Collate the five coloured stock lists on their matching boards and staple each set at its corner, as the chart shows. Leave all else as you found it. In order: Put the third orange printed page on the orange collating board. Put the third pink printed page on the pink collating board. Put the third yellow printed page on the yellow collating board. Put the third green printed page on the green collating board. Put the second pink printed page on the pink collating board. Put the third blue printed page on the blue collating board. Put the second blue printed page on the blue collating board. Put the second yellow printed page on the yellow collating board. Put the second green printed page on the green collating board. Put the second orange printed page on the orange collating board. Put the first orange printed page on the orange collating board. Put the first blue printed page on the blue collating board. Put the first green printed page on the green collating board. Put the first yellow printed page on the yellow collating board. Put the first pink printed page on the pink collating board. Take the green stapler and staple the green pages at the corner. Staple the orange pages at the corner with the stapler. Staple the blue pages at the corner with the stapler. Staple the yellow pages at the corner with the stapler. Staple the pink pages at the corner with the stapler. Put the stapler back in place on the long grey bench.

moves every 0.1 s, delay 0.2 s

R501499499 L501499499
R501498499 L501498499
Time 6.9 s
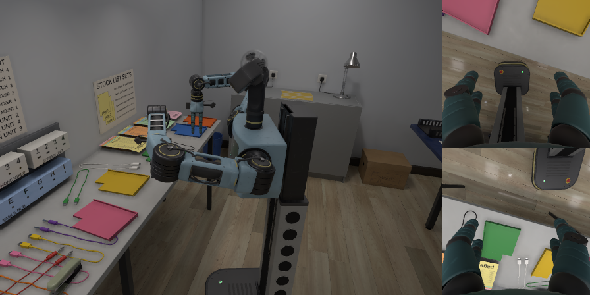C525 R474640606500600500506500400112t519434631i519566631m481566631r481434631e549584622 L444649516500600500494500600112t519566631i519434631m481434631r481566631e465606443

R501493499e499493500 L501493499e500494501
R501486499e499486500 L501486499e500486500
R501478499e499479500 L501478499e500479500
R502471499e499476500 L501471499e500474501
R502468499e499474500 L501468499e500472501
R501469499e499473500 L501470499e500472501
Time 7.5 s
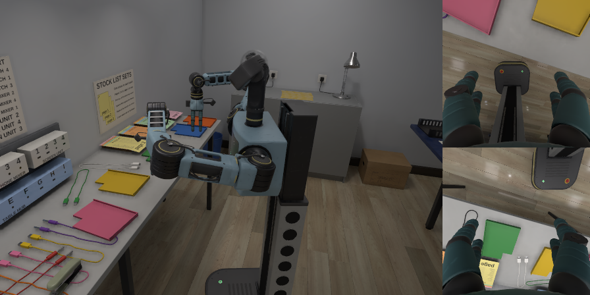C525 R474636606500600500506500400112t519434631i519566631m481566631r481434631e549581622 L444646516500600500494500600112t519566631i519434631m481434631r481566631e465603443

R501472499e499473500 L502472499e500473501
R501473499e499474501 L501473499e500474501
R501473499e499474501 L501473499e500474501
R501472499e499474501 L501473499e500474501
R501474499e499474500 L502475499e500475500
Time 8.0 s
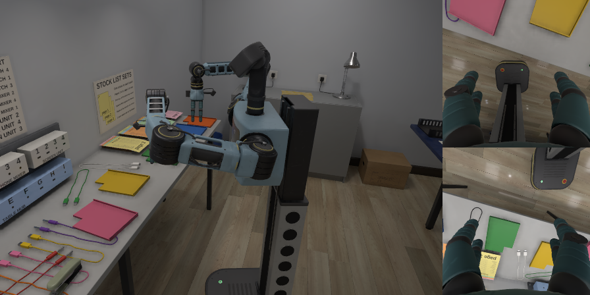C525 R474623606500600500506500400112t519434631i519566631m481566631r481434631e549569622 L444633516500600500494500600112t519566631i519434631m481434631r481566631e465591443

R501475499e499475500 L502475499e500475500
R501476499e500475500 L501476499e500476500
R502475499e500475501 L501475499e500476501
R502474499e500474501 L501474499e500475501
R501473499e499473501 L501473499e500474500
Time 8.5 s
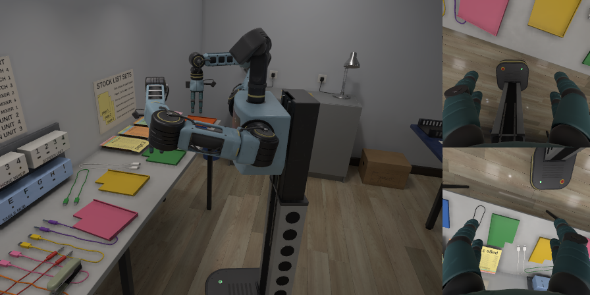C525 R474613606500600500506500400112t519434631i519566631m481566631r481434631e549559622 L444622516500600500494500600112t519566631i519434631m481434631r481566631e465580443

R501475499e499473501 L501476499e500474500
R501481499e499476501 L501481499e499478500
R501488499e499484501
hold
L501498499
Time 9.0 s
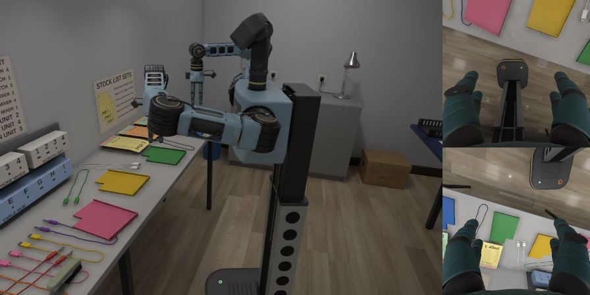C525 R474603606500600500506500400112t519434631i519566631m481566631r481434631e549548622 L444612516500600500494500600112t519566631i519434631m481434631r481566631e465570443

hold
R502499499
hold
hold
R498509506500493500500 Lt500490500i500510500m500510500r500490500
R495519513500485500500 Lt500488500i500512500m500512500r500488500
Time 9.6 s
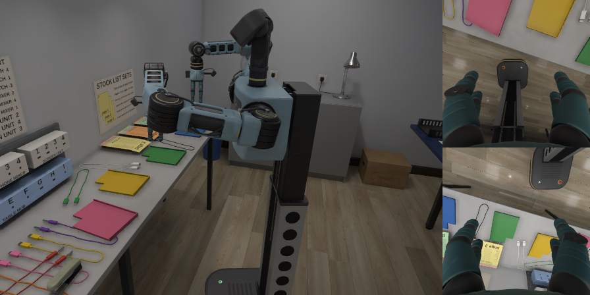C525 R474601606500600500506500400112t519434631i519566631m481566631r481434631e549546622 L444611516500600500494500600112t519566631i519434631m481434631r481566631e465568443

R492528519500480500500 Lt500489500i500511500m500511500r500488500
R491530522500478501500 Lt500489500i500511500m500511500r500489500
R491531522501477501500 Lt500489500i500511500m500511500r500489500
R492531522501477501500 Lt500489500i500511500m500511500r500489500
R492531521501477501500 L502499498t500489500i500511500m500511500r500489500
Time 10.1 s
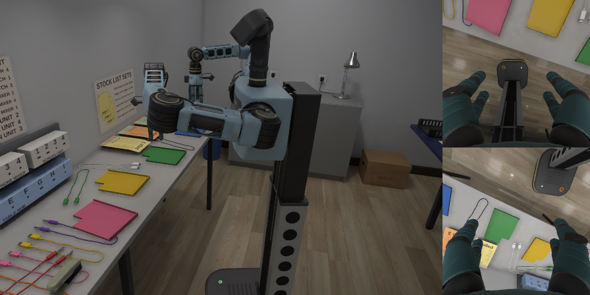C525 R471609611501600499525499403112t519434631i519566631m481566631r481434631e547549624 L443611516500600500494500600090t519553631i519446631m481446631r481553631e465568443

R492530522501477501500 Lt500489500i500511500m500511500r500489500
R491531522501477501500 Lt500489500i500511500m500511500r500489500
R492531522501477500500 Lt500488500i500511500m500511500r500489500
R492530522501478501500 Lt500488500i500511500m500511500r500488500
R492528520501479501500 Lt500494500i500512500m500512500r500489500
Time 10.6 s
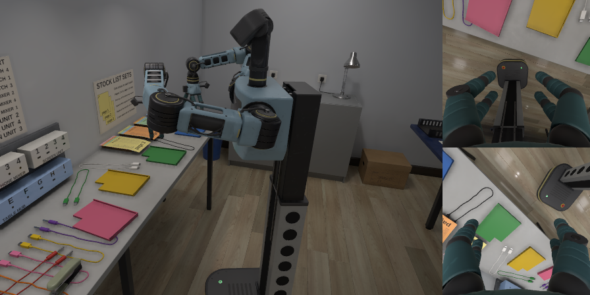C525 R468623621500600499555499417112t519434631i519566631m481566631r481434631e543553628 L444611516500600500494500600057t519535631i519462632m481462632r481538632e465568443

R495519514501485501500 Lt500495499i500506499m500506499r500494499
R498510507 Lt500498499r500498499
Lt500493499i500507498m500507498r500492498
Lt500500501i500501500m500501500r500499500
Lt500495499i500510498m500510498r500490498
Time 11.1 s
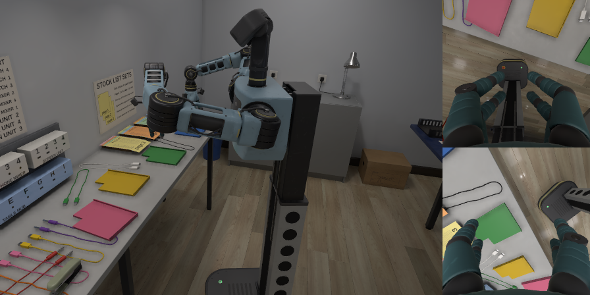C525 R464633628500600499575499433112t519434631i519566631m481566631r481434631e538557631 L444611516500600500494500600033t519524631i519475631m481475631r481525631e465568443

Lt500502501i500499501m500499501r500501501
Lt500502500
hold
R502498498 L502499498
hold
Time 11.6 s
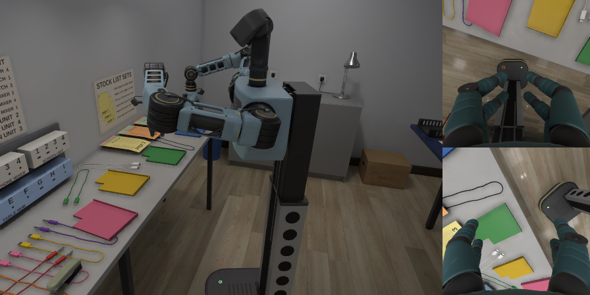C525 R464633629500600500575500434112t519434631i519566631m481566631r481434631e538557631 L444611516500600500494500600027t519522631i519479631m481479631r481521631e465568443

hold
L502499499
hold
hold
B500499499
B501496498
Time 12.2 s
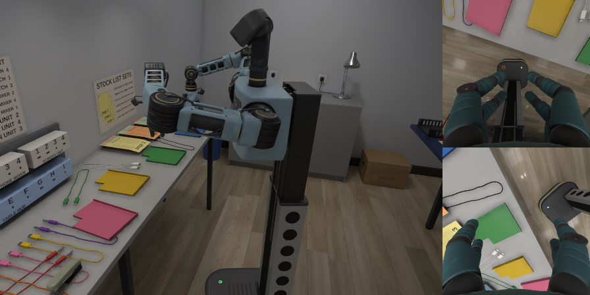C525 R465633628500600500575500434112t519434631i519566631m481566631r481434631e539557630 L444611516500600500494500600031t519523631i519477631m481477631r481523631e465568443

B502492496
B503488493
B504483490
B505479487
B506475485
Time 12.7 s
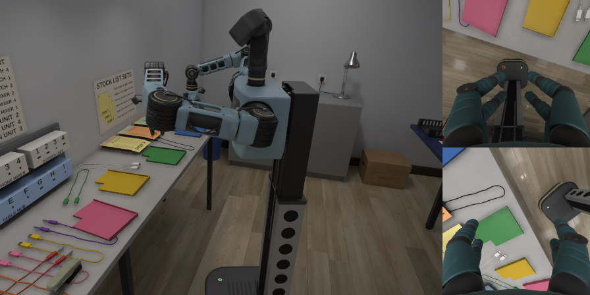C525 R465633633500600500574500432112t519434631i519566631m481566631r481434631e539557634 L443611521500600500496500600031t519523631i519477631m481477631r481523631e463568447

B507471483
B508467481
B509463479
B509460477
B510457474
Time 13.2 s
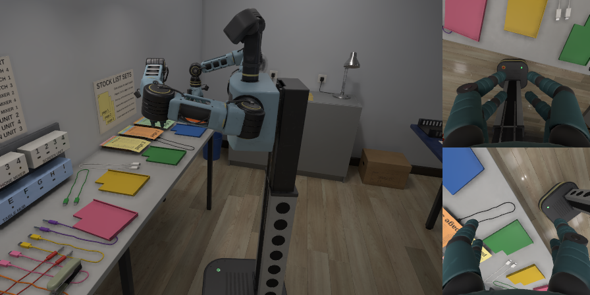C525 R469633653500600500569500428112t519434631i519566631m481566631r481434631e543557648 L439611543500600500502500600031t519523631i519477631m481477631r481523631e456568467

B510454472
B511450471
B512448470
B512446468
B512443467
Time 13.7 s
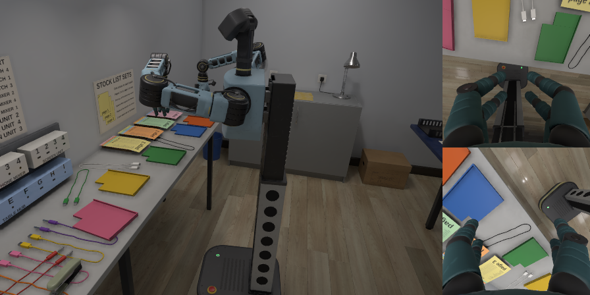C525 R478633685500600500562500421112t519434631i519566631m481566631r481434631e550557672 L437611579500600500512500599031t519523631i519477631m481477631r481523631e446568500

B513441466
B513440465
B513439464
B514437463
B514436463
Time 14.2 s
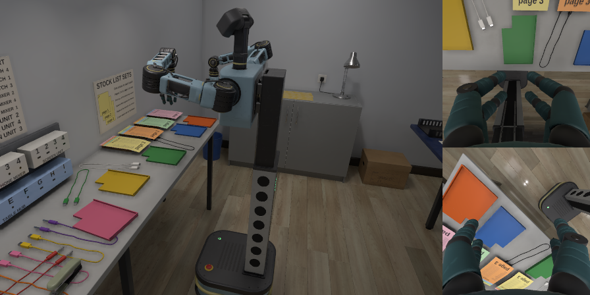C525 R493633724500600500551500414112t519434631i519566631m481566631r481434631e563557701 L439611624500600500525500597031t519523631i519477631m481477631r481523631e438568543

B514436463
B514436463
B514436462
B514436463
B514437463
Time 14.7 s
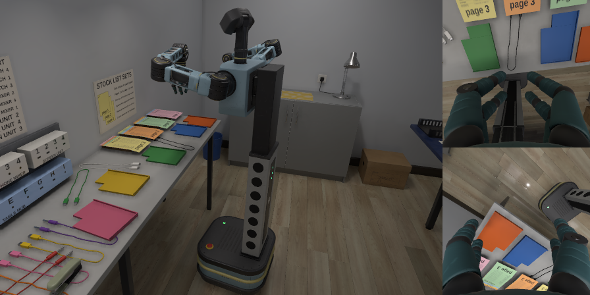C525 R516633764500600500538500408112t519434631i519566631m481566631r481434631e581557731 L448611672500600500538500592031t519523631i519477631m481477631r481523631e435568593

B513438464
B513440465
B513441466
B512443466
B512445468
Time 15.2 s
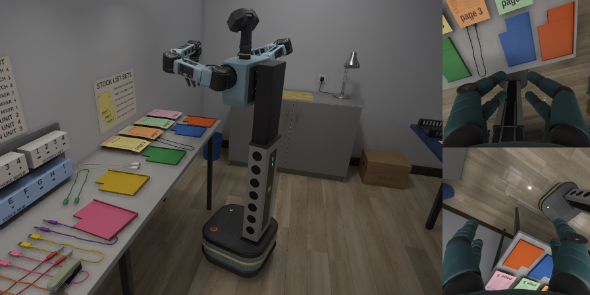C525 R543633800500600500525500403112t519434631i519566631m481566631r481434631e604557758 L463611718500600500551500586031t519523631i519477631m481477631r481523631e439568641

B512448469
B511450471
B511453472
B510456474
B509459476
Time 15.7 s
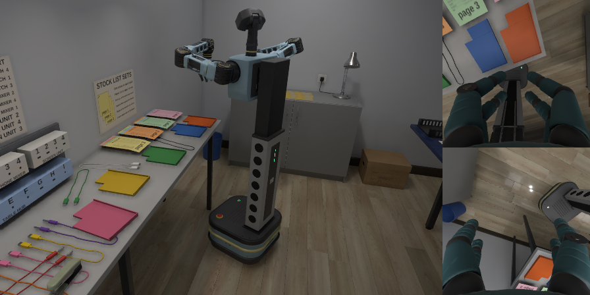C525 R570633827500600500514500401112t519434631i519566631m481566631r481434631e626557778 L481611755500600500560500580031t519523631i519477631m481477631r481523631e449568682

B508463479
B508467481
B507470482
B506474484
B505478487
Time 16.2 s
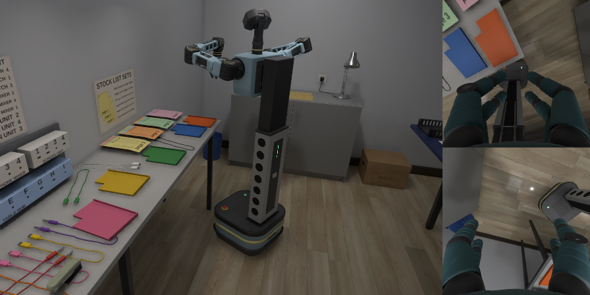C525 R591633844500600500505500400112t519434631i519566631m481566631r481434631e643557792 L497611780500600500567500574031t519523631i519477631m481477631r481523631e458568711

B505482490
B504487493
B502491495
B501495497
hold
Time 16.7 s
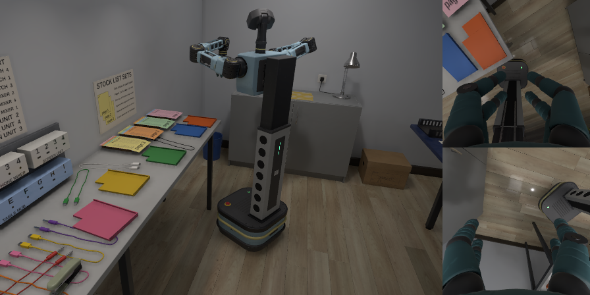C525 R602633852499600500501500400112t519434631i519566631m481566631r481434631e653557798 L505611792500600500570500571031t519523631i519477631m481477631r481523631e464568726

hold
hold
hold
hold
hold
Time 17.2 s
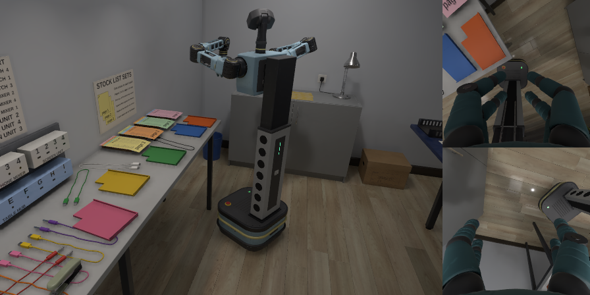C525 R602633852500600500501500400112t519434631i519566631m481566631r481434631e654557799 L505611792500600500570500571031t519523631i519477631m481477631r481523631e465568728

L503500498500500498500
L510502499501501494500
L522504500502502487500
L536504501503502478500
L549501501504502470500
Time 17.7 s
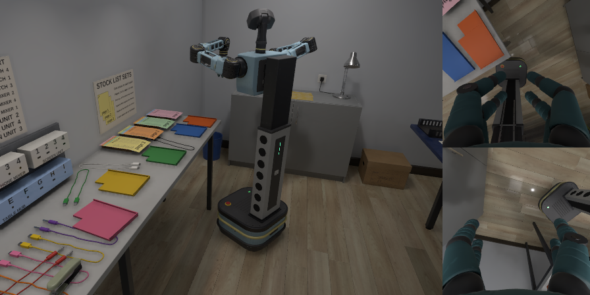C525 R603633852500600500501500400112t519434631i519566631m481566631r481434631e654557799 L507611792504600500571497571031t519523631i519477631m481477631r481523631e465569728

Re500501501 L558494501505501461500e496542499
L564483500506499453500e496552496
L564469501506496445500e499560494
L556452502505492438500e501565488
L539436505504487432500e505570483
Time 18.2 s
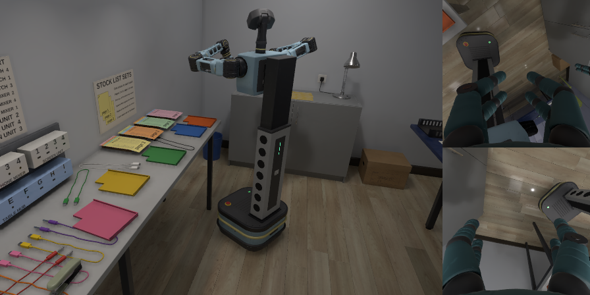C525 R603633852500600500501500400112t519434631i519566631m481566631r481434631e654557799 L530609793551586505561460569031t519524631i519477631m481477631r481523631e464581728

L514423509502482427500e510575476
L481418512500478424500e516577469
L445422515497473422500e524578462
L408437515494469422500
L376462511490466422500
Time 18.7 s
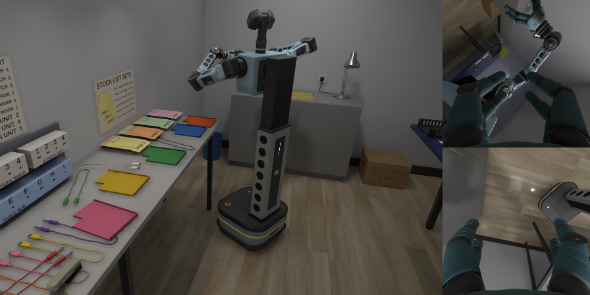C525 R603633852500600500501500400112t519434631i519566631m481566631r481434631e654557799 L541579798597506525485432572031t519524631i519477631m481477631r481523631e466609721

L352493503487464423500
L339527490485462426500
L337559474482461430500
L345586456481462433500
L361605439480462437500
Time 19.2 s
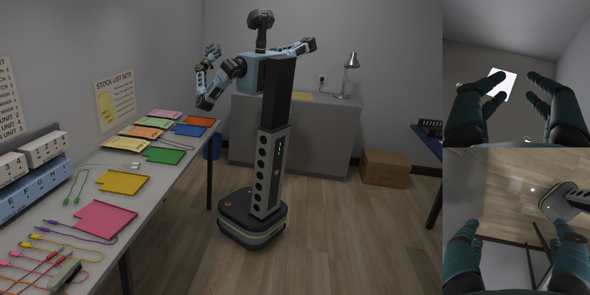C525 R603633852500600500501500400112t519434631i519566631m481566631r481434631e654557799 L485569802534436569413505548031t519524631i519477631m481477631r481523631e479637700

L382616424479463442500
L406619413478464446500
L430614407479466450500e549501449
L453604406480469455500e547497457
L472592411481473461500e542494464
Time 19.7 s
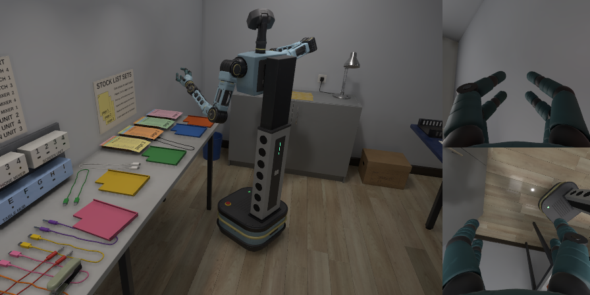C525 R603633852500600500501500400112t519434631i519566631m481566631r481434631e654557799 L431613776448470580440580491031t519524631i519477631m481477631r481523631e499647672

L487577420482478467500e536492471
L496560432485482473500e529492477
L502544447489486479500
L503528464492490486500
L502515479
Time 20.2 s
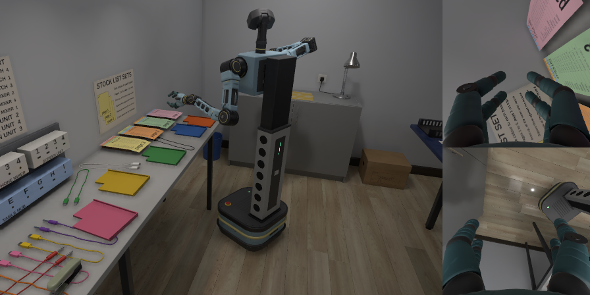C525 R603633852500600500501500400112t519434631i519566631m481566631r481434631e654557799 L420648742422522559493590457031t519524631i519477631m481477631r481523631e515644655

hold
hold
hold
hold
L498503485501495494500
L497507471502491489500
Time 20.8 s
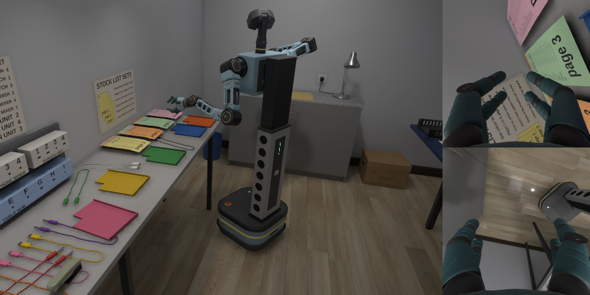C525 R603633852500600500501500400112t519434631i519566631m481566631r481434631e654557799 L421654735421532552504588452031t519524631i519477631m481477631r481523631e519643653

L495509460502487485500
L495510456502486484500
L494510454502485483500
L494510454502485483500
L494510453502484482500
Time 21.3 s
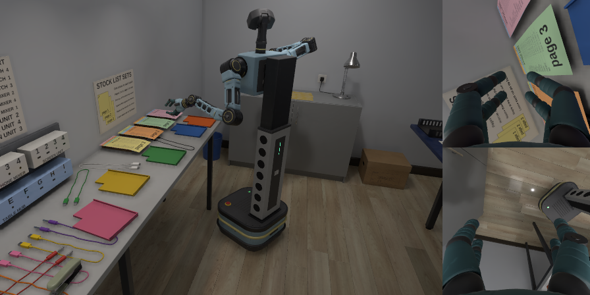C525 R603633852500600500501500400112t519434631i519566631m481566631r481434631e654557799 L419657724421543543522587456031t519524631i519477631m481477631r481523631e521641650

L494510453502484482500
L493510453502484483500
L493511453502485483500
L493512454502485483500
L493515455502485483500
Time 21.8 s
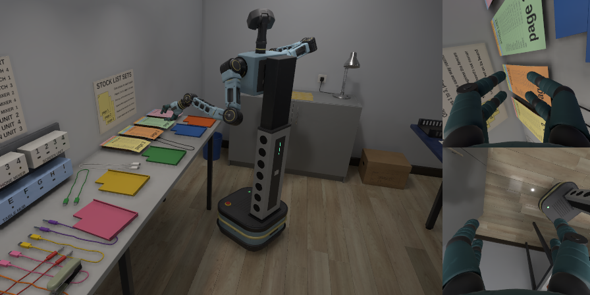C525 R603633852500600500501500400112t519434631i519566631m481566631r481434631e654557799 L417662704426561528552578466031t519524631i519477631m481477631r481523631e521640647

L494524463502488486500
L496530473501491490500
L498525485
L500514493
hold
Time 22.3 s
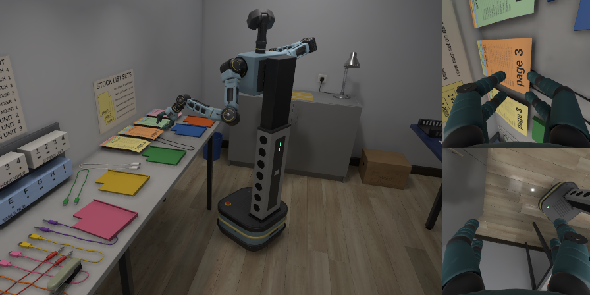C525 R603633852500600500501500400112t519434631i519566631m481566631r481434631e654557799 L414670687437575517573566480031t519524631i519477631m481477631r481523631e518639646

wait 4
L500500500
hold
hold
hold
L492512502
L485523503
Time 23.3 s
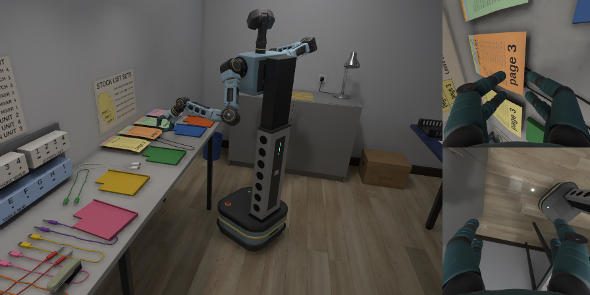C525 R603633852500600500501500400112t519434631i519566631m481566631r481434631e654557799 L414674686438577516574564481031t519524631i519477631m481477631r481523631e518640647

L481530504
L482529504
L484523504
L487514503
L490504502
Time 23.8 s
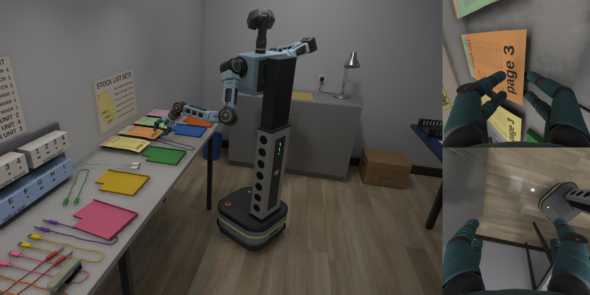C525 R603633852500600500501500400112t519434631i519566631m481566631r481434631e654557799 L409682687438577516575564481031t519524631i519477631m481477631r481523631e514641650

L493495501
L495489501
L497486500
L499489500
hold
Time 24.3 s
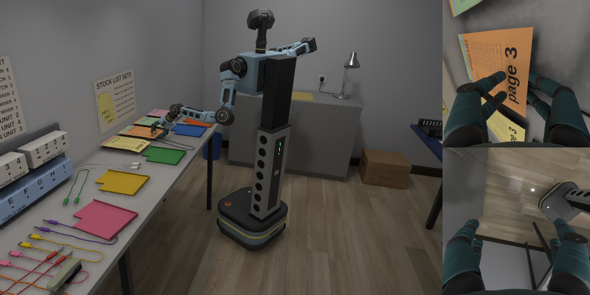C525 R603633852500600500501500400112t519434631i519566631m481566631r481434631e654557799 L405684689438577516574564481031t519524631i519477631m481477631r481523631e510642651

hold
L500499499
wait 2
L501500499t500495500i500506500m500506500r500494500
L502500499
L503500499t500495500
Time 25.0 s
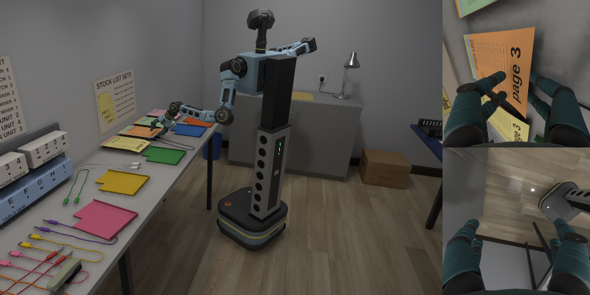C525 R603633852500600500501500400112t519434631i519566631m481566631r481434631e654557799 L404681689438577516574564481031t519524631i519477631m481477631r481523631e509642651

L503500498t500495500i500506500m500506500r500494500
L503500498t500495500i500506500m500506500r500494500
L503500498t500495500
L503500499t500495500i500506500m500506500r500494500
L503500499t500495500i500506500m500506500r500494500
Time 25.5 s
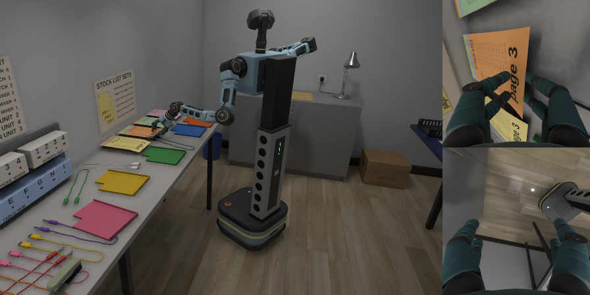C525 R603633852500600500501500400112t519434631i519566631m481566631r481434631e654557799 L405681688438577516574564481016t519516631i519485631m481485631r481515631e510642651

Lt500495500i500506500m500506500r500494500
L501497499t500495500i500506500m500506500r500494500
L498482500t500495500i500506500m500506500r500494500
L495464500t500495500i500506500m500506500r500494500
L491448501t500494499i500507499m500508499r500493499
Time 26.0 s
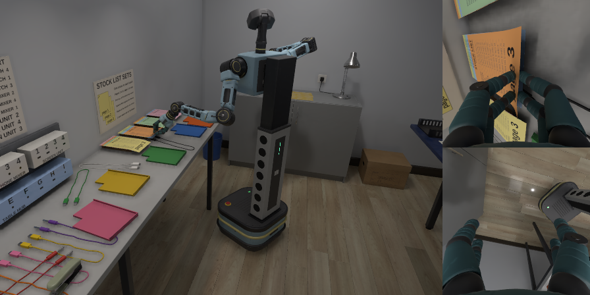C525 R603633852500600500501500400112t519434631i519566631m481566631r481434631e654557799 L406681688438577516574564481000t519509631i519492631m481492632r481508632e511642650

L489439502t500494499i500505498
L487435503t500493497i500510496m500511495r500490495
L487433502t500491496i500512495m500513494r500487494
L491432502r500486494
L496431500
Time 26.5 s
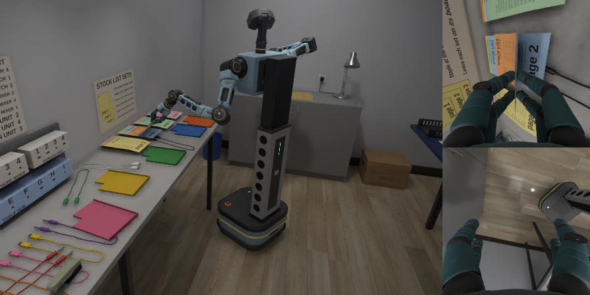C525 R603633852500600500501500400112t519434631i519566631m481566631r481434631e654557799 L403661689438577516574564481000t519508633i519492633m481492634r481508634e503640649

L503432500
L508433502e466482496
L508438513e462479499
L506446528
L501457544500500501500
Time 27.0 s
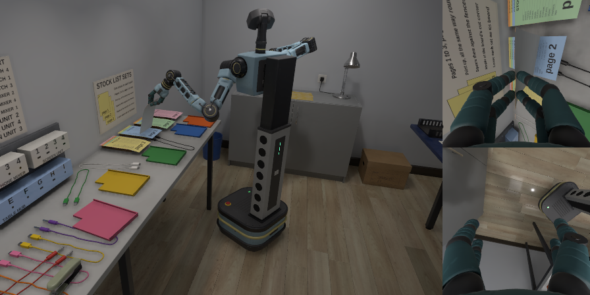C525 R602633852500600500501500400112t519434631i519566631m481566631r481434631e654557799 L401633690438577516574564481000t519508633i519493633m481492634r481507633e489634648

L498467555
L497474560501500501500
L497478562501500502500
L499479564
L502481565
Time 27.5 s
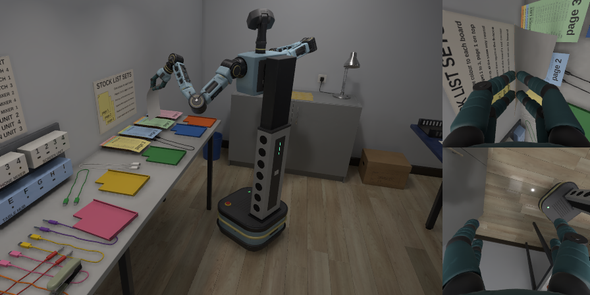C525 R602633852500600500501500400112t519434631i519566631m481566631r481434631e654557799 L402615708437576515574565481000t519508633i519493633m481492634r481507633e470623653

L507483566502501502500
L513487566502501503500
L521492564
L529497562502501503500
L538503555502501503500
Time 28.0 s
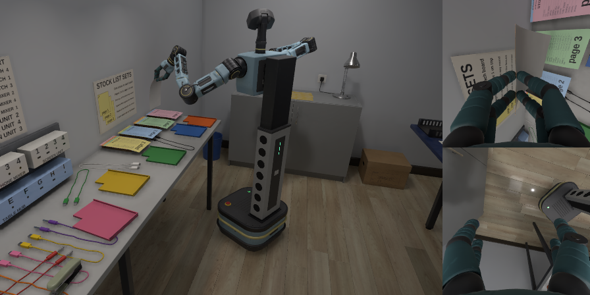C525 R602633852500600500501500400112t519434631i519566631m481566631r481434631e654557799 L403608735435575515573566482000t519508633i519493633m481492634r481507633e457616671

L545509548
L551515540501501503500
L555519533501501502500e501499516
L558523527501501502500e489481503
L558525521501501502500e481466498
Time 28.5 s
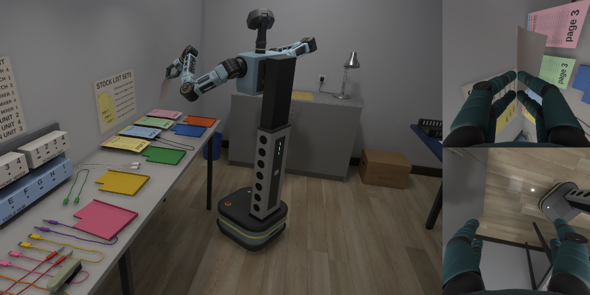C525 R603633852500600500501500400112t519434631i519566631m481566631r481434631e654557799 L419609758433572516570569483000t519508633i519493633m481492634r481507633e458618689

L553526515e481463501
L545524510e486467507
L530516505500500499500e491477506
Le495487504
L505503499
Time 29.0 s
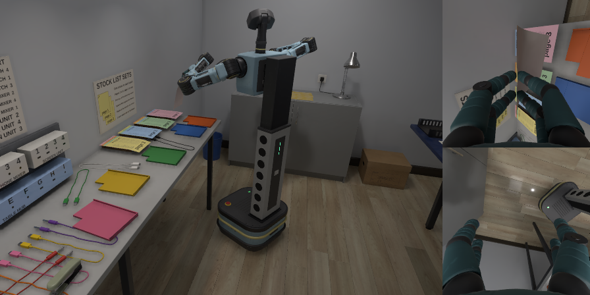C525 R603633852500600500501500400112t519434631i519566631m481566631r481434631e654557799 L443619767430569518567573483000t519508633i519493633m481492634r481507633e453608692

hold
hold
hold
hold
hold
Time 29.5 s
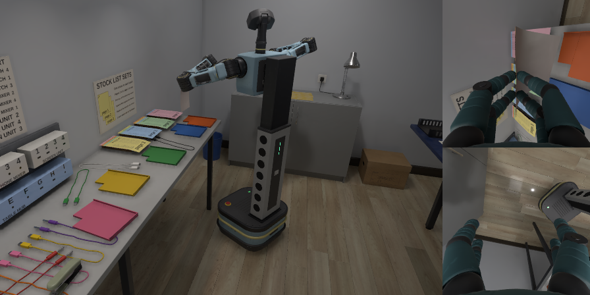C525 R603633852500600500501500400112t519434631i519566631m481566631r481434631e654557799 L446621768430569517567572483000t519508633i519493633m481492634r481507633e452604693

hold
L500517498
L501535498
L504550497
L510554495501500500500
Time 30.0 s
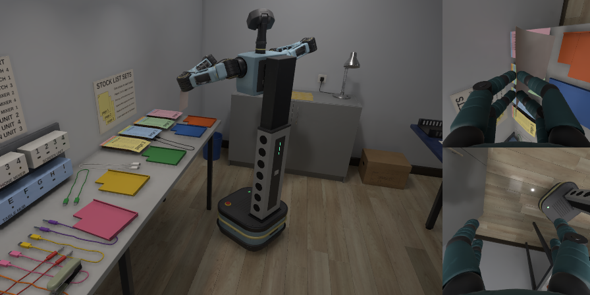C525 R603633852500600500501500400112t519434631i519566631m481566631r481434631e654557799 L446622768430570517568572483000t519508633i519493633m481492634r481507633e452605693

L524549492501500501500e509520495
L538540489501500502500e511519502
L548532488501501503500
L552529488e508509516
L551531489501500503500e500491529
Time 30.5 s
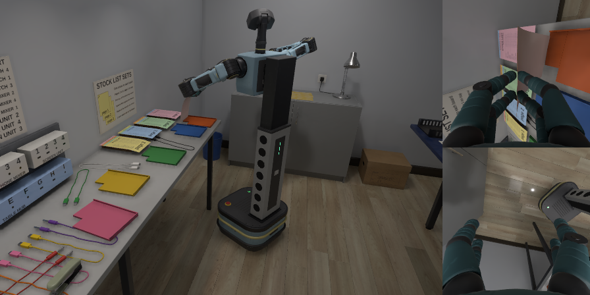C525 R603633852500600500501500400112t519434631i519566631m481566631r481434631e654557799 L453643766429569518567573484000t519508633i519493633m481492634r481507633e455613690

L546536489501500504500e496475542
L539541488501499505500e500477545
L533544489501499504500e509489542
L528544490501499503500e515504531
L525543492e518515521
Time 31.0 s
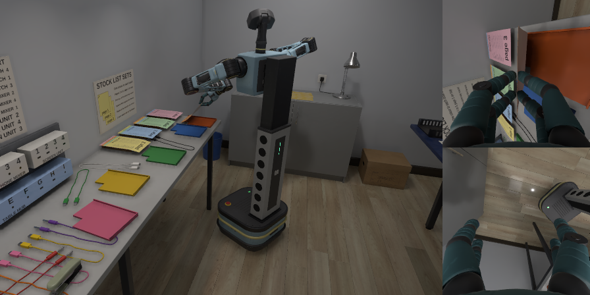C525 R603633852500600500501500400112t519434631i519566631m481566631r481434631e654557799 L473657762426564520562577485000t519508633i519493633m481492634r481507633e457611702

L522541493
L519538494
L517533495
L514528496
L510518497
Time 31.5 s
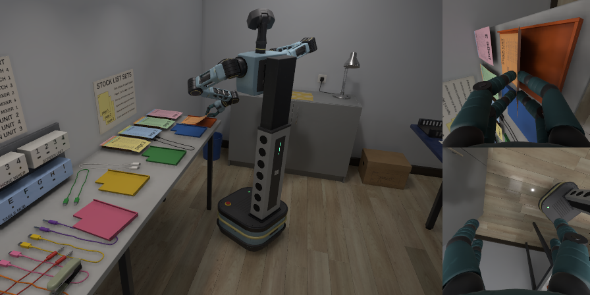C525 R603633852500600500501500400112t519434631i519566631m481566631r481434631e654557799 L484675759423561519560579486000t519508633i519493633m481492634r481507633e464616711

hold
hold
hold
hold
L501500501
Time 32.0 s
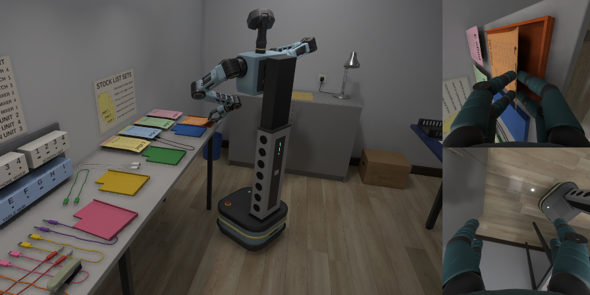C525 R603633852500600500501500400112t519434631i519566631m481566631r481434631e654557799 L488683758424562519560579486000t519508633i519493633m481492634r481507633e468621712

L502500504
hold
hold
hold
hold
Lr500487494
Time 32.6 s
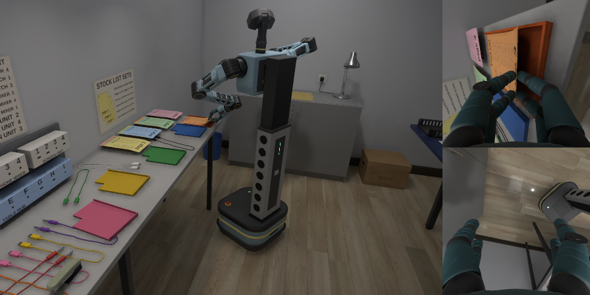C525 R603633852500600500501500400112t519434631i519566631m481566631r481434631e654557799 L488683759424562519560579486000t519508633i519493633m481492634r481507633e469621713

L500499499t500497497i500506496m500506496r500494496
Lt500507499i500494498m500494498r500506498
Lt500514499i500485498m500486498r500515498
Lt500516499i500483499m500484498r500517498
Lt500510499i500488499m500488499r500512499
Lt500504500i500494500
Li500498500m500498500
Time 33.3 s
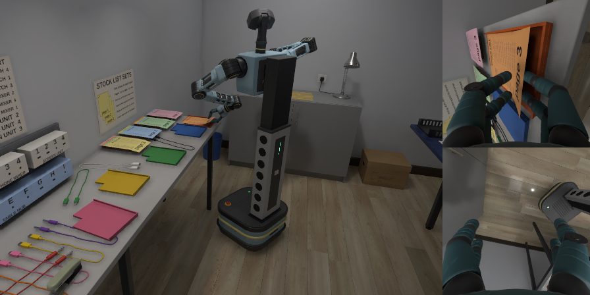C525 R603633852500600500501500400112t519434631i519566631m481566631r481434631e654557799 L488682760424562519560579486021t519519631i519483631m481483632r481518631e468621713

Lt500502501
L501499498r500503501
L502498498
L505497498t500503500
L509496497e504498508
L513495497e504489519
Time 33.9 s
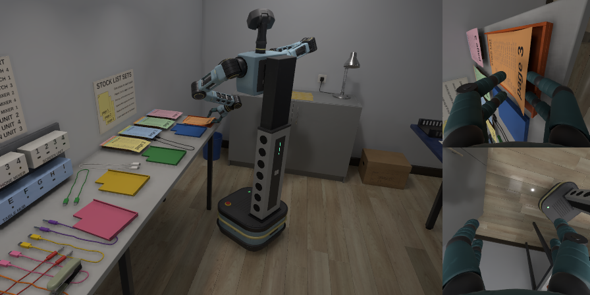C525 R603633852500600500501500400112t519434631i519566631m481566631r481434631e654557799 L488682759424562519560579486030t519523631i519477631m481477631r481523631e468621713

L514492496t500500501e505479530
L512487496t500499500r500499500e504473532
L509481496e503469531
L505473497499499500500e501463528
L502466498t500499500e500458526
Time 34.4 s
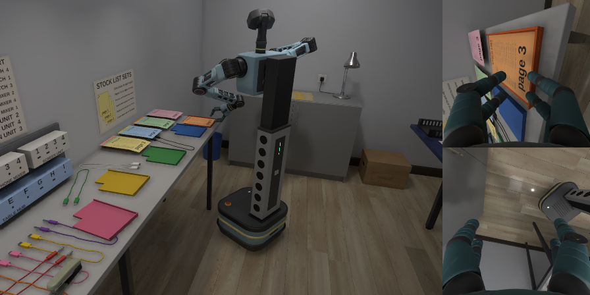C525 R603633852500600500501500400112t519434631i519566631m481566631r481434631e654557799 L493679758424562520560579486031t519524631i519477631m481477631r481524631e470616720

L500462498e499457521
L500464498e500461517
L500474498e500474510
Le501485506
hold
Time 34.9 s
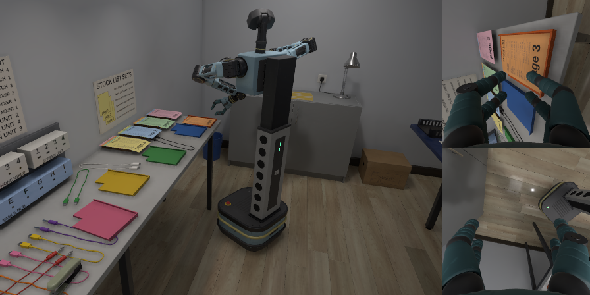C525 R603633852500600500501500400112t519434631i519566631m481566631r481434631e654557799 L494665758424562519560578485030t519523631i519477631m481477631r481523631e469599730

hold
hold
hold
L502500502500500499500
L508499510501502496500e499507497
L516497522501504491500e499514494
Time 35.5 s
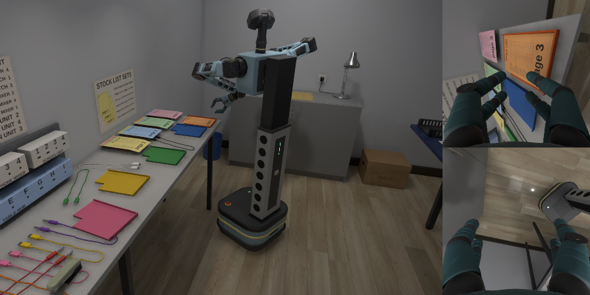C525 R603633852500600500501500400112t519434631i519566631m481566631r481434631e654557799 L494663758424562519560579485030t519523631i519477631m481477631r481523631e470596731

L521494536502506487500e497522489
L520488549503507484500e497528485
L511481559505508483500e497533480
L492475564506507484500e497536475
L468471562507506487500e497539469
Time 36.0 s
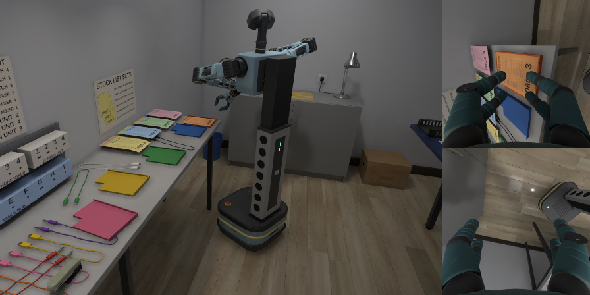C525 R603633852500600500501500400112t519434631i519566631m481566631r481434631e654557799 L502661771436573524571568482030t519523631i519477631m481477631r481523631e469602729

L440472552506503492500e498540465
L414477536505500498500e500539461
L394486516501498503500e501536459
L385496495497496507500e503532459
L387504476494495509500e504527461
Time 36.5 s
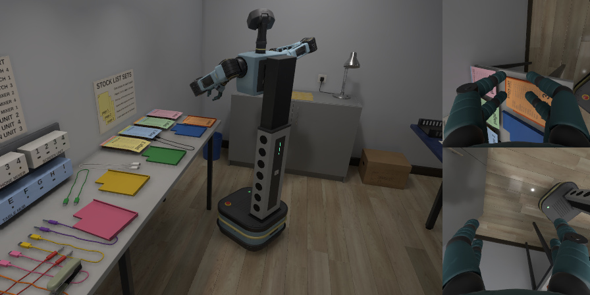C525 R603633852500600500501500400112t519434631i519566631m481566631r481434631e654557799 L483651795449580531580557483030t519523631i519477631m481477631r481523631e468618717

L399509464492494509500e504522465
L418510461491495508500e504516472
L442509467492496506500e503511480
L466505478e502506489
L484502488
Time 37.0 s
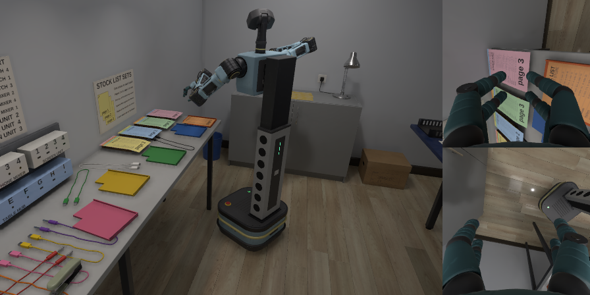C525 R602633852500600500501500400112t519434631i519566631m481566631r481434631e654557799 L441653785440578519576563482030t519523631i519477631m481477631r481523631e469628701

L494501495499499502500
hold
hold
hold
hold
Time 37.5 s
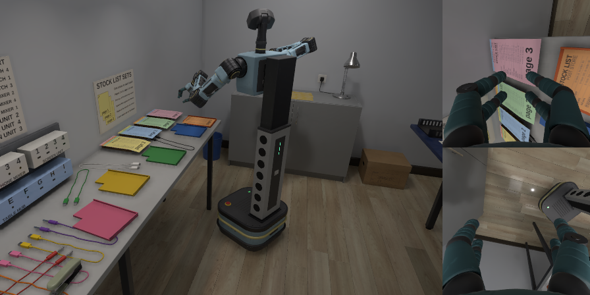C525 R603633852500600500501500400112t519434631i519566631m481566631r481434631e654557799 L435654782438577516574564481030t519523631i519477631m481477631r481523631e470630698

hold
L501499498
hold
hold
L500499498
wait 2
L500511499
L500524499
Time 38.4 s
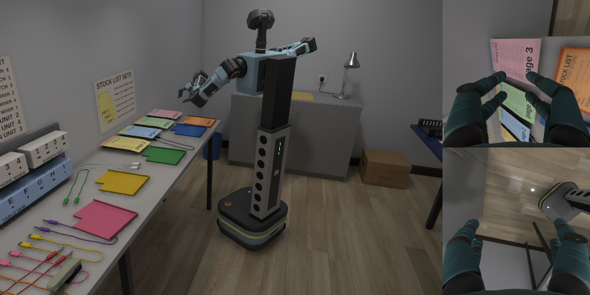C525 R603633852500600500501500400112t519434631i519566631m481566631r481434631e654557799 L435654781438577516574564481030t519523631i519477631m481477631r481523631e470630698

L500537498
L500543498
L500542498
L501536498
L501523498
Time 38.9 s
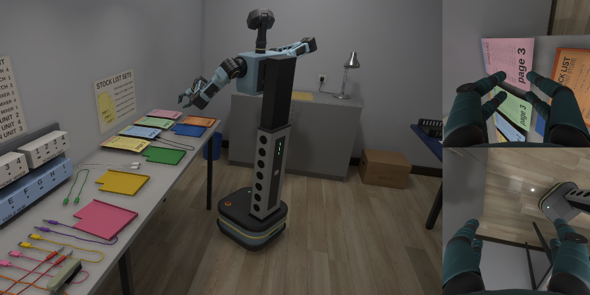C525 R603633852500600500501500400112t519434631i519566631m481566631r481434631e654557799 L435666781437577515574564481030t519523631i519477631m481477631r481523631e472632697

hold
hold
hold
hold
L491510501
L484521503
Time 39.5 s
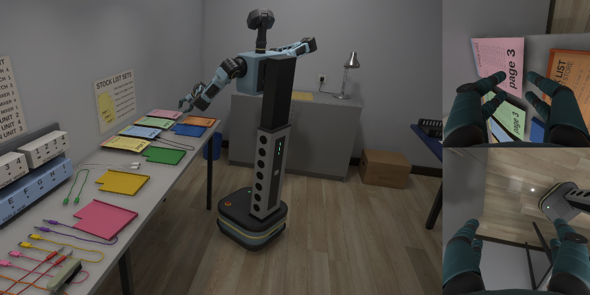C525 R603633852500600500501500400112t519434631i519566631m481566631r481434631e654557799 L435673781438577515574564481030t519523631i519477631m481477631r481523631e474634696

L479528504
L480528504501501499500
L483522503
L486514502
L490503501
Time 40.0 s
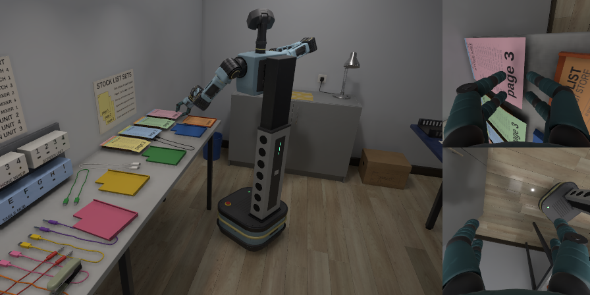C525 R603633852500600500501500400112t519434631i519566631m481566631r481434631e654557799 L429681783438577515574564481030t519523631i519477631m481477631r481523631e475634699

L492494501
L495488500e494495501
L497486500e494495500
L499489499
hold
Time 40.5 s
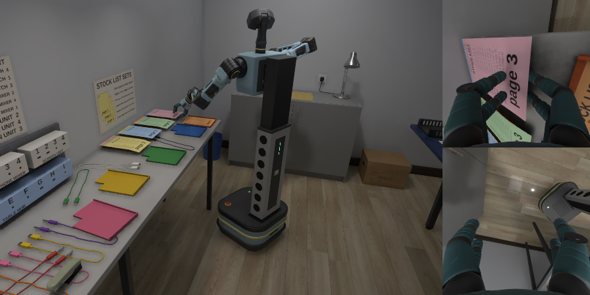C525 R603633852500600500501500400112t519434631i519566631m481566631r481434631e654557799 L425683784438577516575564481030t519523631i519477631m481477631r481523631e474633700

hold
hold
hold
L501499498t500495500i500505500m500505500r500494500
L502499498
L503499498t500495500
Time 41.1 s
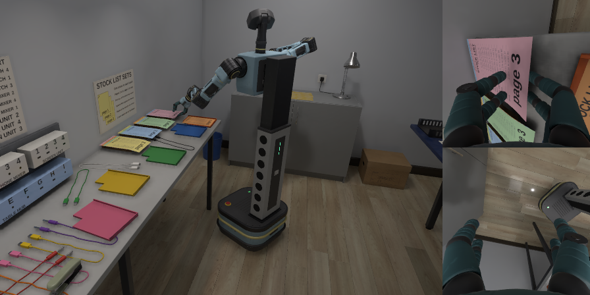C525 R603633852500600500501500400112t519434631i519566631m481566631r481434631e654557799 L425680784438577516575564481030t519523631i519477631m481477631r481523631e473632700

L503500498t500494500i500505500m500505500r500494500
L503500498t500495500i500505500m500505500r500494500
L503500498t500494500r500494500
L503499498t500494500i500505500m500505500r500494500
L503499498t500494500i500505500m500505500r500494500
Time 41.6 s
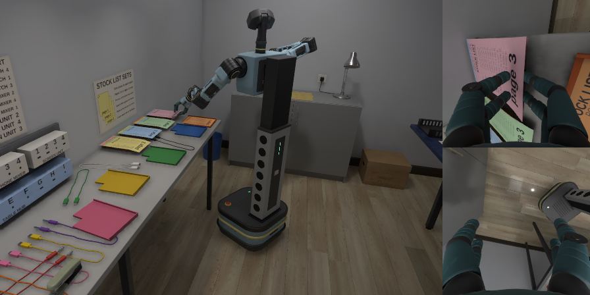C525 R603633852500600500501500400112t519434631i519566631m481566631r481434631e654557799 L426680784438577516575564481014t519514631i519484631m481484631r481514631e473632699

Lt500494500i500505500m500505500r500494500
L500497499t500494500i500505500m500505500r500494500
L497482499t500494500i500505500m500505500r500494500
L494465500t500494500i500505500m500505500r500494500
L491448501i500506499m500506499r500494499
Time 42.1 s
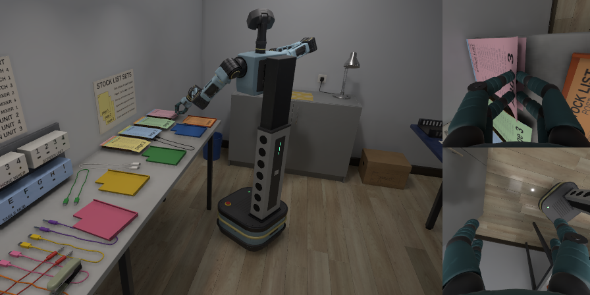C525 R603633852500600500501500400112t519434631i519566631m481566631r481434631e654557799 L427680784438577516575564481000t519506632i519490631m481490631r481506632e473633699

L489439502i500508499m500507499
L488434502t500497498i500503498m500508498e483480509
L487432502t500492496i500509496m500508496r500491496
L491432501t500490495i500511495m500510495r500488494
L496432500
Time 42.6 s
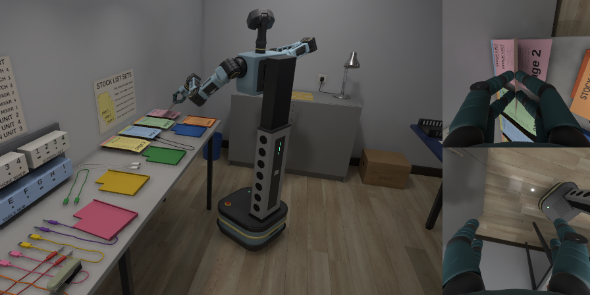C525 R603633852500600500501500400112t519434631i519566631m481566631r481434631e654557799 L423657785438577517575564481000t519505633i519490633m481491633r481506633e469628700

L503432497t500491496r500488495
L509434493500502501500
L513444482500508502500
L514457471501514503500e486495471
L513474463502519503500
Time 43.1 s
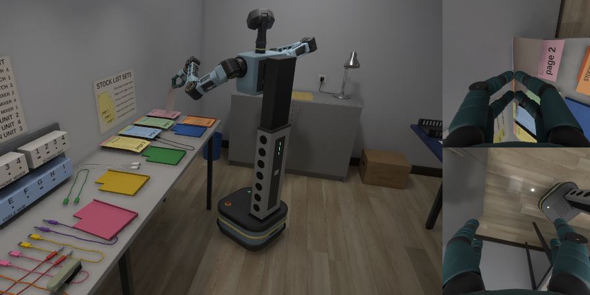C525 R603633852500600500501500400112t519434631i519566631m481566631r481434631e654557799 L423629784438577518574564480000t519505633i519489632m481490632r481505633e463620705

L511488459502522503500
L509496459501523503500
L509499459501523503500
L509500460501523503500
L509501459502523503500
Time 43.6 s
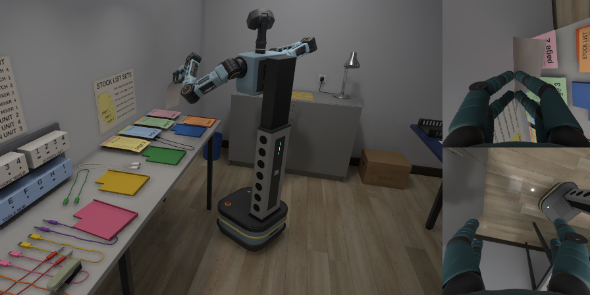C525 R603633852500600500501500400112t519434631i519566631m481566631r481434631e654557799 L427620770443573537562568462000t519505633i519489632m481490632r481505633e459620687

L509501460502523503500
L509501462502522503500
L507500474501516502500
hold
L502500496
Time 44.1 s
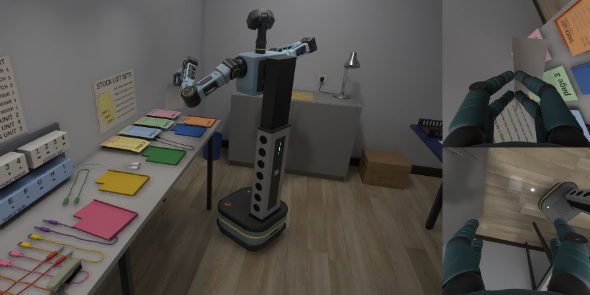C525 R603633852500600500501500400112t519434631i519566631m481566631r481434631e654557799 L431620754454569556544572447000t519505633i519489632m481490632r481505633e462616657

hold
L501500499
hold
hold
hold
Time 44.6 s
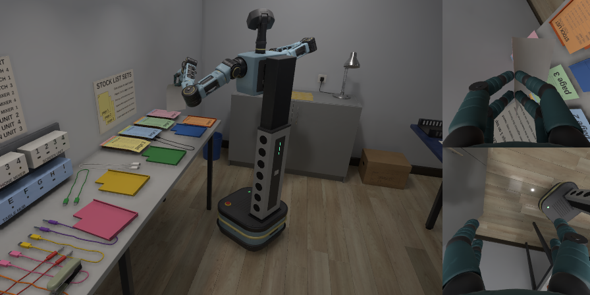C525 R602633852500600500501500400112t519434631i519566631m481566631r481434631e654557799 L432620753457569558541572445000t519505633i519489632m481490632r481505633e464614651

L501500498
hold
hold
hold
hold
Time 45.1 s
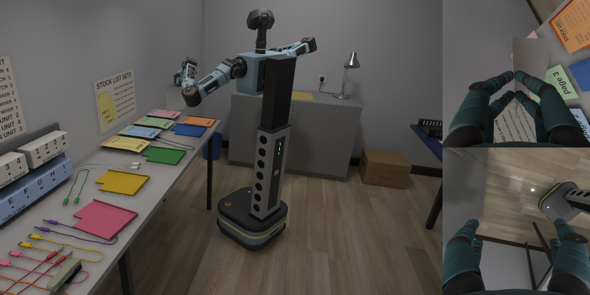C525 R602633852500600500501500400112t519434631i519566631m481566631r481434631e654557799 L432620752457569558541572445000t519505633i519489632m481490632r481505633e464614651

hold
hold
hold
hold
hold
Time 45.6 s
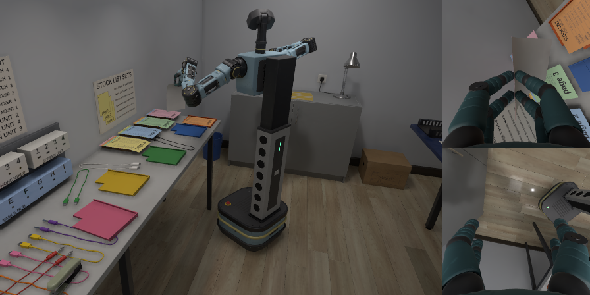C525 R603633852500600500501500400112t519434631i519566631m481566631r481434631e654557799 L432620752457569558541572445000t519505633i519489632m481490632r481505633e464614651

hold
hold
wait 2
B500501501
B500506505
B500515511
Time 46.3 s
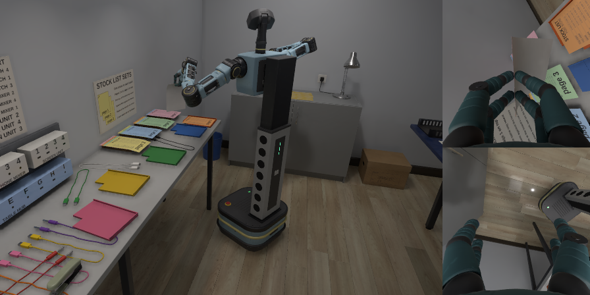C525 R602633852500600500501500400112t519434631i519566631m481566631r481434631e654557799 L432620752457569558541572445000t519505633i519489632m481490632r481505633e464614651

B499525518
B498534525
B498542531
B498549536
B497555541
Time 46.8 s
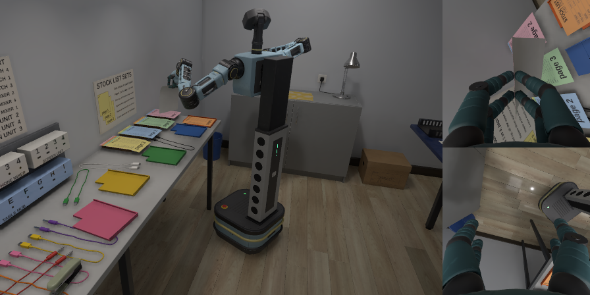C525 R585633845500600500507500400112t519434631i519566631m481566631r481434631e643557796 L422620734453569555545572447000t519505633i519489632m481490632r481505633e461613637

B496560545
B496563547
B495566549
B495568550
B496568550
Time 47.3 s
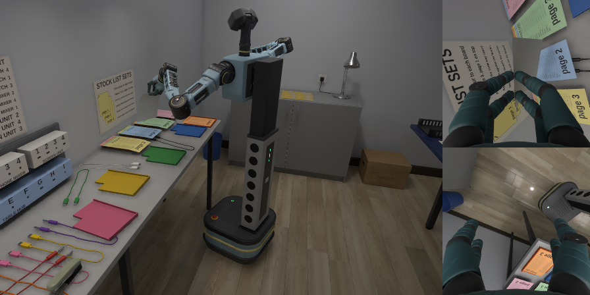C525 R544633821500600500524500403112t519434631i519566631m481566631r481434631e609557783 L400620685445569547553572455000t519505633i519489632m481490632r481505633e454613598

B496565549
B496562547
B496558543
B497553539
B497546535
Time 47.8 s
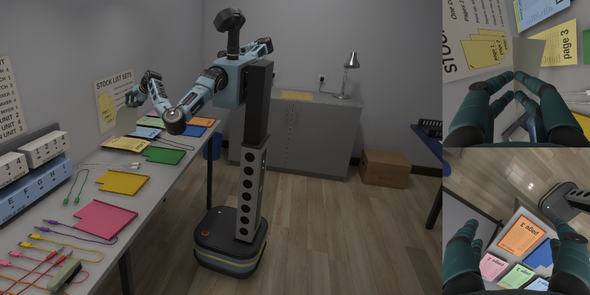C525 R502633786500600500541500409112t519434631i519566631m481566631r481434631e574557761 L386621626437569536560572466000t518505633i519489632m481490632r481505633e455614550

B498539529
B499530522
B500521515
B500512509
hold
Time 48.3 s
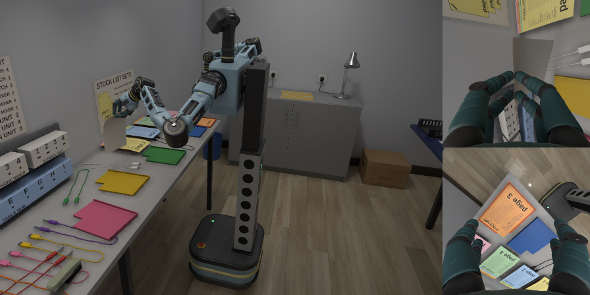C525 R480632761500600500551500414112t519434631i519566631m481566631r481434631e553557743 L383621589434569529564572473000t518505633i519489632m481490632r481505633e461614520

hold
hold
hold
hold
hold
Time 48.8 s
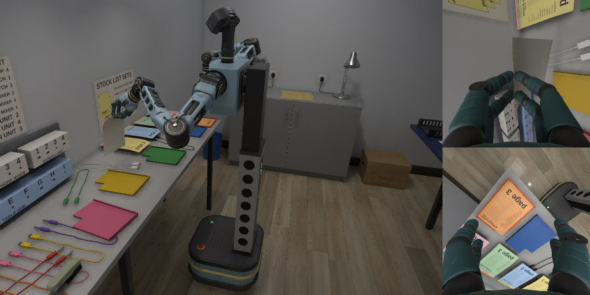C525 R479633760500600500552500414112t519434631i519566631m481566631r481434631e550557740 L383620587433569528564572473000t518505633i519489632m481490632r481505633e462614516

hold
hold
hold
hold
hold
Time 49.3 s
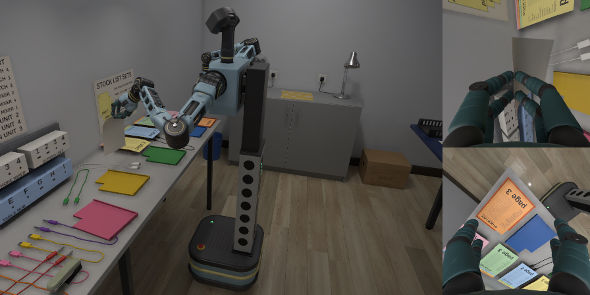C525 R479633760500600500552500414112t519434631i519566631m481566631r481434631e550557740 L383620587433569528564572473000t518505633i519489632m481490632r481505633e462614516

hold
hold
hold
hold
hold
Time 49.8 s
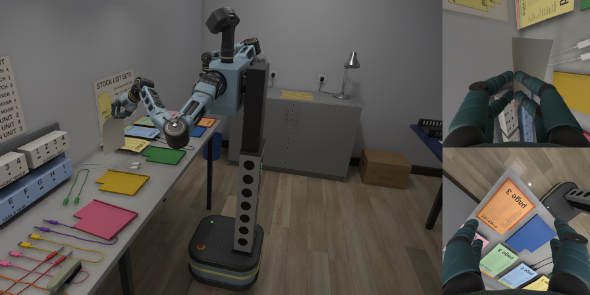C525 R479633760500600500552500414112t519434631i519566631m481566631r481434631e550557740 L383620587433569528564572473000t518505633i519489632m481490632r481505633e462614516

hold
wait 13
L499502481
L497504463e527493484
L495506445e537498484
L495507436e540508491
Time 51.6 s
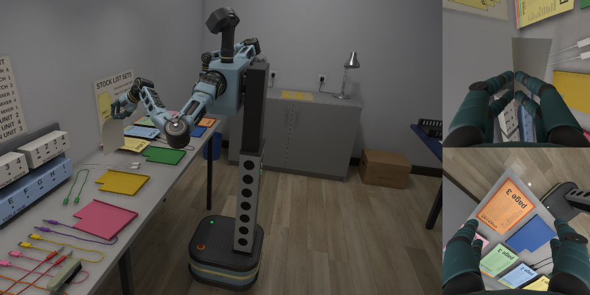C525 R479633760500600500552500414112t519434631i519566631m481566631r481434631e550557740 L382621584433569528564572473000t518504633i519489632m481490632r481505633e463613515

L494509432
L494509430
L494509430
L494509430
L494509430
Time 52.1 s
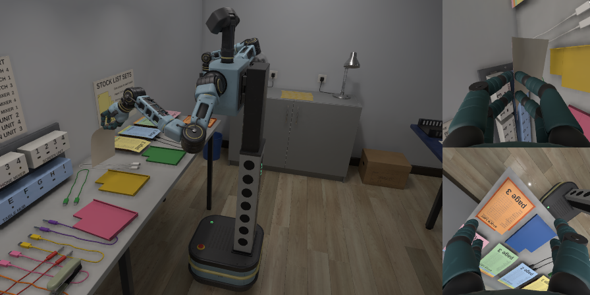C525 R479633760500600500552500414112t519434631i519566631m481566631r481434631e550557740 L379624558433569529563573473000t518504633i519489632m481490632r481505633e478616511

L494509430
L494509430
L494509430
L494509430
L494509431
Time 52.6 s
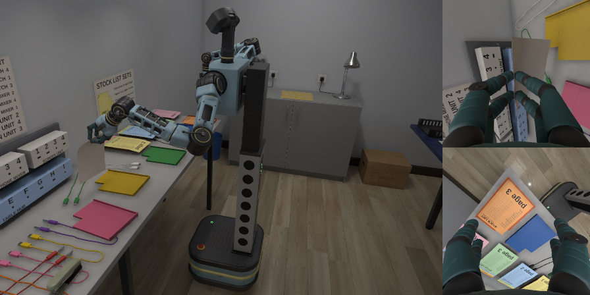C525 R479633760500600500552500414112t519434631i519566631m481566631r481434631e550557740 L376628529433569529564573473000t518504633i519489633m481490632r481505633e483619512

L494509431
L494510432
L497518439499499500500
L502526449
L515533462e504503501
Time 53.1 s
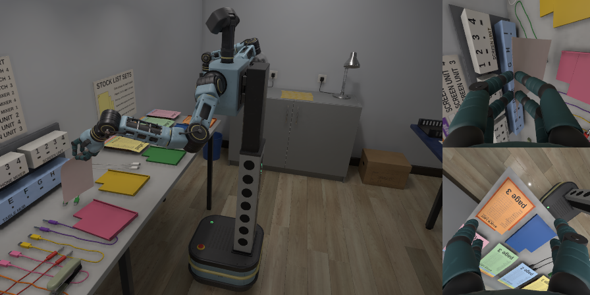C525 R479633760500600500552500414112t519434631i519566631m481566631r481434631e550557740 L373632500434569529564573473000t518504633i519489633m481490632r481505633e479615511

L530536472500499501500e518513504
L543534478500499502500
L549530479501499503500
L550532481501500504500
L547537482501500504500
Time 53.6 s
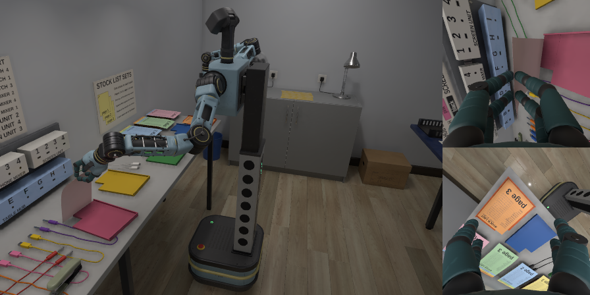C525 R479633760500600500552500414112t519434631i519566631m481566631r481434631e550557740 L382645486432568529562574474000t518504633i519489633m481490632r481505633e481617511

L543543484501500504500
L538547486502500504500
L532548489502500503500
L527546491501500502500
L522543493
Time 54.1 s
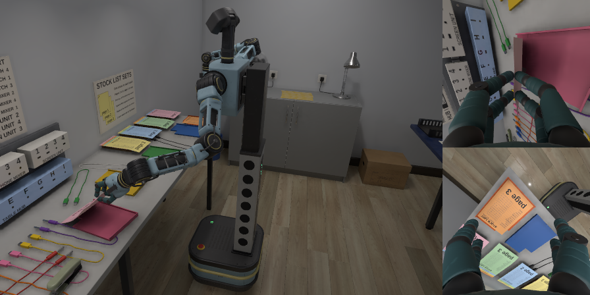C525 R479633760500600500552500414112t519434631i519566631m481566631r481434631e550557740 L400662478428563530558578476000t518504633i519489633m481490632r481505633e492625517

L519540494
L517535495
L514529495
L509519497
hold
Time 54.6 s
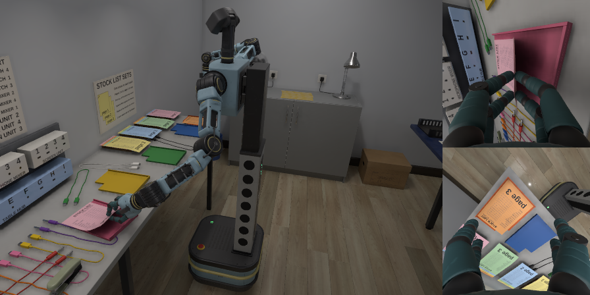C525 R479633760500600500552500414112t519434631i519566631m481566631r481434631e550557740 L409679475427561531556579476000t518504633i519489633m481490632r481505633e491629520

L502503500
hold
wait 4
L499500500
hold
hold
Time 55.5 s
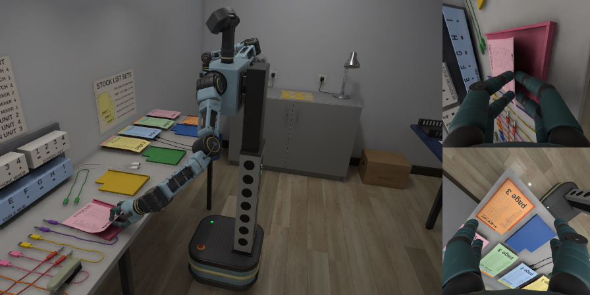C525 R479633760500600500552500414112t519434631i519566631m481566631r481434631e550557740 L410683475427562530557579476000t518504633i519489633m481490632r481505633e490629520

L500499501
hold
hold
hold
hold
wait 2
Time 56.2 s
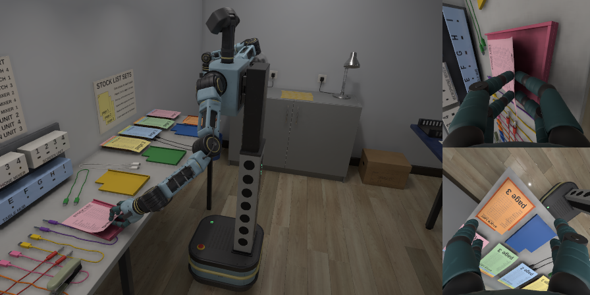C525 R479633760500600500552500414112t519434631i519566631m481566631r481434631e550557740 L410683475427562530557579476000t518504633i519489633m481490632r481505633e490629520

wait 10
L503500501
L505500503500501500500
L506500504
L506499505
L506500503500501500500
L506500501
L505500499
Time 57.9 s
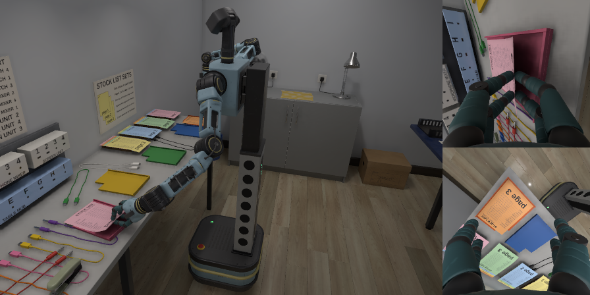C525 R479633760500600500552500414112t519434631i519566631m481566631r481434631e550557740 L412683476428562531557579476000t518504633i519489633m481490632r481505633e492630521

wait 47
Lr500489495
Lt501498498i500506497m500505497r500496497
L500499500t501510499i500496498m500495499r500508498
Lt500518499i500489499m500488499r500517498
Lt500519499i500486499m500486499r500518498
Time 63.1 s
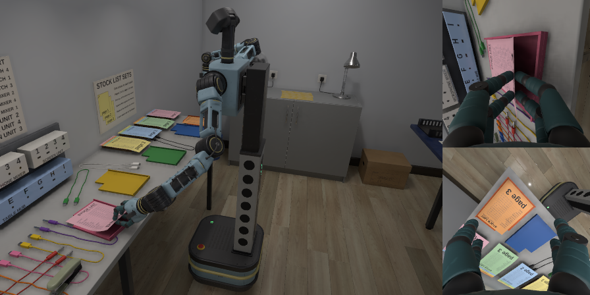C525 R479633760500600500552500414112t519434631i519566631m481566631r481434631e550557740 L413683476428562531557579475000t518504632i519489633m481490632r481505633e493630521

Lt500511500i500490500r500513500
Lm500495500r500506500
L501500500
Lt500502500
L502499500t500503500r500502500
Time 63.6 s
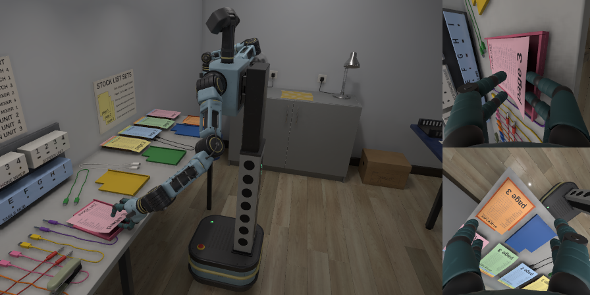C525 R479633760500600500552500414112t519434631i519566631m481566631r481434631e550557740 L413682476428562531556579475028t519521631i519477631m481477631r481522631e493630521

L503498499
L506497498t500503500
L508496497
L511495496t500502500
L512493495t500499500
L512488495
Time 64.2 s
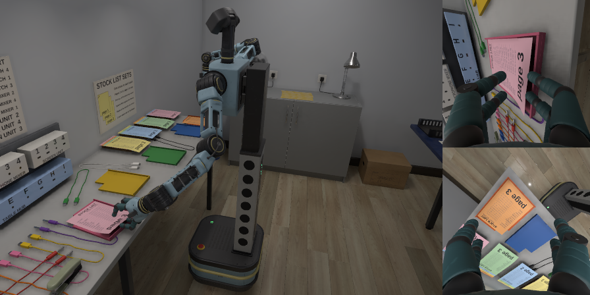C525 R479633760500600500552500414112t519434631i519566631m481566631r481434631e550557740 L415681475428562531557579475031t519524631i519477631m481477631r481523631e494629520

L510481497
L504472506e519496501
L498466516500500499500
L490470534500499497500
L484478549499498496500
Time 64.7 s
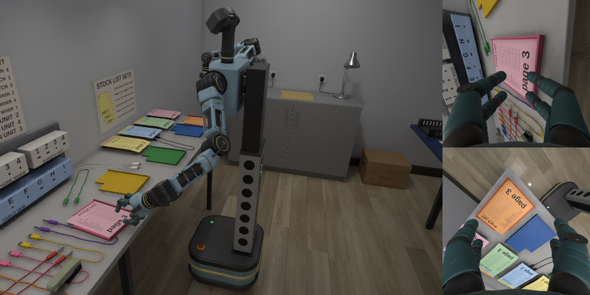C525 R479633760500600500552500414112t519434631i519566631m481566631r481434631e550557740 L419674475428562531557578475030t519523631i519477631m481477631r481524631e499628520

L480486560499498495500
L479490564498498495500
L478491565499498495500
L478492565499498495500
L477492565499498495500
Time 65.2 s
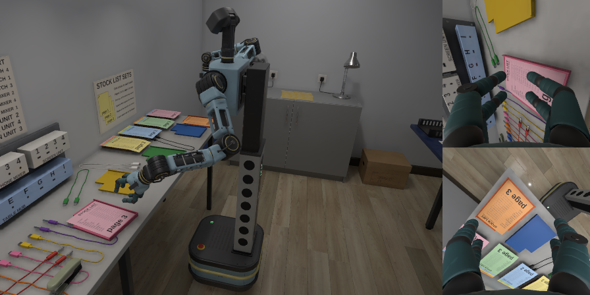C525 R479633760500600500552500414112t519434631i519566631m481566631r481434631e550557740 L412666496432568527563573475030t519523631i519477631m481477631r481524631e510631526

L478493565499498494500
L478492565499498494500
L478492565499498494500
L478492564499498495500
L478492564498498495500
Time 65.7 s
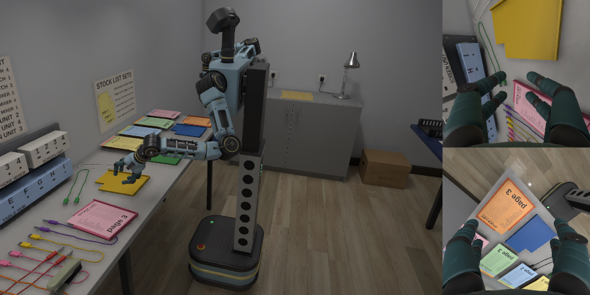C525 R479633760500600500552500414112t519434631i519566631m481566631r481434631e550557740 L403663523437575523571567476030t519523631i519477631m481477631r481524631e511633530

L478492564498498495500
L478491563498498494500
L479492563499498494500
L479491563499498494500
L479492563499498494500r500499500e447511516
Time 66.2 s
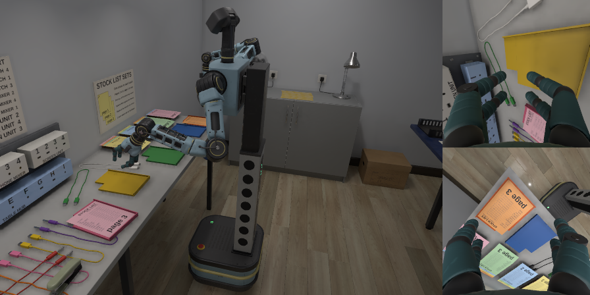C525 R479633760500600500552500414112t519434631i519566631m481566631r481434631e550557740 L394660550443580518577560476030t519523631i519477631m481477631r481524631e500636530

L479492563498498494500e445510523
L479492563499498494500e444509530
L479491563499498495500
L481491558499498495500
L484492550499498496500
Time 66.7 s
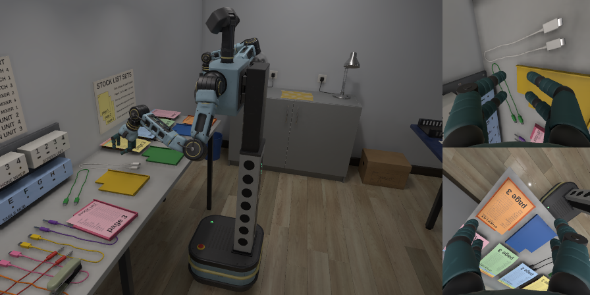C525 R479633760500600500552500414112t519434631i519566631m481566631r481434631e550557740 L385658577450586514583552478030t519523631i519477631m481477631r481523631e478640537

L490494533
L495497516500500499500
hold
hold
hold
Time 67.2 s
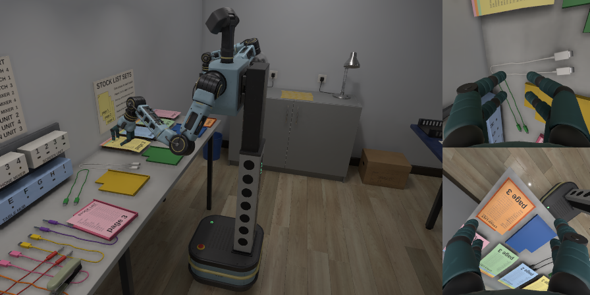C525 R479633760500600500552500414112t519434631i519566631m481566631r481434631e550557740 L380656593454588511586547479030t519523631i519477631m481477631r481523631e463641549

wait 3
L501500498
hold
hold
L501500499
hold
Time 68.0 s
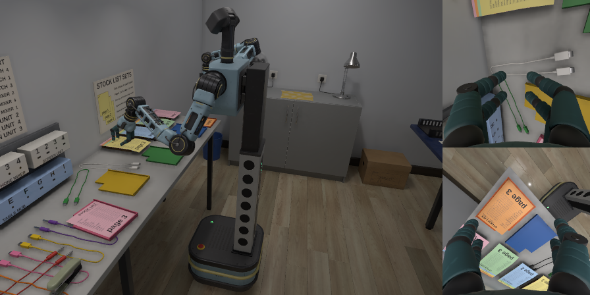C525 R479633760500600500552500414112t519434631i519566631m481566631r481434631e550557740 L380656593454588511585547479030t519523631i519477631m481477631r481523631e463641549

hold
B499497500
B498489500
B495477500
B493465499
B491455499
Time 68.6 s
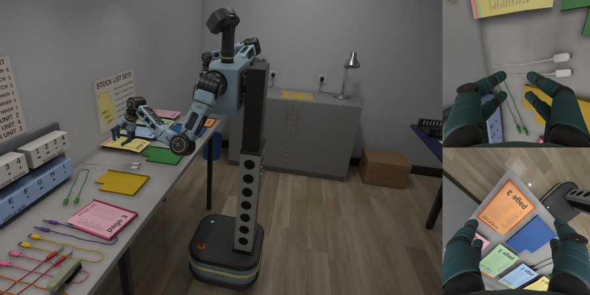C525 R480632762500600500552500414112t519434631i519566631m481566631r481434631e551557742 L381656595454588512586547479030t519523631i519477631m481477631r481523631e463641551

B489448498
B488444498
B489444499
B489447499
B490452499
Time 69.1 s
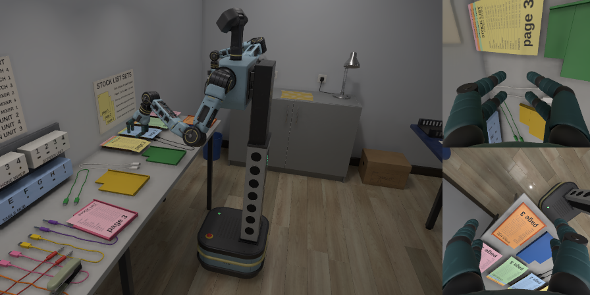C525 R493633788500600500551500414112t519434631i519566631m481566631r481434631e563557764 L393656621454588512585547478030t519523631i519477631m481477631r481523631e474641574

B492459499
B494468499
B496480499
hold
hold
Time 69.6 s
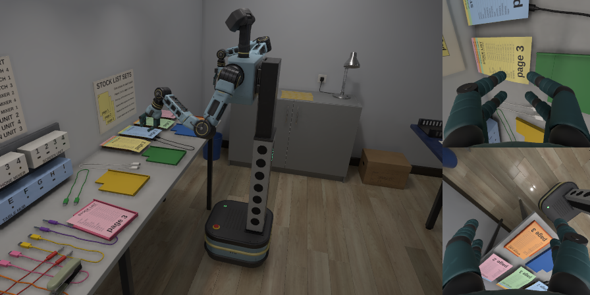C525 R503633809500600500551500414112t519434631i519566631m481566631r481434631e574557786 L403656643454588512585547478030t519523631i519477631m481477631r481523631e484641596

hold
hold
hold
hold
hold
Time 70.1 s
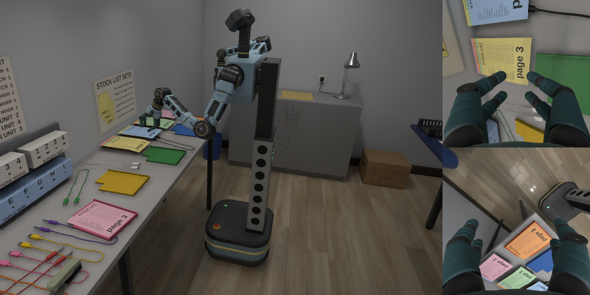C525 R503633808500600500551500414112t519434631i519566631m481566631r481434631e574557788 L403656642454588512585547478030t519523631i519477631m481477631r481523631e485641598

hold
L500503498
L500519498
L500537499
L500549498500499500500
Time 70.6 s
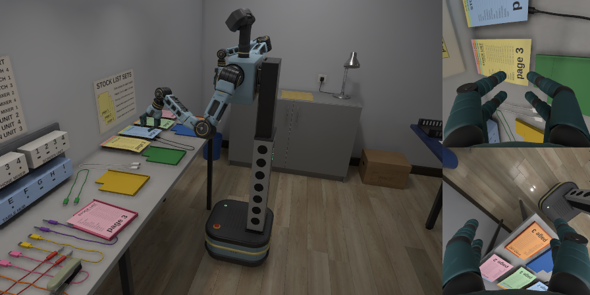C525 R503633809500600500551500414112t519434631i519566631m481566631r481434631e574557788 L403656643454588512585547478030t519523631i519477631m481477631r481523631e485641598

L500550497
L501536497
L501520498
hold
hold
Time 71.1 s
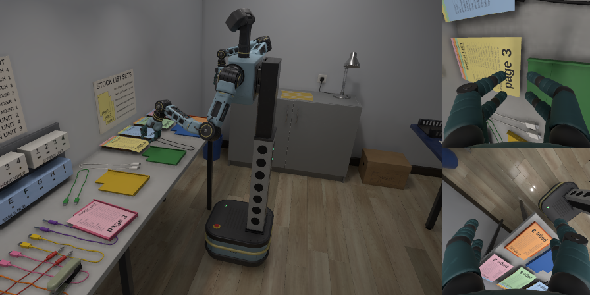C525 R503633809500600500551500414112t519434631i519566631m481566631r481434631e574557788 L402674642454588511586547479030t519523631i519477631m481477631r481523631e491643598

hold
hold
L493510501
L486521503
L481528504
L481527504
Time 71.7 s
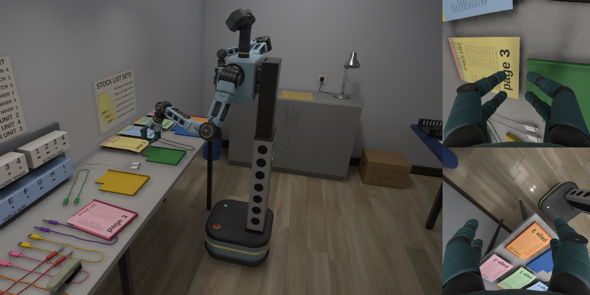C525 R503633809500600500551500414112t519434631i519566631m481566631r481434631e574557788 L402675643454588511586547479030t519523631i519477631m481477631r481523631e491643598

L484522504
L487514503
L490504502
L493495501
L495489500
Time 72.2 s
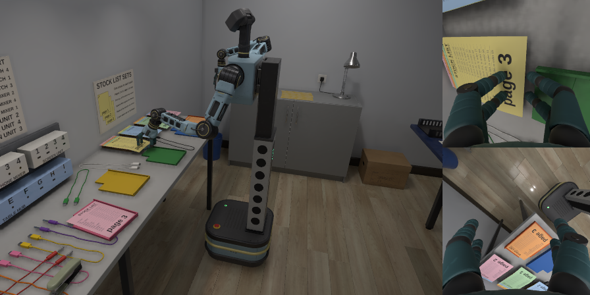C525 R503633809500600500551500414112t519434631i519566631m481566631r481434631e574557788 L394686645455588511586547479030t519523631i519477631m481477631r481523631e487643602

L497486499
L499489499
hold
hold
hold
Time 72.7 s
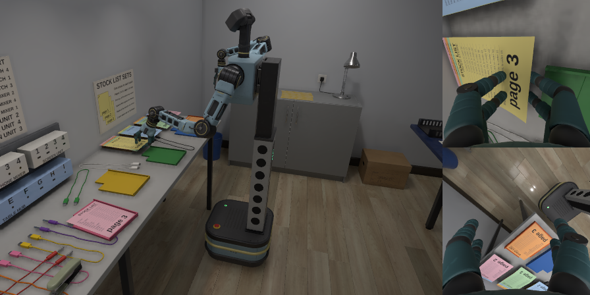C525 R503633809500600500551500414112t519434631i519566631m481566631r481434631e574557788 L392682645454588511586547479030t519523631i519477631m481477631r481523631e485642603

hold
L502500498t500495500i500505500m500505500r500496500
L503500498
L504500498i500505500m500505500r500496500
L504500498t500495500i500505500m500505500r500496500
L505500498t500495500i500505500m500505500r500496500
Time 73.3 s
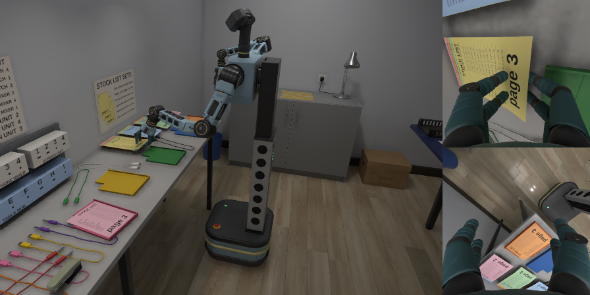C525 R503633809500600500551500414112t519434631i519566631m481566631r481434631e574557788 L393682645454588511585547479023t519519631i519481631m481481631r481520631e485642603

L504499498i500505500m500505500r500496500
L504499498t500495500i500505500m500505500r500496500
L504499499t500495500i500505500m500505500r500496500
Li500505500m500505500r500496500
L502497499t500495500i500505500m500505500r500496500
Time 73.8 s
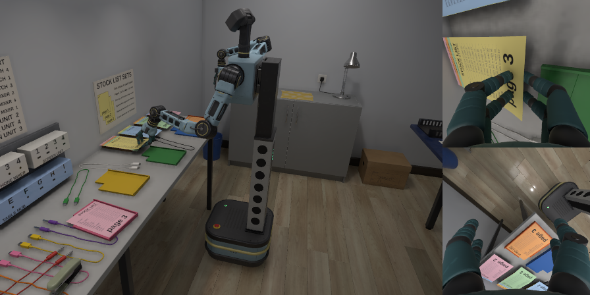C525 R503633809500600500551500414112t519434631i519566631m481566631r481434631e574557788 L394682645454588511586547479010t519513631i519487631m481487631r481515631e486643602

L498482499t500495500i500505500m500505500r500496500
L495463500t500495500i500505500m500505500r500496500
L491445501t500495500i500505500m500505500r500501500
L489436502t500494500i500507499m500505500
L487431502t500493499i500508499m500506500
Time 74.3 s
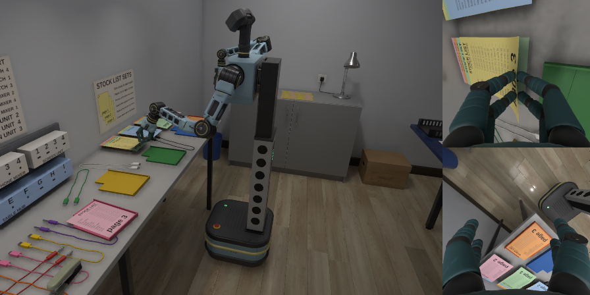C525 R503633809500600500551500414112t519434631i519566631m481566631r481434631e574557788 L393675645454588511585547479000t519507632i519492632m481494631r481509631e485642602

L488429502t500495498i500508497m500505498r500494499
L492429501t500492496i500513494m500508496r500489497
L498428499t500491496m500508496r500488497
L505429494
L508433487
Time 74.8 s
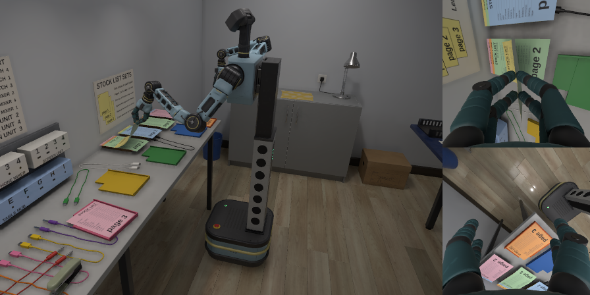C525 R503633809500600500551500414112t519434631i519566631m481566631r481434631e574557788 L389646646454588511585547479000t519507633i519492633m481496632r481511632e473636605

L504447470501500502500
L498464453501500504500
L491481438501500505500
L488492431501500506500
L486497429501500506500
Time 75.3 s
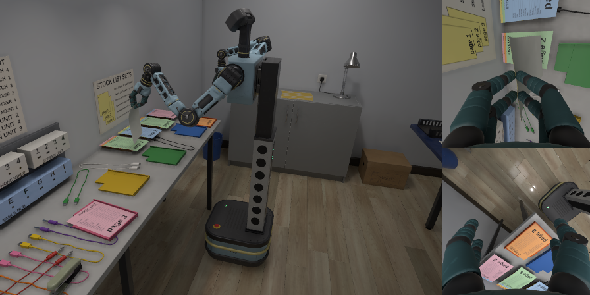C525 R503633809500600500551500414112t519434631i519566631m481566631r481434631e575557788 L389623636452587512584550479000t519506633i519492633m481495632r481510632e465628603

L486499430501499507500
L485500430501499507500
L485500430501499507500
L485500429501499507500
L486500429501499507500
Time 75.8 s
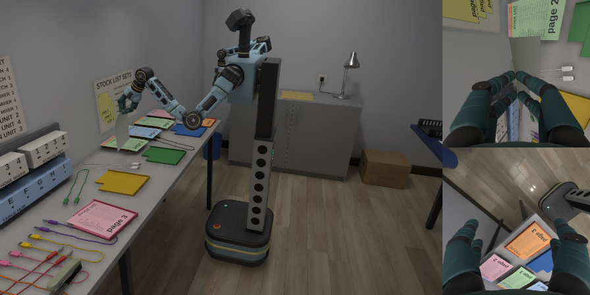C525 R503633809500600500551500414112t519434631i519566631m481566631r481434631e575557788 L383622607444582514579558480000t519506633i519492633m481495632r481510632e470627590

L486500429501499507500
L486500429501499507500
L485500430501499508500
L485500431501499508500
L487500436501499507500
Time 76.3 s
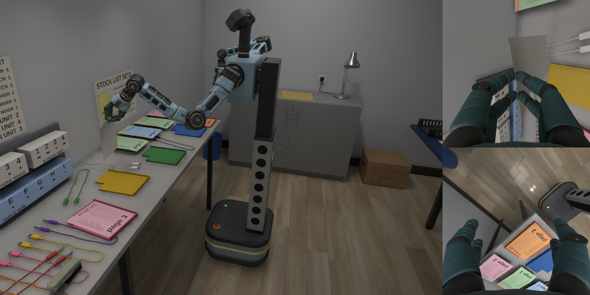C525 R503633809500600500551500414112t519434631i519566631m481566631r481434631e575557788 L375622577437576516574565482000t519506633i519491633m481495632r481510632e473623581

L489500444501499506500
L493499463
L497500481
hold
hold
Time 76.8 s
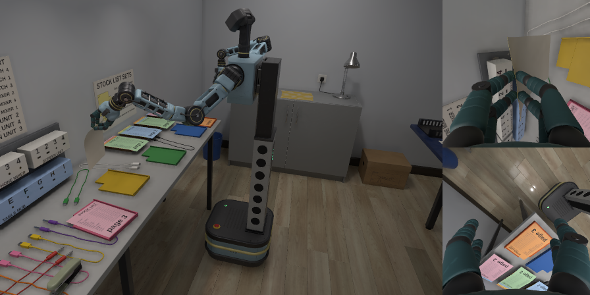C525 R503633808500600500551500414112t519434631i519566631m481566631r481434631e574557788 L370622555431570518568572484000t519506633i519491633m481495632r481510632e471615575

hold
hold
hold
hold
L501499501
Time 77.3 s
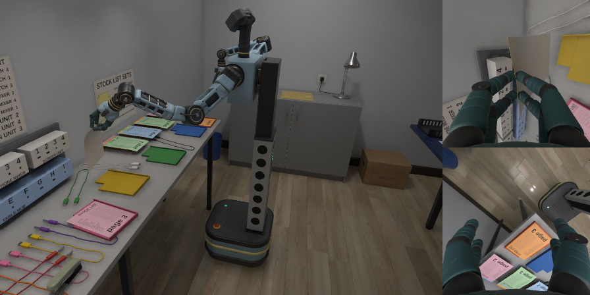C525 R503633808500600500551500414112t519434631i519566631m481566631r481434631e574557788 L370622554430570517568572484000t519506633i519491633m481495632r481510632e471615575

hold
hold
L501499501
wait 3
L502516500
L502534499500499501500
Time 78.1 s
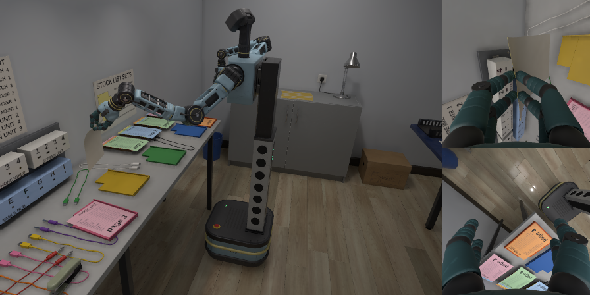C525 R503633808500600500551500414112t519434631i519566631m481566631r481434631e574557788 L370622554430570517568572484000t519506633i519491633m481495632r481510632e471615575

L506549499
L513553497
L527548495500500501500
L539539492500500502500e536533506
L549531490500500503500e542532507
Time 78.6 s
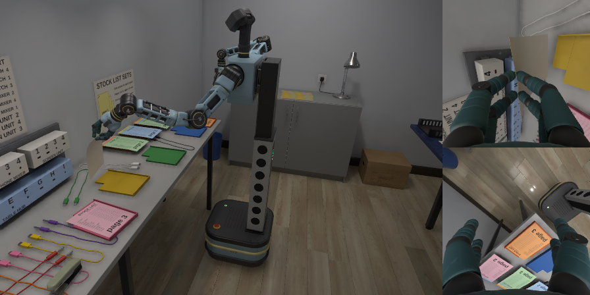C525 R503633809500600500551500414112t519434631i519566631m481566631r481434631e574557788 L371635554430569517567572484000t519506633i519491633m481495632r481510632e475621577

L552528488500500503500e543530508
L551531489501500503500e543526510
L547536490501500504500
L541542491501500504500
L537545492501500504500
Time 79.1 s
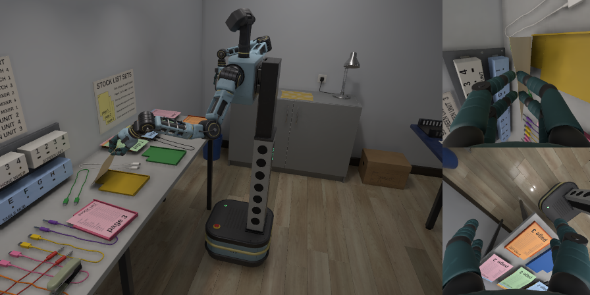C525 R503633808500600500551500414112t519434631i519566631m481566631r481434631e574557788 L389650550427566517564575485000t519506633i519491633m481495632r481510632e492634580

L531545493501500503500
L527544495
L522541495500500501500
L520538496
L517533497
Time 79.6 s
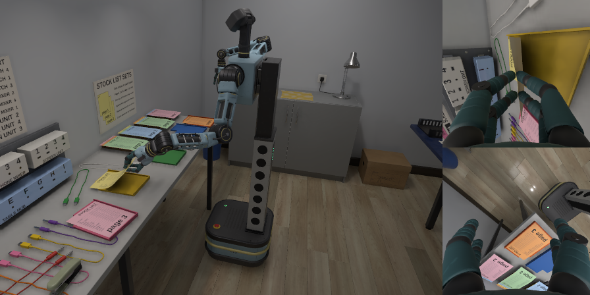C525 R503633809500600500551500414112t519434631i519566631m481566631r481434631e574557788 L404668547424562518560578486000t519506633i519491633m481495632r481510632e504641585

L515528497500499500500
L510518499
hold
L502503499
hold
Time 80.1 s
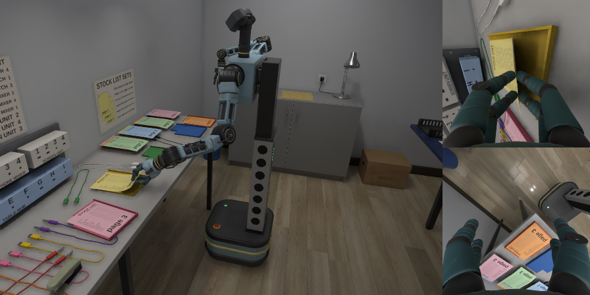C525 R503633808500600500551500414112t519434631i519566631m481566631r481434631e574557788 L411682545423562518560579486000t519506633i519491633m481495632r481510632e508643588

hold
hold
L502499503500502500500
L503499505500504500500
hold
hold
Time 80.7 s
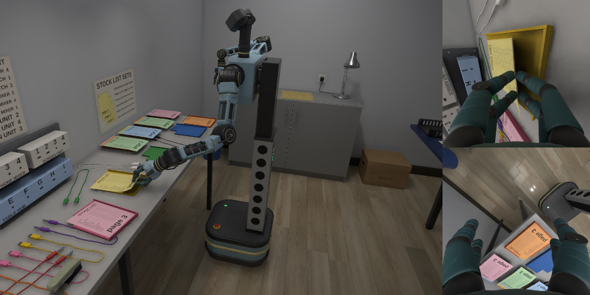C525 R503633809500600500551500414112t519434631i519566631m481566631r481434631e574557788 L411683545423562518560579486000t519506633i519491633m481495632r481510632e508643588

hold
hold
L501500500500501500500
L501500499500502500500
hold
hold
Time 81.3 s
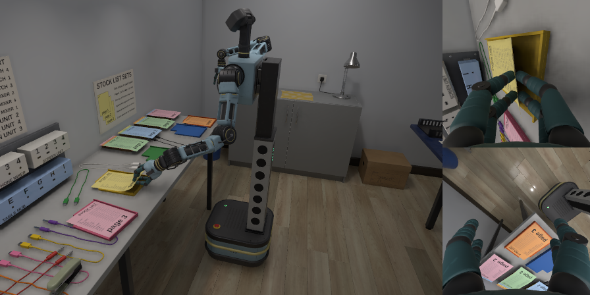C525 R503633809500600500551500414112t519434631i519566631m481566631r481434631e574557788 L412682547424562520560579484000t519506633i519491633m481495632r481510632e509643588

hold
Lt500492496m500509495r500491496
Lt500498497i500507496m500503497r500496497
Lt500509499i500495498m500491499r500506499
Lt500516499i500486498m500483499r500512499
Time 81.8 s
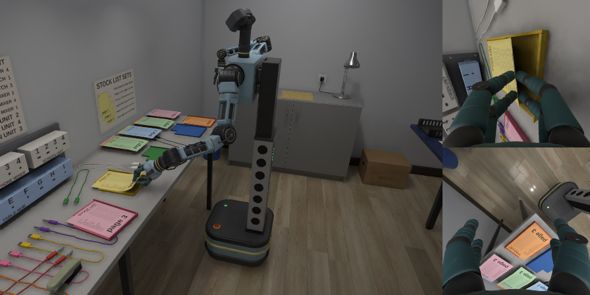C525 R503633809500600500551500414112t519434631i519566631m481566631r481434631e574557788 L412683546424562521559579483000t519506633i519491633m481495632r481510632e508643587

Lt500517499i500484499m500482499r500514500
Lt500510500i500488500m500488500r500510501
Lt500504500r500505500
Li500498500
L501500500t500502500
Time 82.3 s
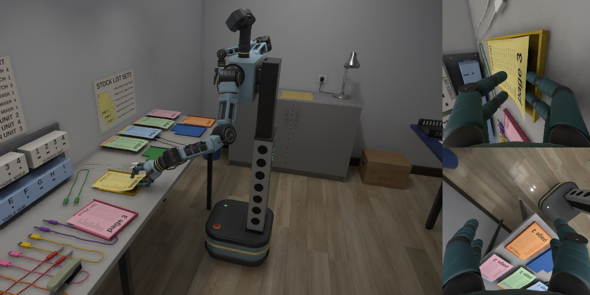C525 R503633809500600500551500414112t519434631i519566631m481566631r481434631e574557788 L412682546424562521559579483028t519522631i519478631m481478631r481522631e508643587

L502499500
L503498499
L506497498t500503501
L508496498
L512494497
L513492497t500501500
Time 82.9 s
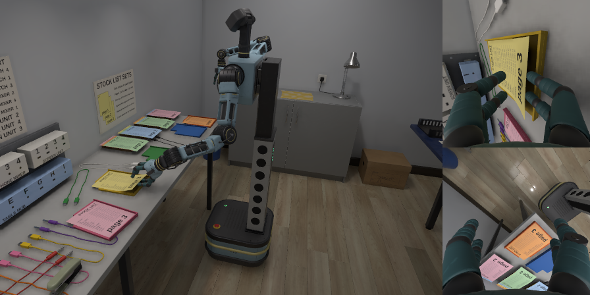C525 R503633809500600500551500414112t519434631i519566631m481566631r481434631e574557788 L413682546424562521560579483031t519523631i519477631m481477631r481523631e509643587

L513488497t500499500
L511482499
L506472505
L500466515500501499500
L493470533499501497500e505504509
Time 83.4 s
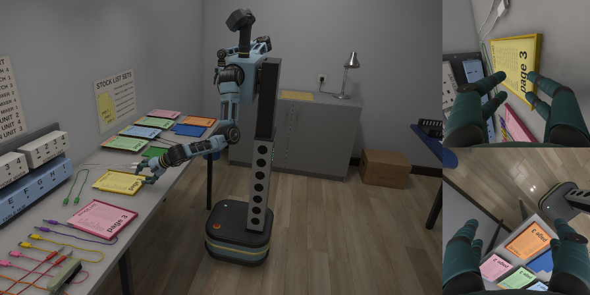C525 R503633808500600500551500414112t519434631i519566631m481566631r481434631e574557788 L418677545424562521559579483031t519524632i519477631m481477631r481523631e513643587

L488478548499500495500e503507516
L485486559499500494500
L484489563499500494500
L484491564499500494500
L485491564499500494500
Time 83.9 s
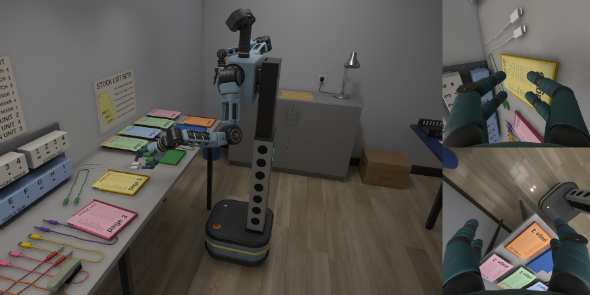C525 R503633809500600500551500414112t519434631i519566631m481566631r481434631e574557788 L414667562428567520564574482031t519524632i519477631m481477631r481523631e516645591

L485491564499500493500
L484491563499500493500e485506518
L484491563499500493500e481505519
L484491563499501494500e478504520
L484491564499501494500
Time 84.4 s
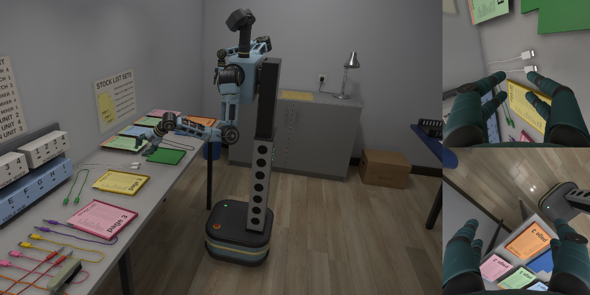C525 R503633809500600500551500414112t519434631i519566631m481566631r481434631e574557788 L408664589435574518572567480031t519524632i519477631m481477631r481523631e513647599

L485491564499500494500
L485491563499500493500
L485491563499500493500
L485491563498500493500
L485492563498500494500
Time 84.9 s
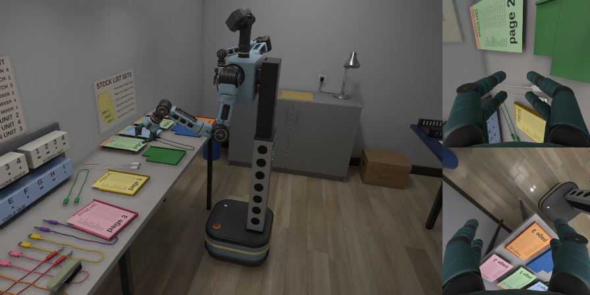C525 R503633809500600500551500414112t519434631i519566631m481566631r481434631e574557788 L401660616443581516578559479031t519524632i519477631m481477631r481523631e503648608

L485491563499500494500
L485491562499500494500
L486491558499500494500
L488493549499500495500
L493495532
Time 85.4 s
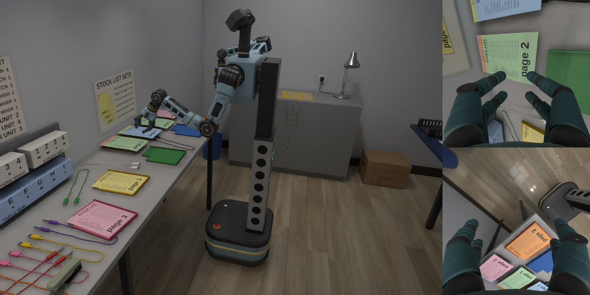C525 R503633809500600500551500414112t519434631i519566631m481566631r481434631e574557788 L395657643451586513583551478031t519524632i519477631m481477631r481523631e489646619

L497497515
hold
hold
hold
hold
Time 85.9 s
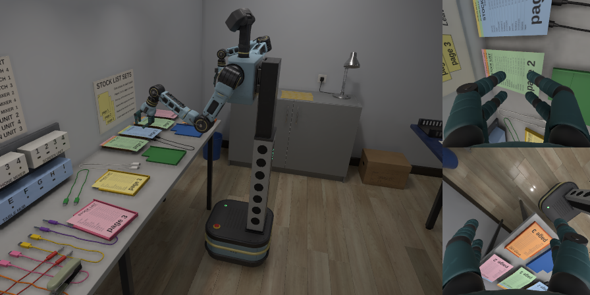C525 R503633809500600500551500414112t519434631i519566631m481566631r481434631e575557788 L392656654454588512585547477031t519524632i519477631m481477631r481523631e482642626

hold
hold
hold
L501500498
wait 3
B500498500
B499492500
B498483500
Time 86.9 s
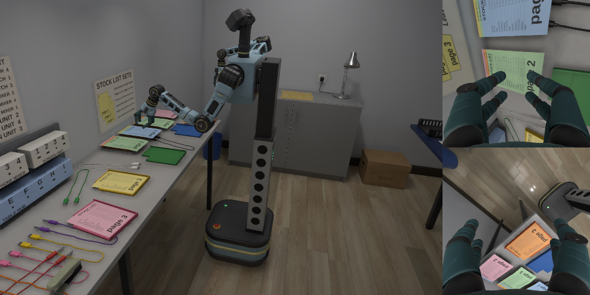C525 R503633809500600500551500414112t519434631i519566631m481566631r481434631e575557788 L392656654454588512585548477031t519524632i519477631m481477631r481523631e483642626

B497474500
B495466501
B494459501
B494453501
L501499500 B494448500
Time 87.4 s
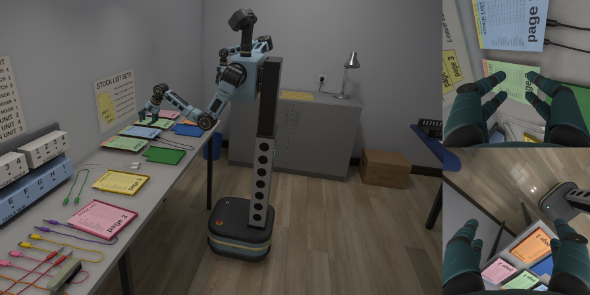C525 R508633820500600500551500414112t519434631i519566631m481566631r481434631e578557798 L397656665454588513585548478031t519524632i519477631m481477631r481523631e487642636

B493444500
B492441501
B492439501
B492439501
B492441501
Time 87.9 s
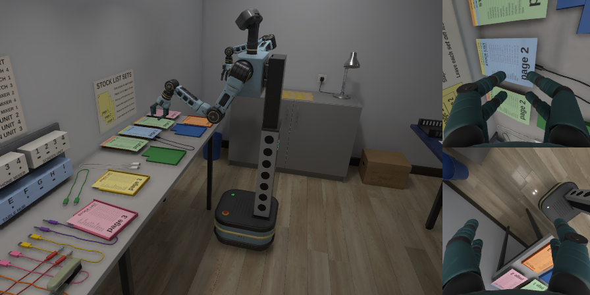C525 R519633848500600500551500414112t519434631i519566631m481566631r481434631e589557825 L408656693454588512585548478031t519524632i519477631m481477631r481523631e497642663

B493444501
B493447500
B494452500
B495458501
B495466501
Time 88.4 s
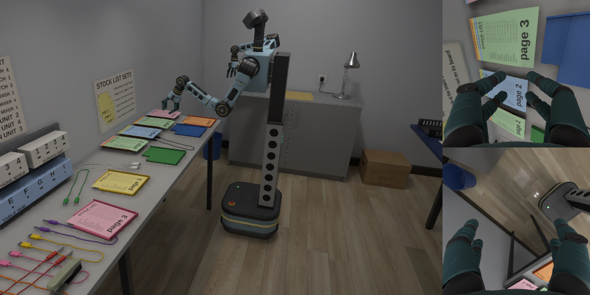C525 R530633877500600500551500414112t519434631i519566631m481566631r481434631e600557855 L420656722454588512585548478031t519524632i519477631m481477631r481523631e509642692

B496474500
B498482500
B499490500
hold
hold
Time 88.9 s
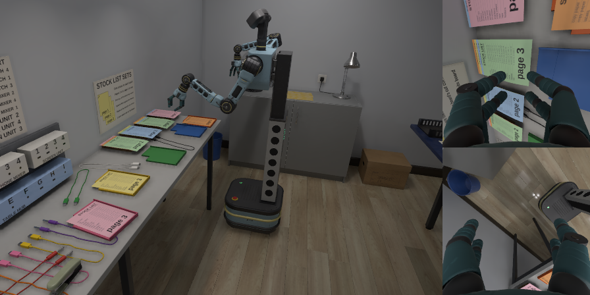C525 R535633891500600500552500414112t519434631i519566631m481566631r481434631e606557871 L426656736454588512585548478031t519524632i519477631m481477631r481523631e516642708

hold
hold
hold
L501518500
L501537499
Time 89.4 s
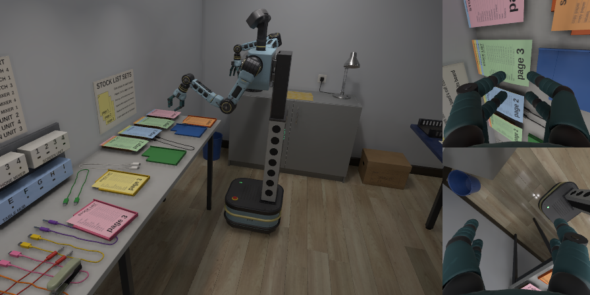C525 R535633891500600500552500414112t519434631i519566631m481566631r481434631e607557871 L426656736454588512585548478031t519524632i519477631m481477631r481523631e516642709

L502550498500499499500
L503550498
L503536498
hold
hold
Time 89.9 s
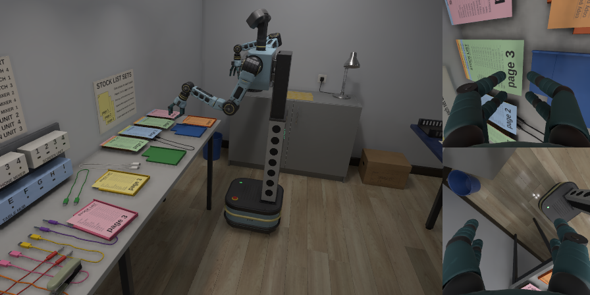C525 R535633891500600500552500414112t519434631i519566631m481566631r481434631e607557871 L426671736455588512586547479031t519524632i519477631m481477631r481523631e520644708

hold
hold
L492511500
L485522500
L480529501
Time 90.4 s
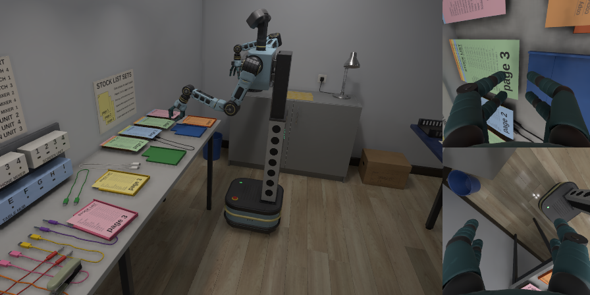C525 R535633891500600500552500414112t519434631i519566631m481566631r481434631e607557871 L426675736455588512586547479031t519524632i519477631m481477631r481523631e522645707

L480529501
L483523501500501501500
L486515501
L490505501
L493495501
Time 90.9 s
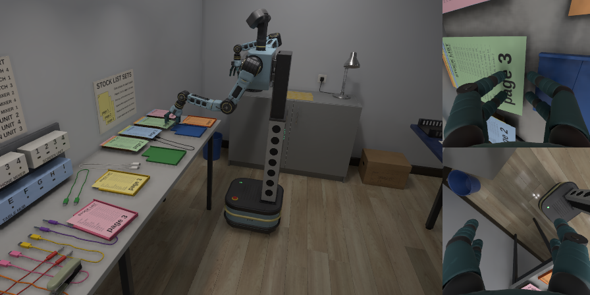C525 R535633891500600500552500414112t519434631i519566631m481566631r481434631e607557871 L418685737455589511586546478031t519524632i519477631m481477631r481523631e517643708

L496489501
L498486500
L499489500
L500494499
hold
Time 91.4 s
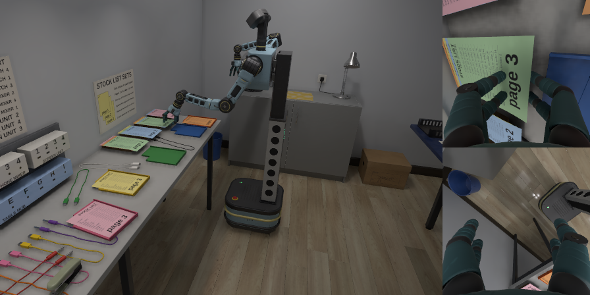C525 R535633892500600500552500414112t519434631i519566631m481566631r481434631e607557871 L415683737454588512585547478031t519524632i519477631m481477631r481523631e514641709

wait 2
L502499499t500494500i500505500m500506500r500496501
L503499498
L504499498t500494500i500505500r500495500
L504500498t500494500i500505500m500506500r500494500
L504500498t500494500i500505500m500506500r500494500
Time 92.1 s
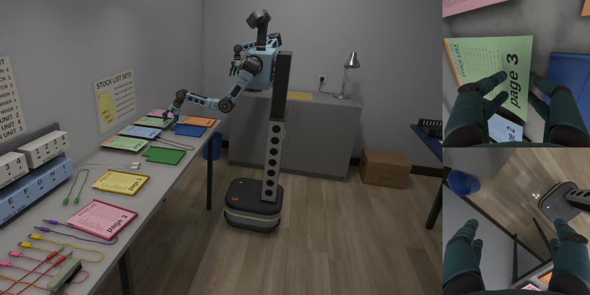C525 R535633891500600500552500414112t519434631i519566631m481566631r481434631e607557871 L416682737454588512585547478024t519520632i519479631m481481631r481521631e514641709

L504500498t500494500i500505500m500506500r500494500
L504500498t500494500i500505500m500506500r500494500
L504500498t500494500i500505500m500506500r500494500
Lt500494500i500505500m500506500r500494500
L502496499t500493500i500505500m500506500r500494500
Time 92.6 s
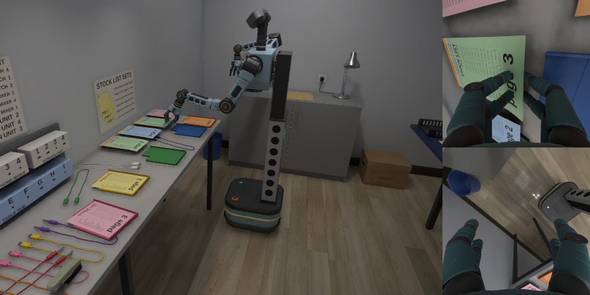C525 R535633891500600500552500414112t519434631i519566631m481566631r481434631e607557871 L417682737454588512585547478009t519511632i519486631m481488631r481513631e515642708

L499482500t500493500i500505500m500506500r500494500
L495464501t500494499i500506499m500506499r500494499
L491448501i500507499m500507499r500492499
L489439502t500494498i500506498m500506498r500494498
L488434502t500491496i500511495m500511495r500489495
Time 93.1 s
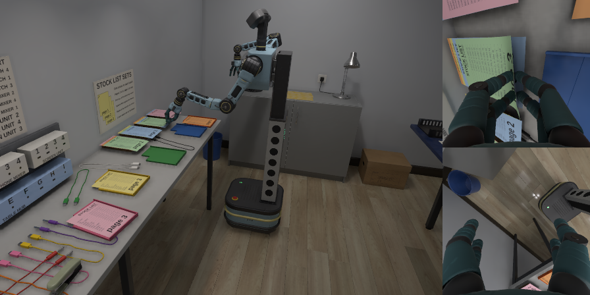C525 R535633891500600500552500414112t519434631i519566631m481566631r481434631e607557871 L417677737454588512585547478000t519504633i519489633m481493633r481508633e514642708

L489432502
L492432501
L497432499m500511495
L503432497
L508434492
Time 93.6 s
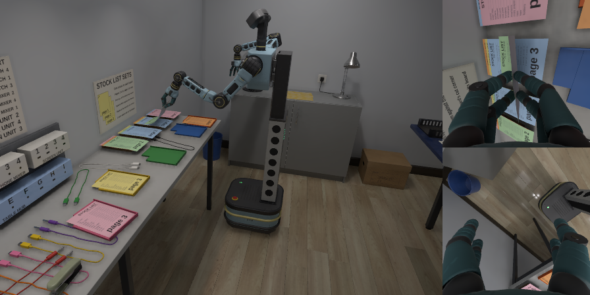C525 R535633891500600500552500414112t519434631i519566631m481566631r481434631e607557871 L412651738454588512585547478000t519503633i519489633m481494633r481508633e504634711

L509444477500499501500
L507457460500499503500
L503474445501499504500
L499488436501500505500
L497496431501500505500
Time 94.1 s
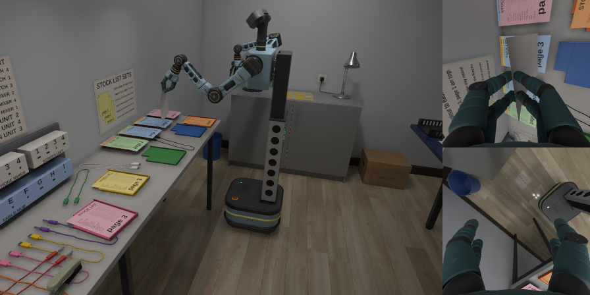C525 R535633892500600500552500414112t519434631i519566631m481566631r481434631e607557871 L414625732453587512585549478000t519503632i519489632m481494633r481508633e496627711

L497499430501499505500
L497500430501499505500
L497500430501499506500e505502472
L497500430501499506500e504500473
L496500430501499506500
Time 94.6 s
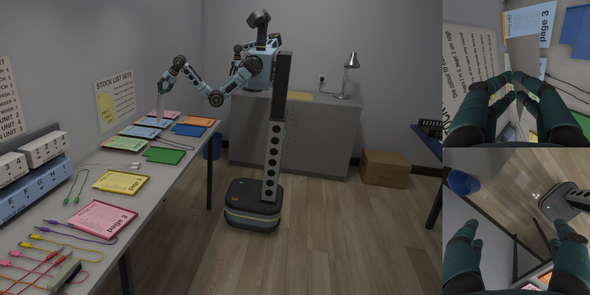C525 R535633891500600500552500414112t519434631i519566631m481566631r481434631e607557871 L412622705447584513581555480000t519503632i519489632m481494633r481508633e497629698

L496500430501499505500
L497500431501499505500
L497500431501499506500
L497500431500499506500
L497500431500499506500
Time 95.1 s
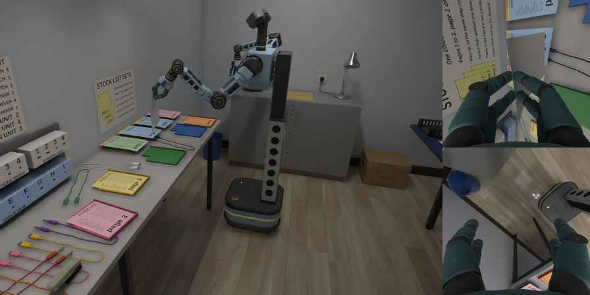C525 R535633891500600500552500414112t519434631i519566631m481566631r481434631e607557871 L410622676441579515577561482000t519503632i519489632m481494633r481508633e498628686

L497499431501499506500
L497499431501499506500
L497499432501499506500
L497500437501499505500
L498500446500499505500
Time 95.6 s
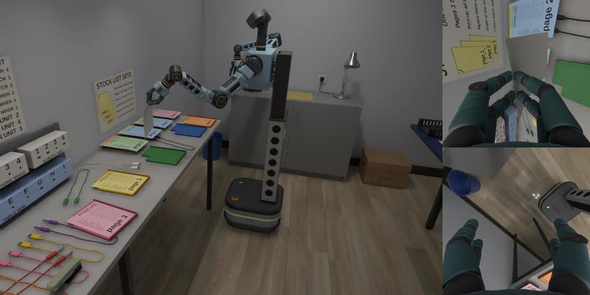C525 R535633891500600500552500414112t519434631i519566631m481566631r481434631e607557871 L408622647434574516572568483000t519503632i519489632m481494633r481508633e499622673

L500500464
hold
L501499494
hold
hold
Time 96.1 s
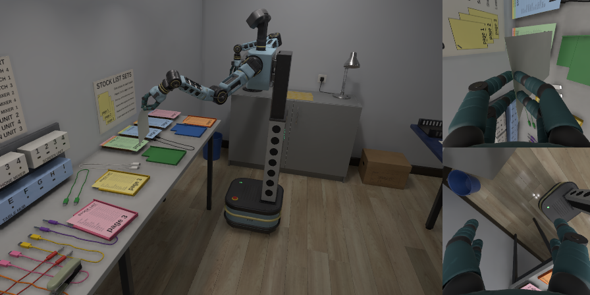C525 R535633891500600500552500414112t519434631i519566631m481566631r481434631e607557871 L406622627430570517568572484000t519503632i519489632m481494633r481508633e498614664

hold
hold
hold
L501499501
hold
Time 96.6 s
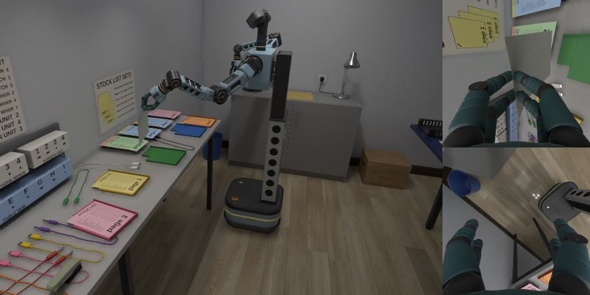C525 R535633891500600500552500414112t519434631i519566631m481566631r481434631e607557871 L406622627430570516568572484000t519503632i519489632m481494633r481508633e498614664

hold
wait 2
L501516501
L502534501501500500500e504514508
L506549500
L513553498
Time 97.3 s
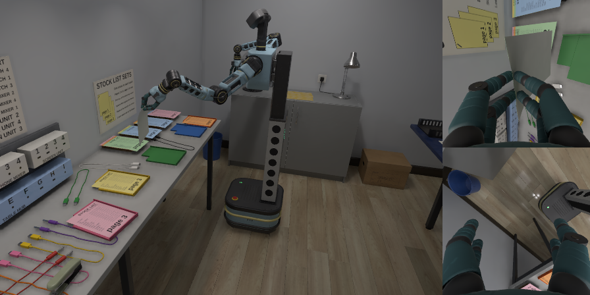C525 R535633891500600500552500414112t519434631i519566631m481566631r481434631e607557871 L406623627430570516568572484000t519503632i519489632m481494633r481508633e499614664

L526548495500500501500
L540539492500500502500
L549531489500500503500
L552528489501500503500
L550531490501500504500
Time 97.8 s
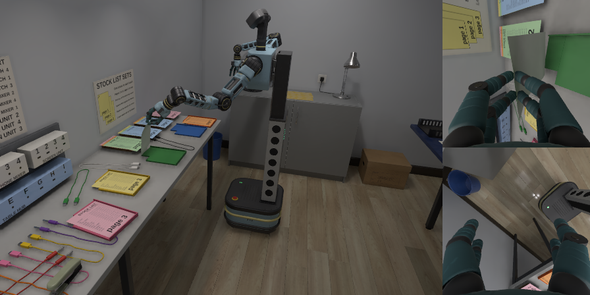C525 R535633891500600500552500414112t519434631i519566631m481566631r481434631e607557871 L413643626429569517567573485000t519503632i519489632m481494633r481508633e506626668

L547536491501500504500
L542542491501500504500
L537545492501500504500
L531545494501500503500e518512510
L526543495e514509508
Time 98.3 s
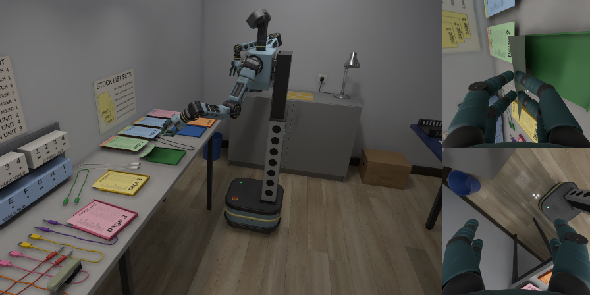C525 R535633891500600500552500414112t519434631i519566631m481566631r481434631e607557871 L433657622425564517562577486000t519503632i519489632m481494633r481508633e520637671

L522541496500500501500e511507506
L520538496
L517533497
L515527497
L510518498
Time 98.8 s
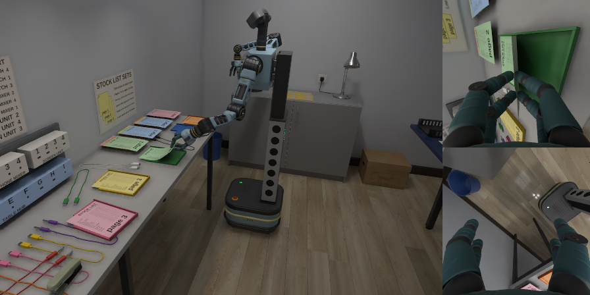C525 R535633891500600500552500414112t519434631i519566631m481566631r481434631e607557872 L444675620423561518560579486000t519503632i519489632m481494633r481508633e527641674

L505509499
hold
hold
hold
hold
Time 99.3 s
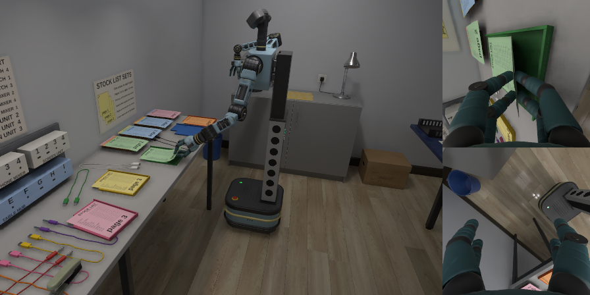C525 R535633891500600500552500414112t519434631i519566631m481566631r481434631e607557871 L447683619423561518560579486000t519503632i519489632m481494633r481508633e528642674

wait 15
L501500502
L501500504
hold
hold
hold
L501499500
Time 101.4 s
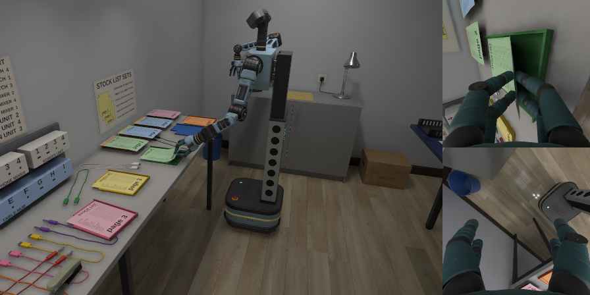C525 R535633891500600500552500414112t519434631i519566631m481566631r481434631e607557871 L447683620423562518560579486000t519503632i519489632m481494633r481508633e529643675

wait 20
Lt500498498i500506497m500505497r500494497
Lt500510499i500496498m500493498r500506498
Lt500515499i500489499m500484499r500514499
Lt500519499i500487499m500483499r500515499
Li500490500m500487500
Lt500507500
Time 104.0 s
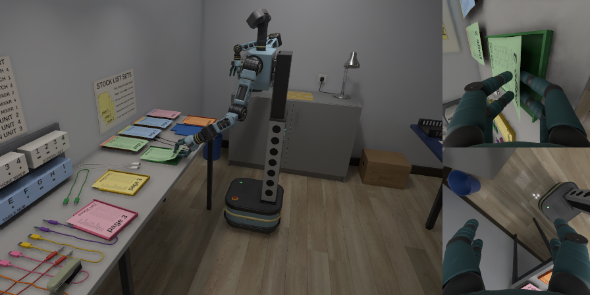C525 R535633891500600500552500414112t519434631i519566631m481566631r481434631e607557871 L447682620423562518560579486013t519513631i519484631m481486631r481515631e529643675

Lm500498500r500502500
hold
L502499499
L503498499r500502500
L506497499
L508496498r500501500
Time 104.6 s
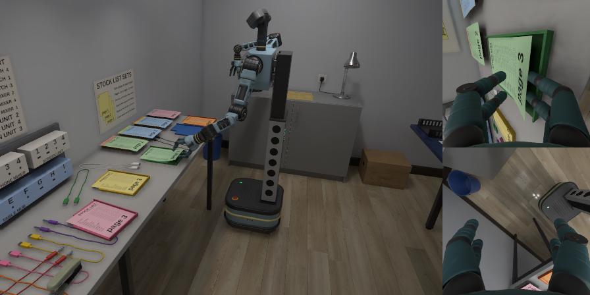C525 R535633891500600500552500414112t519434631i519566631m481566631r481434631e607557871 L448682620423562518560579486030t519522631i519477631m481477631r481522631e529643675

L511494497
L514493497
L514488497
L512483498
L507472504
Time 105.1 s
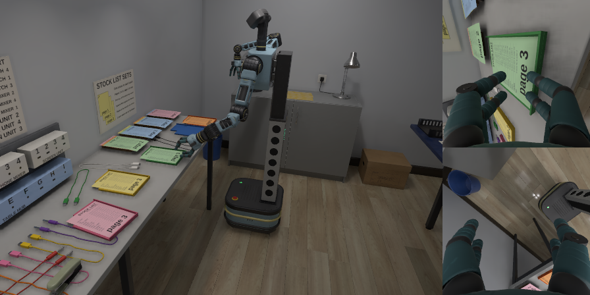C525 R535633891500600500552500414112t519434631i519566631m481566631r481434631e607557871 L451680619423562518560579486030t519523631i519477631m481477631r481524631e531643675

L502463513
L497462530500500499500e501507521
L494466546500500498500e501510531
L491472558500501498500e502511539
L490475564
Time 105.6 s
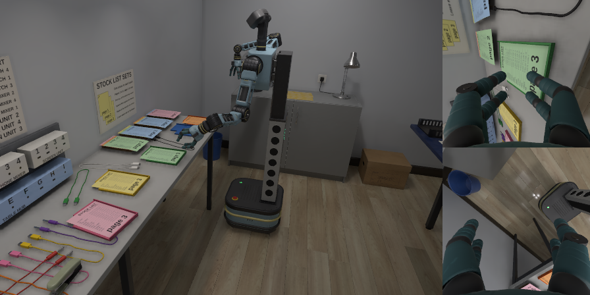C525 R535633891500600500552500414112t519434631i519566631m481566631r481434631e607557871 L453668624424562517561578486030t519523631i519477631m481477631r481524631e533645679

L490479566500501498500
L491482567
L491485567501501498500
L491489568501501498500e506501543
L490492568500501498500
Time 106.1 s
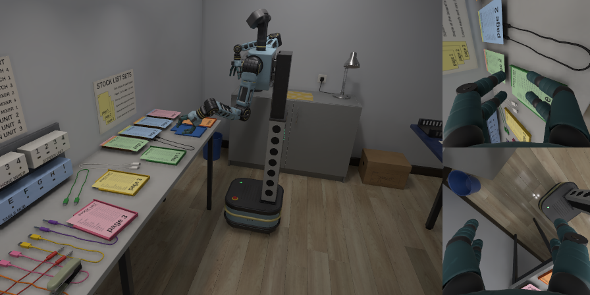C525 R535633891500600500552500414112t519434631i519566631m481566631r481434631e607557871 L450659651426565516564576485030t519523631i519477631m481477631r481524631e536649695

L490495568500501498500e516499532
L490496567e525500516
L491498567500501498500e529501501
L492499567501501498500e526501494
L492500568501502498500e519501494
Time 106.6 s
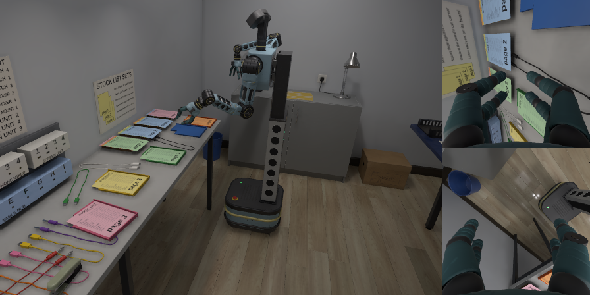C525 R535633892500600500552500414112t519434631i519566631m481566631r481434631e607557872 L445656680428568516566573484030t519523631i519477631m481477631r481524631e541649710

L491501568501502498500e511500496
L491501568e503501495
L491501568500501498500e497500503
L491500568500501498500e491500506
L491499568500501498500e486498509
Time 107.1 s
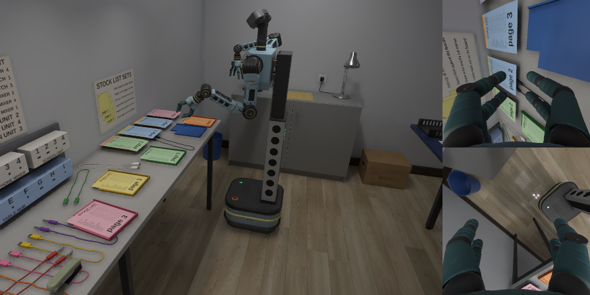C525 R535633892500600500552500414112t519434631i519566631m481566631r481434631e607557872 L442656708431570516568571484030t519523631i519477631m481477631r481524631e549649709

L492500567500501498500e484497513
L492501567500501498500e480497510
L492503567500501497500e477496512
L491506566e473496508
L491509566500501498500e471495508
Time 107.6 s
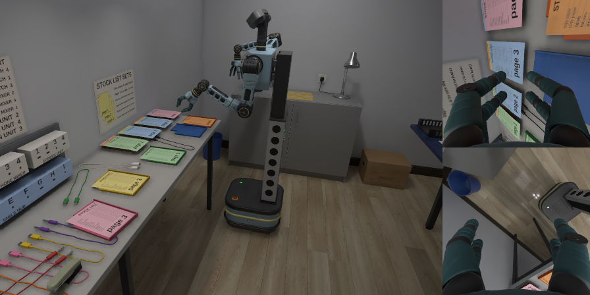C525 R535633892500600500552500414112t519434631i519566631m481566631r481434631e607557871 L438656738433573516571569483030t519523631i519477631m481477631r481524631e543649713

L491512565500501498500e469493508
L492515565500501498500e465491507
L492519564500501497500e462488506
L493523560e463486508
L494530546e470487506
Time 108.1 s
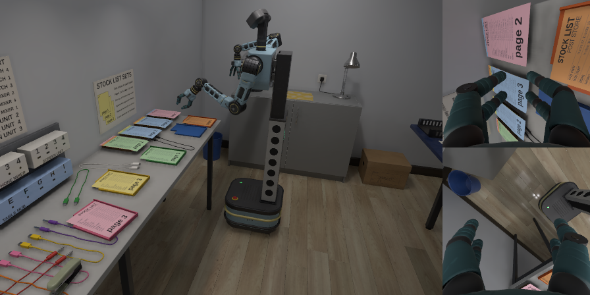C525 R535633891500600500552500414112t519434631i519566631m481566631r481434631e607557871 L434661766436575515573566482030t519523631i519477631m481477631r481524631e531646717

L496535531501501499500e482491504
L498529515
L500517505
hold
hold
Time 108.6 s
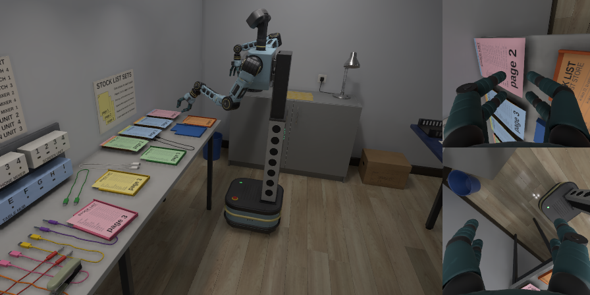C525 R535633892500600500552500414112t519434631i519566631m481566631r481434631e607557871 L432673783437576515574565481030t519523631i519477631m481477631r481524631e520642720

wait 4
L500499498
hold
hold
hold
L493510500
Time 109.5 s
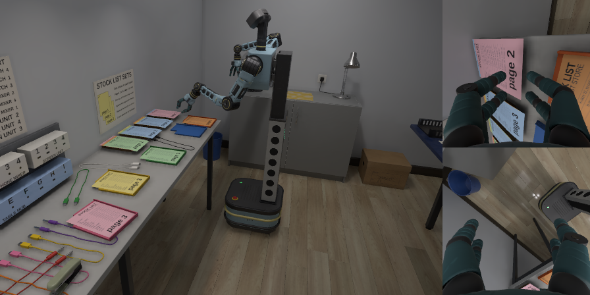C525 R535633891500600500552500414112t519434631i519566631m481566631r481434631e607557871 L432674782437576516574565481030t519523631i519477631m481477631r481524631e520642719

L485520502
L480527503500500499500
L481527503
L484521502
L487513501
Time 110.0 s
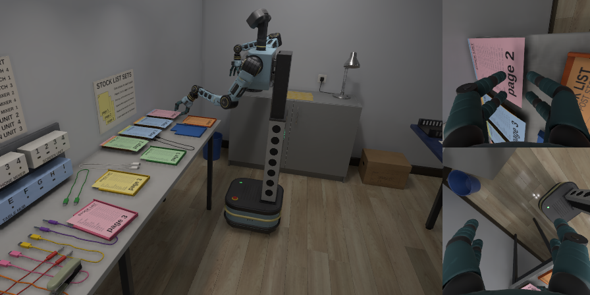C525 R535633891500600500552500414112t519434631i519566631m481566631r481434631e607557871 L427680783438577516574564481030t519523631i519477631m481477631r481524631e517640721

L490503501
L494495501
L496488500
L498486499
L499489499
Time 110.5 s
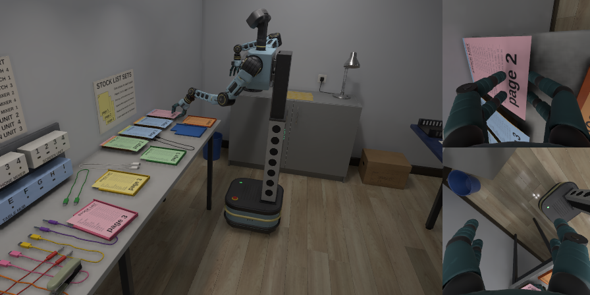C525 R535633891500600500552500414112t519434631i519566631m481566631r481434631e607557871 L422684785438577516575564481030t519523631i519477631m481477631r481524631e513636724

hold
L501497499
hold
hold
hold
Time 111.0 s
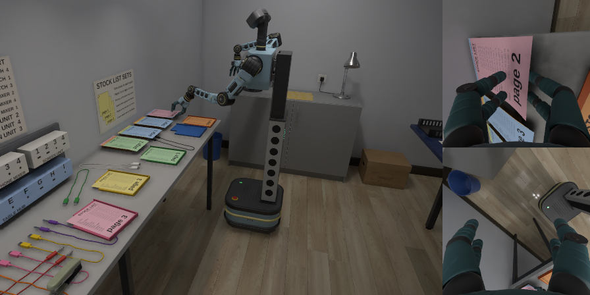C525 R535633891500600500552500414112t519434631i519566631m481566631r481434631e607557871 L422680785438577516575564481030t519523631i519477631m481477631r481524631e512636724

Lt500495500i500505500m500505500r500495500
L502499499
L503499498t500495500m500506500r500495500
L504499498t500495500i500505500m500506500r500495500
L504500498t500495500i500504500m500505500r500495500
L504500498t500495500i500504500m500506500r500495500
L504499498t500495500i500504500m500506500r500495500
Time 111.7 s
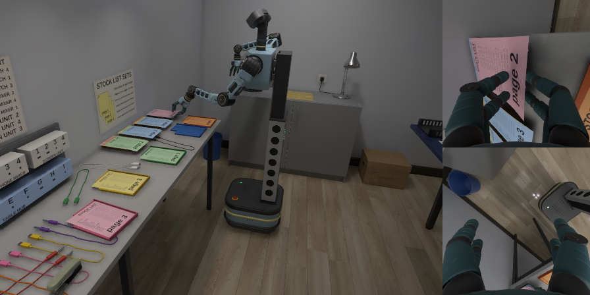C525 R535633891500600500552500414112t519434631i519566631m481566631r481434631e607557871 L422680785438577516575564481020t519517631i519482631m481483631r481518631e513636724

Lt500495500i500504500m500506500r500495500
Lt500495500i500504500m500506500r500495500
L501497499t500495500i500504500m500506500r500495500
L498481500t500495500i500504500m500506500r500495500
L495463500t500494500i500504500m500506500r500495500
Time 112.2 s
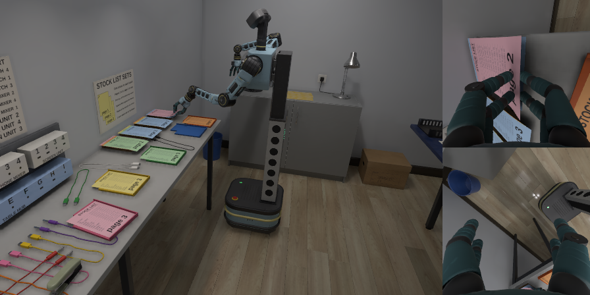C525 R535633891500600500552500414112t519434631i519566631m481566631r481434631e607557871 L423680784438577516575564481006t519510631i519488631m481491631r481511631e514637723

L491445501t500494500i500504501m500506500r500495500
L489436502t500494499i500505500m500506499r500493499
L488432502t500495499i500507499r500492499
L489430502t500496499i500508499r500491499
L493430501t500493497i500508497m500510496r500491496
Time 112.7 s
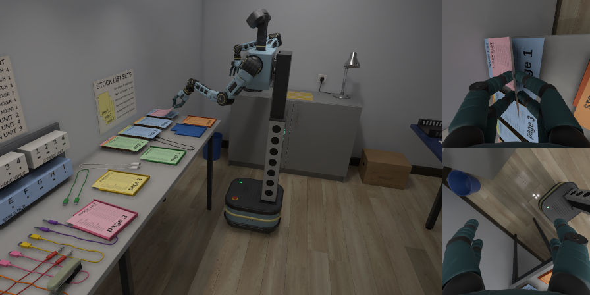C525 R535633891500600500552500414112t519434631i519566631m481566631r481434631e607557871 L421665785438577516575564481000t519505633i519490632m481494633r481509633e511635725

L498429499t500491496i500511495m500513494r500489494e480477509
L505430495i500511495r500489494e477478501
L510433488m500513494e479482496
L512446472500500501500e486493487
L511462455500501501500t500491496
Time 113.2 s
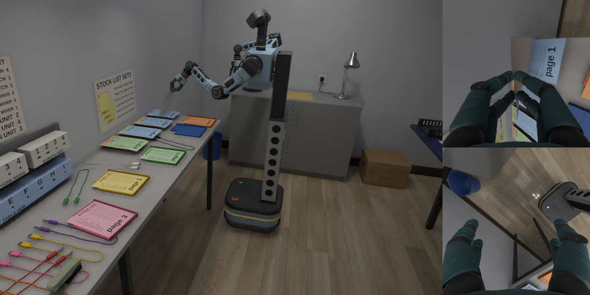C525 R535633892500600500552500414112t519434631i519566631m481566631r481434631e607557871 L418636785438577516575564481000t519505633i519490633m481495633r481509633e502626728

L509479440500501501500
L507492431500501501500
L505498428500501501500
L505500427500501501500
L505501427499501501500
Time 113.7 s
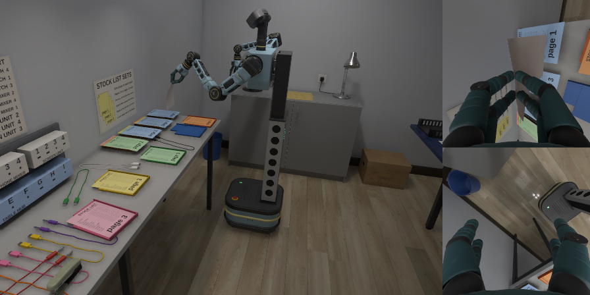C525 R535633891500600500552500414112t519434631i519566631m481566631r481434631e607557871 L422620768437576518573565481000t519505633i519490633m481494633r481509633e500628719

L505501427499501501500
L505501427500502501500
L505501427
L505500427500502501500
L505500427
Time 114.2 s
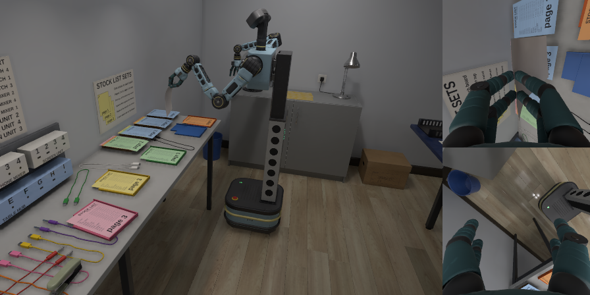C525 R535633892500600500552500414112t519434631i519566631m481566631r481434631e607557871 L424620738436574519571567479000t519504633i519490633m481494634r481508633e504635702

L505500427499501501500
L505500427499501501500
L506501427500501501500
L506501427500501501500
L506500427500501501500
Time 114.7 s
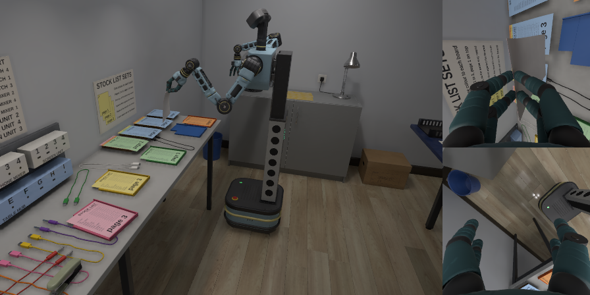C525 R535633891500600500552500414112t519434631i519566631m481566631r481434631e607557871 L425620708436573522570568477000t519504633i519490633m481494633r481508633e510637687

L505500428500501502500
L505500428500501502500e506494477
L505500428500501502500e503492478
L506500428500501501500
L506500429500501501500
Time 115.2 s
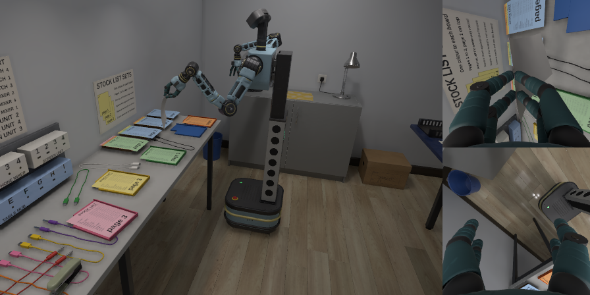C525 R535633891500600500552500414112t519434631i519566631m481566631r481434631e607557871 L427620678435572524568570476000t519504632i519489633m481494633r481508633e514636675

L506500428500501501500
L505500429500501501500
L505499429500501502500
L505499430499501502500
L505499435499501502500
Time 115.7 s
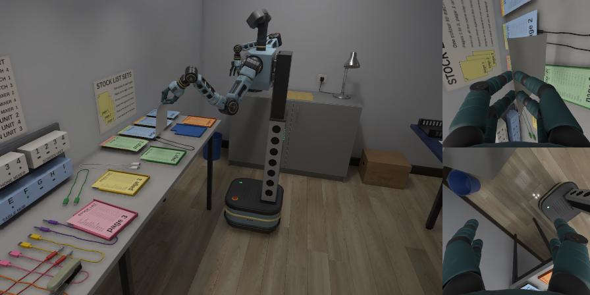C525 R535633891500600500552500414112t519434631i519566631m481566631r481434631e607557871 L428620648434571526566571475000t519503632i519489633m481494633r481508633e514630665

L505499444
L504499463
L503499481
hold
L501500499
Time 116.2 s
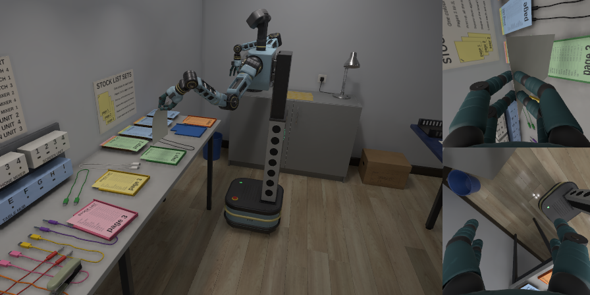C525 R535633891500600500552500414112t519434631i519566631m481566631r481434631e607557871 L429620623433569528564572474000t519503632i519489633m481494633r481508633e514620654

L501500500500500500500
hold
hold
hold
hold
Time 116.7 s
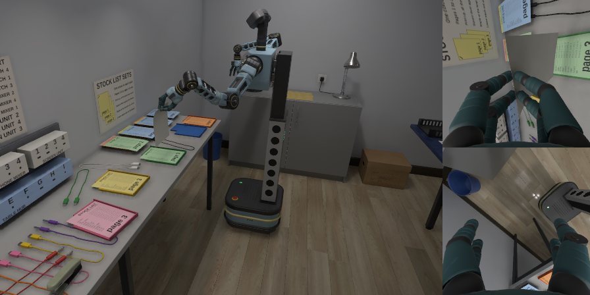C525 R535633891500600500552500414112t519434631i519566631m481566631r481434631e607557871 L430620621433569527564572474000t519503632i519489633m481494633r481508633e514619653

hold
L501499501
hold
hold
hold
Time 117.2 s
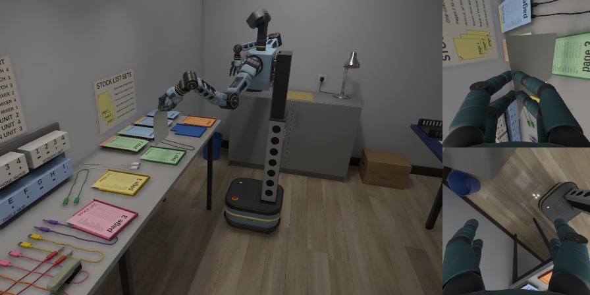C525 R535633891500600500552500414112t519434631i519566631m481566631r481434631e607557871 L430620621433569527564572474000t519503632i519489633m481494633r481508633e514619653

hold
hold
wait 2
B501504500
B502511500
B503518500
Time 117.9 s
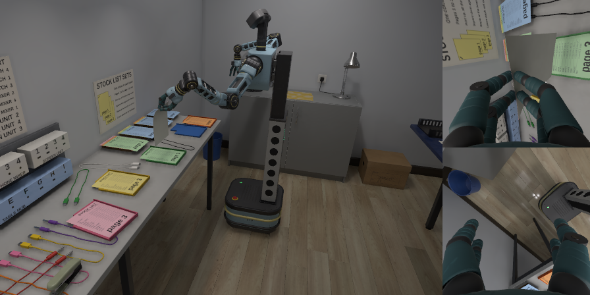C525 R535633891500600500552500414112t519434631i519566631m481566631r481434631e607557871 L430620621433569527564572474000t519503632i519489633m481494633r481508633e514619653

B504524500
B505531500
B506538500
B507543500
L501501499 B508548500
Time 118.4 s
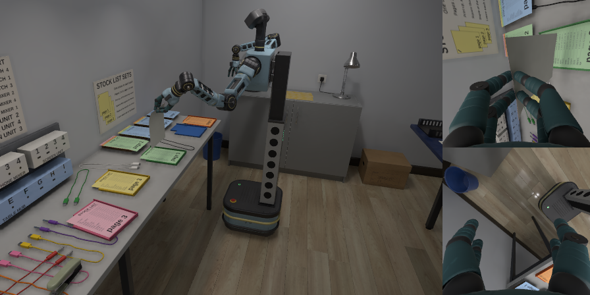C525 R531633882500600500552500414112t519434631i519566631m481566631r481434631e602557862 L425620612433569527564572474000t519503632i519489633m481494633r481508633e509619644

B509553500
B510557500
B510561500
B510564500
B511566500
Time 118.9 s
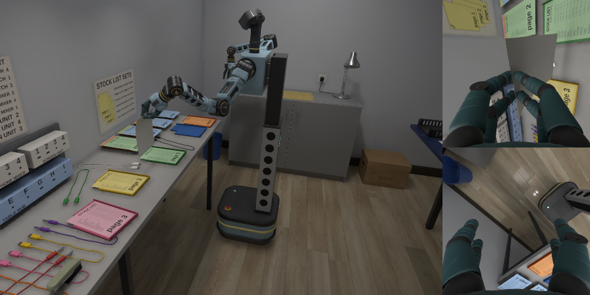C525 R520633857500600500552500414112t519434631i519566631m481566631r481434631e591557837 L414620587433569527564572474000t519503632i519489633m481494633r481508633e498619619

B511567501
B511568501
B511568500
B511567500
B511565500
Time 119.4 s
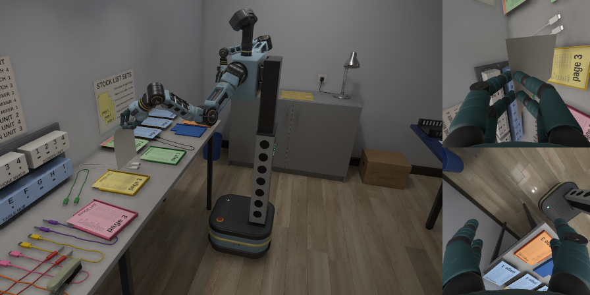C525 R505633823500600500552500414112t519434631i519566631m481566631r481434631e577557803 L400620553433569527564572474000t519503632i519489633m481494633r481508633e484619585

B511563500
B510560500
B509556500
B509551500
B508547500
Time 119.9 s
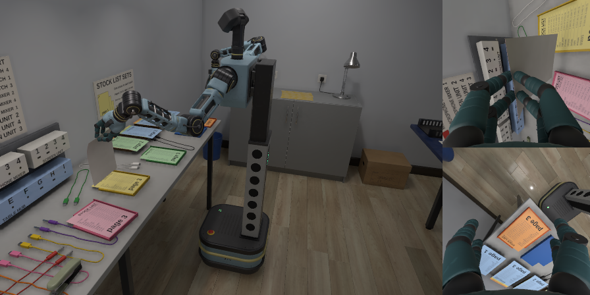C525 R491633790500600500552500414112t519434631i519566631m481566631r481434631e563557771 L386621520433569527564572474000t519503632i519489633m481494633r481508633e470619553

B507542500
B506535500
B505529500
B504523500
B502516500
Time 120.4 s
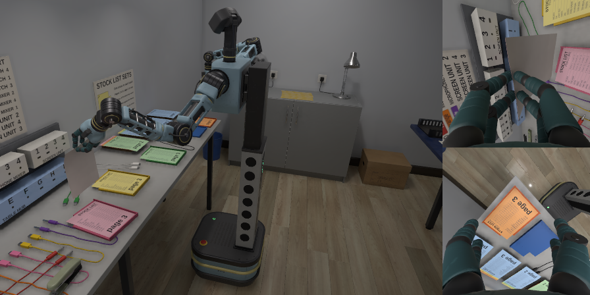C525 R481633767500600500552500414112t519434631i519566631m481566631r481434631e553557748 L376621497433569528564572474000t519503632i519489633m481494633r481508633e460619530

B501508500
hold
hold
hold
hold
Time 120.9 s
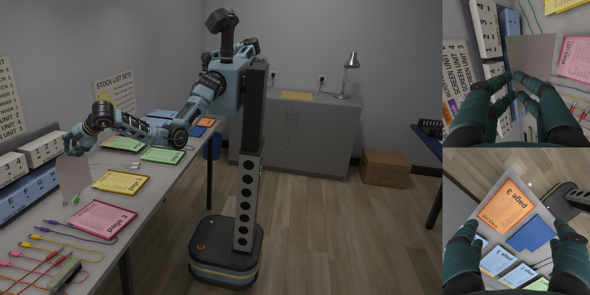C525 R478633760500600500552500414112t519434631i519566631m481566631r481434631e550557741 L373621491433569527564572474000t519503632i519489633m481494633r481508633e457619523

hold
hold
hold
hold
hold
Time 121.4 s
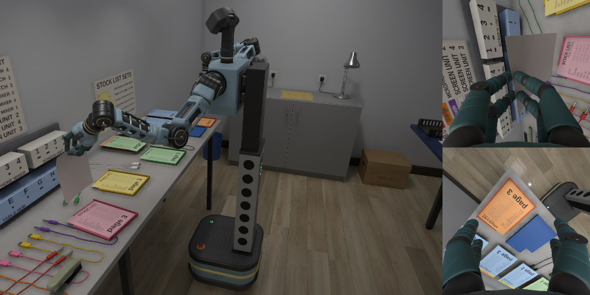C525 R478633761500600500552500414112t519434631i519566631m481566631r481434631e550557741 L373620491433569527564572474000t519503632i519489633m481494633r481508633e457619523

hold
hold
hold
L500517498
L499535497
L501551496
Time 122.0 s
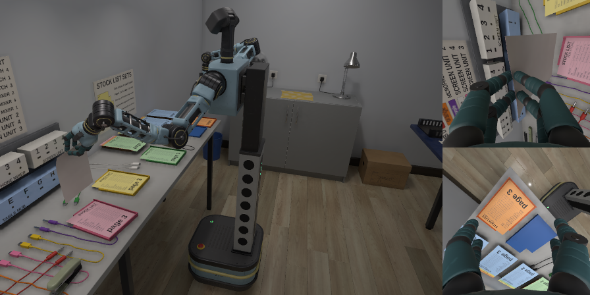C525 R478633761500600500552500414112t519434631i519566631m481566631r481434631e550557741 L373620491433569527564572474000t519503632i519489633m481494633r481508633e457619523

L505556494
L519551491500500501500
L533543487500500502500
L545534483501500502500
L550529481501500503500
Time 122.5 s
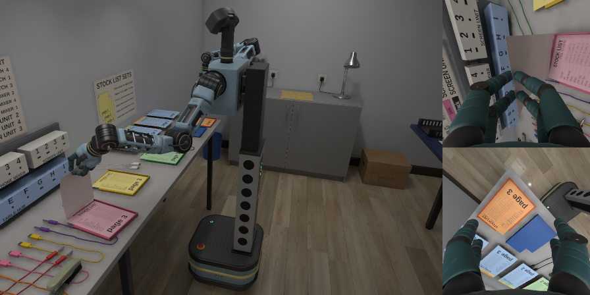C525 R478633761500600500552500414112t519434631i519566631m481566631r481434631e550557741 L376641489433569528564573474000t519503632i519489633m481494633r481508633e461625526

L549531481501500503500
L546536483501500504500
L541541484502500504500
L537545486502500504500
L531546489
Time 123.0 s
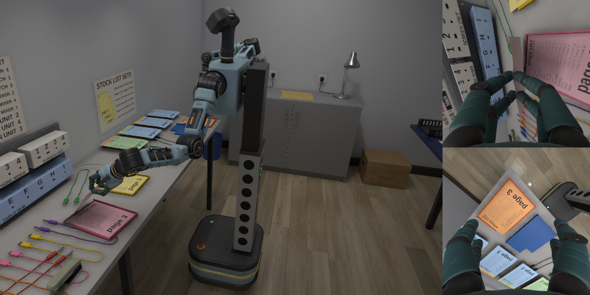C525 R479633761500600500552500414112t519434631i519566631m481566631r481434631e550557741 L395655481429564529559577475000t519503632i519489633m481494633r481508633e473633528

L526545491
L522542493500500501500
L519538493
L517533494
L514528495
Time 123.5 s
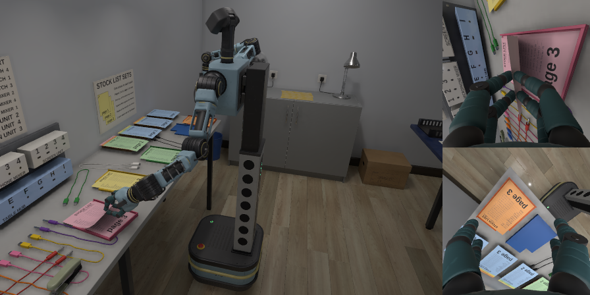C525 R479633761500600500552500414112t519434631i519566631m481566631r481434631e550557741 L406674476427561531556579477000t519503632i519489633m481494633r481508633e479635529

L509519497
hold
hold
L501500500
hold
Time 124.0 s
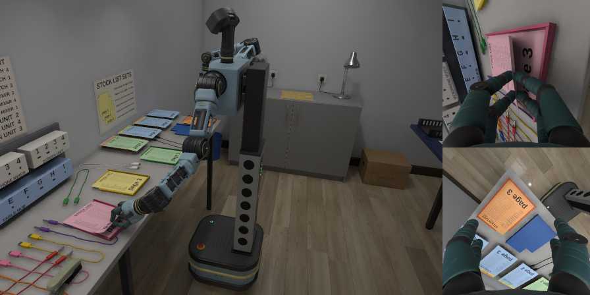C525 R479633761500600500552500414112t519434631i519566631m481566631r481434631e550557741 L411683475427561530556579477000t519503632i519489633m481494633r481508633e479634527

hold
L503500502
L506500504
L508500504
L508499501
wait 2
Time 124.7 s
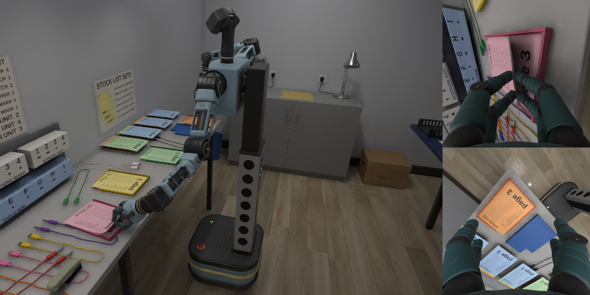C525 R478633761500600500552500414112t519434631i519566631m481566631r481434631e550557741 L412683476427561530557579476000t519503632i519489633m481494633r481508633e481635528

hold
hold
L501500500500502500500
L501500499500503500500
hold
L500499499
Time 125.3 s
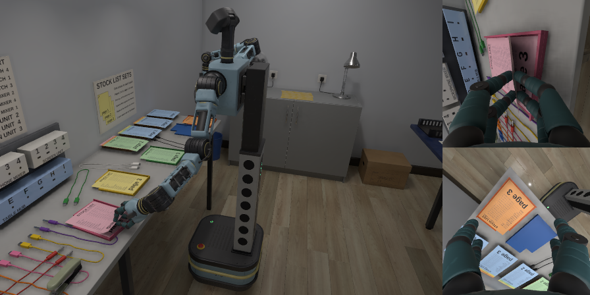C525 R479633761500600500552500414112t519434631i519566631m481566631r481434631e550557741 L413683475427561531556579476000t519503632i519489633m481494633r481508633e481635528

L500499500
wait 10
Lt500494497i500512495m500511495r500490496
Lt500503499i500504497m500502497r500498498
Lt500514499i500493498m500489498r500509498
Lt500516499i500488498m500483498r500515499
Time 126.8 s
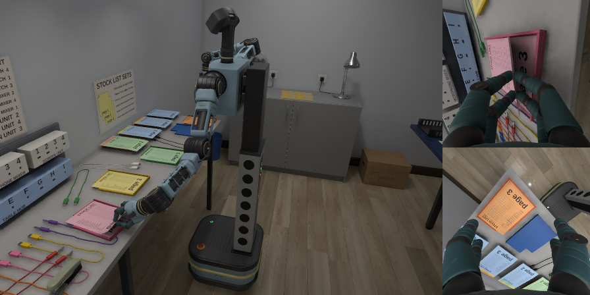C525 R479633761500600500552500414112t519434631i519566631m481566631r481434631e550557741 L413683475428561532556579475000t519503632i519489633m481494633r481508633e481634527

Lt500517499i500487499m500483498r500515499
Lt500510500m500489500r500510500
Lm500495500
Lm500499500
L501500500t500504501r500504500
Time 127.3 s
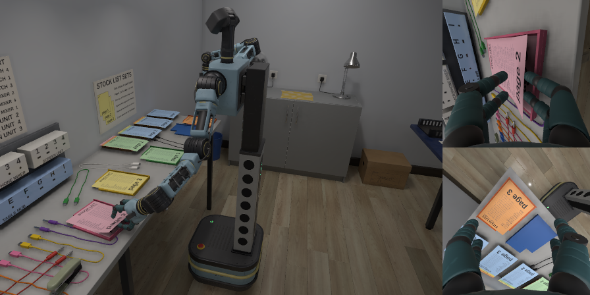C525 R479633761500600500552500414112t519434631i519566631m481566631r481434631e550557741 L413683475428561532556579475026t519520630i519478631m481478631r481520631e481634527

L502500499
L504499499t500505501r500505501
L507498498
L509496497
L512495495t500504500
L513492494t500501500
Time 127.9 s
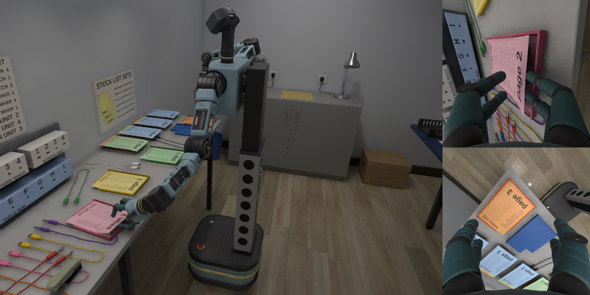C525 R479633761500600500552500414112t519434631i519566631m481566631r481434631e550557741 L414682475428561532556579475030t519523631i519477631m481477631r481523631e481634527

L512486495t500498500r500499500
L508478500t500497500r500498500
L502469510500499499500
L495466524500497497500e505519525
L487472543500494496500
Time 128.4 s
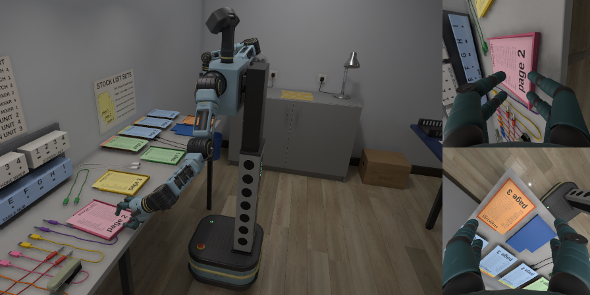C525 R479633761500600500552500414112t519434631i519566631m481566631r481434631e550557741 L419678473428561532556579475031t519524631i519477631m481477631r481525632e484634527

L480481558500492495500
L477488567500490494500
L475490570501490494500
L475491570501490495500
L475492570501490495500e499513555
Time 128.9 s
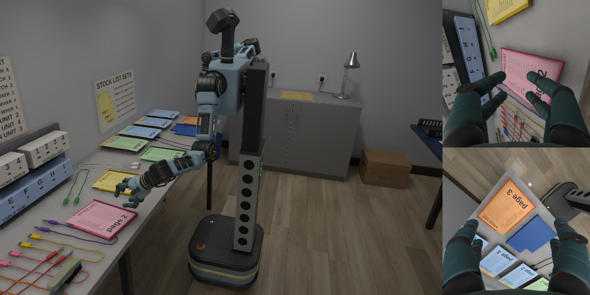C525 R479633761500600500552500414112t519434631i519566631m481566631r481434631e550557741 L414668490430567525564574479031t519523631i519477631m481477631r481524632e487644543

L475492570501490495500e497509554
L475492570501490494500e496505552
L476491569500490494500e497501549
L476491569500490494500
L476491568500490494500e501498535
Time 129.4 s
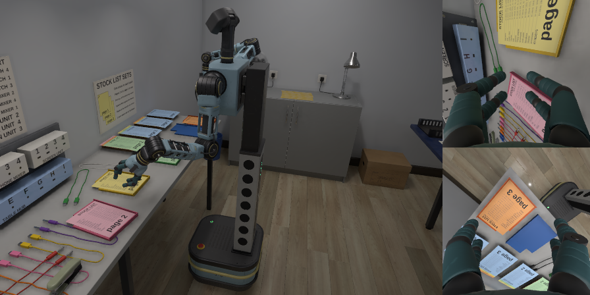C525 R479633761500600500552500414112t519434631i519566631m481566631r481434631e550557741 L404665519433573514573568490031t519523631i519477631m481477631r481524632e488650566

L476491568501490494500e506499519
L476492567500490494500e506500504
L477492568501490494500e499500501
L477493568500490494500e490500503
L477493568500490494500e480497512
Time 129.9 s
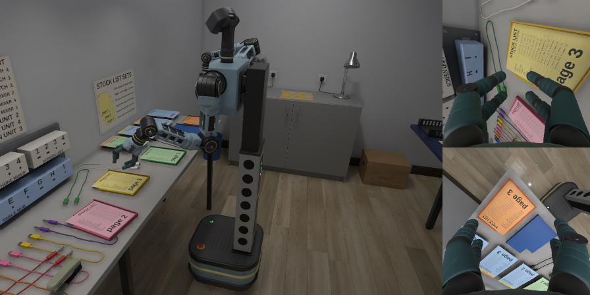C525 R478633761500600500552500414112t519434631i519566631m481566631r481434631e550557741 L394661548439580503580561502031t519523631i519477631m481477631r481524632e488649579

L477492568500490494500e473496512
L477491568501490494500e468493516
L477491567500490494500e463492513
L477492565500490495500e460489513
L479492559500491495500e460487510
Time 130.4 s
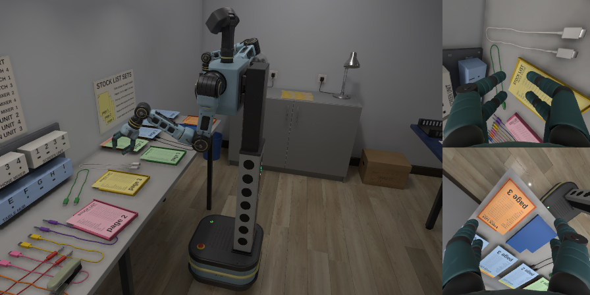C525 R478633761500600500552500414112t519434631i519566631m481566631r481434631e550557741 L384659578447585494584553514031t519523631i519477631m481477631r481524632e480648583

L484493548501493496500e467487511
L491496529
hold
L499499503501500500500
hold
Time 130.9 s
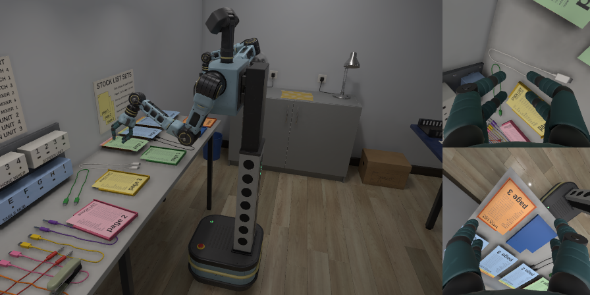C525 R478633761500600500552500414112t519434631i519566631m481566631r481434631e550557741 L376656601455588487585547524031t519523631i519477631m481477631r481524632e466643588

hold
hold
Le498500495
Le496501489
L501500498
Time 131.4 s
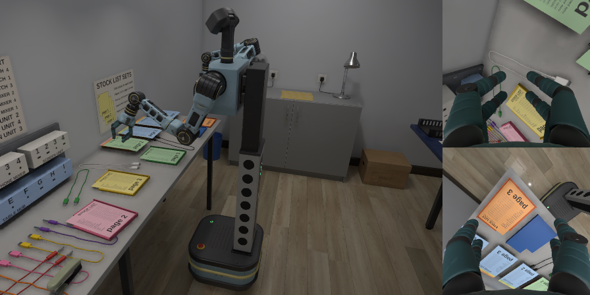C525 R478633761500600500552500414112t519434631i519566631m481566631r481434631e550557741 L376656602455588487585547524031t519523631i519477631m481477631r481524632e465643588

hold
hold
hold
B500498497
B498492488
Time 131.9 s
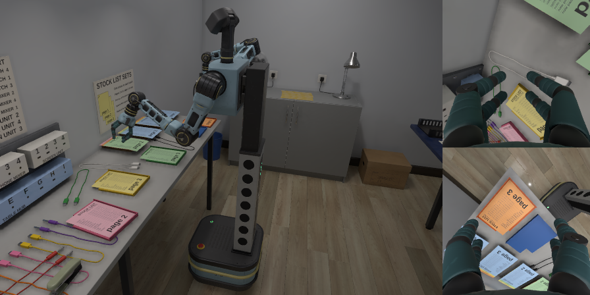C525 R478633761500600500552500414112t519434631i519566631m481566631r481434631e550557741 L376656602455588487585547524031t519523631i519477631m481477631r481524632e464643585

B495484474
B492475460
B489467448
B486461438
B485457431
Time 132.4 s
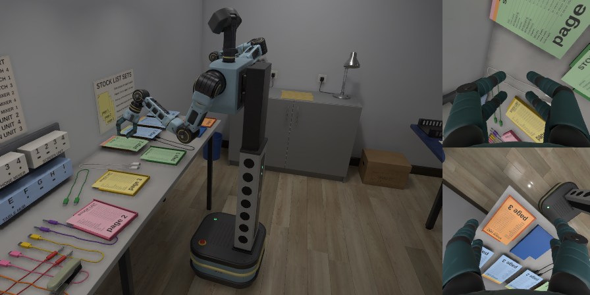C525 R495633771500600500544500410112t519434631i519566631m481566631r481434631e562557744 L378656622454589492587546517031t519523631i519477631m481477631r481524632e465643595

B484455427
B484455427
B484457429
B486460435
B488465443
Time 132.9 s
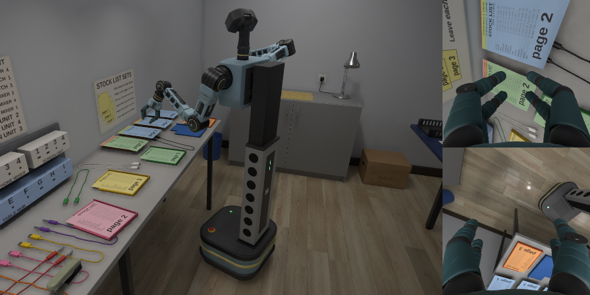C525 R551633793499600500518500402112t519434631i519566631m481566631r481434631e606557749 L399656680453588504588547493031t519523631i519477631m481477631r481524632e474643630

B491472454
B493480467
B496488482
hold
hold
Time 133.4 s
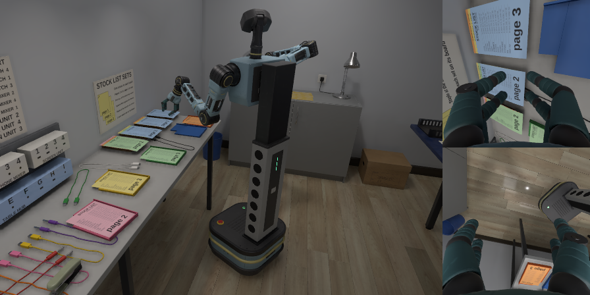C525 R590633799499600500501500400112t519434631i519566631m481566631r481434631e640557745 L420656714455588512585547478031t519523631i519477631m481477631r481524632e487643654

hold
hold
hold
hold
hold
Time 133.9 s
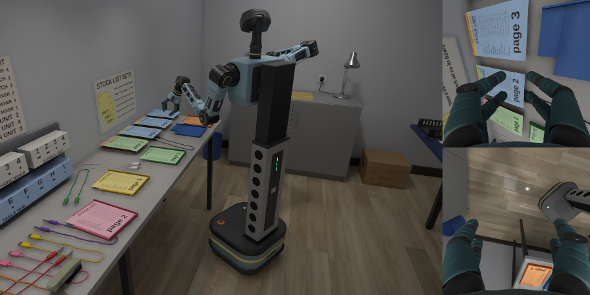C525 R590633798500600500501500400112t519434631i519566631m481566631r481434631e641557745 L420656714455588512586547478031t519523631i519477631m481477631r481524632e488643655

hold
L501509515
L503518534
L506526550500499500500
L507532555
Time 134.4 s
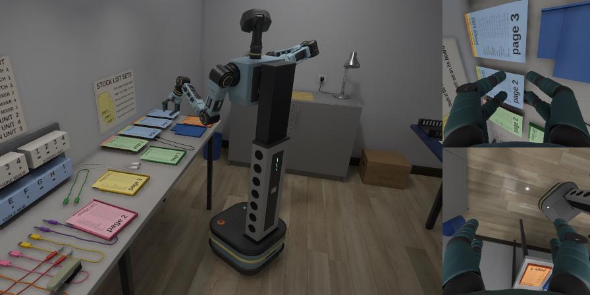C525 R590633798500600500501500400112t519434631i519566631m481566631r481434631e641557745 L421658716455588512586547478031t519523631i519477631m481477631r481524632e488643655

L506538545
L504540531501500501500
L503530516
hold
hold
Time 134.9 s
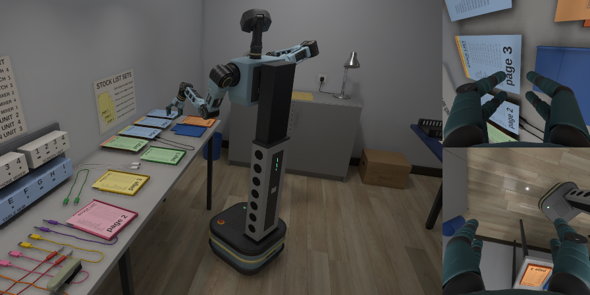C525 R590633799500600500501500400112t519434631i519566631m481566631r481434631e641557745 L423672735455588510586547478031t519523631i519477631m481477631r481524632e487638665

hold
L500500499
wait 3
L499500498
hold
hold
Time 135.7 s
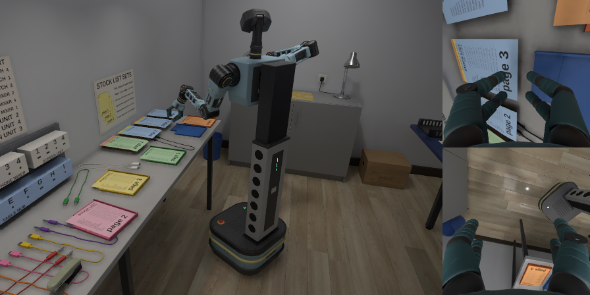C525 R590633799500600500501500400112t519434631i519566631m481566631r481434631e641557745 L423675736454588511586547478031t519523631i519477631m481477631r481524632e488638665

hold
L491509500
L483520501
L479527502
L480527502
L483520502
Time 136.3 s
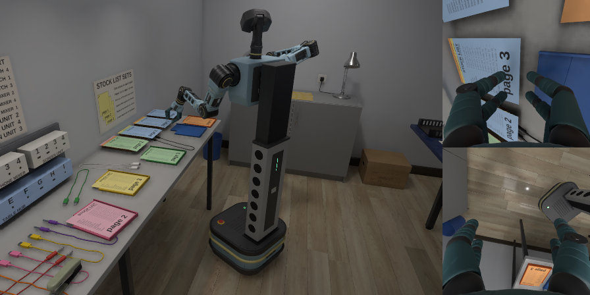C525 R590633799500600500501500400112t519434631i519566631m481566631r481434631e641557745 L419679737454588511586547478031t519523631i519477631m481477631r481524632e486637666

L486512501
L490502500
L493494500
L496488500
L497486500
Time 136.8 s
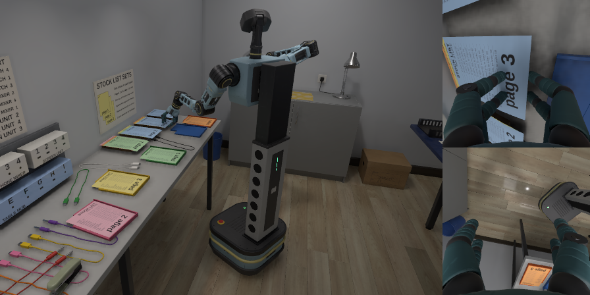C525 R590633799500600500501500400112t519434631i519566631m481566631r481434631e641557745 L413685738454588511586547478031t519523631i519477631m481477631r481524632e481634668

L499489499
hold
hold
hold
L500499499
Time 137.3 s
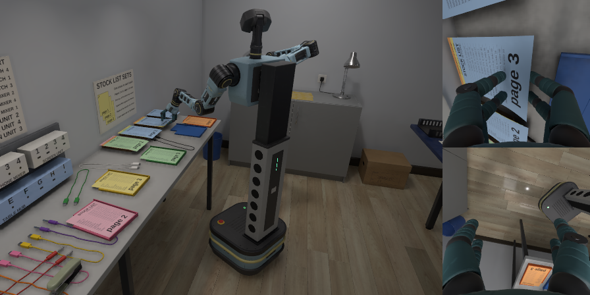C525 R590633799500600500501500400112t519434631i519566631m481566631r481434631e641557745 L412681738454588511586547478031t519523631i519477631m481477631r481524632e480633668

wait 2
L501499498t500494499i500504500m500505500r500494499
L502499498
L503499498t500494500i500504500r500494500
L504500498t500496500i500504500m500505500r500495500
L504500498t500496500i500504500m500505500r500495500
L504500498t500495500i500504500m500505500r500495500
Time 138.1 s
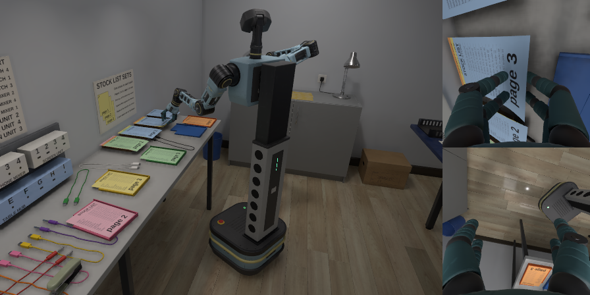C525 R590633799500600500501500400112t519434631i519566631m481566631r481434631e641557745 L413681738454588511586547478021t519517631i519480631m481482631r481518631e481634668

L504500498i500504500m500505500r500495500
L503499498t500496500i500504500m500505500r500495500
L502499498t500495500i500504500m500505500r500495500
L501496498t500495500i500504500m500505500r500495500
L498483499t500495500i500504500m500505500r500495500
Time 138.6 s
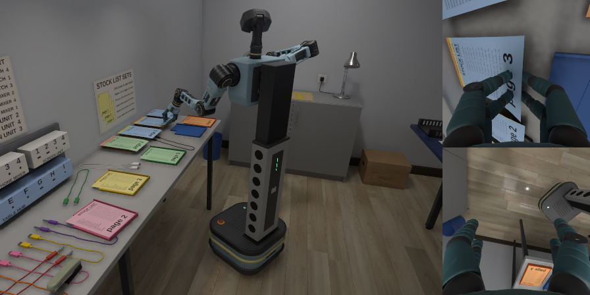C525 R590633799500600500501500400112t519434631i519566631m481566631r481434631e641557745 L414681738454588511585547478009t519511631i519486631m481489631r481511631e482634667

L495467500t500495500i500504500m500505500r500495500
L491451501t500495500i500499500m500505500r500495500
L490442501t500495500m500506499r500494499
L488437502t500495500i500499500m500507499r500493499
L488436502t500498499i500505499m500506497r500494497
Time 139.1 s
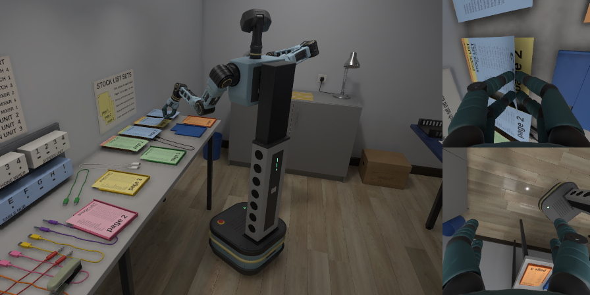C525 R590633799500600500501500400112t519434631i519566631m481566631r481434631e641557745 L413670738454588512585547478000t519504631i519489631m481492632r481507632e481633668

L490435501t500495497i500510497m500511495r500489495
L494435500t500495497i500511497m500512495r500488495
L501435498
L508436496
L519442490501500504500
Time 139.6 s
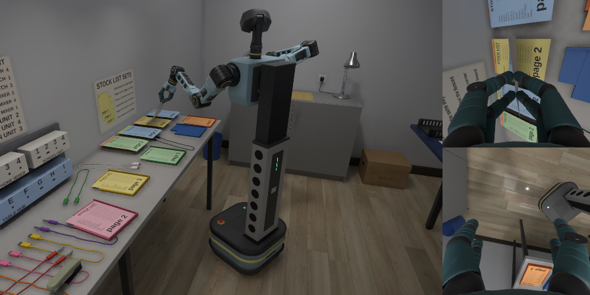C525 R590633799500600500501500400112t519434631i519566631m481566631r481434631e641557745 L409643739454588512585547478000t519503632i519489631m481492633r481507633e475625674

L529450483502500508500
L538467475503500514500
L544483469504499518500e522538474
L545495468504499519500
L541500471504499517500
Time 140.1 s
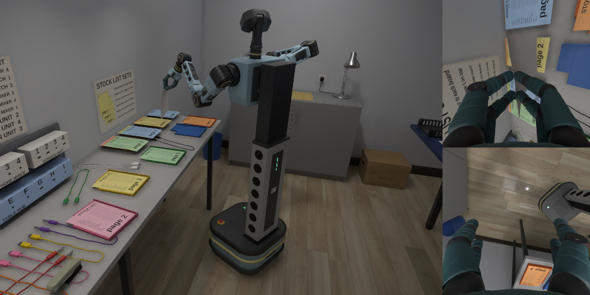C525 R590633799500600500501500400112t519434631i519566631m481566631r481434631e642557745 L419622734445582515580557480000t519504632i519489632m481492633r481507633e477624676

L528501480502500511500
L515502489
hold
hold
hold
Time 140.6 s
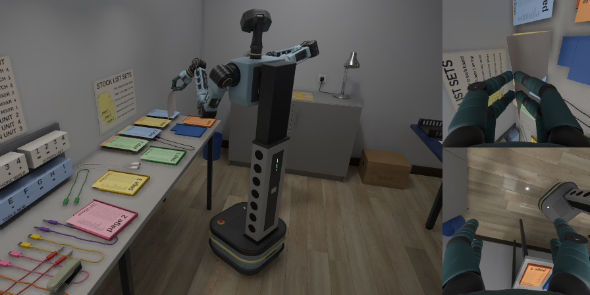C525 R590633798500600500501500400112t519434631i519566631m481566631r481434631e641557745 L431621725431570518568572483000t519504632i519489632m481492633r481507633e484637664

hold
L500499498
hold
hold
L500517498
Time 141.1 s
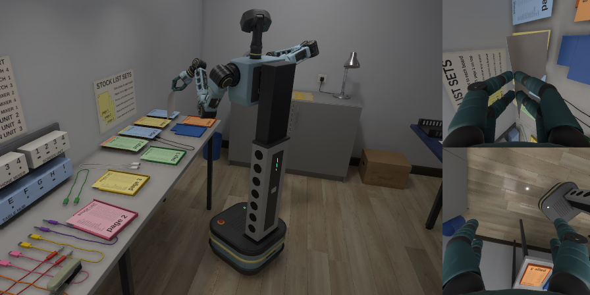C525 R590633799500600500501500400112t519434631i519566631m481566631r481434631e641557745 L431621725431570518568571483000t519504632i519489632m481492633r481507633e484638664

L500535498500499501500
L504551497
L510555495
L524549492501500501500
L537540489501500502500
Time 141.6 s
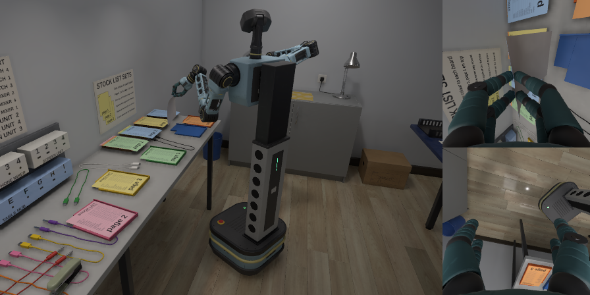C525 R590633799500600500501500400112t519434631i519566631m481566631r481434631e641557745 L431633725430569517567572483000t519504632i519489632m481492633r481507633e487641659

L547532488501500503500
L551529487501500503500e525511468
L549532487501500503500
L546537488501500504500
L541542490501500504500
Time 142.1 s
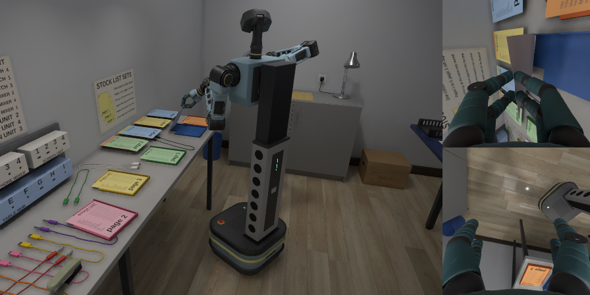C525 R590633799500600500501500400112t519434631i519566631m481566631r481434631e641557745 L448649720427566518565575484000t519504632i519489632m481492633r481507633e498648645

L537545491501500504500
L531546492501500503500
L526545493
L522541494
L519538494
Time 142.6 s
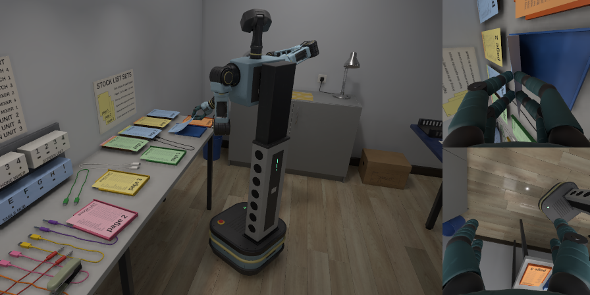C525 R590633799500600500501500400112t519434631i519566631m481566631r481434631e641557745 L464667717424562519560579485000t519504632i519489632m481492633r481507633e506650633

L517533495e503500493
L514528495
L509519497
hold
hold
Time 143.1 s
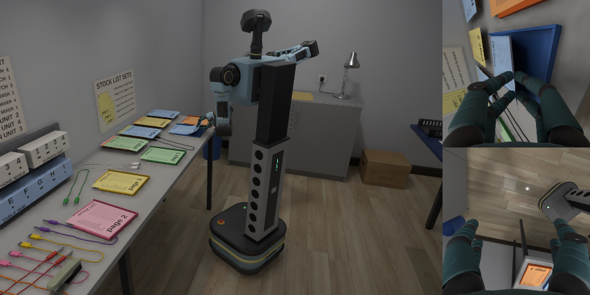C525 R590633799500600500501500400112t519434631i519566631m481566631r481434631e641558745 L471681715423561519560579486000t519504632i519489632m481492633r481507633e508650628

hold
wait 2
L501499501
L502499504500499500500
L503499503
L503500501
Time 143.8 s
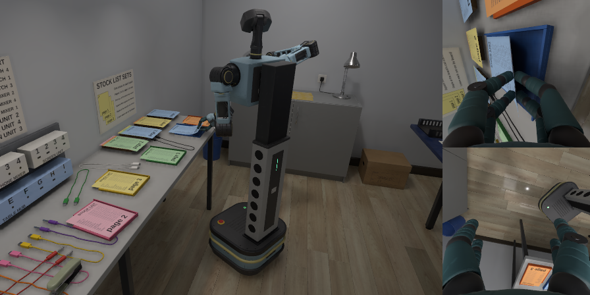C525 R590633798500600500501500400112t519434631i519566631m481566631r481434631e641558745 L472683715424562519560579485000t519504632i519489632m481492633r481507633e508650628

hold
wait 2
Lm500512495r500489495
L501499499t500500498i500504497m500506496r500495496
Lt500511500i500495499m500494498r500507498
Lt500517499i500489499m500486498r500515498
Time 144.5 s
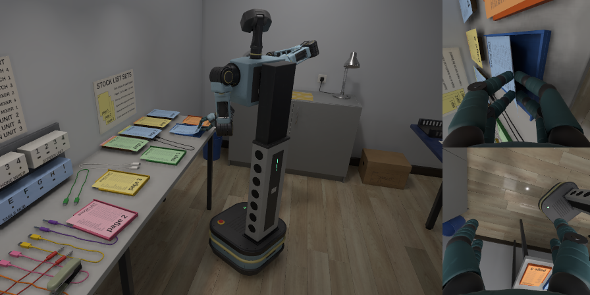C525 R590633798500600500501500400112t519434631i519566631m481566631r481434631e641558745 L473683716423562518560579486000t519504632i519489632m481492633r481507633e509650629

Lt500518500i500487500m500484499r500517499
Lt500511500m500488500r500512500
Li500496500
Lm500498500
L500500499t500503501
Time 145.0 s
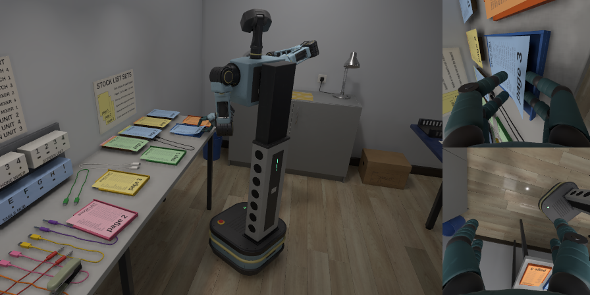C525 R590633799500600500501500400112t519434631i519566631m481566631r481434631e641557745 L473683716423562518560579486027t519521631i519478631m481479631r481521631e509650629

L501499499r500504501
L502498498t500504501
L505497498
L508497497r500503500
L511495496t500503500r500503500
L513493495r500501500
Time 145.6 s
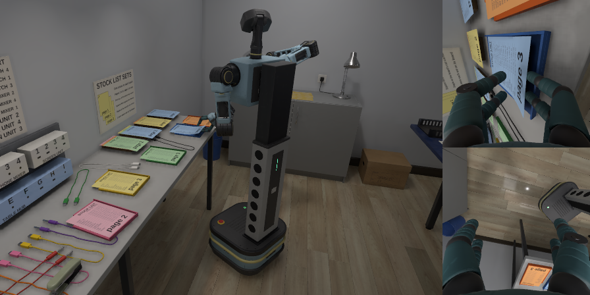C525 R590633799500600500501500400112t519434631i519566631m481566631r481434631e641558745 L474682716423562518560579486030t519523631i519477631m481477631r481523631e510650629

L513488495t500499499r500499500
L509482496r500498500
L499473495t500498500
L487467492500499499500
L469472486499499498500
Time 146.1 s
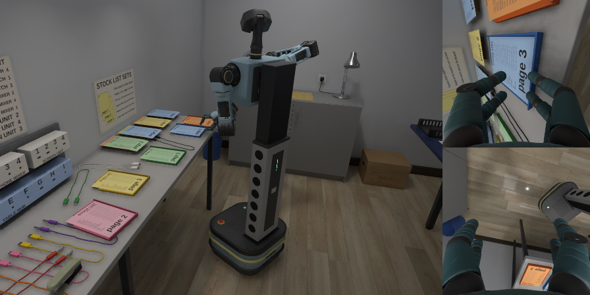C525 R590633799500600500501500400112t519434631i519566631m481566631r481434631e641558745 L478678714424562518560579486031t519524631i519477631m481477631r481524631e512649628

L454482480499500497500e481501487
L444490476499500496500e475501482
L441494474499500495500e473500481
L440496473499500495500
L440496474499500495500
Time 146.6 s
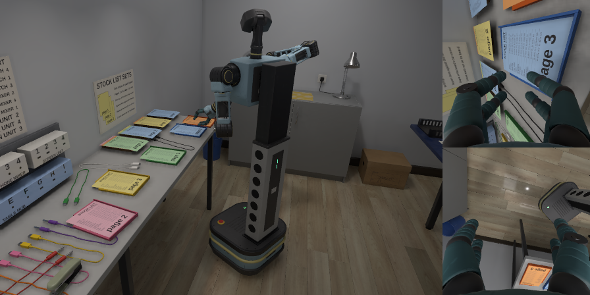C525 R590633799500600500501500400112t519434631i519566631m481566631r481434631e641557745 L466669709426565517563576485030t519523631i519477631m481477631r481523631e507650624

L439496474499500496500
L439496474499500496500
L440496473499500496500
L440497473499500495500e471494490
L440498473499500495500
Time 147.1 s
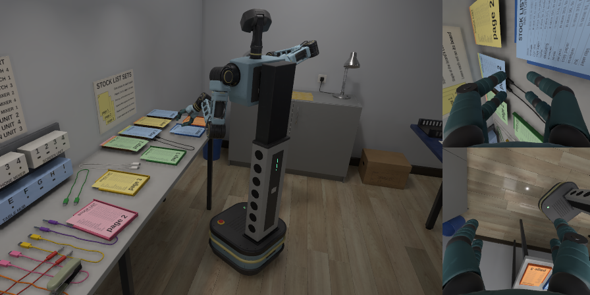C525 R590633799500600500501500400112t519434631i519566631m481566631r481434631e641557745 L440668699431571516569571484030t519523631i519477631m481477631r481523631e497649618

L442501475499500495500
L454512480
L469522485500500498500
L484520491500500499500
L494512495
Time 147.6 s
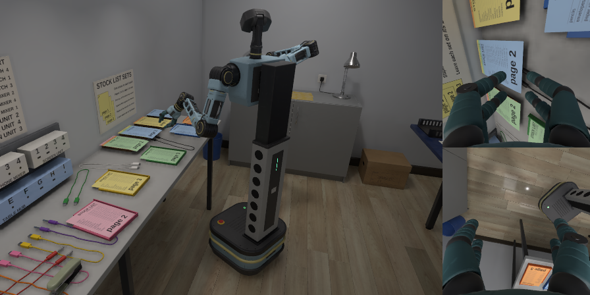C525 R590633799500600500501500400112t519434631i519566631m481566631r481434631e641557745 L416668689436576515574565482030t519523631i519477631m481477631r481523631e485646615

hold
hold
hold
hold
hold
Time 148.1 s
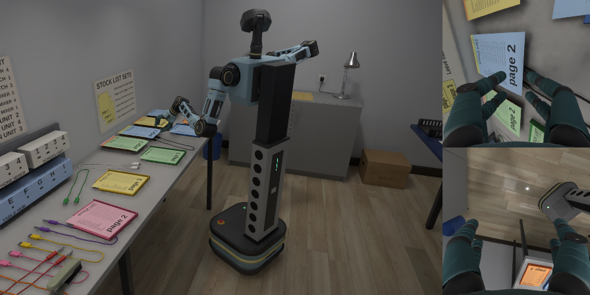C525 R590633799500600500501500400112t519434631i519566631m481566631r481434631e641557745 L412674687437576515574565482030t519523631i519477631m481477631r481523631e485646614

hold
L501500499
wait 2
L492510502
L484521504500501500500
L480528505
L481528504
L483521503
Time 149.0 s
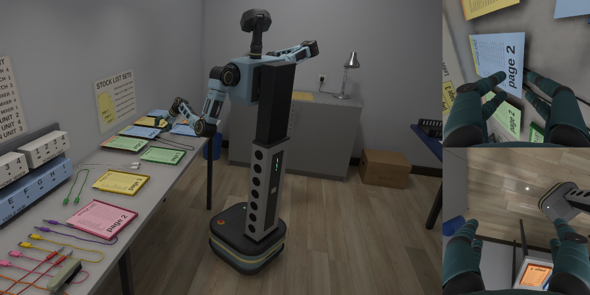C525 R590633799500600500501500400112t519434631i519566631m481566631r481434631e641557745 L409677688437576515574565482030t519523631i519477631m481477631r481523631e484646615

L486513502
L490503502
L493495501
L496489500
L497486500
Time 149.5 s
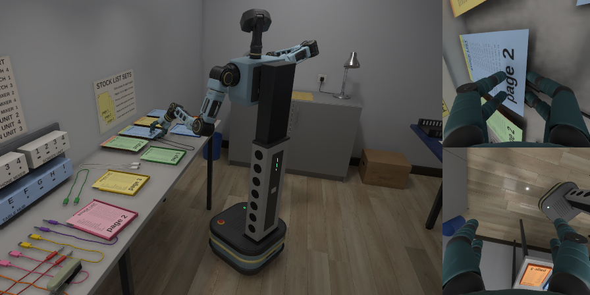C525 R590633799500600500501500400112t519434631i519566631m481566631r481434631e641557745 L403685690437576515574565481030t519523631i519477631m481477631r481523631e481646619

L499489499
hold
hold
L500499499
hold
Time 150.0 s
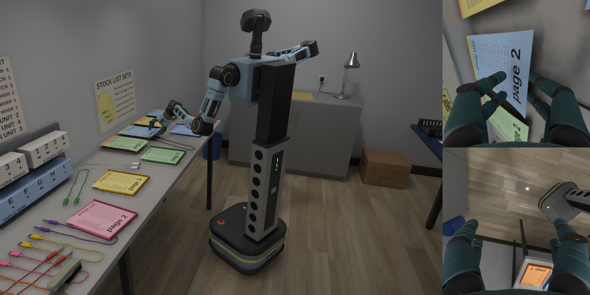C525 R590633799500600500501500400112t519434631i519566631m481566631r481434631e641557745 L401681690437576516574565481030t519523631i519477631m481477631r481523631e480645619

hold
L501500499t500495500i500504500m500505500r500495500
L502500498
L503500498t500494500i500504500m500505500r500495500
L503500498t500494500i500504500m500506500r500495500
L503500498t500494500i500504500m500505500r500495500
L503499498t500494500i500504500m500505500r500495500
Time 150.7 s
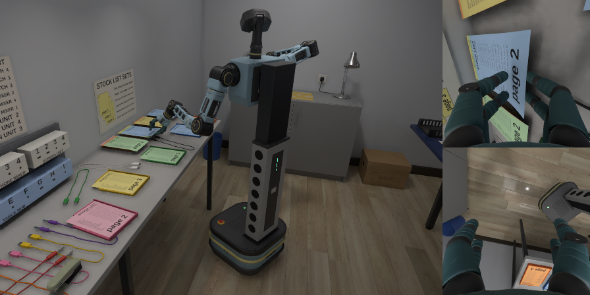C525 R590633799500600500501500400112t519434631i519566631m481566631r481434631e641557745 L402680690437576516574565481022t519519631i519480631m481481631r481519631e480646619

L503499498t500494500i500504500m500505500r500495500
Lt500494500i500504500m500505500r500495500
Lt500494500i500504500m500505500r500495500
L501497499t500494500i500504500m500505500r500495500
L498481499t500494500i500504500m500505500r500495500
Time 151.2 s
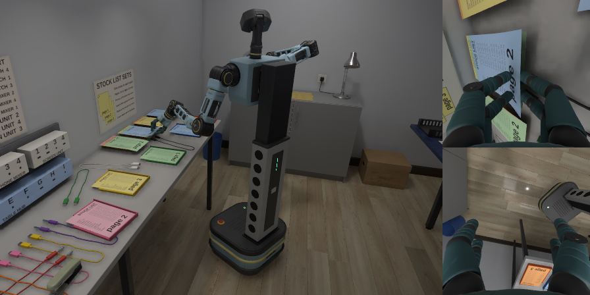C525 R590633799500600500501500400112t519434631i519566631m481566631r481434631e641557745 L403680690437576516574565481008t519509631i519486631m481488631r481512631e481646618

L494462500t500494500i500504500m500505500r500495500e486496503
L490445501i500499500m500506500r500495500e478493507
L488436502i500500499m500507499r500494499
L487431502i500501499m500508499r500492499
L488429502500500499500t500495497i500508497m500508496r500492496
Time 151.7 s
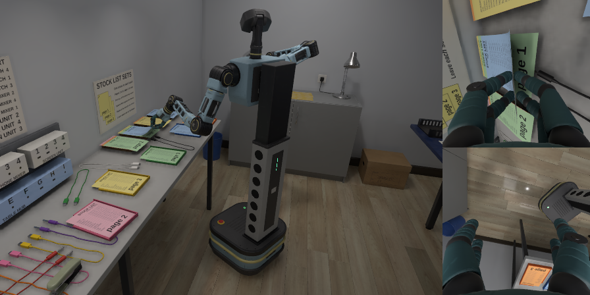C525 R590633799500600500501500400112t519434631i519566631m481566631r481434631e641557745 L402670690437576516574565481000t519503632i519487632m481492632r481508632e478645619

L492428501t500494497i500511497m500510495r500490495
L498428500
L502428499t500493497m500511495
L502431502500500501500
L491447515501500503500
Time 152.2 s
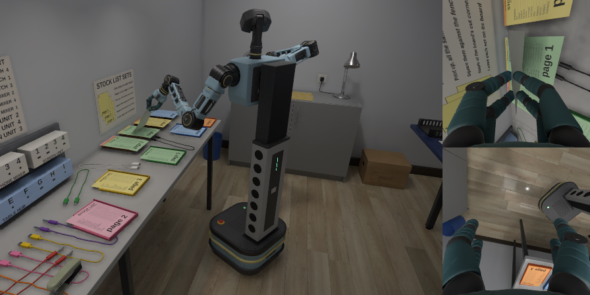C525 R590633799500600500501500400112t519434631i519566631m481566631r481434631e641557745 L398641691438577516574564481000t518503632i519487632m481492633r481508633e466640627

L482466531501500504500
L496483542501500504500
L520493547501500505500
L544497544
L557498539502500504500e514505523
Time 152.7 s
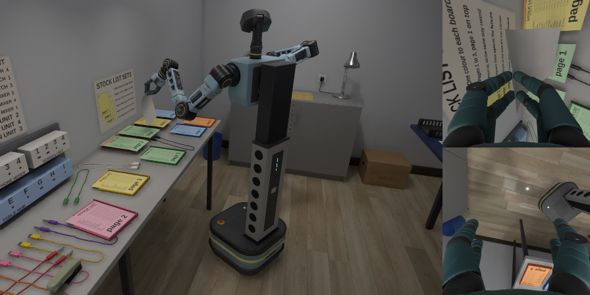C525 R590633798500600500501500400112t519434631i519566631m481566631r481434631e641557745 L395621699435575516572567482000t518503632i519487632m481492633r481508632e457631640

L563499535502501503500
L563500532
L558501528501500502500
L551500524e526506526
L534500515e524506521
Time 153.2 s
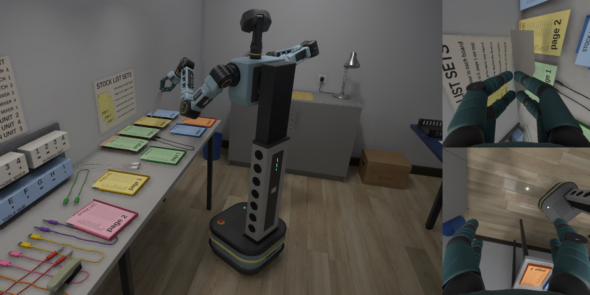C525 R590633799500600500501500400112t519434631i519566631m481566631r481434631e641557745 L417620716432571518569571483000t518503632i519487632m481492633r481508632e462633651

L518500507
hold
L501500499
hold
hold
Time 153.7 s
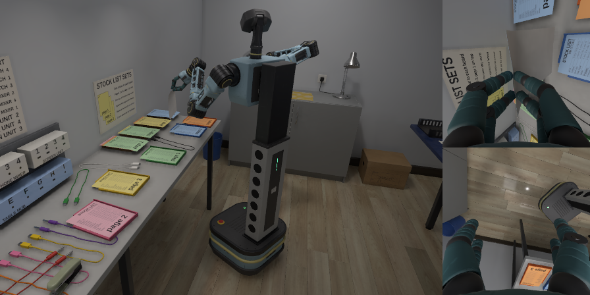C525 R590633799500600500501500400112t519434631i519566631m481566631r481434631e641557745 L431620723431570518568572483000t518503632i519487632m481492633r481508632e470635658

hold
hold
hold
hold
hold
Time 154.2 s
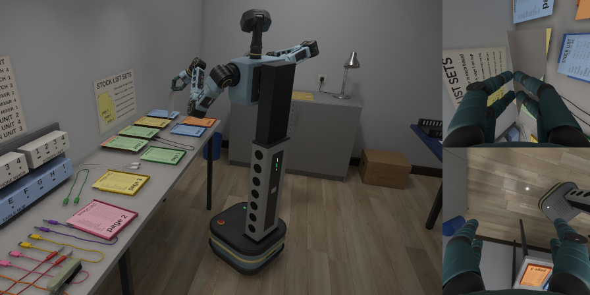C525 R590633799500600500501500400112t519434631i519566631m481566631r481434631e641557745 L431620723431570518568572483000t518503632i519487632m481492633r481508632e470635658

hold
hold
L500503498
L500517498
L501535498500501501500
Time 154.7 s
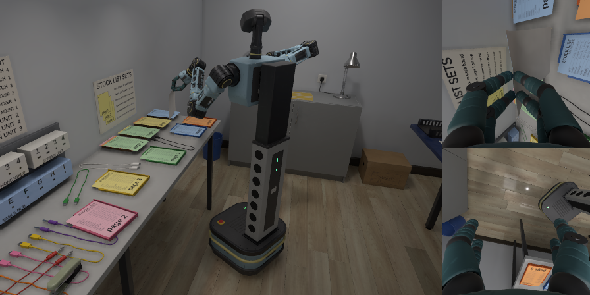C525 R590633799500600500501500400112t519434631i519566631m481566631r481434631e641557745 L431620723431570518568572483000t518503632i519487632m481492633r481508632e470635658

L503550498
L508556497
L521550493500500501500
L535541490501500502500
L546533488501500502500
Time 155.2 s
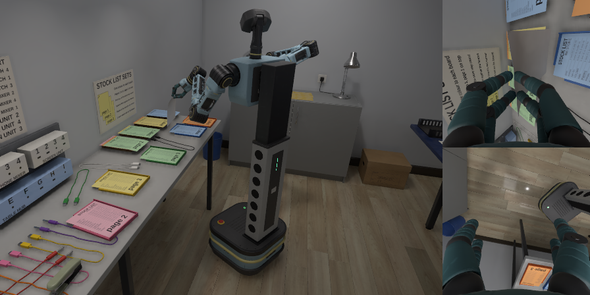C525 R590633799500600500501500400112t519434631i519566631m481566631r481434631e641557745 L431635723430569518567572483000t518503632i519487632m481492633r481508632e474640650

L551530487501500503500e522512476
L550532487501500503500
L547536488501500504500
L541542489501500504500
L537545490501500504500
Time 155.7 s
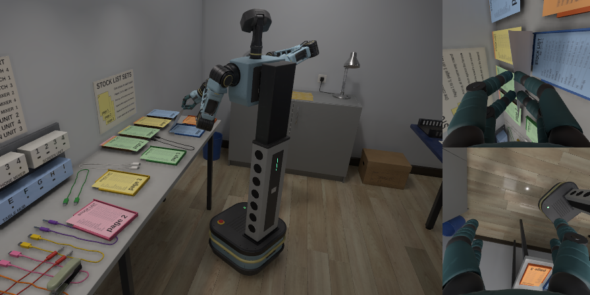C525 R590633799500600500501500400112t519434631i519566631m481566631r481434631e641557745 L449650719427566519564575483000t518503632i519487632m481492633r481508632e484647639

L531546491501500503500
L527545493
L522542494500500501500e510502490
L519538495e508502494
L516533495e506501495
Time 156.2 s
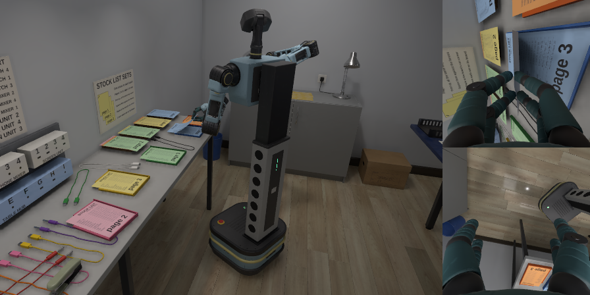C525 R590633799500600500501500400112t519434631i519566631m481566631r481434631e641557745 L464668715424562519560579485000t518503632i519487632m481492633r481508632e492649630

L514528495
L510519496
hold
hold
hold
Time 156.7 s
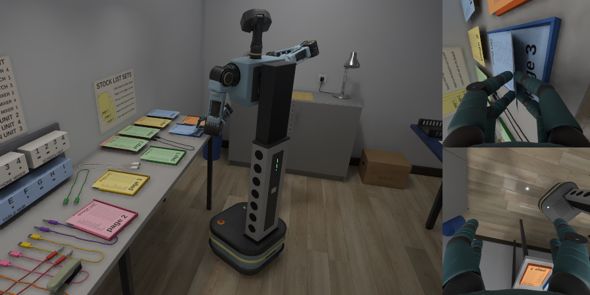C525 R590633799500600500501500400112t519434631i519566631m481566631r481434631e641557745 L470682713423561519559579485000t518503632i519487632m481492633r481508632e495650628

hold
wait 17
L502500502500499500500
L503499504500498500500
L505499503
L506499501
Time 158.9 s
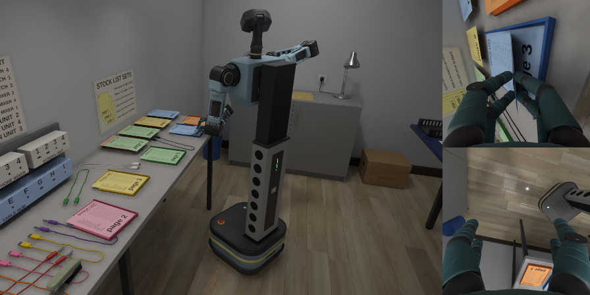C525 R590633799500600500501500400112t519434631i519566631m481566631r481434631e641557745 L471683713424562519560579485000t518503632i519487632m481492633r481508632e495650628

L505500499500499500500
hold
hold
hold
hold
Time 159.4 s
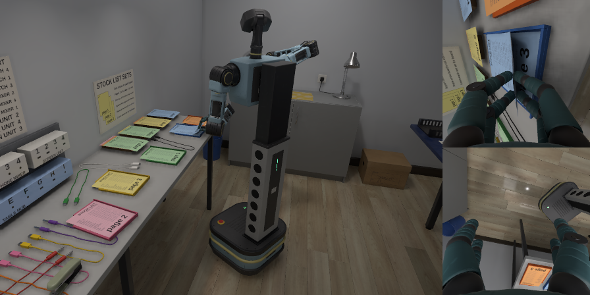C525 R590633799500600500501500400112t519434631i519566631m481566631r481434631e641557745 L473683714423561517560579486000t518503632i519487632m481492633r481508632e497650630

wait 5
Lt500496497i500508497m500508496r500493496
Lt500507499i500500498m500498498r500503498
Lt500517499i500492499m500488498r500512499
Lt500519500i500489500m500484499r500515500
Lt500515500r500513500
Lm500492500
hold
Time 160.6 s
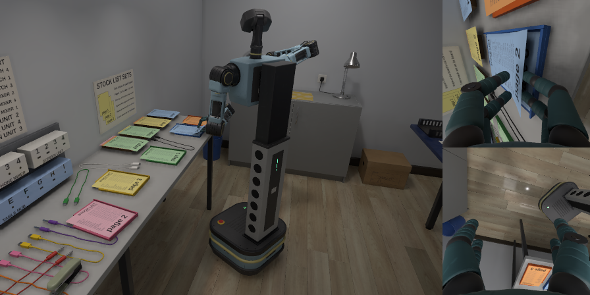C525 R590633799500600500501500400112t519434631i519566631m481566631r481434631e641557745 L473683715423562517560579486022t519519631i519481631m481482631r481518631e497650631

Lt500504500r500504500
hold
Lt500505501r500504501
L501500498t500505501r500505501
L502499498
L504498497t500505501r500505501
L507497497t500505501r500505501
L510496496
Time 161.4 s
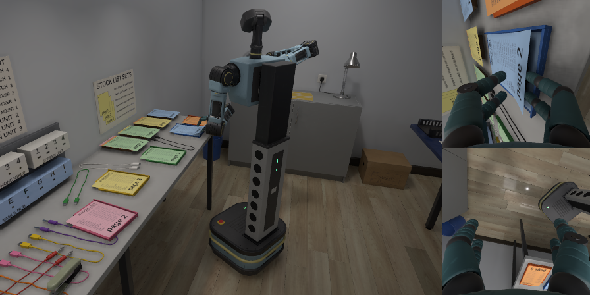C525 R590633799500600500501500400112t519434631i519566631m481566631r481434631e641557745 L473682714423561517560579486029t519522631i519477631m481477631r481522631e497650631

L513494496
L514490496r500500501
L512485496t500498500r500498500
L504476498t500497500r500497500
L492468502500500499500
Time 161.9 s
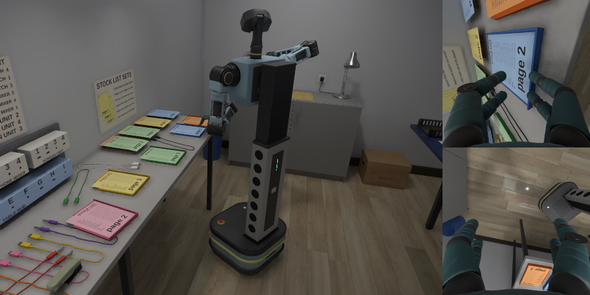C525 R590633799500600500501500400112t519434631i519566631m481566631r481434631e641557745 L478680713423562518560579486033t519526632i519477631m481477631r481526632e499650630

L475469509500500497500e500500510
L458478515499500496500e495499514
L446487520499500495500
L440492522499501495500
L438495522500501494500
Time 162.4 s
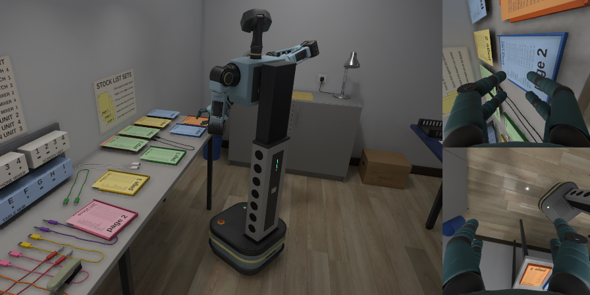C525 R590633798500600500501500400112t519434631i519566631m481566631r481434631e641557745 L470669717426565517563576485031t519524632i519477631m481477631r481524632e499650633

L437496522500501494500
L437496522500501494500
L437496523499501494500e470487528
L437497523499501494500e468484529
L438498523499501494500
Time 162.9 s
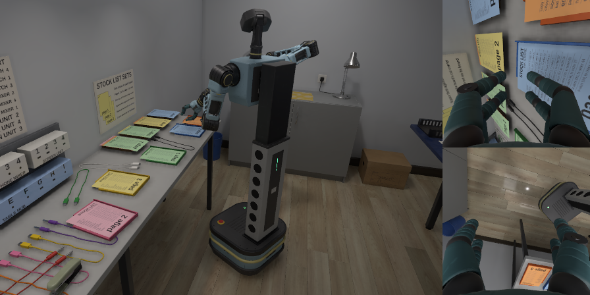C525 R590633799500600500501500400112t519434631i519566631m481566631r481434631e641557745 L444668727431571516569571483031t519523632i519477631m481477631r481523632e490647643

L447507519500501494500
L461519513
L477522507
L489516502
hold
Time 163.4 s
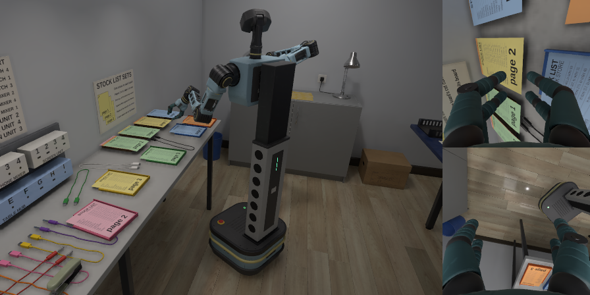C525 R590633799500600500501500400112t519434631i519566631m481566631r481434631e641557745 L422671736437576515574565482031t519523632i519477631m481477631r481523632e479641654

hold
hold
hold
L491510501500500499500
L484520502
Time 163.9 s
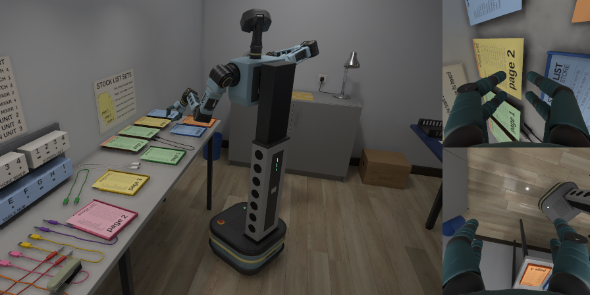C525 R590633799500600500501500400112t519434631i519566631m481566631r481434631e641557745 L421674736437576516574565482031t519523632i519477631m481477631r481523632e478640655

L479527503
L480527503
L483521502500501500500
L486513502
L489502501
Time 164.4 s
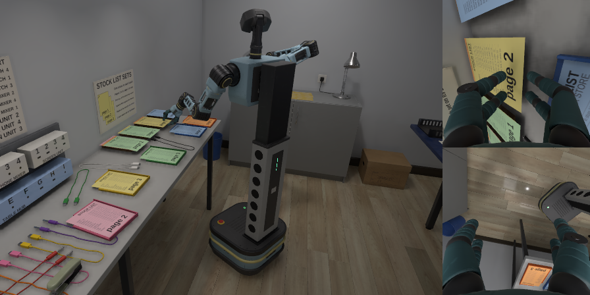C525 R590633799500600500501500400112t519434631i519566631m481566631r481434631e641557745 L414683738438577515575564481031t519523632i519477631m481477631r481523632e476638657

L492494501
L495488500
L497486499
L499489499
hold
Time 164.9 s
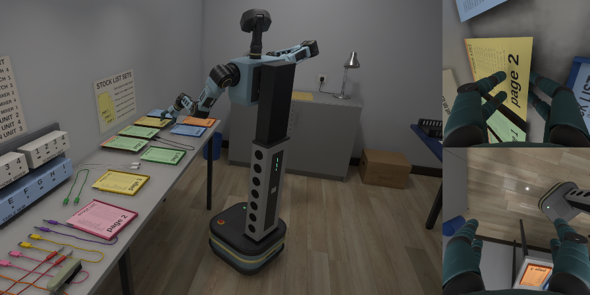C525 R590633799500600500501500400112t519434631i519566631m481566631r481434631e641557745 L410682739438577516574564481031t519523632i519477631m481477631r481523632e474636660

L500497499
hold
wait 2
L501499498t500494500i500506500m500505500r500493500
L502500498
L503500498t500494500m500505500
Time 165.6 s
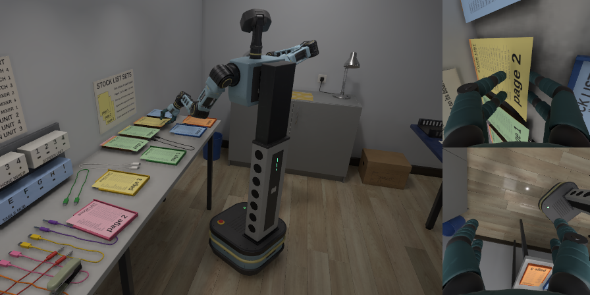C525 R590633799500600500501500400112t519434631i519566631m481566631r481434631e641557745 L410680739438577516574564481031t519523632i519477631m481477631r481523632e474636659

L503500498t500494500i500506500m500505500r500493500
L503499498t500494500i500506500m500505500r500494500
L503499498t500494500i500506500m500505500r500494500
L503500498t500494500i500506500m500505500r500493500
L503500498t500494500i500506500m500505500r500493500
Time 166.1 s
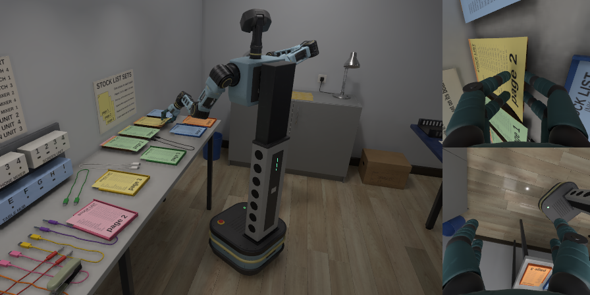C525 R590633799500600500501500400112t519434631i519566631m481566631r481434631e641557745 L411680739438577516574564481013t519514632i519485631m481484631r481514632e474636659

Lt500494500i500506500m500505500r500493500
L501496498t500494500i500506500m500505500r500493500
L497481499t500494500i500506500m500505500r500493500
L494463500t500493499i500507499m500506500r500495499
L490446501t500496498i500504498m500507499
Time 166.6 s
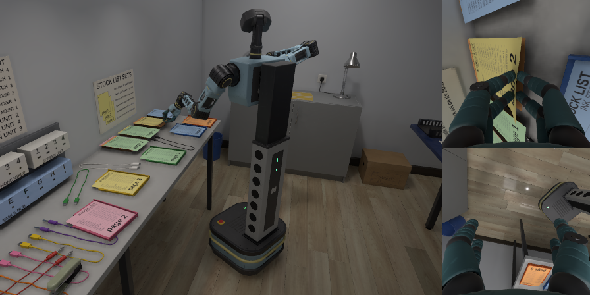C525 R590633799500600500501500400112t519434631i519566631m481566631r481434631e641557745 L412680738438577516574564481000t518507632i519491632m481490631r481506632e475637658

L489437501m500509499e484485510
L487432502m500509498
L488431502t500493497i500509497m500507497r500491496
L491430501t500490496i500512495m500510494r500487494
L497429499
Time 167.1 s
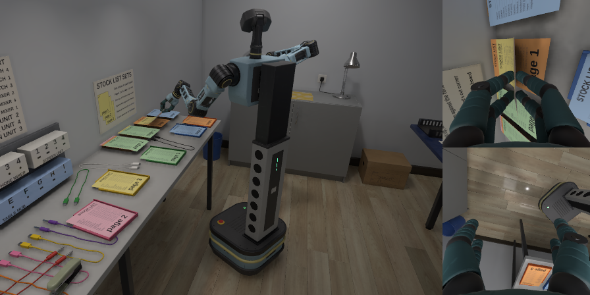C525 R590633799500600500501500400112t519434631i519566631m481566631r481434631e641557745 L408659739438577516574564481000t518506633i519491633m481492633r481507634e470633661

L504429495m500510495
L508433488
L506446472500502501500
L500461455500503501500
L494479440500505502500
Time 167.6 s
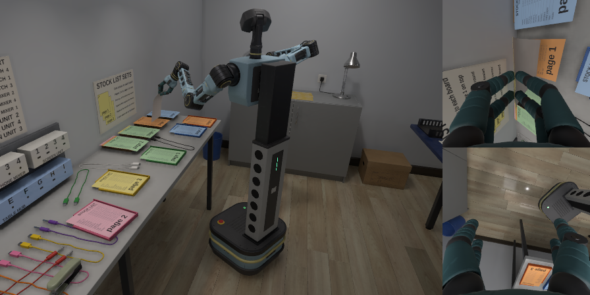C525 R590633799500600500501500400112t519434631i519566631m481566631r481434631e641557745 L407630739438577516574564481000t519506633i519491633m481491632r481506633e465625667

L490491432501505502500e490521452
L488498429501506503500
L488500428500506503500
L488500428500506503500
L488500428500506502500
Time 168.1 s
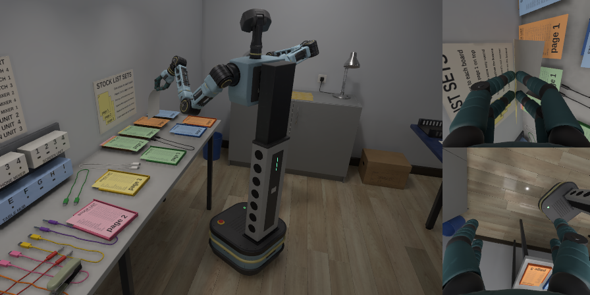C525 R590633798500600500501500400112t519434631i519566631m481566631r481434631e641557745 L405620716437575522571566477000t519506633i519491633m481491632r481506633e461631652

L488501428500506502500
L487501428500505503500
L487500428500505503500
L487500429500505503500
L489500434500505502500
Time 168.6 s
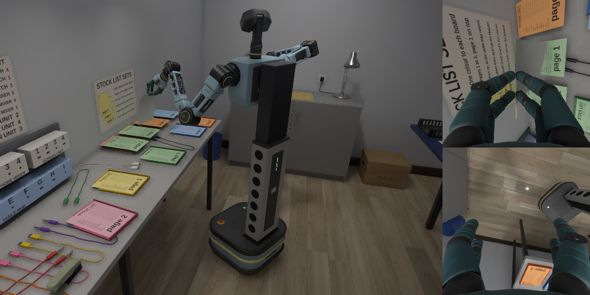C525 R590633799500600500501500400112t519434631i519566631m481566631r481434631e641557745 L400620687437572529566569471000t519506633i519491633m481491632r481506633e463638629

L491500443500505502500
L494500461
L496500479
hold
hold
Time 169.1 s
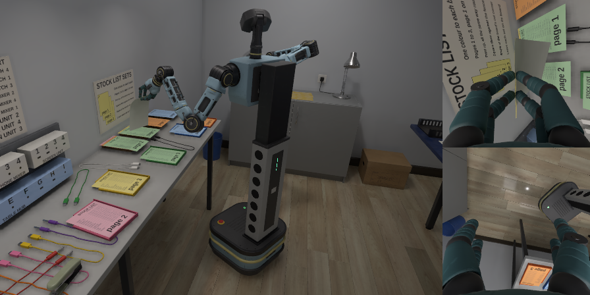C525 R590633798500600500501500400112t519434631i519566631m481566631r481434631e641557745 L395620662437570535561572467000t519506633i519491633m481491632r481506633e470640614

hold
hold
hold
hold
L501500499
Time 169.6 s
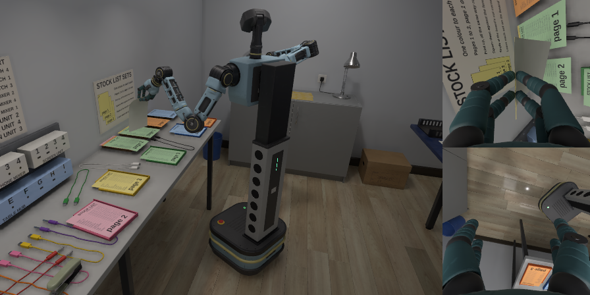C525 R590633799500600500501500400112t519434631i519566631m481566631r481434631e641557745 L395620661437570535561572467000t519506633i519491633m481491632r481506633e470640614

B498503502
B494512509
B488524519
B481535529
B476544536
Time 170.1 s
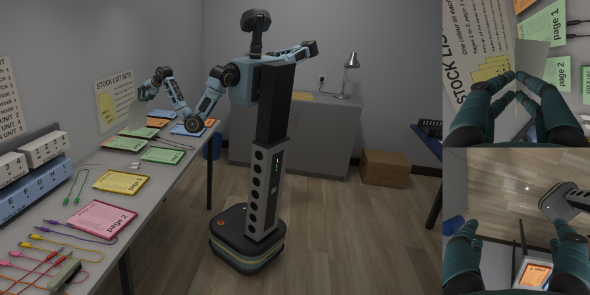C525 R589634798499600500502500400112t519434631i519566631m481566631r481434631e640557744 L395620658437570533561572467000t519506633i519491633m481491632r481506633e470640610

B472550541
B470553543
B471553543
B474549540
B477541534
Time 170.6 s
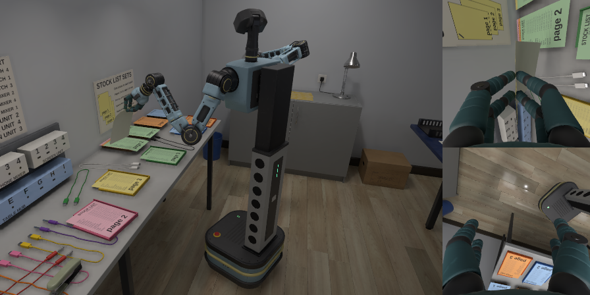C525 R562633773500600500515500401112t519434631i519566631m481566631r481434631e621557728 L389621608433570525566572476000t519506633i519491633m481491632r481506633e471640573

B482532526
B489521517
B495509507
hold
hold
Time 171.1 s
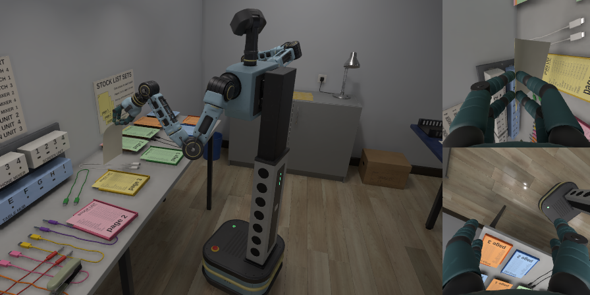C525 R543632749500600501527501404112t519434631i519566631m481566631r481434631e606557713 L390621566430570518568572484000t519506633i519491633m481491632r481506633e475640541

hold
hold
hold
hold
hold
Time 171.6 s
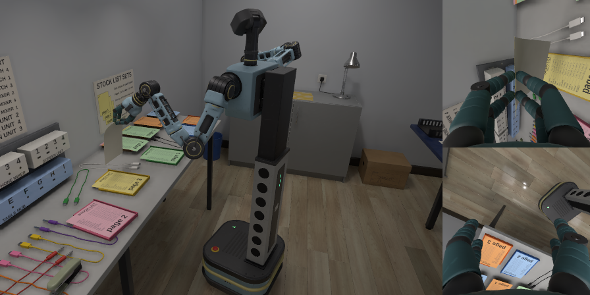C525 R543633751500600500527500404112t519434631i519566631m481566631r481434631e607557712 L390620567430570517568572484000t519506633i519491633m481491632r481506633e475640541

hold
hold
hold
hold
L487508490
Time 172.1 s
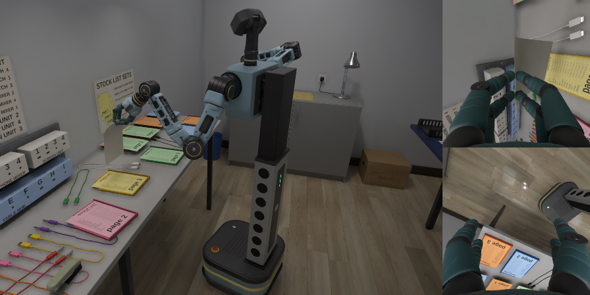C525 R543633751500600500527500404112t519434631i519566631m481566631r481434631e606557712 L390620567430570517568572484000t519506633i519491633m481491632r481506633e475640541

L472517482
L459526475
L454531471
L458537471500499501500
L470542474
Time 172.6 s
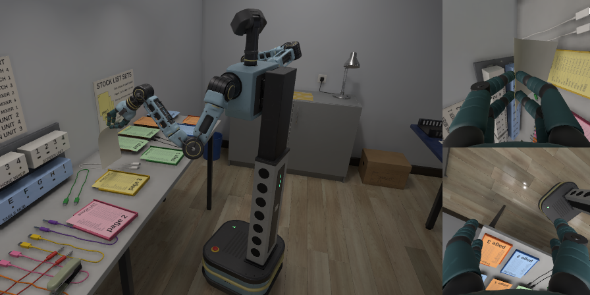C525 R543633750500600500527500404112t519434631i519566631m481566631r481434631e606557712 L383625562431570517568571483000t519506633i519491633m481491632r481506633e474639540

L496543480500499502500
L521540484500499503500
L541535487501499504500
L550531487501499504500
L552532488501500504500
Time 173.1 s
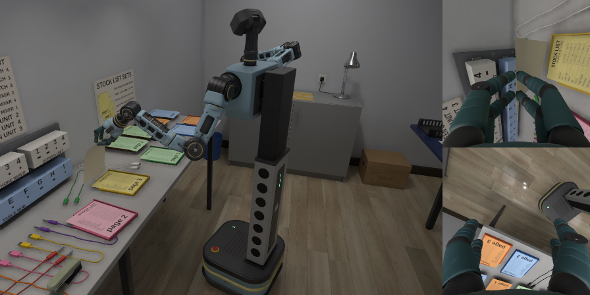C525 R543633750500600500527500404112t519434631i519566631m481566631r481434631e607557712 L374641553430569517567572484000t519506633i519491633m481491632r481506633e479641539

L549536489501500504500
L544542490501500504500
L540546490501500505500
L534547492
L529546493e539495513
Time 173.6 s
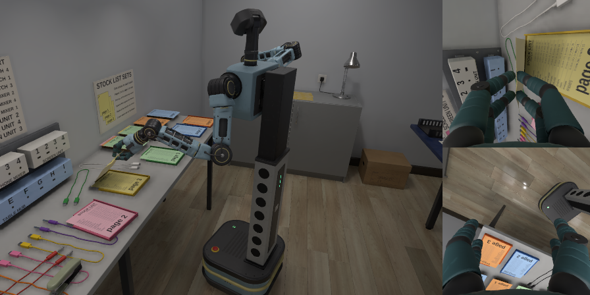C525 R543633750500600500527500404112t519434631i519566631m481566631r481434631e606557712 L394656548426564518563577485000t519506633i519491633m481491632r481506633e507646541

L524544494
L520541495
L517536496
L514530496
L510520497
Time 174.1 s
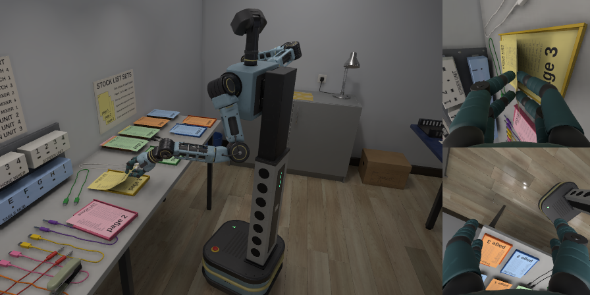C525 R543633750500600500527500404112t519434631i519566631m481566631r481434631e606557712 L406675546423562518560579486000t519506633i519491633m481491632r481506633e523644545

hold
L502503499
hold
hold
hold
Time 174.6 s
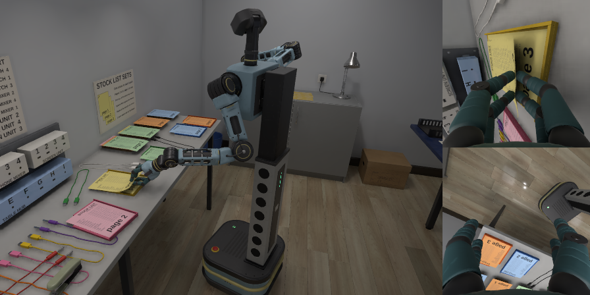C525 R543633750500600500527500404112t519434631i519566631m481566631r481434631e606557712 L409683545424562518560579486000t519506633i519491633m481491632r481506633e527643546

hold
hold
L499500500
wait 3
L501500501500501501500
L503500502500502501500
L504500503500503500500
L504500504500504500500
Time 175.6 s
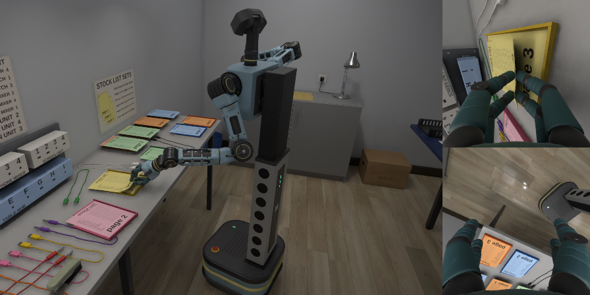C525 R543633750500600500527500404112t519434631i519566631m481566631r481434631e606557712 L409683545423562519560579485000t519506633i519491633m481491632r481506633e527643546

L505500503
L506500501
hold
hold
hold
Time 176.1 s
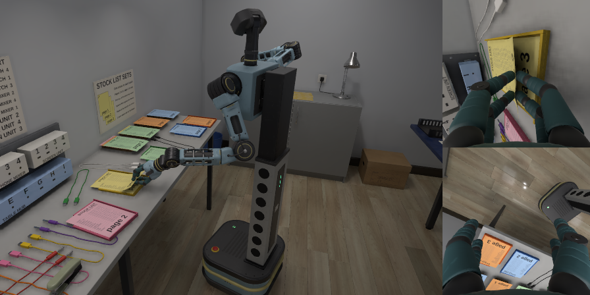C525 R543633750500600500527500404112t519434631i519566631m481566631r481434631e606557712 L411683547424561521559579483000t519506633i519491633m481491632r481506633e528642544

hold
Lt500493497i500510496m500509496r500491496
L500500499t500503499i500500498m500500498r500501498
Lt500513499i500490499m500490499r500513499
Lt500517499i500486499m500486499r500517499
Lm500486500r500516499
Lm500492499
Lr500504499
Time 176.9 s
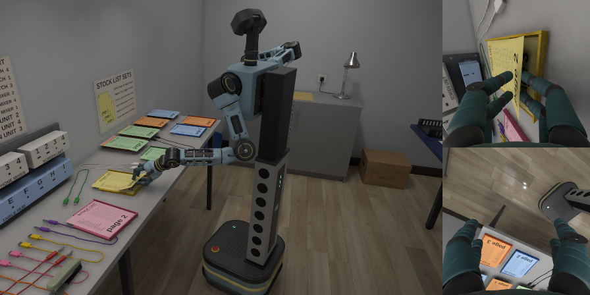C525 R543633750500600500527500404112t519434631i519566631m481566631r481434631e606557712 L412683546424561521559579483015t519516632i519485632m481485631r481514632e529641544

Lt500503500m500499500
Lr500502500
Lt500503500
L501500499t500504500
L502499499r500503501
L504498498
L506498497
L509496497t500503501
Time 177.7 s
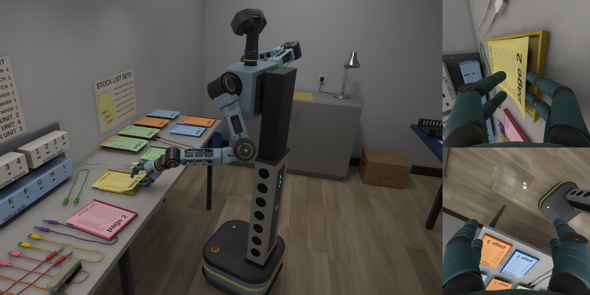C525 R543633750500600500527500404112t519434631i519566631m481566631r481434631e606557712 L412682547424561521559579483030t519522630i519477632m481477631r481522631e529641544

L512495496
L513490496t500500501r500500499
L512486496t500498500r500499500
L508476501
L503464508500500499500r500499500
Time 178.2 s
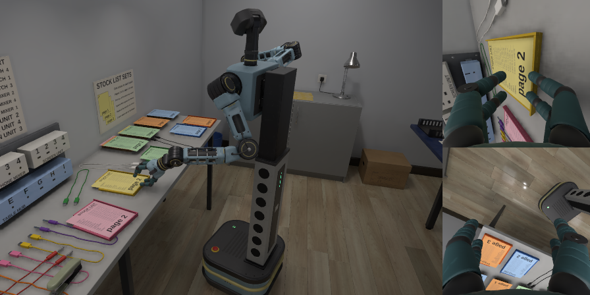C525 R543633750500600500527500404112t519434631i519566631m481566631r481434631e606557712 L416680545424562521559579483033t519526631i519477632m481477631r481524631e533639543

L497457522500500497500
L492457538499500495500t500499500e483514515
L488462552499500494500e473520522
L486469561498499493500
L485476565498499492500
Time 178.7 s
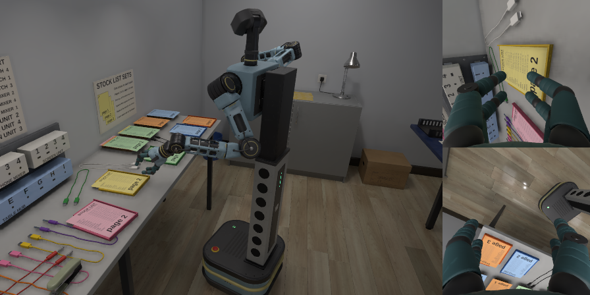C525 R543633750500600500527500404112t519434631i519566631m481566631r481434631e606557712 L417666551426564521561577483031t519524631i519477632m481477631r481523631e533640545

L485483567498499492500
L485488568498499492500
L486493569498500492500
L486496569498500491500
L486498569499500491500
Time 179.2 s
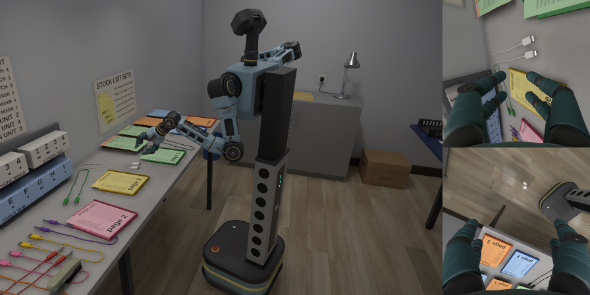C525 R543633750500600500527500404112t519434631i519566631m481566631r481434631e606557712 L411657579433572518570569481030t519523631i519477632m481477631r481523631e517648558

L485499570499500491500
L485501570499500492500
L486504570498500492500
L486509568498500492500e462487533
L487517566499500492500e463486527
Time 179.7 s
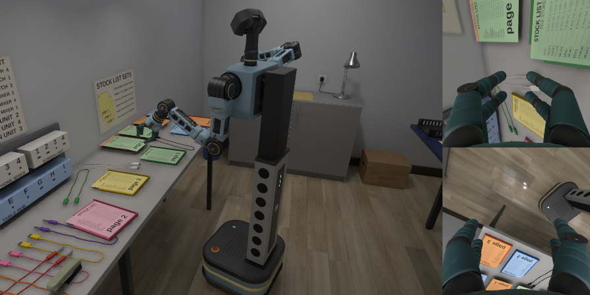C525 R543633751500600500527500404112t519434631i519566631m481566631r481434631e607557712 L406657609443581515578559480030t519523631i519477632m481477631r481523631e499649575

L487526563499500492500e463485519
L490535552499500494500e472487515
L493542537500500495500
L496538521
L499525509
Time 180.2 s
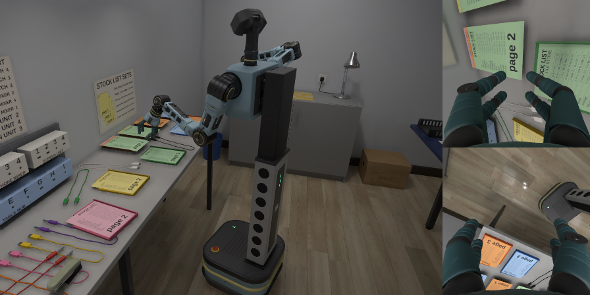C525 R543633751500600500527500404112t519434631i519566631m481566631r481434631e607557712 L400665637452587511585549479030t519523631i519477632m481477631r481523631e484643587

hold
hold
hold
hold
hold
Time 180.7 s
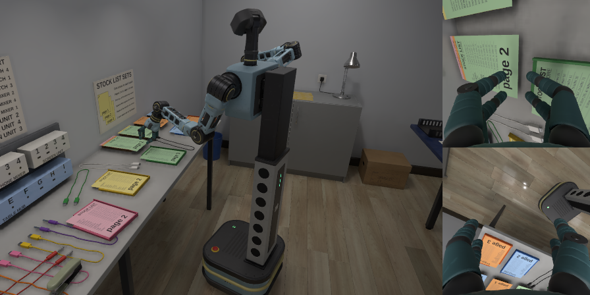C525 R543633750500600500527500404112t519434631i519566631m481566631r481434631e607557712 L399675642455588511586547479030t519523631i519477632m481477631r481523631e482642588

hold
hold
L501499498
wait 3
L492510500
L484520502
L479527503
L480527503
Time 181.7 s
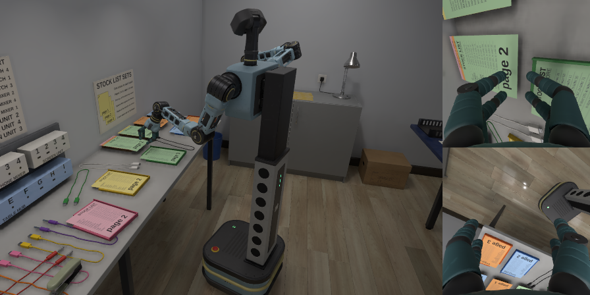C525 R543633751500600500527500404112t519434631i519566631m481566631r481434631e607557712 L399675642455588512586547479030t519523631i519477632m481477631r481523631e482642588

L483521503500500501500
L486513502
L489502501
L493494501
L496487500
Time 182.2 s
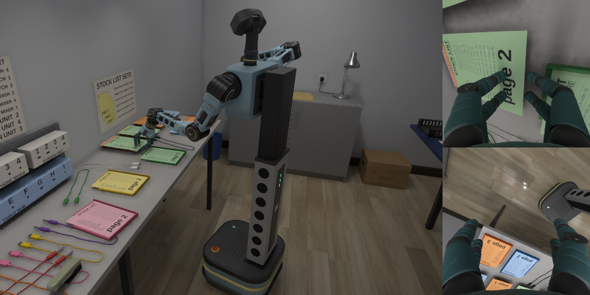C525 R543633751500600500527500404112t519434631i519566631m481566631r481434631e607557712 L391685644455588511586547479030t519523631i519477632m481477631r481523631e476639590

L498486500
L499489499
hold
hold
hold
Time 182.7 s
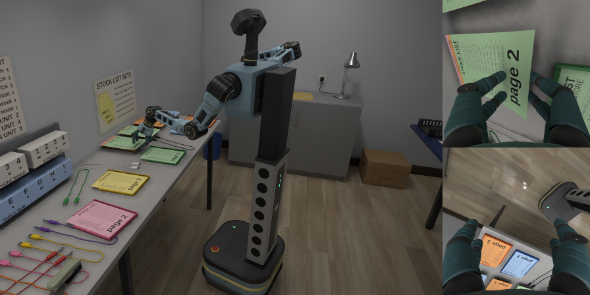C525 R543633751500600500527500404112t519434631i519566631m481566631r481434631e607557712 L389682645454588511586547479030t519523631i519477632m481477631r481523631e474637591

hold
L502499499t500494500i500506500m500505500r500495500
L503499498
L504499498t500494500i500506500m500505500r500495500
L504499498t500494500i500506500m500505500r500495500
L504500498t500494500i500506500m500505500r500495500
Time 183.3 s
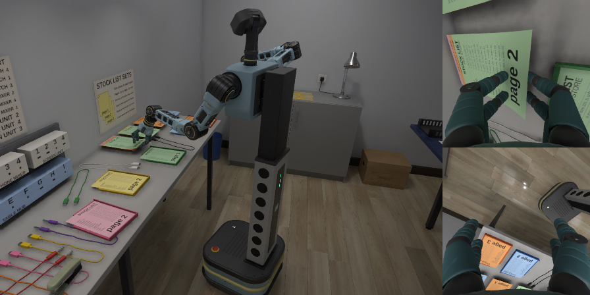C525 R543633751500600500527500404112t519434631i519566631m481566631r481434631e607557712 L389681644454588511586547479021t519518631i519481632m481480631r481519631e474638591

L504500498t500494500i500506500m500505500r500495500
L504500498t500494500i500506500m500505500r500495500
L503499498t500494500i500506500m500505500r500495500
Lt500494500i500506500m500505500r500495500
L501497499t500494500i500506500m500505500r500495500
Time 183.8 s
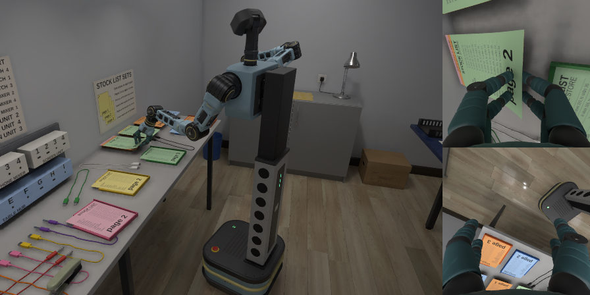C525 R543633751500600500527500404112t519434631i519566631m481566631r481434631e607557712 L391681644454588511585547479004t519509631i519489632m481487631r481513631e476639590

L499483499t500494499i500507499m500505500r500495500
L495466500t500494499i500508499m500505500r500495500
L492450501t500497499i500504498m500505500r500495500
L490441501m500506499r500494499
L488437502m500508499r500493499
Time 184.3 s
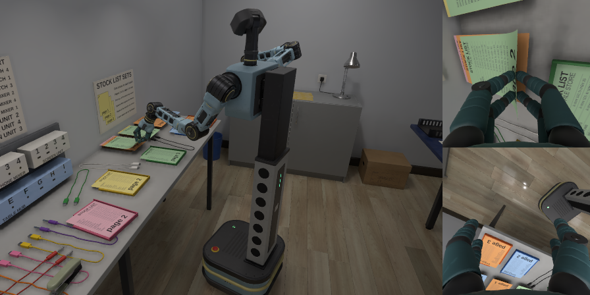C525 R543633751500600500527500404112t519434631i519566631m481566631r481434631e607557712 L390675644454588511585547479000t519506633i519491633m481492632r481508632e475638591

L488435502t500493497i500510496m500507497r500494497
L491434501t500491496i500513495m500510495r500490495
L495434500i500514495
L502434498
L509436495500500501500
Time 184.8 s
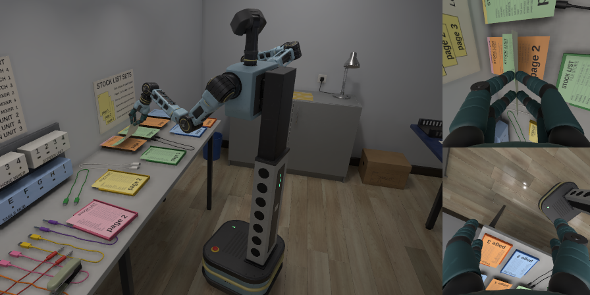C525 R543633751500600500527500404112t519434631i519566631m481566631r481434631e607557712 L386648645454588512585547479000t519506633i519491633m481492633r481508632e468631596

L519442487501500504500
L528452477502500509500
L536469466503499514500
L541485459504499518500
L541496458504499518500
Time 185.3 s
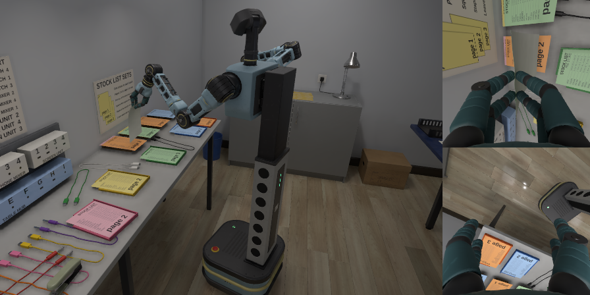C525 R543633751500600500527500404112t519434631i519566631m481566631r481434631e607557712 L391624641448585513582553479000t519506633i519491633m481492632r481508632e464626599

L537500462503499516500
L525501475502499511500
L513501487
hold
hold
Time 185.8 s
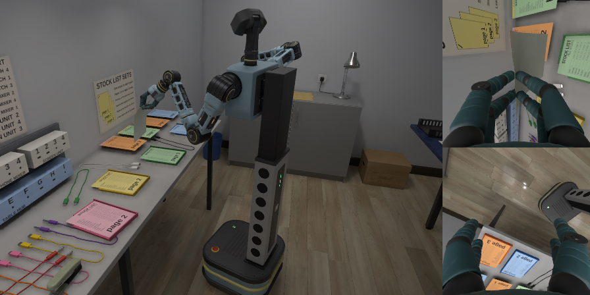C525 R543633750500600500527500404112t519434631i519566631m481566631r481434631e607557712 L405621627431570517568571484000t519506633i519491633m481492632r481508632e478641585

hold
hold
hold
L501500498
L501500498
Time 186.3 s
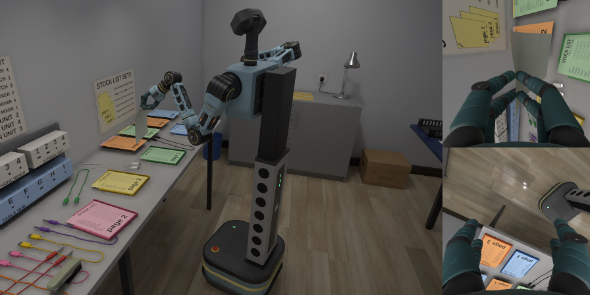C525 R543633750500600500527500404112t519434631i519566631m481566631r481434631e607557712 L406621626430570517568572484000t519506633i519491633m481492632r481508632e479642584

hold
hold
hold
hold
L500517498
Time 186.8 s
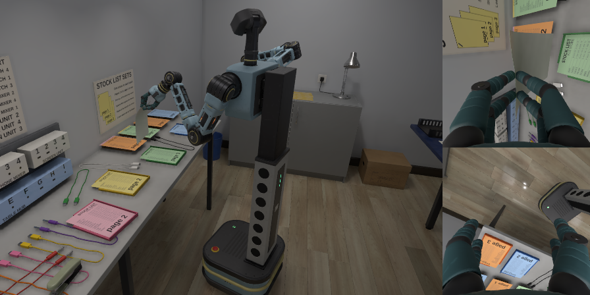C525 R543633751500600500527500404112t519434631i519566631m481566631r481434631e607557712 L406621626430570517568572484000t519506633i519491633m481492632r481508632e479642584

L501535498500499500500
L504550497
L509555496e533516470
L523549494501500501500
L536540491501500502500
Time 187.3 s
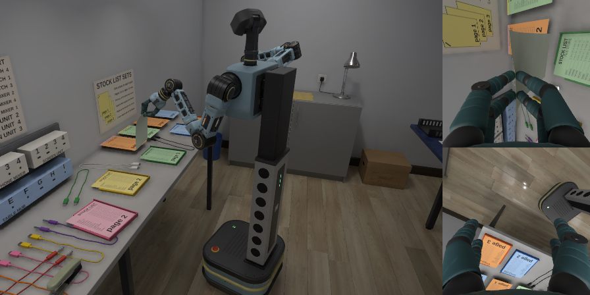C525 R543633751500600500527500404112t519434631i519566631m481566631r481434631e607557712 L406633626430570516568572484000t519506633i519491633m481492632r481508632e484645580

L547532489501500503500
L551529488501500503500
L550532488501500504500
L547536489501500504500
L541542490501500504500
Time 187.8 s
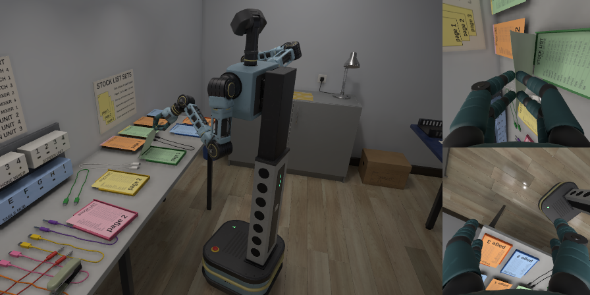C525 R543633750500600500527500404112t519434631i519566631m481566631r481434631e607557712 L422649622427567516565574485000t519506633i519491633m481492632r481508632e503650565

L537545491501500504500
L531546493501501504500
L527544494e520487474
L522541495e514490481
L519538495e510492487
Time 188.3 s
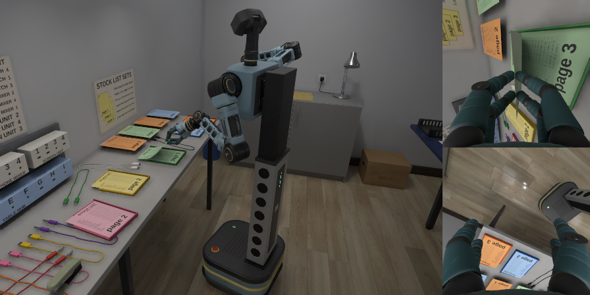C525 R543633750500600500527500404112t519434631i519566631m481566631r481434631e606557712 L438666619423562517560579486000t519506633i519491633m481492632r481508632e522645548

L516534496e509494492
L514529497e507495495
L510519498e505497497
hold
L502503498
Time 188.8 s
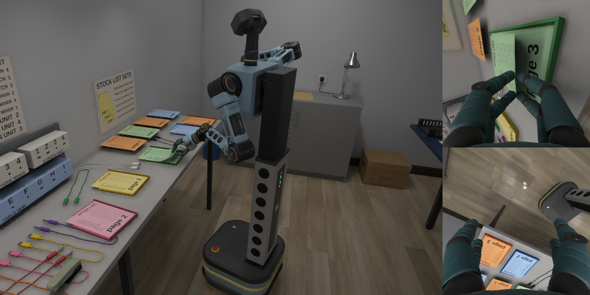C525 R543633750500600500527500404112t519434631i519566631m481566631r481434631e606557712 L445681617423561518560579486000t519506633i519491633m481492632r481508632e526642542

hold
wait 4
L499500500
hold
L499500500
hold
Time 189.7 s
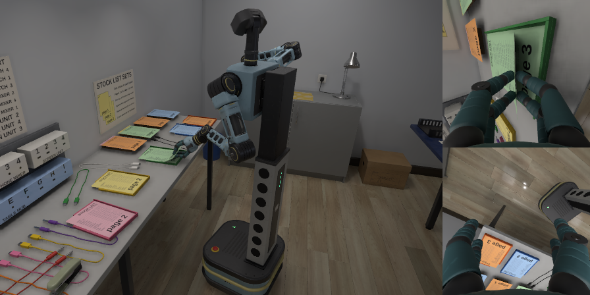C525 R543633750500600500527500404112t519434631i519566631m481566631r481434631e606557712 L446683617423562518560579486000t519506633i519491633m481492632r481508632e527641541

hold
L500500503500499500500
L501499506
L503499505
L504500502500499500500
hold
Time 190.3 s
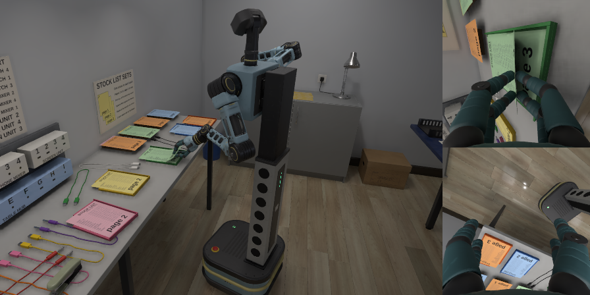C525 R543633750500600500527500404112t519434631i519566631m481566631r481434631e606557712 L446683619423562517560579486000t519506633i519491633m481492632r481508632e527642543

hold
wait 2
Lt500494497i500511495m500507496r500492496
Lt500503498i500501497m500498498r500501498
L500499499t500514499i500490498m500488499r500511499
Lt500517499i500486498m500485499r500515499
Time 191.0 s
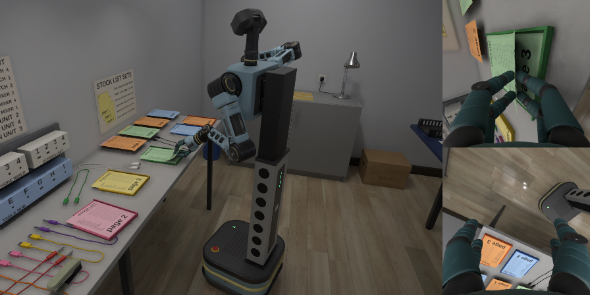C525 R543633750500600500527500404112t519434631i519566631m481566631r481434631e606557712 L447683619423562516560579487000t519506632i519491633m481492632r481508632e528642544

Li500486499m500486500r500514500
Li500492500m500492500
hold
hold
L501500499
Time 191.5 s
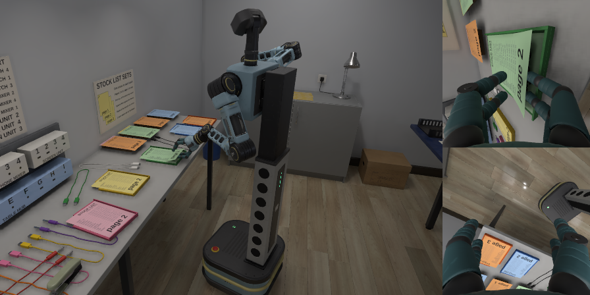C525 R543633750500600500527500404112t519434631i519566631m481566631r481434631e606557712 L447682619423562516560579487029t519522631i519477631m481477631r481522631e528642544

L502499499t500502500
L504498498r500502500
L506497497
L509495497t500502501r500501500
L513494496t500501500
L514490496t500499500
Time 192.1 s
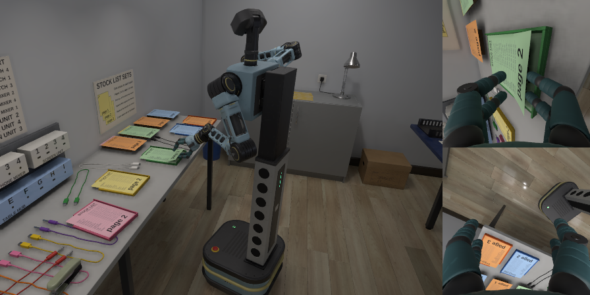C525 R543633750500600500527500404112t519434631i519566631m481566631r481434631e606557712 L449682619423562516560579487030t519523631i519477631m481477631r481523631e528641543

L512485496t500499500
L505478499
L494469503500500499500
L478469509500500497500
L461477516499501496500e474520531
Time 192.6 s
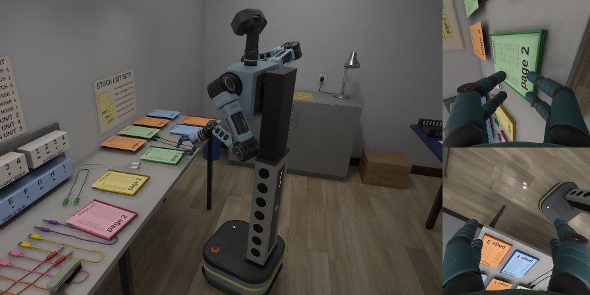C525 R543633750500600500527500404112t519434631i519566631m481566631r481434631e606557712 L453676618423562517560579487030t519523631i519477631m481477631r481523631e532639541

L449487521499501495500e461524540
L442493524499501494500e453523545
L440495525499501494500
L440495525500501494500
L440495525499502494500
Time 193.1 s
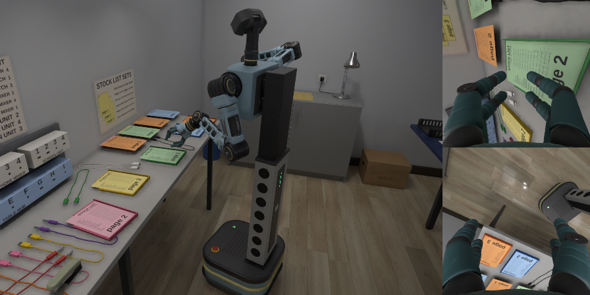C525 R543633750500600500527500404112t519434631i519566631m481566631r481434631e606557712 L435668626427567516565574485030t519523631i519477631m481477631r481523631e521646554

L440495524500502494500
L440497524499502493500
L440498524499501494500
L448506521500501494500
L462518515500501496500
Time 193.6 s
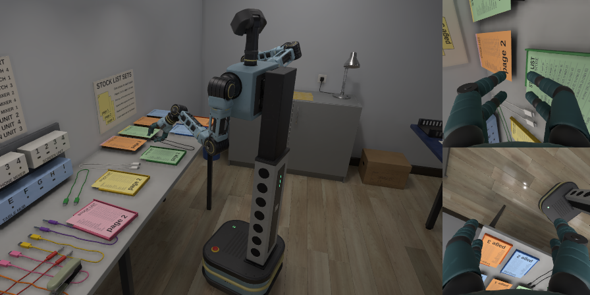C525 R543633751500600500527500404112t519434631i519566631m481566631r481434631e607557712 L410667637434574516571568482030t519523631i519477631m481477631r481523631e500649574

L478522508
L490517503
hold
hold
hold
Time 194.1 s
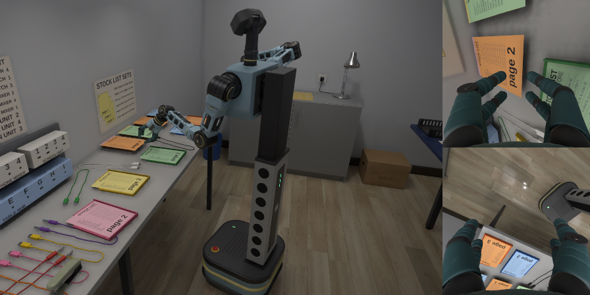C525 R543633750500600500527500404112t519434631i519566631m481566631r481434631e607557712 L397673643438577516574564481030t519523631i519477631m481477631r481523631e487645582

hold
L492510500
L484520501
L479527502
L480527502
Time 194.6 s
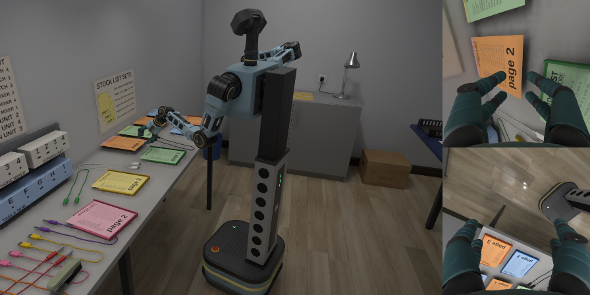C525 R543633751500600500527500404112t519434631i519566631m481566631r481434631e607557712 L396675643438577516574564481030t519523631i519477631m481477631r481523631e486645582

L483521502
L486513502
L489503501
L492495500
L496488500
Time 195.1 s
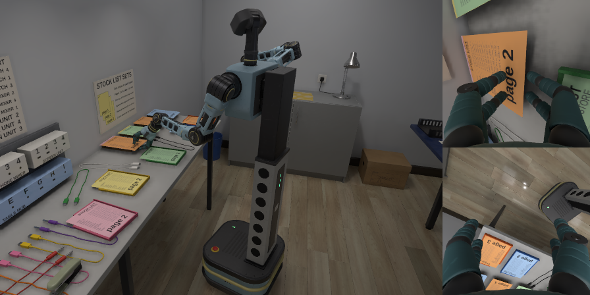C525 R543633751500600500527500404112t519434631i519566631m481566631r481434631e607557712 L388685645438577516574564481030t519523631i519477631m481477631r481523631e480643585

L498486499
L500489499
L500494499
hold
L500499499
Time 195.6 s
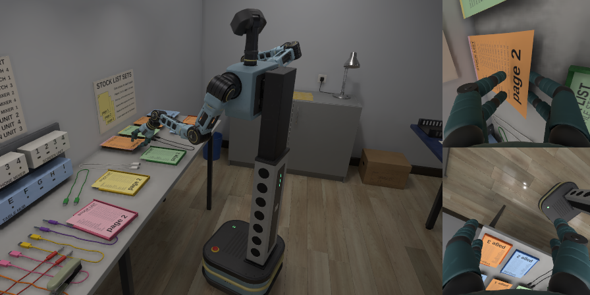C525 R543633751500600500527500404112t519434631i519566631m481566631r481434631e607557712 L386681645438577516574564481030t519523631i519477631m481477631r481523631e478642585

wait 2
L501499498t500495500i500506500m500505500r500496500
L502499498
L503500498t500494500r500496500
L503500498t500494500i500506500m500505500r500496500
L503499498t500495500i500506500m500505500r500496500
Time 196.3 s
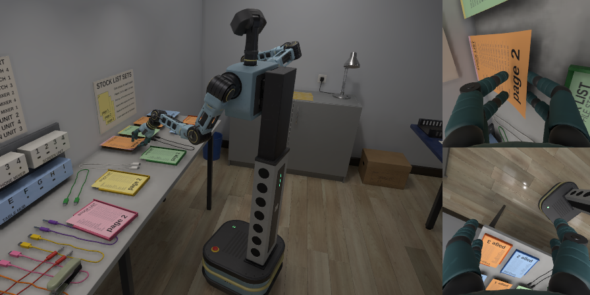C525 R543633751500600500527500404112t519434631i519566631m481566631r481434631e607557712 L387680645438577516574564481022t519519631i519481631m481480631r481521631e478642585

L503499498t500494500r500496500
L503499498t500494500i500506500m500505500r500496500
L503500498t500494500i500506500m500505500r500496500
L503500499t500494500i500506500r500496500
L501497499t500494500i500506500m500505500r500496500
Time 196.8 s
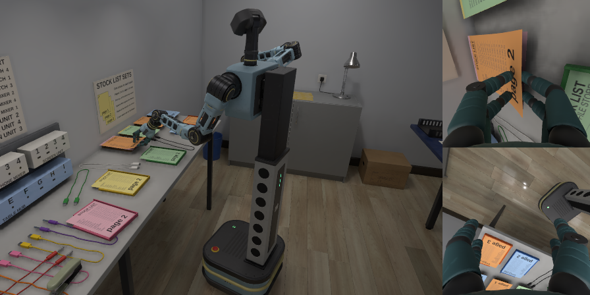C525 R543633751500600500527500404112t519434631i519566631m481566631r481434631e607557712 L388680645438577516574564481006t519511631i519489631m481486631r481515631e479642585

L498482500t500494500i500506500m500505500r500496500
L495464500t500493499i500507499m500505500r500496500
L492448501t500497498i500504498m500505500r500496500
L489438501t500497498i500504498m500505500r500501500
L488434502m500505500
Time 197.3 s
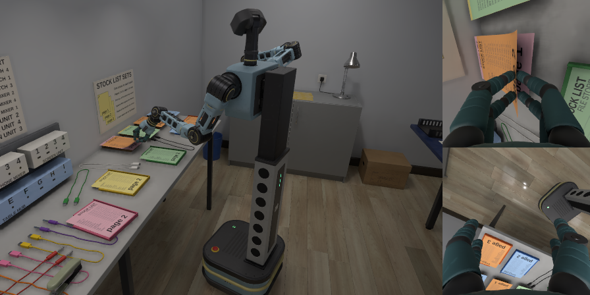C525 R543633751500600500527500404112t519434631i519566631m481566631r481434631e607557712 L387674645438577516574564481000t519507633i519491633m481493631r481510631e479642585

L488432502m500506500
L493432501t500494497i500509496m500504497r500493498e476480514
L500433499500499500500t500492496i500511495m500505496r500490497
L513437494500497501500t500492497m500505496
L527443490500494502500
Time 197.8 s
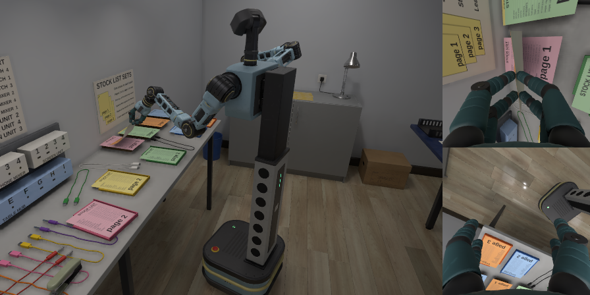C525 R543633751500600500527500404112t519434631i519566631m481566631r481434631e607557712 L383646646438577516574564481000t519507632i519492632m481496632r481512631e471636591

L541453484500489504500
L550464480500484506500
L551474479501482507500
L546481481501483506500
L531488486500488504500
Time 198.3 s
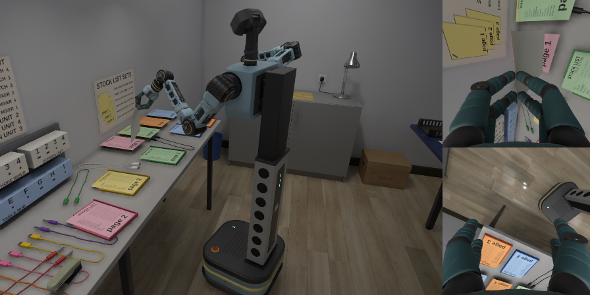C525 R543633751500600500527500404112t519434631i519566631m481566631r481434631e607557712 L397625641432573508572568491000t519507632i519491632m481494631r481510631e472635594

hold
L506499496
hold
hold
hold
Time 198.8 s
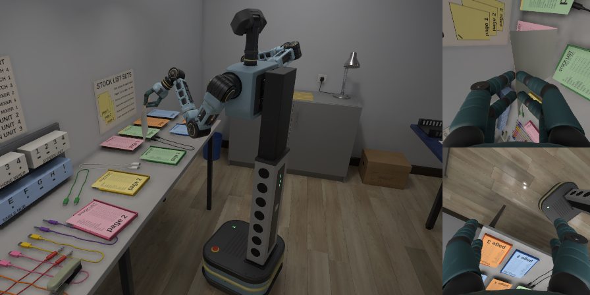C525 R543633751500600500527500404112t519434631i519566631m481566631r481434631e607557712 L406621636428570500570572500000t519507632i519491632m481494631r481510631e477638594

hold
hold
hold
L501499498
hold
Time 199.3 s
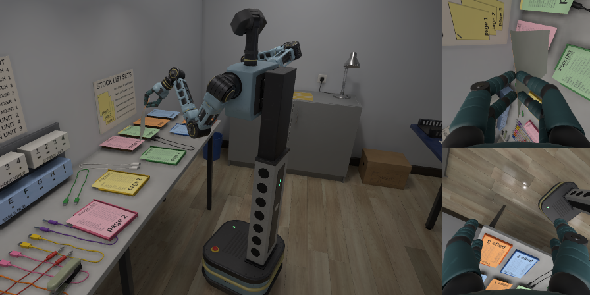C525 R543633751500600500527500404112t519434631i519566631m481566631r481434631e607557712 L406621636428570499570572500000t519507632i519491632m481494631r481510631e477638594

hold
hold
hold
hold
hold
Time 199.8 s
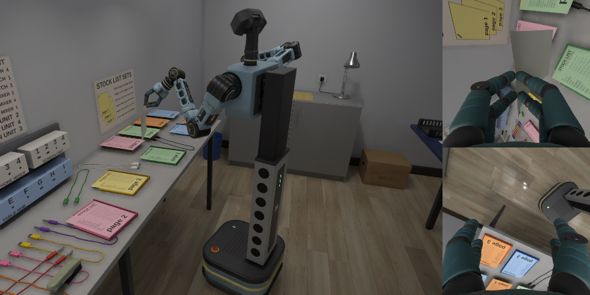C525 R543633750500600500527500404112t519434631i519566631m481566631r481434631e607557712 L407621636428570499570572500000t519507632i519491632m481494631r481510631e477638594

hold
hold
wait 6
B501497499
B504491497
B508484494
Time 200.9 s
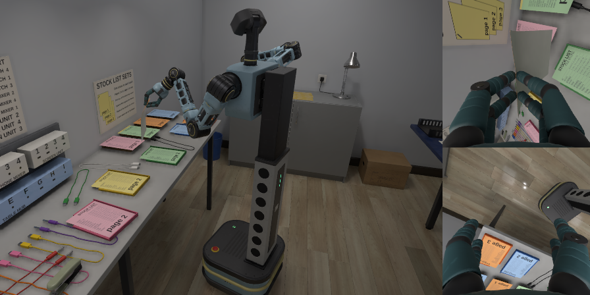C525 R543633751500600500527500404112t519434631i519566631m481566631r481434631e607557712 L407621636428570499570572500000t519507632i519491632m481494631r481510631e477638594

B511476491
B514468488
B518461486
B520455484
B522450482
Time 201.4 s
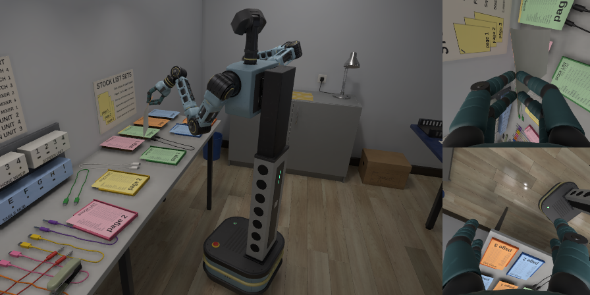C525 R548633761500600500524500403112t519434631i519566631m481566631r481434631e610557722 L408621651428570501570572499000t519507632i519491632m481494631r481510631e478637607

B524446481
B526443480
B526441478
B527440478
B527440478
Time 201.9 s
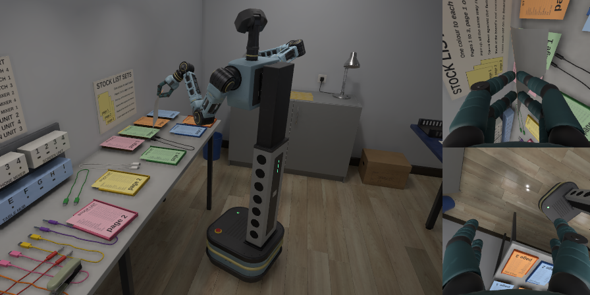C525 R562633791500600500517500402112t519434631i519566631m481566631r481434631e622557747 L415621691429570506569572494000t519507632i519491632m481494631r481510631e482638642

B526441479
B525443479
B524446480
B522450482
B520455484
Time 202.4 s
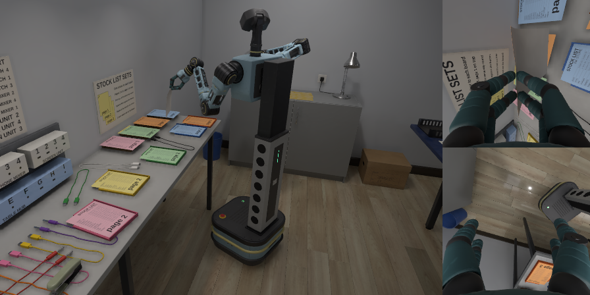C525 R582633825500600500509500400112t519434631i519566631m481566631r481434631e637557775 L427621736429570512569572488000t519507632i519491632m481494631r481510631e489638682

B518461486
B515468488
L499500497 B511476491
B507483494
B504491497
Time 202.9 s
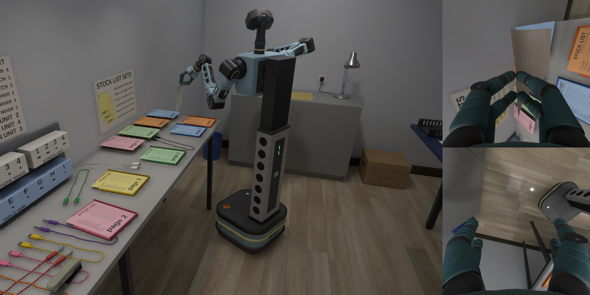C525 R597633848500600500503500400112t519434631i519566631m481566631r481434631e650557795 L438621769430570516568572484000t519507632i519491632m481494631r481510631e496638710

hold
hold
hold
hold
hold
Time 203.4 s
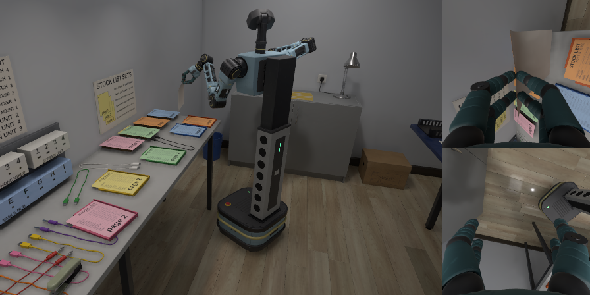C525 R600633851500600500502500400112t519434631i519566631m481566631r481434631e652557799 L440621774430570517568572483000t519507632i519491632m481494631r481510631e498638716

hold
hold
hold
hold
hold
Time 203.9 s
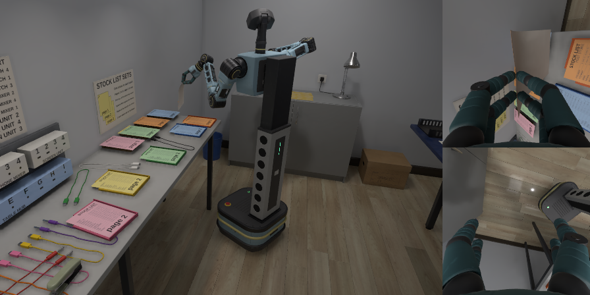C525 R601633852500600500502500400112t519434631i519566631m481566631r481434631e652557799 L440621775430570517568572483000t519507632i519491632m481494631r481510631e498638716

hold
hold
hold
hold
hold
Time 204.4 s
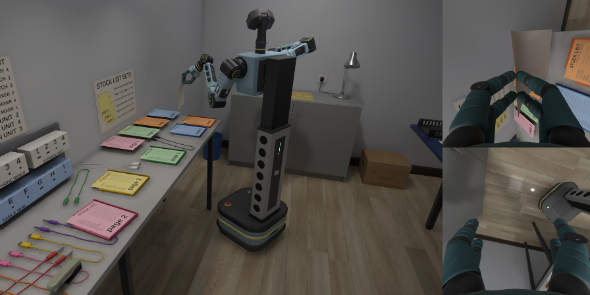C525 R600633852500600500502500400112t519434631i519566631m481566631r481434631e652557799 L440621775430570517568572483000t519507632i519491632m481494631r481510631e498638716

hold
hold
hold
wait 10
L514509493
L528519488
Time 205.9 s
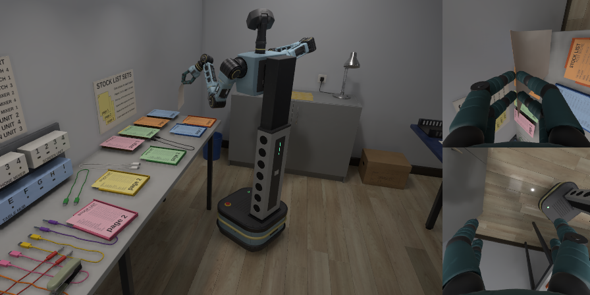C525 R600633852500600500502500400112t519434631i519566631m481566631r481434631e652557799 L440621774430570517568572483000t519507632i519491632m481494631r481510631e498638716

L538526484501501500500
L538526484
L527518488
L514510493
hold
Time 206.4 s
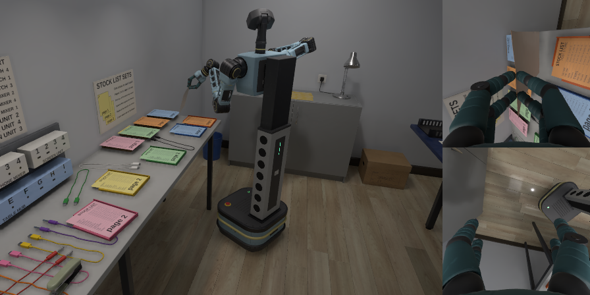C525 R601633852500600500502500400112t519434631i519566631m481566631r481434631e652557799 L452629770430569518567572483000t519507632i519491632m481494631r481510631e505643708

hold
hold
hold
hold
hold
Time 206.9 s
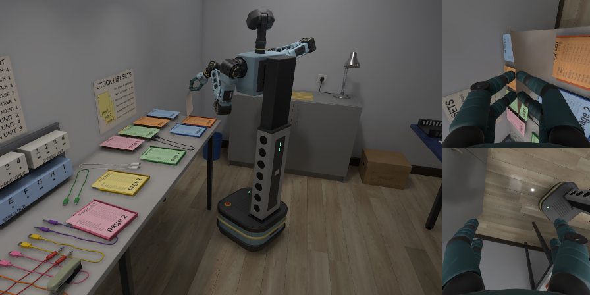C525 R600633852500600500502500400112t519434631i519566631m481566631r481434631e652557799 L454631769430570518567572483000t519507632i519491632m481494631r481510631e508645705

hold
hold
hold
hold
hold
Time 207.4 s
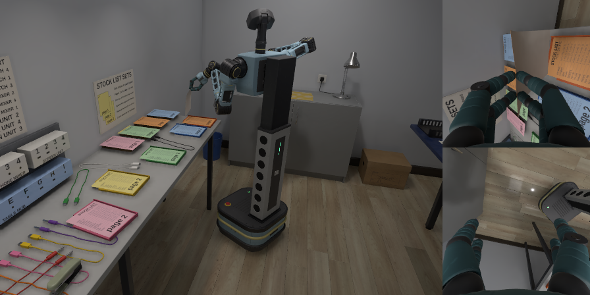C525 R600633852500600500502500400112t519434631i519566631m481566631r481434631e652557799 L454631769430570518567572483000t519507632i519491632m481494631r481510631e508645705

hold
hold
hold
hold
hold
hold
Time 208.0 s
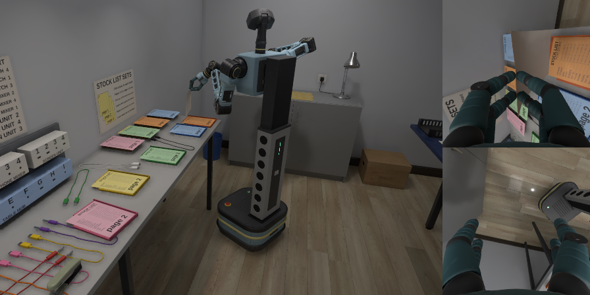C525 R600633852500600500502500400112t519434631i519566631m481566631r481434631e652557799 L454631769430570518567572483000t519507632i519491632m481494631r481510631e508645705

L485509501
L474519502
L480532496500500501500
L499540488
L524539483500500502500
L543534483501500503500
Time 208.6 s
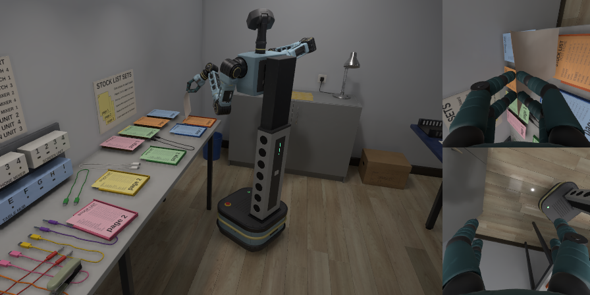C525 R600633852500600500502500400112t519434631i519566631m481566631r481434631e652557799 L448636770430570518567572483000t519507632i519491632m481494631r481510631e507645703

L551533484501500504500e527508459
L552536486501500504500e525505459
L547542488501500505500e521502460
L542547489501500505500e518499463
L536548491501500504500
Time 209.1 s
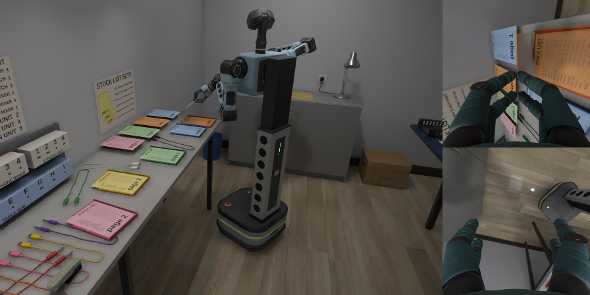C525 R601633852500600500502500400112t519434631i519566631m481566631r481434631e652557799 L463651763427566518564575484000t519507632i519491632m481494631r481510631e517650686

L530548492
L525545493
L521542494
L518537495
L515531495
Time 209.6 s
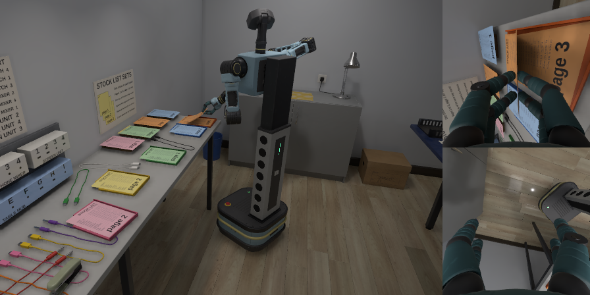C525 R600633852500600500502500400112t519434631i519566631m481566631r481434631e652557799 L478671760423561519559579485000t519507632i519491632m481494631r481509631e523649674

L510520496
L505510498
hold
hold
hold
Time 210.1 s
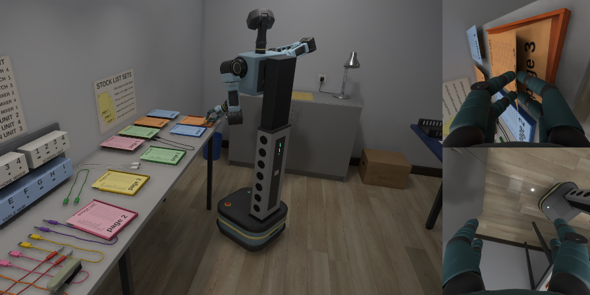C525 R600633852500600500502500400112t519434631i519566631m481566631r481434631e652557799 L483682759424562519560579485000t519507632i519491632m481494631r481509631e525648672

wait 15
L503499501
L507499503500499500500
L510499504
L511500504501498500500
L510500502
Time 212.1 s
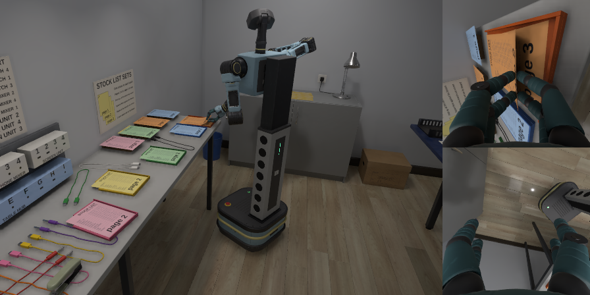C525 R600633852500600500502500400112t519434631i519566631m481566631r481434631e652557799 L484683759424562519560579485000t519507632i519491632m481494631r481509631e525648672

L508500500
L505500499500500500500
hold
hold
hold
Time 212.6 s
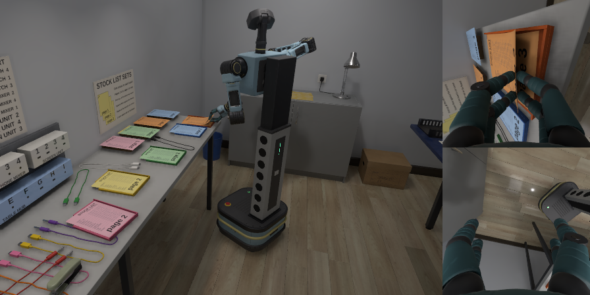C525 R600633852500600500502500400112t519434631i519566631m481566631r481434631e652557799 L488683760423562518560579486000t519507632i519491632m481494631r481509631e528648674

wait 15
Lt500497498i500506497m500503498r500497498
L500499499t500507499i500495499m500492500r500506500
Lt500515499i500487499m500484500r500513500
Lt500516499i500485499m500483500r500514500
Lt500511500m500488500
Lt500504500
Lt500502500i500498500
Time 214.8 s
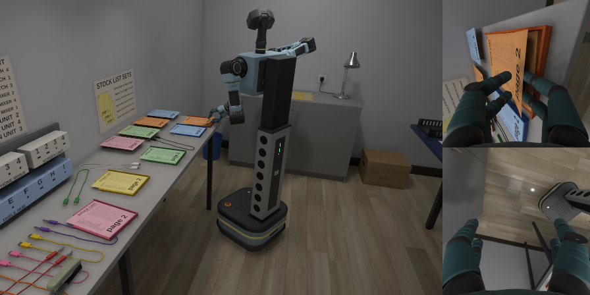C525 R600633852500600500502500400112t519434631i519566631m481566631r481434631e652557799 L488683760423562518560579486020t519519631i519483631m481483631r481519631e528648674

Lt500502500r500502501
L501499498t500503500
L502498498r500503501
L505497497r500503501
L508496497t500502501
L511495496
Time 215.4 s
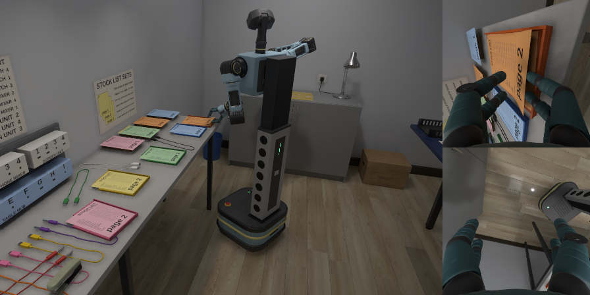C525 R600633852500600500502500400112t519434631i519566631m481566631r481434631e652557799 L489682760423562518560579486030t519523631i519477631m481477631r481522631e528648674

L513493496t500500501r500499500
L512489496t500499500r500499500
L509483496
L499473495e499500499
L486467494500500499500
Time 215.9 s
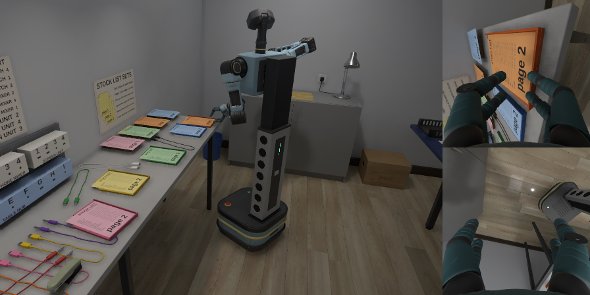C525 R600633852500600500502500400112t519434631i519566631m481566631r481434631e652557799 L493680759423562518560579486031t519524632i519477631m481477631r481524631e530648673

L466471490499500497500
L448481486499500496500
L437490483499500496500
L433495481499500496500
L432496481499500496500
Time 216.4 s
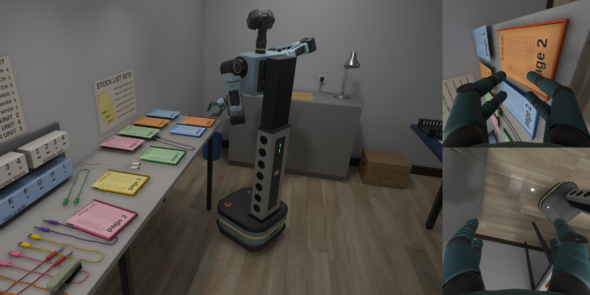C525 R601633852500600500502500400112t519434631i519566631m481566631r481434631e652557799 L485669756425564518563577485031t519524631i519477631m481477631r481523631e527648671

L432496481499500495500e468501495
L432496481499501495500e466501497
L432496481499501495500e465500499
L431497481499500495500e466498501
L432496481499500495500e465496503
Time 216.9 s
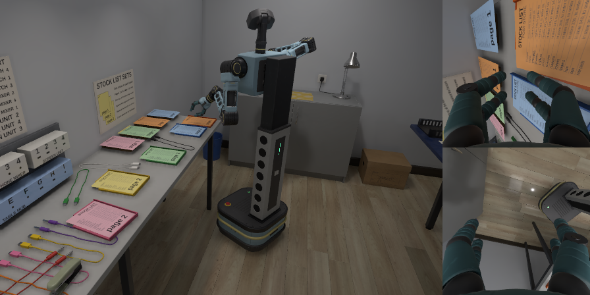C525 R600633852500600500502500400112t519434631i519566631m481566631r481434631e652557799 L456668749430570517568572483031t519524631i519477631m481477631r481523631e515649669

L432497481499500495500e464495503
L434499481499501496500
L446511484500500497500
L461522487500500498500
L478522492
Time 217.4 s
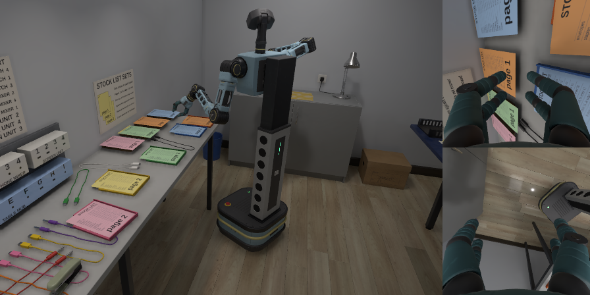C525 R600633852500600500502500400112t519434631i519566631m481566631r481434631e652557799 L428667742436575516573566481031t519524631i519477631m481477631r481523631e500647670

L491514495
hold
hold
hold
hold
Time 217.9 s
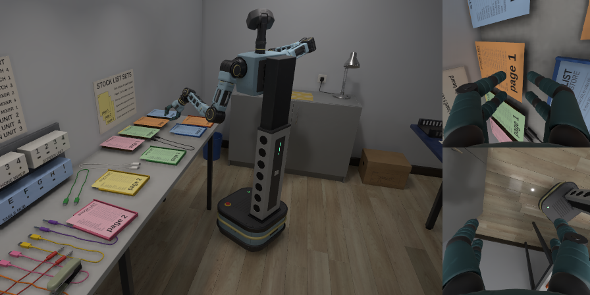C525 R600633852500600500502500400112t519434631i519566631m481566631r481434631e652557799 L417674739437576516574565481031t519524631i519477631m481477631r481523631e496646670

L500500499500500499500
L496505499
L488515498
L482524497
L480529497
L481526498
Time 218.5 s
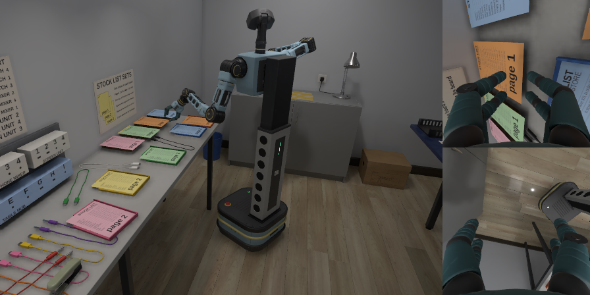C525 R600633852500600500502500400112t519434631i519566631m481566631r481434631e652557799 L416676739438577516574564481031t519524631i519477631m481477631r481523631e496646670

L483518500
L486508500
L490499501
L493491500
L496487500
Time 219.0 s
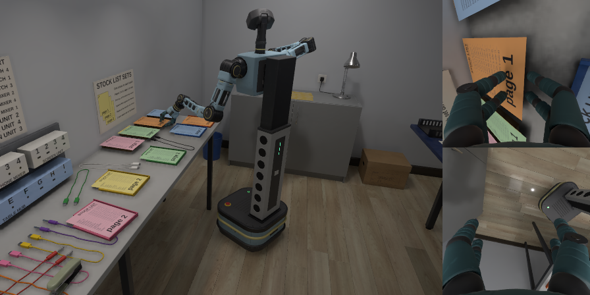C525 R600633852500600500502500400112t519434631i519566631m481566631r481434631e652557799 L408685739438577515575564481031t519524631i519477631m481477631r481523631e493645673

L498487499
L499490499
hold
L500498499
hold
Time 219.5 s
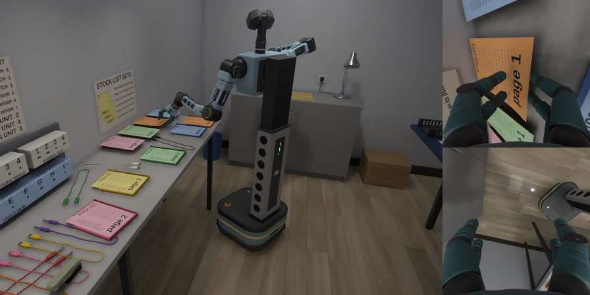C525 R600633852500600500502500400112t519434631i519566631m481566631r481434631e652557799 L406681740438577516574564481031t519524631i519477631m481477631r481523631e491645674

hold
L501500499t500494500i500505500m500506500r500494500
L502500498
L503500498t500494500i500505500r500494500
Lt500494500i500505500m500506500r500494500
L503499498t500494500i500505500m500506500r500494500
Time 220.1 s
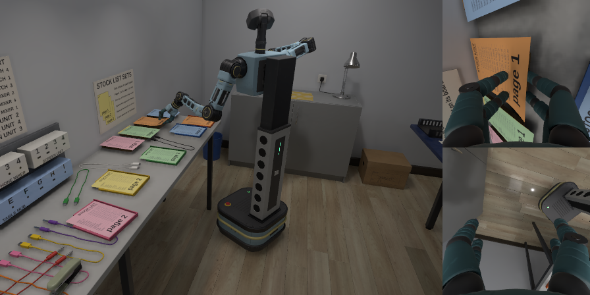C525 R600633852500600500502500400112t519434631i519566631m481566631r481434631e652557799 L407681740438577516574564481022t519519631i519481631m481481631r481519631e491645674

L503500498t500494500i500505500m500506500r500494500
L503500498t500494500i500505500m500506500r500494500
L503500498t500494500i500505500m500506500r500494500
Lt500494500i500505500m500506500r500494500
L501497499t500494500i500505500m500506500r500494500
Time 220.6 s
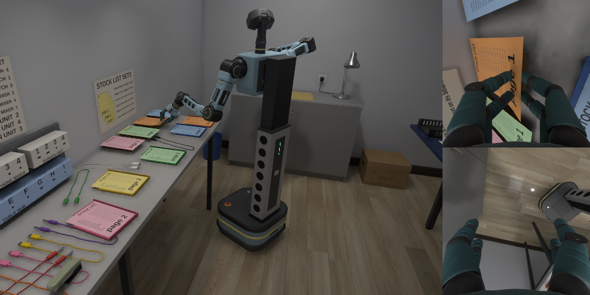C525 R600633852500600500502500400112t519434631i519566631m481566631r481434631e652557799 L408680739438577516574564481007t519510632i519487631m481489631r481511631e492645673

L498482500t500494500i500505500m500506500r500494500
L494463501t500494499i500505500m500507499r500493499
L491446501i500506500m500508499
L488437501t500496498i500505499m500505498r500495498e475490509
L487433502t500493497i500508497m500510496r500490496e471487512
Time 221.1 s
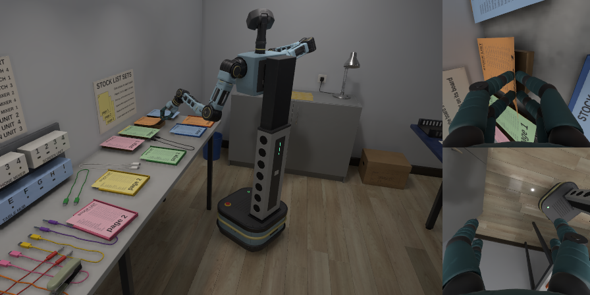C525 R600633852500600500502500400112t519434631i519566631m481566631r481434631e652557799 L407673740438577516574564481000t519505633i519490632m481492633r481507633e491645673

L488432502t500491496i500511495m500512494r500487494
L493431501
L502432500
L518441505
L533453513500500501500
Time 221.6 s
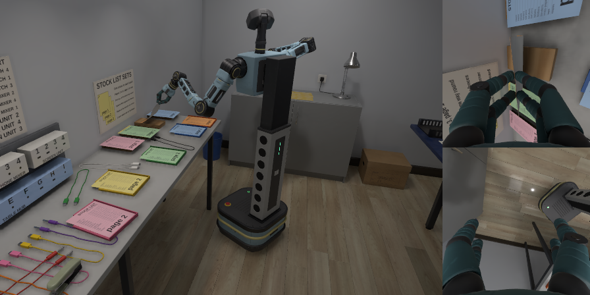C525 R600633852500600500502500400112t519434631i519566631m481566631r481434631e652557799 L403645741438577516574564481000t519505633i519490633m481493633r481508633e480640678

L545472524501500503500
L552488533501500504500
L555500539501500504500
L556505541501500503500
L556506542501500504500
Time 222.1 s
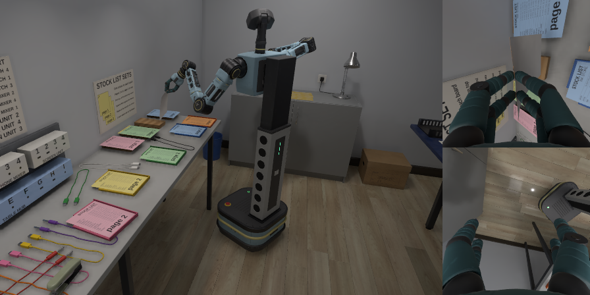C525 R600633852500600500502500400112t519434631i519566631m481566631r481434631e652557799 L418630749435574516572567482000t519505633i519490633m481492633r481507633e478638686

L556505541501500504500e516504524
L552504537502500503500e514503524
L544504532502501503500
L529503520
hold
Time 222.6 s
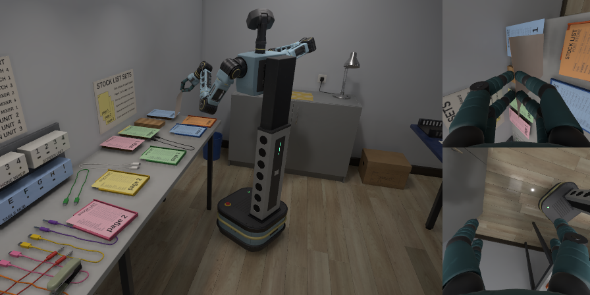C525 R600633852500600500502500400112t519434631i519566631m481566631r481434631e652557799 L441633766431570517568571483000t519505633i519490633m481492633r481507633e485641696

L505500502
hold
hold
hold
hold
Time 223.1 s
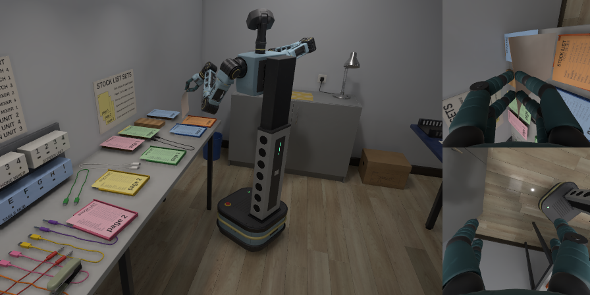C525 R600633852500600500502500400112t519434631i519566631m481566631r481434631e652557799 L447633770430569518567572483000t519505633i519490633m481492633r481507633e487641699

hold
hold
hold
hold
hold
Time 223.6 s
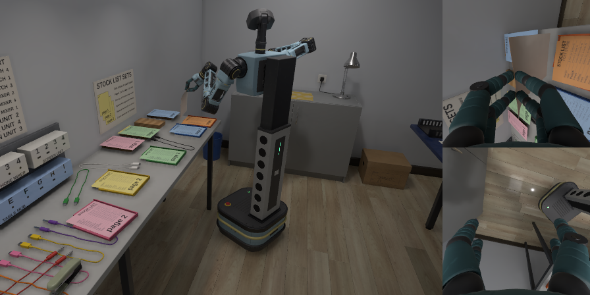C525 R600633852500600500502500400112t519434631i519566631m481566631r481434631e652557799 L447633770430569518567572483000t519505633i519490633m481492633r481507633e487641699

hold
L504515498500499500500
L511530496
L525536493500499501500
L538533490500500502500
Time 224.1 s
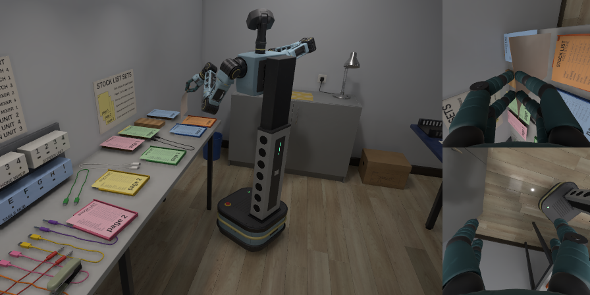C525 R600633852500600500502500400112t519434631i519566631m481566631r481434631e652557799 L447636770430570518567572483000t519505633i519490633m481492633r481507633e488641699

L547529488501500503500
L550529487501500503500e530512477
L548532487501500503500e535511476
L545537488501500504500
L540541489501500504500
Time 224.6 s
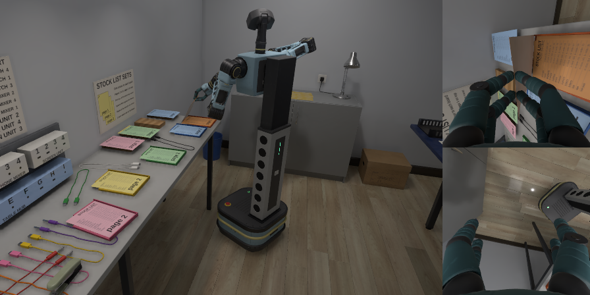C525 R600633852500600500502500400112t519434631i519566631m481566631r481434631e652557799 L464649766428567518565574484000t519505633i519490633m481492633r481507633e497647689

L536544491501500504500
L530545492501500503500
L525544493
L521541494
L518537495
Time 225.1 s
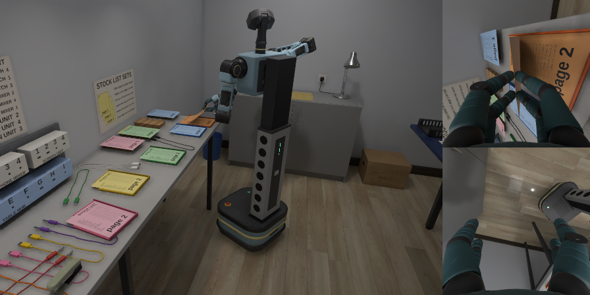C525 R600633852500600500502500400112t519434631i519566631m481566631r481434631e652557799 L479667763424562519560578485000t519505633i519490633m481492633r481507633e508649679

L516533495e505500495
L514527496
L509518496
L505509498500500500500
hold
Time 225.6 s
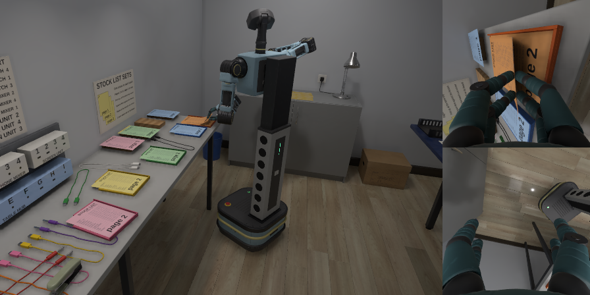C525 R600633852500600500502500400112t519434631i519566631m481566631r481434631e652557799 L486681761424562519560579485000t519505633i519490633m481492633r481507633e511649676

hold
hold
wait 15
L501500501
L503500503500499500500
L505499503
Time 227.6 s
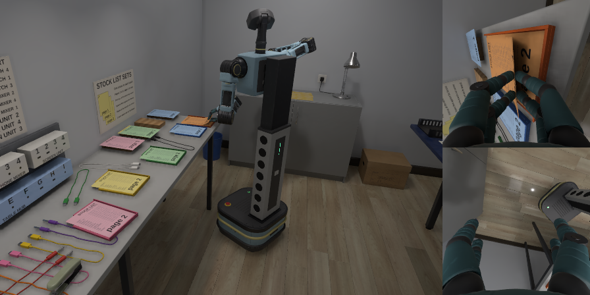C525 R600633852500600500502500400112t519434631i519566631m481566631r481434631e652557799 L487683761424562519560579485000t519505633i519490633m481492633r481507633e512650676

L506499501
Li500511495
hold
hold
hold
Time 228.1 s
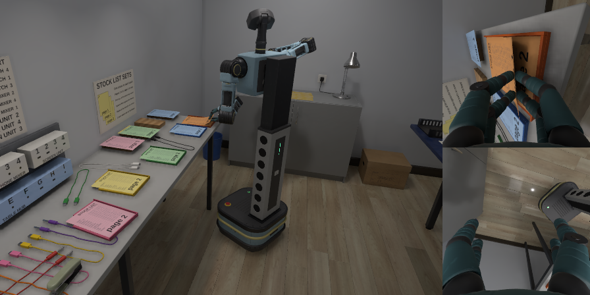C525 R600633852500600500502500400112t519434631i519566631m481566631r481434631e652557799 L489683762423562518560579485000t519504632i519490633m481492633r481507633e513650677

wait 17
Lt500494497i500509496m500510495r500490495
Lt500504499i500500498m500500498r500500498
Lt500515499i500491498m500489498r500512498
Lt500518499i500487499m500485498r500516498
Lt500515499m500485499r500515499
Lm500491500
Li500497500r500503500
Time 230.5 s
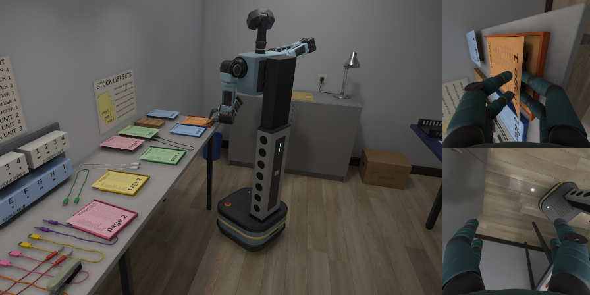C525 R600633852500600500502500400112t519434631i519566631m481566631r481434631e652557799 L489683762423562518560579485016t519516631i519484631m481485631r481515631e513650677

Lt500503501m500499500r500503501
L501500498t500503501r500503501
L502499498t500504501r500504501
L504498498
L507497497t500504501
L510496496
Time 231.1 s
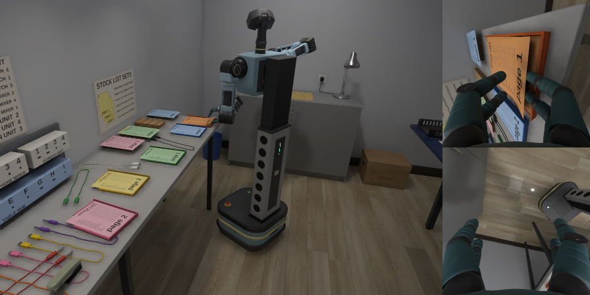C525 R600633852500600500502500400112t519434631i519566631m481566631r481434631e652557799 L489682762423562518560579485029t519522631i519477631m481477631r481522631e513650677

L512494496r500503500
L513490496t500501500r500500499
L512485496t500499500r500499500
L504477498t500498500
L492468503500500499500
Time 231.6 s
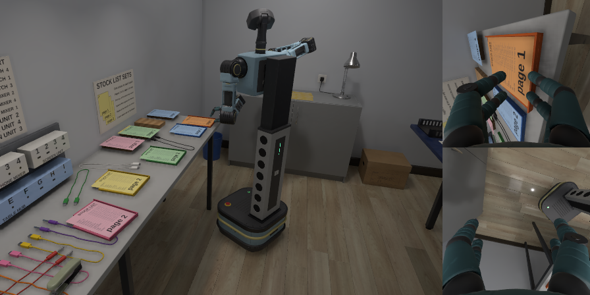C525 R600633852500600500502500400112t519434631i519566631m481566631r481434631e652557799 L494680761424562518560579485033t519525631i519477631m481477631r481525631e515650677

L473468509500500497500r500499500
L455477515499500496500e481500517
L441487519499499495500e474499520
L434493521499499495500
L432495522500499494500
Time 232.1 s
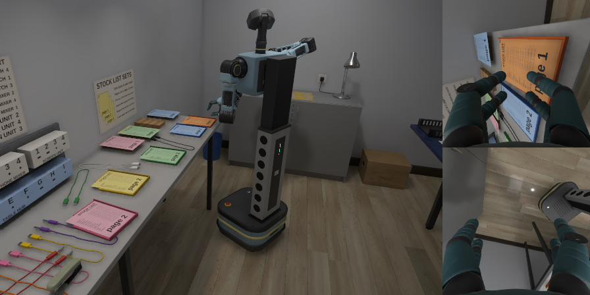C525 R601633852500600500502500400112t519434631i519566631m481566631r481434631e652557799 L485669764426565518563576485031t519523632i519477631m481477631r481523631e513650680

L432496522500500494500
L432496522500500494500
L432496522499500494500
L432496522499500494500e467485530
L432497522500500494500
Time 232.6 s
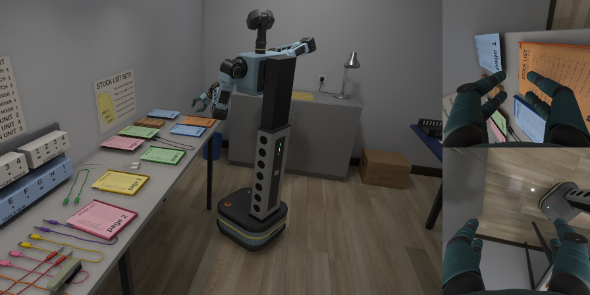C525 R600633852500600500502500400112t519434631i519566631m481566631r481434631e652557799 L457668774431571515569570484031t519523632i519477631m481477631r481523631e502648690

L440505519500500495500
L454518514500500496500
L471523508
L486518503
hold
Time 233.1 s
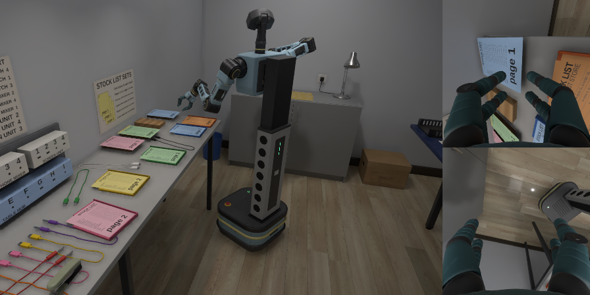C525 R600633852500600500502500400112t519434631i519566631m481566631r481434631e652557799 L432671783437576513575565483031t519523632i519477631m481477631r481523631e490641703

hold
hold
hold
L491511500
L483521502
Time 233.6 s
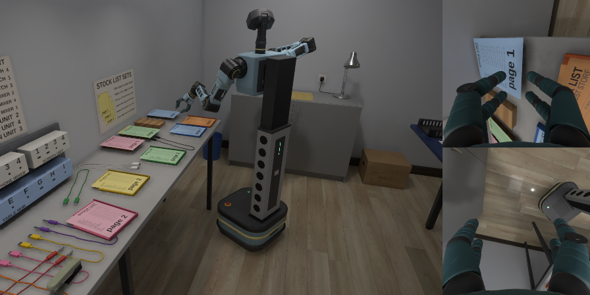C525 R600633852500600500502500400112t519434631i519566631m481566631r481434631e652557799 L430674784437577514575564483031t519523632i519477631m481477631r481523631e489640704

L479528502
L480527502501501499500
L482521502
L485512502
L488502501
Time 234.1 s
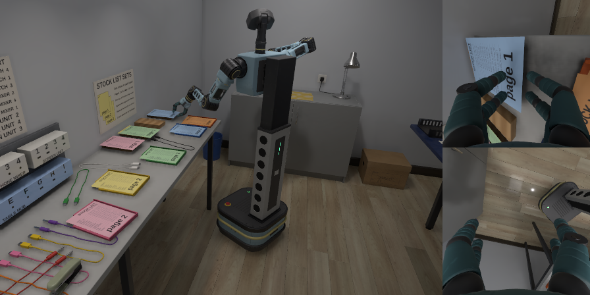C525 R600633852500600500502500400112t519434631i519566631m481566631r481434631e652557799 L423683785437577514575564483031t519523632i519477631m481477631r481523631e488639706

L492494501
L495488500
L497485499
hold
L500494499
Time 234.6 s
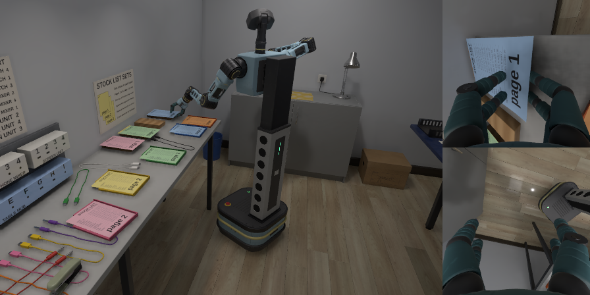C525 R600633852500600500502500400112t519434631i519566631m481566631r481434631e652557799 L419683786438577515575564483031t519523632i519477631m481477631r481523631e485637708

L500497499
hold
hold
hold
L501500498t500494500i500505500m500505500r500495500
L502500498
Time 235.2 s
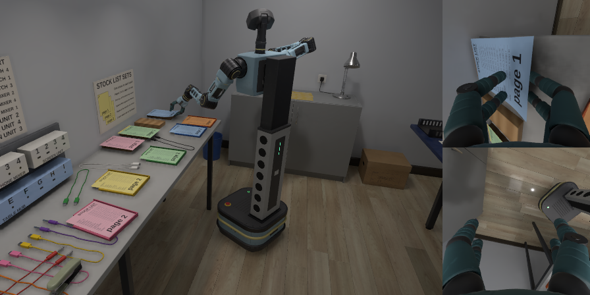C525 R600633852500600500502500400112t519434631i519566631m481566631r481434631e652557799 L419680786438577515575564483031t519523632i519477631m481477631r481523631e485636708

L503500498t500494500i500505500m500505500r500495500
Lt500494500i500505500m500505500r500495500
L503499498t500494500i500505500m500505500r500495500
L503499498t500494500i500505500m500505500r500495500
L503499498t500494500i500505500m500505500r500495500
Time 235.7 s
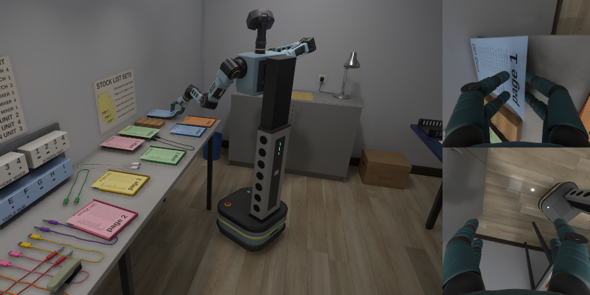C525 R600633852500600500502500400112t519434631i519566631m481566631r481434631e652557799 L420680786438577515575564483017t519515632i519483631m481483631r481517631e485637708

L503499499t500494500i500505500m500505500r500495500
Lt500494499i500505500m500505500r500495500
L501497499t500494499i500505500m500505500r500495500
L497482499t500494500i500505500m500505500r500495500
L494465500t500495500i500506500m500505500r500495500
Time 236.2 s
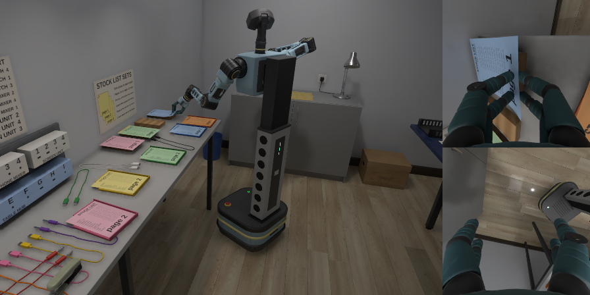C525 R600633852500600500502500400112t519434631i519566631m481566631r481434631e652557799 L421680786438577515575564483000t519506631i519490631m481490631r481510631e486637707

L491448501i500507499m500505500r500495500
L489439501i500508499m500506500r500494500e484486508
L488435501i500504498m500507499r500493499
L488433501t500493497i500508496m500506497r500493497
L492432500t500490496i500512495m500511495r500489495
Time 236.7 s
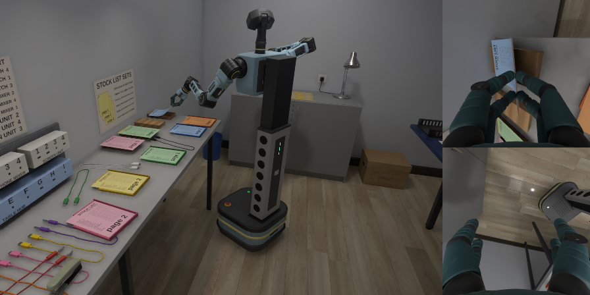C525 R600633852500600500502500400112t519434631i519566631m481566631r481434631e652557799 L418663786438577515575564483000t519505633i519491633m481493633r481508633e483635708

L499433500i500513495
L513438502500502501500
L528446507500505502500
L541460516500510502500
L550473525501513503500
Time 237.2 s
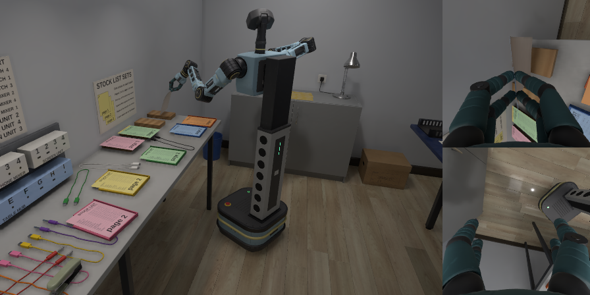C525 R600633852500600500502500400112t519434631i519566631m481566631r481434631e652557799 L418636787438577516575564482000t519504633i519490633m481493633r481507633e477628714

L555483531501516503500
L557489534501517503500e514501511
L557490534501518503500
L557491534502518503500
L557491534502518503500
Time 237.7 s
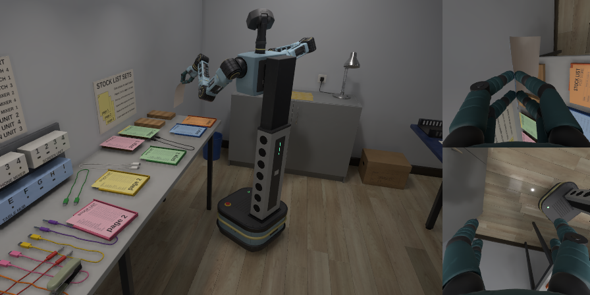C525 R600633852500600500502500400112t519434631i519566631m481566631r481434631e652557799 L439626799439574529567568469000t519504633i519490633m481493633r481507633e482627719

L556491533502518503500
L552491531502517503500
L544492527502515502500
L529495517501510501500
L515497507
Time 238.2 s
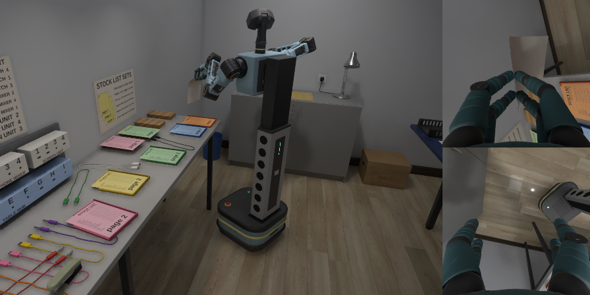C525 R600633852500600500502500400112t519434631i519566631m481566631r481434631e652557799 L462622814445570546553572455000t519504633i519490633m481493633r481507633e488627724

hold
L501499499
hold
hold
hold
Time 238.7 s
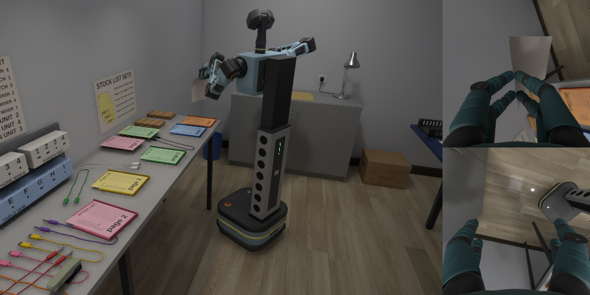C525 R600633852500600500502500400112t519434631i519566631m481566631r481434631e652557799 L468621817448569550550572452000t519504633i519490633m481493633r481507633e491626726

hold
hold
B499502505
B496506516
B493510531
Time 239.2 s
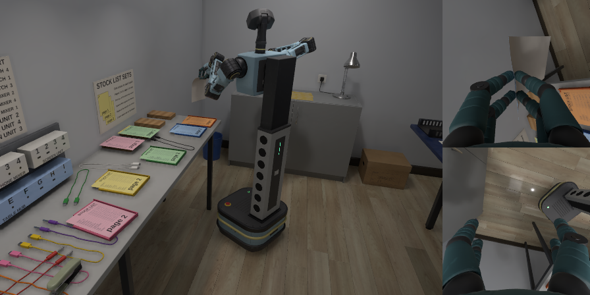C525 R600633852500600500502500400112t519434631i519566631m481566631r481434631e652557799 L468621817448569550550572452000t519504633i519490633m481493633r481507633e491626727

B490514545
B487519556
B484522565
B483523570
B483523572
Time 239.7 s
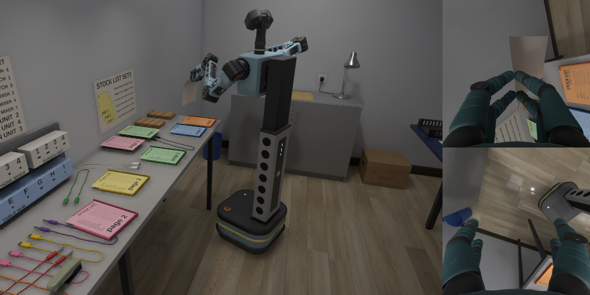C525 R577633846500600500518500402112t519434631i519566631m481566631r481434631e639557801 L451621792441569541557572460000t519504633i519490633m481493633r481507633e488626709

B483523571
B484522567
B486519560
B489516549
B492512536
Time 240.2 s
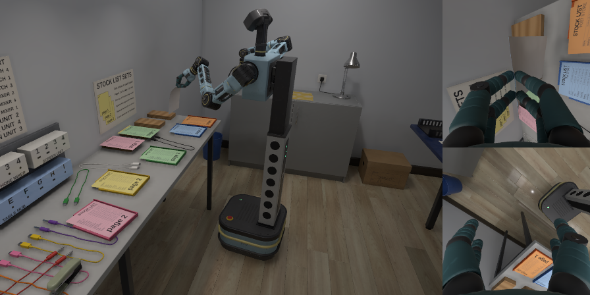C525 R541633828500600500543500410112t519434631i519566631m481566631r481434631e612557801 L434621743432569524565572476000t519504633i519490633m481493633r481507633e491626672

B495507522
hold
hold
hold
hold
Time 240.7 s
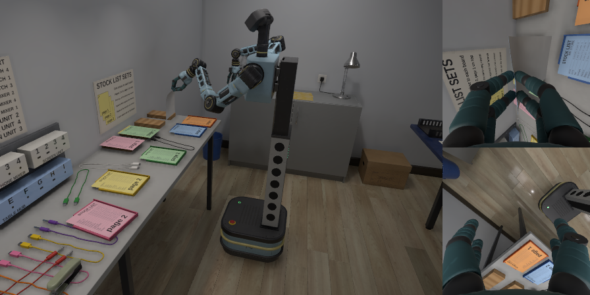C525 R529633820500600500551500414112t519434631i519566631m481566631r481434631e600557799 L431621725430569518567572483000t519504633i519490633m481493633r481507633e495626657

hold
hold
hold
hold
hold
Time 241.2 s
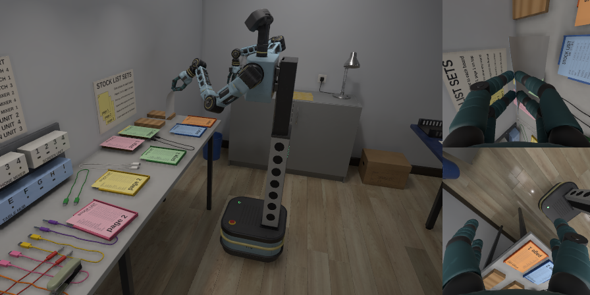C525 R529633820500600500551500414112t519434631i519566631m481566631r481434631e600557799 L431621725430569518567572483000t519504633i519490633m481493633r481507633e495626657

hold
hold
L501517497
L501535496
L503550495
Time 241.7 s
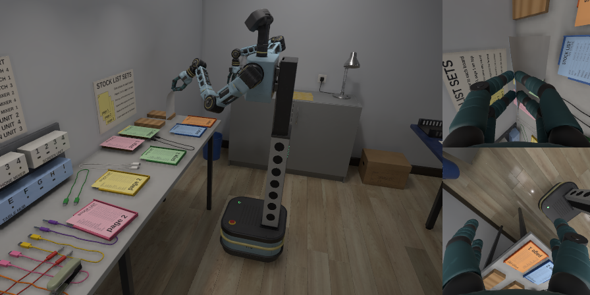C525 R529633820500600500551500414112t519434631i519566631m481566631r481434631e600557799 L431621725430569518567572483000t519504633i519490633m481493633r481507633e495626657

L508554495
L522549493501500501500
L536540490501500502500
L547533488501500502500
L552529487501500503500
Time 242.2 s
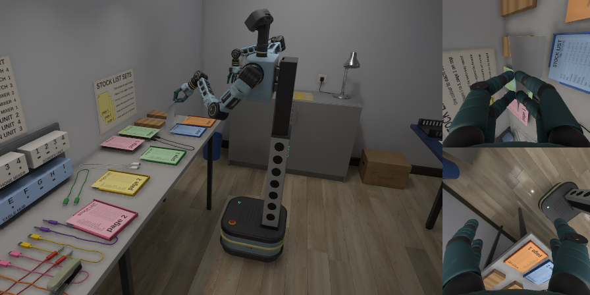C525 R529633820500600500551500414112t519434631i519566631m481566631r481434631e600557799 L434641723430569518567573483000t519504633i519490633m481493633r481507633e501634651

L551532488501500503500e529520473
L547536489501500504500e528517472
L542542490501500504500e526514473
L537545490501500504500
L532546492501500503500
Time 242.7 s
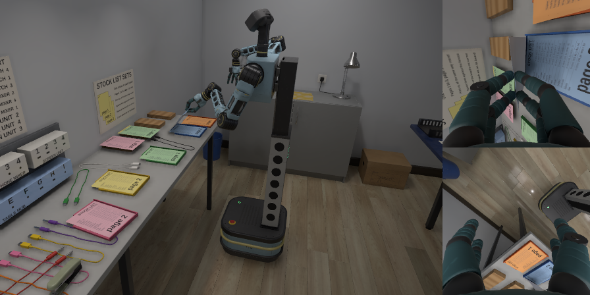C525 R529633820500600500551500414112t519434631i519566631m481566631r481434631e600557799 L454655718426565519563576484000t519504633i519490633m481493633r481507633e513644640

L527544493
L523541494500500501500
L520538495
L517533495
L515528496
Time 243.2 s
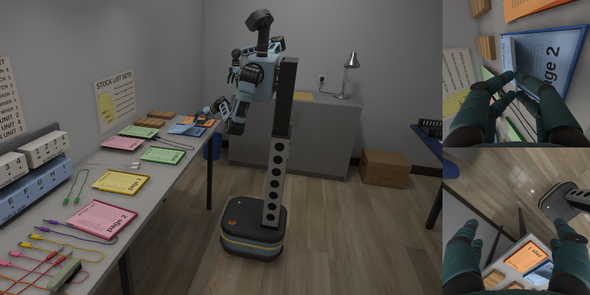C525 R529633820500600500551500414112t519434631i519566631m481566631r481434631e600557800 L466674716424562519560579485000t519504633i519490633m481492633r481507633e523648631

L510518497
L505509498
hold
hold
hold
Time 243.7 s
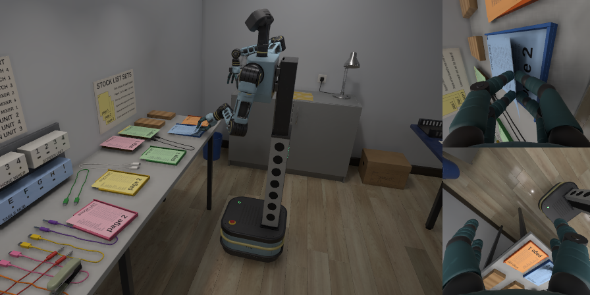C525 R529633820500600500551500414112t519434631i519566631m481566631r481434631e600557800 L471683715424562519560579485000t519504633i519490633m481492633r481507633e527649629

L503499502500502500500
L505499504500503500500
L507499503e498500500
L507500501e499500499
L505500499
hold
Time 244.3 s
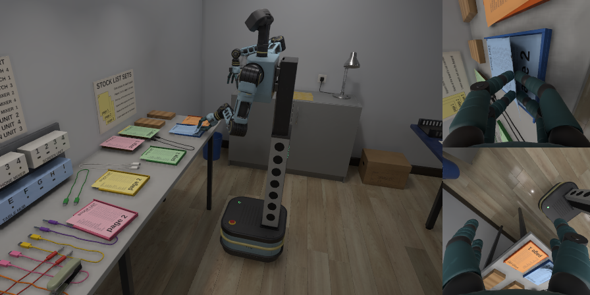C525 R529633820500600500551500414112t519434631i519566631m481566631r481434631e600557800 L472683716424562521560579483000t519504633i519490633m481492633r481507633e527649629

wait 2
Lt500492496m500510495r500490495
Lt500498497i500507496m500504496r500496496
L501499499t500510499i500496498m500493498r500507498
Lt500518499i500488498m500485499r500515499
Lt500518499i500486499m500484500r500516500
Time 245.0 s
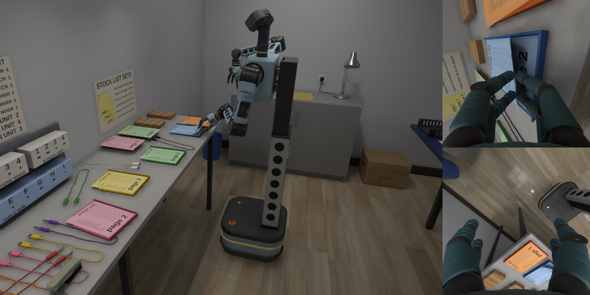C525 R529633820500600500551500414112t519434631i519566631m481566631r481434631e600557800 L473683716424562521560578483000t519505633i519490633m481492632r481507632e527649628

Lt500511499m500489500
Li500495500r500505500
Lr500503500
Lt500503501
L502499499r500503500
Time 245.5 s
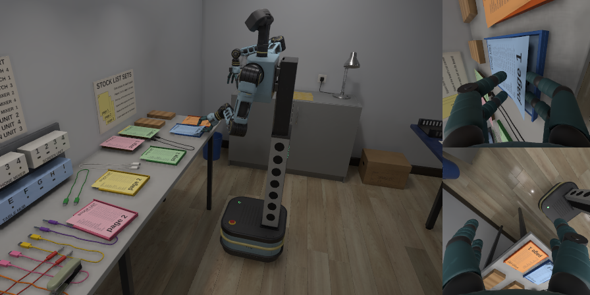C525 R529633820500600500551500414112t519434631i519566631m481566631r481434631e600557800 L473682716424562521560578483028t519521630i519477631m481477631r481521631e527649628

L503498498t500504501r500504500
L506497497
L508496497
L512494496t500503501
L513492496r500500501
L513488496t500499500r500499500
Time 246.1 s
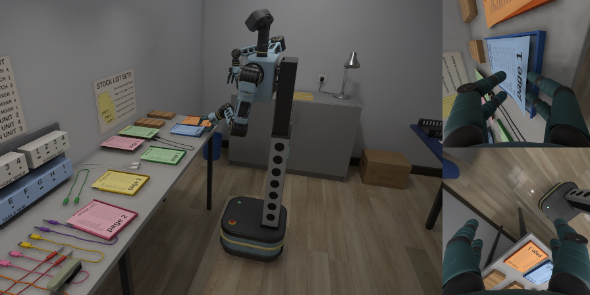C525 R529633820500600500551500414112t519434631i519566631m481566631r481434631e600557800 L475681715425562521560578483031t519524631i519477631m481477631r481524631e527649628

L510482496
L501472493501498499500r500499500
L490466488502496496500
L475469478503492491500t500499500e490498498
L462478469504489487500
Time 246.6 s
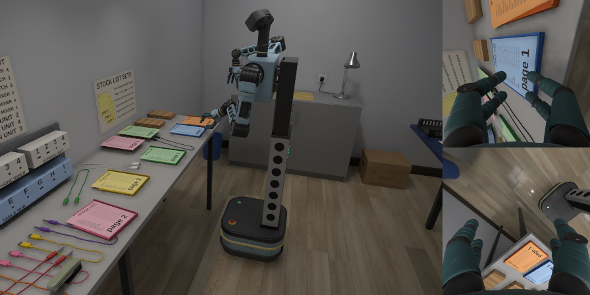C525 R529633820500600500551500414112t519434631i519566631m481566631r481434631e600557800 L478674714425563521561578484031t519524631i519477631m481477631r481524631e529649627

L454486462504487485500
L452490460504486484500
L453490461505486483500
L455491463505485483500
L458491466505485483500
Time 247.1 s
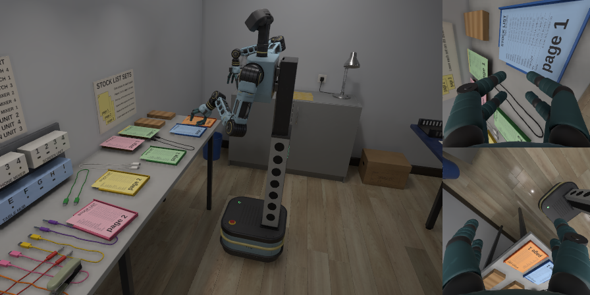C525 R529633820500600500551500414112t519434631i519566631m481566631r481434631e600557800 L461667700436576513576565499030t519523631i519477631m481477631r481523631e525648625

L461491469505485483500
L465491472505486483500
L468492474505486483500
L472492477504486483500e472488515
L475492480504485483500
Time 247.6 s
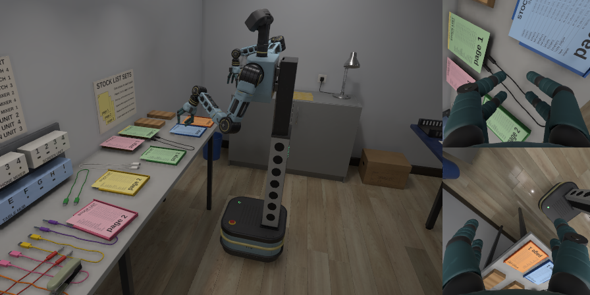C525 R529633820500600500551500414112t519434631i519566631m481566631r481434631e600557799 L445664687455589508588543520030t519523631i519477631m481477631r481523631e517646630

L479492483504485483500
L483492487505485483500
L487492490505486483500
L490492492505486483500
L492492494505486483500
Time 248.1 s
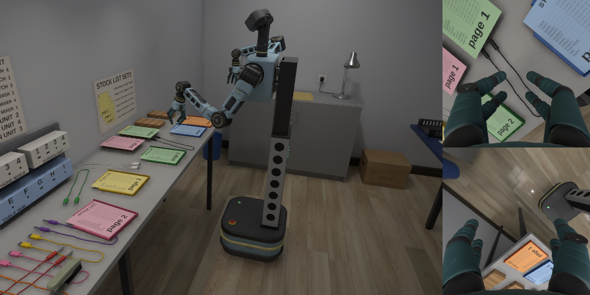C525 R529633820500600500551500414112t519434631i519566631m481566631r481434631e600557799 L435661680478597507589518541030t519523631i519477631m481477631r481523631e506640637

L494492497505486484500e476482507
L495492499505486484500e470479488
L497493499504486483500e469477479
L498493498505486483500e471476478
L499493498505486483500e477478484
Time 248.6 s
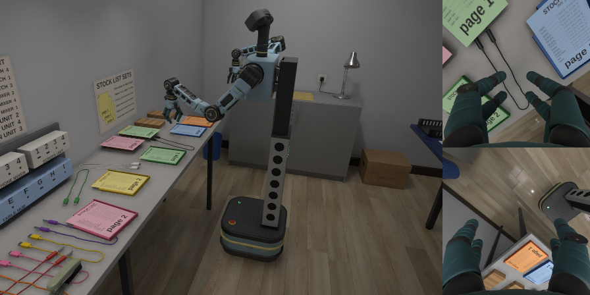C525 R529633820500600500551500414112t519434631i519566631m481566631r481434631e600557799 L432658679501599511580493559030t519523631i519477631m481477631r481523631e496633640

L500494499504490488500e485485491
Le492492496
hold
hold
L501500498
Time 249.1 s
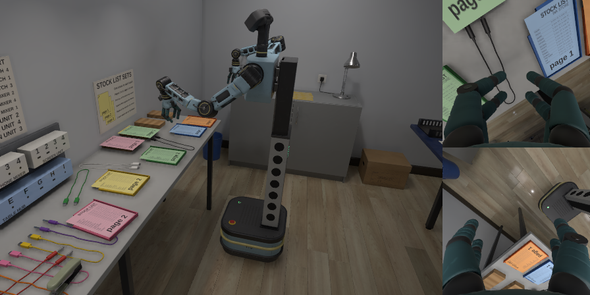C525 R529633820500600500551500414112t519434631i519566631m481566631r481434631e600557799 L432656679517597517568476569030t519523631i519477631m481477631r481523631e487626634

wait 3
L501500499
hold
hold
B501497497
B503488489
B505475479
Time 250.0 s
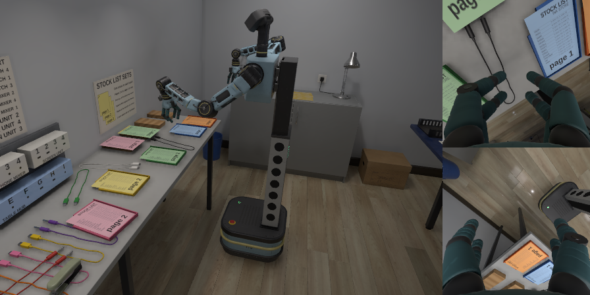C525 R529633820500600500551500414112t519434631i519566631m481566631r481434631e600557799 L432656679517597517568476569030t519523631i519477631m481477631r481523631e487626634

B507463469
B508454460
B509449455
B509447454
B509449456
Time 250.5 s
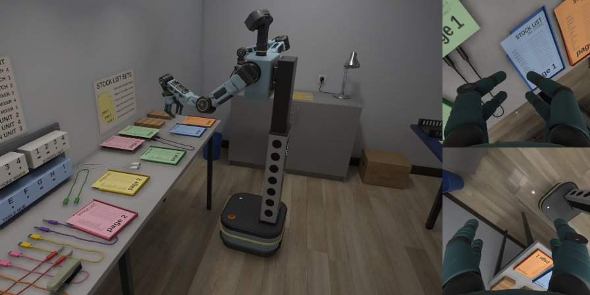C525 R543633838500600500543500410112t519434631i519566631m481566631r481434631e612557811 L433656707518597516574476563030t519523631i519477631m481477631r481523631e484626657

B508455461
B507464469
L500500496 B505476478
B502489489
hold
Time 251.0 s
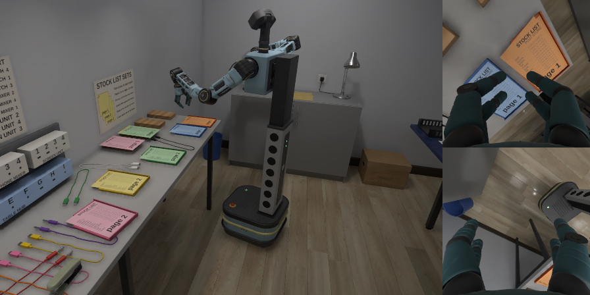C525 R571633867499600500529500404112t519434631i519566631m481566631r481434631e635557829 L442656754520597512583477551030t519523631i519477631m481477631r481523631e484626696

hold
hold
hold
hold
hold
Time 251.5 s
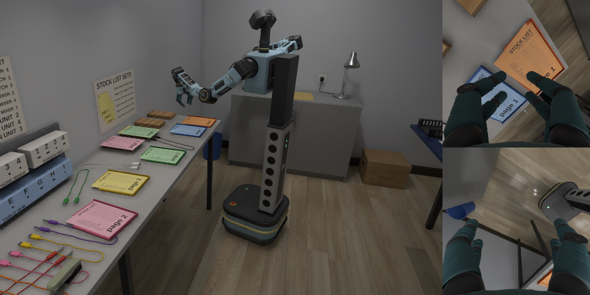C525 R574632868500600500527500404112t519434631i519566631m481566631r481434631e637557830 L443656757521597512584476549030t519523631i519477631m481477631r481523631e485626700

hold
hold
hold
hold
hold
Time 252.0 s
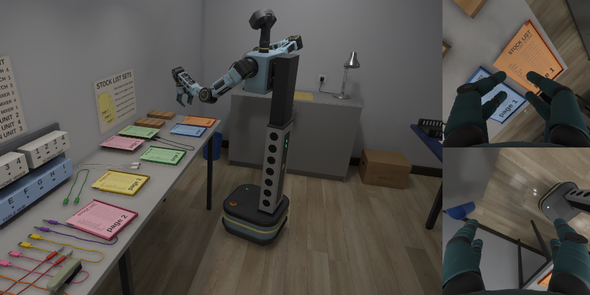C525 R574633869500600500527500404112t519434631i519566631m481566631r481434631e637557831 L444656758521597512584476549030t519523631i519477631m481477631r481523631e485626701

L500513499t500509500i500491500m500491500r500509500
L500528498t500515500i500485500m500485500r500515500
L499542498
L499548498
L499547498
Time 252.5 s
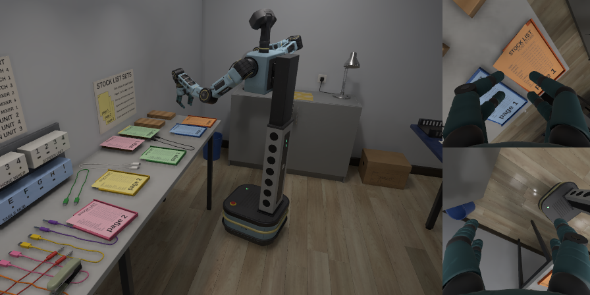C525 R574633869500600500527500404112t519434631i519566631m481566631r481434631e637557831 L444660758521597512584476549043t519530632i519471631m481471631r481529631e485627700

L499541498
L500527498
hold
hold
L500500499
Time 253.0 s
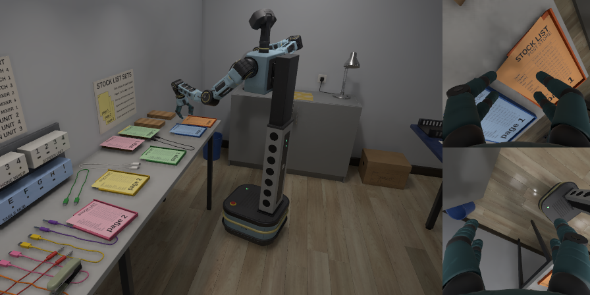C525 R574633869500600500527500404112t519434631i519566631m481566631r481434631e637557831 L443678758521597512584476549059t519538631i519463631m481462631r481538631e488629700

hold
hold
L500506499500499500500
L501512499
L501517498
L501518499501499500500
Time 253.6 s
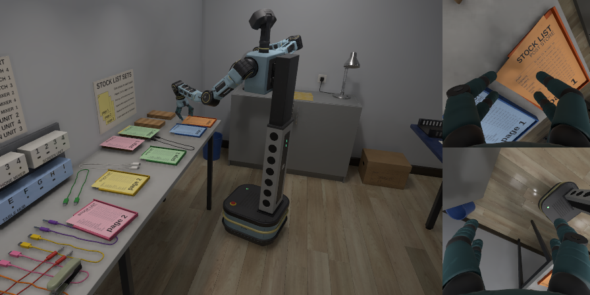C525 R574633869500600500527500404112t519434631i519566631m481566631r481434631e637557831 L443679758521597512584476550059t519538631i519463631m481462631r481538631e488630700

L502517499
L503514501
L504508502
L504504504
L504501504
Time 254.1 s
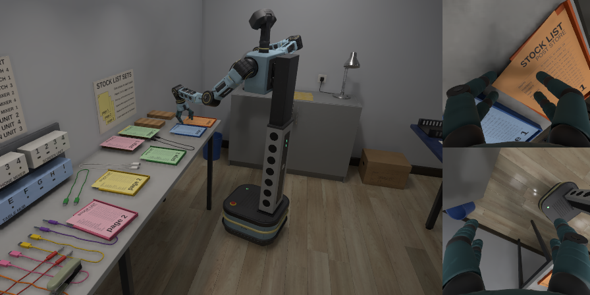C525 R574633869500600500527500404112t519434631i519566631m481566631r481434631e637557831 L443686758521597513583476550059t519538631i519463631m481462631r481538631e489630700

L505500505
L505499505
L505499504
hold
L502500501
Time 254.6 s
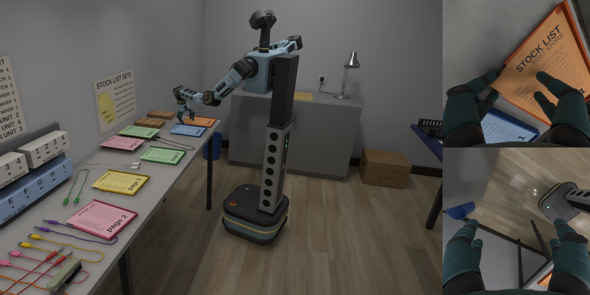C525 R574633869500600500527500404112t519434631i519566631m481566631r481434631e637557831 L445687761521597513583476550059t519538631i519463631m481462631r481538631e490631702

hold
hold
hold
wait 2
L498499496
L496499494500501500500
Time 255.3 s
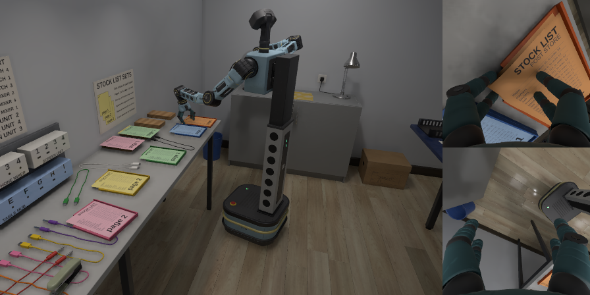C525 R574633869500600500527500404112t519434631i519566631m481566631r481434631e637557831 L446687762521597513583476550059t519538631i519462631m481462631r481538631e490631702

L494500492
L493500492
L495500493
hold
hold
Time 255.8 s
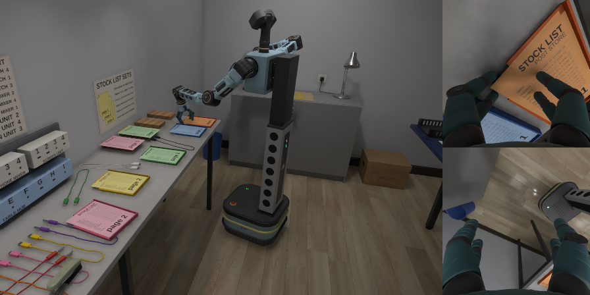C525 R574633869500600500527500404112t519434631i519566631m481566631r481434631e637557831 L444688760521597513583476550059t519538631i519462631m481462631r481538631e489630702

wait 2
L502500500
L505501501
L506500502
L506500502
L504499501
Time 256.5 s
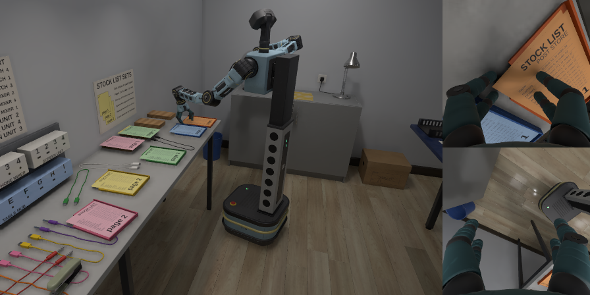C525 R574633869500600500527500404112t519434631i519566631m481566631r481434631e637557831 L444688760521597513583476550059t519538631i519462631m481462631r481538631e489630701

L503499501
L503498501
L502498502
L502498502
L502498502
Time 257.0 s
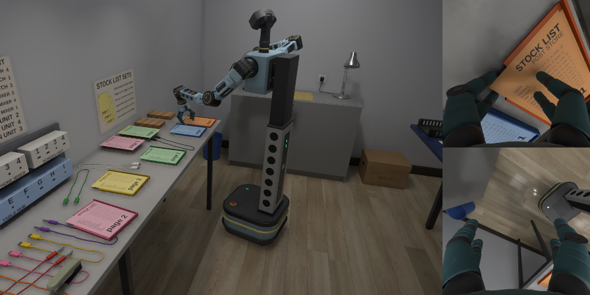C525 R574633869500600500527500404112t519434631i519566631m481566631r481434631e637557831 L445688761521597513583476550060t519538631i519462631m481462631r481538631e490631701

hold
hold
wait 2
L498500498
L496499496
L496494496
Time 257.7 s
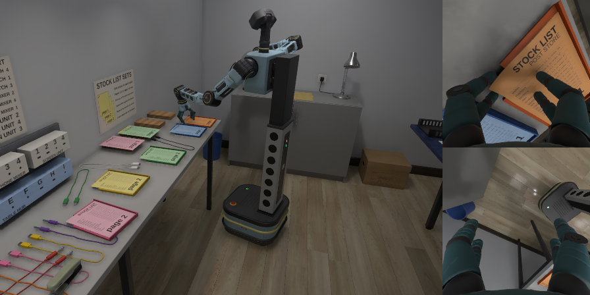C525 R574633869500600500527500404112t519434631i519566631m481566631r481434631e637557831 L446687762521597512583476550060t519538631i519462631m481462631r481538631e490631702

L496488496
L498482497
L498476497
L497469491499502502500
L493464483499504505500
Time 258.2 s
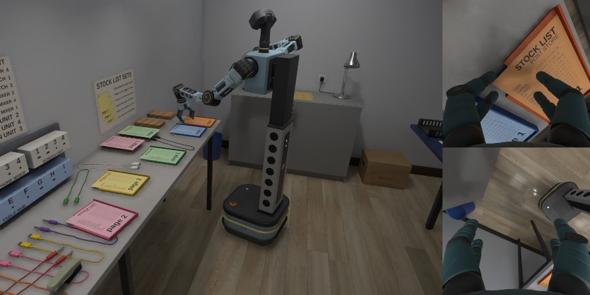C525 R574633869500600500527500404112t519434631i519566631m481566631r481434631e637557831 L444684761521597513583476550060t519538631i519462631m481462631r481538631e489630702

L488470471498508510500
L483480461497511514500
L480490454497513517500e497505459
L479494451497514518500
L479496450497514518500
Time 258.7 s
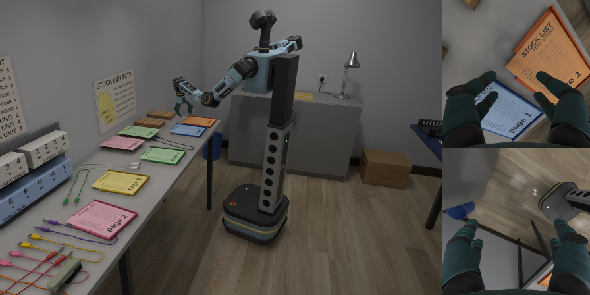C525 R574633869500600500527500404112t519434631i519566631m481566631r481434631e637557831 L440672753511599510589485544060t519538631i519462631m481462631r481538631e488631695

L479496450496514518500
L479496450496514518500
L479496450496514518500
L479496450497514518500
L478496450497514518500
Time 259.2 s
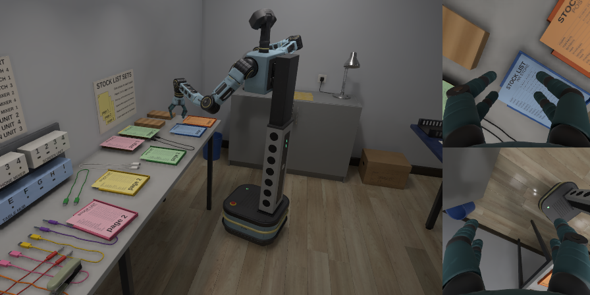C525 R574633869500600500527500404112t519434631i519566631m481566631r481434631e637557831 L430670733486599506596512525060t519538631i519462631m481462631r481538631e489633675

L478496450497514518500
L478496450497514518500
L479496450497514519500
L479496450497514519500
L479497450497514519500
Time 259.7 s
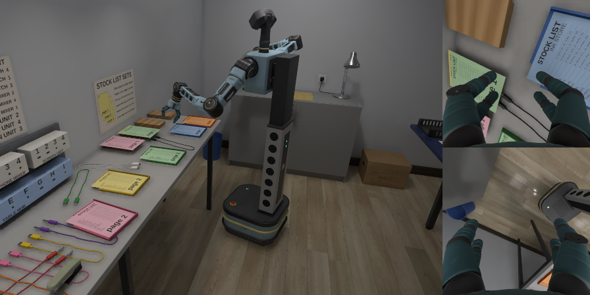C525 R574633869500600500527500404112t519434631i519566631m481566631r481434631e637557831 L420668712462592507593538504060t519538631i519462631m481462631r481538631e494630654

L479500452497513518500
L483512461497511515500
L488522471498508511500
L493521483499505507500
hold
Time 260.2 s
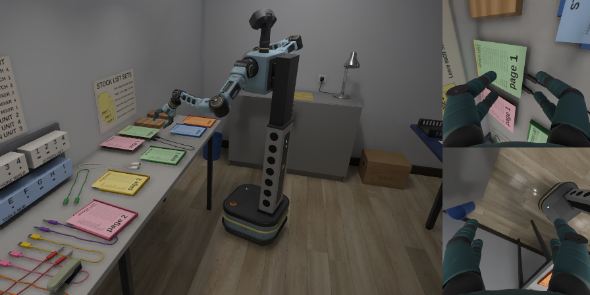C525 R574633869500600500527500404112t519434631i519566631m481566631r481434631e637557831 L410668693442580514579560485060t519538631i519462631m481462631r481538631e502622637

L500504497
hold
hold
hold
hold
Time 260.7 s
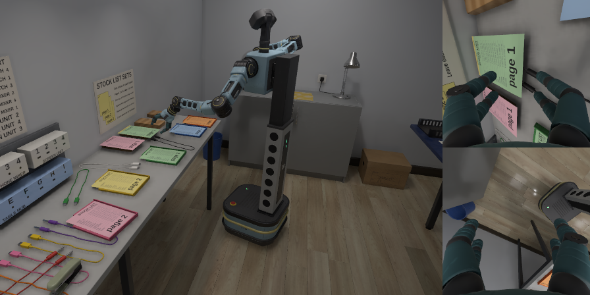C525 R574633869500600500527500404112t519434631i519566631m481566631r481434631e637557831 L408674688438577516574564481060t519538631i519462631m481462631r481538631e505622636

hold
L501500500
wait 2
L493510503
L485520505
L481527506
L481527505
L484522504
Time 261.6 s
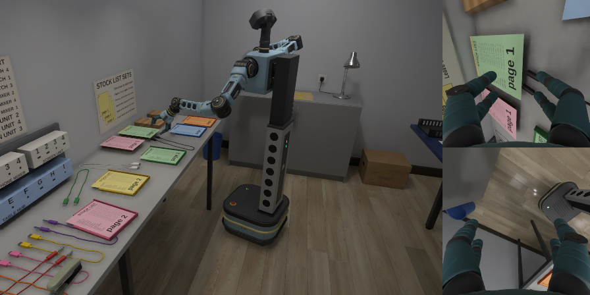C525 R574633869500600500527500404112t519434631i519566631m481566631r481434631e637557831 L406677689438577515574564482060t519538631i519462631m481462631r481538631e503624638

L487513503
L490503503
L494495502499500500500
L496490501
L498486500
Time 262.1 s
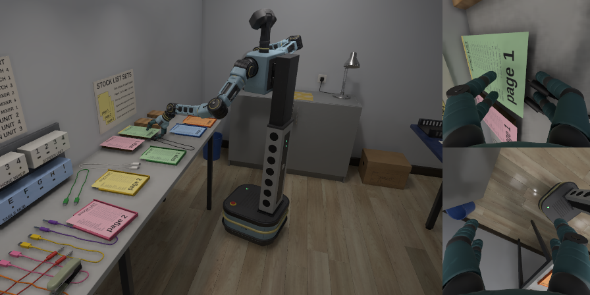C525 R574633869500600500527500404112t519434631i519566631m481566631r481434631e637557831 L400684691438577516574564482059t519537631i519462631m481462631r481537631e499628646

L499488500
hold
hold
hold
hold
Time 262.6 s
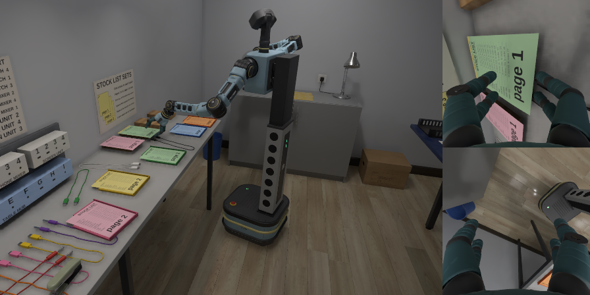C525 R574633869500600500527500404112t519434631i519566631m481566631r481434631e637557831 L398681692438577515575564481060t519538631i519462631m481462631r481538631e498627646

L502500499t500495500i500505500m500505500r500495500
L503499498
L503499498t500495500i500505500m500505500r500495500
L503499498t500495500i500505500m500505500r500495500
L503500499t500495500i500505500m500505500r500495500
L504500499t500494500i500505500m500505500r500495500
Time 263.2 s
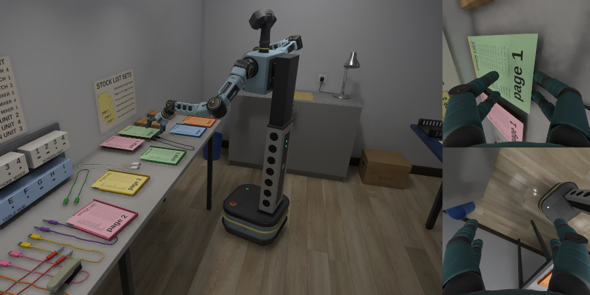C525 R574633869500600500527500404112t519434631i519566631m481566631r481434631e637557831 L399680692438577515574564481051t519533631i519466631m481466631r481534631e498627645

L504500499t500494500i500505500m500505500r500495500
L504500498t500494500i500505500m500505500r500495500
Lt500494500i500505500m500505500r500495500
L501497499t500494500i500505500m500505500r500495500
L498482500t500494500i500505500m500505500r500494500
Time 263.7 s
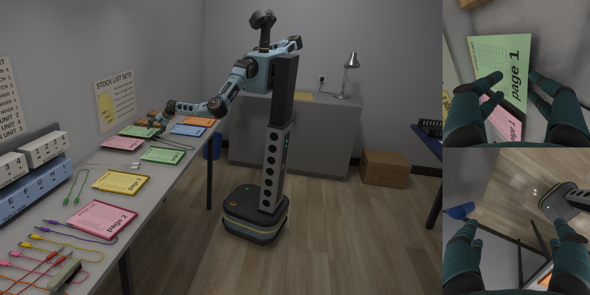C525 R574633869500600500527500404112t519434631i519566631m481566631r481434631e637557831 L400680691438577515574564481037t519525631i519473631m481472631r481528631e499627644

L495465501t500494500i500505500m500505500r500495500
L492450502t500494500i500505500m500505500r500495500e488482491
L490441502t500494500i500505500m500505500r500494500
L489437502t500494500i500505500m500505500r500495500
L489435502t500494500i500505500m500505500r500495500
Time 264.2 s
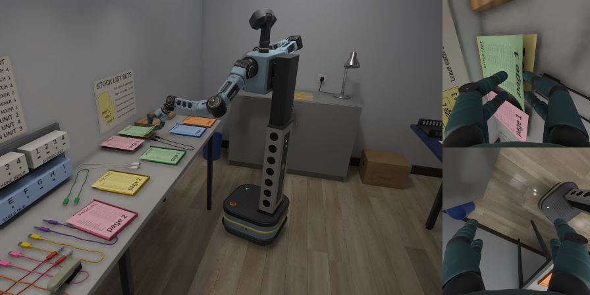C525 R574633869500600500527500404112t519434631i519566631m481566631r481434631e637557831 L399671691438577515574564481021t519516631i519480631m481479631r481520631e497624642

L492435502t500494500i500505500m500505500r500495500
L498435501t500494500i500505500m500505500r500495500
L509437502501503501500t500495500i500505500m500505500r500495500
L519441505501506502500i500505500m500505500r500495500
L529450514502511504500i500505500m500505500r500495500
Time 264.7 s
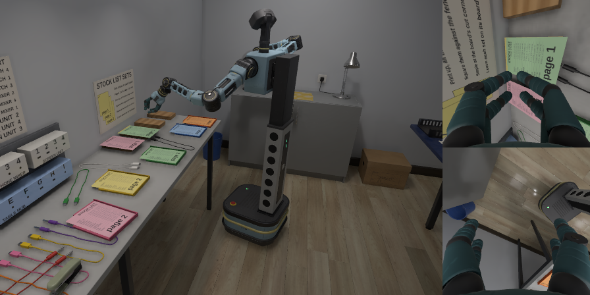C525 R574633869500600500527500404112t519434631i519566631m481566631r481434631e637557831 L395645693438577515574564481005t519507632i519487631m481486631r481513631e491615641

L535460523503515506500i500505500m500505500r500494500
L536471528503517506500i500506500m500505500
L532479528503517506500t500497498i500505498m500503498r500496498
L522487519502512504500i500505497m500504498r500496498
hold
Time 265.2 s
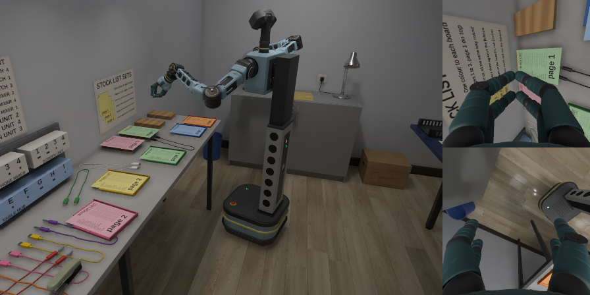C525 R574633869500600500527500404112t519434631i519566631m481566631r481434631e637557831 L406624699436572526567569472000t519505632i519491632m481492631r481507632e493609635

Lt500496498i500506497m500505498r500495498
L501500500501501500500
L501500500
hold
L501509496500499500500t500499499i500504498m500503498r500498498
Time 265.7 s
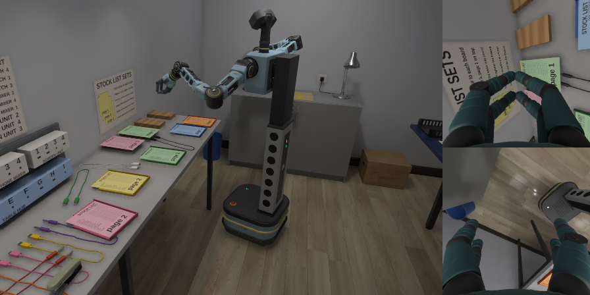C525 R574633869500600500527500404112t519434631i519566631m481566631r481434631e637557831 L411621704437570534561572467000t519504631i519492631m481493631r481506631e495610633

L499526490499496498500t500507500i500496500m500495500r500506500
L498545484499493497500t500516500i500487500m500487500r500514500
L498558480499491496500t500518500i500484500m500484500r500516500
L498565478499490496500t500513500m500488500r500513500
L499567477498489496500i500494500m500493500
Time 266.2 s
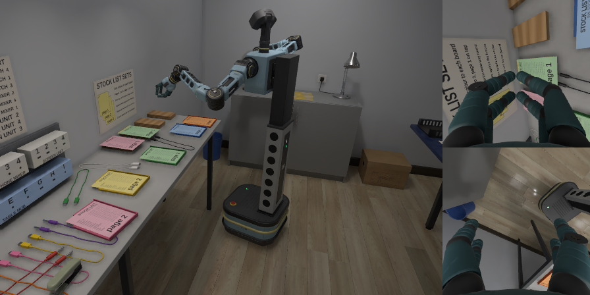C525 R574633869500600500527500404112t519434631i519566631m481566631r481434631e637557831 L410628702437571532563571469006t519511631i519489631m481489631r481510631e497612633

L499568477498489496500t500501500
L499568477498489496500
L499565481498491497500
L499560486498493498500
L500546492499496499500
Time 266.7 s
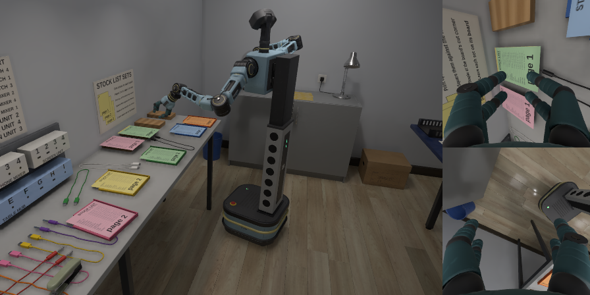C525 R574633869500600500527500404112t519434631i519566631m481566631r481434631e637557831 L409656693437575521572566478030t519523631i519477631m481477631r481523631e504621634

L501528496
hold
hold
hold
hold
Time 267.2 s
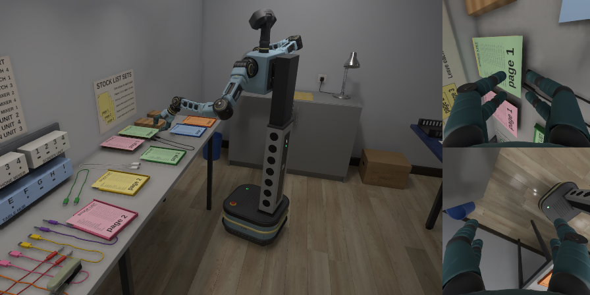C525 R574633869500600500527500404112t519434631i519566631m481566631r481434631e637557831 L409674689438576516574564481030t519523631i519477631m481477631r481523631e507626638

L491509501
L483519503
L478526505500499500500
L479526505
L482521504
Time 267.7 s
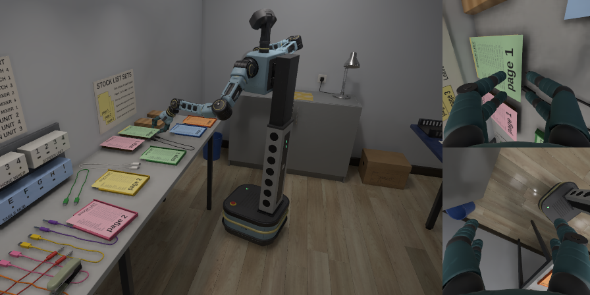C525 R574633869500600500527500404112t519434631i519566631m481566631r481434631e637557831 L405678690438577516574564481030t519523631i519477631m481477631r481523631e505628640

L486513503
L490503502
L493495501
L496488500
L498486500
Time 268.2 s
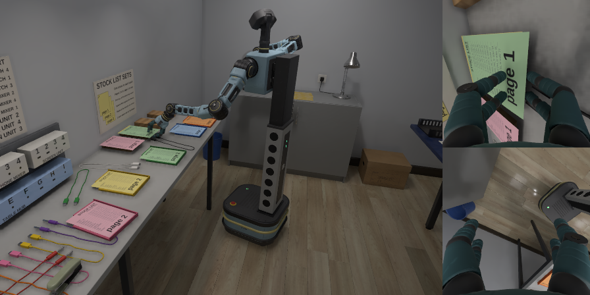C525 R574633869500600500527500404112t519434631i519566631m481566631r481434631e637557831 L398684691438577516574564481030t519523631i519477631m481477631r481523631e500631648

L499488500
hold
hold
L501499499
hold
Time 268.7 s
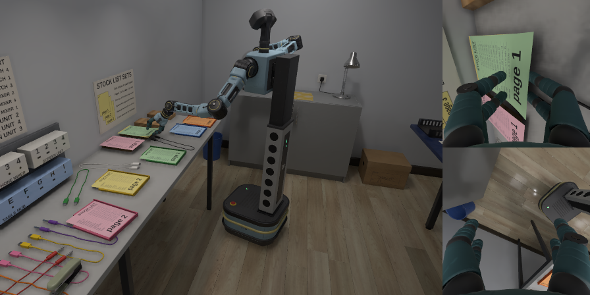C525 R574633869500600500527500404112t519434631i519566631m481566631r481434631e637557831 L397680692438577516574564482030t519523631i519477631m481477631r481523631e499630648

hold
Lt500495500i500505500m500504500r500496500
L502499499
L503500499t500495500i500505500m500504500r500496500
L504500498t500495500i500505500m500504500r500496500
L504500498t500495500i500505500m500504500r500496500
L504499498t500495500i500505500m500504500r500496500
Lt500495500i500505500m500504500r500496500
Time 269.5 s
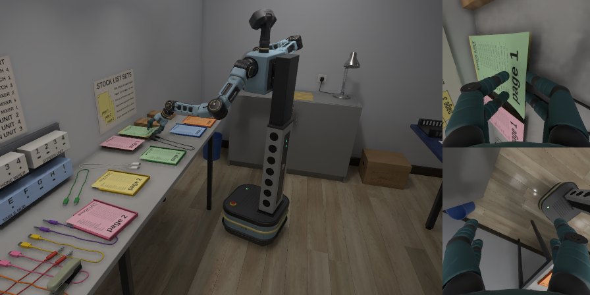C525 R574633869500600500527500404112t519434631i519566631m481566631r481434631e637557831 L398680691438577516574564482019t519517631i519482631m481481631r481519631e500629647

L503500499t500495500i500505500m500504500r500496500
Lt500495500i500505500m500504500r500496500
L502497500t500495500i500505500m500504500r500496500
L499482500t500495500i500505500m500504500r500496500
L495465501t500495500i500505500m500504500r500496500
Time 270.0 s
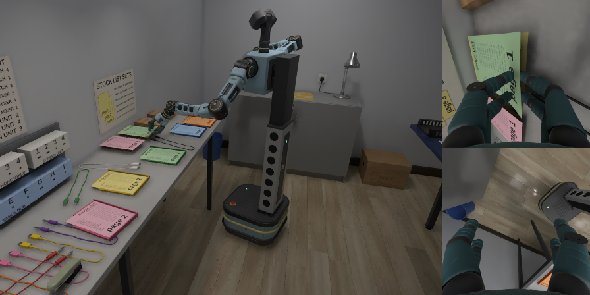C525 R574633869500600500527500404112t519434631i519566631m481566631r481434631e637557831 L399680691438577516574564482004t519509631i519489631m481487631r481513631e500629646

L492450501t500494500i500506500m500501501r500500501
L490441502t500493499i500507499m500498500r500502500
L489437502t500496498i500506497m500502499r500498499
L488435502t500492496i500512495m500508497r500491497
L492434501t500492496
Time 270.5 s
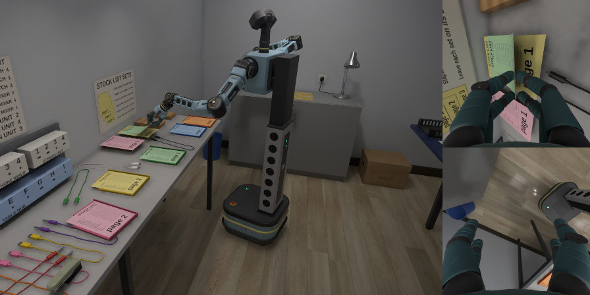C525 R574633869500600500527500404112t519434631i519566631m481566631r481434631e637557831 L397666692438577516574564482000t519506633i519491633m481490631r481510631e497626644

L498434501500501500500i500512495
L509437502500502501500
L520441506501505502500e497481486
L530451515502511504500
L536461523502516506500
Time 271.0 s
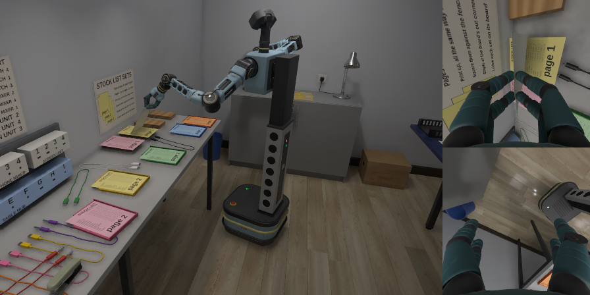C525 R574633869500600500527500404112t519434631i519566631m481566631r481434631e637557831 L395639693437576516574565481000t519506632i519491633m481493630r481507630e491618643

L537471528502518506500
L533479527502517506500
L522487519502512504500
L512494510
hold
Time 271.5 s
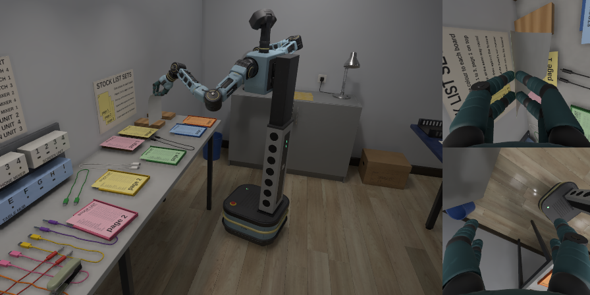C525 R574633869500600500527500404112t519434631i519566631m481566631r481434631e637557831 L408622702436571530564570469000t519506632i519491633m481493630r481507631e494614637

hold
hold
hold
hold
hold
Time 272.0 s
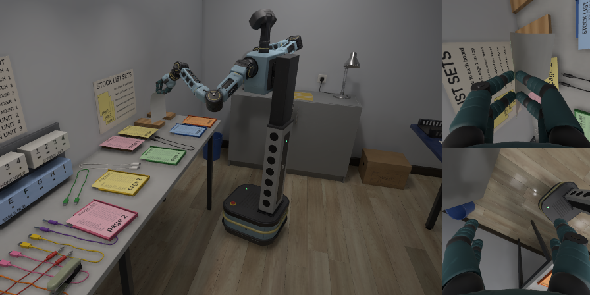C525 R574633869500600500527500404112t519434631i519566631m481566631r481434631e637557831 L411621704437570534561572466000t519506632i519491633m481493630r481507631e495615636

hold
hold
hold
hold
hold
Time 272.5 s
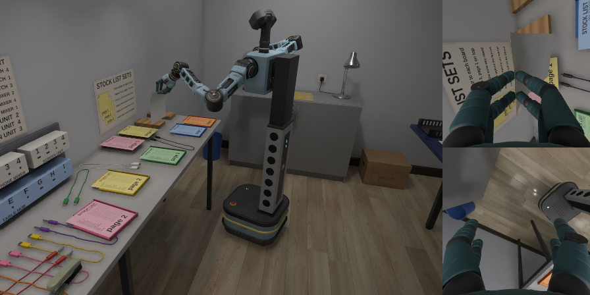C525 R574633869500600500527500404112t519434631i519566631m481566631r481434631e637557831 L411621704437570535561572466000t519506632i519491633m481493630r481507631e495615636

B499503503
B497512512
B493526524
B490540536
B487550546
B485554551
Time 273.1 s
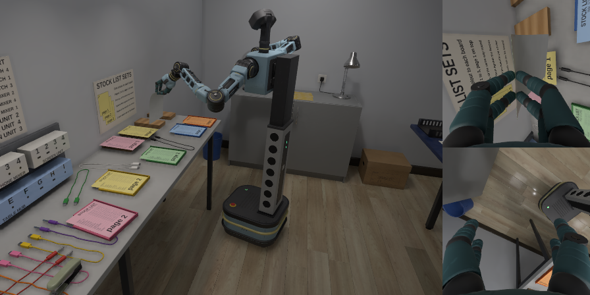C525 R568634865499600499530499405112t519434631i519566631m481566631r481434631e632557827 L411620695436570532562572468000t519506632i519491633m481493630r481507631e497615628

B484554551
B485550547
B488542540
B492530529
B496516515
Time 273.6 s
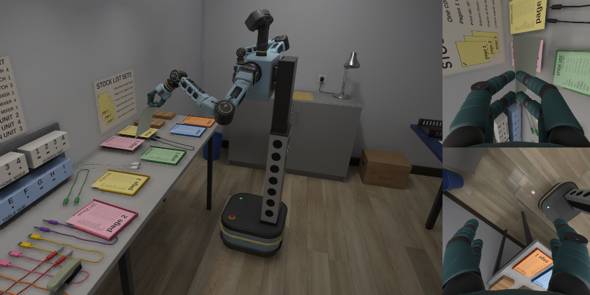C525 R537632830500600500547500412112t519434631i519566631m481566631r481434631e607557807 L413621634431570520567572481000t519506632i519491633m481493630r481507631e510615587

hold
hold
hold
hold
hold
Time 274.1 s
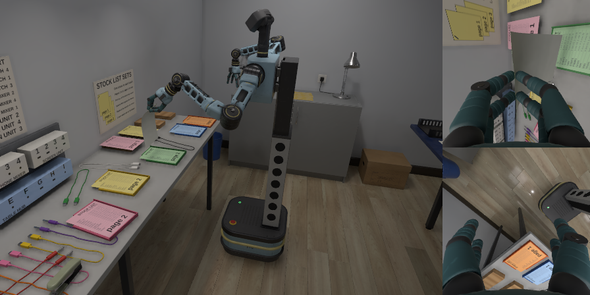C525 R529633820500600500552500414112t519434631i519566631m481566631r481434631e600557800 L416621618430569516568572484000t519506632i519491633m481493630r481507631e515615575

hold
hold
hold
hold
hold
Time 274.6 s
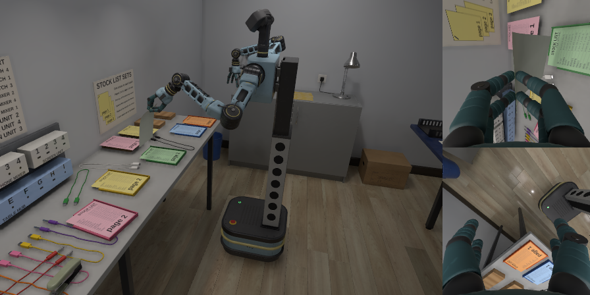C525 R529633820500600500552500414112t519434631i519566631m481566631r481434631e600557800 L416621617430569516568572484000t519506632i519491633m481493630r481507631e515615575

hold
L499502500
L490512508
L479525516
L472538521
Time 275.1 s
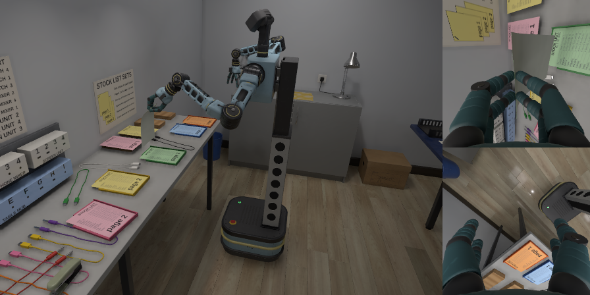C525 R529633820500600500552500414112t519434631i519566631m481566631r481434631e600557800 L416621618430569516568572484000t519506632i519491633m481493630r481507631e515615575

L474546521
L494549513
L517547502501500502500
L538540493501500503500
L550533489501500504500
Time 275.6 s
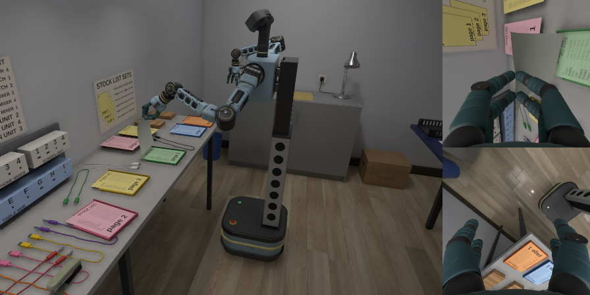C525 R529633820500600500552500414112t519434631i519566631m481566631r481434631e600557800 L407636625430570516568572484000t519506632i519491633m481493630r481507631e510620581

L553532488501500504500
L551536489501500504500e563508495
L546542490501500504500
L542546490501500505500
L536548491
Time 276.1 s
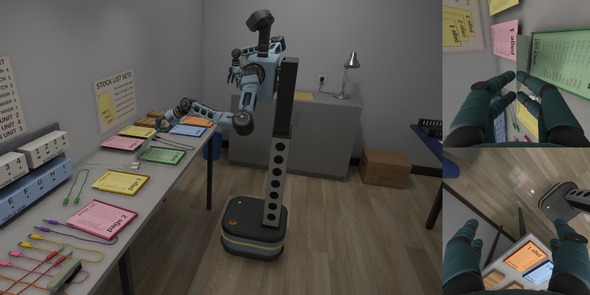C525 R529633820500600500552500414112t519434631i519566631m481566631r481434631e600557800 L425652622427566518564575485000t519506632i519491633m481493630r481507631e532623575

L531547493500500503500
L526545494
L522542495
L518537496
L515531497
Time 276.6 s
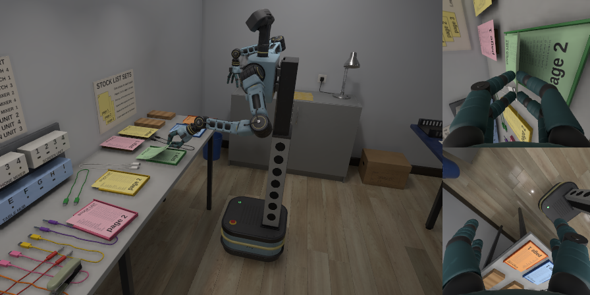C525 R529633820500600500552500414112t519434631i519566631m481566631r481434631e600557800 L440671618423562518560579486000t519506632i519491633m481493630r481507631e552627580

L511520498
hold
hold
hold
hold
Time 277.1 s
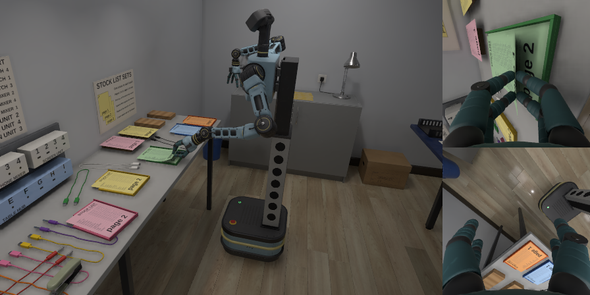C525 R529633820500600500552500414112t519434631i519566631m481566631r481434631e600557800 L445682617423561518560579486000t519506632i519491633m481493630r481507631e557628583

L502500502500499500500
L504500504
L506500505500498500500
L507500505
L507500503
L507499501
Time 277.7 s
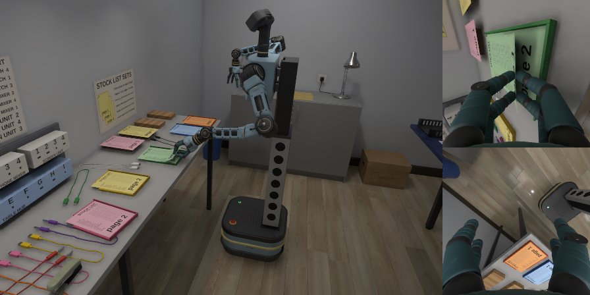C525 R529633820500600500552500414112t519434631i519566631m481566631r481434631e600557800 L446683618423562517560579486000t519506632i519491633m481493630r481507631e559630584

hold
L503500499
hold
hold
hold
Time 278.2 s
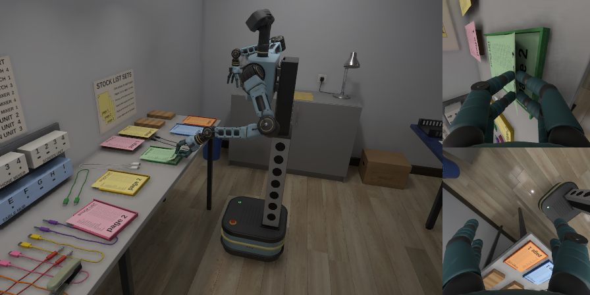C525 R529633820500600500552500414112t519434631i519566631m481566631r481434631e600557800 L449683619423562517560579487000t519506632i519491633m481493630r481507631e561630586

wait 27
Lt500494497i500510495m500504498r500496498
Lt500504499i500500498m500496500r500504500
Lt500514499i500490499m500487501r500513501
Lt500517499i500486499m500485501r500516501
hold
Lm500493500r500507500
Lr500504500
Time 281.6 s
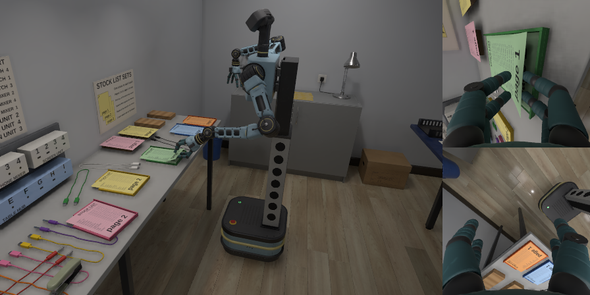C525 R529633820500600500552500414112t519434631i519566631m481566631r481434631e600557800 L449683619423562517560579487021t519519631i519482632m481482631r481518631e561630586

Lt500504501r500504500
L501500499r500504500
L502499499t500504501r500505500
L505498499t500504501
L507497498t500504501r500504501
L510496497
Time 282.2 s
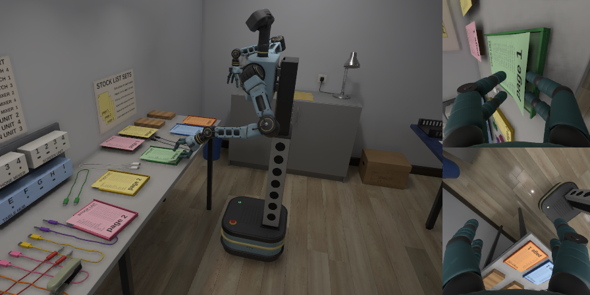C525 R529633820500600500552500414112t519434631i519566631m481566631r481434631e600557800 L449682619423561517560579487029t519522631i519477631m481477631r481522630e561630586

L513495496t500503500r500501501
L514491497t500500499r500499500
L513485497t500498499r500498500
L506477502
L498469508500500499500
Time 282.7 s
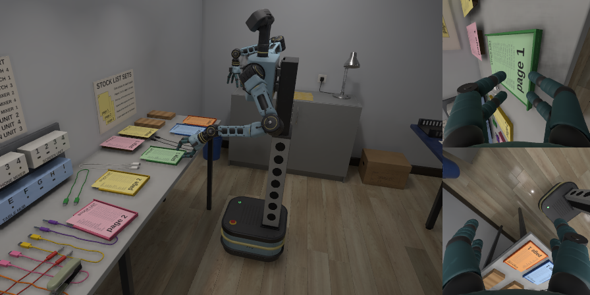C525 R529633820500600500552500414112t519434631i519566631m481566631r481434631e600557800 L453680618423562517560579487032t519525631i519477631m481477631r481525631e565627585

L486469521500500498500
L474477536500500497500
L466488547499500497500
L462494553499501496500
L462496555499501496500
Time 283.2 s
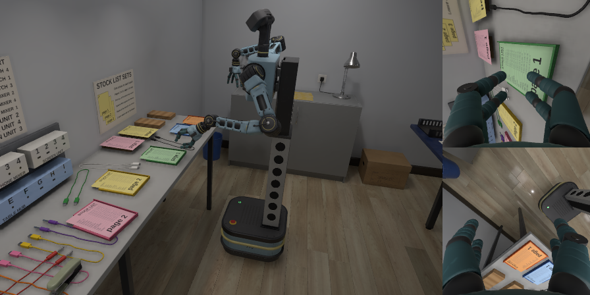C525 R529633820500600500552500414112t519434631i519566631m481566631r481434631e600557800 L449669626425564516562577487031t519524631i519477631m481477631r481524631e562628585

L462496555499501495500
L462496555499501495500
L462496556500502495500
L462496556500502496500
L462497556500502496500
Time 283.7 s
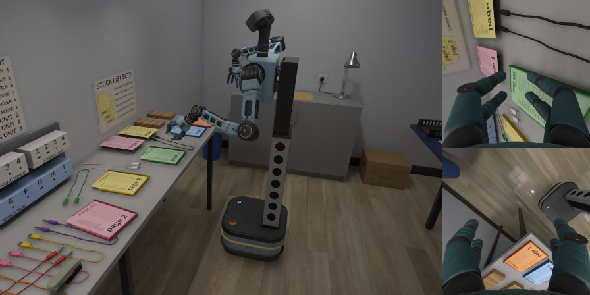C525 R529633820500600500552500414112t519434631i519566631m481566631r481434631e600557800 L433668649429569515567573485031t519524631i519477631m481477631r481523631e539642598

L462497556499501496500
L462497556499501495500
L462497555499501495500
L462498555500502495500
L468507548
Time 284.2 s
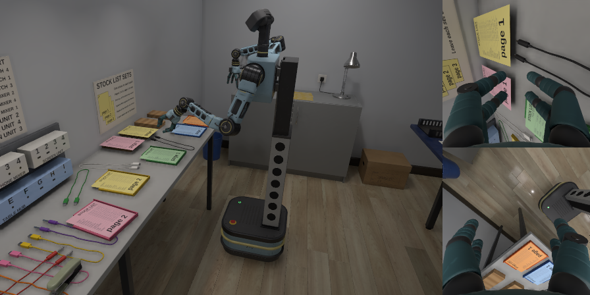C525 R529633820500600500552500414112t519434631i519566631m481566631r481434631e600557800 L417667673434574515572568483031t519524631i519477631m481477631r481523631e516645619

L477519537500501498500
L487524522
L494518510501501499500
hold
hold
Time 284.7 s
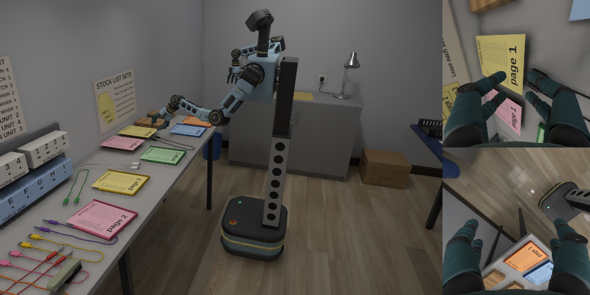C525 R529633820500600500552500414112t519434631i519566631m481566631r481434631e600557800 L406672690437577515574564481031t519524631i519477631m481477631r481523631e502638636

L501501499500500500500
hold
L501500499
L500502499
L492511500
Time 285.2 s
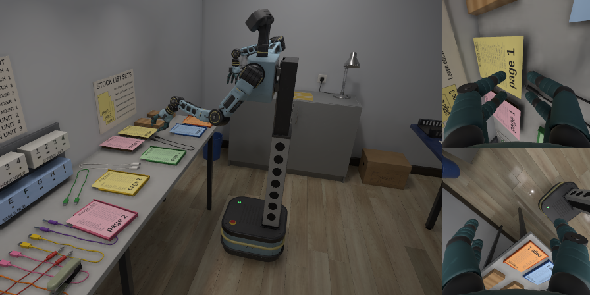C525 R529633820500600500552500414112t519434631i519566631m481566631r481434631e600557800 L405674690438577515574564481031t519524631i519477631m481477631r481523631e502638637

L484521502
L481527503
L481527504
L484520503
L486511503
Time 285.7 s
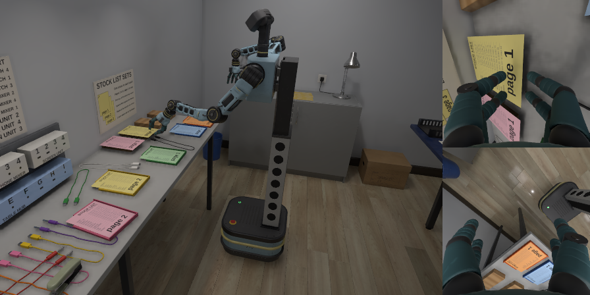C525 R529633820500600500552500414112t519434631i519566631m481566631r481434631e600557800 L400681691438577515575564481031t519524631i519477631m481477631r481523631e499635640

L490501501
L493494501
L496488500
L498485499
L499488499
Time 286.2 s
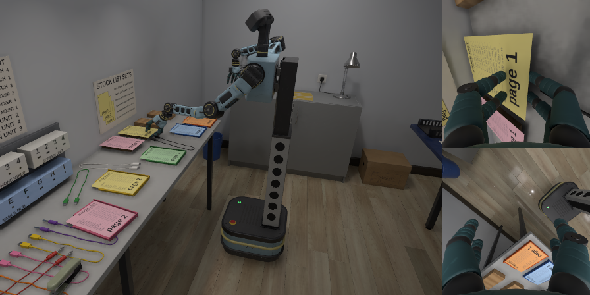C525 R529633820500600500552500414112t519434631i519566631m481566631r481434631e600557800 L395684693438577515574564481031t519524631i519477631m481477631r481523631e494630644

L500493499
hold
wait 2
L502499499t500496500i500506500m500505500r500494500
L503499498
L503500498t500496500m500505500
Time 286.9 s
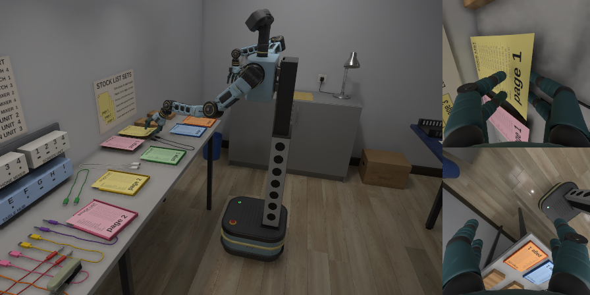C525 R529633820500600500552500414112t519434631i519566631m481566631r481434631e600557800 L395680693438577515574564481031t519524631i519477631m481477631r481523631e494630644

L503499498t500496500i500506500m500505500r500494500
L504499499t500496500i500506500m500505500r500494500
L504499498t500496500i500506500m500505500r500494500
L504500498t500496500i500506500m500505500r500494500
L503500498t500496500i500506500m500505500r500494500
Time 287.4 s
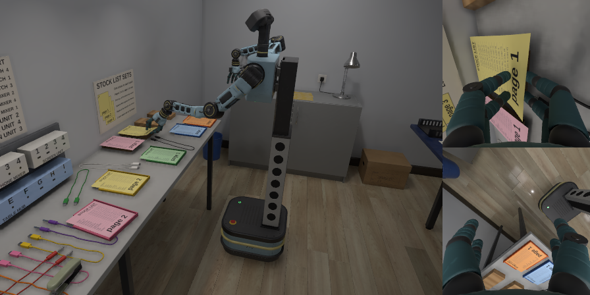C525 R529633820500600500552500414112t519434631i519566631m481566631r481434631e600557800 L395680693438577515574564481017t519518631i519485631m481484631r481515631e495630644

Lt500496500i500506500m500505500r500494500
L501496499t500496500i500506500m500505500r500494500
L498480500t500496500i500506500m500505500r500494500
L495462500t500496500i500506500m500505500r500494500
L491444501t500496500m500506499r500494499
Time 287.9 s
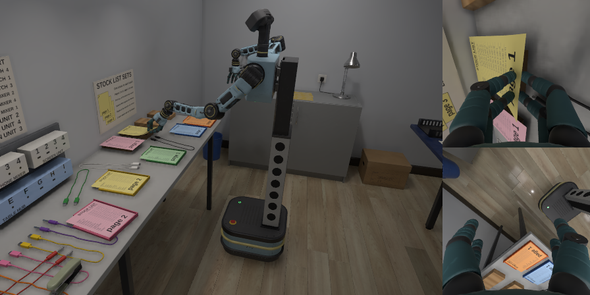C525 R529633820500600500552500414112t519434631i519566631m481566631r481434631e600557800 L396680692438577515574564481002t519512631i519493631m481491631r481507631e495631643

L489435502t500495500i500505499m500507499
L488430502t500494499m500508498r500494498
L489429502t500493499i500505498m500504498r500495498
L495429500t500495498i500509496m500508497r500491496e481478502
L503431496t500493496i500513494m500512494r500487494
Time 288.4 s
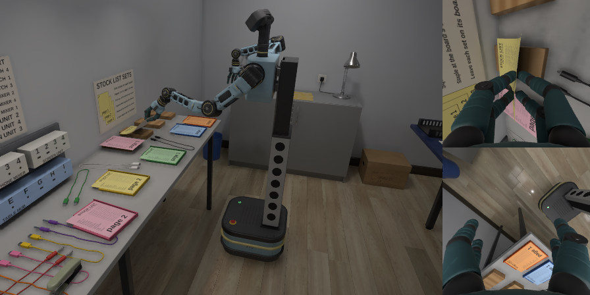C525 R529633820500600500552500414112t519434631i519566631m481566631r481434631e600557800 L393659693438577516574564481000t519510632i519494633m481491633r481507633e491627644

L510438481500500501500t500493496m500512495
L514449464501500502500
L515466447501500502500
L512479436501499503500
L510488430
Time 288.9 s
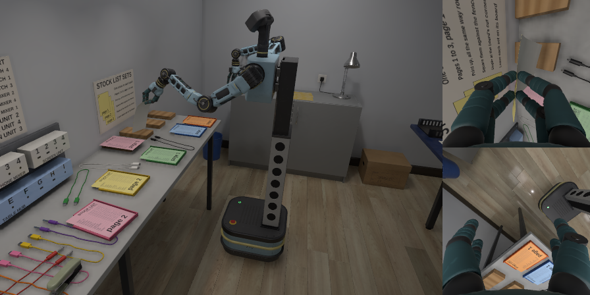C525 R529633820500600500552500414112t519434631i519566631m481566631r481434631e601557800 L393632689437576516574565481000t519509632i519494633m481491633r481506633e486622641

L509491428500499503500
L509492427500499503500
L509492427500499503500
L509492427501499503500
L509492427501499503500
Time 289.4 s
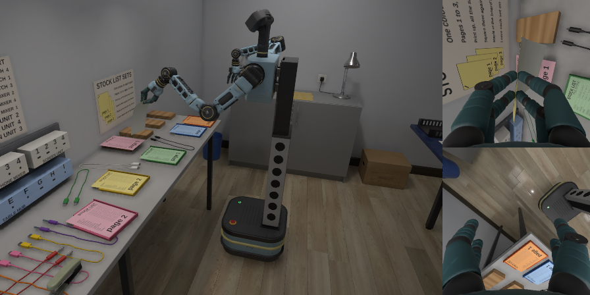C525 R529633820500600500552500414112t519434631i519566631m481566631r481434631e601557800 L397625661434573517571569483000t519509632i519494633m481491633r481506633e490628624

L508493432500499503500
L507493441500499503500
L505495461
hold
L502499493
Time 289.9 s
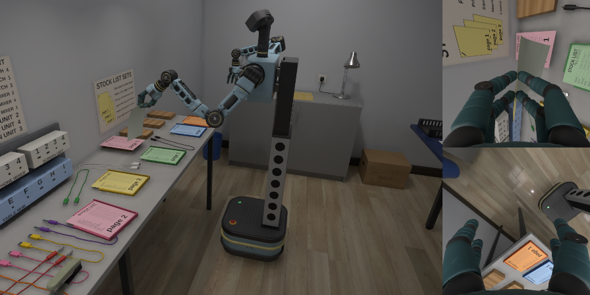C525 R529633820500600500552500414112t519434631i519566631m481566631r481434631e600557800 L400621633430570517568572484000t519509632i519494633m481491633r481506633e497631609

hold
hold
hold
hold
hold
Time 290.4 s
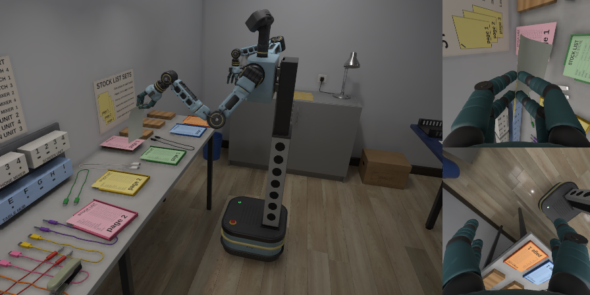C525 R529633820500600500552500414112t519434631i519566631m481566631r481434631e600557800 L401621628430569517567572484000t519509632i519494633m481491633r481506633e498631607

L501500498
hold
hold
hold
hold
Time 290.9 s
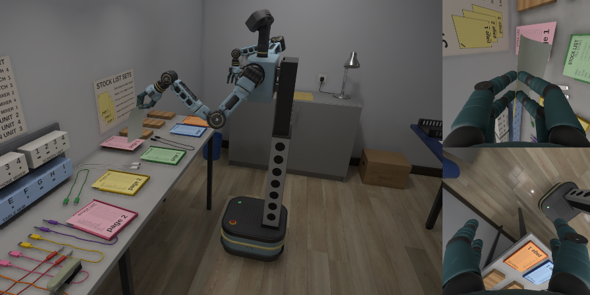C525 R529633820500600500552500414112t519434631i519566631m481566631r481434631e600557800 L401621628430569516567572485000t519509632i519494633m481491633r481506633e498631607

hold
B501506500
B502516500
B504527500
B506537501
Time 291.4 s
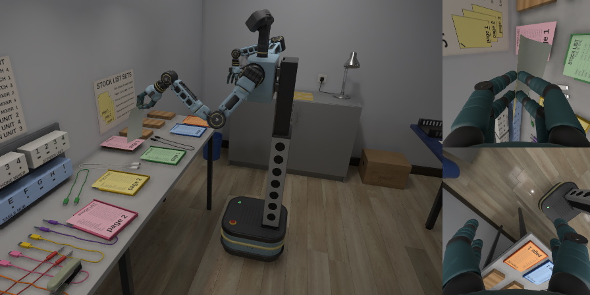C525 R529633820500600500552500414112t519434631i519566631m481566631r481434631e600557799 L401621628430569516567572484000t519509632i519494633m481491633r481506633e498631606

B507546501
B508554501
B509560500
B509564500
B509565501
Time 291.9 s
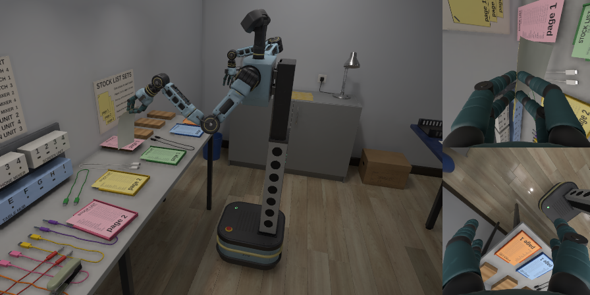C525 R520633799500600500552500415112t519434631i519566631m481566631r481434631e592557780 L392621607430569516567572485000t519509632i519494633m481491633r481506633e490631586

B510565501
B510563501
B509558501
B507552501
B506545500
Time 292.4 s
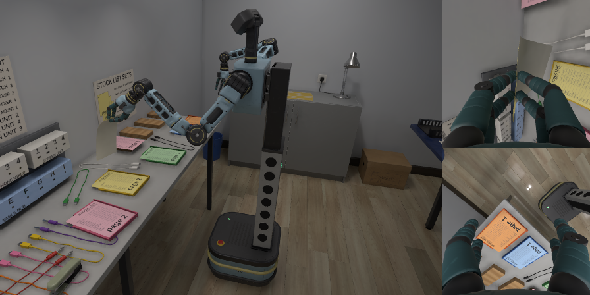C525 R506633766500600500552500415112t519434631i519566631m481566631r481434631e578557747 L379621573430569516567572485000t519509632i519494633m481491633r481506633e476631553

B505536500
B504525500
B502514500
hold
hold
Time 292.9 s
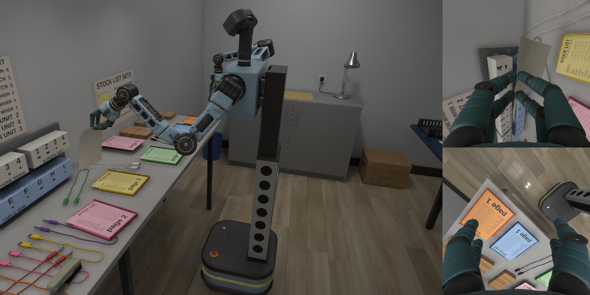C525 R498632745500600500552500415112t519434631i519566631m481566631r481434631e569557726 L370621552430569516567572485000t519509632i519494633m481491633r481506633e468631532

hold
hold
hold
hold
hold
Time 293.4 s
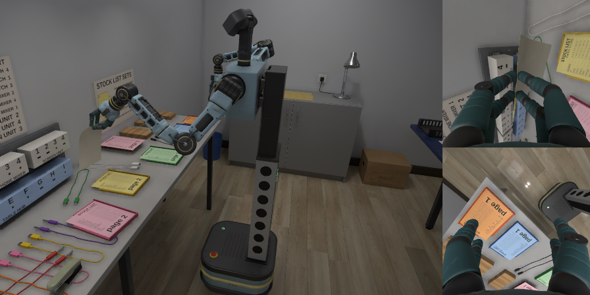C525 R498633745500600500552500415112t519434631i519566631m481566631r481434631e569557725 L370621552429569516567572485000t519509632i519494633m481491633r481506633e468631531

hold
L499516502
L496535503500501500500
L497551502
L503556500
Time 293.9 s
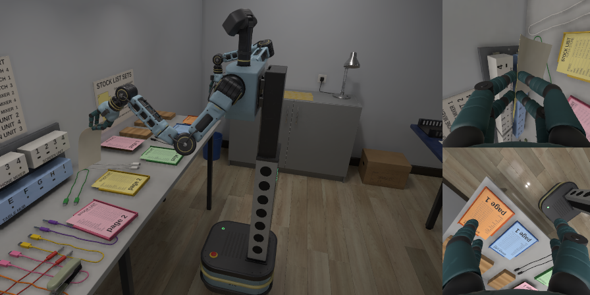C525 R497633745500600500552500415112t519434631i519566631m481566631r481434631e569557725 L370622552430569516567572485000t519509632i519494633m481491633r481506633e468631531

L519550496
L535541492500500502500
L547533489501500503500
L552530488501500503500
L551532488501500504500
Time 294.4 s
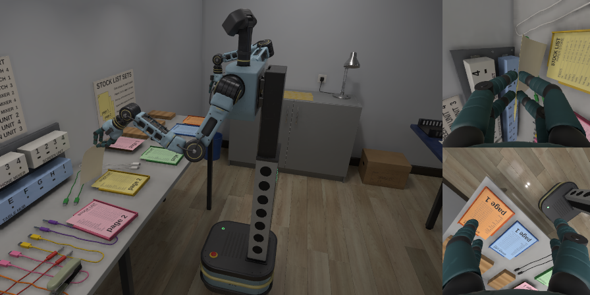C525 R497633745500600500552500415112t519434631i519566631m481566631r481434631e569557725 L374643552429569517567573484000t519509632i519495633m481491633r481506633e480639530

L547536489501500504500
L542542491501500505500
L538545492501500504500e558503507
L533546493501500503500
L528544493
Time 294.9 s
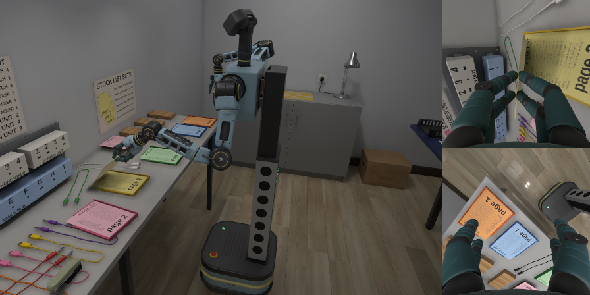C525 R497633745500600500552500415112t519434631i519566631m481566631r481434631e569558725 L394657547425564518562577485000t519509632i519495633m481491633r481506633e507645527

L523542494500500501500
L520539495
L517534496
L515529497
L510519497
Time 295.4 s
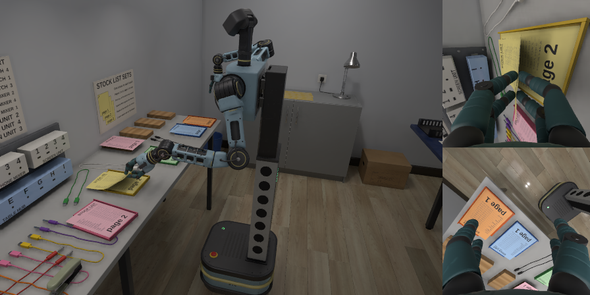C525 R497633745500600500552500415112t519434631i519566631m481566631r481434631e569557725 L405675545423562518560579486000t519509632i519495633m481491633r481506633e523644529

hold
L502503499
hold
hold
hold
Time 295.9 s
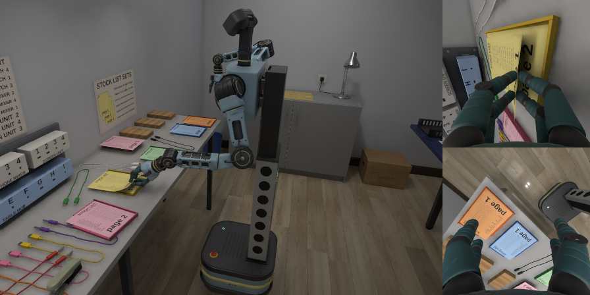C525 R497633745500600500552500415112t519434631i519566631m481566631r481434631e569557725 L409683544423562518560579486000t519509632i519495633m481491633r481506633e527643529

hold
hold
L500499500
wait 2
L500500499
hold
L500500499
hold
L501500501
L503500503
L505500505
L507500506
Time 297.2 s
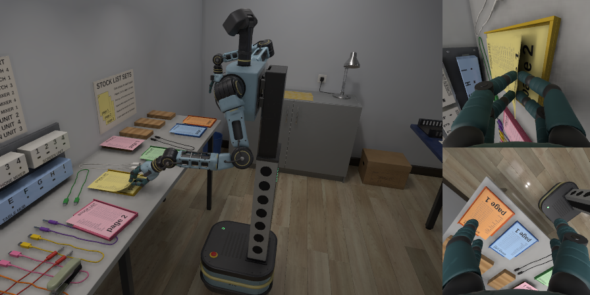C525 R497633745500600500552500415112t519434631i519566631m481566631r481434631e569557725 L409683544423562518560579486000t519509632i519495633m481491633r481506633e527643530

L508500505
L508500502
L506500500
hold
hold
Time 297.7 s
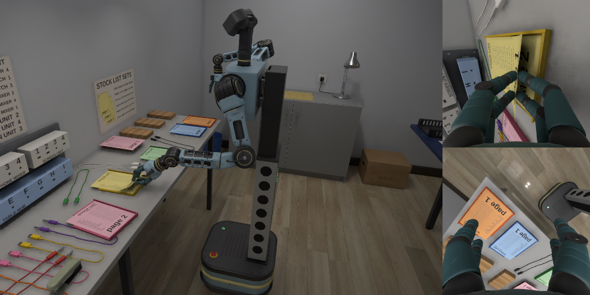C525 R497633745500600500552500415112t519434631i519566631m481566631r481434631e569557725 L411683546424562518560579486000t519509632i519495633m481491633r481506633e529643531

hold
Lr500488495
Lt500498499i500505497m500506497r500494497
L501499499t500507499i500492498m500494498r500507498
Lt500513499i500483498m500487498r500516498
Lt500514500i500482499m500485499r500518499
Lt500509500r500513499
Li500494500m500495500r500506500
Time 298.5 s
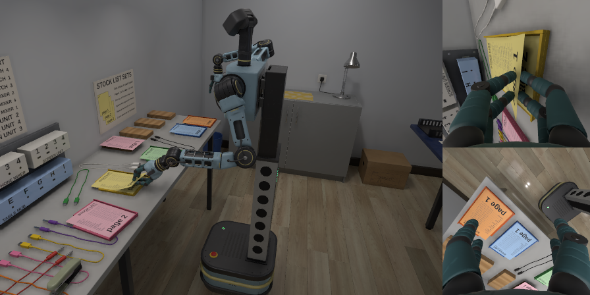C525 R497633745500600500552500415112t519434631i519566631m481566631r481434631e569557725 L412683546423562518560579486009t519514631i519490631m481488631r481511632e530643531

Lr500503500
Lt500503501
L502500499t500504501r500504501
L503499499
L506498498
L509497497t500504501
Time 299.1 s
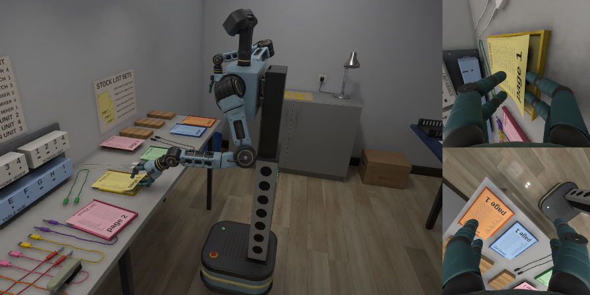C525 R497633745500600500552500415112t519434631i519566631m481566631r481434631e569557725 L412682546423562518560579486029t519522631i519477631m481477631r481522631e530643531

L512496496r500503500
L513493496
L513488496t500499500r500499500
L510482498t500498499
L506471504
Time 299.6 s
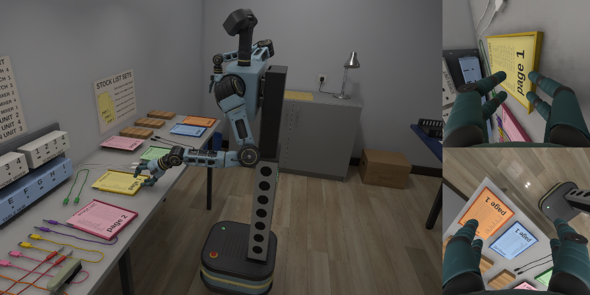C525 R497633745500600500552500415112t519434631i519566631m481566631r481434631e569557725 L416680545424562518560579486033t519526632i519477631m481477631r481525631e534641530

L500462511
L494458526500500499500t500499500
L489460540500500498500
L486466552499501497500
L485472558499501497500
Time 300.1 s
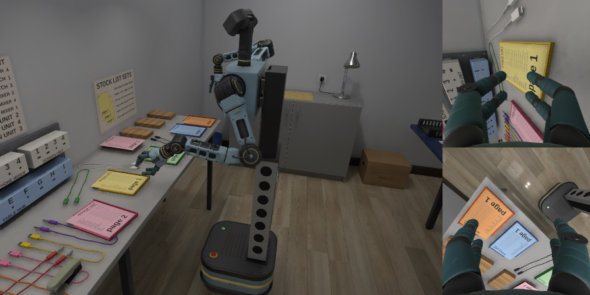C525 R498633745500600500552500415112t519434631i519566631m481566631r481434631e569557725 L417667550424562518561578486030t519523631i519477631m481477631r481523631e535641531

L484478561499501496500
L484484562500500496500e460515540
L484489564500500496500e462511543
L484494565500500496500
L484496565500501497500
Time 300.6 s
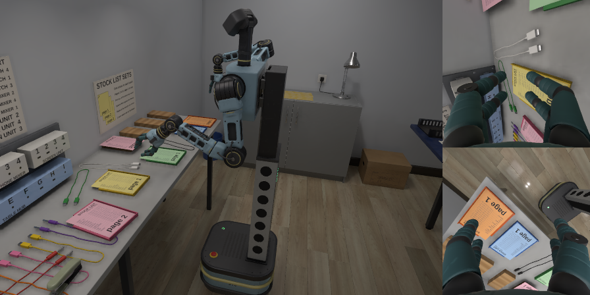C525 R497633745500600500552500415112t519434631i519566631m481566631r481434631e569557725 L411657575427567517565575484030t519523631i519477631m481477631r481523631e520649544

L484497565499501497500
L484498565499501497500
L484499565500501496500
L484501565500501496500e461490528
L484504565500501496500e455488517
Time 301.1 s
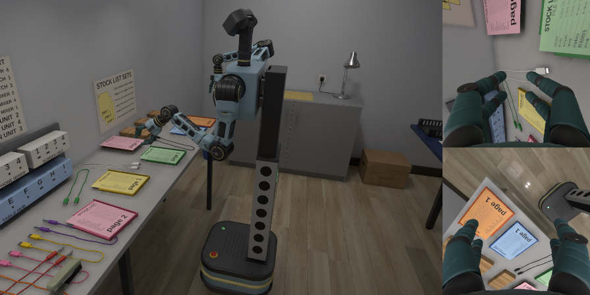C525 R497633745500600500552500415112t519434631i519566631m481566631r481434631e569558725 L404656603431571516569571483030t519523631i519477631m481477631r481523631e506650562

L485509563500501497500e453485512
L485515562500501497500e453482511
L485523558500501497500e458479516
L486530554500501496500e463478518
L490536540e473482514
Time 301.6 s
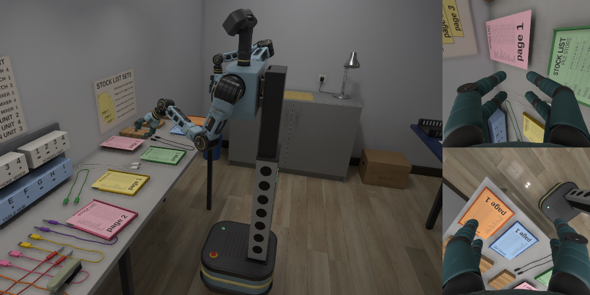C525 R497633745500600500552500415112t519434631i519566631m481566631r481434631e569557725 L397660631435574516572567482030t519523631i519477631m481477631r481523631e488644572

L494539525e484488509
L498530511
hold
hold
hold
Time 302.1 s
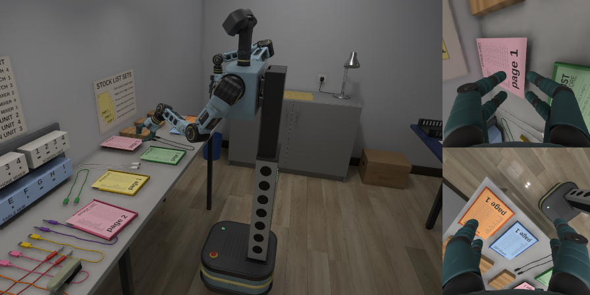C525 R497633745500600500552500415112t519434631i519566631m481566631r481434631e569557725 L393673645437576515574565481030t519523631i519477631m481477631r481523631e477637578

hold
hold
L493511501
L485522502500500499500
L481528503
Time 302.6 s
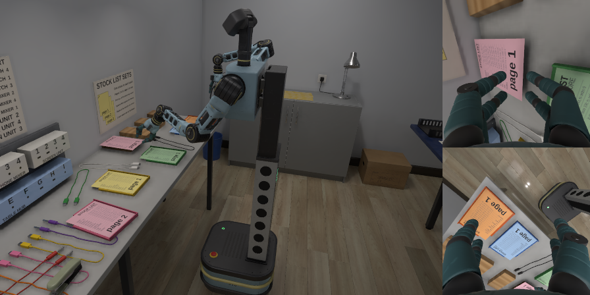C525 R497633745500600500552500415112t519434631i519566631m481566631r481434631e569557725 L393674645437576516574565481030t519523631i519477631m481477631r481523631e477637578

L482528503
L485520503
L487512502
L490502501
L493494500
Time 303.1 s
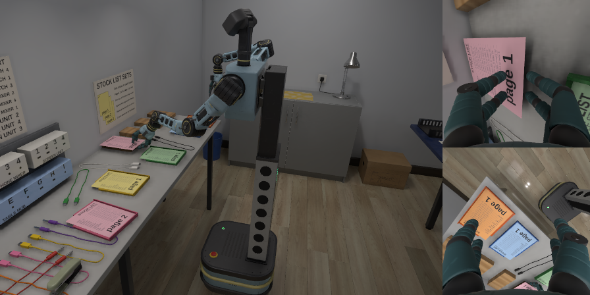C525 R497633745500600500552500415112t519434631i519566631m481566631r481434631e569557725 L386685647438577516575564481030t519523631i519477631m481477631r481523631e473632582

L496487499
L498485499
L500488499
hold
hold
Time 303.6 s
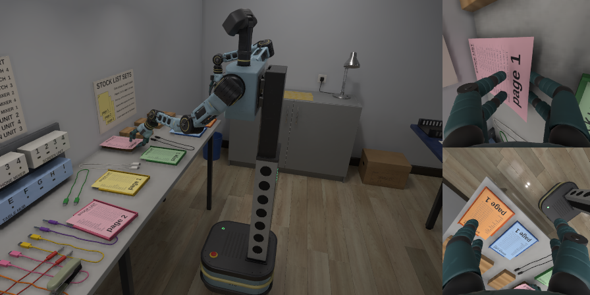C525 R497633745500600500552500415112t519434631i519566631m481566631r481434631e569557725 L383681648438577516574564481030t519523631i519477631m481477631r481523631e470629584

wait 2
Lt500495500i500505500m500505500r500494500
L502499499
L503499498t500495500i500505500m500505500r500494500
L504499498t500495500i500505500m500505500r500494500
L504499498t500495500i500505500m500505500r500494500
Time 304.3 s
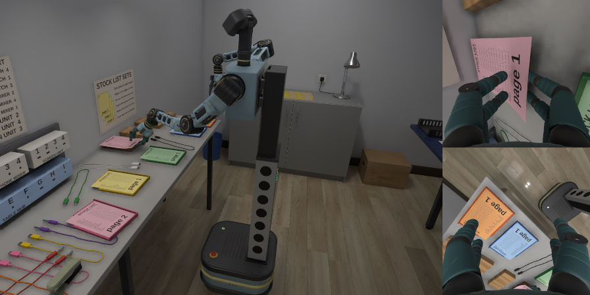C525 R497633745500600500552500415112t519434631i519566631m481566631r481434631e569557725 L383681648438577516574564481024t519519631i519480631m481480631r481520631e470629584

L504499498t500495500i500505500m500505500r500494500
Lt500495500i500505500m500505500r500494500
L503500498t500495500i500505500m500505500r500494500
Lt500495500i500505500m500505500r500494500
L502496499t500495500i500505500m500505500r500494500
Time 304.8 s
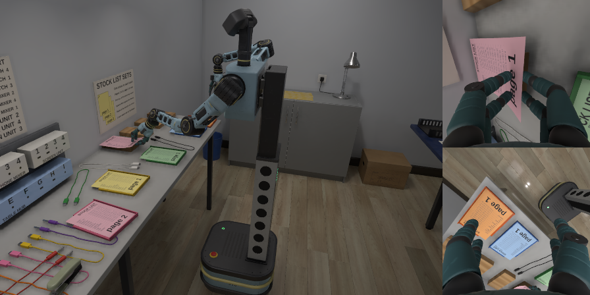C525 R497633745500600500552500415112t519434631i519566631m481566631r481434631e569557725 L385681647438577516574564481010t519512631i519487631m481487631r481512631e471631583

L499481500t500495500i500505500m500505500r500494500
L495463501t500495500i500505500m500505500r500494500
L491446501t500494499i500506499m500506499r500494499
L489436501t500493499i500507499m500508499
L488432502t500497498i500504498m500509498
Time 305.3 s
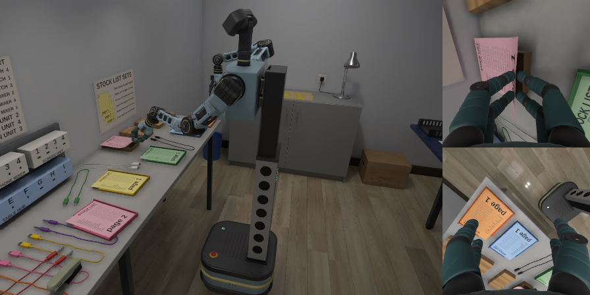C525 R497633745500600500552500415112t519434631i519566631m481566631r481434631e569557725 L384676647438577516574564481000t519507632i519491632m481491632r481506632e471631583

L489431502t500495498i500507497m500507497r500492497e478476505
L494430501t500491496i500512495m500512495r500487494e477475501
L500431496e480479499
L507439482r500487494e488491491
L510452466500501500500
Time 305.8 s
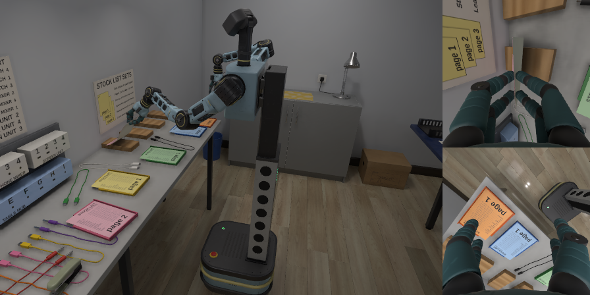C525 R497633745500600500552500415112t519434631i519566631m481566631r481434631e569557725 L380648649438577516574564481000t519506632i519491633m481491633r481506633e464623584

L507470448500501501500
L502486437500501501500
L498497430500501501500
L497501428500501501500
L496503428500501501500
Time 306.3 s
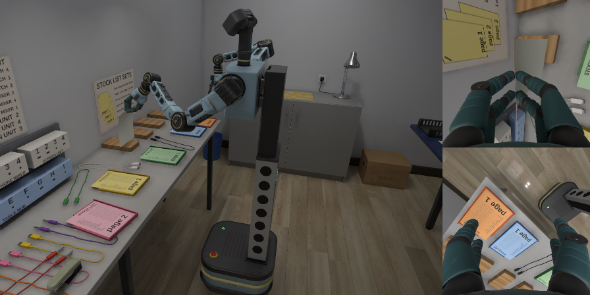C525 R498633745500600500552500415112t519434631i519566631m481566631r481434631e569557725 L382630635438576518573565480000t519506633i519491633m481491633r481506633e461625575

L497503428500501501500
L497503427500502501500
L496502427500502502500
L496502427
L496502427500501501500
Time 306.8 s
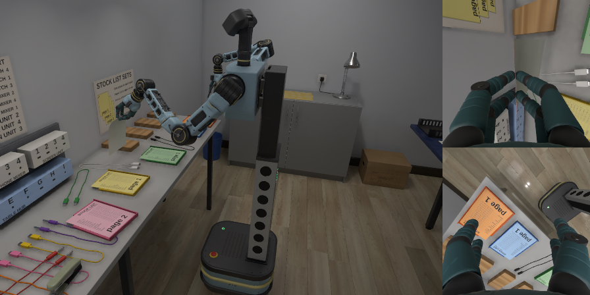C525 R497633745500600500552500415112t519434631i519566631m481566631r481434631e569557725 L380630606437575520572566479000t519506633i519491633m481491633r481506633e465633557

L496502428500501501500
L497502428500501501500
L497501428500501502500
L497501428500502502500
L497501428
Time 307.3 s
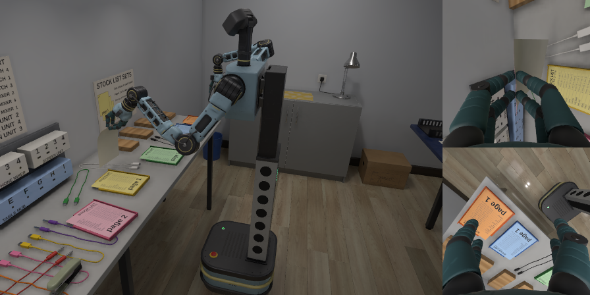C525 R497633745500600500552500415112t519434631i519566631m481566631r481434631e569557725 L377631576436574522570568478000t519506633i519491633m481491633r481506633e470635539

L497502429500501501500
L497502429500501501500
L497501429500501502500
L497501429500501502500
L497501429500502502500
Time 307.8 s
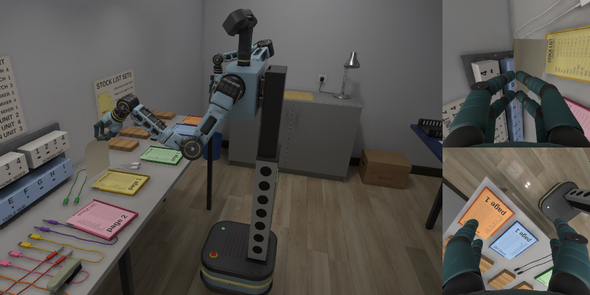C525 R497633745500600500552500415112t519434631i519566631m481566631r481434631e569557725 L375632546435572524568569476000t519506633i519491633m481491633r481506633e475634526

L497501429
L497501429500501501500
L497501429500501501500
L497501430500501502500
L498501436
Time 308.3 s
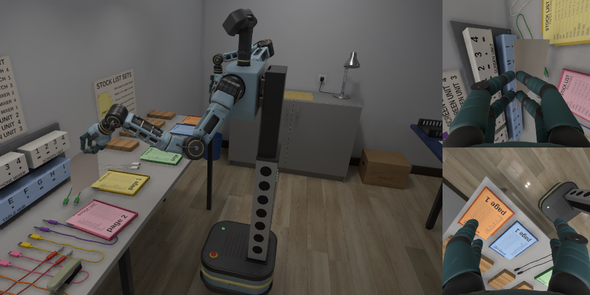C525 R497633745500600500552500415112t519434631i519566631m481566631r481434631e569557725 L373633516434571527566571475000t519506633i519491633m481491633r481506633e477628516

L498500445499501501500
L500500464
L500500481499500500500
L501500494
hold
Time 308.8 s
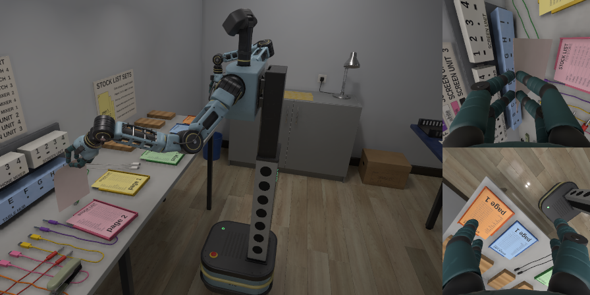C525 R497633744500600500552500415112t519434631i519566631m481566631r481434631e569557725 L372633491434569528564572474000t519506633i519491633m481491633r481506633e473618509

hold
hold
hold
hold
L501499501
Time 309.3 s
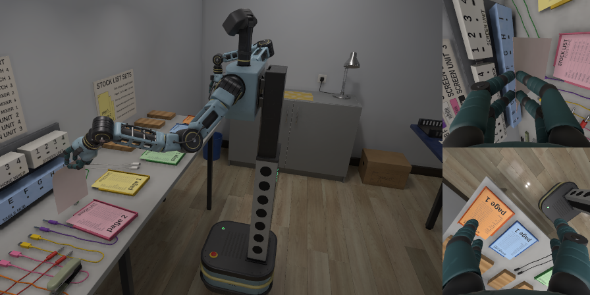C525 R497633745500600500552500415112t519434631i519566631m481566631r481434631e569557725 L372633490434569528564572473000t519506633i519491633m481491633r481506633e473617509

hold
hold
hold
hold
hold
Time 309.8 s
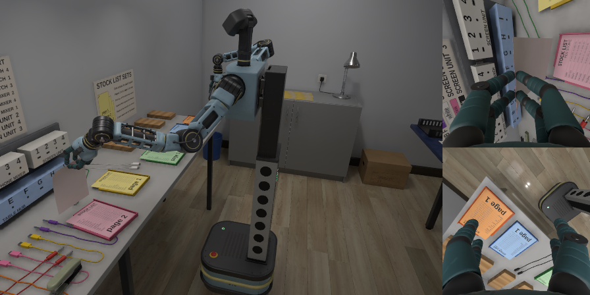C525 R497633745500600500552500415112t519434631i519566631m481566631r481434631e569557725 L372633490434570528564572473000t519506633i519491633m481491633r481506633e473618509

hold
hold
L506515499
L512529496500500501500
L525536491500500502500
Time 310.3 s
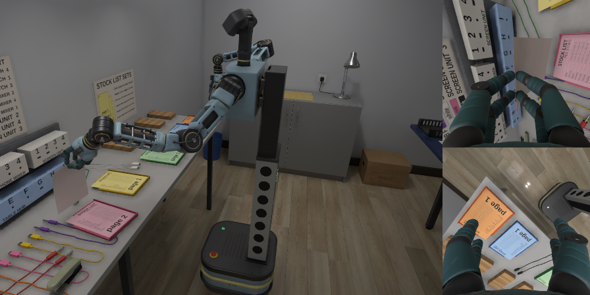C525 R497633745500600500552500415112t519434631i519566631m481566631r481434631e569557725 L372633490434570528564572473000t519506633i519491633m481491633r481506633e473618509

L537533486501500502500e531527503
L546529482501499503500
L549528481501500503500
L548532482501500503500
L544537483501500503500
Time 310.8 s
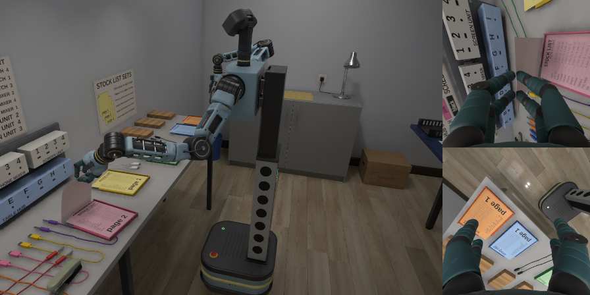C525 R497633744500600500552500415112t519434631i519566631m481566631r481434631e569558725 L382646486432567528562574474000t519506633i519491633m481491633r481506633e482627510

L539542485502500504500
L535545487502500504500
L530545489
L525544491501500502500
L521540493
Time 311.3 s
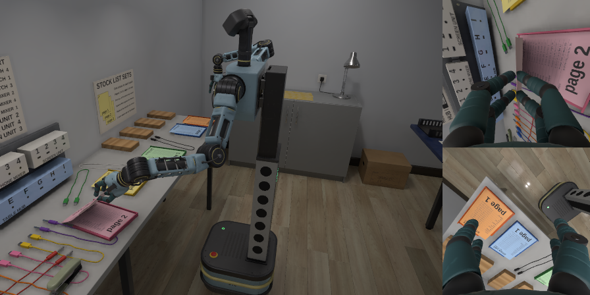C525 R497633745500600500552500415112t519434631i519566631m481566631r481434631e569558725 L399661479428563530558578476000t519506633i519491633m481491633r481506633e496635513

L518537494
L516532495
L514528495
L510518497
hold
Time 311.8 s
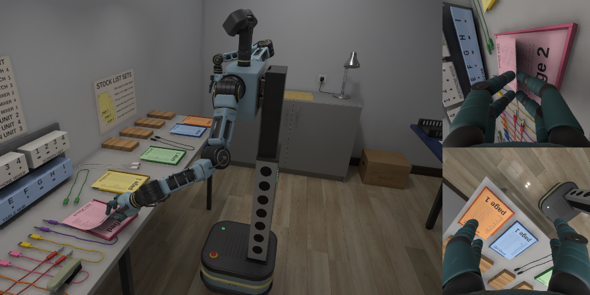C525 R497633745500600500552500415112t519434631i519566631m481566631r481434631e569558725 L408678476427561531556579477000t519506633i519491633m481491633r481506633e499637515

L502503499
hold
hold
hold
L503499502
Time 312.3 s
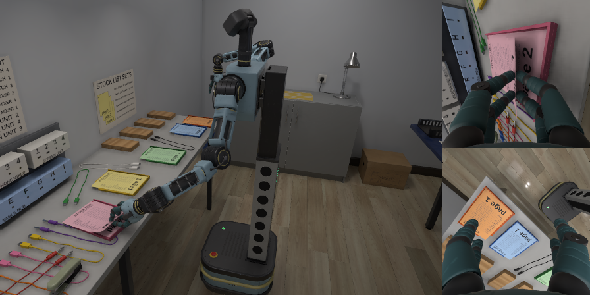C525 R497633745500600500552500415112t519434631i519566631m481566631r481434631e569558725 L410683475427561530557579477000t519506633i519491633m481491633r481506633e500638515

L504499504
L506500505
L506500505
L506499502
L507500500
hold
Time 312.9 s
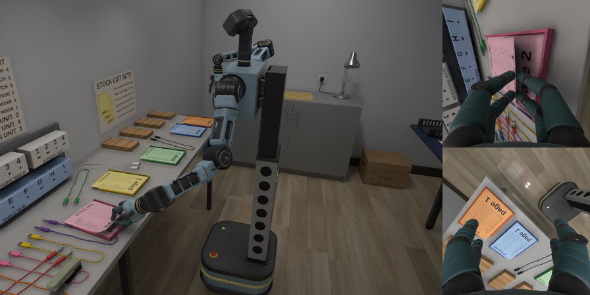C525 R497633745500600500552500415112t519434631i519566631m481566631r481434631e569558725 L412683476427561530557579477000t519506633i519491633m481491633r481506633e502639517

hold
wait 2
Lt500494497i500510496m500509495r500490495
Lt500503498i500500497m500500497r500500497
L501499500t500513499i500490498m500489498r500513498
Lt500517499i500486499m500486499r500517499
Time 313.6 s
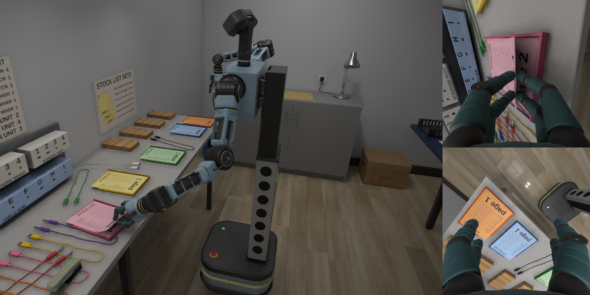C525 R497633745500600500552500415112t519434631i519566631m481566631r481434631e569558725 L413683476427561530557579477000t519506632i519491633m481491633r481506633e503639517

Li500486500m500486500r500516500
Li500492500m500492500
hold
Lr500503500
L501500499
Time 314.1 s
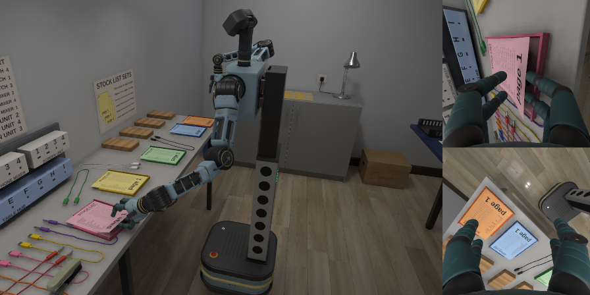C525 R497633745500600500552500415112t519434631i519566631m481566631r481434631e569558725 L413682476427561530557579477028t519521631i519477631m481477632r481521631e503639517

L502499499t500503501r500503500
L504498498
L507497497t500503501r500504500
L510496496
L513494495t499502500r500501500
L513490495t500500499r500499500
L512485495t500499499
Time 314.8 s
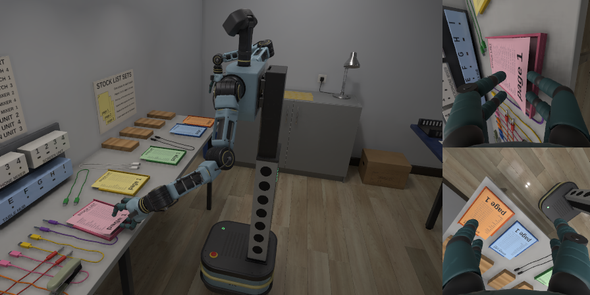C525 R497633745500600500552500415112t519434631i519566631m481566631r481434631e569558725 L415682475427561530557579477031t519524632i519477631m481477631r481524631e504639517

L510478496498503499500
L508472497496508498500t500499500r500499500
L508471497494513496500
L509476496492517495500
L510483495491519494500
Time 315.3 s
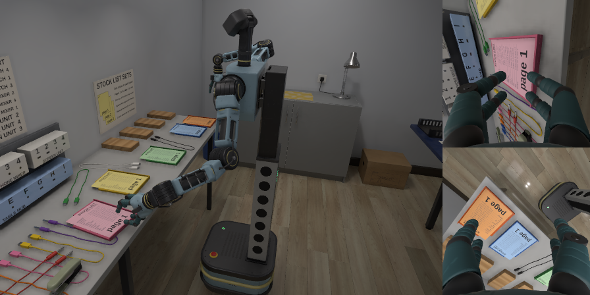C525 R497633745500600500552500415112t519434631i519566631m481566631r481434631e569558725 L420675473428563531557578473031t519524631i519477631m481477631r481524631e508638515

L511488495490520494500
L511491496490521493500
L511493496490521493500
L511494496490521493500
L510494496490521493500
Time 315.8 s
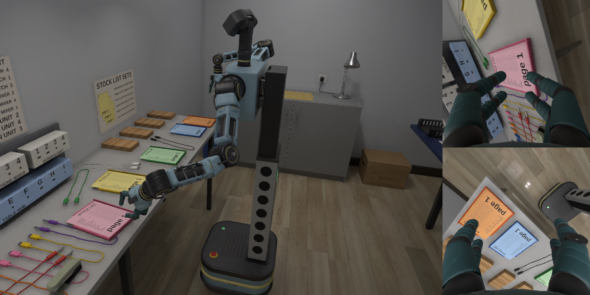C525 R497633744500600500552500415112t519434631i519566631m481566631r481434631e569558725 L424668472443572539552568449030t519523631i519477631m481477631r481523631e507631506

L510494496490521494500
L511495497490521494500
L511495497489521493500
L511495497489521493500
L511495496489521493500
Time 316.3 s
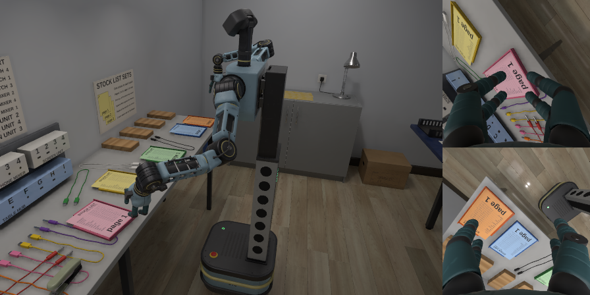C525 R497633744500600500552500415112t519434631i519566631m481566631r481434631e569558725 L428666470463583542538555426030t519523631i519477631m481477631r481523631e504623500

L510495496490521494500
L509496497492517495500
hold
L503498500498504498500
hold
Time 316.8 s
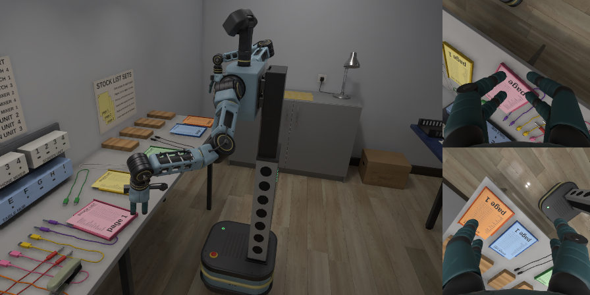C525 R497633744500600500552500415112t519434631i519566631m481566631r481434631e569558725 L433664469483591537518539410030t519523631i519477631m481477631r481523631e502617496

hold
hold
L504498499496507498500
L507497498493514496500
L510496497491519494500
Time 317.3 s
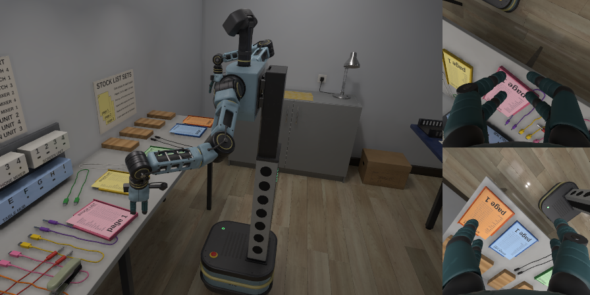C525 R497633744500600500552500415112t519434631i519566631m481566631r481434631e569558725 L434664469486592535515537408030t519523631i519477631m481477631r481523631e502617495

L511495497490520494500
L511495498490521494500
L511495498489521494500
L511496498490521493500
L511496497490521493500
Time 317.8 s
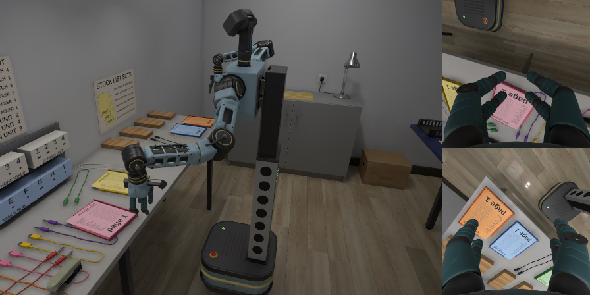C525 R497633744500600500552500415112t519434631i519566631m481566631r481434631e569558725 L438662467501597524492524403030t519523631i519477631m481477631r481523631e502613493

L511495497490520493500
L511495498490520494500
L511495498490520494500
L512496498489521494500
L512496498489521493500
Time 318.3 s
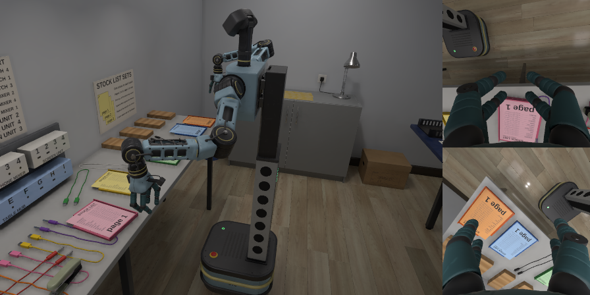C525 R497633744500600500552500415112t519434631i519566631m481566631r481434631e569558725 L442661466515599506465511407030t519523631i519477631m481477631r481523631e504610492

L512496498490521493500
L511496498490521493500
L511496497490520493500
L512496498490520493500
L512496498490520494500
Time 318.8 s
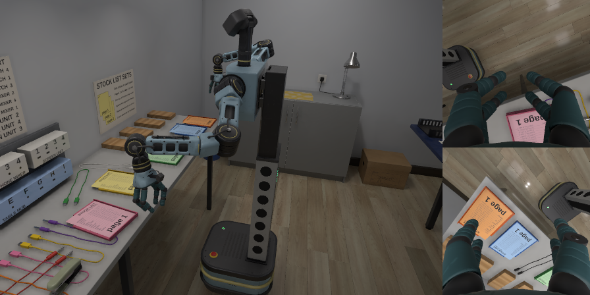C525 R497633744500600500552500415112t519434631i519566631m481566631r481434631e569558725 L447659464523596485438502421030t519523631i519477631m481477631r481523631e508608491

L512496498490521494500
L512496497490521494500
L512496498490521493500
L512496497490520493500
L513497498489520493500
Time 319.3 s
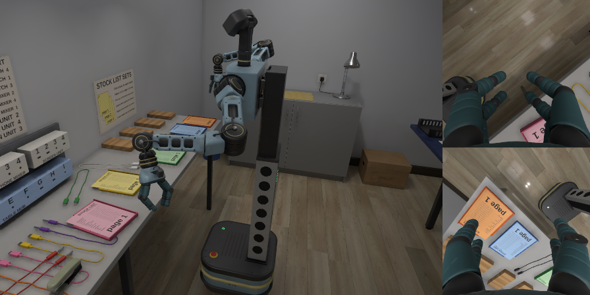C525 R497633744500600500552500415112t519434631i519566631m481566631r481434631e569558725 L452657462523590463418498443030t519523631i519477631m481477631r481523631e514606490

L512497498490519494500
L508497498493514496500
L505498499
hold
hold
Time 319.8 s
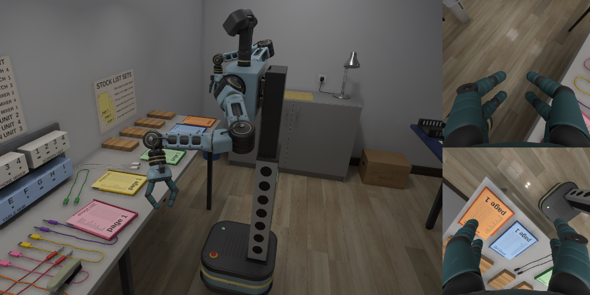C525 R498633745500600500552500415112t519434631i519566631m481566631r481434631e569558725 L456656461519582446406499466030t519523631i519477631m481477631r481523631e522604490

hold
B500502497
B499509487
B499519472
L500502497 B499529458
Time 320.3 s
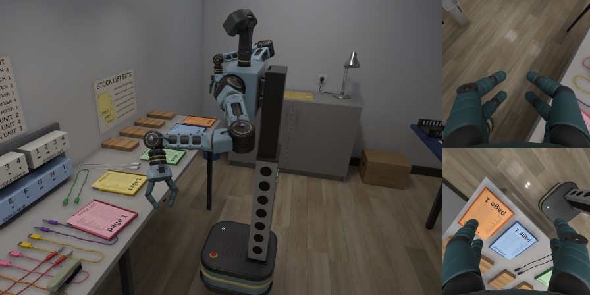C525 R498633745500600500552500414112t519434631i519566631m481566631r481434631e569558725 L455656461518582445405500468030t519523631i519477631m481477631r481523631e522604490

B499537447
B500543437
B500547431
B500550428
B500550428
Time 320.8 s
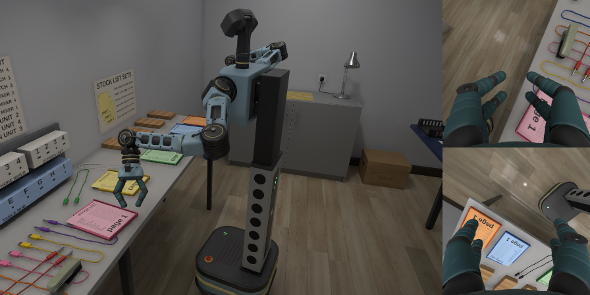C525 R520633732500600500534500406112t519434631i519566631m481566631r481434631e584558703 L425656462507582443401500486030t519523631i519477631m481477631r481523631e498604479

B500547430
B500543437
B499537446
B499529458
B499519471
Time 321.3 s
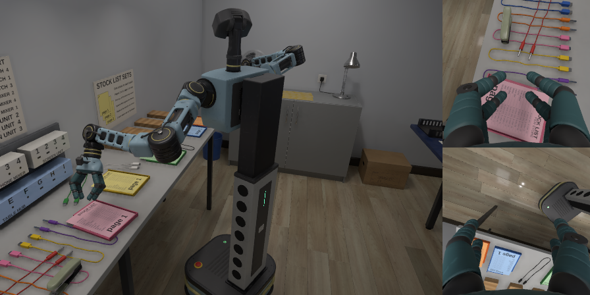C525 R545633708500600500510500400112t519434631i519566631m481566631r481434631e600558664 L384656471493582443401500512030t519523631i519477631m481477631r481523631e459604470

B500509486
hold
hold
hold
hold
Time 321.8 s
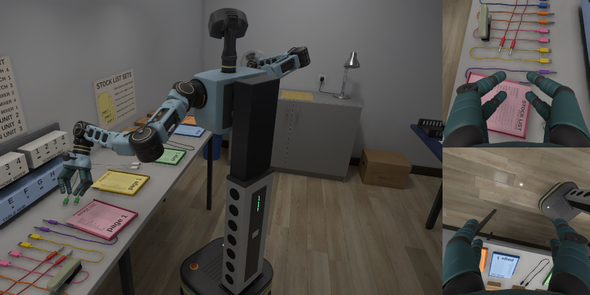C525 R551633702500600500502500400112t519434631i519566631m481566631r481434631e603558649 L373656477489582444402500519030t519523631i519477631m481477631r481523631e444604469

hold
hold
L500499499500499501500
L499498498501496504500
L498497497501491507500
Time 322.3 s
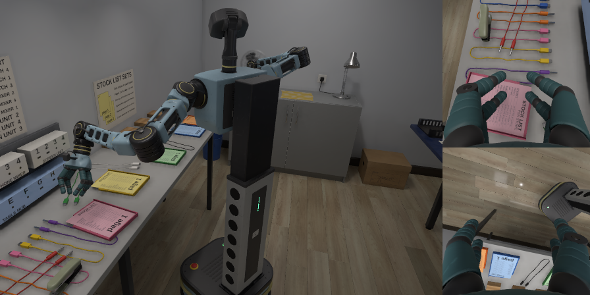C525 R550633701500600500502500400112t519434631i519566631m481566631r481434631e603558649 L373656477489582444402500519030t519523631i519477631m481477631r481523631e445604469

L496496494502486511500e501501500
L495495492503481514500e501501500
L493494489504476519500e502501500
L492493487505471522500e501503501
L491492485506466526500e503505501
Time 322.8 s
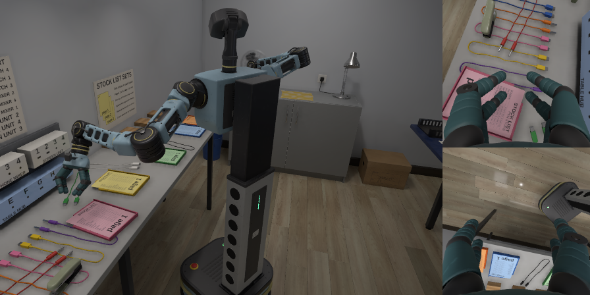C525 R551633702500600500502500400112t519434631i519566631m481566631r481434631e603558649 L371655475488582444401486502030t519523631i519477631m481477631r481523631e445605469

L490490483506462529500e503505501
L490489481507457533500e504505501
L491489478508453535500e504506501
L491488476510450538500e505507501
L492487473511446541500e505507501
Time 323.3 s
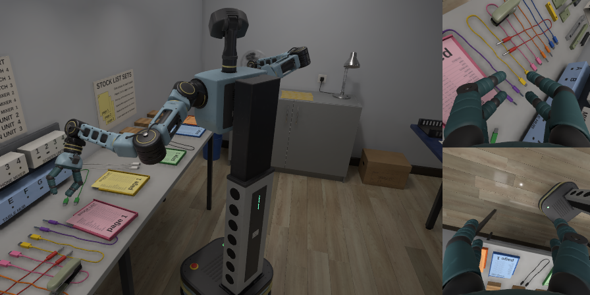C525 R551633702500600500502500400112t519434631i519566631m481566631r481434631e603558649 L367651468484582444427452451030t519523631i519477631m481476631r481523631e446606470

L493487471512443543500e506508502
L495488468513440544500e506508502
L497488467513438546500e506508502
L500489465514436547500e506509503
L502490464515434548500e506509503
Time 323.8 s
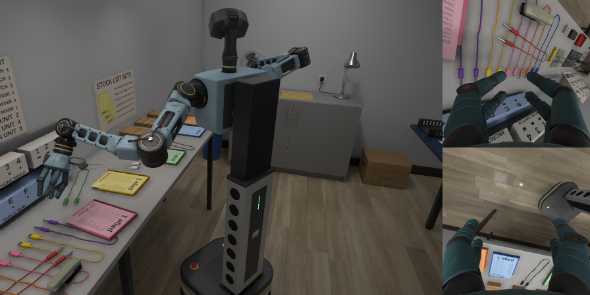C525 R551633702500600500502500400112t519434631i519566631m481566631r481434631e603558649 L364646456480581445519448417030t519523631i519477631m481476631r481523631e448609470

L504492464516433549500e506509503
L507494463516432549500e506510504
L509495463516432549500e506510504
L512497463516432548500e506510504
L514499463515432547500e506510504
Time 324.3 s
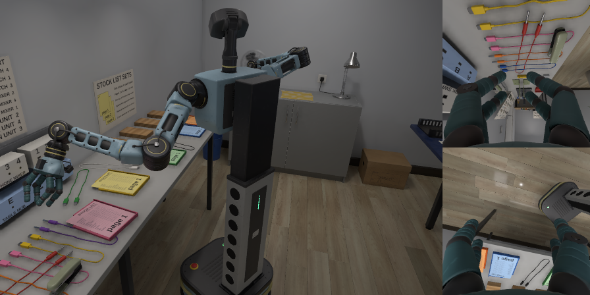C525 R551633702500600500502500400112t519434631i519566631m481566631r481434631e603558649 L364642441479580444597509475030t519523631i519477631m481476631r481523631e451613472

L516501464515433546500e505510505
L518503466514435545500e506510505
L519504468514437544500e506510505
L520506470513438542500e506510505
L521507472512441540500e505509505
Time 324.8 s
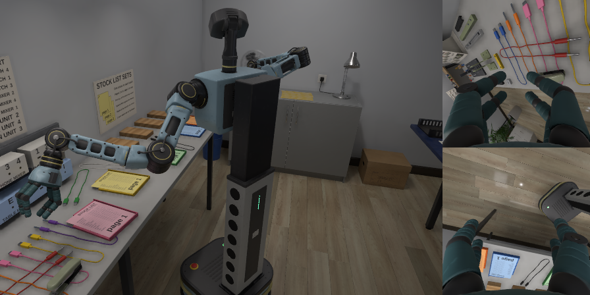C525 R551633702500600500502500400112t519434631i519566631m481566631r481434631e603558649 L370642426481580443548558565030t519523631i519477631m481476631r481523631e453617473

L521509474511444537500e505509505
L521510476510447535500e504508505
L520511479509450532500e504508505
L519511482508454529500e504507505
L518510484507459526500e503506505
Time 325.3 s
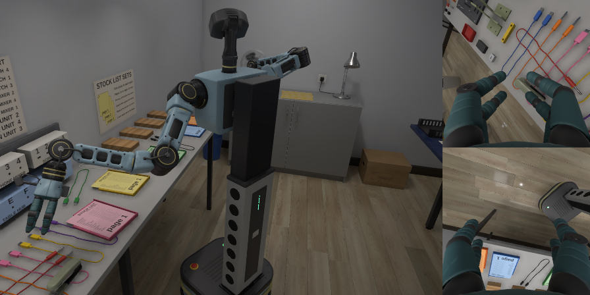C525 R551633702500600500502500400112t519434631i519566631m481566631r481434631e603558649 L379646414484581443452544576030t519523631i519477631m481476631r481523631e455621476

L516509486506463523500e503505504
L515509489505468520500e502505504
L513508491504473517500e502505503
L510507493503478513500e502504502
L508505495502483510500e501503501
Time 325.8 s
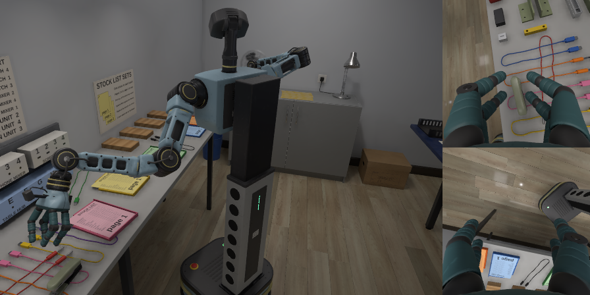C525 R551633701500600500502500400112t519434631i519566631m481566631r481434631e603558649 L386650408487582444408512538030t519523631i519477631m481476631r481523631e456624477

L505503497502489507500e500502501
L503502498501494504500
hold
hold
hold
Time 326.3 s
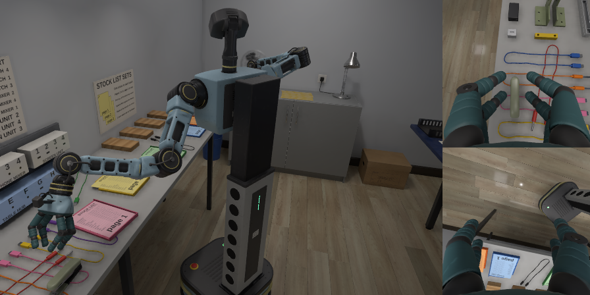C525 R551633702500600500502500400112t519434631i519566631m481566631r481434631e603558649 L389652406489582444402500520030t519523631i519477631m481476631r481523631e456625478

hold
hold
L500499501
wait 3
L500516500t500507500i500493500m500493500r500507500
L500531500t500508500i500492500r500508500
L500541500
L499540501
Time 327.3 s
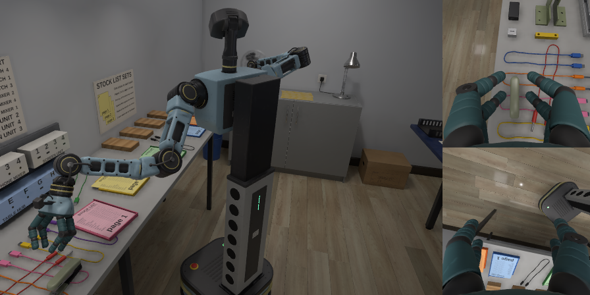C525 R551633702500600500502500400112t519434631i519566631m481566631r481434631e603558649 L389654406489582444402500519036t519526631i519474631m481474632r481526631e456625479

L500528501500500500500
L500515501
Lm500499500
hold
hold
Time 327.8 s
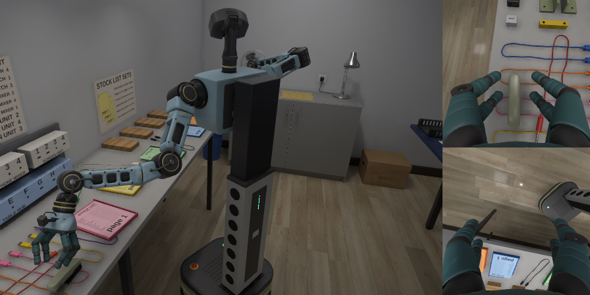C525 R551633701500600500502500400112t519434631i519566631m481566631r481434631e603558649 L388667406489582444402500519046t519531631i519469631m481470631r481531631e456629482

L501508499e502499499
L502516499
L502522499
L502524499
L502524499
L502523499
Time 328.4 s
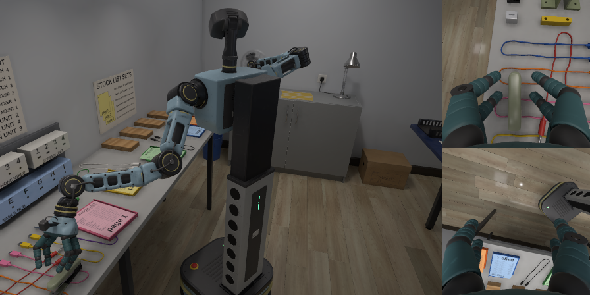C525 R551633702500600500502500400112t519434631i519566631m481566631r481434631e603558649 L389671406489582444402500519046t519531631i519469631m481469631r481531631e456629482

L502516500
hold
hold
hold
hold
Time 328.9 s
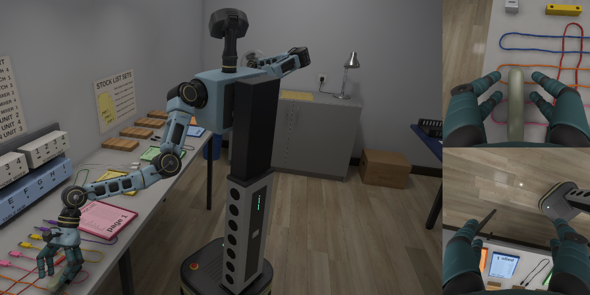C525 R551633701500600500502500400112t519434631i519566631m481566631r481434631e603558649 L389679406489582444402500519046t519531631i519469631m481469631r481531631e456630483

Lt500484500i500509501m500510500r500491501
Lt500485501i500508501m500513498r500488499
Lt500485501i500509501m500513499r500488499
Lt500486499i500510500m500512498r500487498
Li500510499m500511498r500488498
Li500511499m500512498r500488498
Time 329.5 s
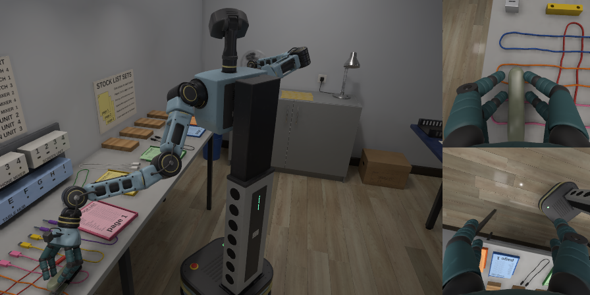C525 R551633702500600500502500400112t519434631i519566631m481566631r481434631e603558649 L389680406489582444402500519025t519517632i519476632m481479631r481522631e456631483

Li500511498m500512497r500488497
Li500509499
Li500506499
hold
hold
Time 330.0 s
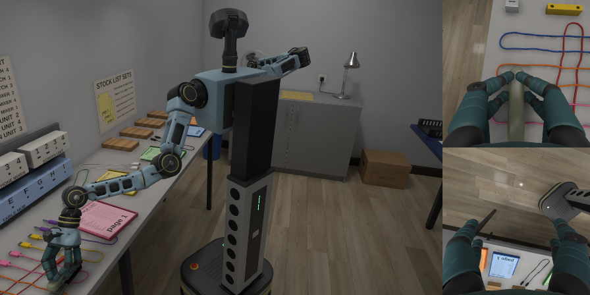C525 R551633702500600500502500400112t519434631i519566631m481566631r481434631e603558649 L389679406489582444402500519000t519506630i519491631m481481632r481520632e456631483

hold
hold
L500501499
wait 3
L499501498506500498500
L498499497512500497500
L498489498512500498500
L499477499
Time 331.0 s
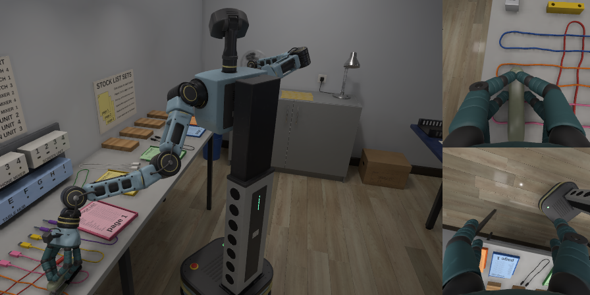C525 R551633702500600500502500400112t519434631i519566631m481566631r481434631e603558649 L389680405490584446402500519000t519507631i519492631m481481632r481520632e455630483

L499466500
L500460501e505491491
L501460501
L501464500
L500476500
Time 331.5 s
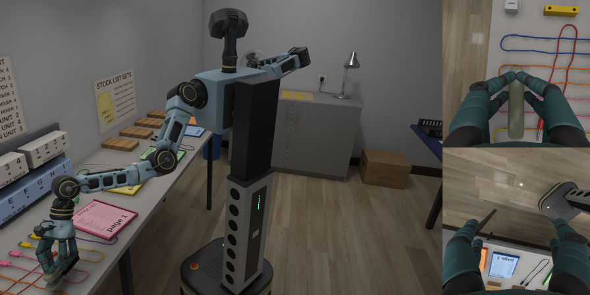C525 R551633701500600500502500400112t519434631i519566631m481566631r481434631e603558649 L389669405491588454402500519000t519507631i519492631m481481632r481520632e452626480

hold
hold
hold
hold
hold
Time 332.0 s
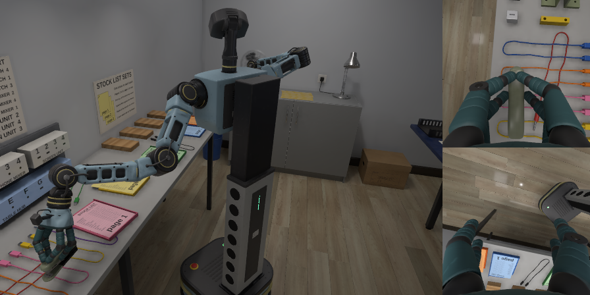C525 R551633701500600500502500400112t519434631i519566631m481566631r481434631e603558649 L389661405491588454402500519000t519507631i519492631m481481632r481520632e453623478

hold
L501498501
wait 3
L500497519
L499495538
L498493557
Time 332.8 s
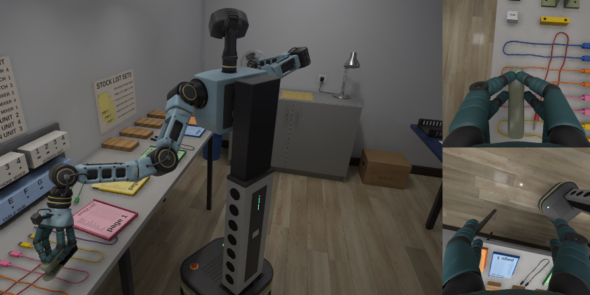C525 R551633701500600500502500400112t519434631i519566631m481566631r481434631e603558649 L389661405491588454402500519000t519507631i519492631m481481632r481520632e453624478

L498492566
L498492570501501500500e516520518
L498493571501503499500e515517517
L498494571501509499500e516514516
L499495570501514499500e518513515
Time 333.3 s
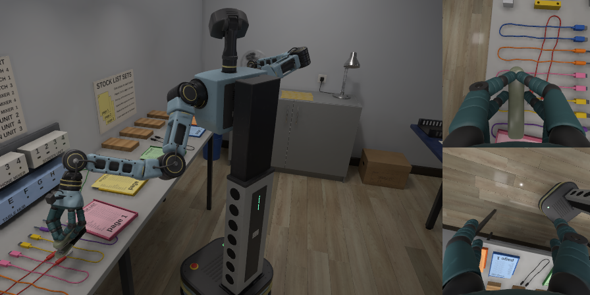C525 R551633702500600500502500400112t519434631i519566631m481566631r481434631e603558649 L389658427490588453402500520000t519507631i519492631m481481632r481520632e460632484

L499497565502519500500e520510513
L500499559502522500500
L500500551502524499500
L500500545501524499500
L499501539501524499500
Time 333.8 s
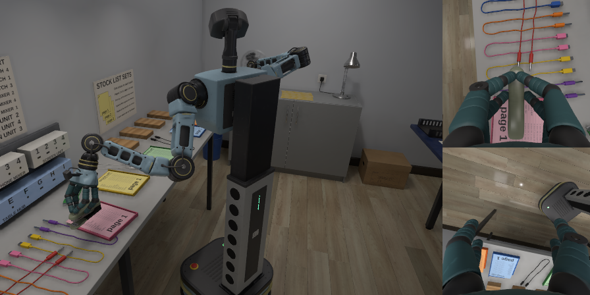C525 R551633702500600500502500400112t519434631i519566631m481566631r481434631e603558649 L388657455481588456408500539000t519507631i519492631m481481632r481520632e468637490

L499501536501525500500e519498501
L500502534501525500500
L500501532501525500500
L500502532501525500500
L499502532501525500500
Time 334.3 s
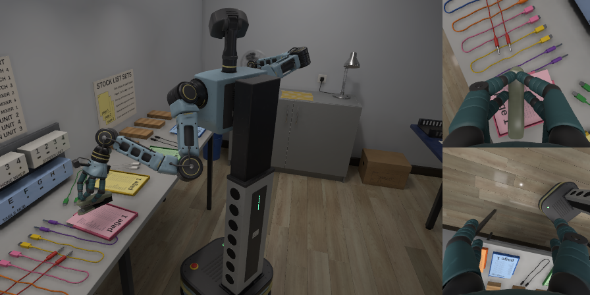C525 R551633702500600500502500400112t519434631i519566631m481566631r481434631e603558649 L388657472468588465427501568000t519507631i519492631m481481632r481520632e476637492

L499502532501525500500
L499502531501525500500e511494495
L500501531501525500500e510493494
L500502531501525500500e509492494
L500502531501525500500
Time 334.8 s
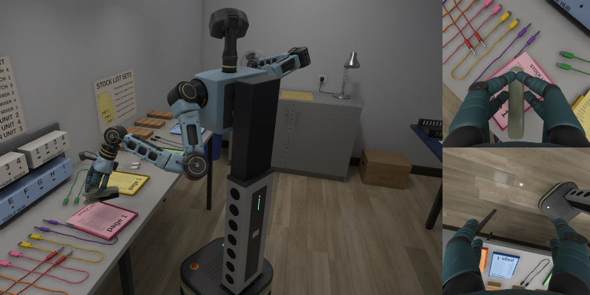C525 R551633702500600500502500400112t519434631i519566631m481566631r481434631e603558649 L387658486458588478455501590000t519507631i519492631m481481632r481520632e482636491

L499502531501525500500
L499502531500525499500
L499501531500524500500
L499501531501524500500
L499501530501525500500
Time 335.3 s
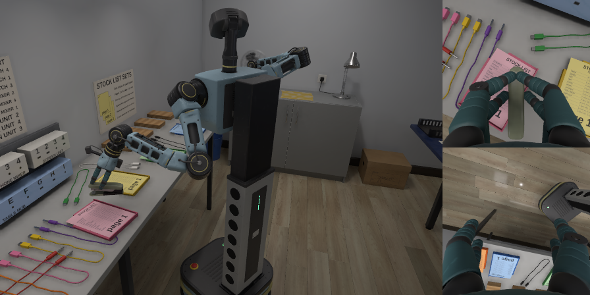C525 R551633702500600500502500400112t519434631i519566631m481566631r481434631e603558649 L387659499453588495490501599000t519507631i519492631m481481632r481520632e484633489

L499501531501525500500e493493489
L499502531501525500500
L499502531500524500500
L499502530500525500500
L498501530501525500500
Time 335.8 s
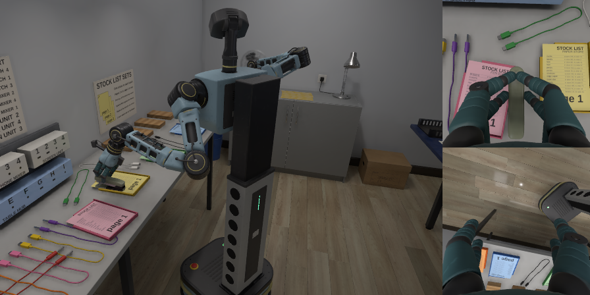C525 R551633702500600500502500400112t519434631i519566631m481566631r481434631e603558649 L387659513454588511525501597000t519507631i519492631m481481632r481520632e482631486

L498501529501523499500
L499500520501516499500
L500500511
L500500503
L500500500500501500500
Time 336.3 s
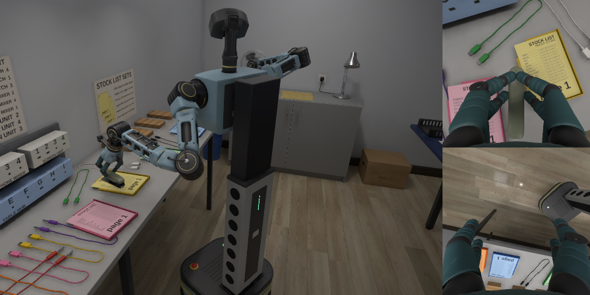C525 R551633702500600500502500400112t519434631i519566631m481566631r481434631e603558649 L386660525461588526555500583000t519507631i519492631m481481632r481520632e476629482

hold
hold
L500500510500508500500
L499501520500516500500
L498501528500522500500
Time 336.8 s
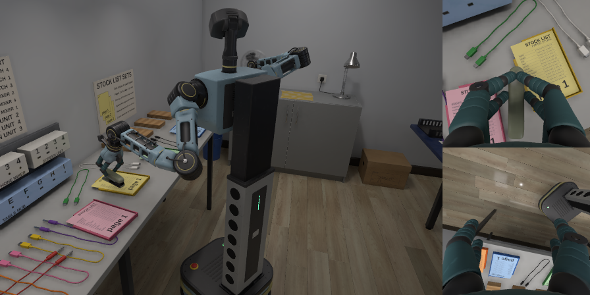C525 R551633702500600500502500400112t519434631i519566631m481566631r481434631e603558649 L386660526462588527558500581000t519507631i519492631m481481632r481520632e475629482

L498501530500524500500
L498501531500525500500
L499501531501525500500
L498501531501524500500
L498501531501524500500e467494498
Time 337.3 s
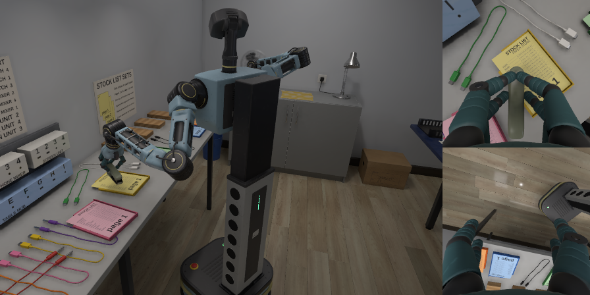C525 R551633702500600500502500400112t519434631i519566631m481566631r481434631e603558649 L386661539472589537581501559000t519507631i519492631m481481632r481520632e467629480

L498501531500524500500
L498501530500524500500
L498500531500525500500
L498500531501525500500
L499500531501525500500
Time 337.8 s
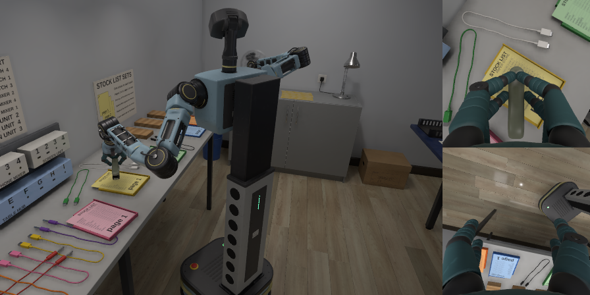C525 R551633702500600500502500400112t519434631i519566631m481566631r481434631e603558649 L386662552487589544596500528000t519507631i519492631m481481632r481520632e453626480

L499501531501524500500
L499501531500524500500
L498500532500524500500
L498500531500524500500
L498500531501524500500
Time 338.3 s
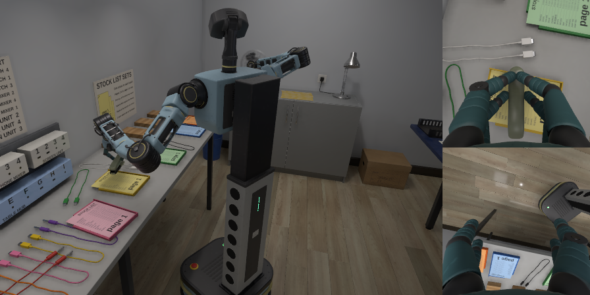C525 R551633702500600500502500400112t519434631i519566631m481566631r481434631e603558649 L386663566504589546600500492000t519507631i519492631m481481632r481520632e437624484

L498500531501524500500
L498500532501524500500
L498500532501525500500
L498500532501525501500
L498500532500524501500
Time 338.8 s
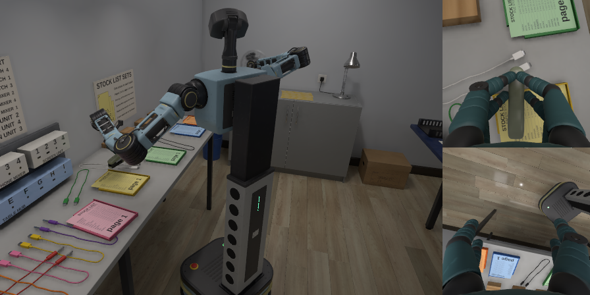C525 R551633702500600500502500400112t519434631i519566631m481566631r481434631e603558649 L385663579520588542591499458000t519507631i519492631m481481632r481520632e423622495

L499500532500524501500
L499500532500524500500
L499500533500524500500
L499500533501524501500
L499500533501524501500
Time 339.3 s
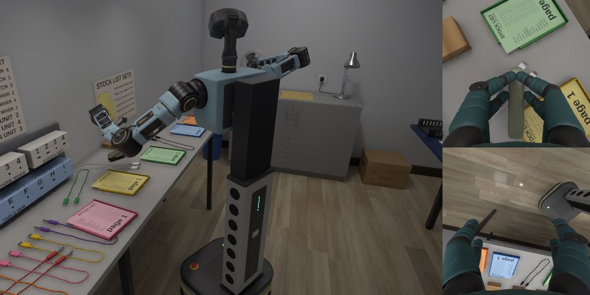C525 R551633702500600500502500400112t519434631i519566631m481566631r481434631e603558649 L385664593534588532570499429000t519507631i519492631m481481632r481520632e414624514

L499500532501524501500
L499502531500524501500
L499510528500521501500
L499517523500517501500
L500515514500511501500
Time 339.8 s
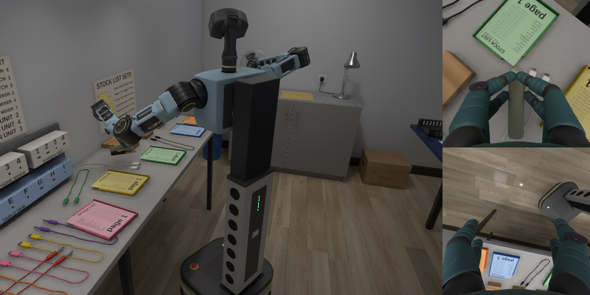C525 R551633702500600500502500400112t519434631i519566631m481566631r481434631e603558649 L384665607544588519541500409000t519507631i519492631m481481632r481520632e410621535

hold
hold
hold
hold
hold
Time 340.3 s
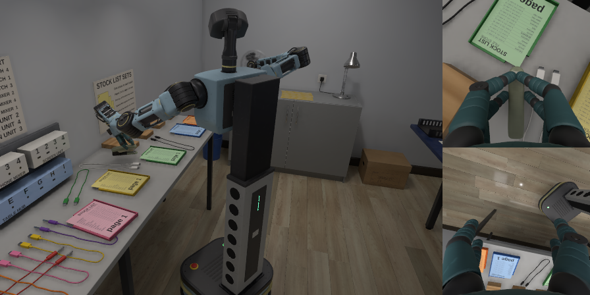C525 R551633702500600500502500400112t519434631i519566631m481566631r481434631e603558649 L384670612545588513529500404000t519507631i519492631m481481632r481520632e410618546

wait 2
L501500498
L501500497
hold
L500499498
hold
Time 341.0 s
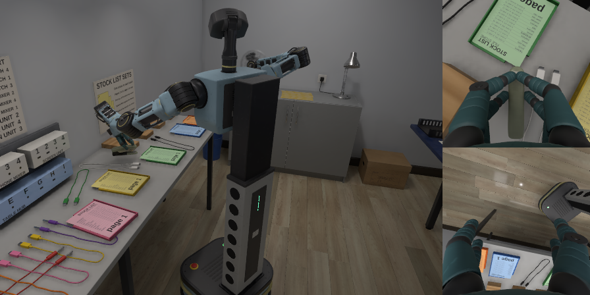C525 R551633702500600500502500400112t519434631i519566631m481566631r481434631e603558649 L384670611545588513529500404000t519507631i519492631m481481632r481520632e410618546

hold
L500512499
L501525499
L505530500500499500500
L510525502
L515515503
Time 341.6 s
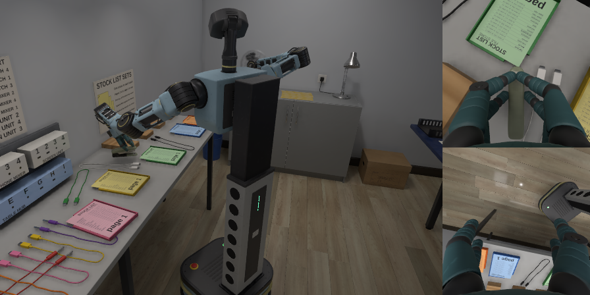C525 R551633702500600500502500400112t519434631i519566631m481566631r481434631e603558649 L384673611545588513529500404000t519507631i519492631m481481632r481520632e410619547

L520506505
L524502506
L524501506500500502500
L519506505498500507500
L512511503496500513500
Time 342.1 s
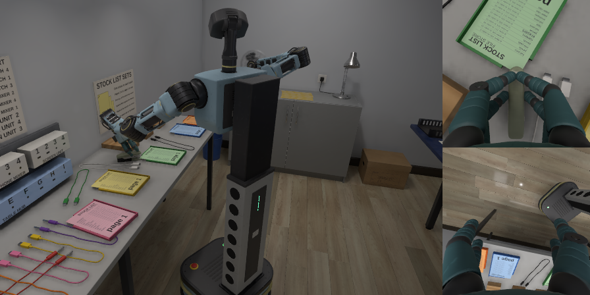C525 R551633702500600500502500400112t519434631i519566631m481566631r481434631e603558649 L390680613545588514530500404000t519507631i519492631m481481632r481520632e413623546

L507513501496500513500
L504514500497500511500
L503513499498500508500
L502516499498500506500i500502499
L502518499497500505500i500503499
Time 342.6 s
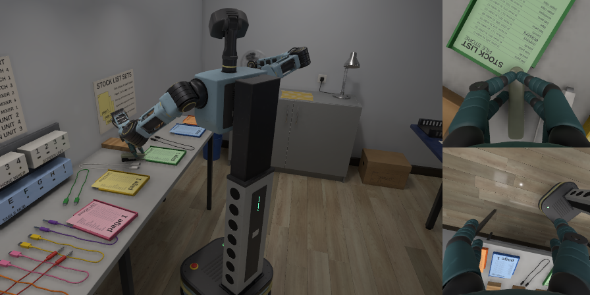C525 R551633702500600500502500400112t519434631i519566631m481566631r481434631e603558649 L395683615532594510530501404000t519507630i519493630m481481632r481520632e415626542

L502519499497500505500t499501501i500505499
L501519499
hold
hold
hold
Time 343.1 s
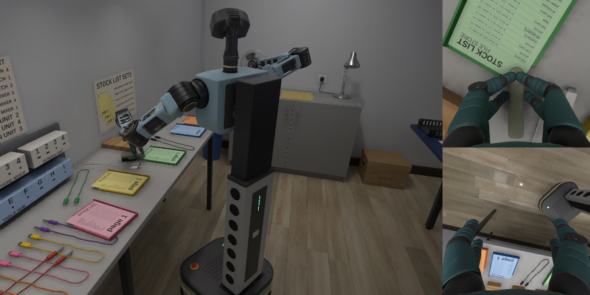C525 R551633701499600500502500400112t519434631i519566631m481566631r481434631e603558649 L396684615525596509529501404000t519506629i519493629m481481632r481520632e415627542

L500508498499500500500
L500501498500500498500
L499498498501500494500
L498496498502500490500
L498495498503500488500
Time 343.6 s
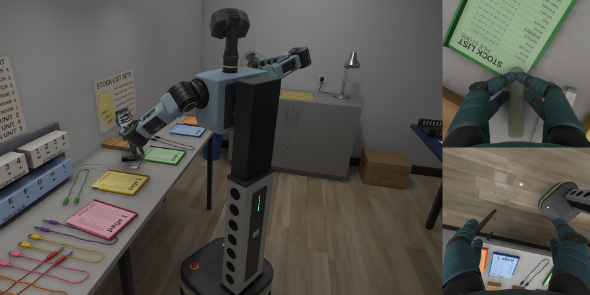C525 R551633702499600500502500400112t519434631i519566631m481566631r481434631e603558649 L396683615526596509530501404000t519506629i519494629m481481632r481520632e415627542

L498493498504500488500i500500501
L498492498504500490500t500500501
L496494497503500492500t501499501
L487496494i500501499
L478498491t501498500
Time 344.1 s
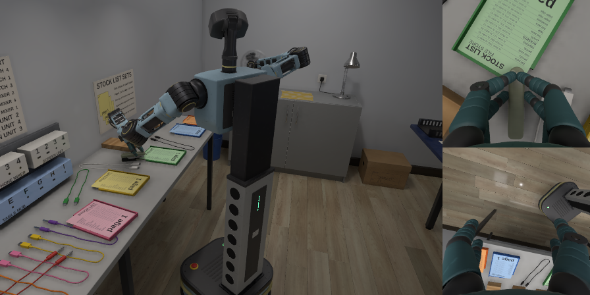C525 R551633702500600500502500400112t519434631i519566631m481566631r481434631e603558649 L395681615541591513530500405000t518507631i519493631m481481632r481520632e414625544

L472496490t500499499
L472490489500500500500
L480472491
L491454492500497500500t499500499
L502447485500491500500
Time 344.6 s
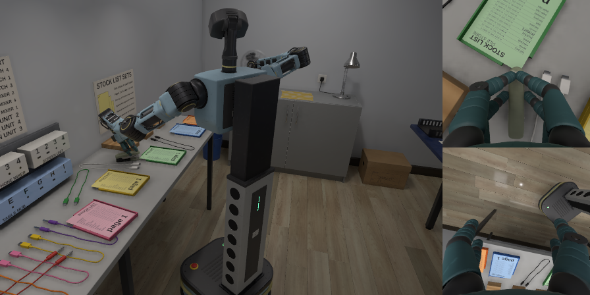C525 R551633702500600500502500400112t519434631i519566631m481566631r481434631e603558649 L387679612545588514530500405000t519506631i519492631m481481632r481520632e412621547

L509451477500484500500
L513459469500479500500e501507446
L515466466500477500500e504505444
L516471466500477499500
L515474469500479499500
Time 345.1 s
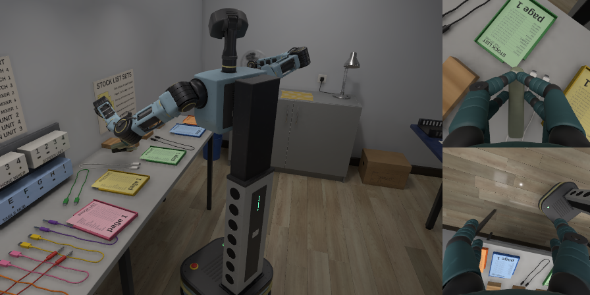C525 R551633702500600500502500400112t519434631i519566631m481566631r481434631e603558649 L386660606541589521544501410000t518507630i519493630m481481632r481520632e410621534

L511482478500485499500
L506490488
hold
hold
L501500499499500499500
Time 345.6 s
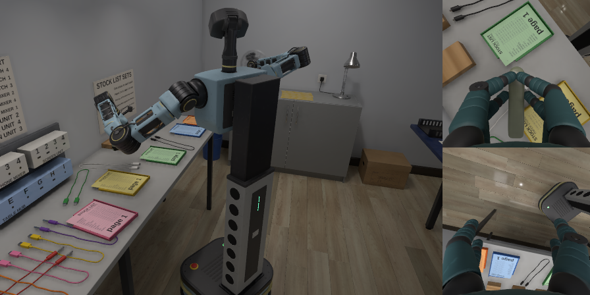C525 R551633702500600500502500400112t519434631i519566631m481566631r481434631e603558649 L391651595534589531566501425000t518507630i519493630m481481632r481520632e412622516

hold
L501499498
hold
B502498496
B507490484
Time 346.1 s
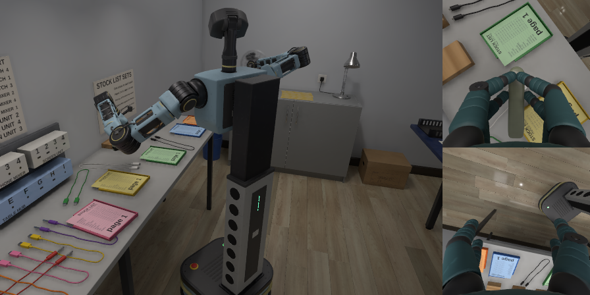C525 R551633702500600500502500400112t519434631i519566631m481566631r481434631e603557649 L391651595535589531566500425000t518507630i519493630m481481632r481520632e412622516

B514480468
B520470454
B525463442
B528458435
B529456432
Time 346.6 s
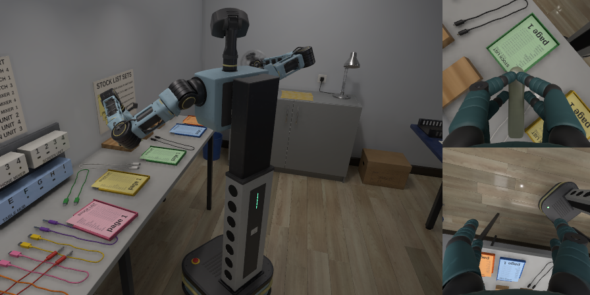C525 R564632707500600501494501400112t519434631i519566631m481566631r481434631e612558651 L395651614538588528560500420000t518507630i519493630m481481632r481520632e410622535

B528458434
B525462441
B521469451
B515478465
B508489482
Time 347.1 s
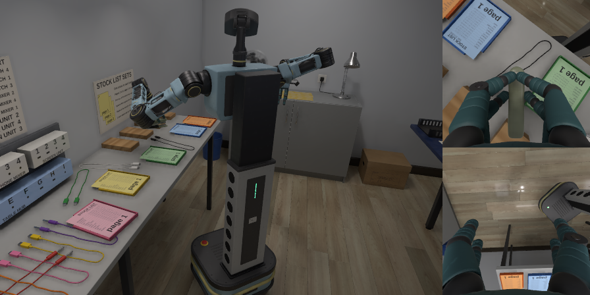C525 R605633719500600500470500405112t519434631i519566631m481566631r481434631e637557652 L419651670543589517538499408000t518507630i519493630m481481632r481520632e413622588

B505496491
B512496483
B523492467
B534488452
B542484441
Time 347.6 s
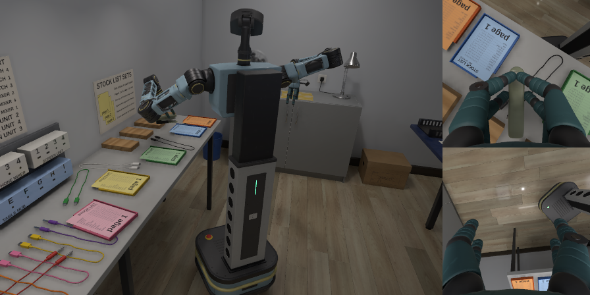C525 R618632719500600501462501408112t519434631i519566631m481566631r481434631e645557651 L429650686544588514530500405000t518507630i519493630m481481632r481520632e416621606

B548482434
B549481432
B547481434
B542483440
B534487451
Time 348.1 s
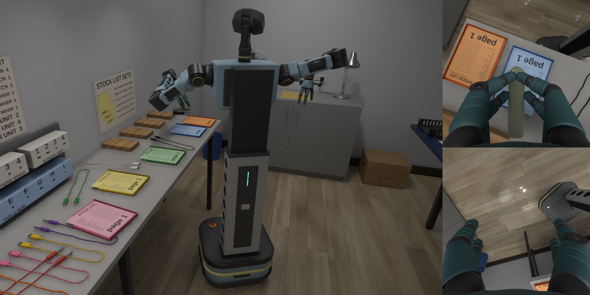C525 R642633724500600500442500418112t519434631i519566631m481566631r481434631e653558650 L450651733546589503508499400000t518507630i519493630m481481632r481520632e420622656

B524491465
B513496482
hold
hold
hold
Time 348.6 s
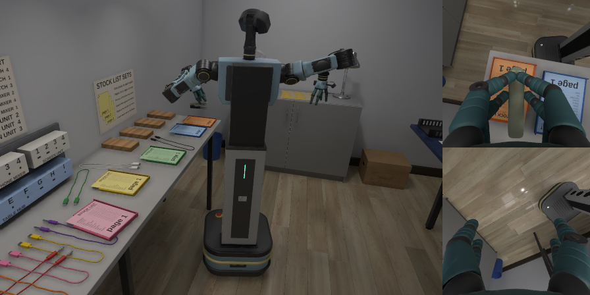C525 R661633722499600500430500429112t519434631i519566631m481566631r481434631e658557646 L473651762546589496492499400000t518507630i519493630m481481632r481520632e430621691

hold
hold
hold
hold
hold
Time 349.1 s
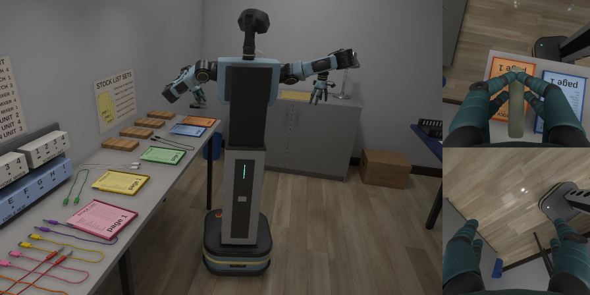C525 R660633721500600500430500429112t519434631i519566631m481566631r481434631e659558647 L472651761546589496493500400000t518507630i519493630m481481632r481520632e430622691

R499499498 L481504498
L463510498
L447515498
L438518497
L434519496
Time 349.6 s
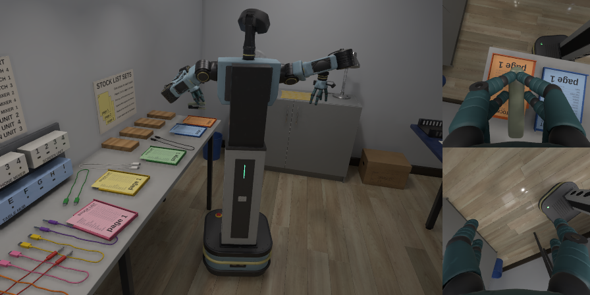C525 R660633721500600500430500428112t519434631i519566631m481566631r481434631e659558647 L467652761546588496493500400000t518507630i519493630m481481632r481520632e429621689

L432519496
L432519496501500500500
L435519497
L446525497
L461528497
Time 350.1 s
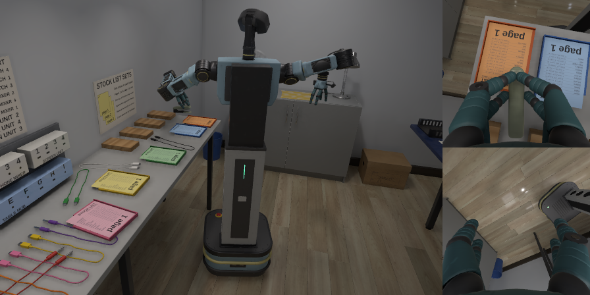C525 R660633721500600500430500428112t519434631i519566631m481566631r481434631e659558647 L440660760547588496493500400000t518507630i519493630m481481632r481520632e424617687

L478522498
L490512498
hold
hold
hold
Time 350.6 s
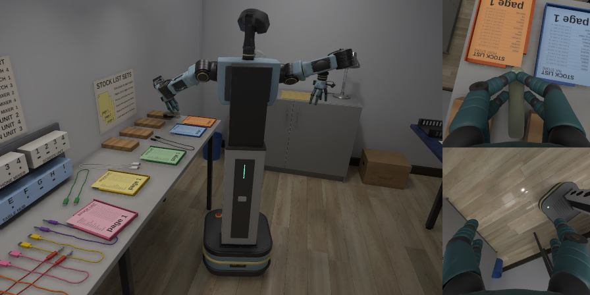C525 R660633721500600500430500428112t519434631i519566631m481566631r481434631e659558647 L424670760548588497493500400000t518507630i519493630m481481632r481520632e425615690

hold
L501512500500500501500
L502524500
L506530500
L510526500
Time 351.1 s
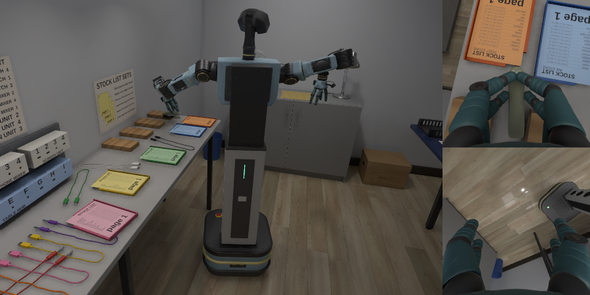C525 R660633721500600500430500428112t519434631i519566631m481566631r481434631e659558647 L424671760547588497493500400000t518507630i519493630m481481632r481520632e425616690

L515516498
L520507498500499501500
L523502497
L524502497500500501500
L518506498500500507500
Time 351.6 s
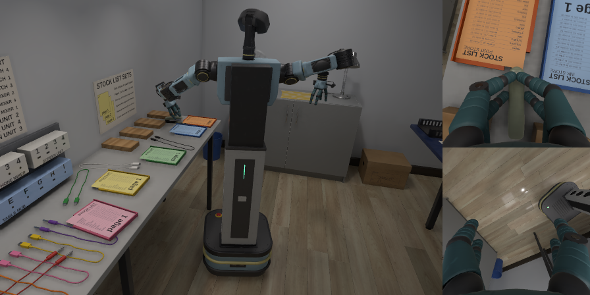C525 R660633721500600500430500428112t519434631i519566631m481566631r481434631e659557647 L429680760546589497493500400000t518507630i519493630m481481632r481520632e428619690

L513511498500500513500
L507513499501500514500
L505514499501500511500
L502513499501500508500
L502516499500500507500t501500501
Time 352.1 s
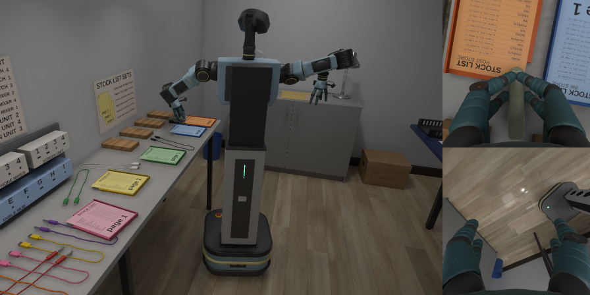C525 R660633721500600500430500428112t519434631i519566631m481566631r481434631e659558647 L436683760535594497493500400000t518507630i519493630m481481631r481520632e428622686

L502518499500500506500t501500502i500502500
L501519499499500505500t501500503i500503501
L501520499t500501504i500504501
Lt499502504i500506500
L501515499499500502500t498504503i500506500
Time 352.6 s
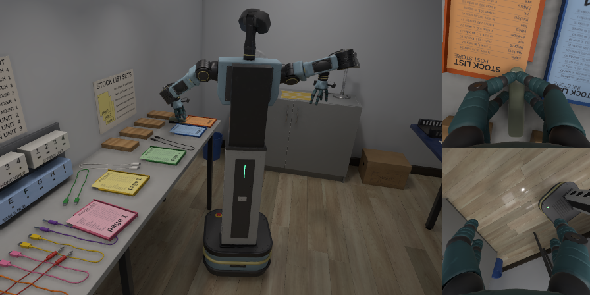C525 R660633720500600501430500428112t519434631i519566631m481566631r481434631e659558647 L436683759527596499493501400000t519505630i519493630m481481632r481520632e427622685

hold
L500516499
L500516499
L500512499499500501500
L500505499499500500500
L499500499499500497500
L498498499499501493500
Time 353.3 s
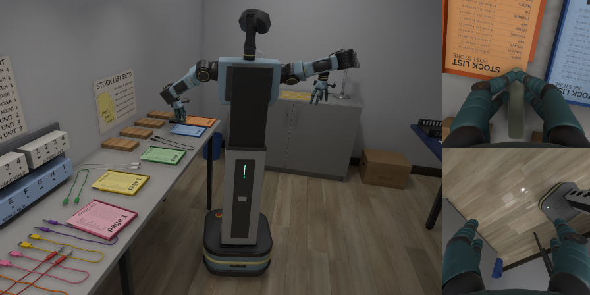C525 R660633721500600501430500428112t519434631i519566631m481566631r481434631e659558647 L436684760526596499493501400000t519505631i519494631m481481632r481520632e428622685

L498498499498501490500
L497496499499500488500t500501498i500500498
L497494499499500488500t500501496
L497493499500500490500t500502495
L492495499500500493500t500499498
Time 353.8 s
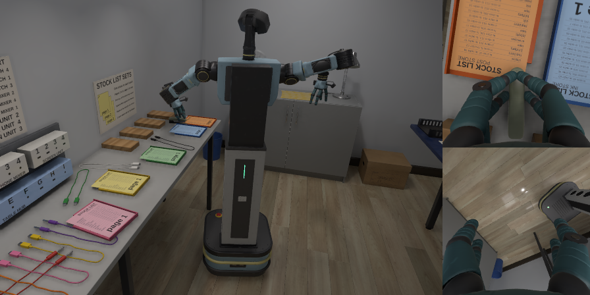C525 R660633721500600500430500429112t519434631i519566631m481566631r481434631e659558647 L436682760537593497493500400000t518508632i519494632m481482632r481520632e428622686

L483498500t500499501
L474498500t500498502
L470496501
L475484500
L484465498
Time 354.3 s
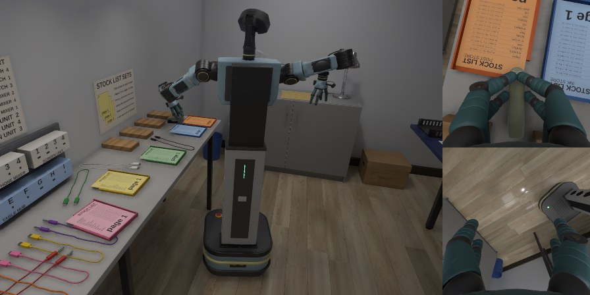C525 R660633721500600500430500428112t519434631i519566631m481566631r481434631e659558647 L431679760546589497493500400000t518508630i519493630m481481632r481520632e428620689

L489456487500500500500
L488462469
L485476452e474484452
L481488441
L480495437
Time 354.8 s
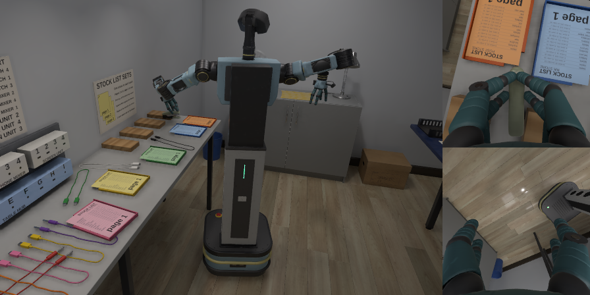C525 R660633721500600500430500428112t519434631i519566631m481566631r481434631e658557647 L423668757546589497493500400000t518507630i519493630m481481632r481520632e423615686

L481498437
L482498437e494490448
L481498437e503501449
L482504442e508508457
L485513453e508507469
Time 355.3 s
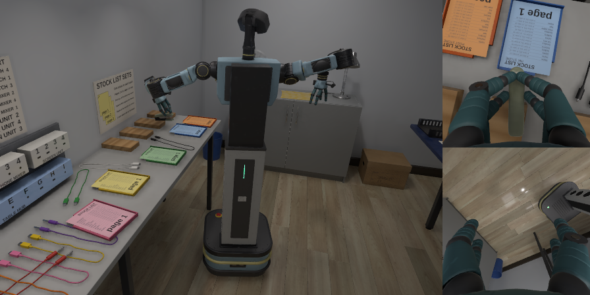C525 R660633721500600500430500428112t519434631i519566631m481566631r481434631e659558647 L415665732546589498494501400000t518507630i519493630m481481632r481520632e415608662

L490517468
L494513483
hold
hold
hold
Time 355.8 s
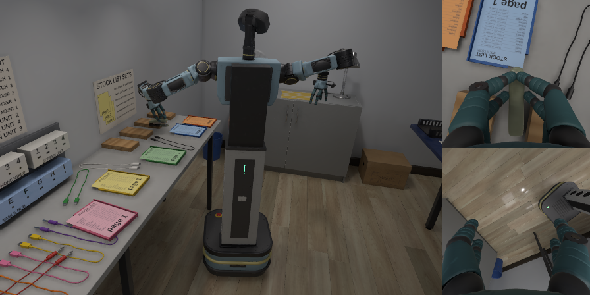C525 R660633721500600500430500429112t519434631i519566631m481566631r481434631e659558647 L409669715547588498493501400000t518507630i519493630m481481632r481520632e417611649

hold
L501513499
L502525499
L505530499
L509526499500501500500
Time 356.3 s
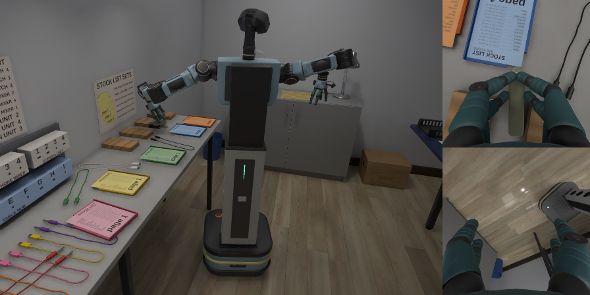C525 R660633721500600500430500428112t519434631i519566631m481566631r481434631e659557647 L409672714547588497493500400000t518507630i519493630m481481632r481520632e418611649

L515516499
L520508497
L523503497
L524502497500499501500
L519506498500499507500
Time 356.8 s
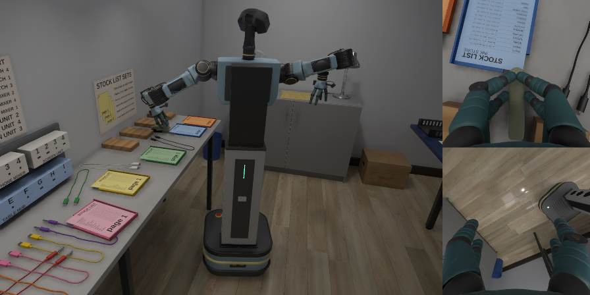C525 R660633721500600500430500428112t519434631i519566631m481566631r481434631e659557647 L414680714546589496492500400000t518507630i519493630m481481632r481520632e419614649

L513511498500500513500
L507513499501500514500
L504513499501500511500
L503512499501500508500
L502514499500500506500
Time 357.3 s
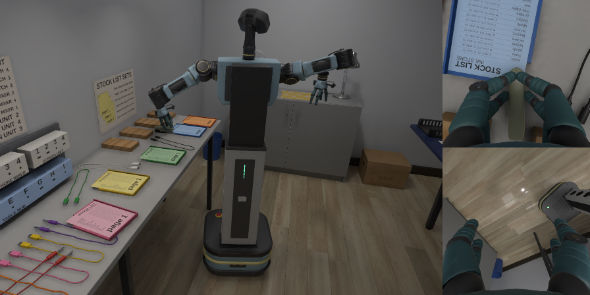C525 R660633721500600500430500428112t519434631i519566631m481566631r481434631e659557647 L420683714534594497493499400000t519507630i519493630m481482631r481520632e421614644

L502516499500500505500t500500501i500502500
L502517499500500505500t500500502i500503501
L501517499t499500503i500504501
Lt499500504i500506500
Lt499501504i500506500
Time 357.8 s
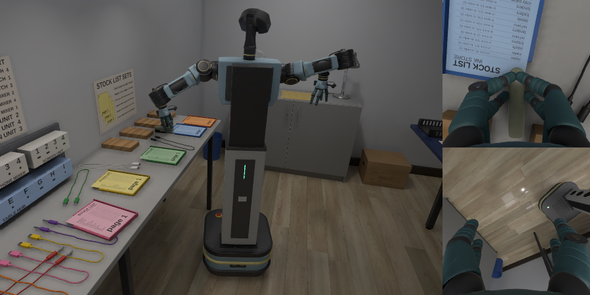C525 R660633721500600501430500428112t519434631i519566631m481566631r481434631e659557647 L420684714526596498493500400000t519506630i519493630m481481631r481520632e421614643

hold
Lt500502499i500501499
Lt500504497i500500497
L501511500t499506496i500498498
L500505499499500500500i500499498
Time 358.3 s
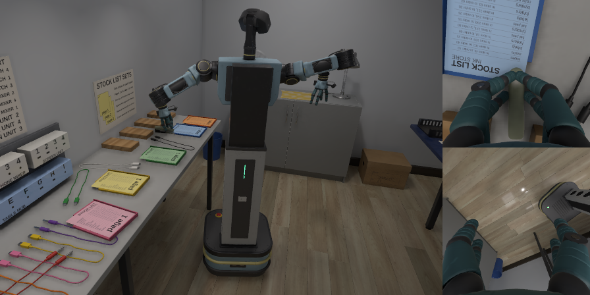C525 R660633721500600501430500428112t519434631i519566631m481566631r481434631e659557647 L420684714526596498492500400000t519506631i519493631m481481632r481520632e421614643

L499499499499500496500t499504501i500499501
L498498498499500491500t499502505i500501502
L497495499499500488500
L497493499499500487500i500501502
L497492499499500488500i500500501m500511496
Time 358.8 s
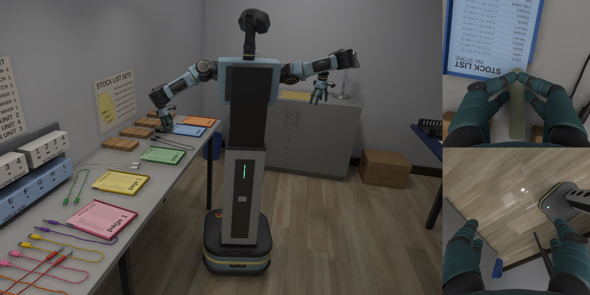C525 R660633721500600500430500428112t519434631i519566631m481566631r481434631e659558647 L420683714532595497493500400000t518508629i519494628m481482631r481521632e421614643

L497493499499500490500t499502502
L492495500500500493500t499502503
L483497501e494495510
L475497501500500499500t499501502
L471496501
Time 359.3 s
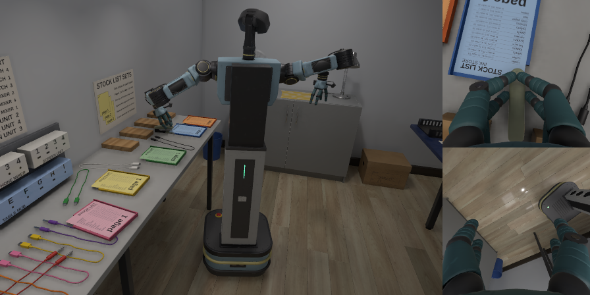C525 R660633721500600500430500428112t519434631i519566631m481566631r481434631e659558647 L419680714546589496493500400000t518508632i519493630m481482631r481521632e420615646

L475484501
L485466501500498501500
L496455501500494501500
L505456501500488501500t499501501
L509464501500483500500t499501502
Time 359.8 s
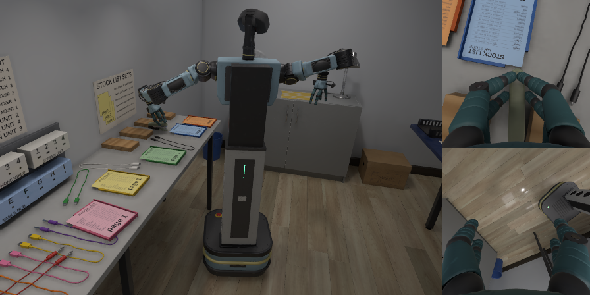C525 R659633721500600500430500428112t519434631i519566631m481566631r481434631e659558647 L409673715547588497494500400000t517508633i519493630m481482631r481521632e418612649

L511473502500479500500
L511480502500478499500t499500502
L511484503500478499500
L511486502500478499500
L511486503500478500500e511506484
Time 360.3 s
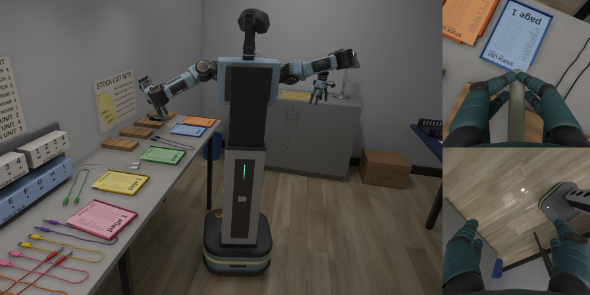C525 R660633721500600500430500428112t519434631i519566631m481566631r481434631e659558647 L413660716546589509520500402000t516508635i519493630m481482631r481521632e420613643

L511486503500477500500
L511486503500478500500
L512486503500478500500
L512486503500478500500
L509489502500482499500
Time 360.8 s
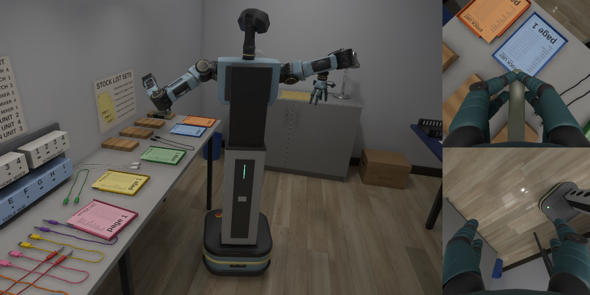C525 R660633721500600500430500428112t519434631i519566631m481566631r481434631e659557647 L417654718540589524551500414000t516508636i519493630m481482631r481521632e425616636

L506493501500489499500
hold
hold
hold
hold
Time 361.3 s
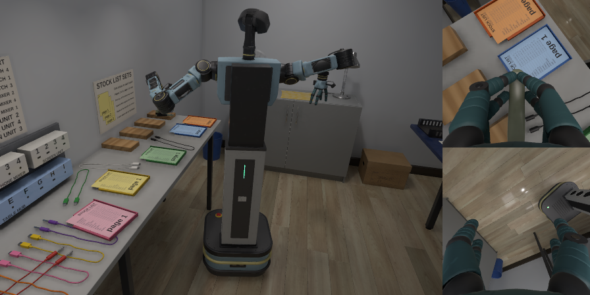C525 R660633721500600500430500428112t519434631i519566631m481566631r481434631e659557647 L420651719535588531566499425000t516508636i519493630m481482631r481521632e429618633

B497501504
B488504514
B474508528
B461512542
B452515554
B445517561
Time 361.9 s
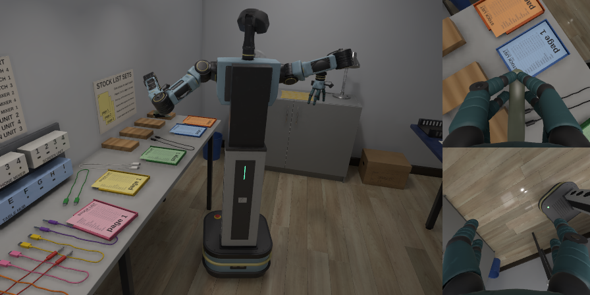C525 R655634723500600500433499426112t519434631i519566631m481566631r481434631e657557647 L416651710534589531569499428000t516508636i519493630m481482631r481521632e428618622

B442517564
B442517563
B447515559
B454513551
B465511540
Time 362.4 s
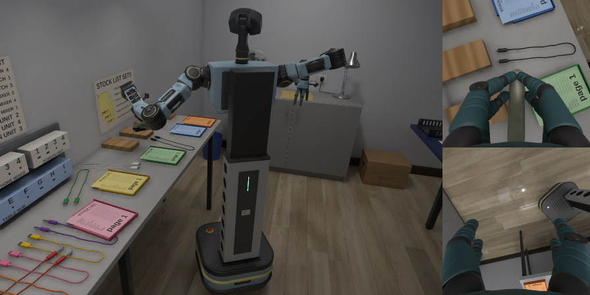C525 R628633715500600500451500413112t519434631i519566631m481566631r481434631e647557644 L398651650526588539584499445000t516508636i519493630m481482631r481521632e429618569

B477508526
L500500504 B490504512
B494506510
B489515520
B480526536
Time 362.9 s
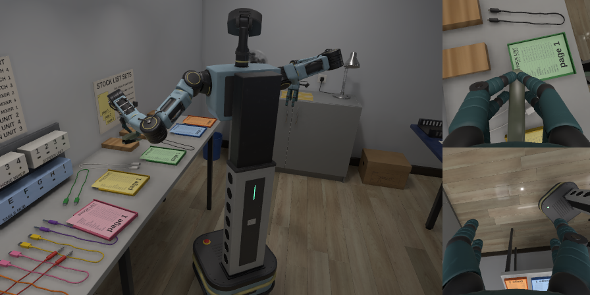C525 R614632709500600501463501407112t519434631i519566631m481566631r481434631e641558642 L394651614521588543590500457000t516508636i519493630m481482631r481521632e435618539

B471536549
B465542558
B461546564
B460547565
B462545563
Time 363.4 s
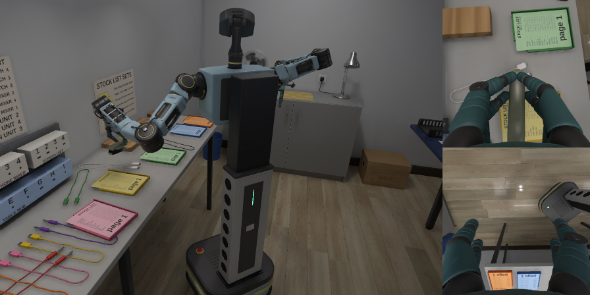C525 R587633703500600500477500403112t519434631i519566631m481566631r481434631e625557639 L383651578515588545595499470000t516508636i519493630m481482631r481521632e436619509

B467539556
B473532546
B481524533
B489513519
hold
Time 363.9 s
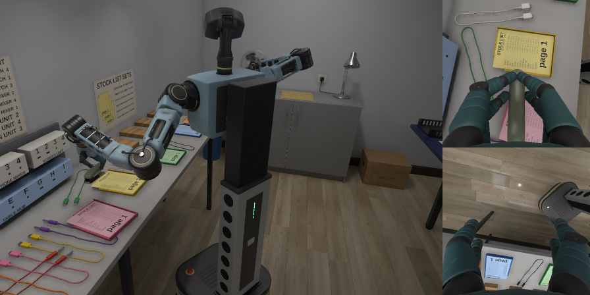C525 R550632686500600500499500400112t519434631i519566631m481566631r481434631e601557633 L379651519505588547600499491000t516508636i519493630m481482631r481521632e444618463

hold
hold
hold
hold
hold
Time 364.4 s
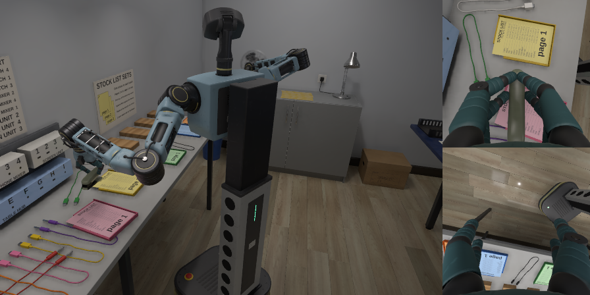C525 R546633684500600500502500400112t519434631i519566631m481566631r481434631e597557631 L380651512503588547600499495000t516508636i519493630m481482631r481521632e447618457

hold
hold
hold
hold
hold
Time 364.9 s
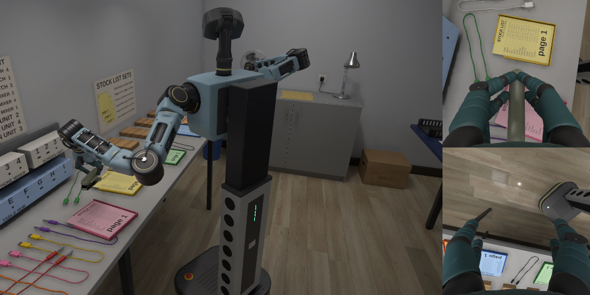C525 R545633683500600500502500400112t519434631i519566631m481566631r481434631e597557631 L379651511503588547600499495000t516508636i519493630m481482631r481521632e447618457

L492507507
L483514515
L474521524
L470524528
L468527530500500501500
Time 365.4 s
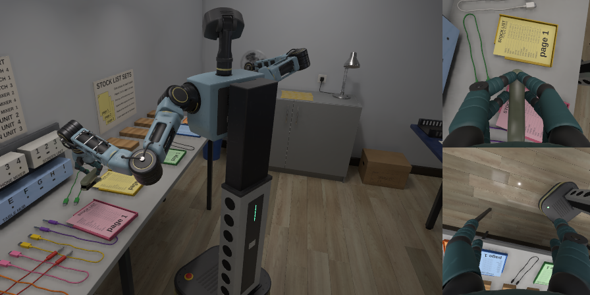C525 R546633683500600500502500400112t519434631i519566631m481566631r481434631e597557631 L377653513503588547600499495000t516508636i519493630m481482631r481521632e444618457

L469529529
L476530522
L484528514500500502500
L492520506
hold
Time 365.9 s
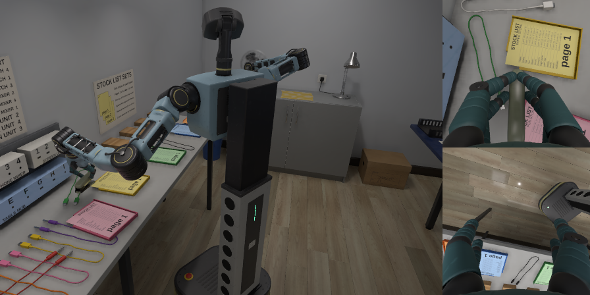C525 R545633684500600500502500400112t519434631i519566631m481566631r481434631e597557631 L365665525504588547600498494000t516508636i519493630m481482631r481521632e430617463

L500503500
hold
hold
hold
L501512501
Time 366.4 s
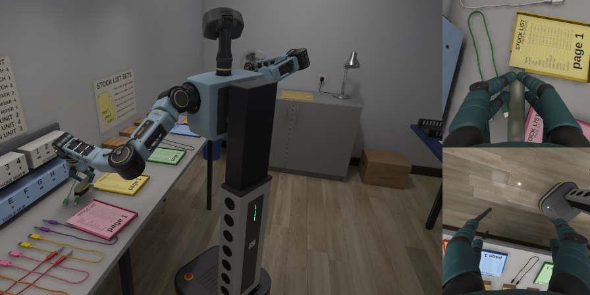C525 R545633684500600500502500400112t519434631i519566631m481566631r481434631e597557631 L363670527503588547600500494000t516508636i519493630m481482631r481521632e428618464

L501524503
L502529506
L502525510
L502516515
L502508519
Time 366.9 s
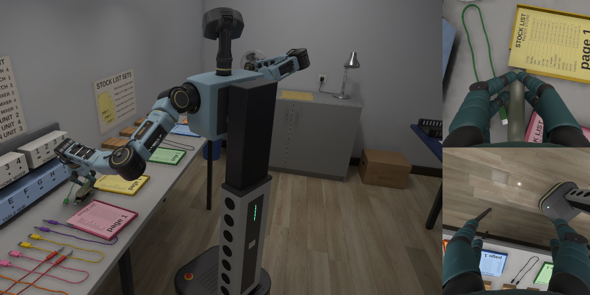C525 R545633684500600500502500400112t519434631i519566631m481566631r481434631e597557631 L363677528503588547600500494000t516508636i519493630m481482631r481521632e428620466

L502502522t499501501
L502501522499499500500
L501505518493499501500t499502502
L501510512487500501500
L500513506485500501500t499502502
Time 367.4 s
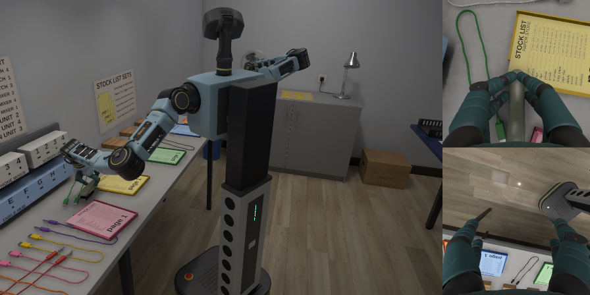C525 R545633684500600500502500400112t519434631i519566631m481566631r481434631e597557631 L364680537503589546600500495000t516508636i519493630m481482631r481521632e426622469

L500515502487500501500e487496508
L500519501490500500500
L500521500492500500500
L499523500493500500500
L499524500493499500500
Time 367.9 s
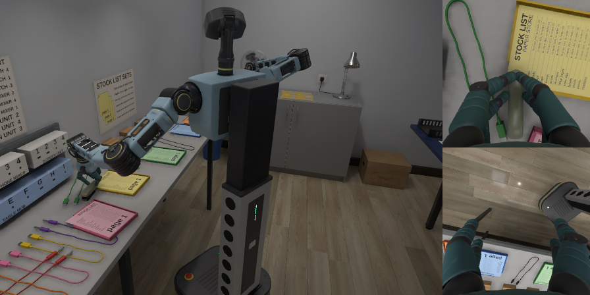C525 R547633683499600500502500400112t519434631i519566631m481566631r481434631e597557631 L364682539501595532600501494000t516505637i519493630m481482631r481517631e421620473

hold
L499521499
L499521499497500499500
hold
hold
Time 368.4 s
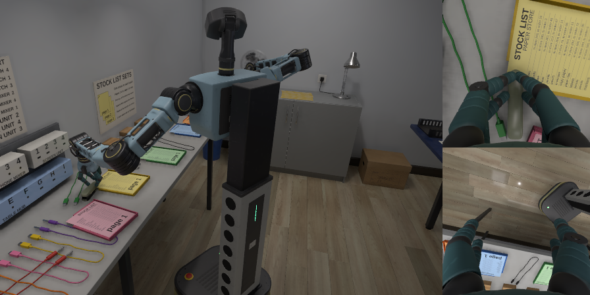C525 R547633683499600500502500400112t519434631i519566631m481566631r481434631e597557631 L364683539500596527600501495000t516505637i519493630m481481631r481517631e419621474

L499514499498499499500
L499507499500499499500
L499502498505499499500
L499500497509500500500
L499499496511500500500
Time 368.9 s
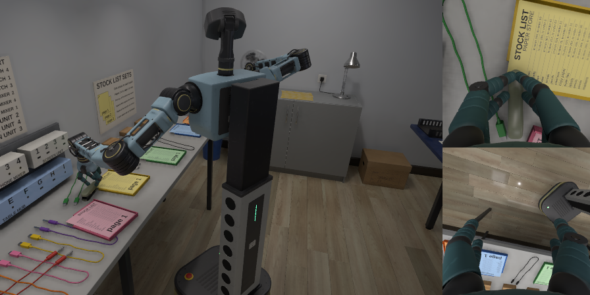C525 R546633683499600500502500400112t519434631i519566631m481566631r481434631e597558631 L364682539502596529600500495000t516505637i519493630m481482631r481517631e419620474

L500499496512500500500
L500498496511500500500t499503501
L500497494509500500500
L500498485506500500500m500509497
L500498476
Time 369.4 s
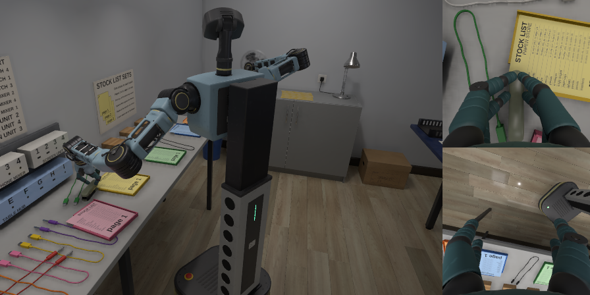C525 R545633684500600500502500400112t519434631i519566631m481566631r481434631e597557631 L364680538502590544600500495000t515509638i519493630m481483631r481517631e424621470

L499493471
L499485472
L499470478500504500500
L498459483499509500500m500506498r500493498
L497463485499515500500m500503499r500497499
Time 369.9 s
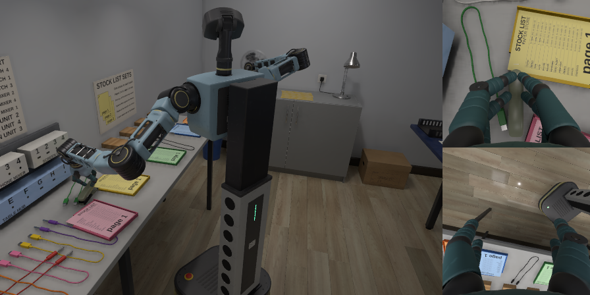C525 R545633684500600500502500400112t519434631i519566631m481566631r481434631e597557631 L363676529502588547600501495000t514509638i519493630m481488629r481513630e428620466

L496475484499520500500
L497488487500516500500
hold
hold
L501499499
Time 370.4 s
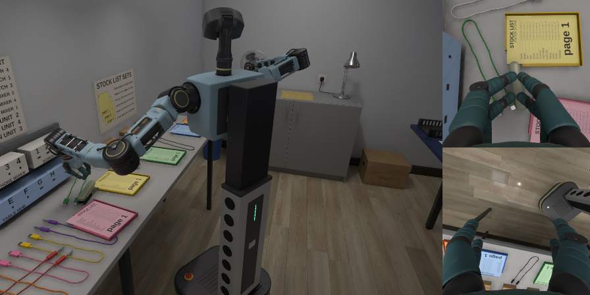C525 R545633684500600500502500400112t519434631i519566631m481566631r481434631e597557631 L362665523511589545597501474000t514509638i519493630m481492628r481508628e424614464

Lt501500499i500498501m500500503r500500503
L502501504503496500500t504507495i500486501m500487503r500512503
L503503509506490499500t504522493i500476501m500477503r500523502
L504505513509485498500t503521495
L505506515510483497500t501515497
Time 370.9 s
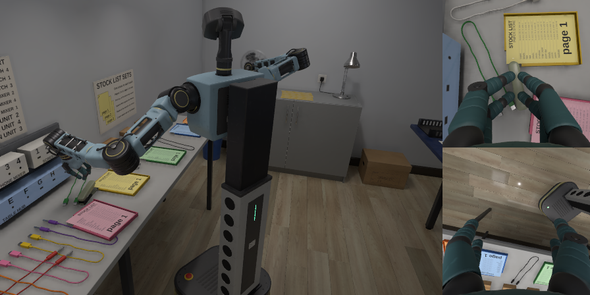C525 R545633684500600500502500400112t519434631i519566631m481566631r481434631e597557631 L362665524511588546597501475009t517512636i519487631m481487630r481513631e424614464

L504504512508486498500r500506500
L502502507505492499500t500502499
hold
hold
hold
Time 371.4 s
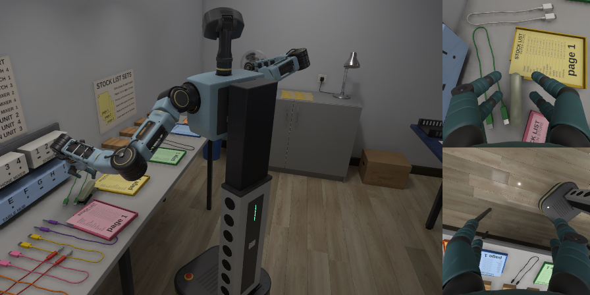C525 R545633684500600500502500400112t519434631i519566631m481566631r481434631e597557631 L363667529504582557600500493045t518531631i519470631m481469631r481531631e430620465

L501508499
L501517499
L501523500500499500500
L501525500
L501525500
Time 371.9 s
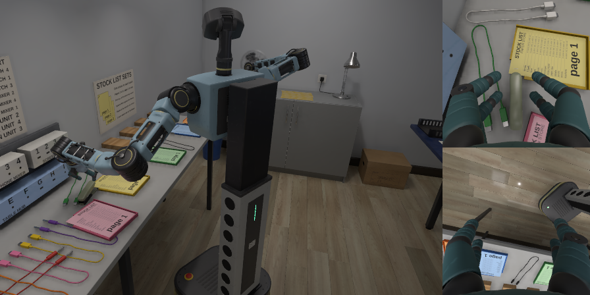C525 R545633684500600500502500400112t519434631i519566631m481566631r481434631e597557631 L363670529504582557600500494046t518531631i519469631m481469631r481531631e430621465

L501523499501499501500
L500516499
hold
hold
hold
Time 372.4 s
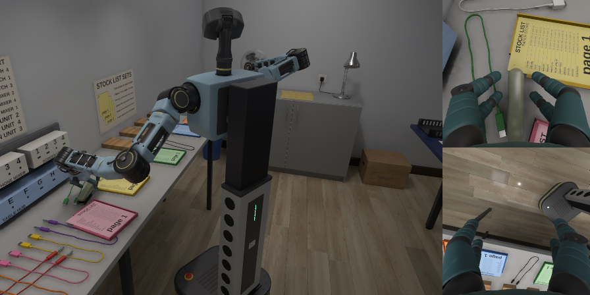C525 R545633684500600500502500400112t519434631i519566631m481566631r481434631e597557631 L363679529503581558600500495046t518531631i519469631m481469631r481531631e431624467

hold
Lt500483500i500509501m500510501r500491501
Lt500485501i500508501m500512499r500488499
Lt500485501i500508501m500513499r500487499
Lt500487499i500510500m500513498r500487498
Li500510500m500512498r500488498
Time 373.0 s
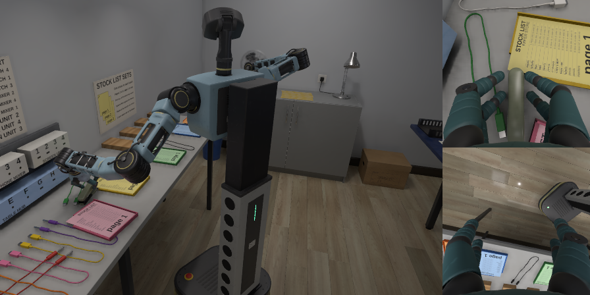C525 R545633684500600500502500400112t519434631i519566631m481566631r481434631e597557631 L363680529502582558600500495027t518518632i519476632m481477631r481523631e431624467

Li500511499m500513497r500487497
Li500511498m500513496r500487496
Li500509498r500487496
hold
hold
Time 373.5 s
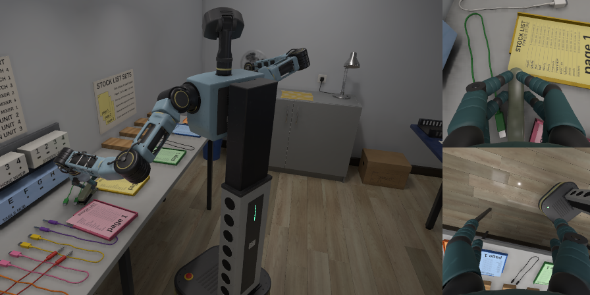C525 R545633684500600500502500400112t519434631i519566631m481566631r481434631e597557631 L363680529502582558600500495002t518507631i519489631m481480632r481519632e431624467

L500500501493500500500
L500500501487500500500
L500494498487500500500
L500486494492501500500
L500473490497504500500
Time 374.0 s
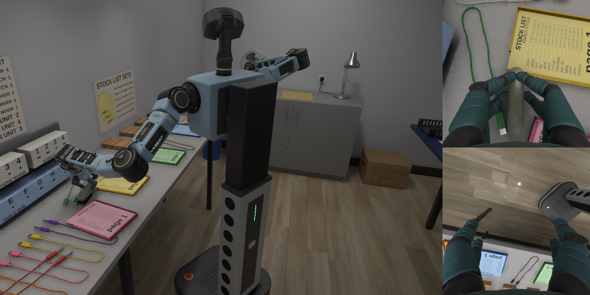C525 R545633684500600500502500400112t519434631i519566631m481566631r481434631e597557631 L363680529502586551600500495000t518507631i519493630m481480632r481519632e430623467

L499464489499509500500
L497467487500515501500
L496476484499520501500
L495487482499523501500
L495493481499525501500
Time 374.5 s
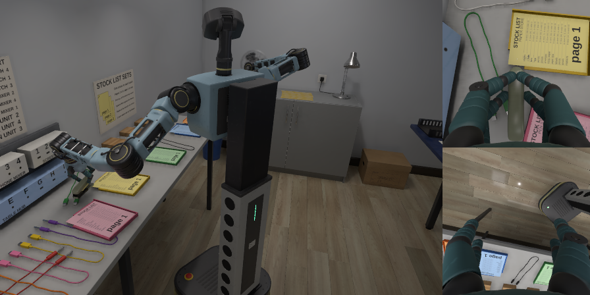C525 R545633684500600500502500400112t519434631i519566631m481566631r481434631e597557631 L362669525507589546599501484000t518507631i519493630m481480632r481519632e427617465

L495496481499525501500
L495497481499525501500
L496497481499525501500
L495497481499525501500
L495497481499524502500
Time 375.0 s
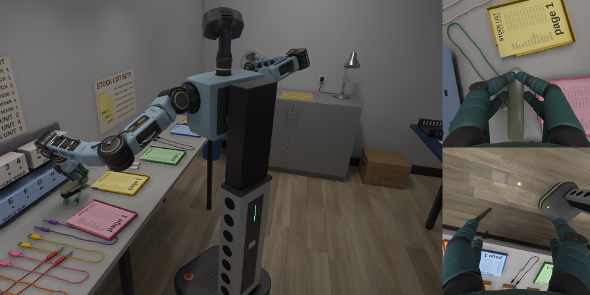C525 R545633684500600500502500400112t519434631i519566631m481566631r481434631e597557631 L360667517521589540587502450000t518507631i519493630m481480632r481519632e420612466

L495497481499524502500
L496497481499524502500
L496497481498525502500
L496498481498525502500
L496497482498525502500
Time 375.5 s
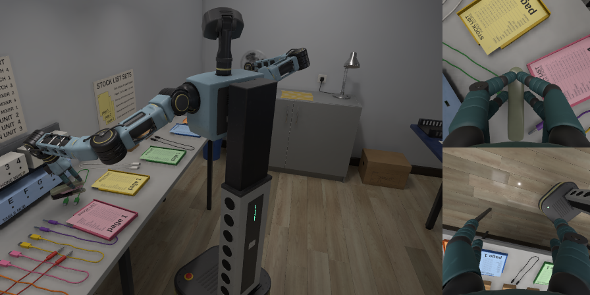C525 R545633684500600500502500400112t519434631i519566631m481566631r481434631e597557631 L358666509532590530564503423000t518507631i519493630m481480632r481519632e414607469

L496497482499525501500
L496497482499525501500
L496497482499524501500
L496497482499524502500
L496498482499524502500
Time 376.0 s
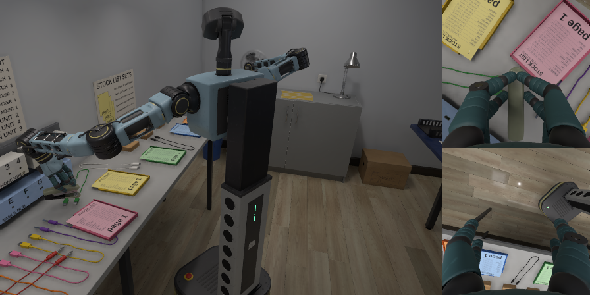C525 R545633684500600500502500400112t519434631i519566631m481566631r481434631e597557631 L356665501538591515532503405000t518507631i519493630m481480632r481519632e409605474

L496498481498525502500
L496498482498525502500
L496497482499525502500
L496498482499525502500
L497500482499524502500
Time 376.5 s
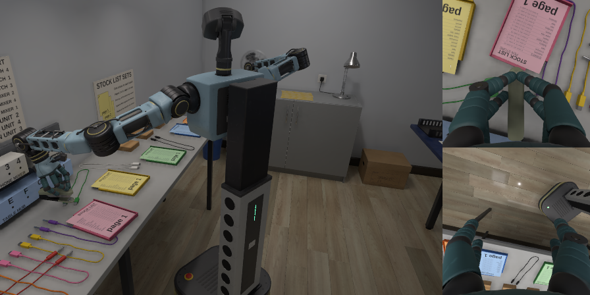C525 R545633684500600500502500400112t519434631i519566631m481566631r481434631e597557631 L354665493539592500497502400000t518507631i519493630m481480632r481519632e406604476

L497508484499522502500
L498514486499519501500
L499513491499512501500
L500508495
hold
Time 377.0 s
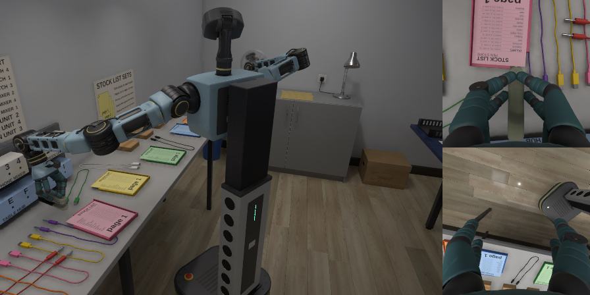C525 R545633683500600500502500400112t519434631i519566631m481566631r481434631e597557631 L352668486535593487465500406000t518507631i519493630m481480632r481519632e406603476

hold
hold
hold
L501510500
L501521499500501500500
L503528498500501499500
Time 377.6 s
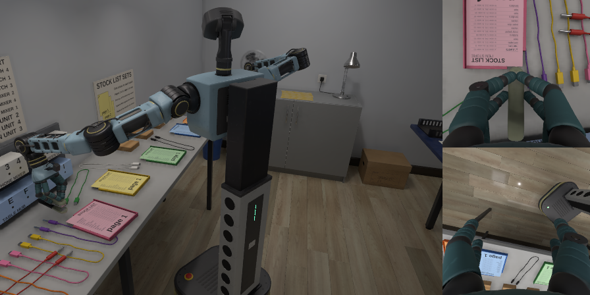C525 R545633684500600500502500400112t519434631i519566631m481566631r481434631e597557631 L352669485534593486462500407000t518507631i519493630m481480632r481519632e406603476

L505527497500501498500
L510519495498500496500
L515511494497500493500
L519504492497500493500
L519503492t500499500
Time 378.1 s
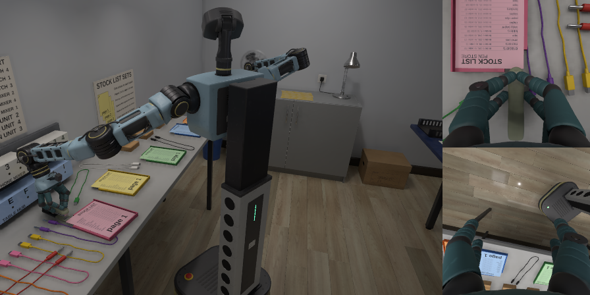C525 R545633684500600500502500400112t519434631i519566631m481566631r481434631e597557631 L354679484538591485462500408000t518507631i519493630m481480632r481519632e406608480

L516507492501500504500
L511511495505500512500t500498500
L507512497506500514500
L505511500505500511500t500498499e509482479
L503511500504500508500e506487487
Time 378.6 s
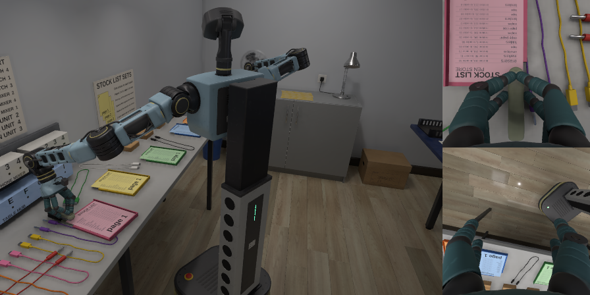C525 R545633684500600500502500400112t519434631i519566631m481566631r481434631e597557631 L360682481535592485462499408000t519507631i519493630m481480632r481519632e410606474

L502514500504500506500e504492492
L502516500503500505500t499500501
L502517500503500505500t499501502
R497498498 Li500502502
Lt498501503i500504501
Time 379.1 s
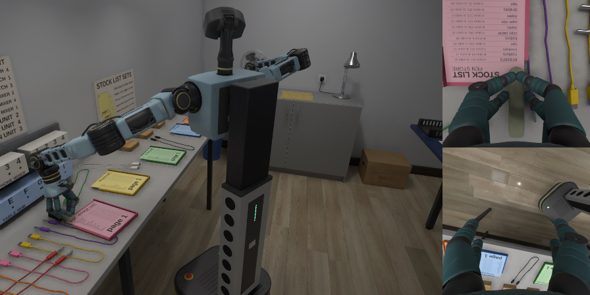C525 R546633684499600500502500400112t519434631i519566631m481566631r481434631e597557631 L361683482525596488461499408000t519506630i519493629m481481632r481520632e412600467

Lt497501503i500505501
Lt497501503i500504501
hold
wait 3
L500515499
L500516499503500502500
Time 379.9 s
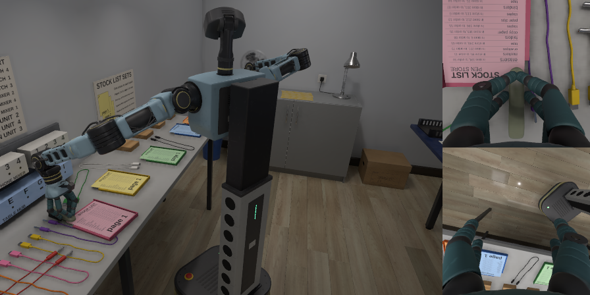C525 R546633684499600500502500400112t519434631i519566631m481566631r481434631e597557631 L361684482524596489461499408000t518506632i519495632m481481632r481520632e412598466

hold
L500516499
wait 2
L500509500501500500500
L499502499500500498500
L498499499499499494500
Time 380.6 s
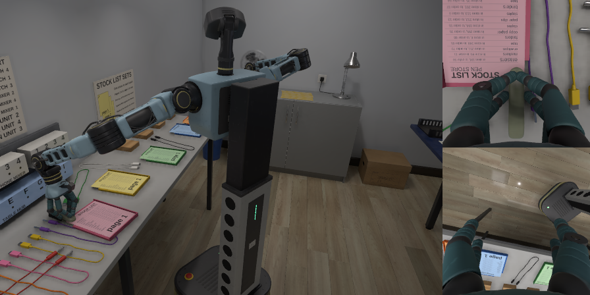C525 R546633684499600500502500400112t519434631i519566631m481566631r481434631e597557631 L361684482523597489461499408000t518506632i519495632m481481632r481520632e412598466

L497498500498499491500
L497498501497500489500t501501498i500500498
L496495501496500489500t502502496i500500498
L497493501496500490500t503505496
L497493502497500492500t501499498r500488496
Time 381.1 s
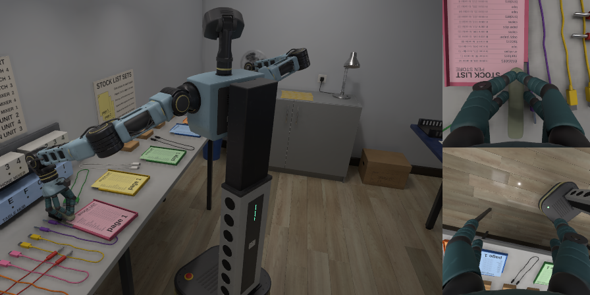C525 R545633684500600500502500400112t519434631i519566631m481566631r481434631e597557631 L360681482534593486462500408000t518508632i519493632m481481632r481519632e411602470

L491494505498500496500t500498501
L484495508500500501500
L480493509502500506500
L481487508503501508500
L487472505503501507500
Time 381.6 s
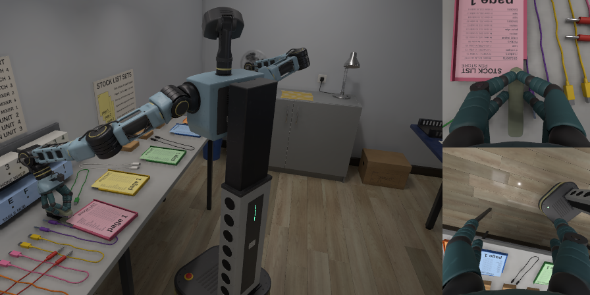C525 R545633684500600500502500400112t519434631i519566631m481566631r481434631e597557631 L357679483541590483462500407000t519507630i519493631m481481632r481519632e407607479

L494459502
L499455500501500502500
L501459500
L501472500
Li500501499
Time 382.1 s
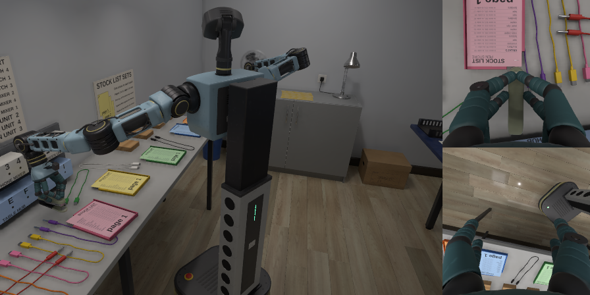C525 R545633683500600500502500400112t519434631i519566631m481566631r481434631e597557631 L352666485534593486461500408000t519507630i519493631m481481631r481519632e406602476

hold
hold
hold
hold
L505502518504505501500t499512500i500489500m500489503r500511503
L510506537508510503500t499523500i500477500m500477503r500523503
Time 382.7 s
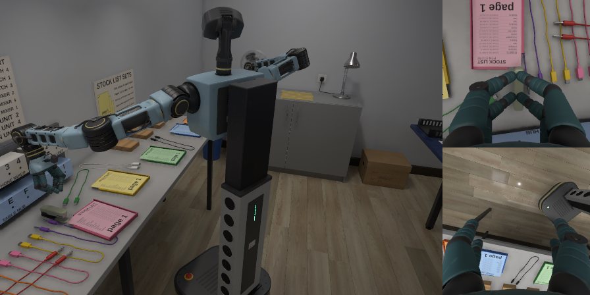C525 R545633684500600500502500400112t519434631i519566631m481566631r481434631e597557631 L352661485534593486461500408000t519507630i519492630m481493628r481508628e406599474

L514509554511515504500t500528501i500471501m500471503r500529503
L517510562513517504500t500521500m500477501
L518511566515518504500r500513500
L518511568516518504500
L518512569516518505500
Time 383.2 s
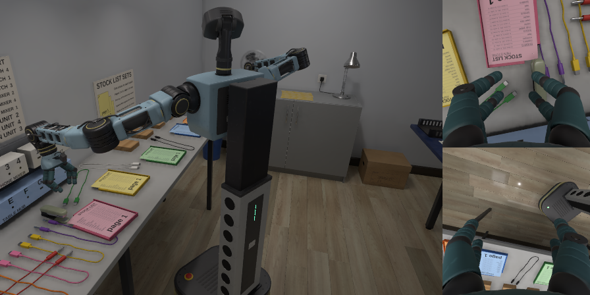C525 R545633684500600500502500400112t519434631i519566631m481566631r481434631e597557631 L355663500529595490448507415050t519534631i519468631m481468631r481532632e408600473

L518512569516519505500
L518513569516519505500
L517516566515518504500
L514524553512514503500
L510531537509510503500
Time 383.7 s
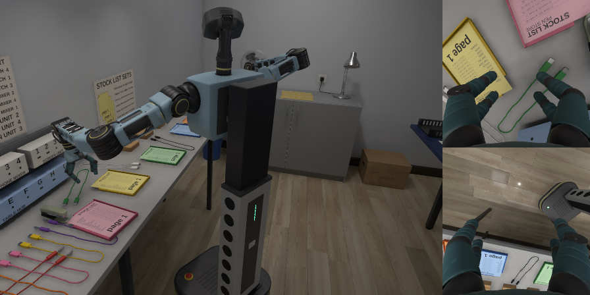C525 R545633684500600500502500400112t519434631i519566631m481566631r481434631e597557631 L363669529522597504427520435059t519538631i519463631m481462631r481538631e408608477

L506526520
L503515509503503501500
hold
hold
hold
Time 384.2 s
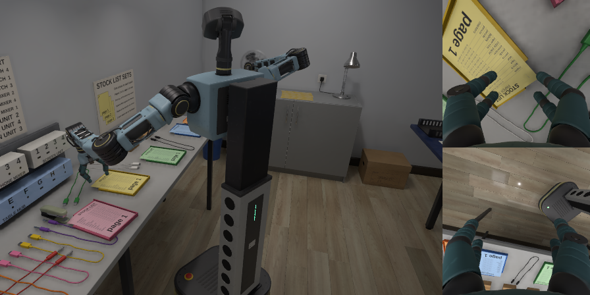C525 R545633684500600500502500400112t519434631i519566631m481566631r481434631e597557631 L367678544521597512418524448059t519538631i519463631m481462631r481538631e409616483

L500507499
L500514499
L500520499
L500521500
L501518500
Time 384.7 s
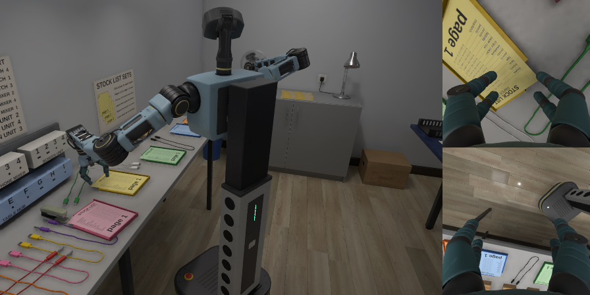C525 R545633684500600500502500400112t519434631i519566631m481566631r481434631e597557631 L367681545521597513418524449059t519538631i519463631m481462631r481538631e409617484

L503513501501500501500
L504507501
L505503502
L505500502
hold
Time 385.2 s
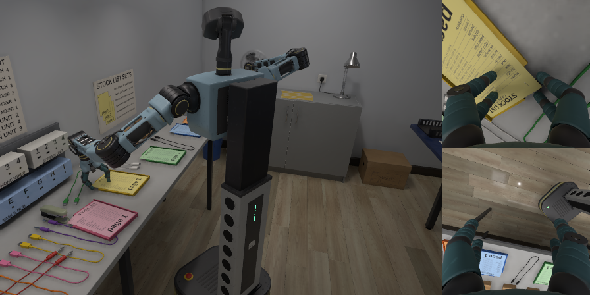C525 R545633684500600500502500400112t519434631i519566631m481566631r481434631e597557631 L367688545520597513417524449059t519538631i519463631m481462631r481538631e410620486

L503498501
hold
L501499499
hold
hold
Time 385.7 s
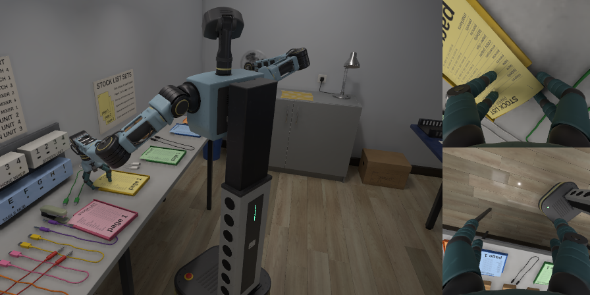C525 R545633684500600500502500400112t519434631i519566631m481566631r481434631e597557631 L368687546520597513417524449060t519538631i519463631m481462631r481538631e411620485

hold
hold
L498500498499500500500
L496499497
L496494496
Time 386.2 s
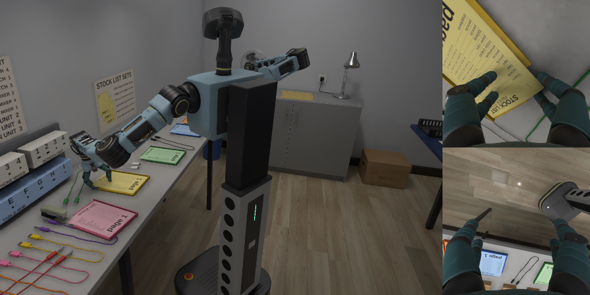C525 R545633684500600500502500400112t519434631i519566631m481566631r481434631e597557631 L368687546520597513417524449060t519538631i519463631m481462631r481538631e411620485

L496487497
L498479497
L499471498
L500463496
L498457492499498499500
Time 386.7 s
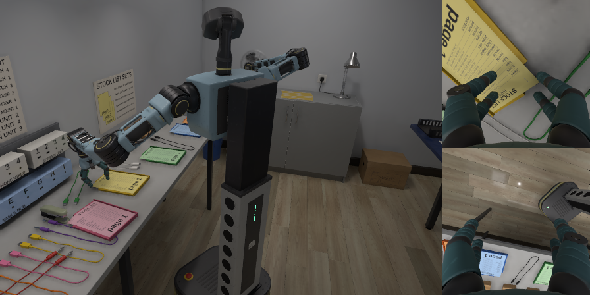C525 R545633684500600500502500400112t519434631i519566631m481566631r481434631e597557631 L367683545520597513417524449060t519538631i519463631m481462631r481538631e410618485

L492463477496493499500
L487473460494488499500
L482486446492485500500
L480493440491483501500
L479498438491482501500
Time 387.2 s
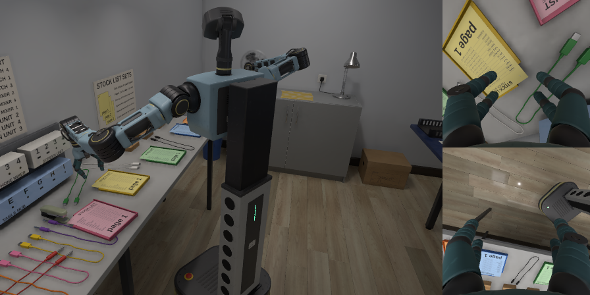C525 R545633684500600500502500400112t519434631i519566631m481566631r481434631e597557631 L363669536519598510422521441060t519538631i519463631m481462631r481538631e408611479

L478499437490482501500
L478500437490482501500
L478500437490482501500
L479500437490482501500
L480501439490482501500
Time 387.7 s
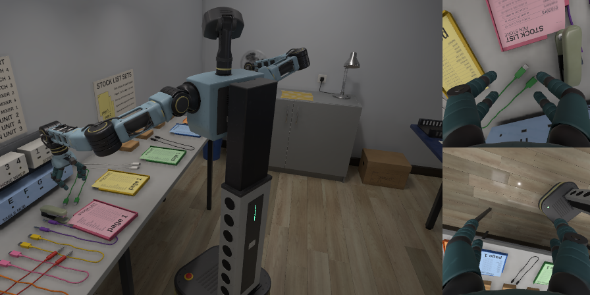C525 R545633684500600500502500400112t519434631i519566631m481566631r481434631e597557631 L354668510517599502440512421060t519538631i519463631m481462631r481538631e409601471

L482505446491485501500
L486509457493488500500
L492509474495492500500
L497505487
hold
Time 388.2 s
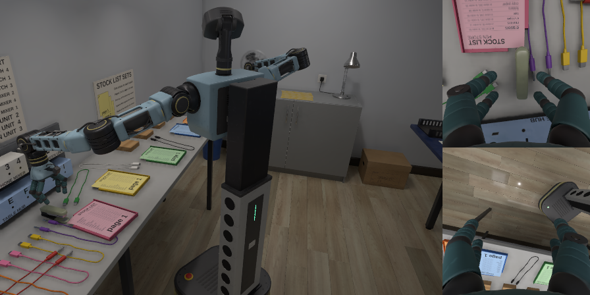C525 R545633683500600500502500400112t519434631i519566631m481566631r481434631e597557631 L346670488517598495460502408060t519538631i519463631m481462631r481538631e409599471

L501500499
hold
hold
L501508500t500495500i500505500m500505500r500495500
L501516500
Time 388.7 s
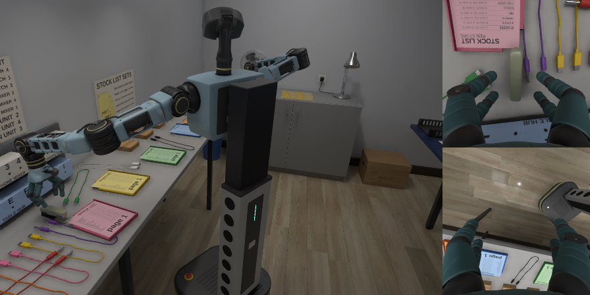C525 R545633684500600500502500400112t519434631i519566631m481566631r481434631e597557631 L345671486517598493462500408060t519538631i519463631m481462631r481538631e408600472

L501522500500501501500t500495500m500505500r500495500
L502523500t500499500m500502500r500498500
L502524500t500492499i500512498m500512498r500488498
L502522500t500499500i500502500m500501500r500499500
L501516500t500491499i500513497m500513498r500486497
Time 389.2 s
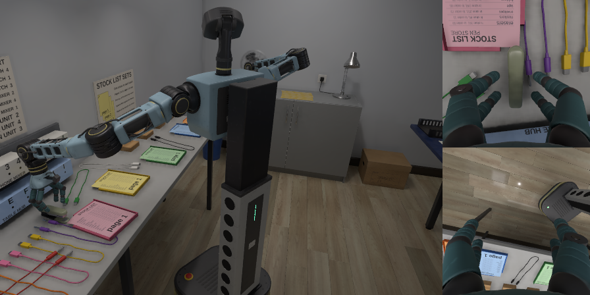C525 R545633684500600500502500400112t519434631i519566631m481566631r481434631e597557631 L345678486516598493461500408050t519533631i519467631m481467631r481533631e409604474

Lt500502501i500496501m500497501r500503501
hold
Li500493501
Lr500504500
hold
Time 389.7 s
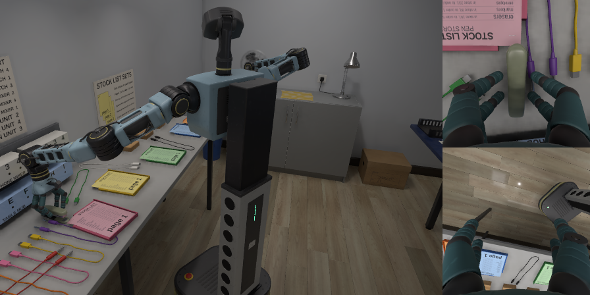C525 R545633684500600500502500400112t519434631i519566631m481566631r481434631e597557631 L345683486516598493461500408043t519530631i519471631m481471631r481529631e409607476

Lt500483500i500510501m500509501r500491501
Li500512499m500512499r500488499
Lt500482499i500513499m500512499r500488499
Lt500482497i500513498m500513498r500487498
Lt500481495i500514497m500513497r500488498
Lt500481494i500515495m500514496r500488497
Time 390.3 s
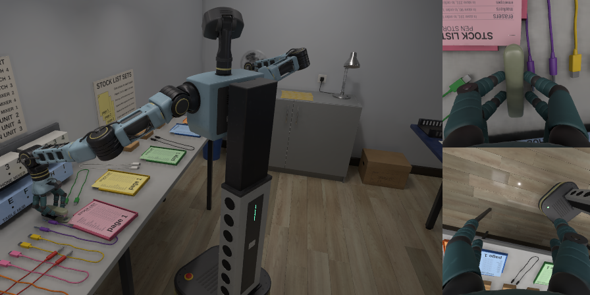C525 R545633684500600500502500400112t519434631i519566631m481566631r481434631e597557631 L345683486516598493461500408024t519517632i519477631m481478631r481521631e409607476

Lt500484494i500517495r500487496
Lm500515495
Li500519494
hold
hold
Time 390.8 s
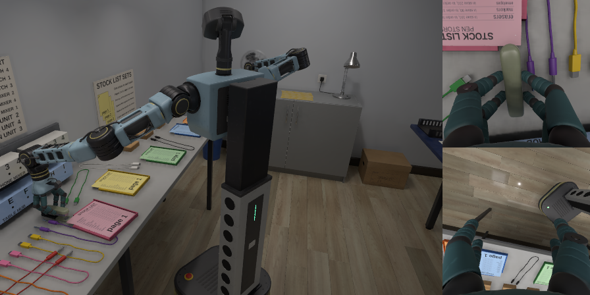C525 R545633684500600500502500400112t519434631i519566631m481566631r481434631e597557631 L345683486516598493461500408022t519513633i519475632m481478632r481517631e409607476

L502490499
L502478499501499500500
L505463497
L508453496
L511449497
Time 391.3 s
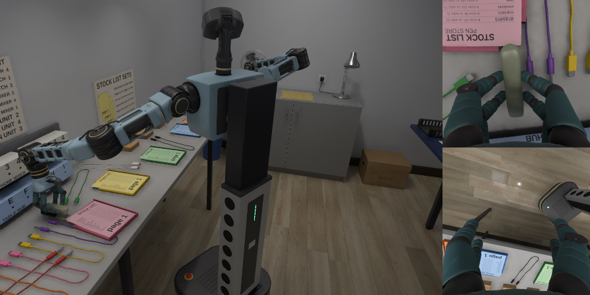C525 R545633684500600500502500400112t519434631i519566631m481566631r481434631e597557631 L345679486516599493462500408022t519513633i519475632m481478632r481517631e409606474

L512451500e508469481
L509465501e507487489
Le506497494
hold
hold
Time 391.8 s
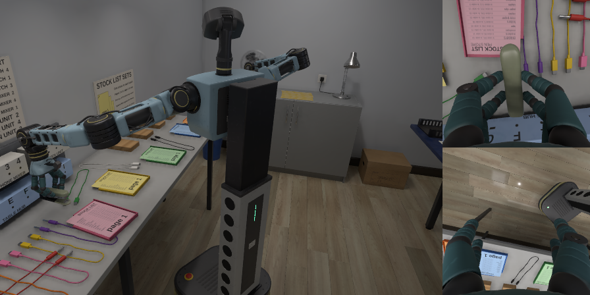C525 R545633684500600500502500400112t519434631i519566631m481566631r481434631e597557631 L349662485515599494462500408022t519513633i519475632m481478632r481517631e412593466

hold
hold
B500500505
B500500518
B500500536
B500499551
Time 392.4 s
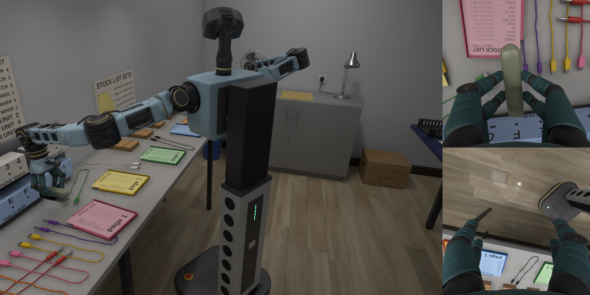C525 R545633684500600500503500400112t519434631i519566631m481566631r481434631e597557631 L349661484516599494462500407022t519513633i519475632m481478632r481517631e412592465

B500499559
B501499559
B501500551
B500500538
B500500520
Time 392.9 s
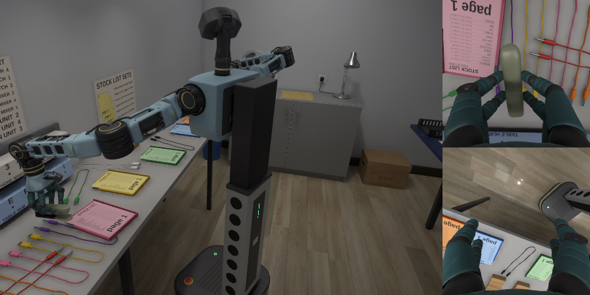C525 R518633687500600500521500402112t519434631i519566631m481566631r481434631e579557646 L363661455517599497480500402022t519513633i519475632m481478632r481517631e428592448

hold
hold
hold
hold
L501499500
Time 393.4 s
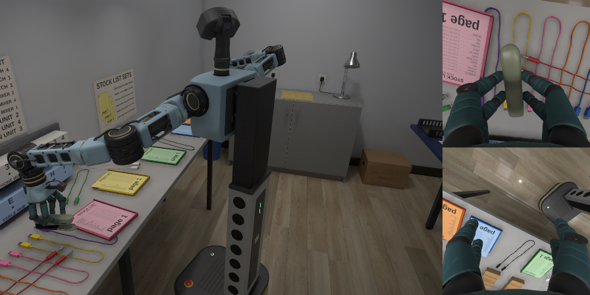C525 R508633687500600500528500404112t519434631i519566631m481566631r481434631e572557650 L370661445517599498487500401022t519513633i519475632m481478632r481517631e435592442

hold
hold
L502499498500492500500
L504500496500484500500
L505501494500478500500
L505501493500476500500
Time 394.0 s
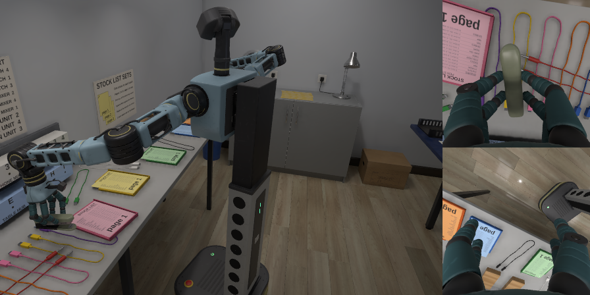C525 R508633687500600500528500404112t519434631i519566631m481566631r481434631e572557650 L370661445517598498489500401022t519513633i519475632m481478632r481517631e435592442

L505501493500476500500
L505501494500476500500
L505501494500476500500
L505501494500476500500
L505501494500476500500
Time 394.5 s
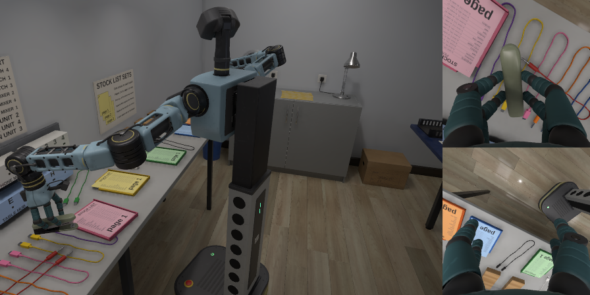C525 R508633687500600500528500404112t519434631i519566631m481566631r481434631e572557650 L371662443517598504522501402022t519513633i519475632m481478632r481517631e438596442

L505501494500476500500
L505501494500476500500
L505500493500476500500
L505500493500476500500e508505498
L505501494500476500500
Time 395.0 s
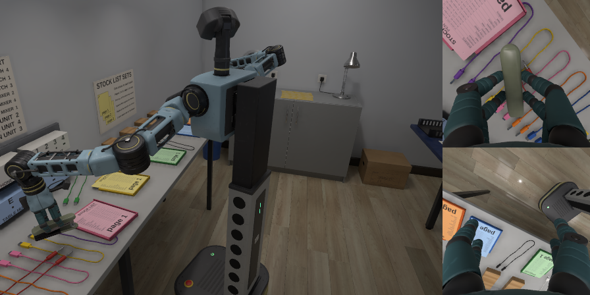C525 R508633687500600500528500404112t519434631i519566631m481566631r481434631e572557650 L373662440514598510555501416022t519513633i519475632m481478632r481517631e441600441

L505501494500476500500
L505501494500476500500
L505501494500476500500
L505501494499476500500
L505501494499476500500
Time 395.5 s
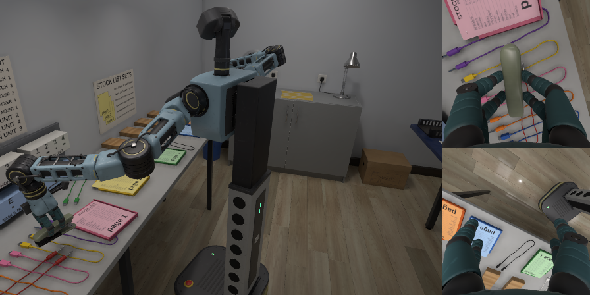C525 R508633687500600500528500404112t519434631i519566631m481566631r481434631e572557650 L374663438510598515580501440022t519513633i519475632m481478632r481517631e444603441

L505500494500475500500
L505501494500475500500
L505501494500476500500
L505501494500476500500
L505501494500476500500
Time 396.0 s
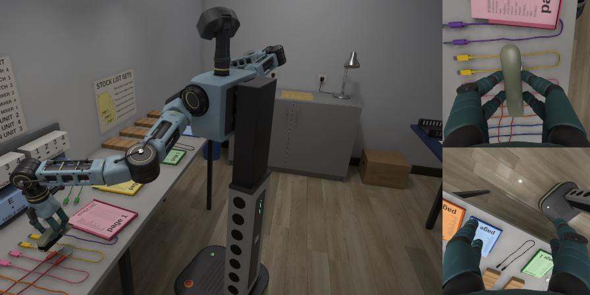C525 R508633687500600500528500404112t519434631i519566631m481566631r481434631e572557650 L376664435504598517596500473022t519513633i519475632m481478632r481517631e448606440

L505501494500476500500e511505499
L505501494500476500500
L505501495500476500500
L505500495500476500500
L505501494500476500500
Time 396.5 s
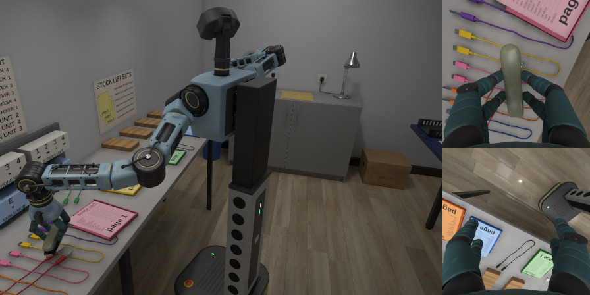C525 R508633687500600500528500404112t519434631i519566631m481566631r481434631e572557650 L377665432498598518600500508022t519513633i519475632m481478632r481517631e453609440

L505501494500476500500
L505501494500476500500
L505501495500476500500
L505501495500476500500
L505501495500477500500
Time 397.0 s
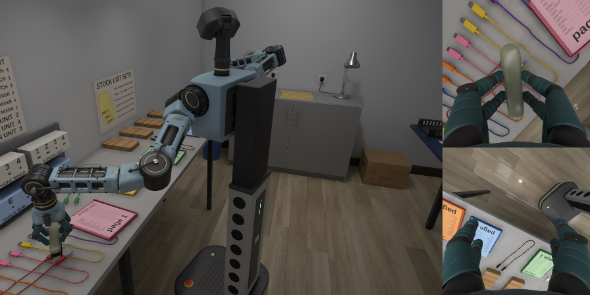C525 R508633687500600500528500404112t519434631i519566631m481566631r481434631e572557650 L379665430493598516591500542022t519513633i519475632m481478632r481517631e457613441

L503500496500483500500
hold
hold
hold
hold
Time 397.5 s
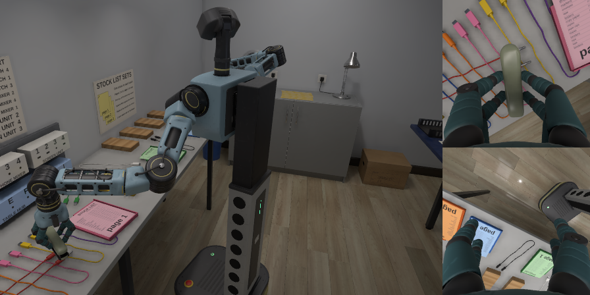C525 R508633687500600500528500404112t519434631i519566631m481566631r481434631e572557650 L380666428488598514575500566022t519513633i519475632m481478632r481517631e460615442

L502500498499492500500
L504500496499484500500
L505500495500479500500e508503501
L505501495500477501500
L504501495500476501500
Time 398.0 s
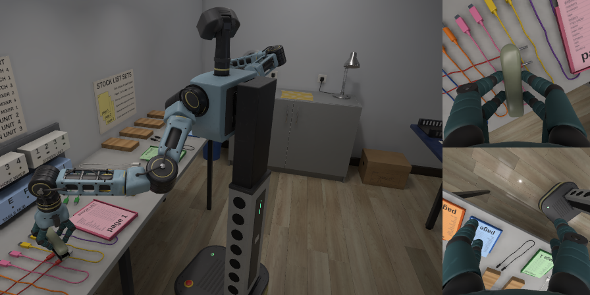C525 R508633687500600500528500404112t519434631i519566631m481566631r481434631e572557650 L380666427488599512570500572022t519513633i519475632m481478632r481517631e460616442

L504501495500476500500
L504501494500475500500
L504501495500476500500
L504501495500476500500
L505501495500476500500
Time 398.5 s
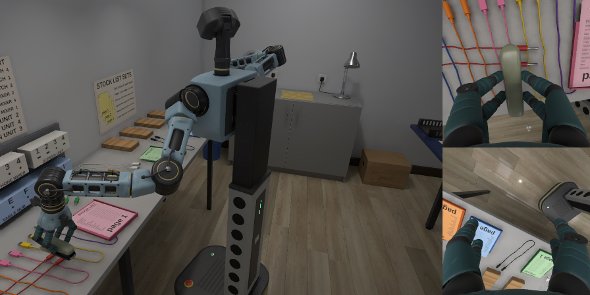C525 R508633687500600500528500404112t519434631i519566631m481566631r481434631e572557650 L382667425484598507541500591022t519513633i519475632m481478632r481517631e464618443

L505501494500476500500
L505501494500476500500
L504501495500476500500
L504501495500475500500
L504501495500475500500e502504503
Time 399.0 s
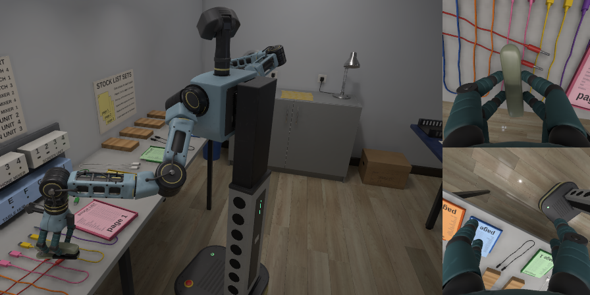C525 R508633687500600500528500404112t519434631i519566631m481566631r481434631e572557650 L384668422483598501507500600022t519513633i519475632m481478632r481517631e465621445

L504501494499476500500
L504501495499476500500
L504501495500476500500
L504501495500476500500
L504501494500476500500
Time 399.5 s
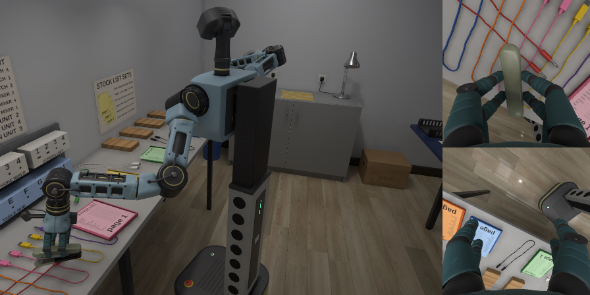C525 R508633687500600500528500404112t519434631i519566631m481566631r481434631e572557650 L385668420483598495472500596022t519513633i519475632m481478632r481517631e466624447

L504501494500476500500
L504501494500476500500
L504501495500476500500
L504501495500476500500e497503503
L504501495499476500500e497502502
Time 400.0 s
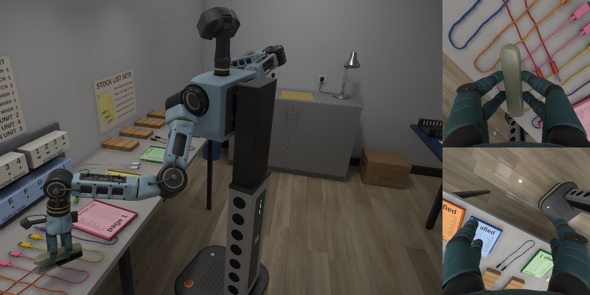C525 R508633687500600500528500404112t519434631i519566631m481566631r481434631e572557650 L386669417486598490440500580022t519513633i519475632m481478632r481517631e465626449

L504501494499476500500
L504502494500475500500
L504505494500475500500
L504510495500476500500
L503516495500478500500
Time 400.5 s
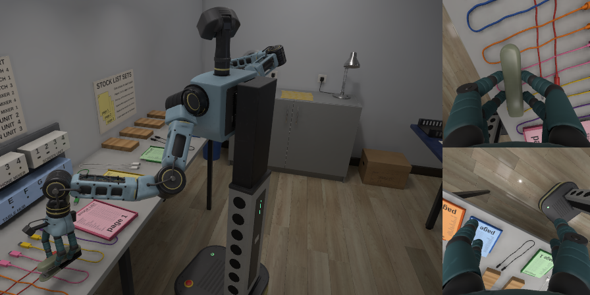C525 R508633687500600500528500404112t519434631i519566631m481566631r481434631e572557650 L388670415490598485416500554022t519513633i519475632m481478632r481517631e463628450

L503523497500485500500
L502527498499492500500
L501525500
L501520500
L501511500500500500500
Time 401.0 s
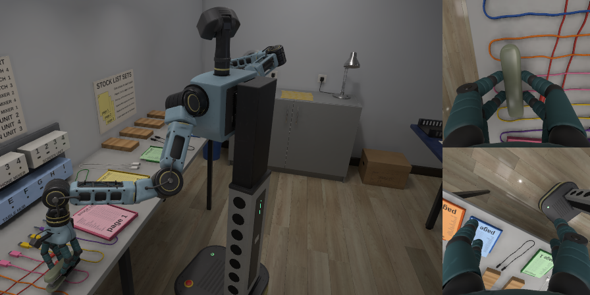C525 R508633687500600500528500404112t519434631i519566631m481566631r481434631e572557650 L389677413495599484404500529022t519513633i519475632m481478632r481517631e461630454

L501505500
hold
hold
hold
L500500500t500492497i500510498m500508498r500494498
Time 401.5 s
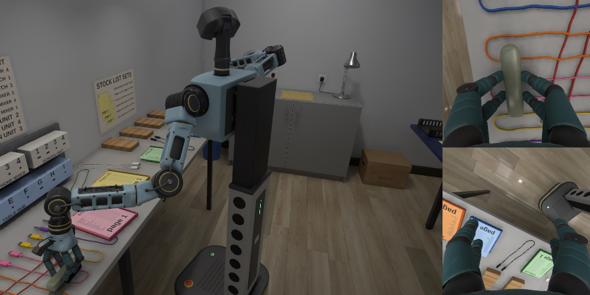C525 R508633687500600500528500404112t519434631i519566631m481566631r481434631e572557650 L389683413495598483404500528022t519513633i519475632m481478632r481517631e461631455

L500500499t500499500i500501500m500499500r500501500
Lt500502500i500498500m500498500r500502500
L500500499t500504500i500496500m500496500r500504500
Lt500515498i500491499m500491499r500510500
Lt500527497i500479498m500480499r500521500
Lt500529498i500476499m500476499r500526500
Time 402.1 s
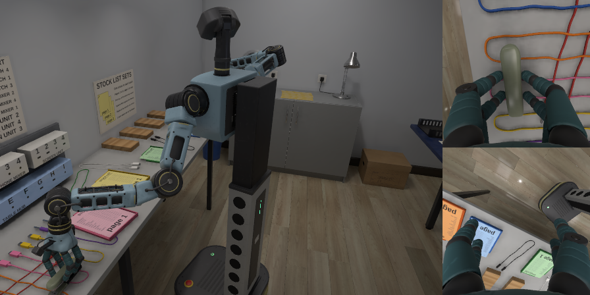C525 R508633687500600500528500404112t519434631i519566631m481566631r481434631e572557650 L389683413495598483404500528027t519515633i519472632m481475632r481519631e461631455

L501498500t500519499i500485499m500484499r500519499
L501486500i500496499m500494499r500510499e503496495
L502472500i500503500
L504459499t499500500
L509453498i500502500m500501500
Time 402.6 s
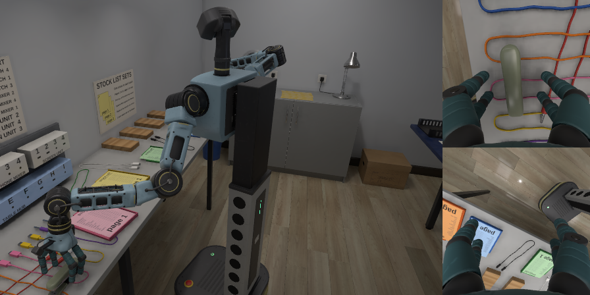C525 R508633687500600500528500404112t519434631i519566631m481566631r481434631e572557650 L389682413495598483404500528079t519546631i519451631m481453631r481544631e461631454

L517448496501499500500
L525446494e513491491
L529448493e514491491
L529455493e513492492
L521470495500500499500
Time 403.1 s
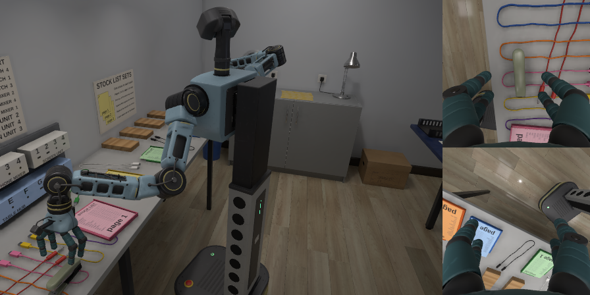C525 R508633687500600500528500404112t519434631i519566631m481566631r481434631e572557650 L394663412494598483404499528076t518546631i519454631m481454631r481545631e464628451

hold
hold
hold
hold
hold
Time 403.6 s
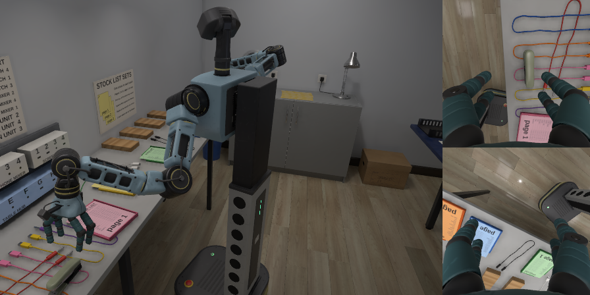C525 R508633687500600500528500404112t519434631i519566631m481566631r481434631e572557650 L401651410494598483404499528076t518546631i519454631m481454631r481545631e467626449

hold
hold
hold
hold
hold
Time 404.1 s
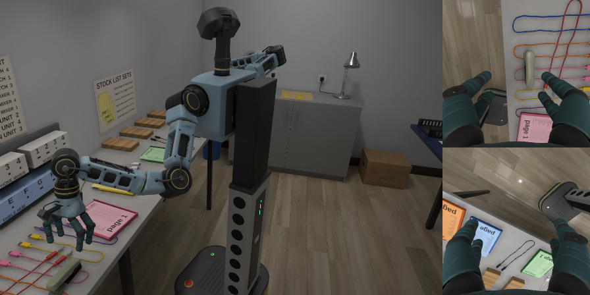C525 R508633687500600500528500404112t519434631i519566631m481566631r481434631e572557650 L401651410495598483404500528076t518546631i519454631m481454631r481545631e467626449

hold
hold
hold
hold
hold
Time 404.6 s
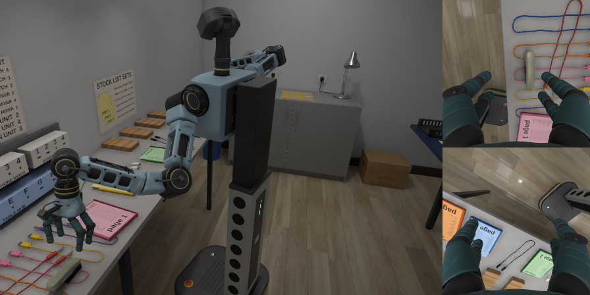C525 R508633687500600500528500404112t519434631i519566631m481566631r481434631e572557650 L401651410495598483404500528076t518546631i519454631m481454631r481545631e467626449

done
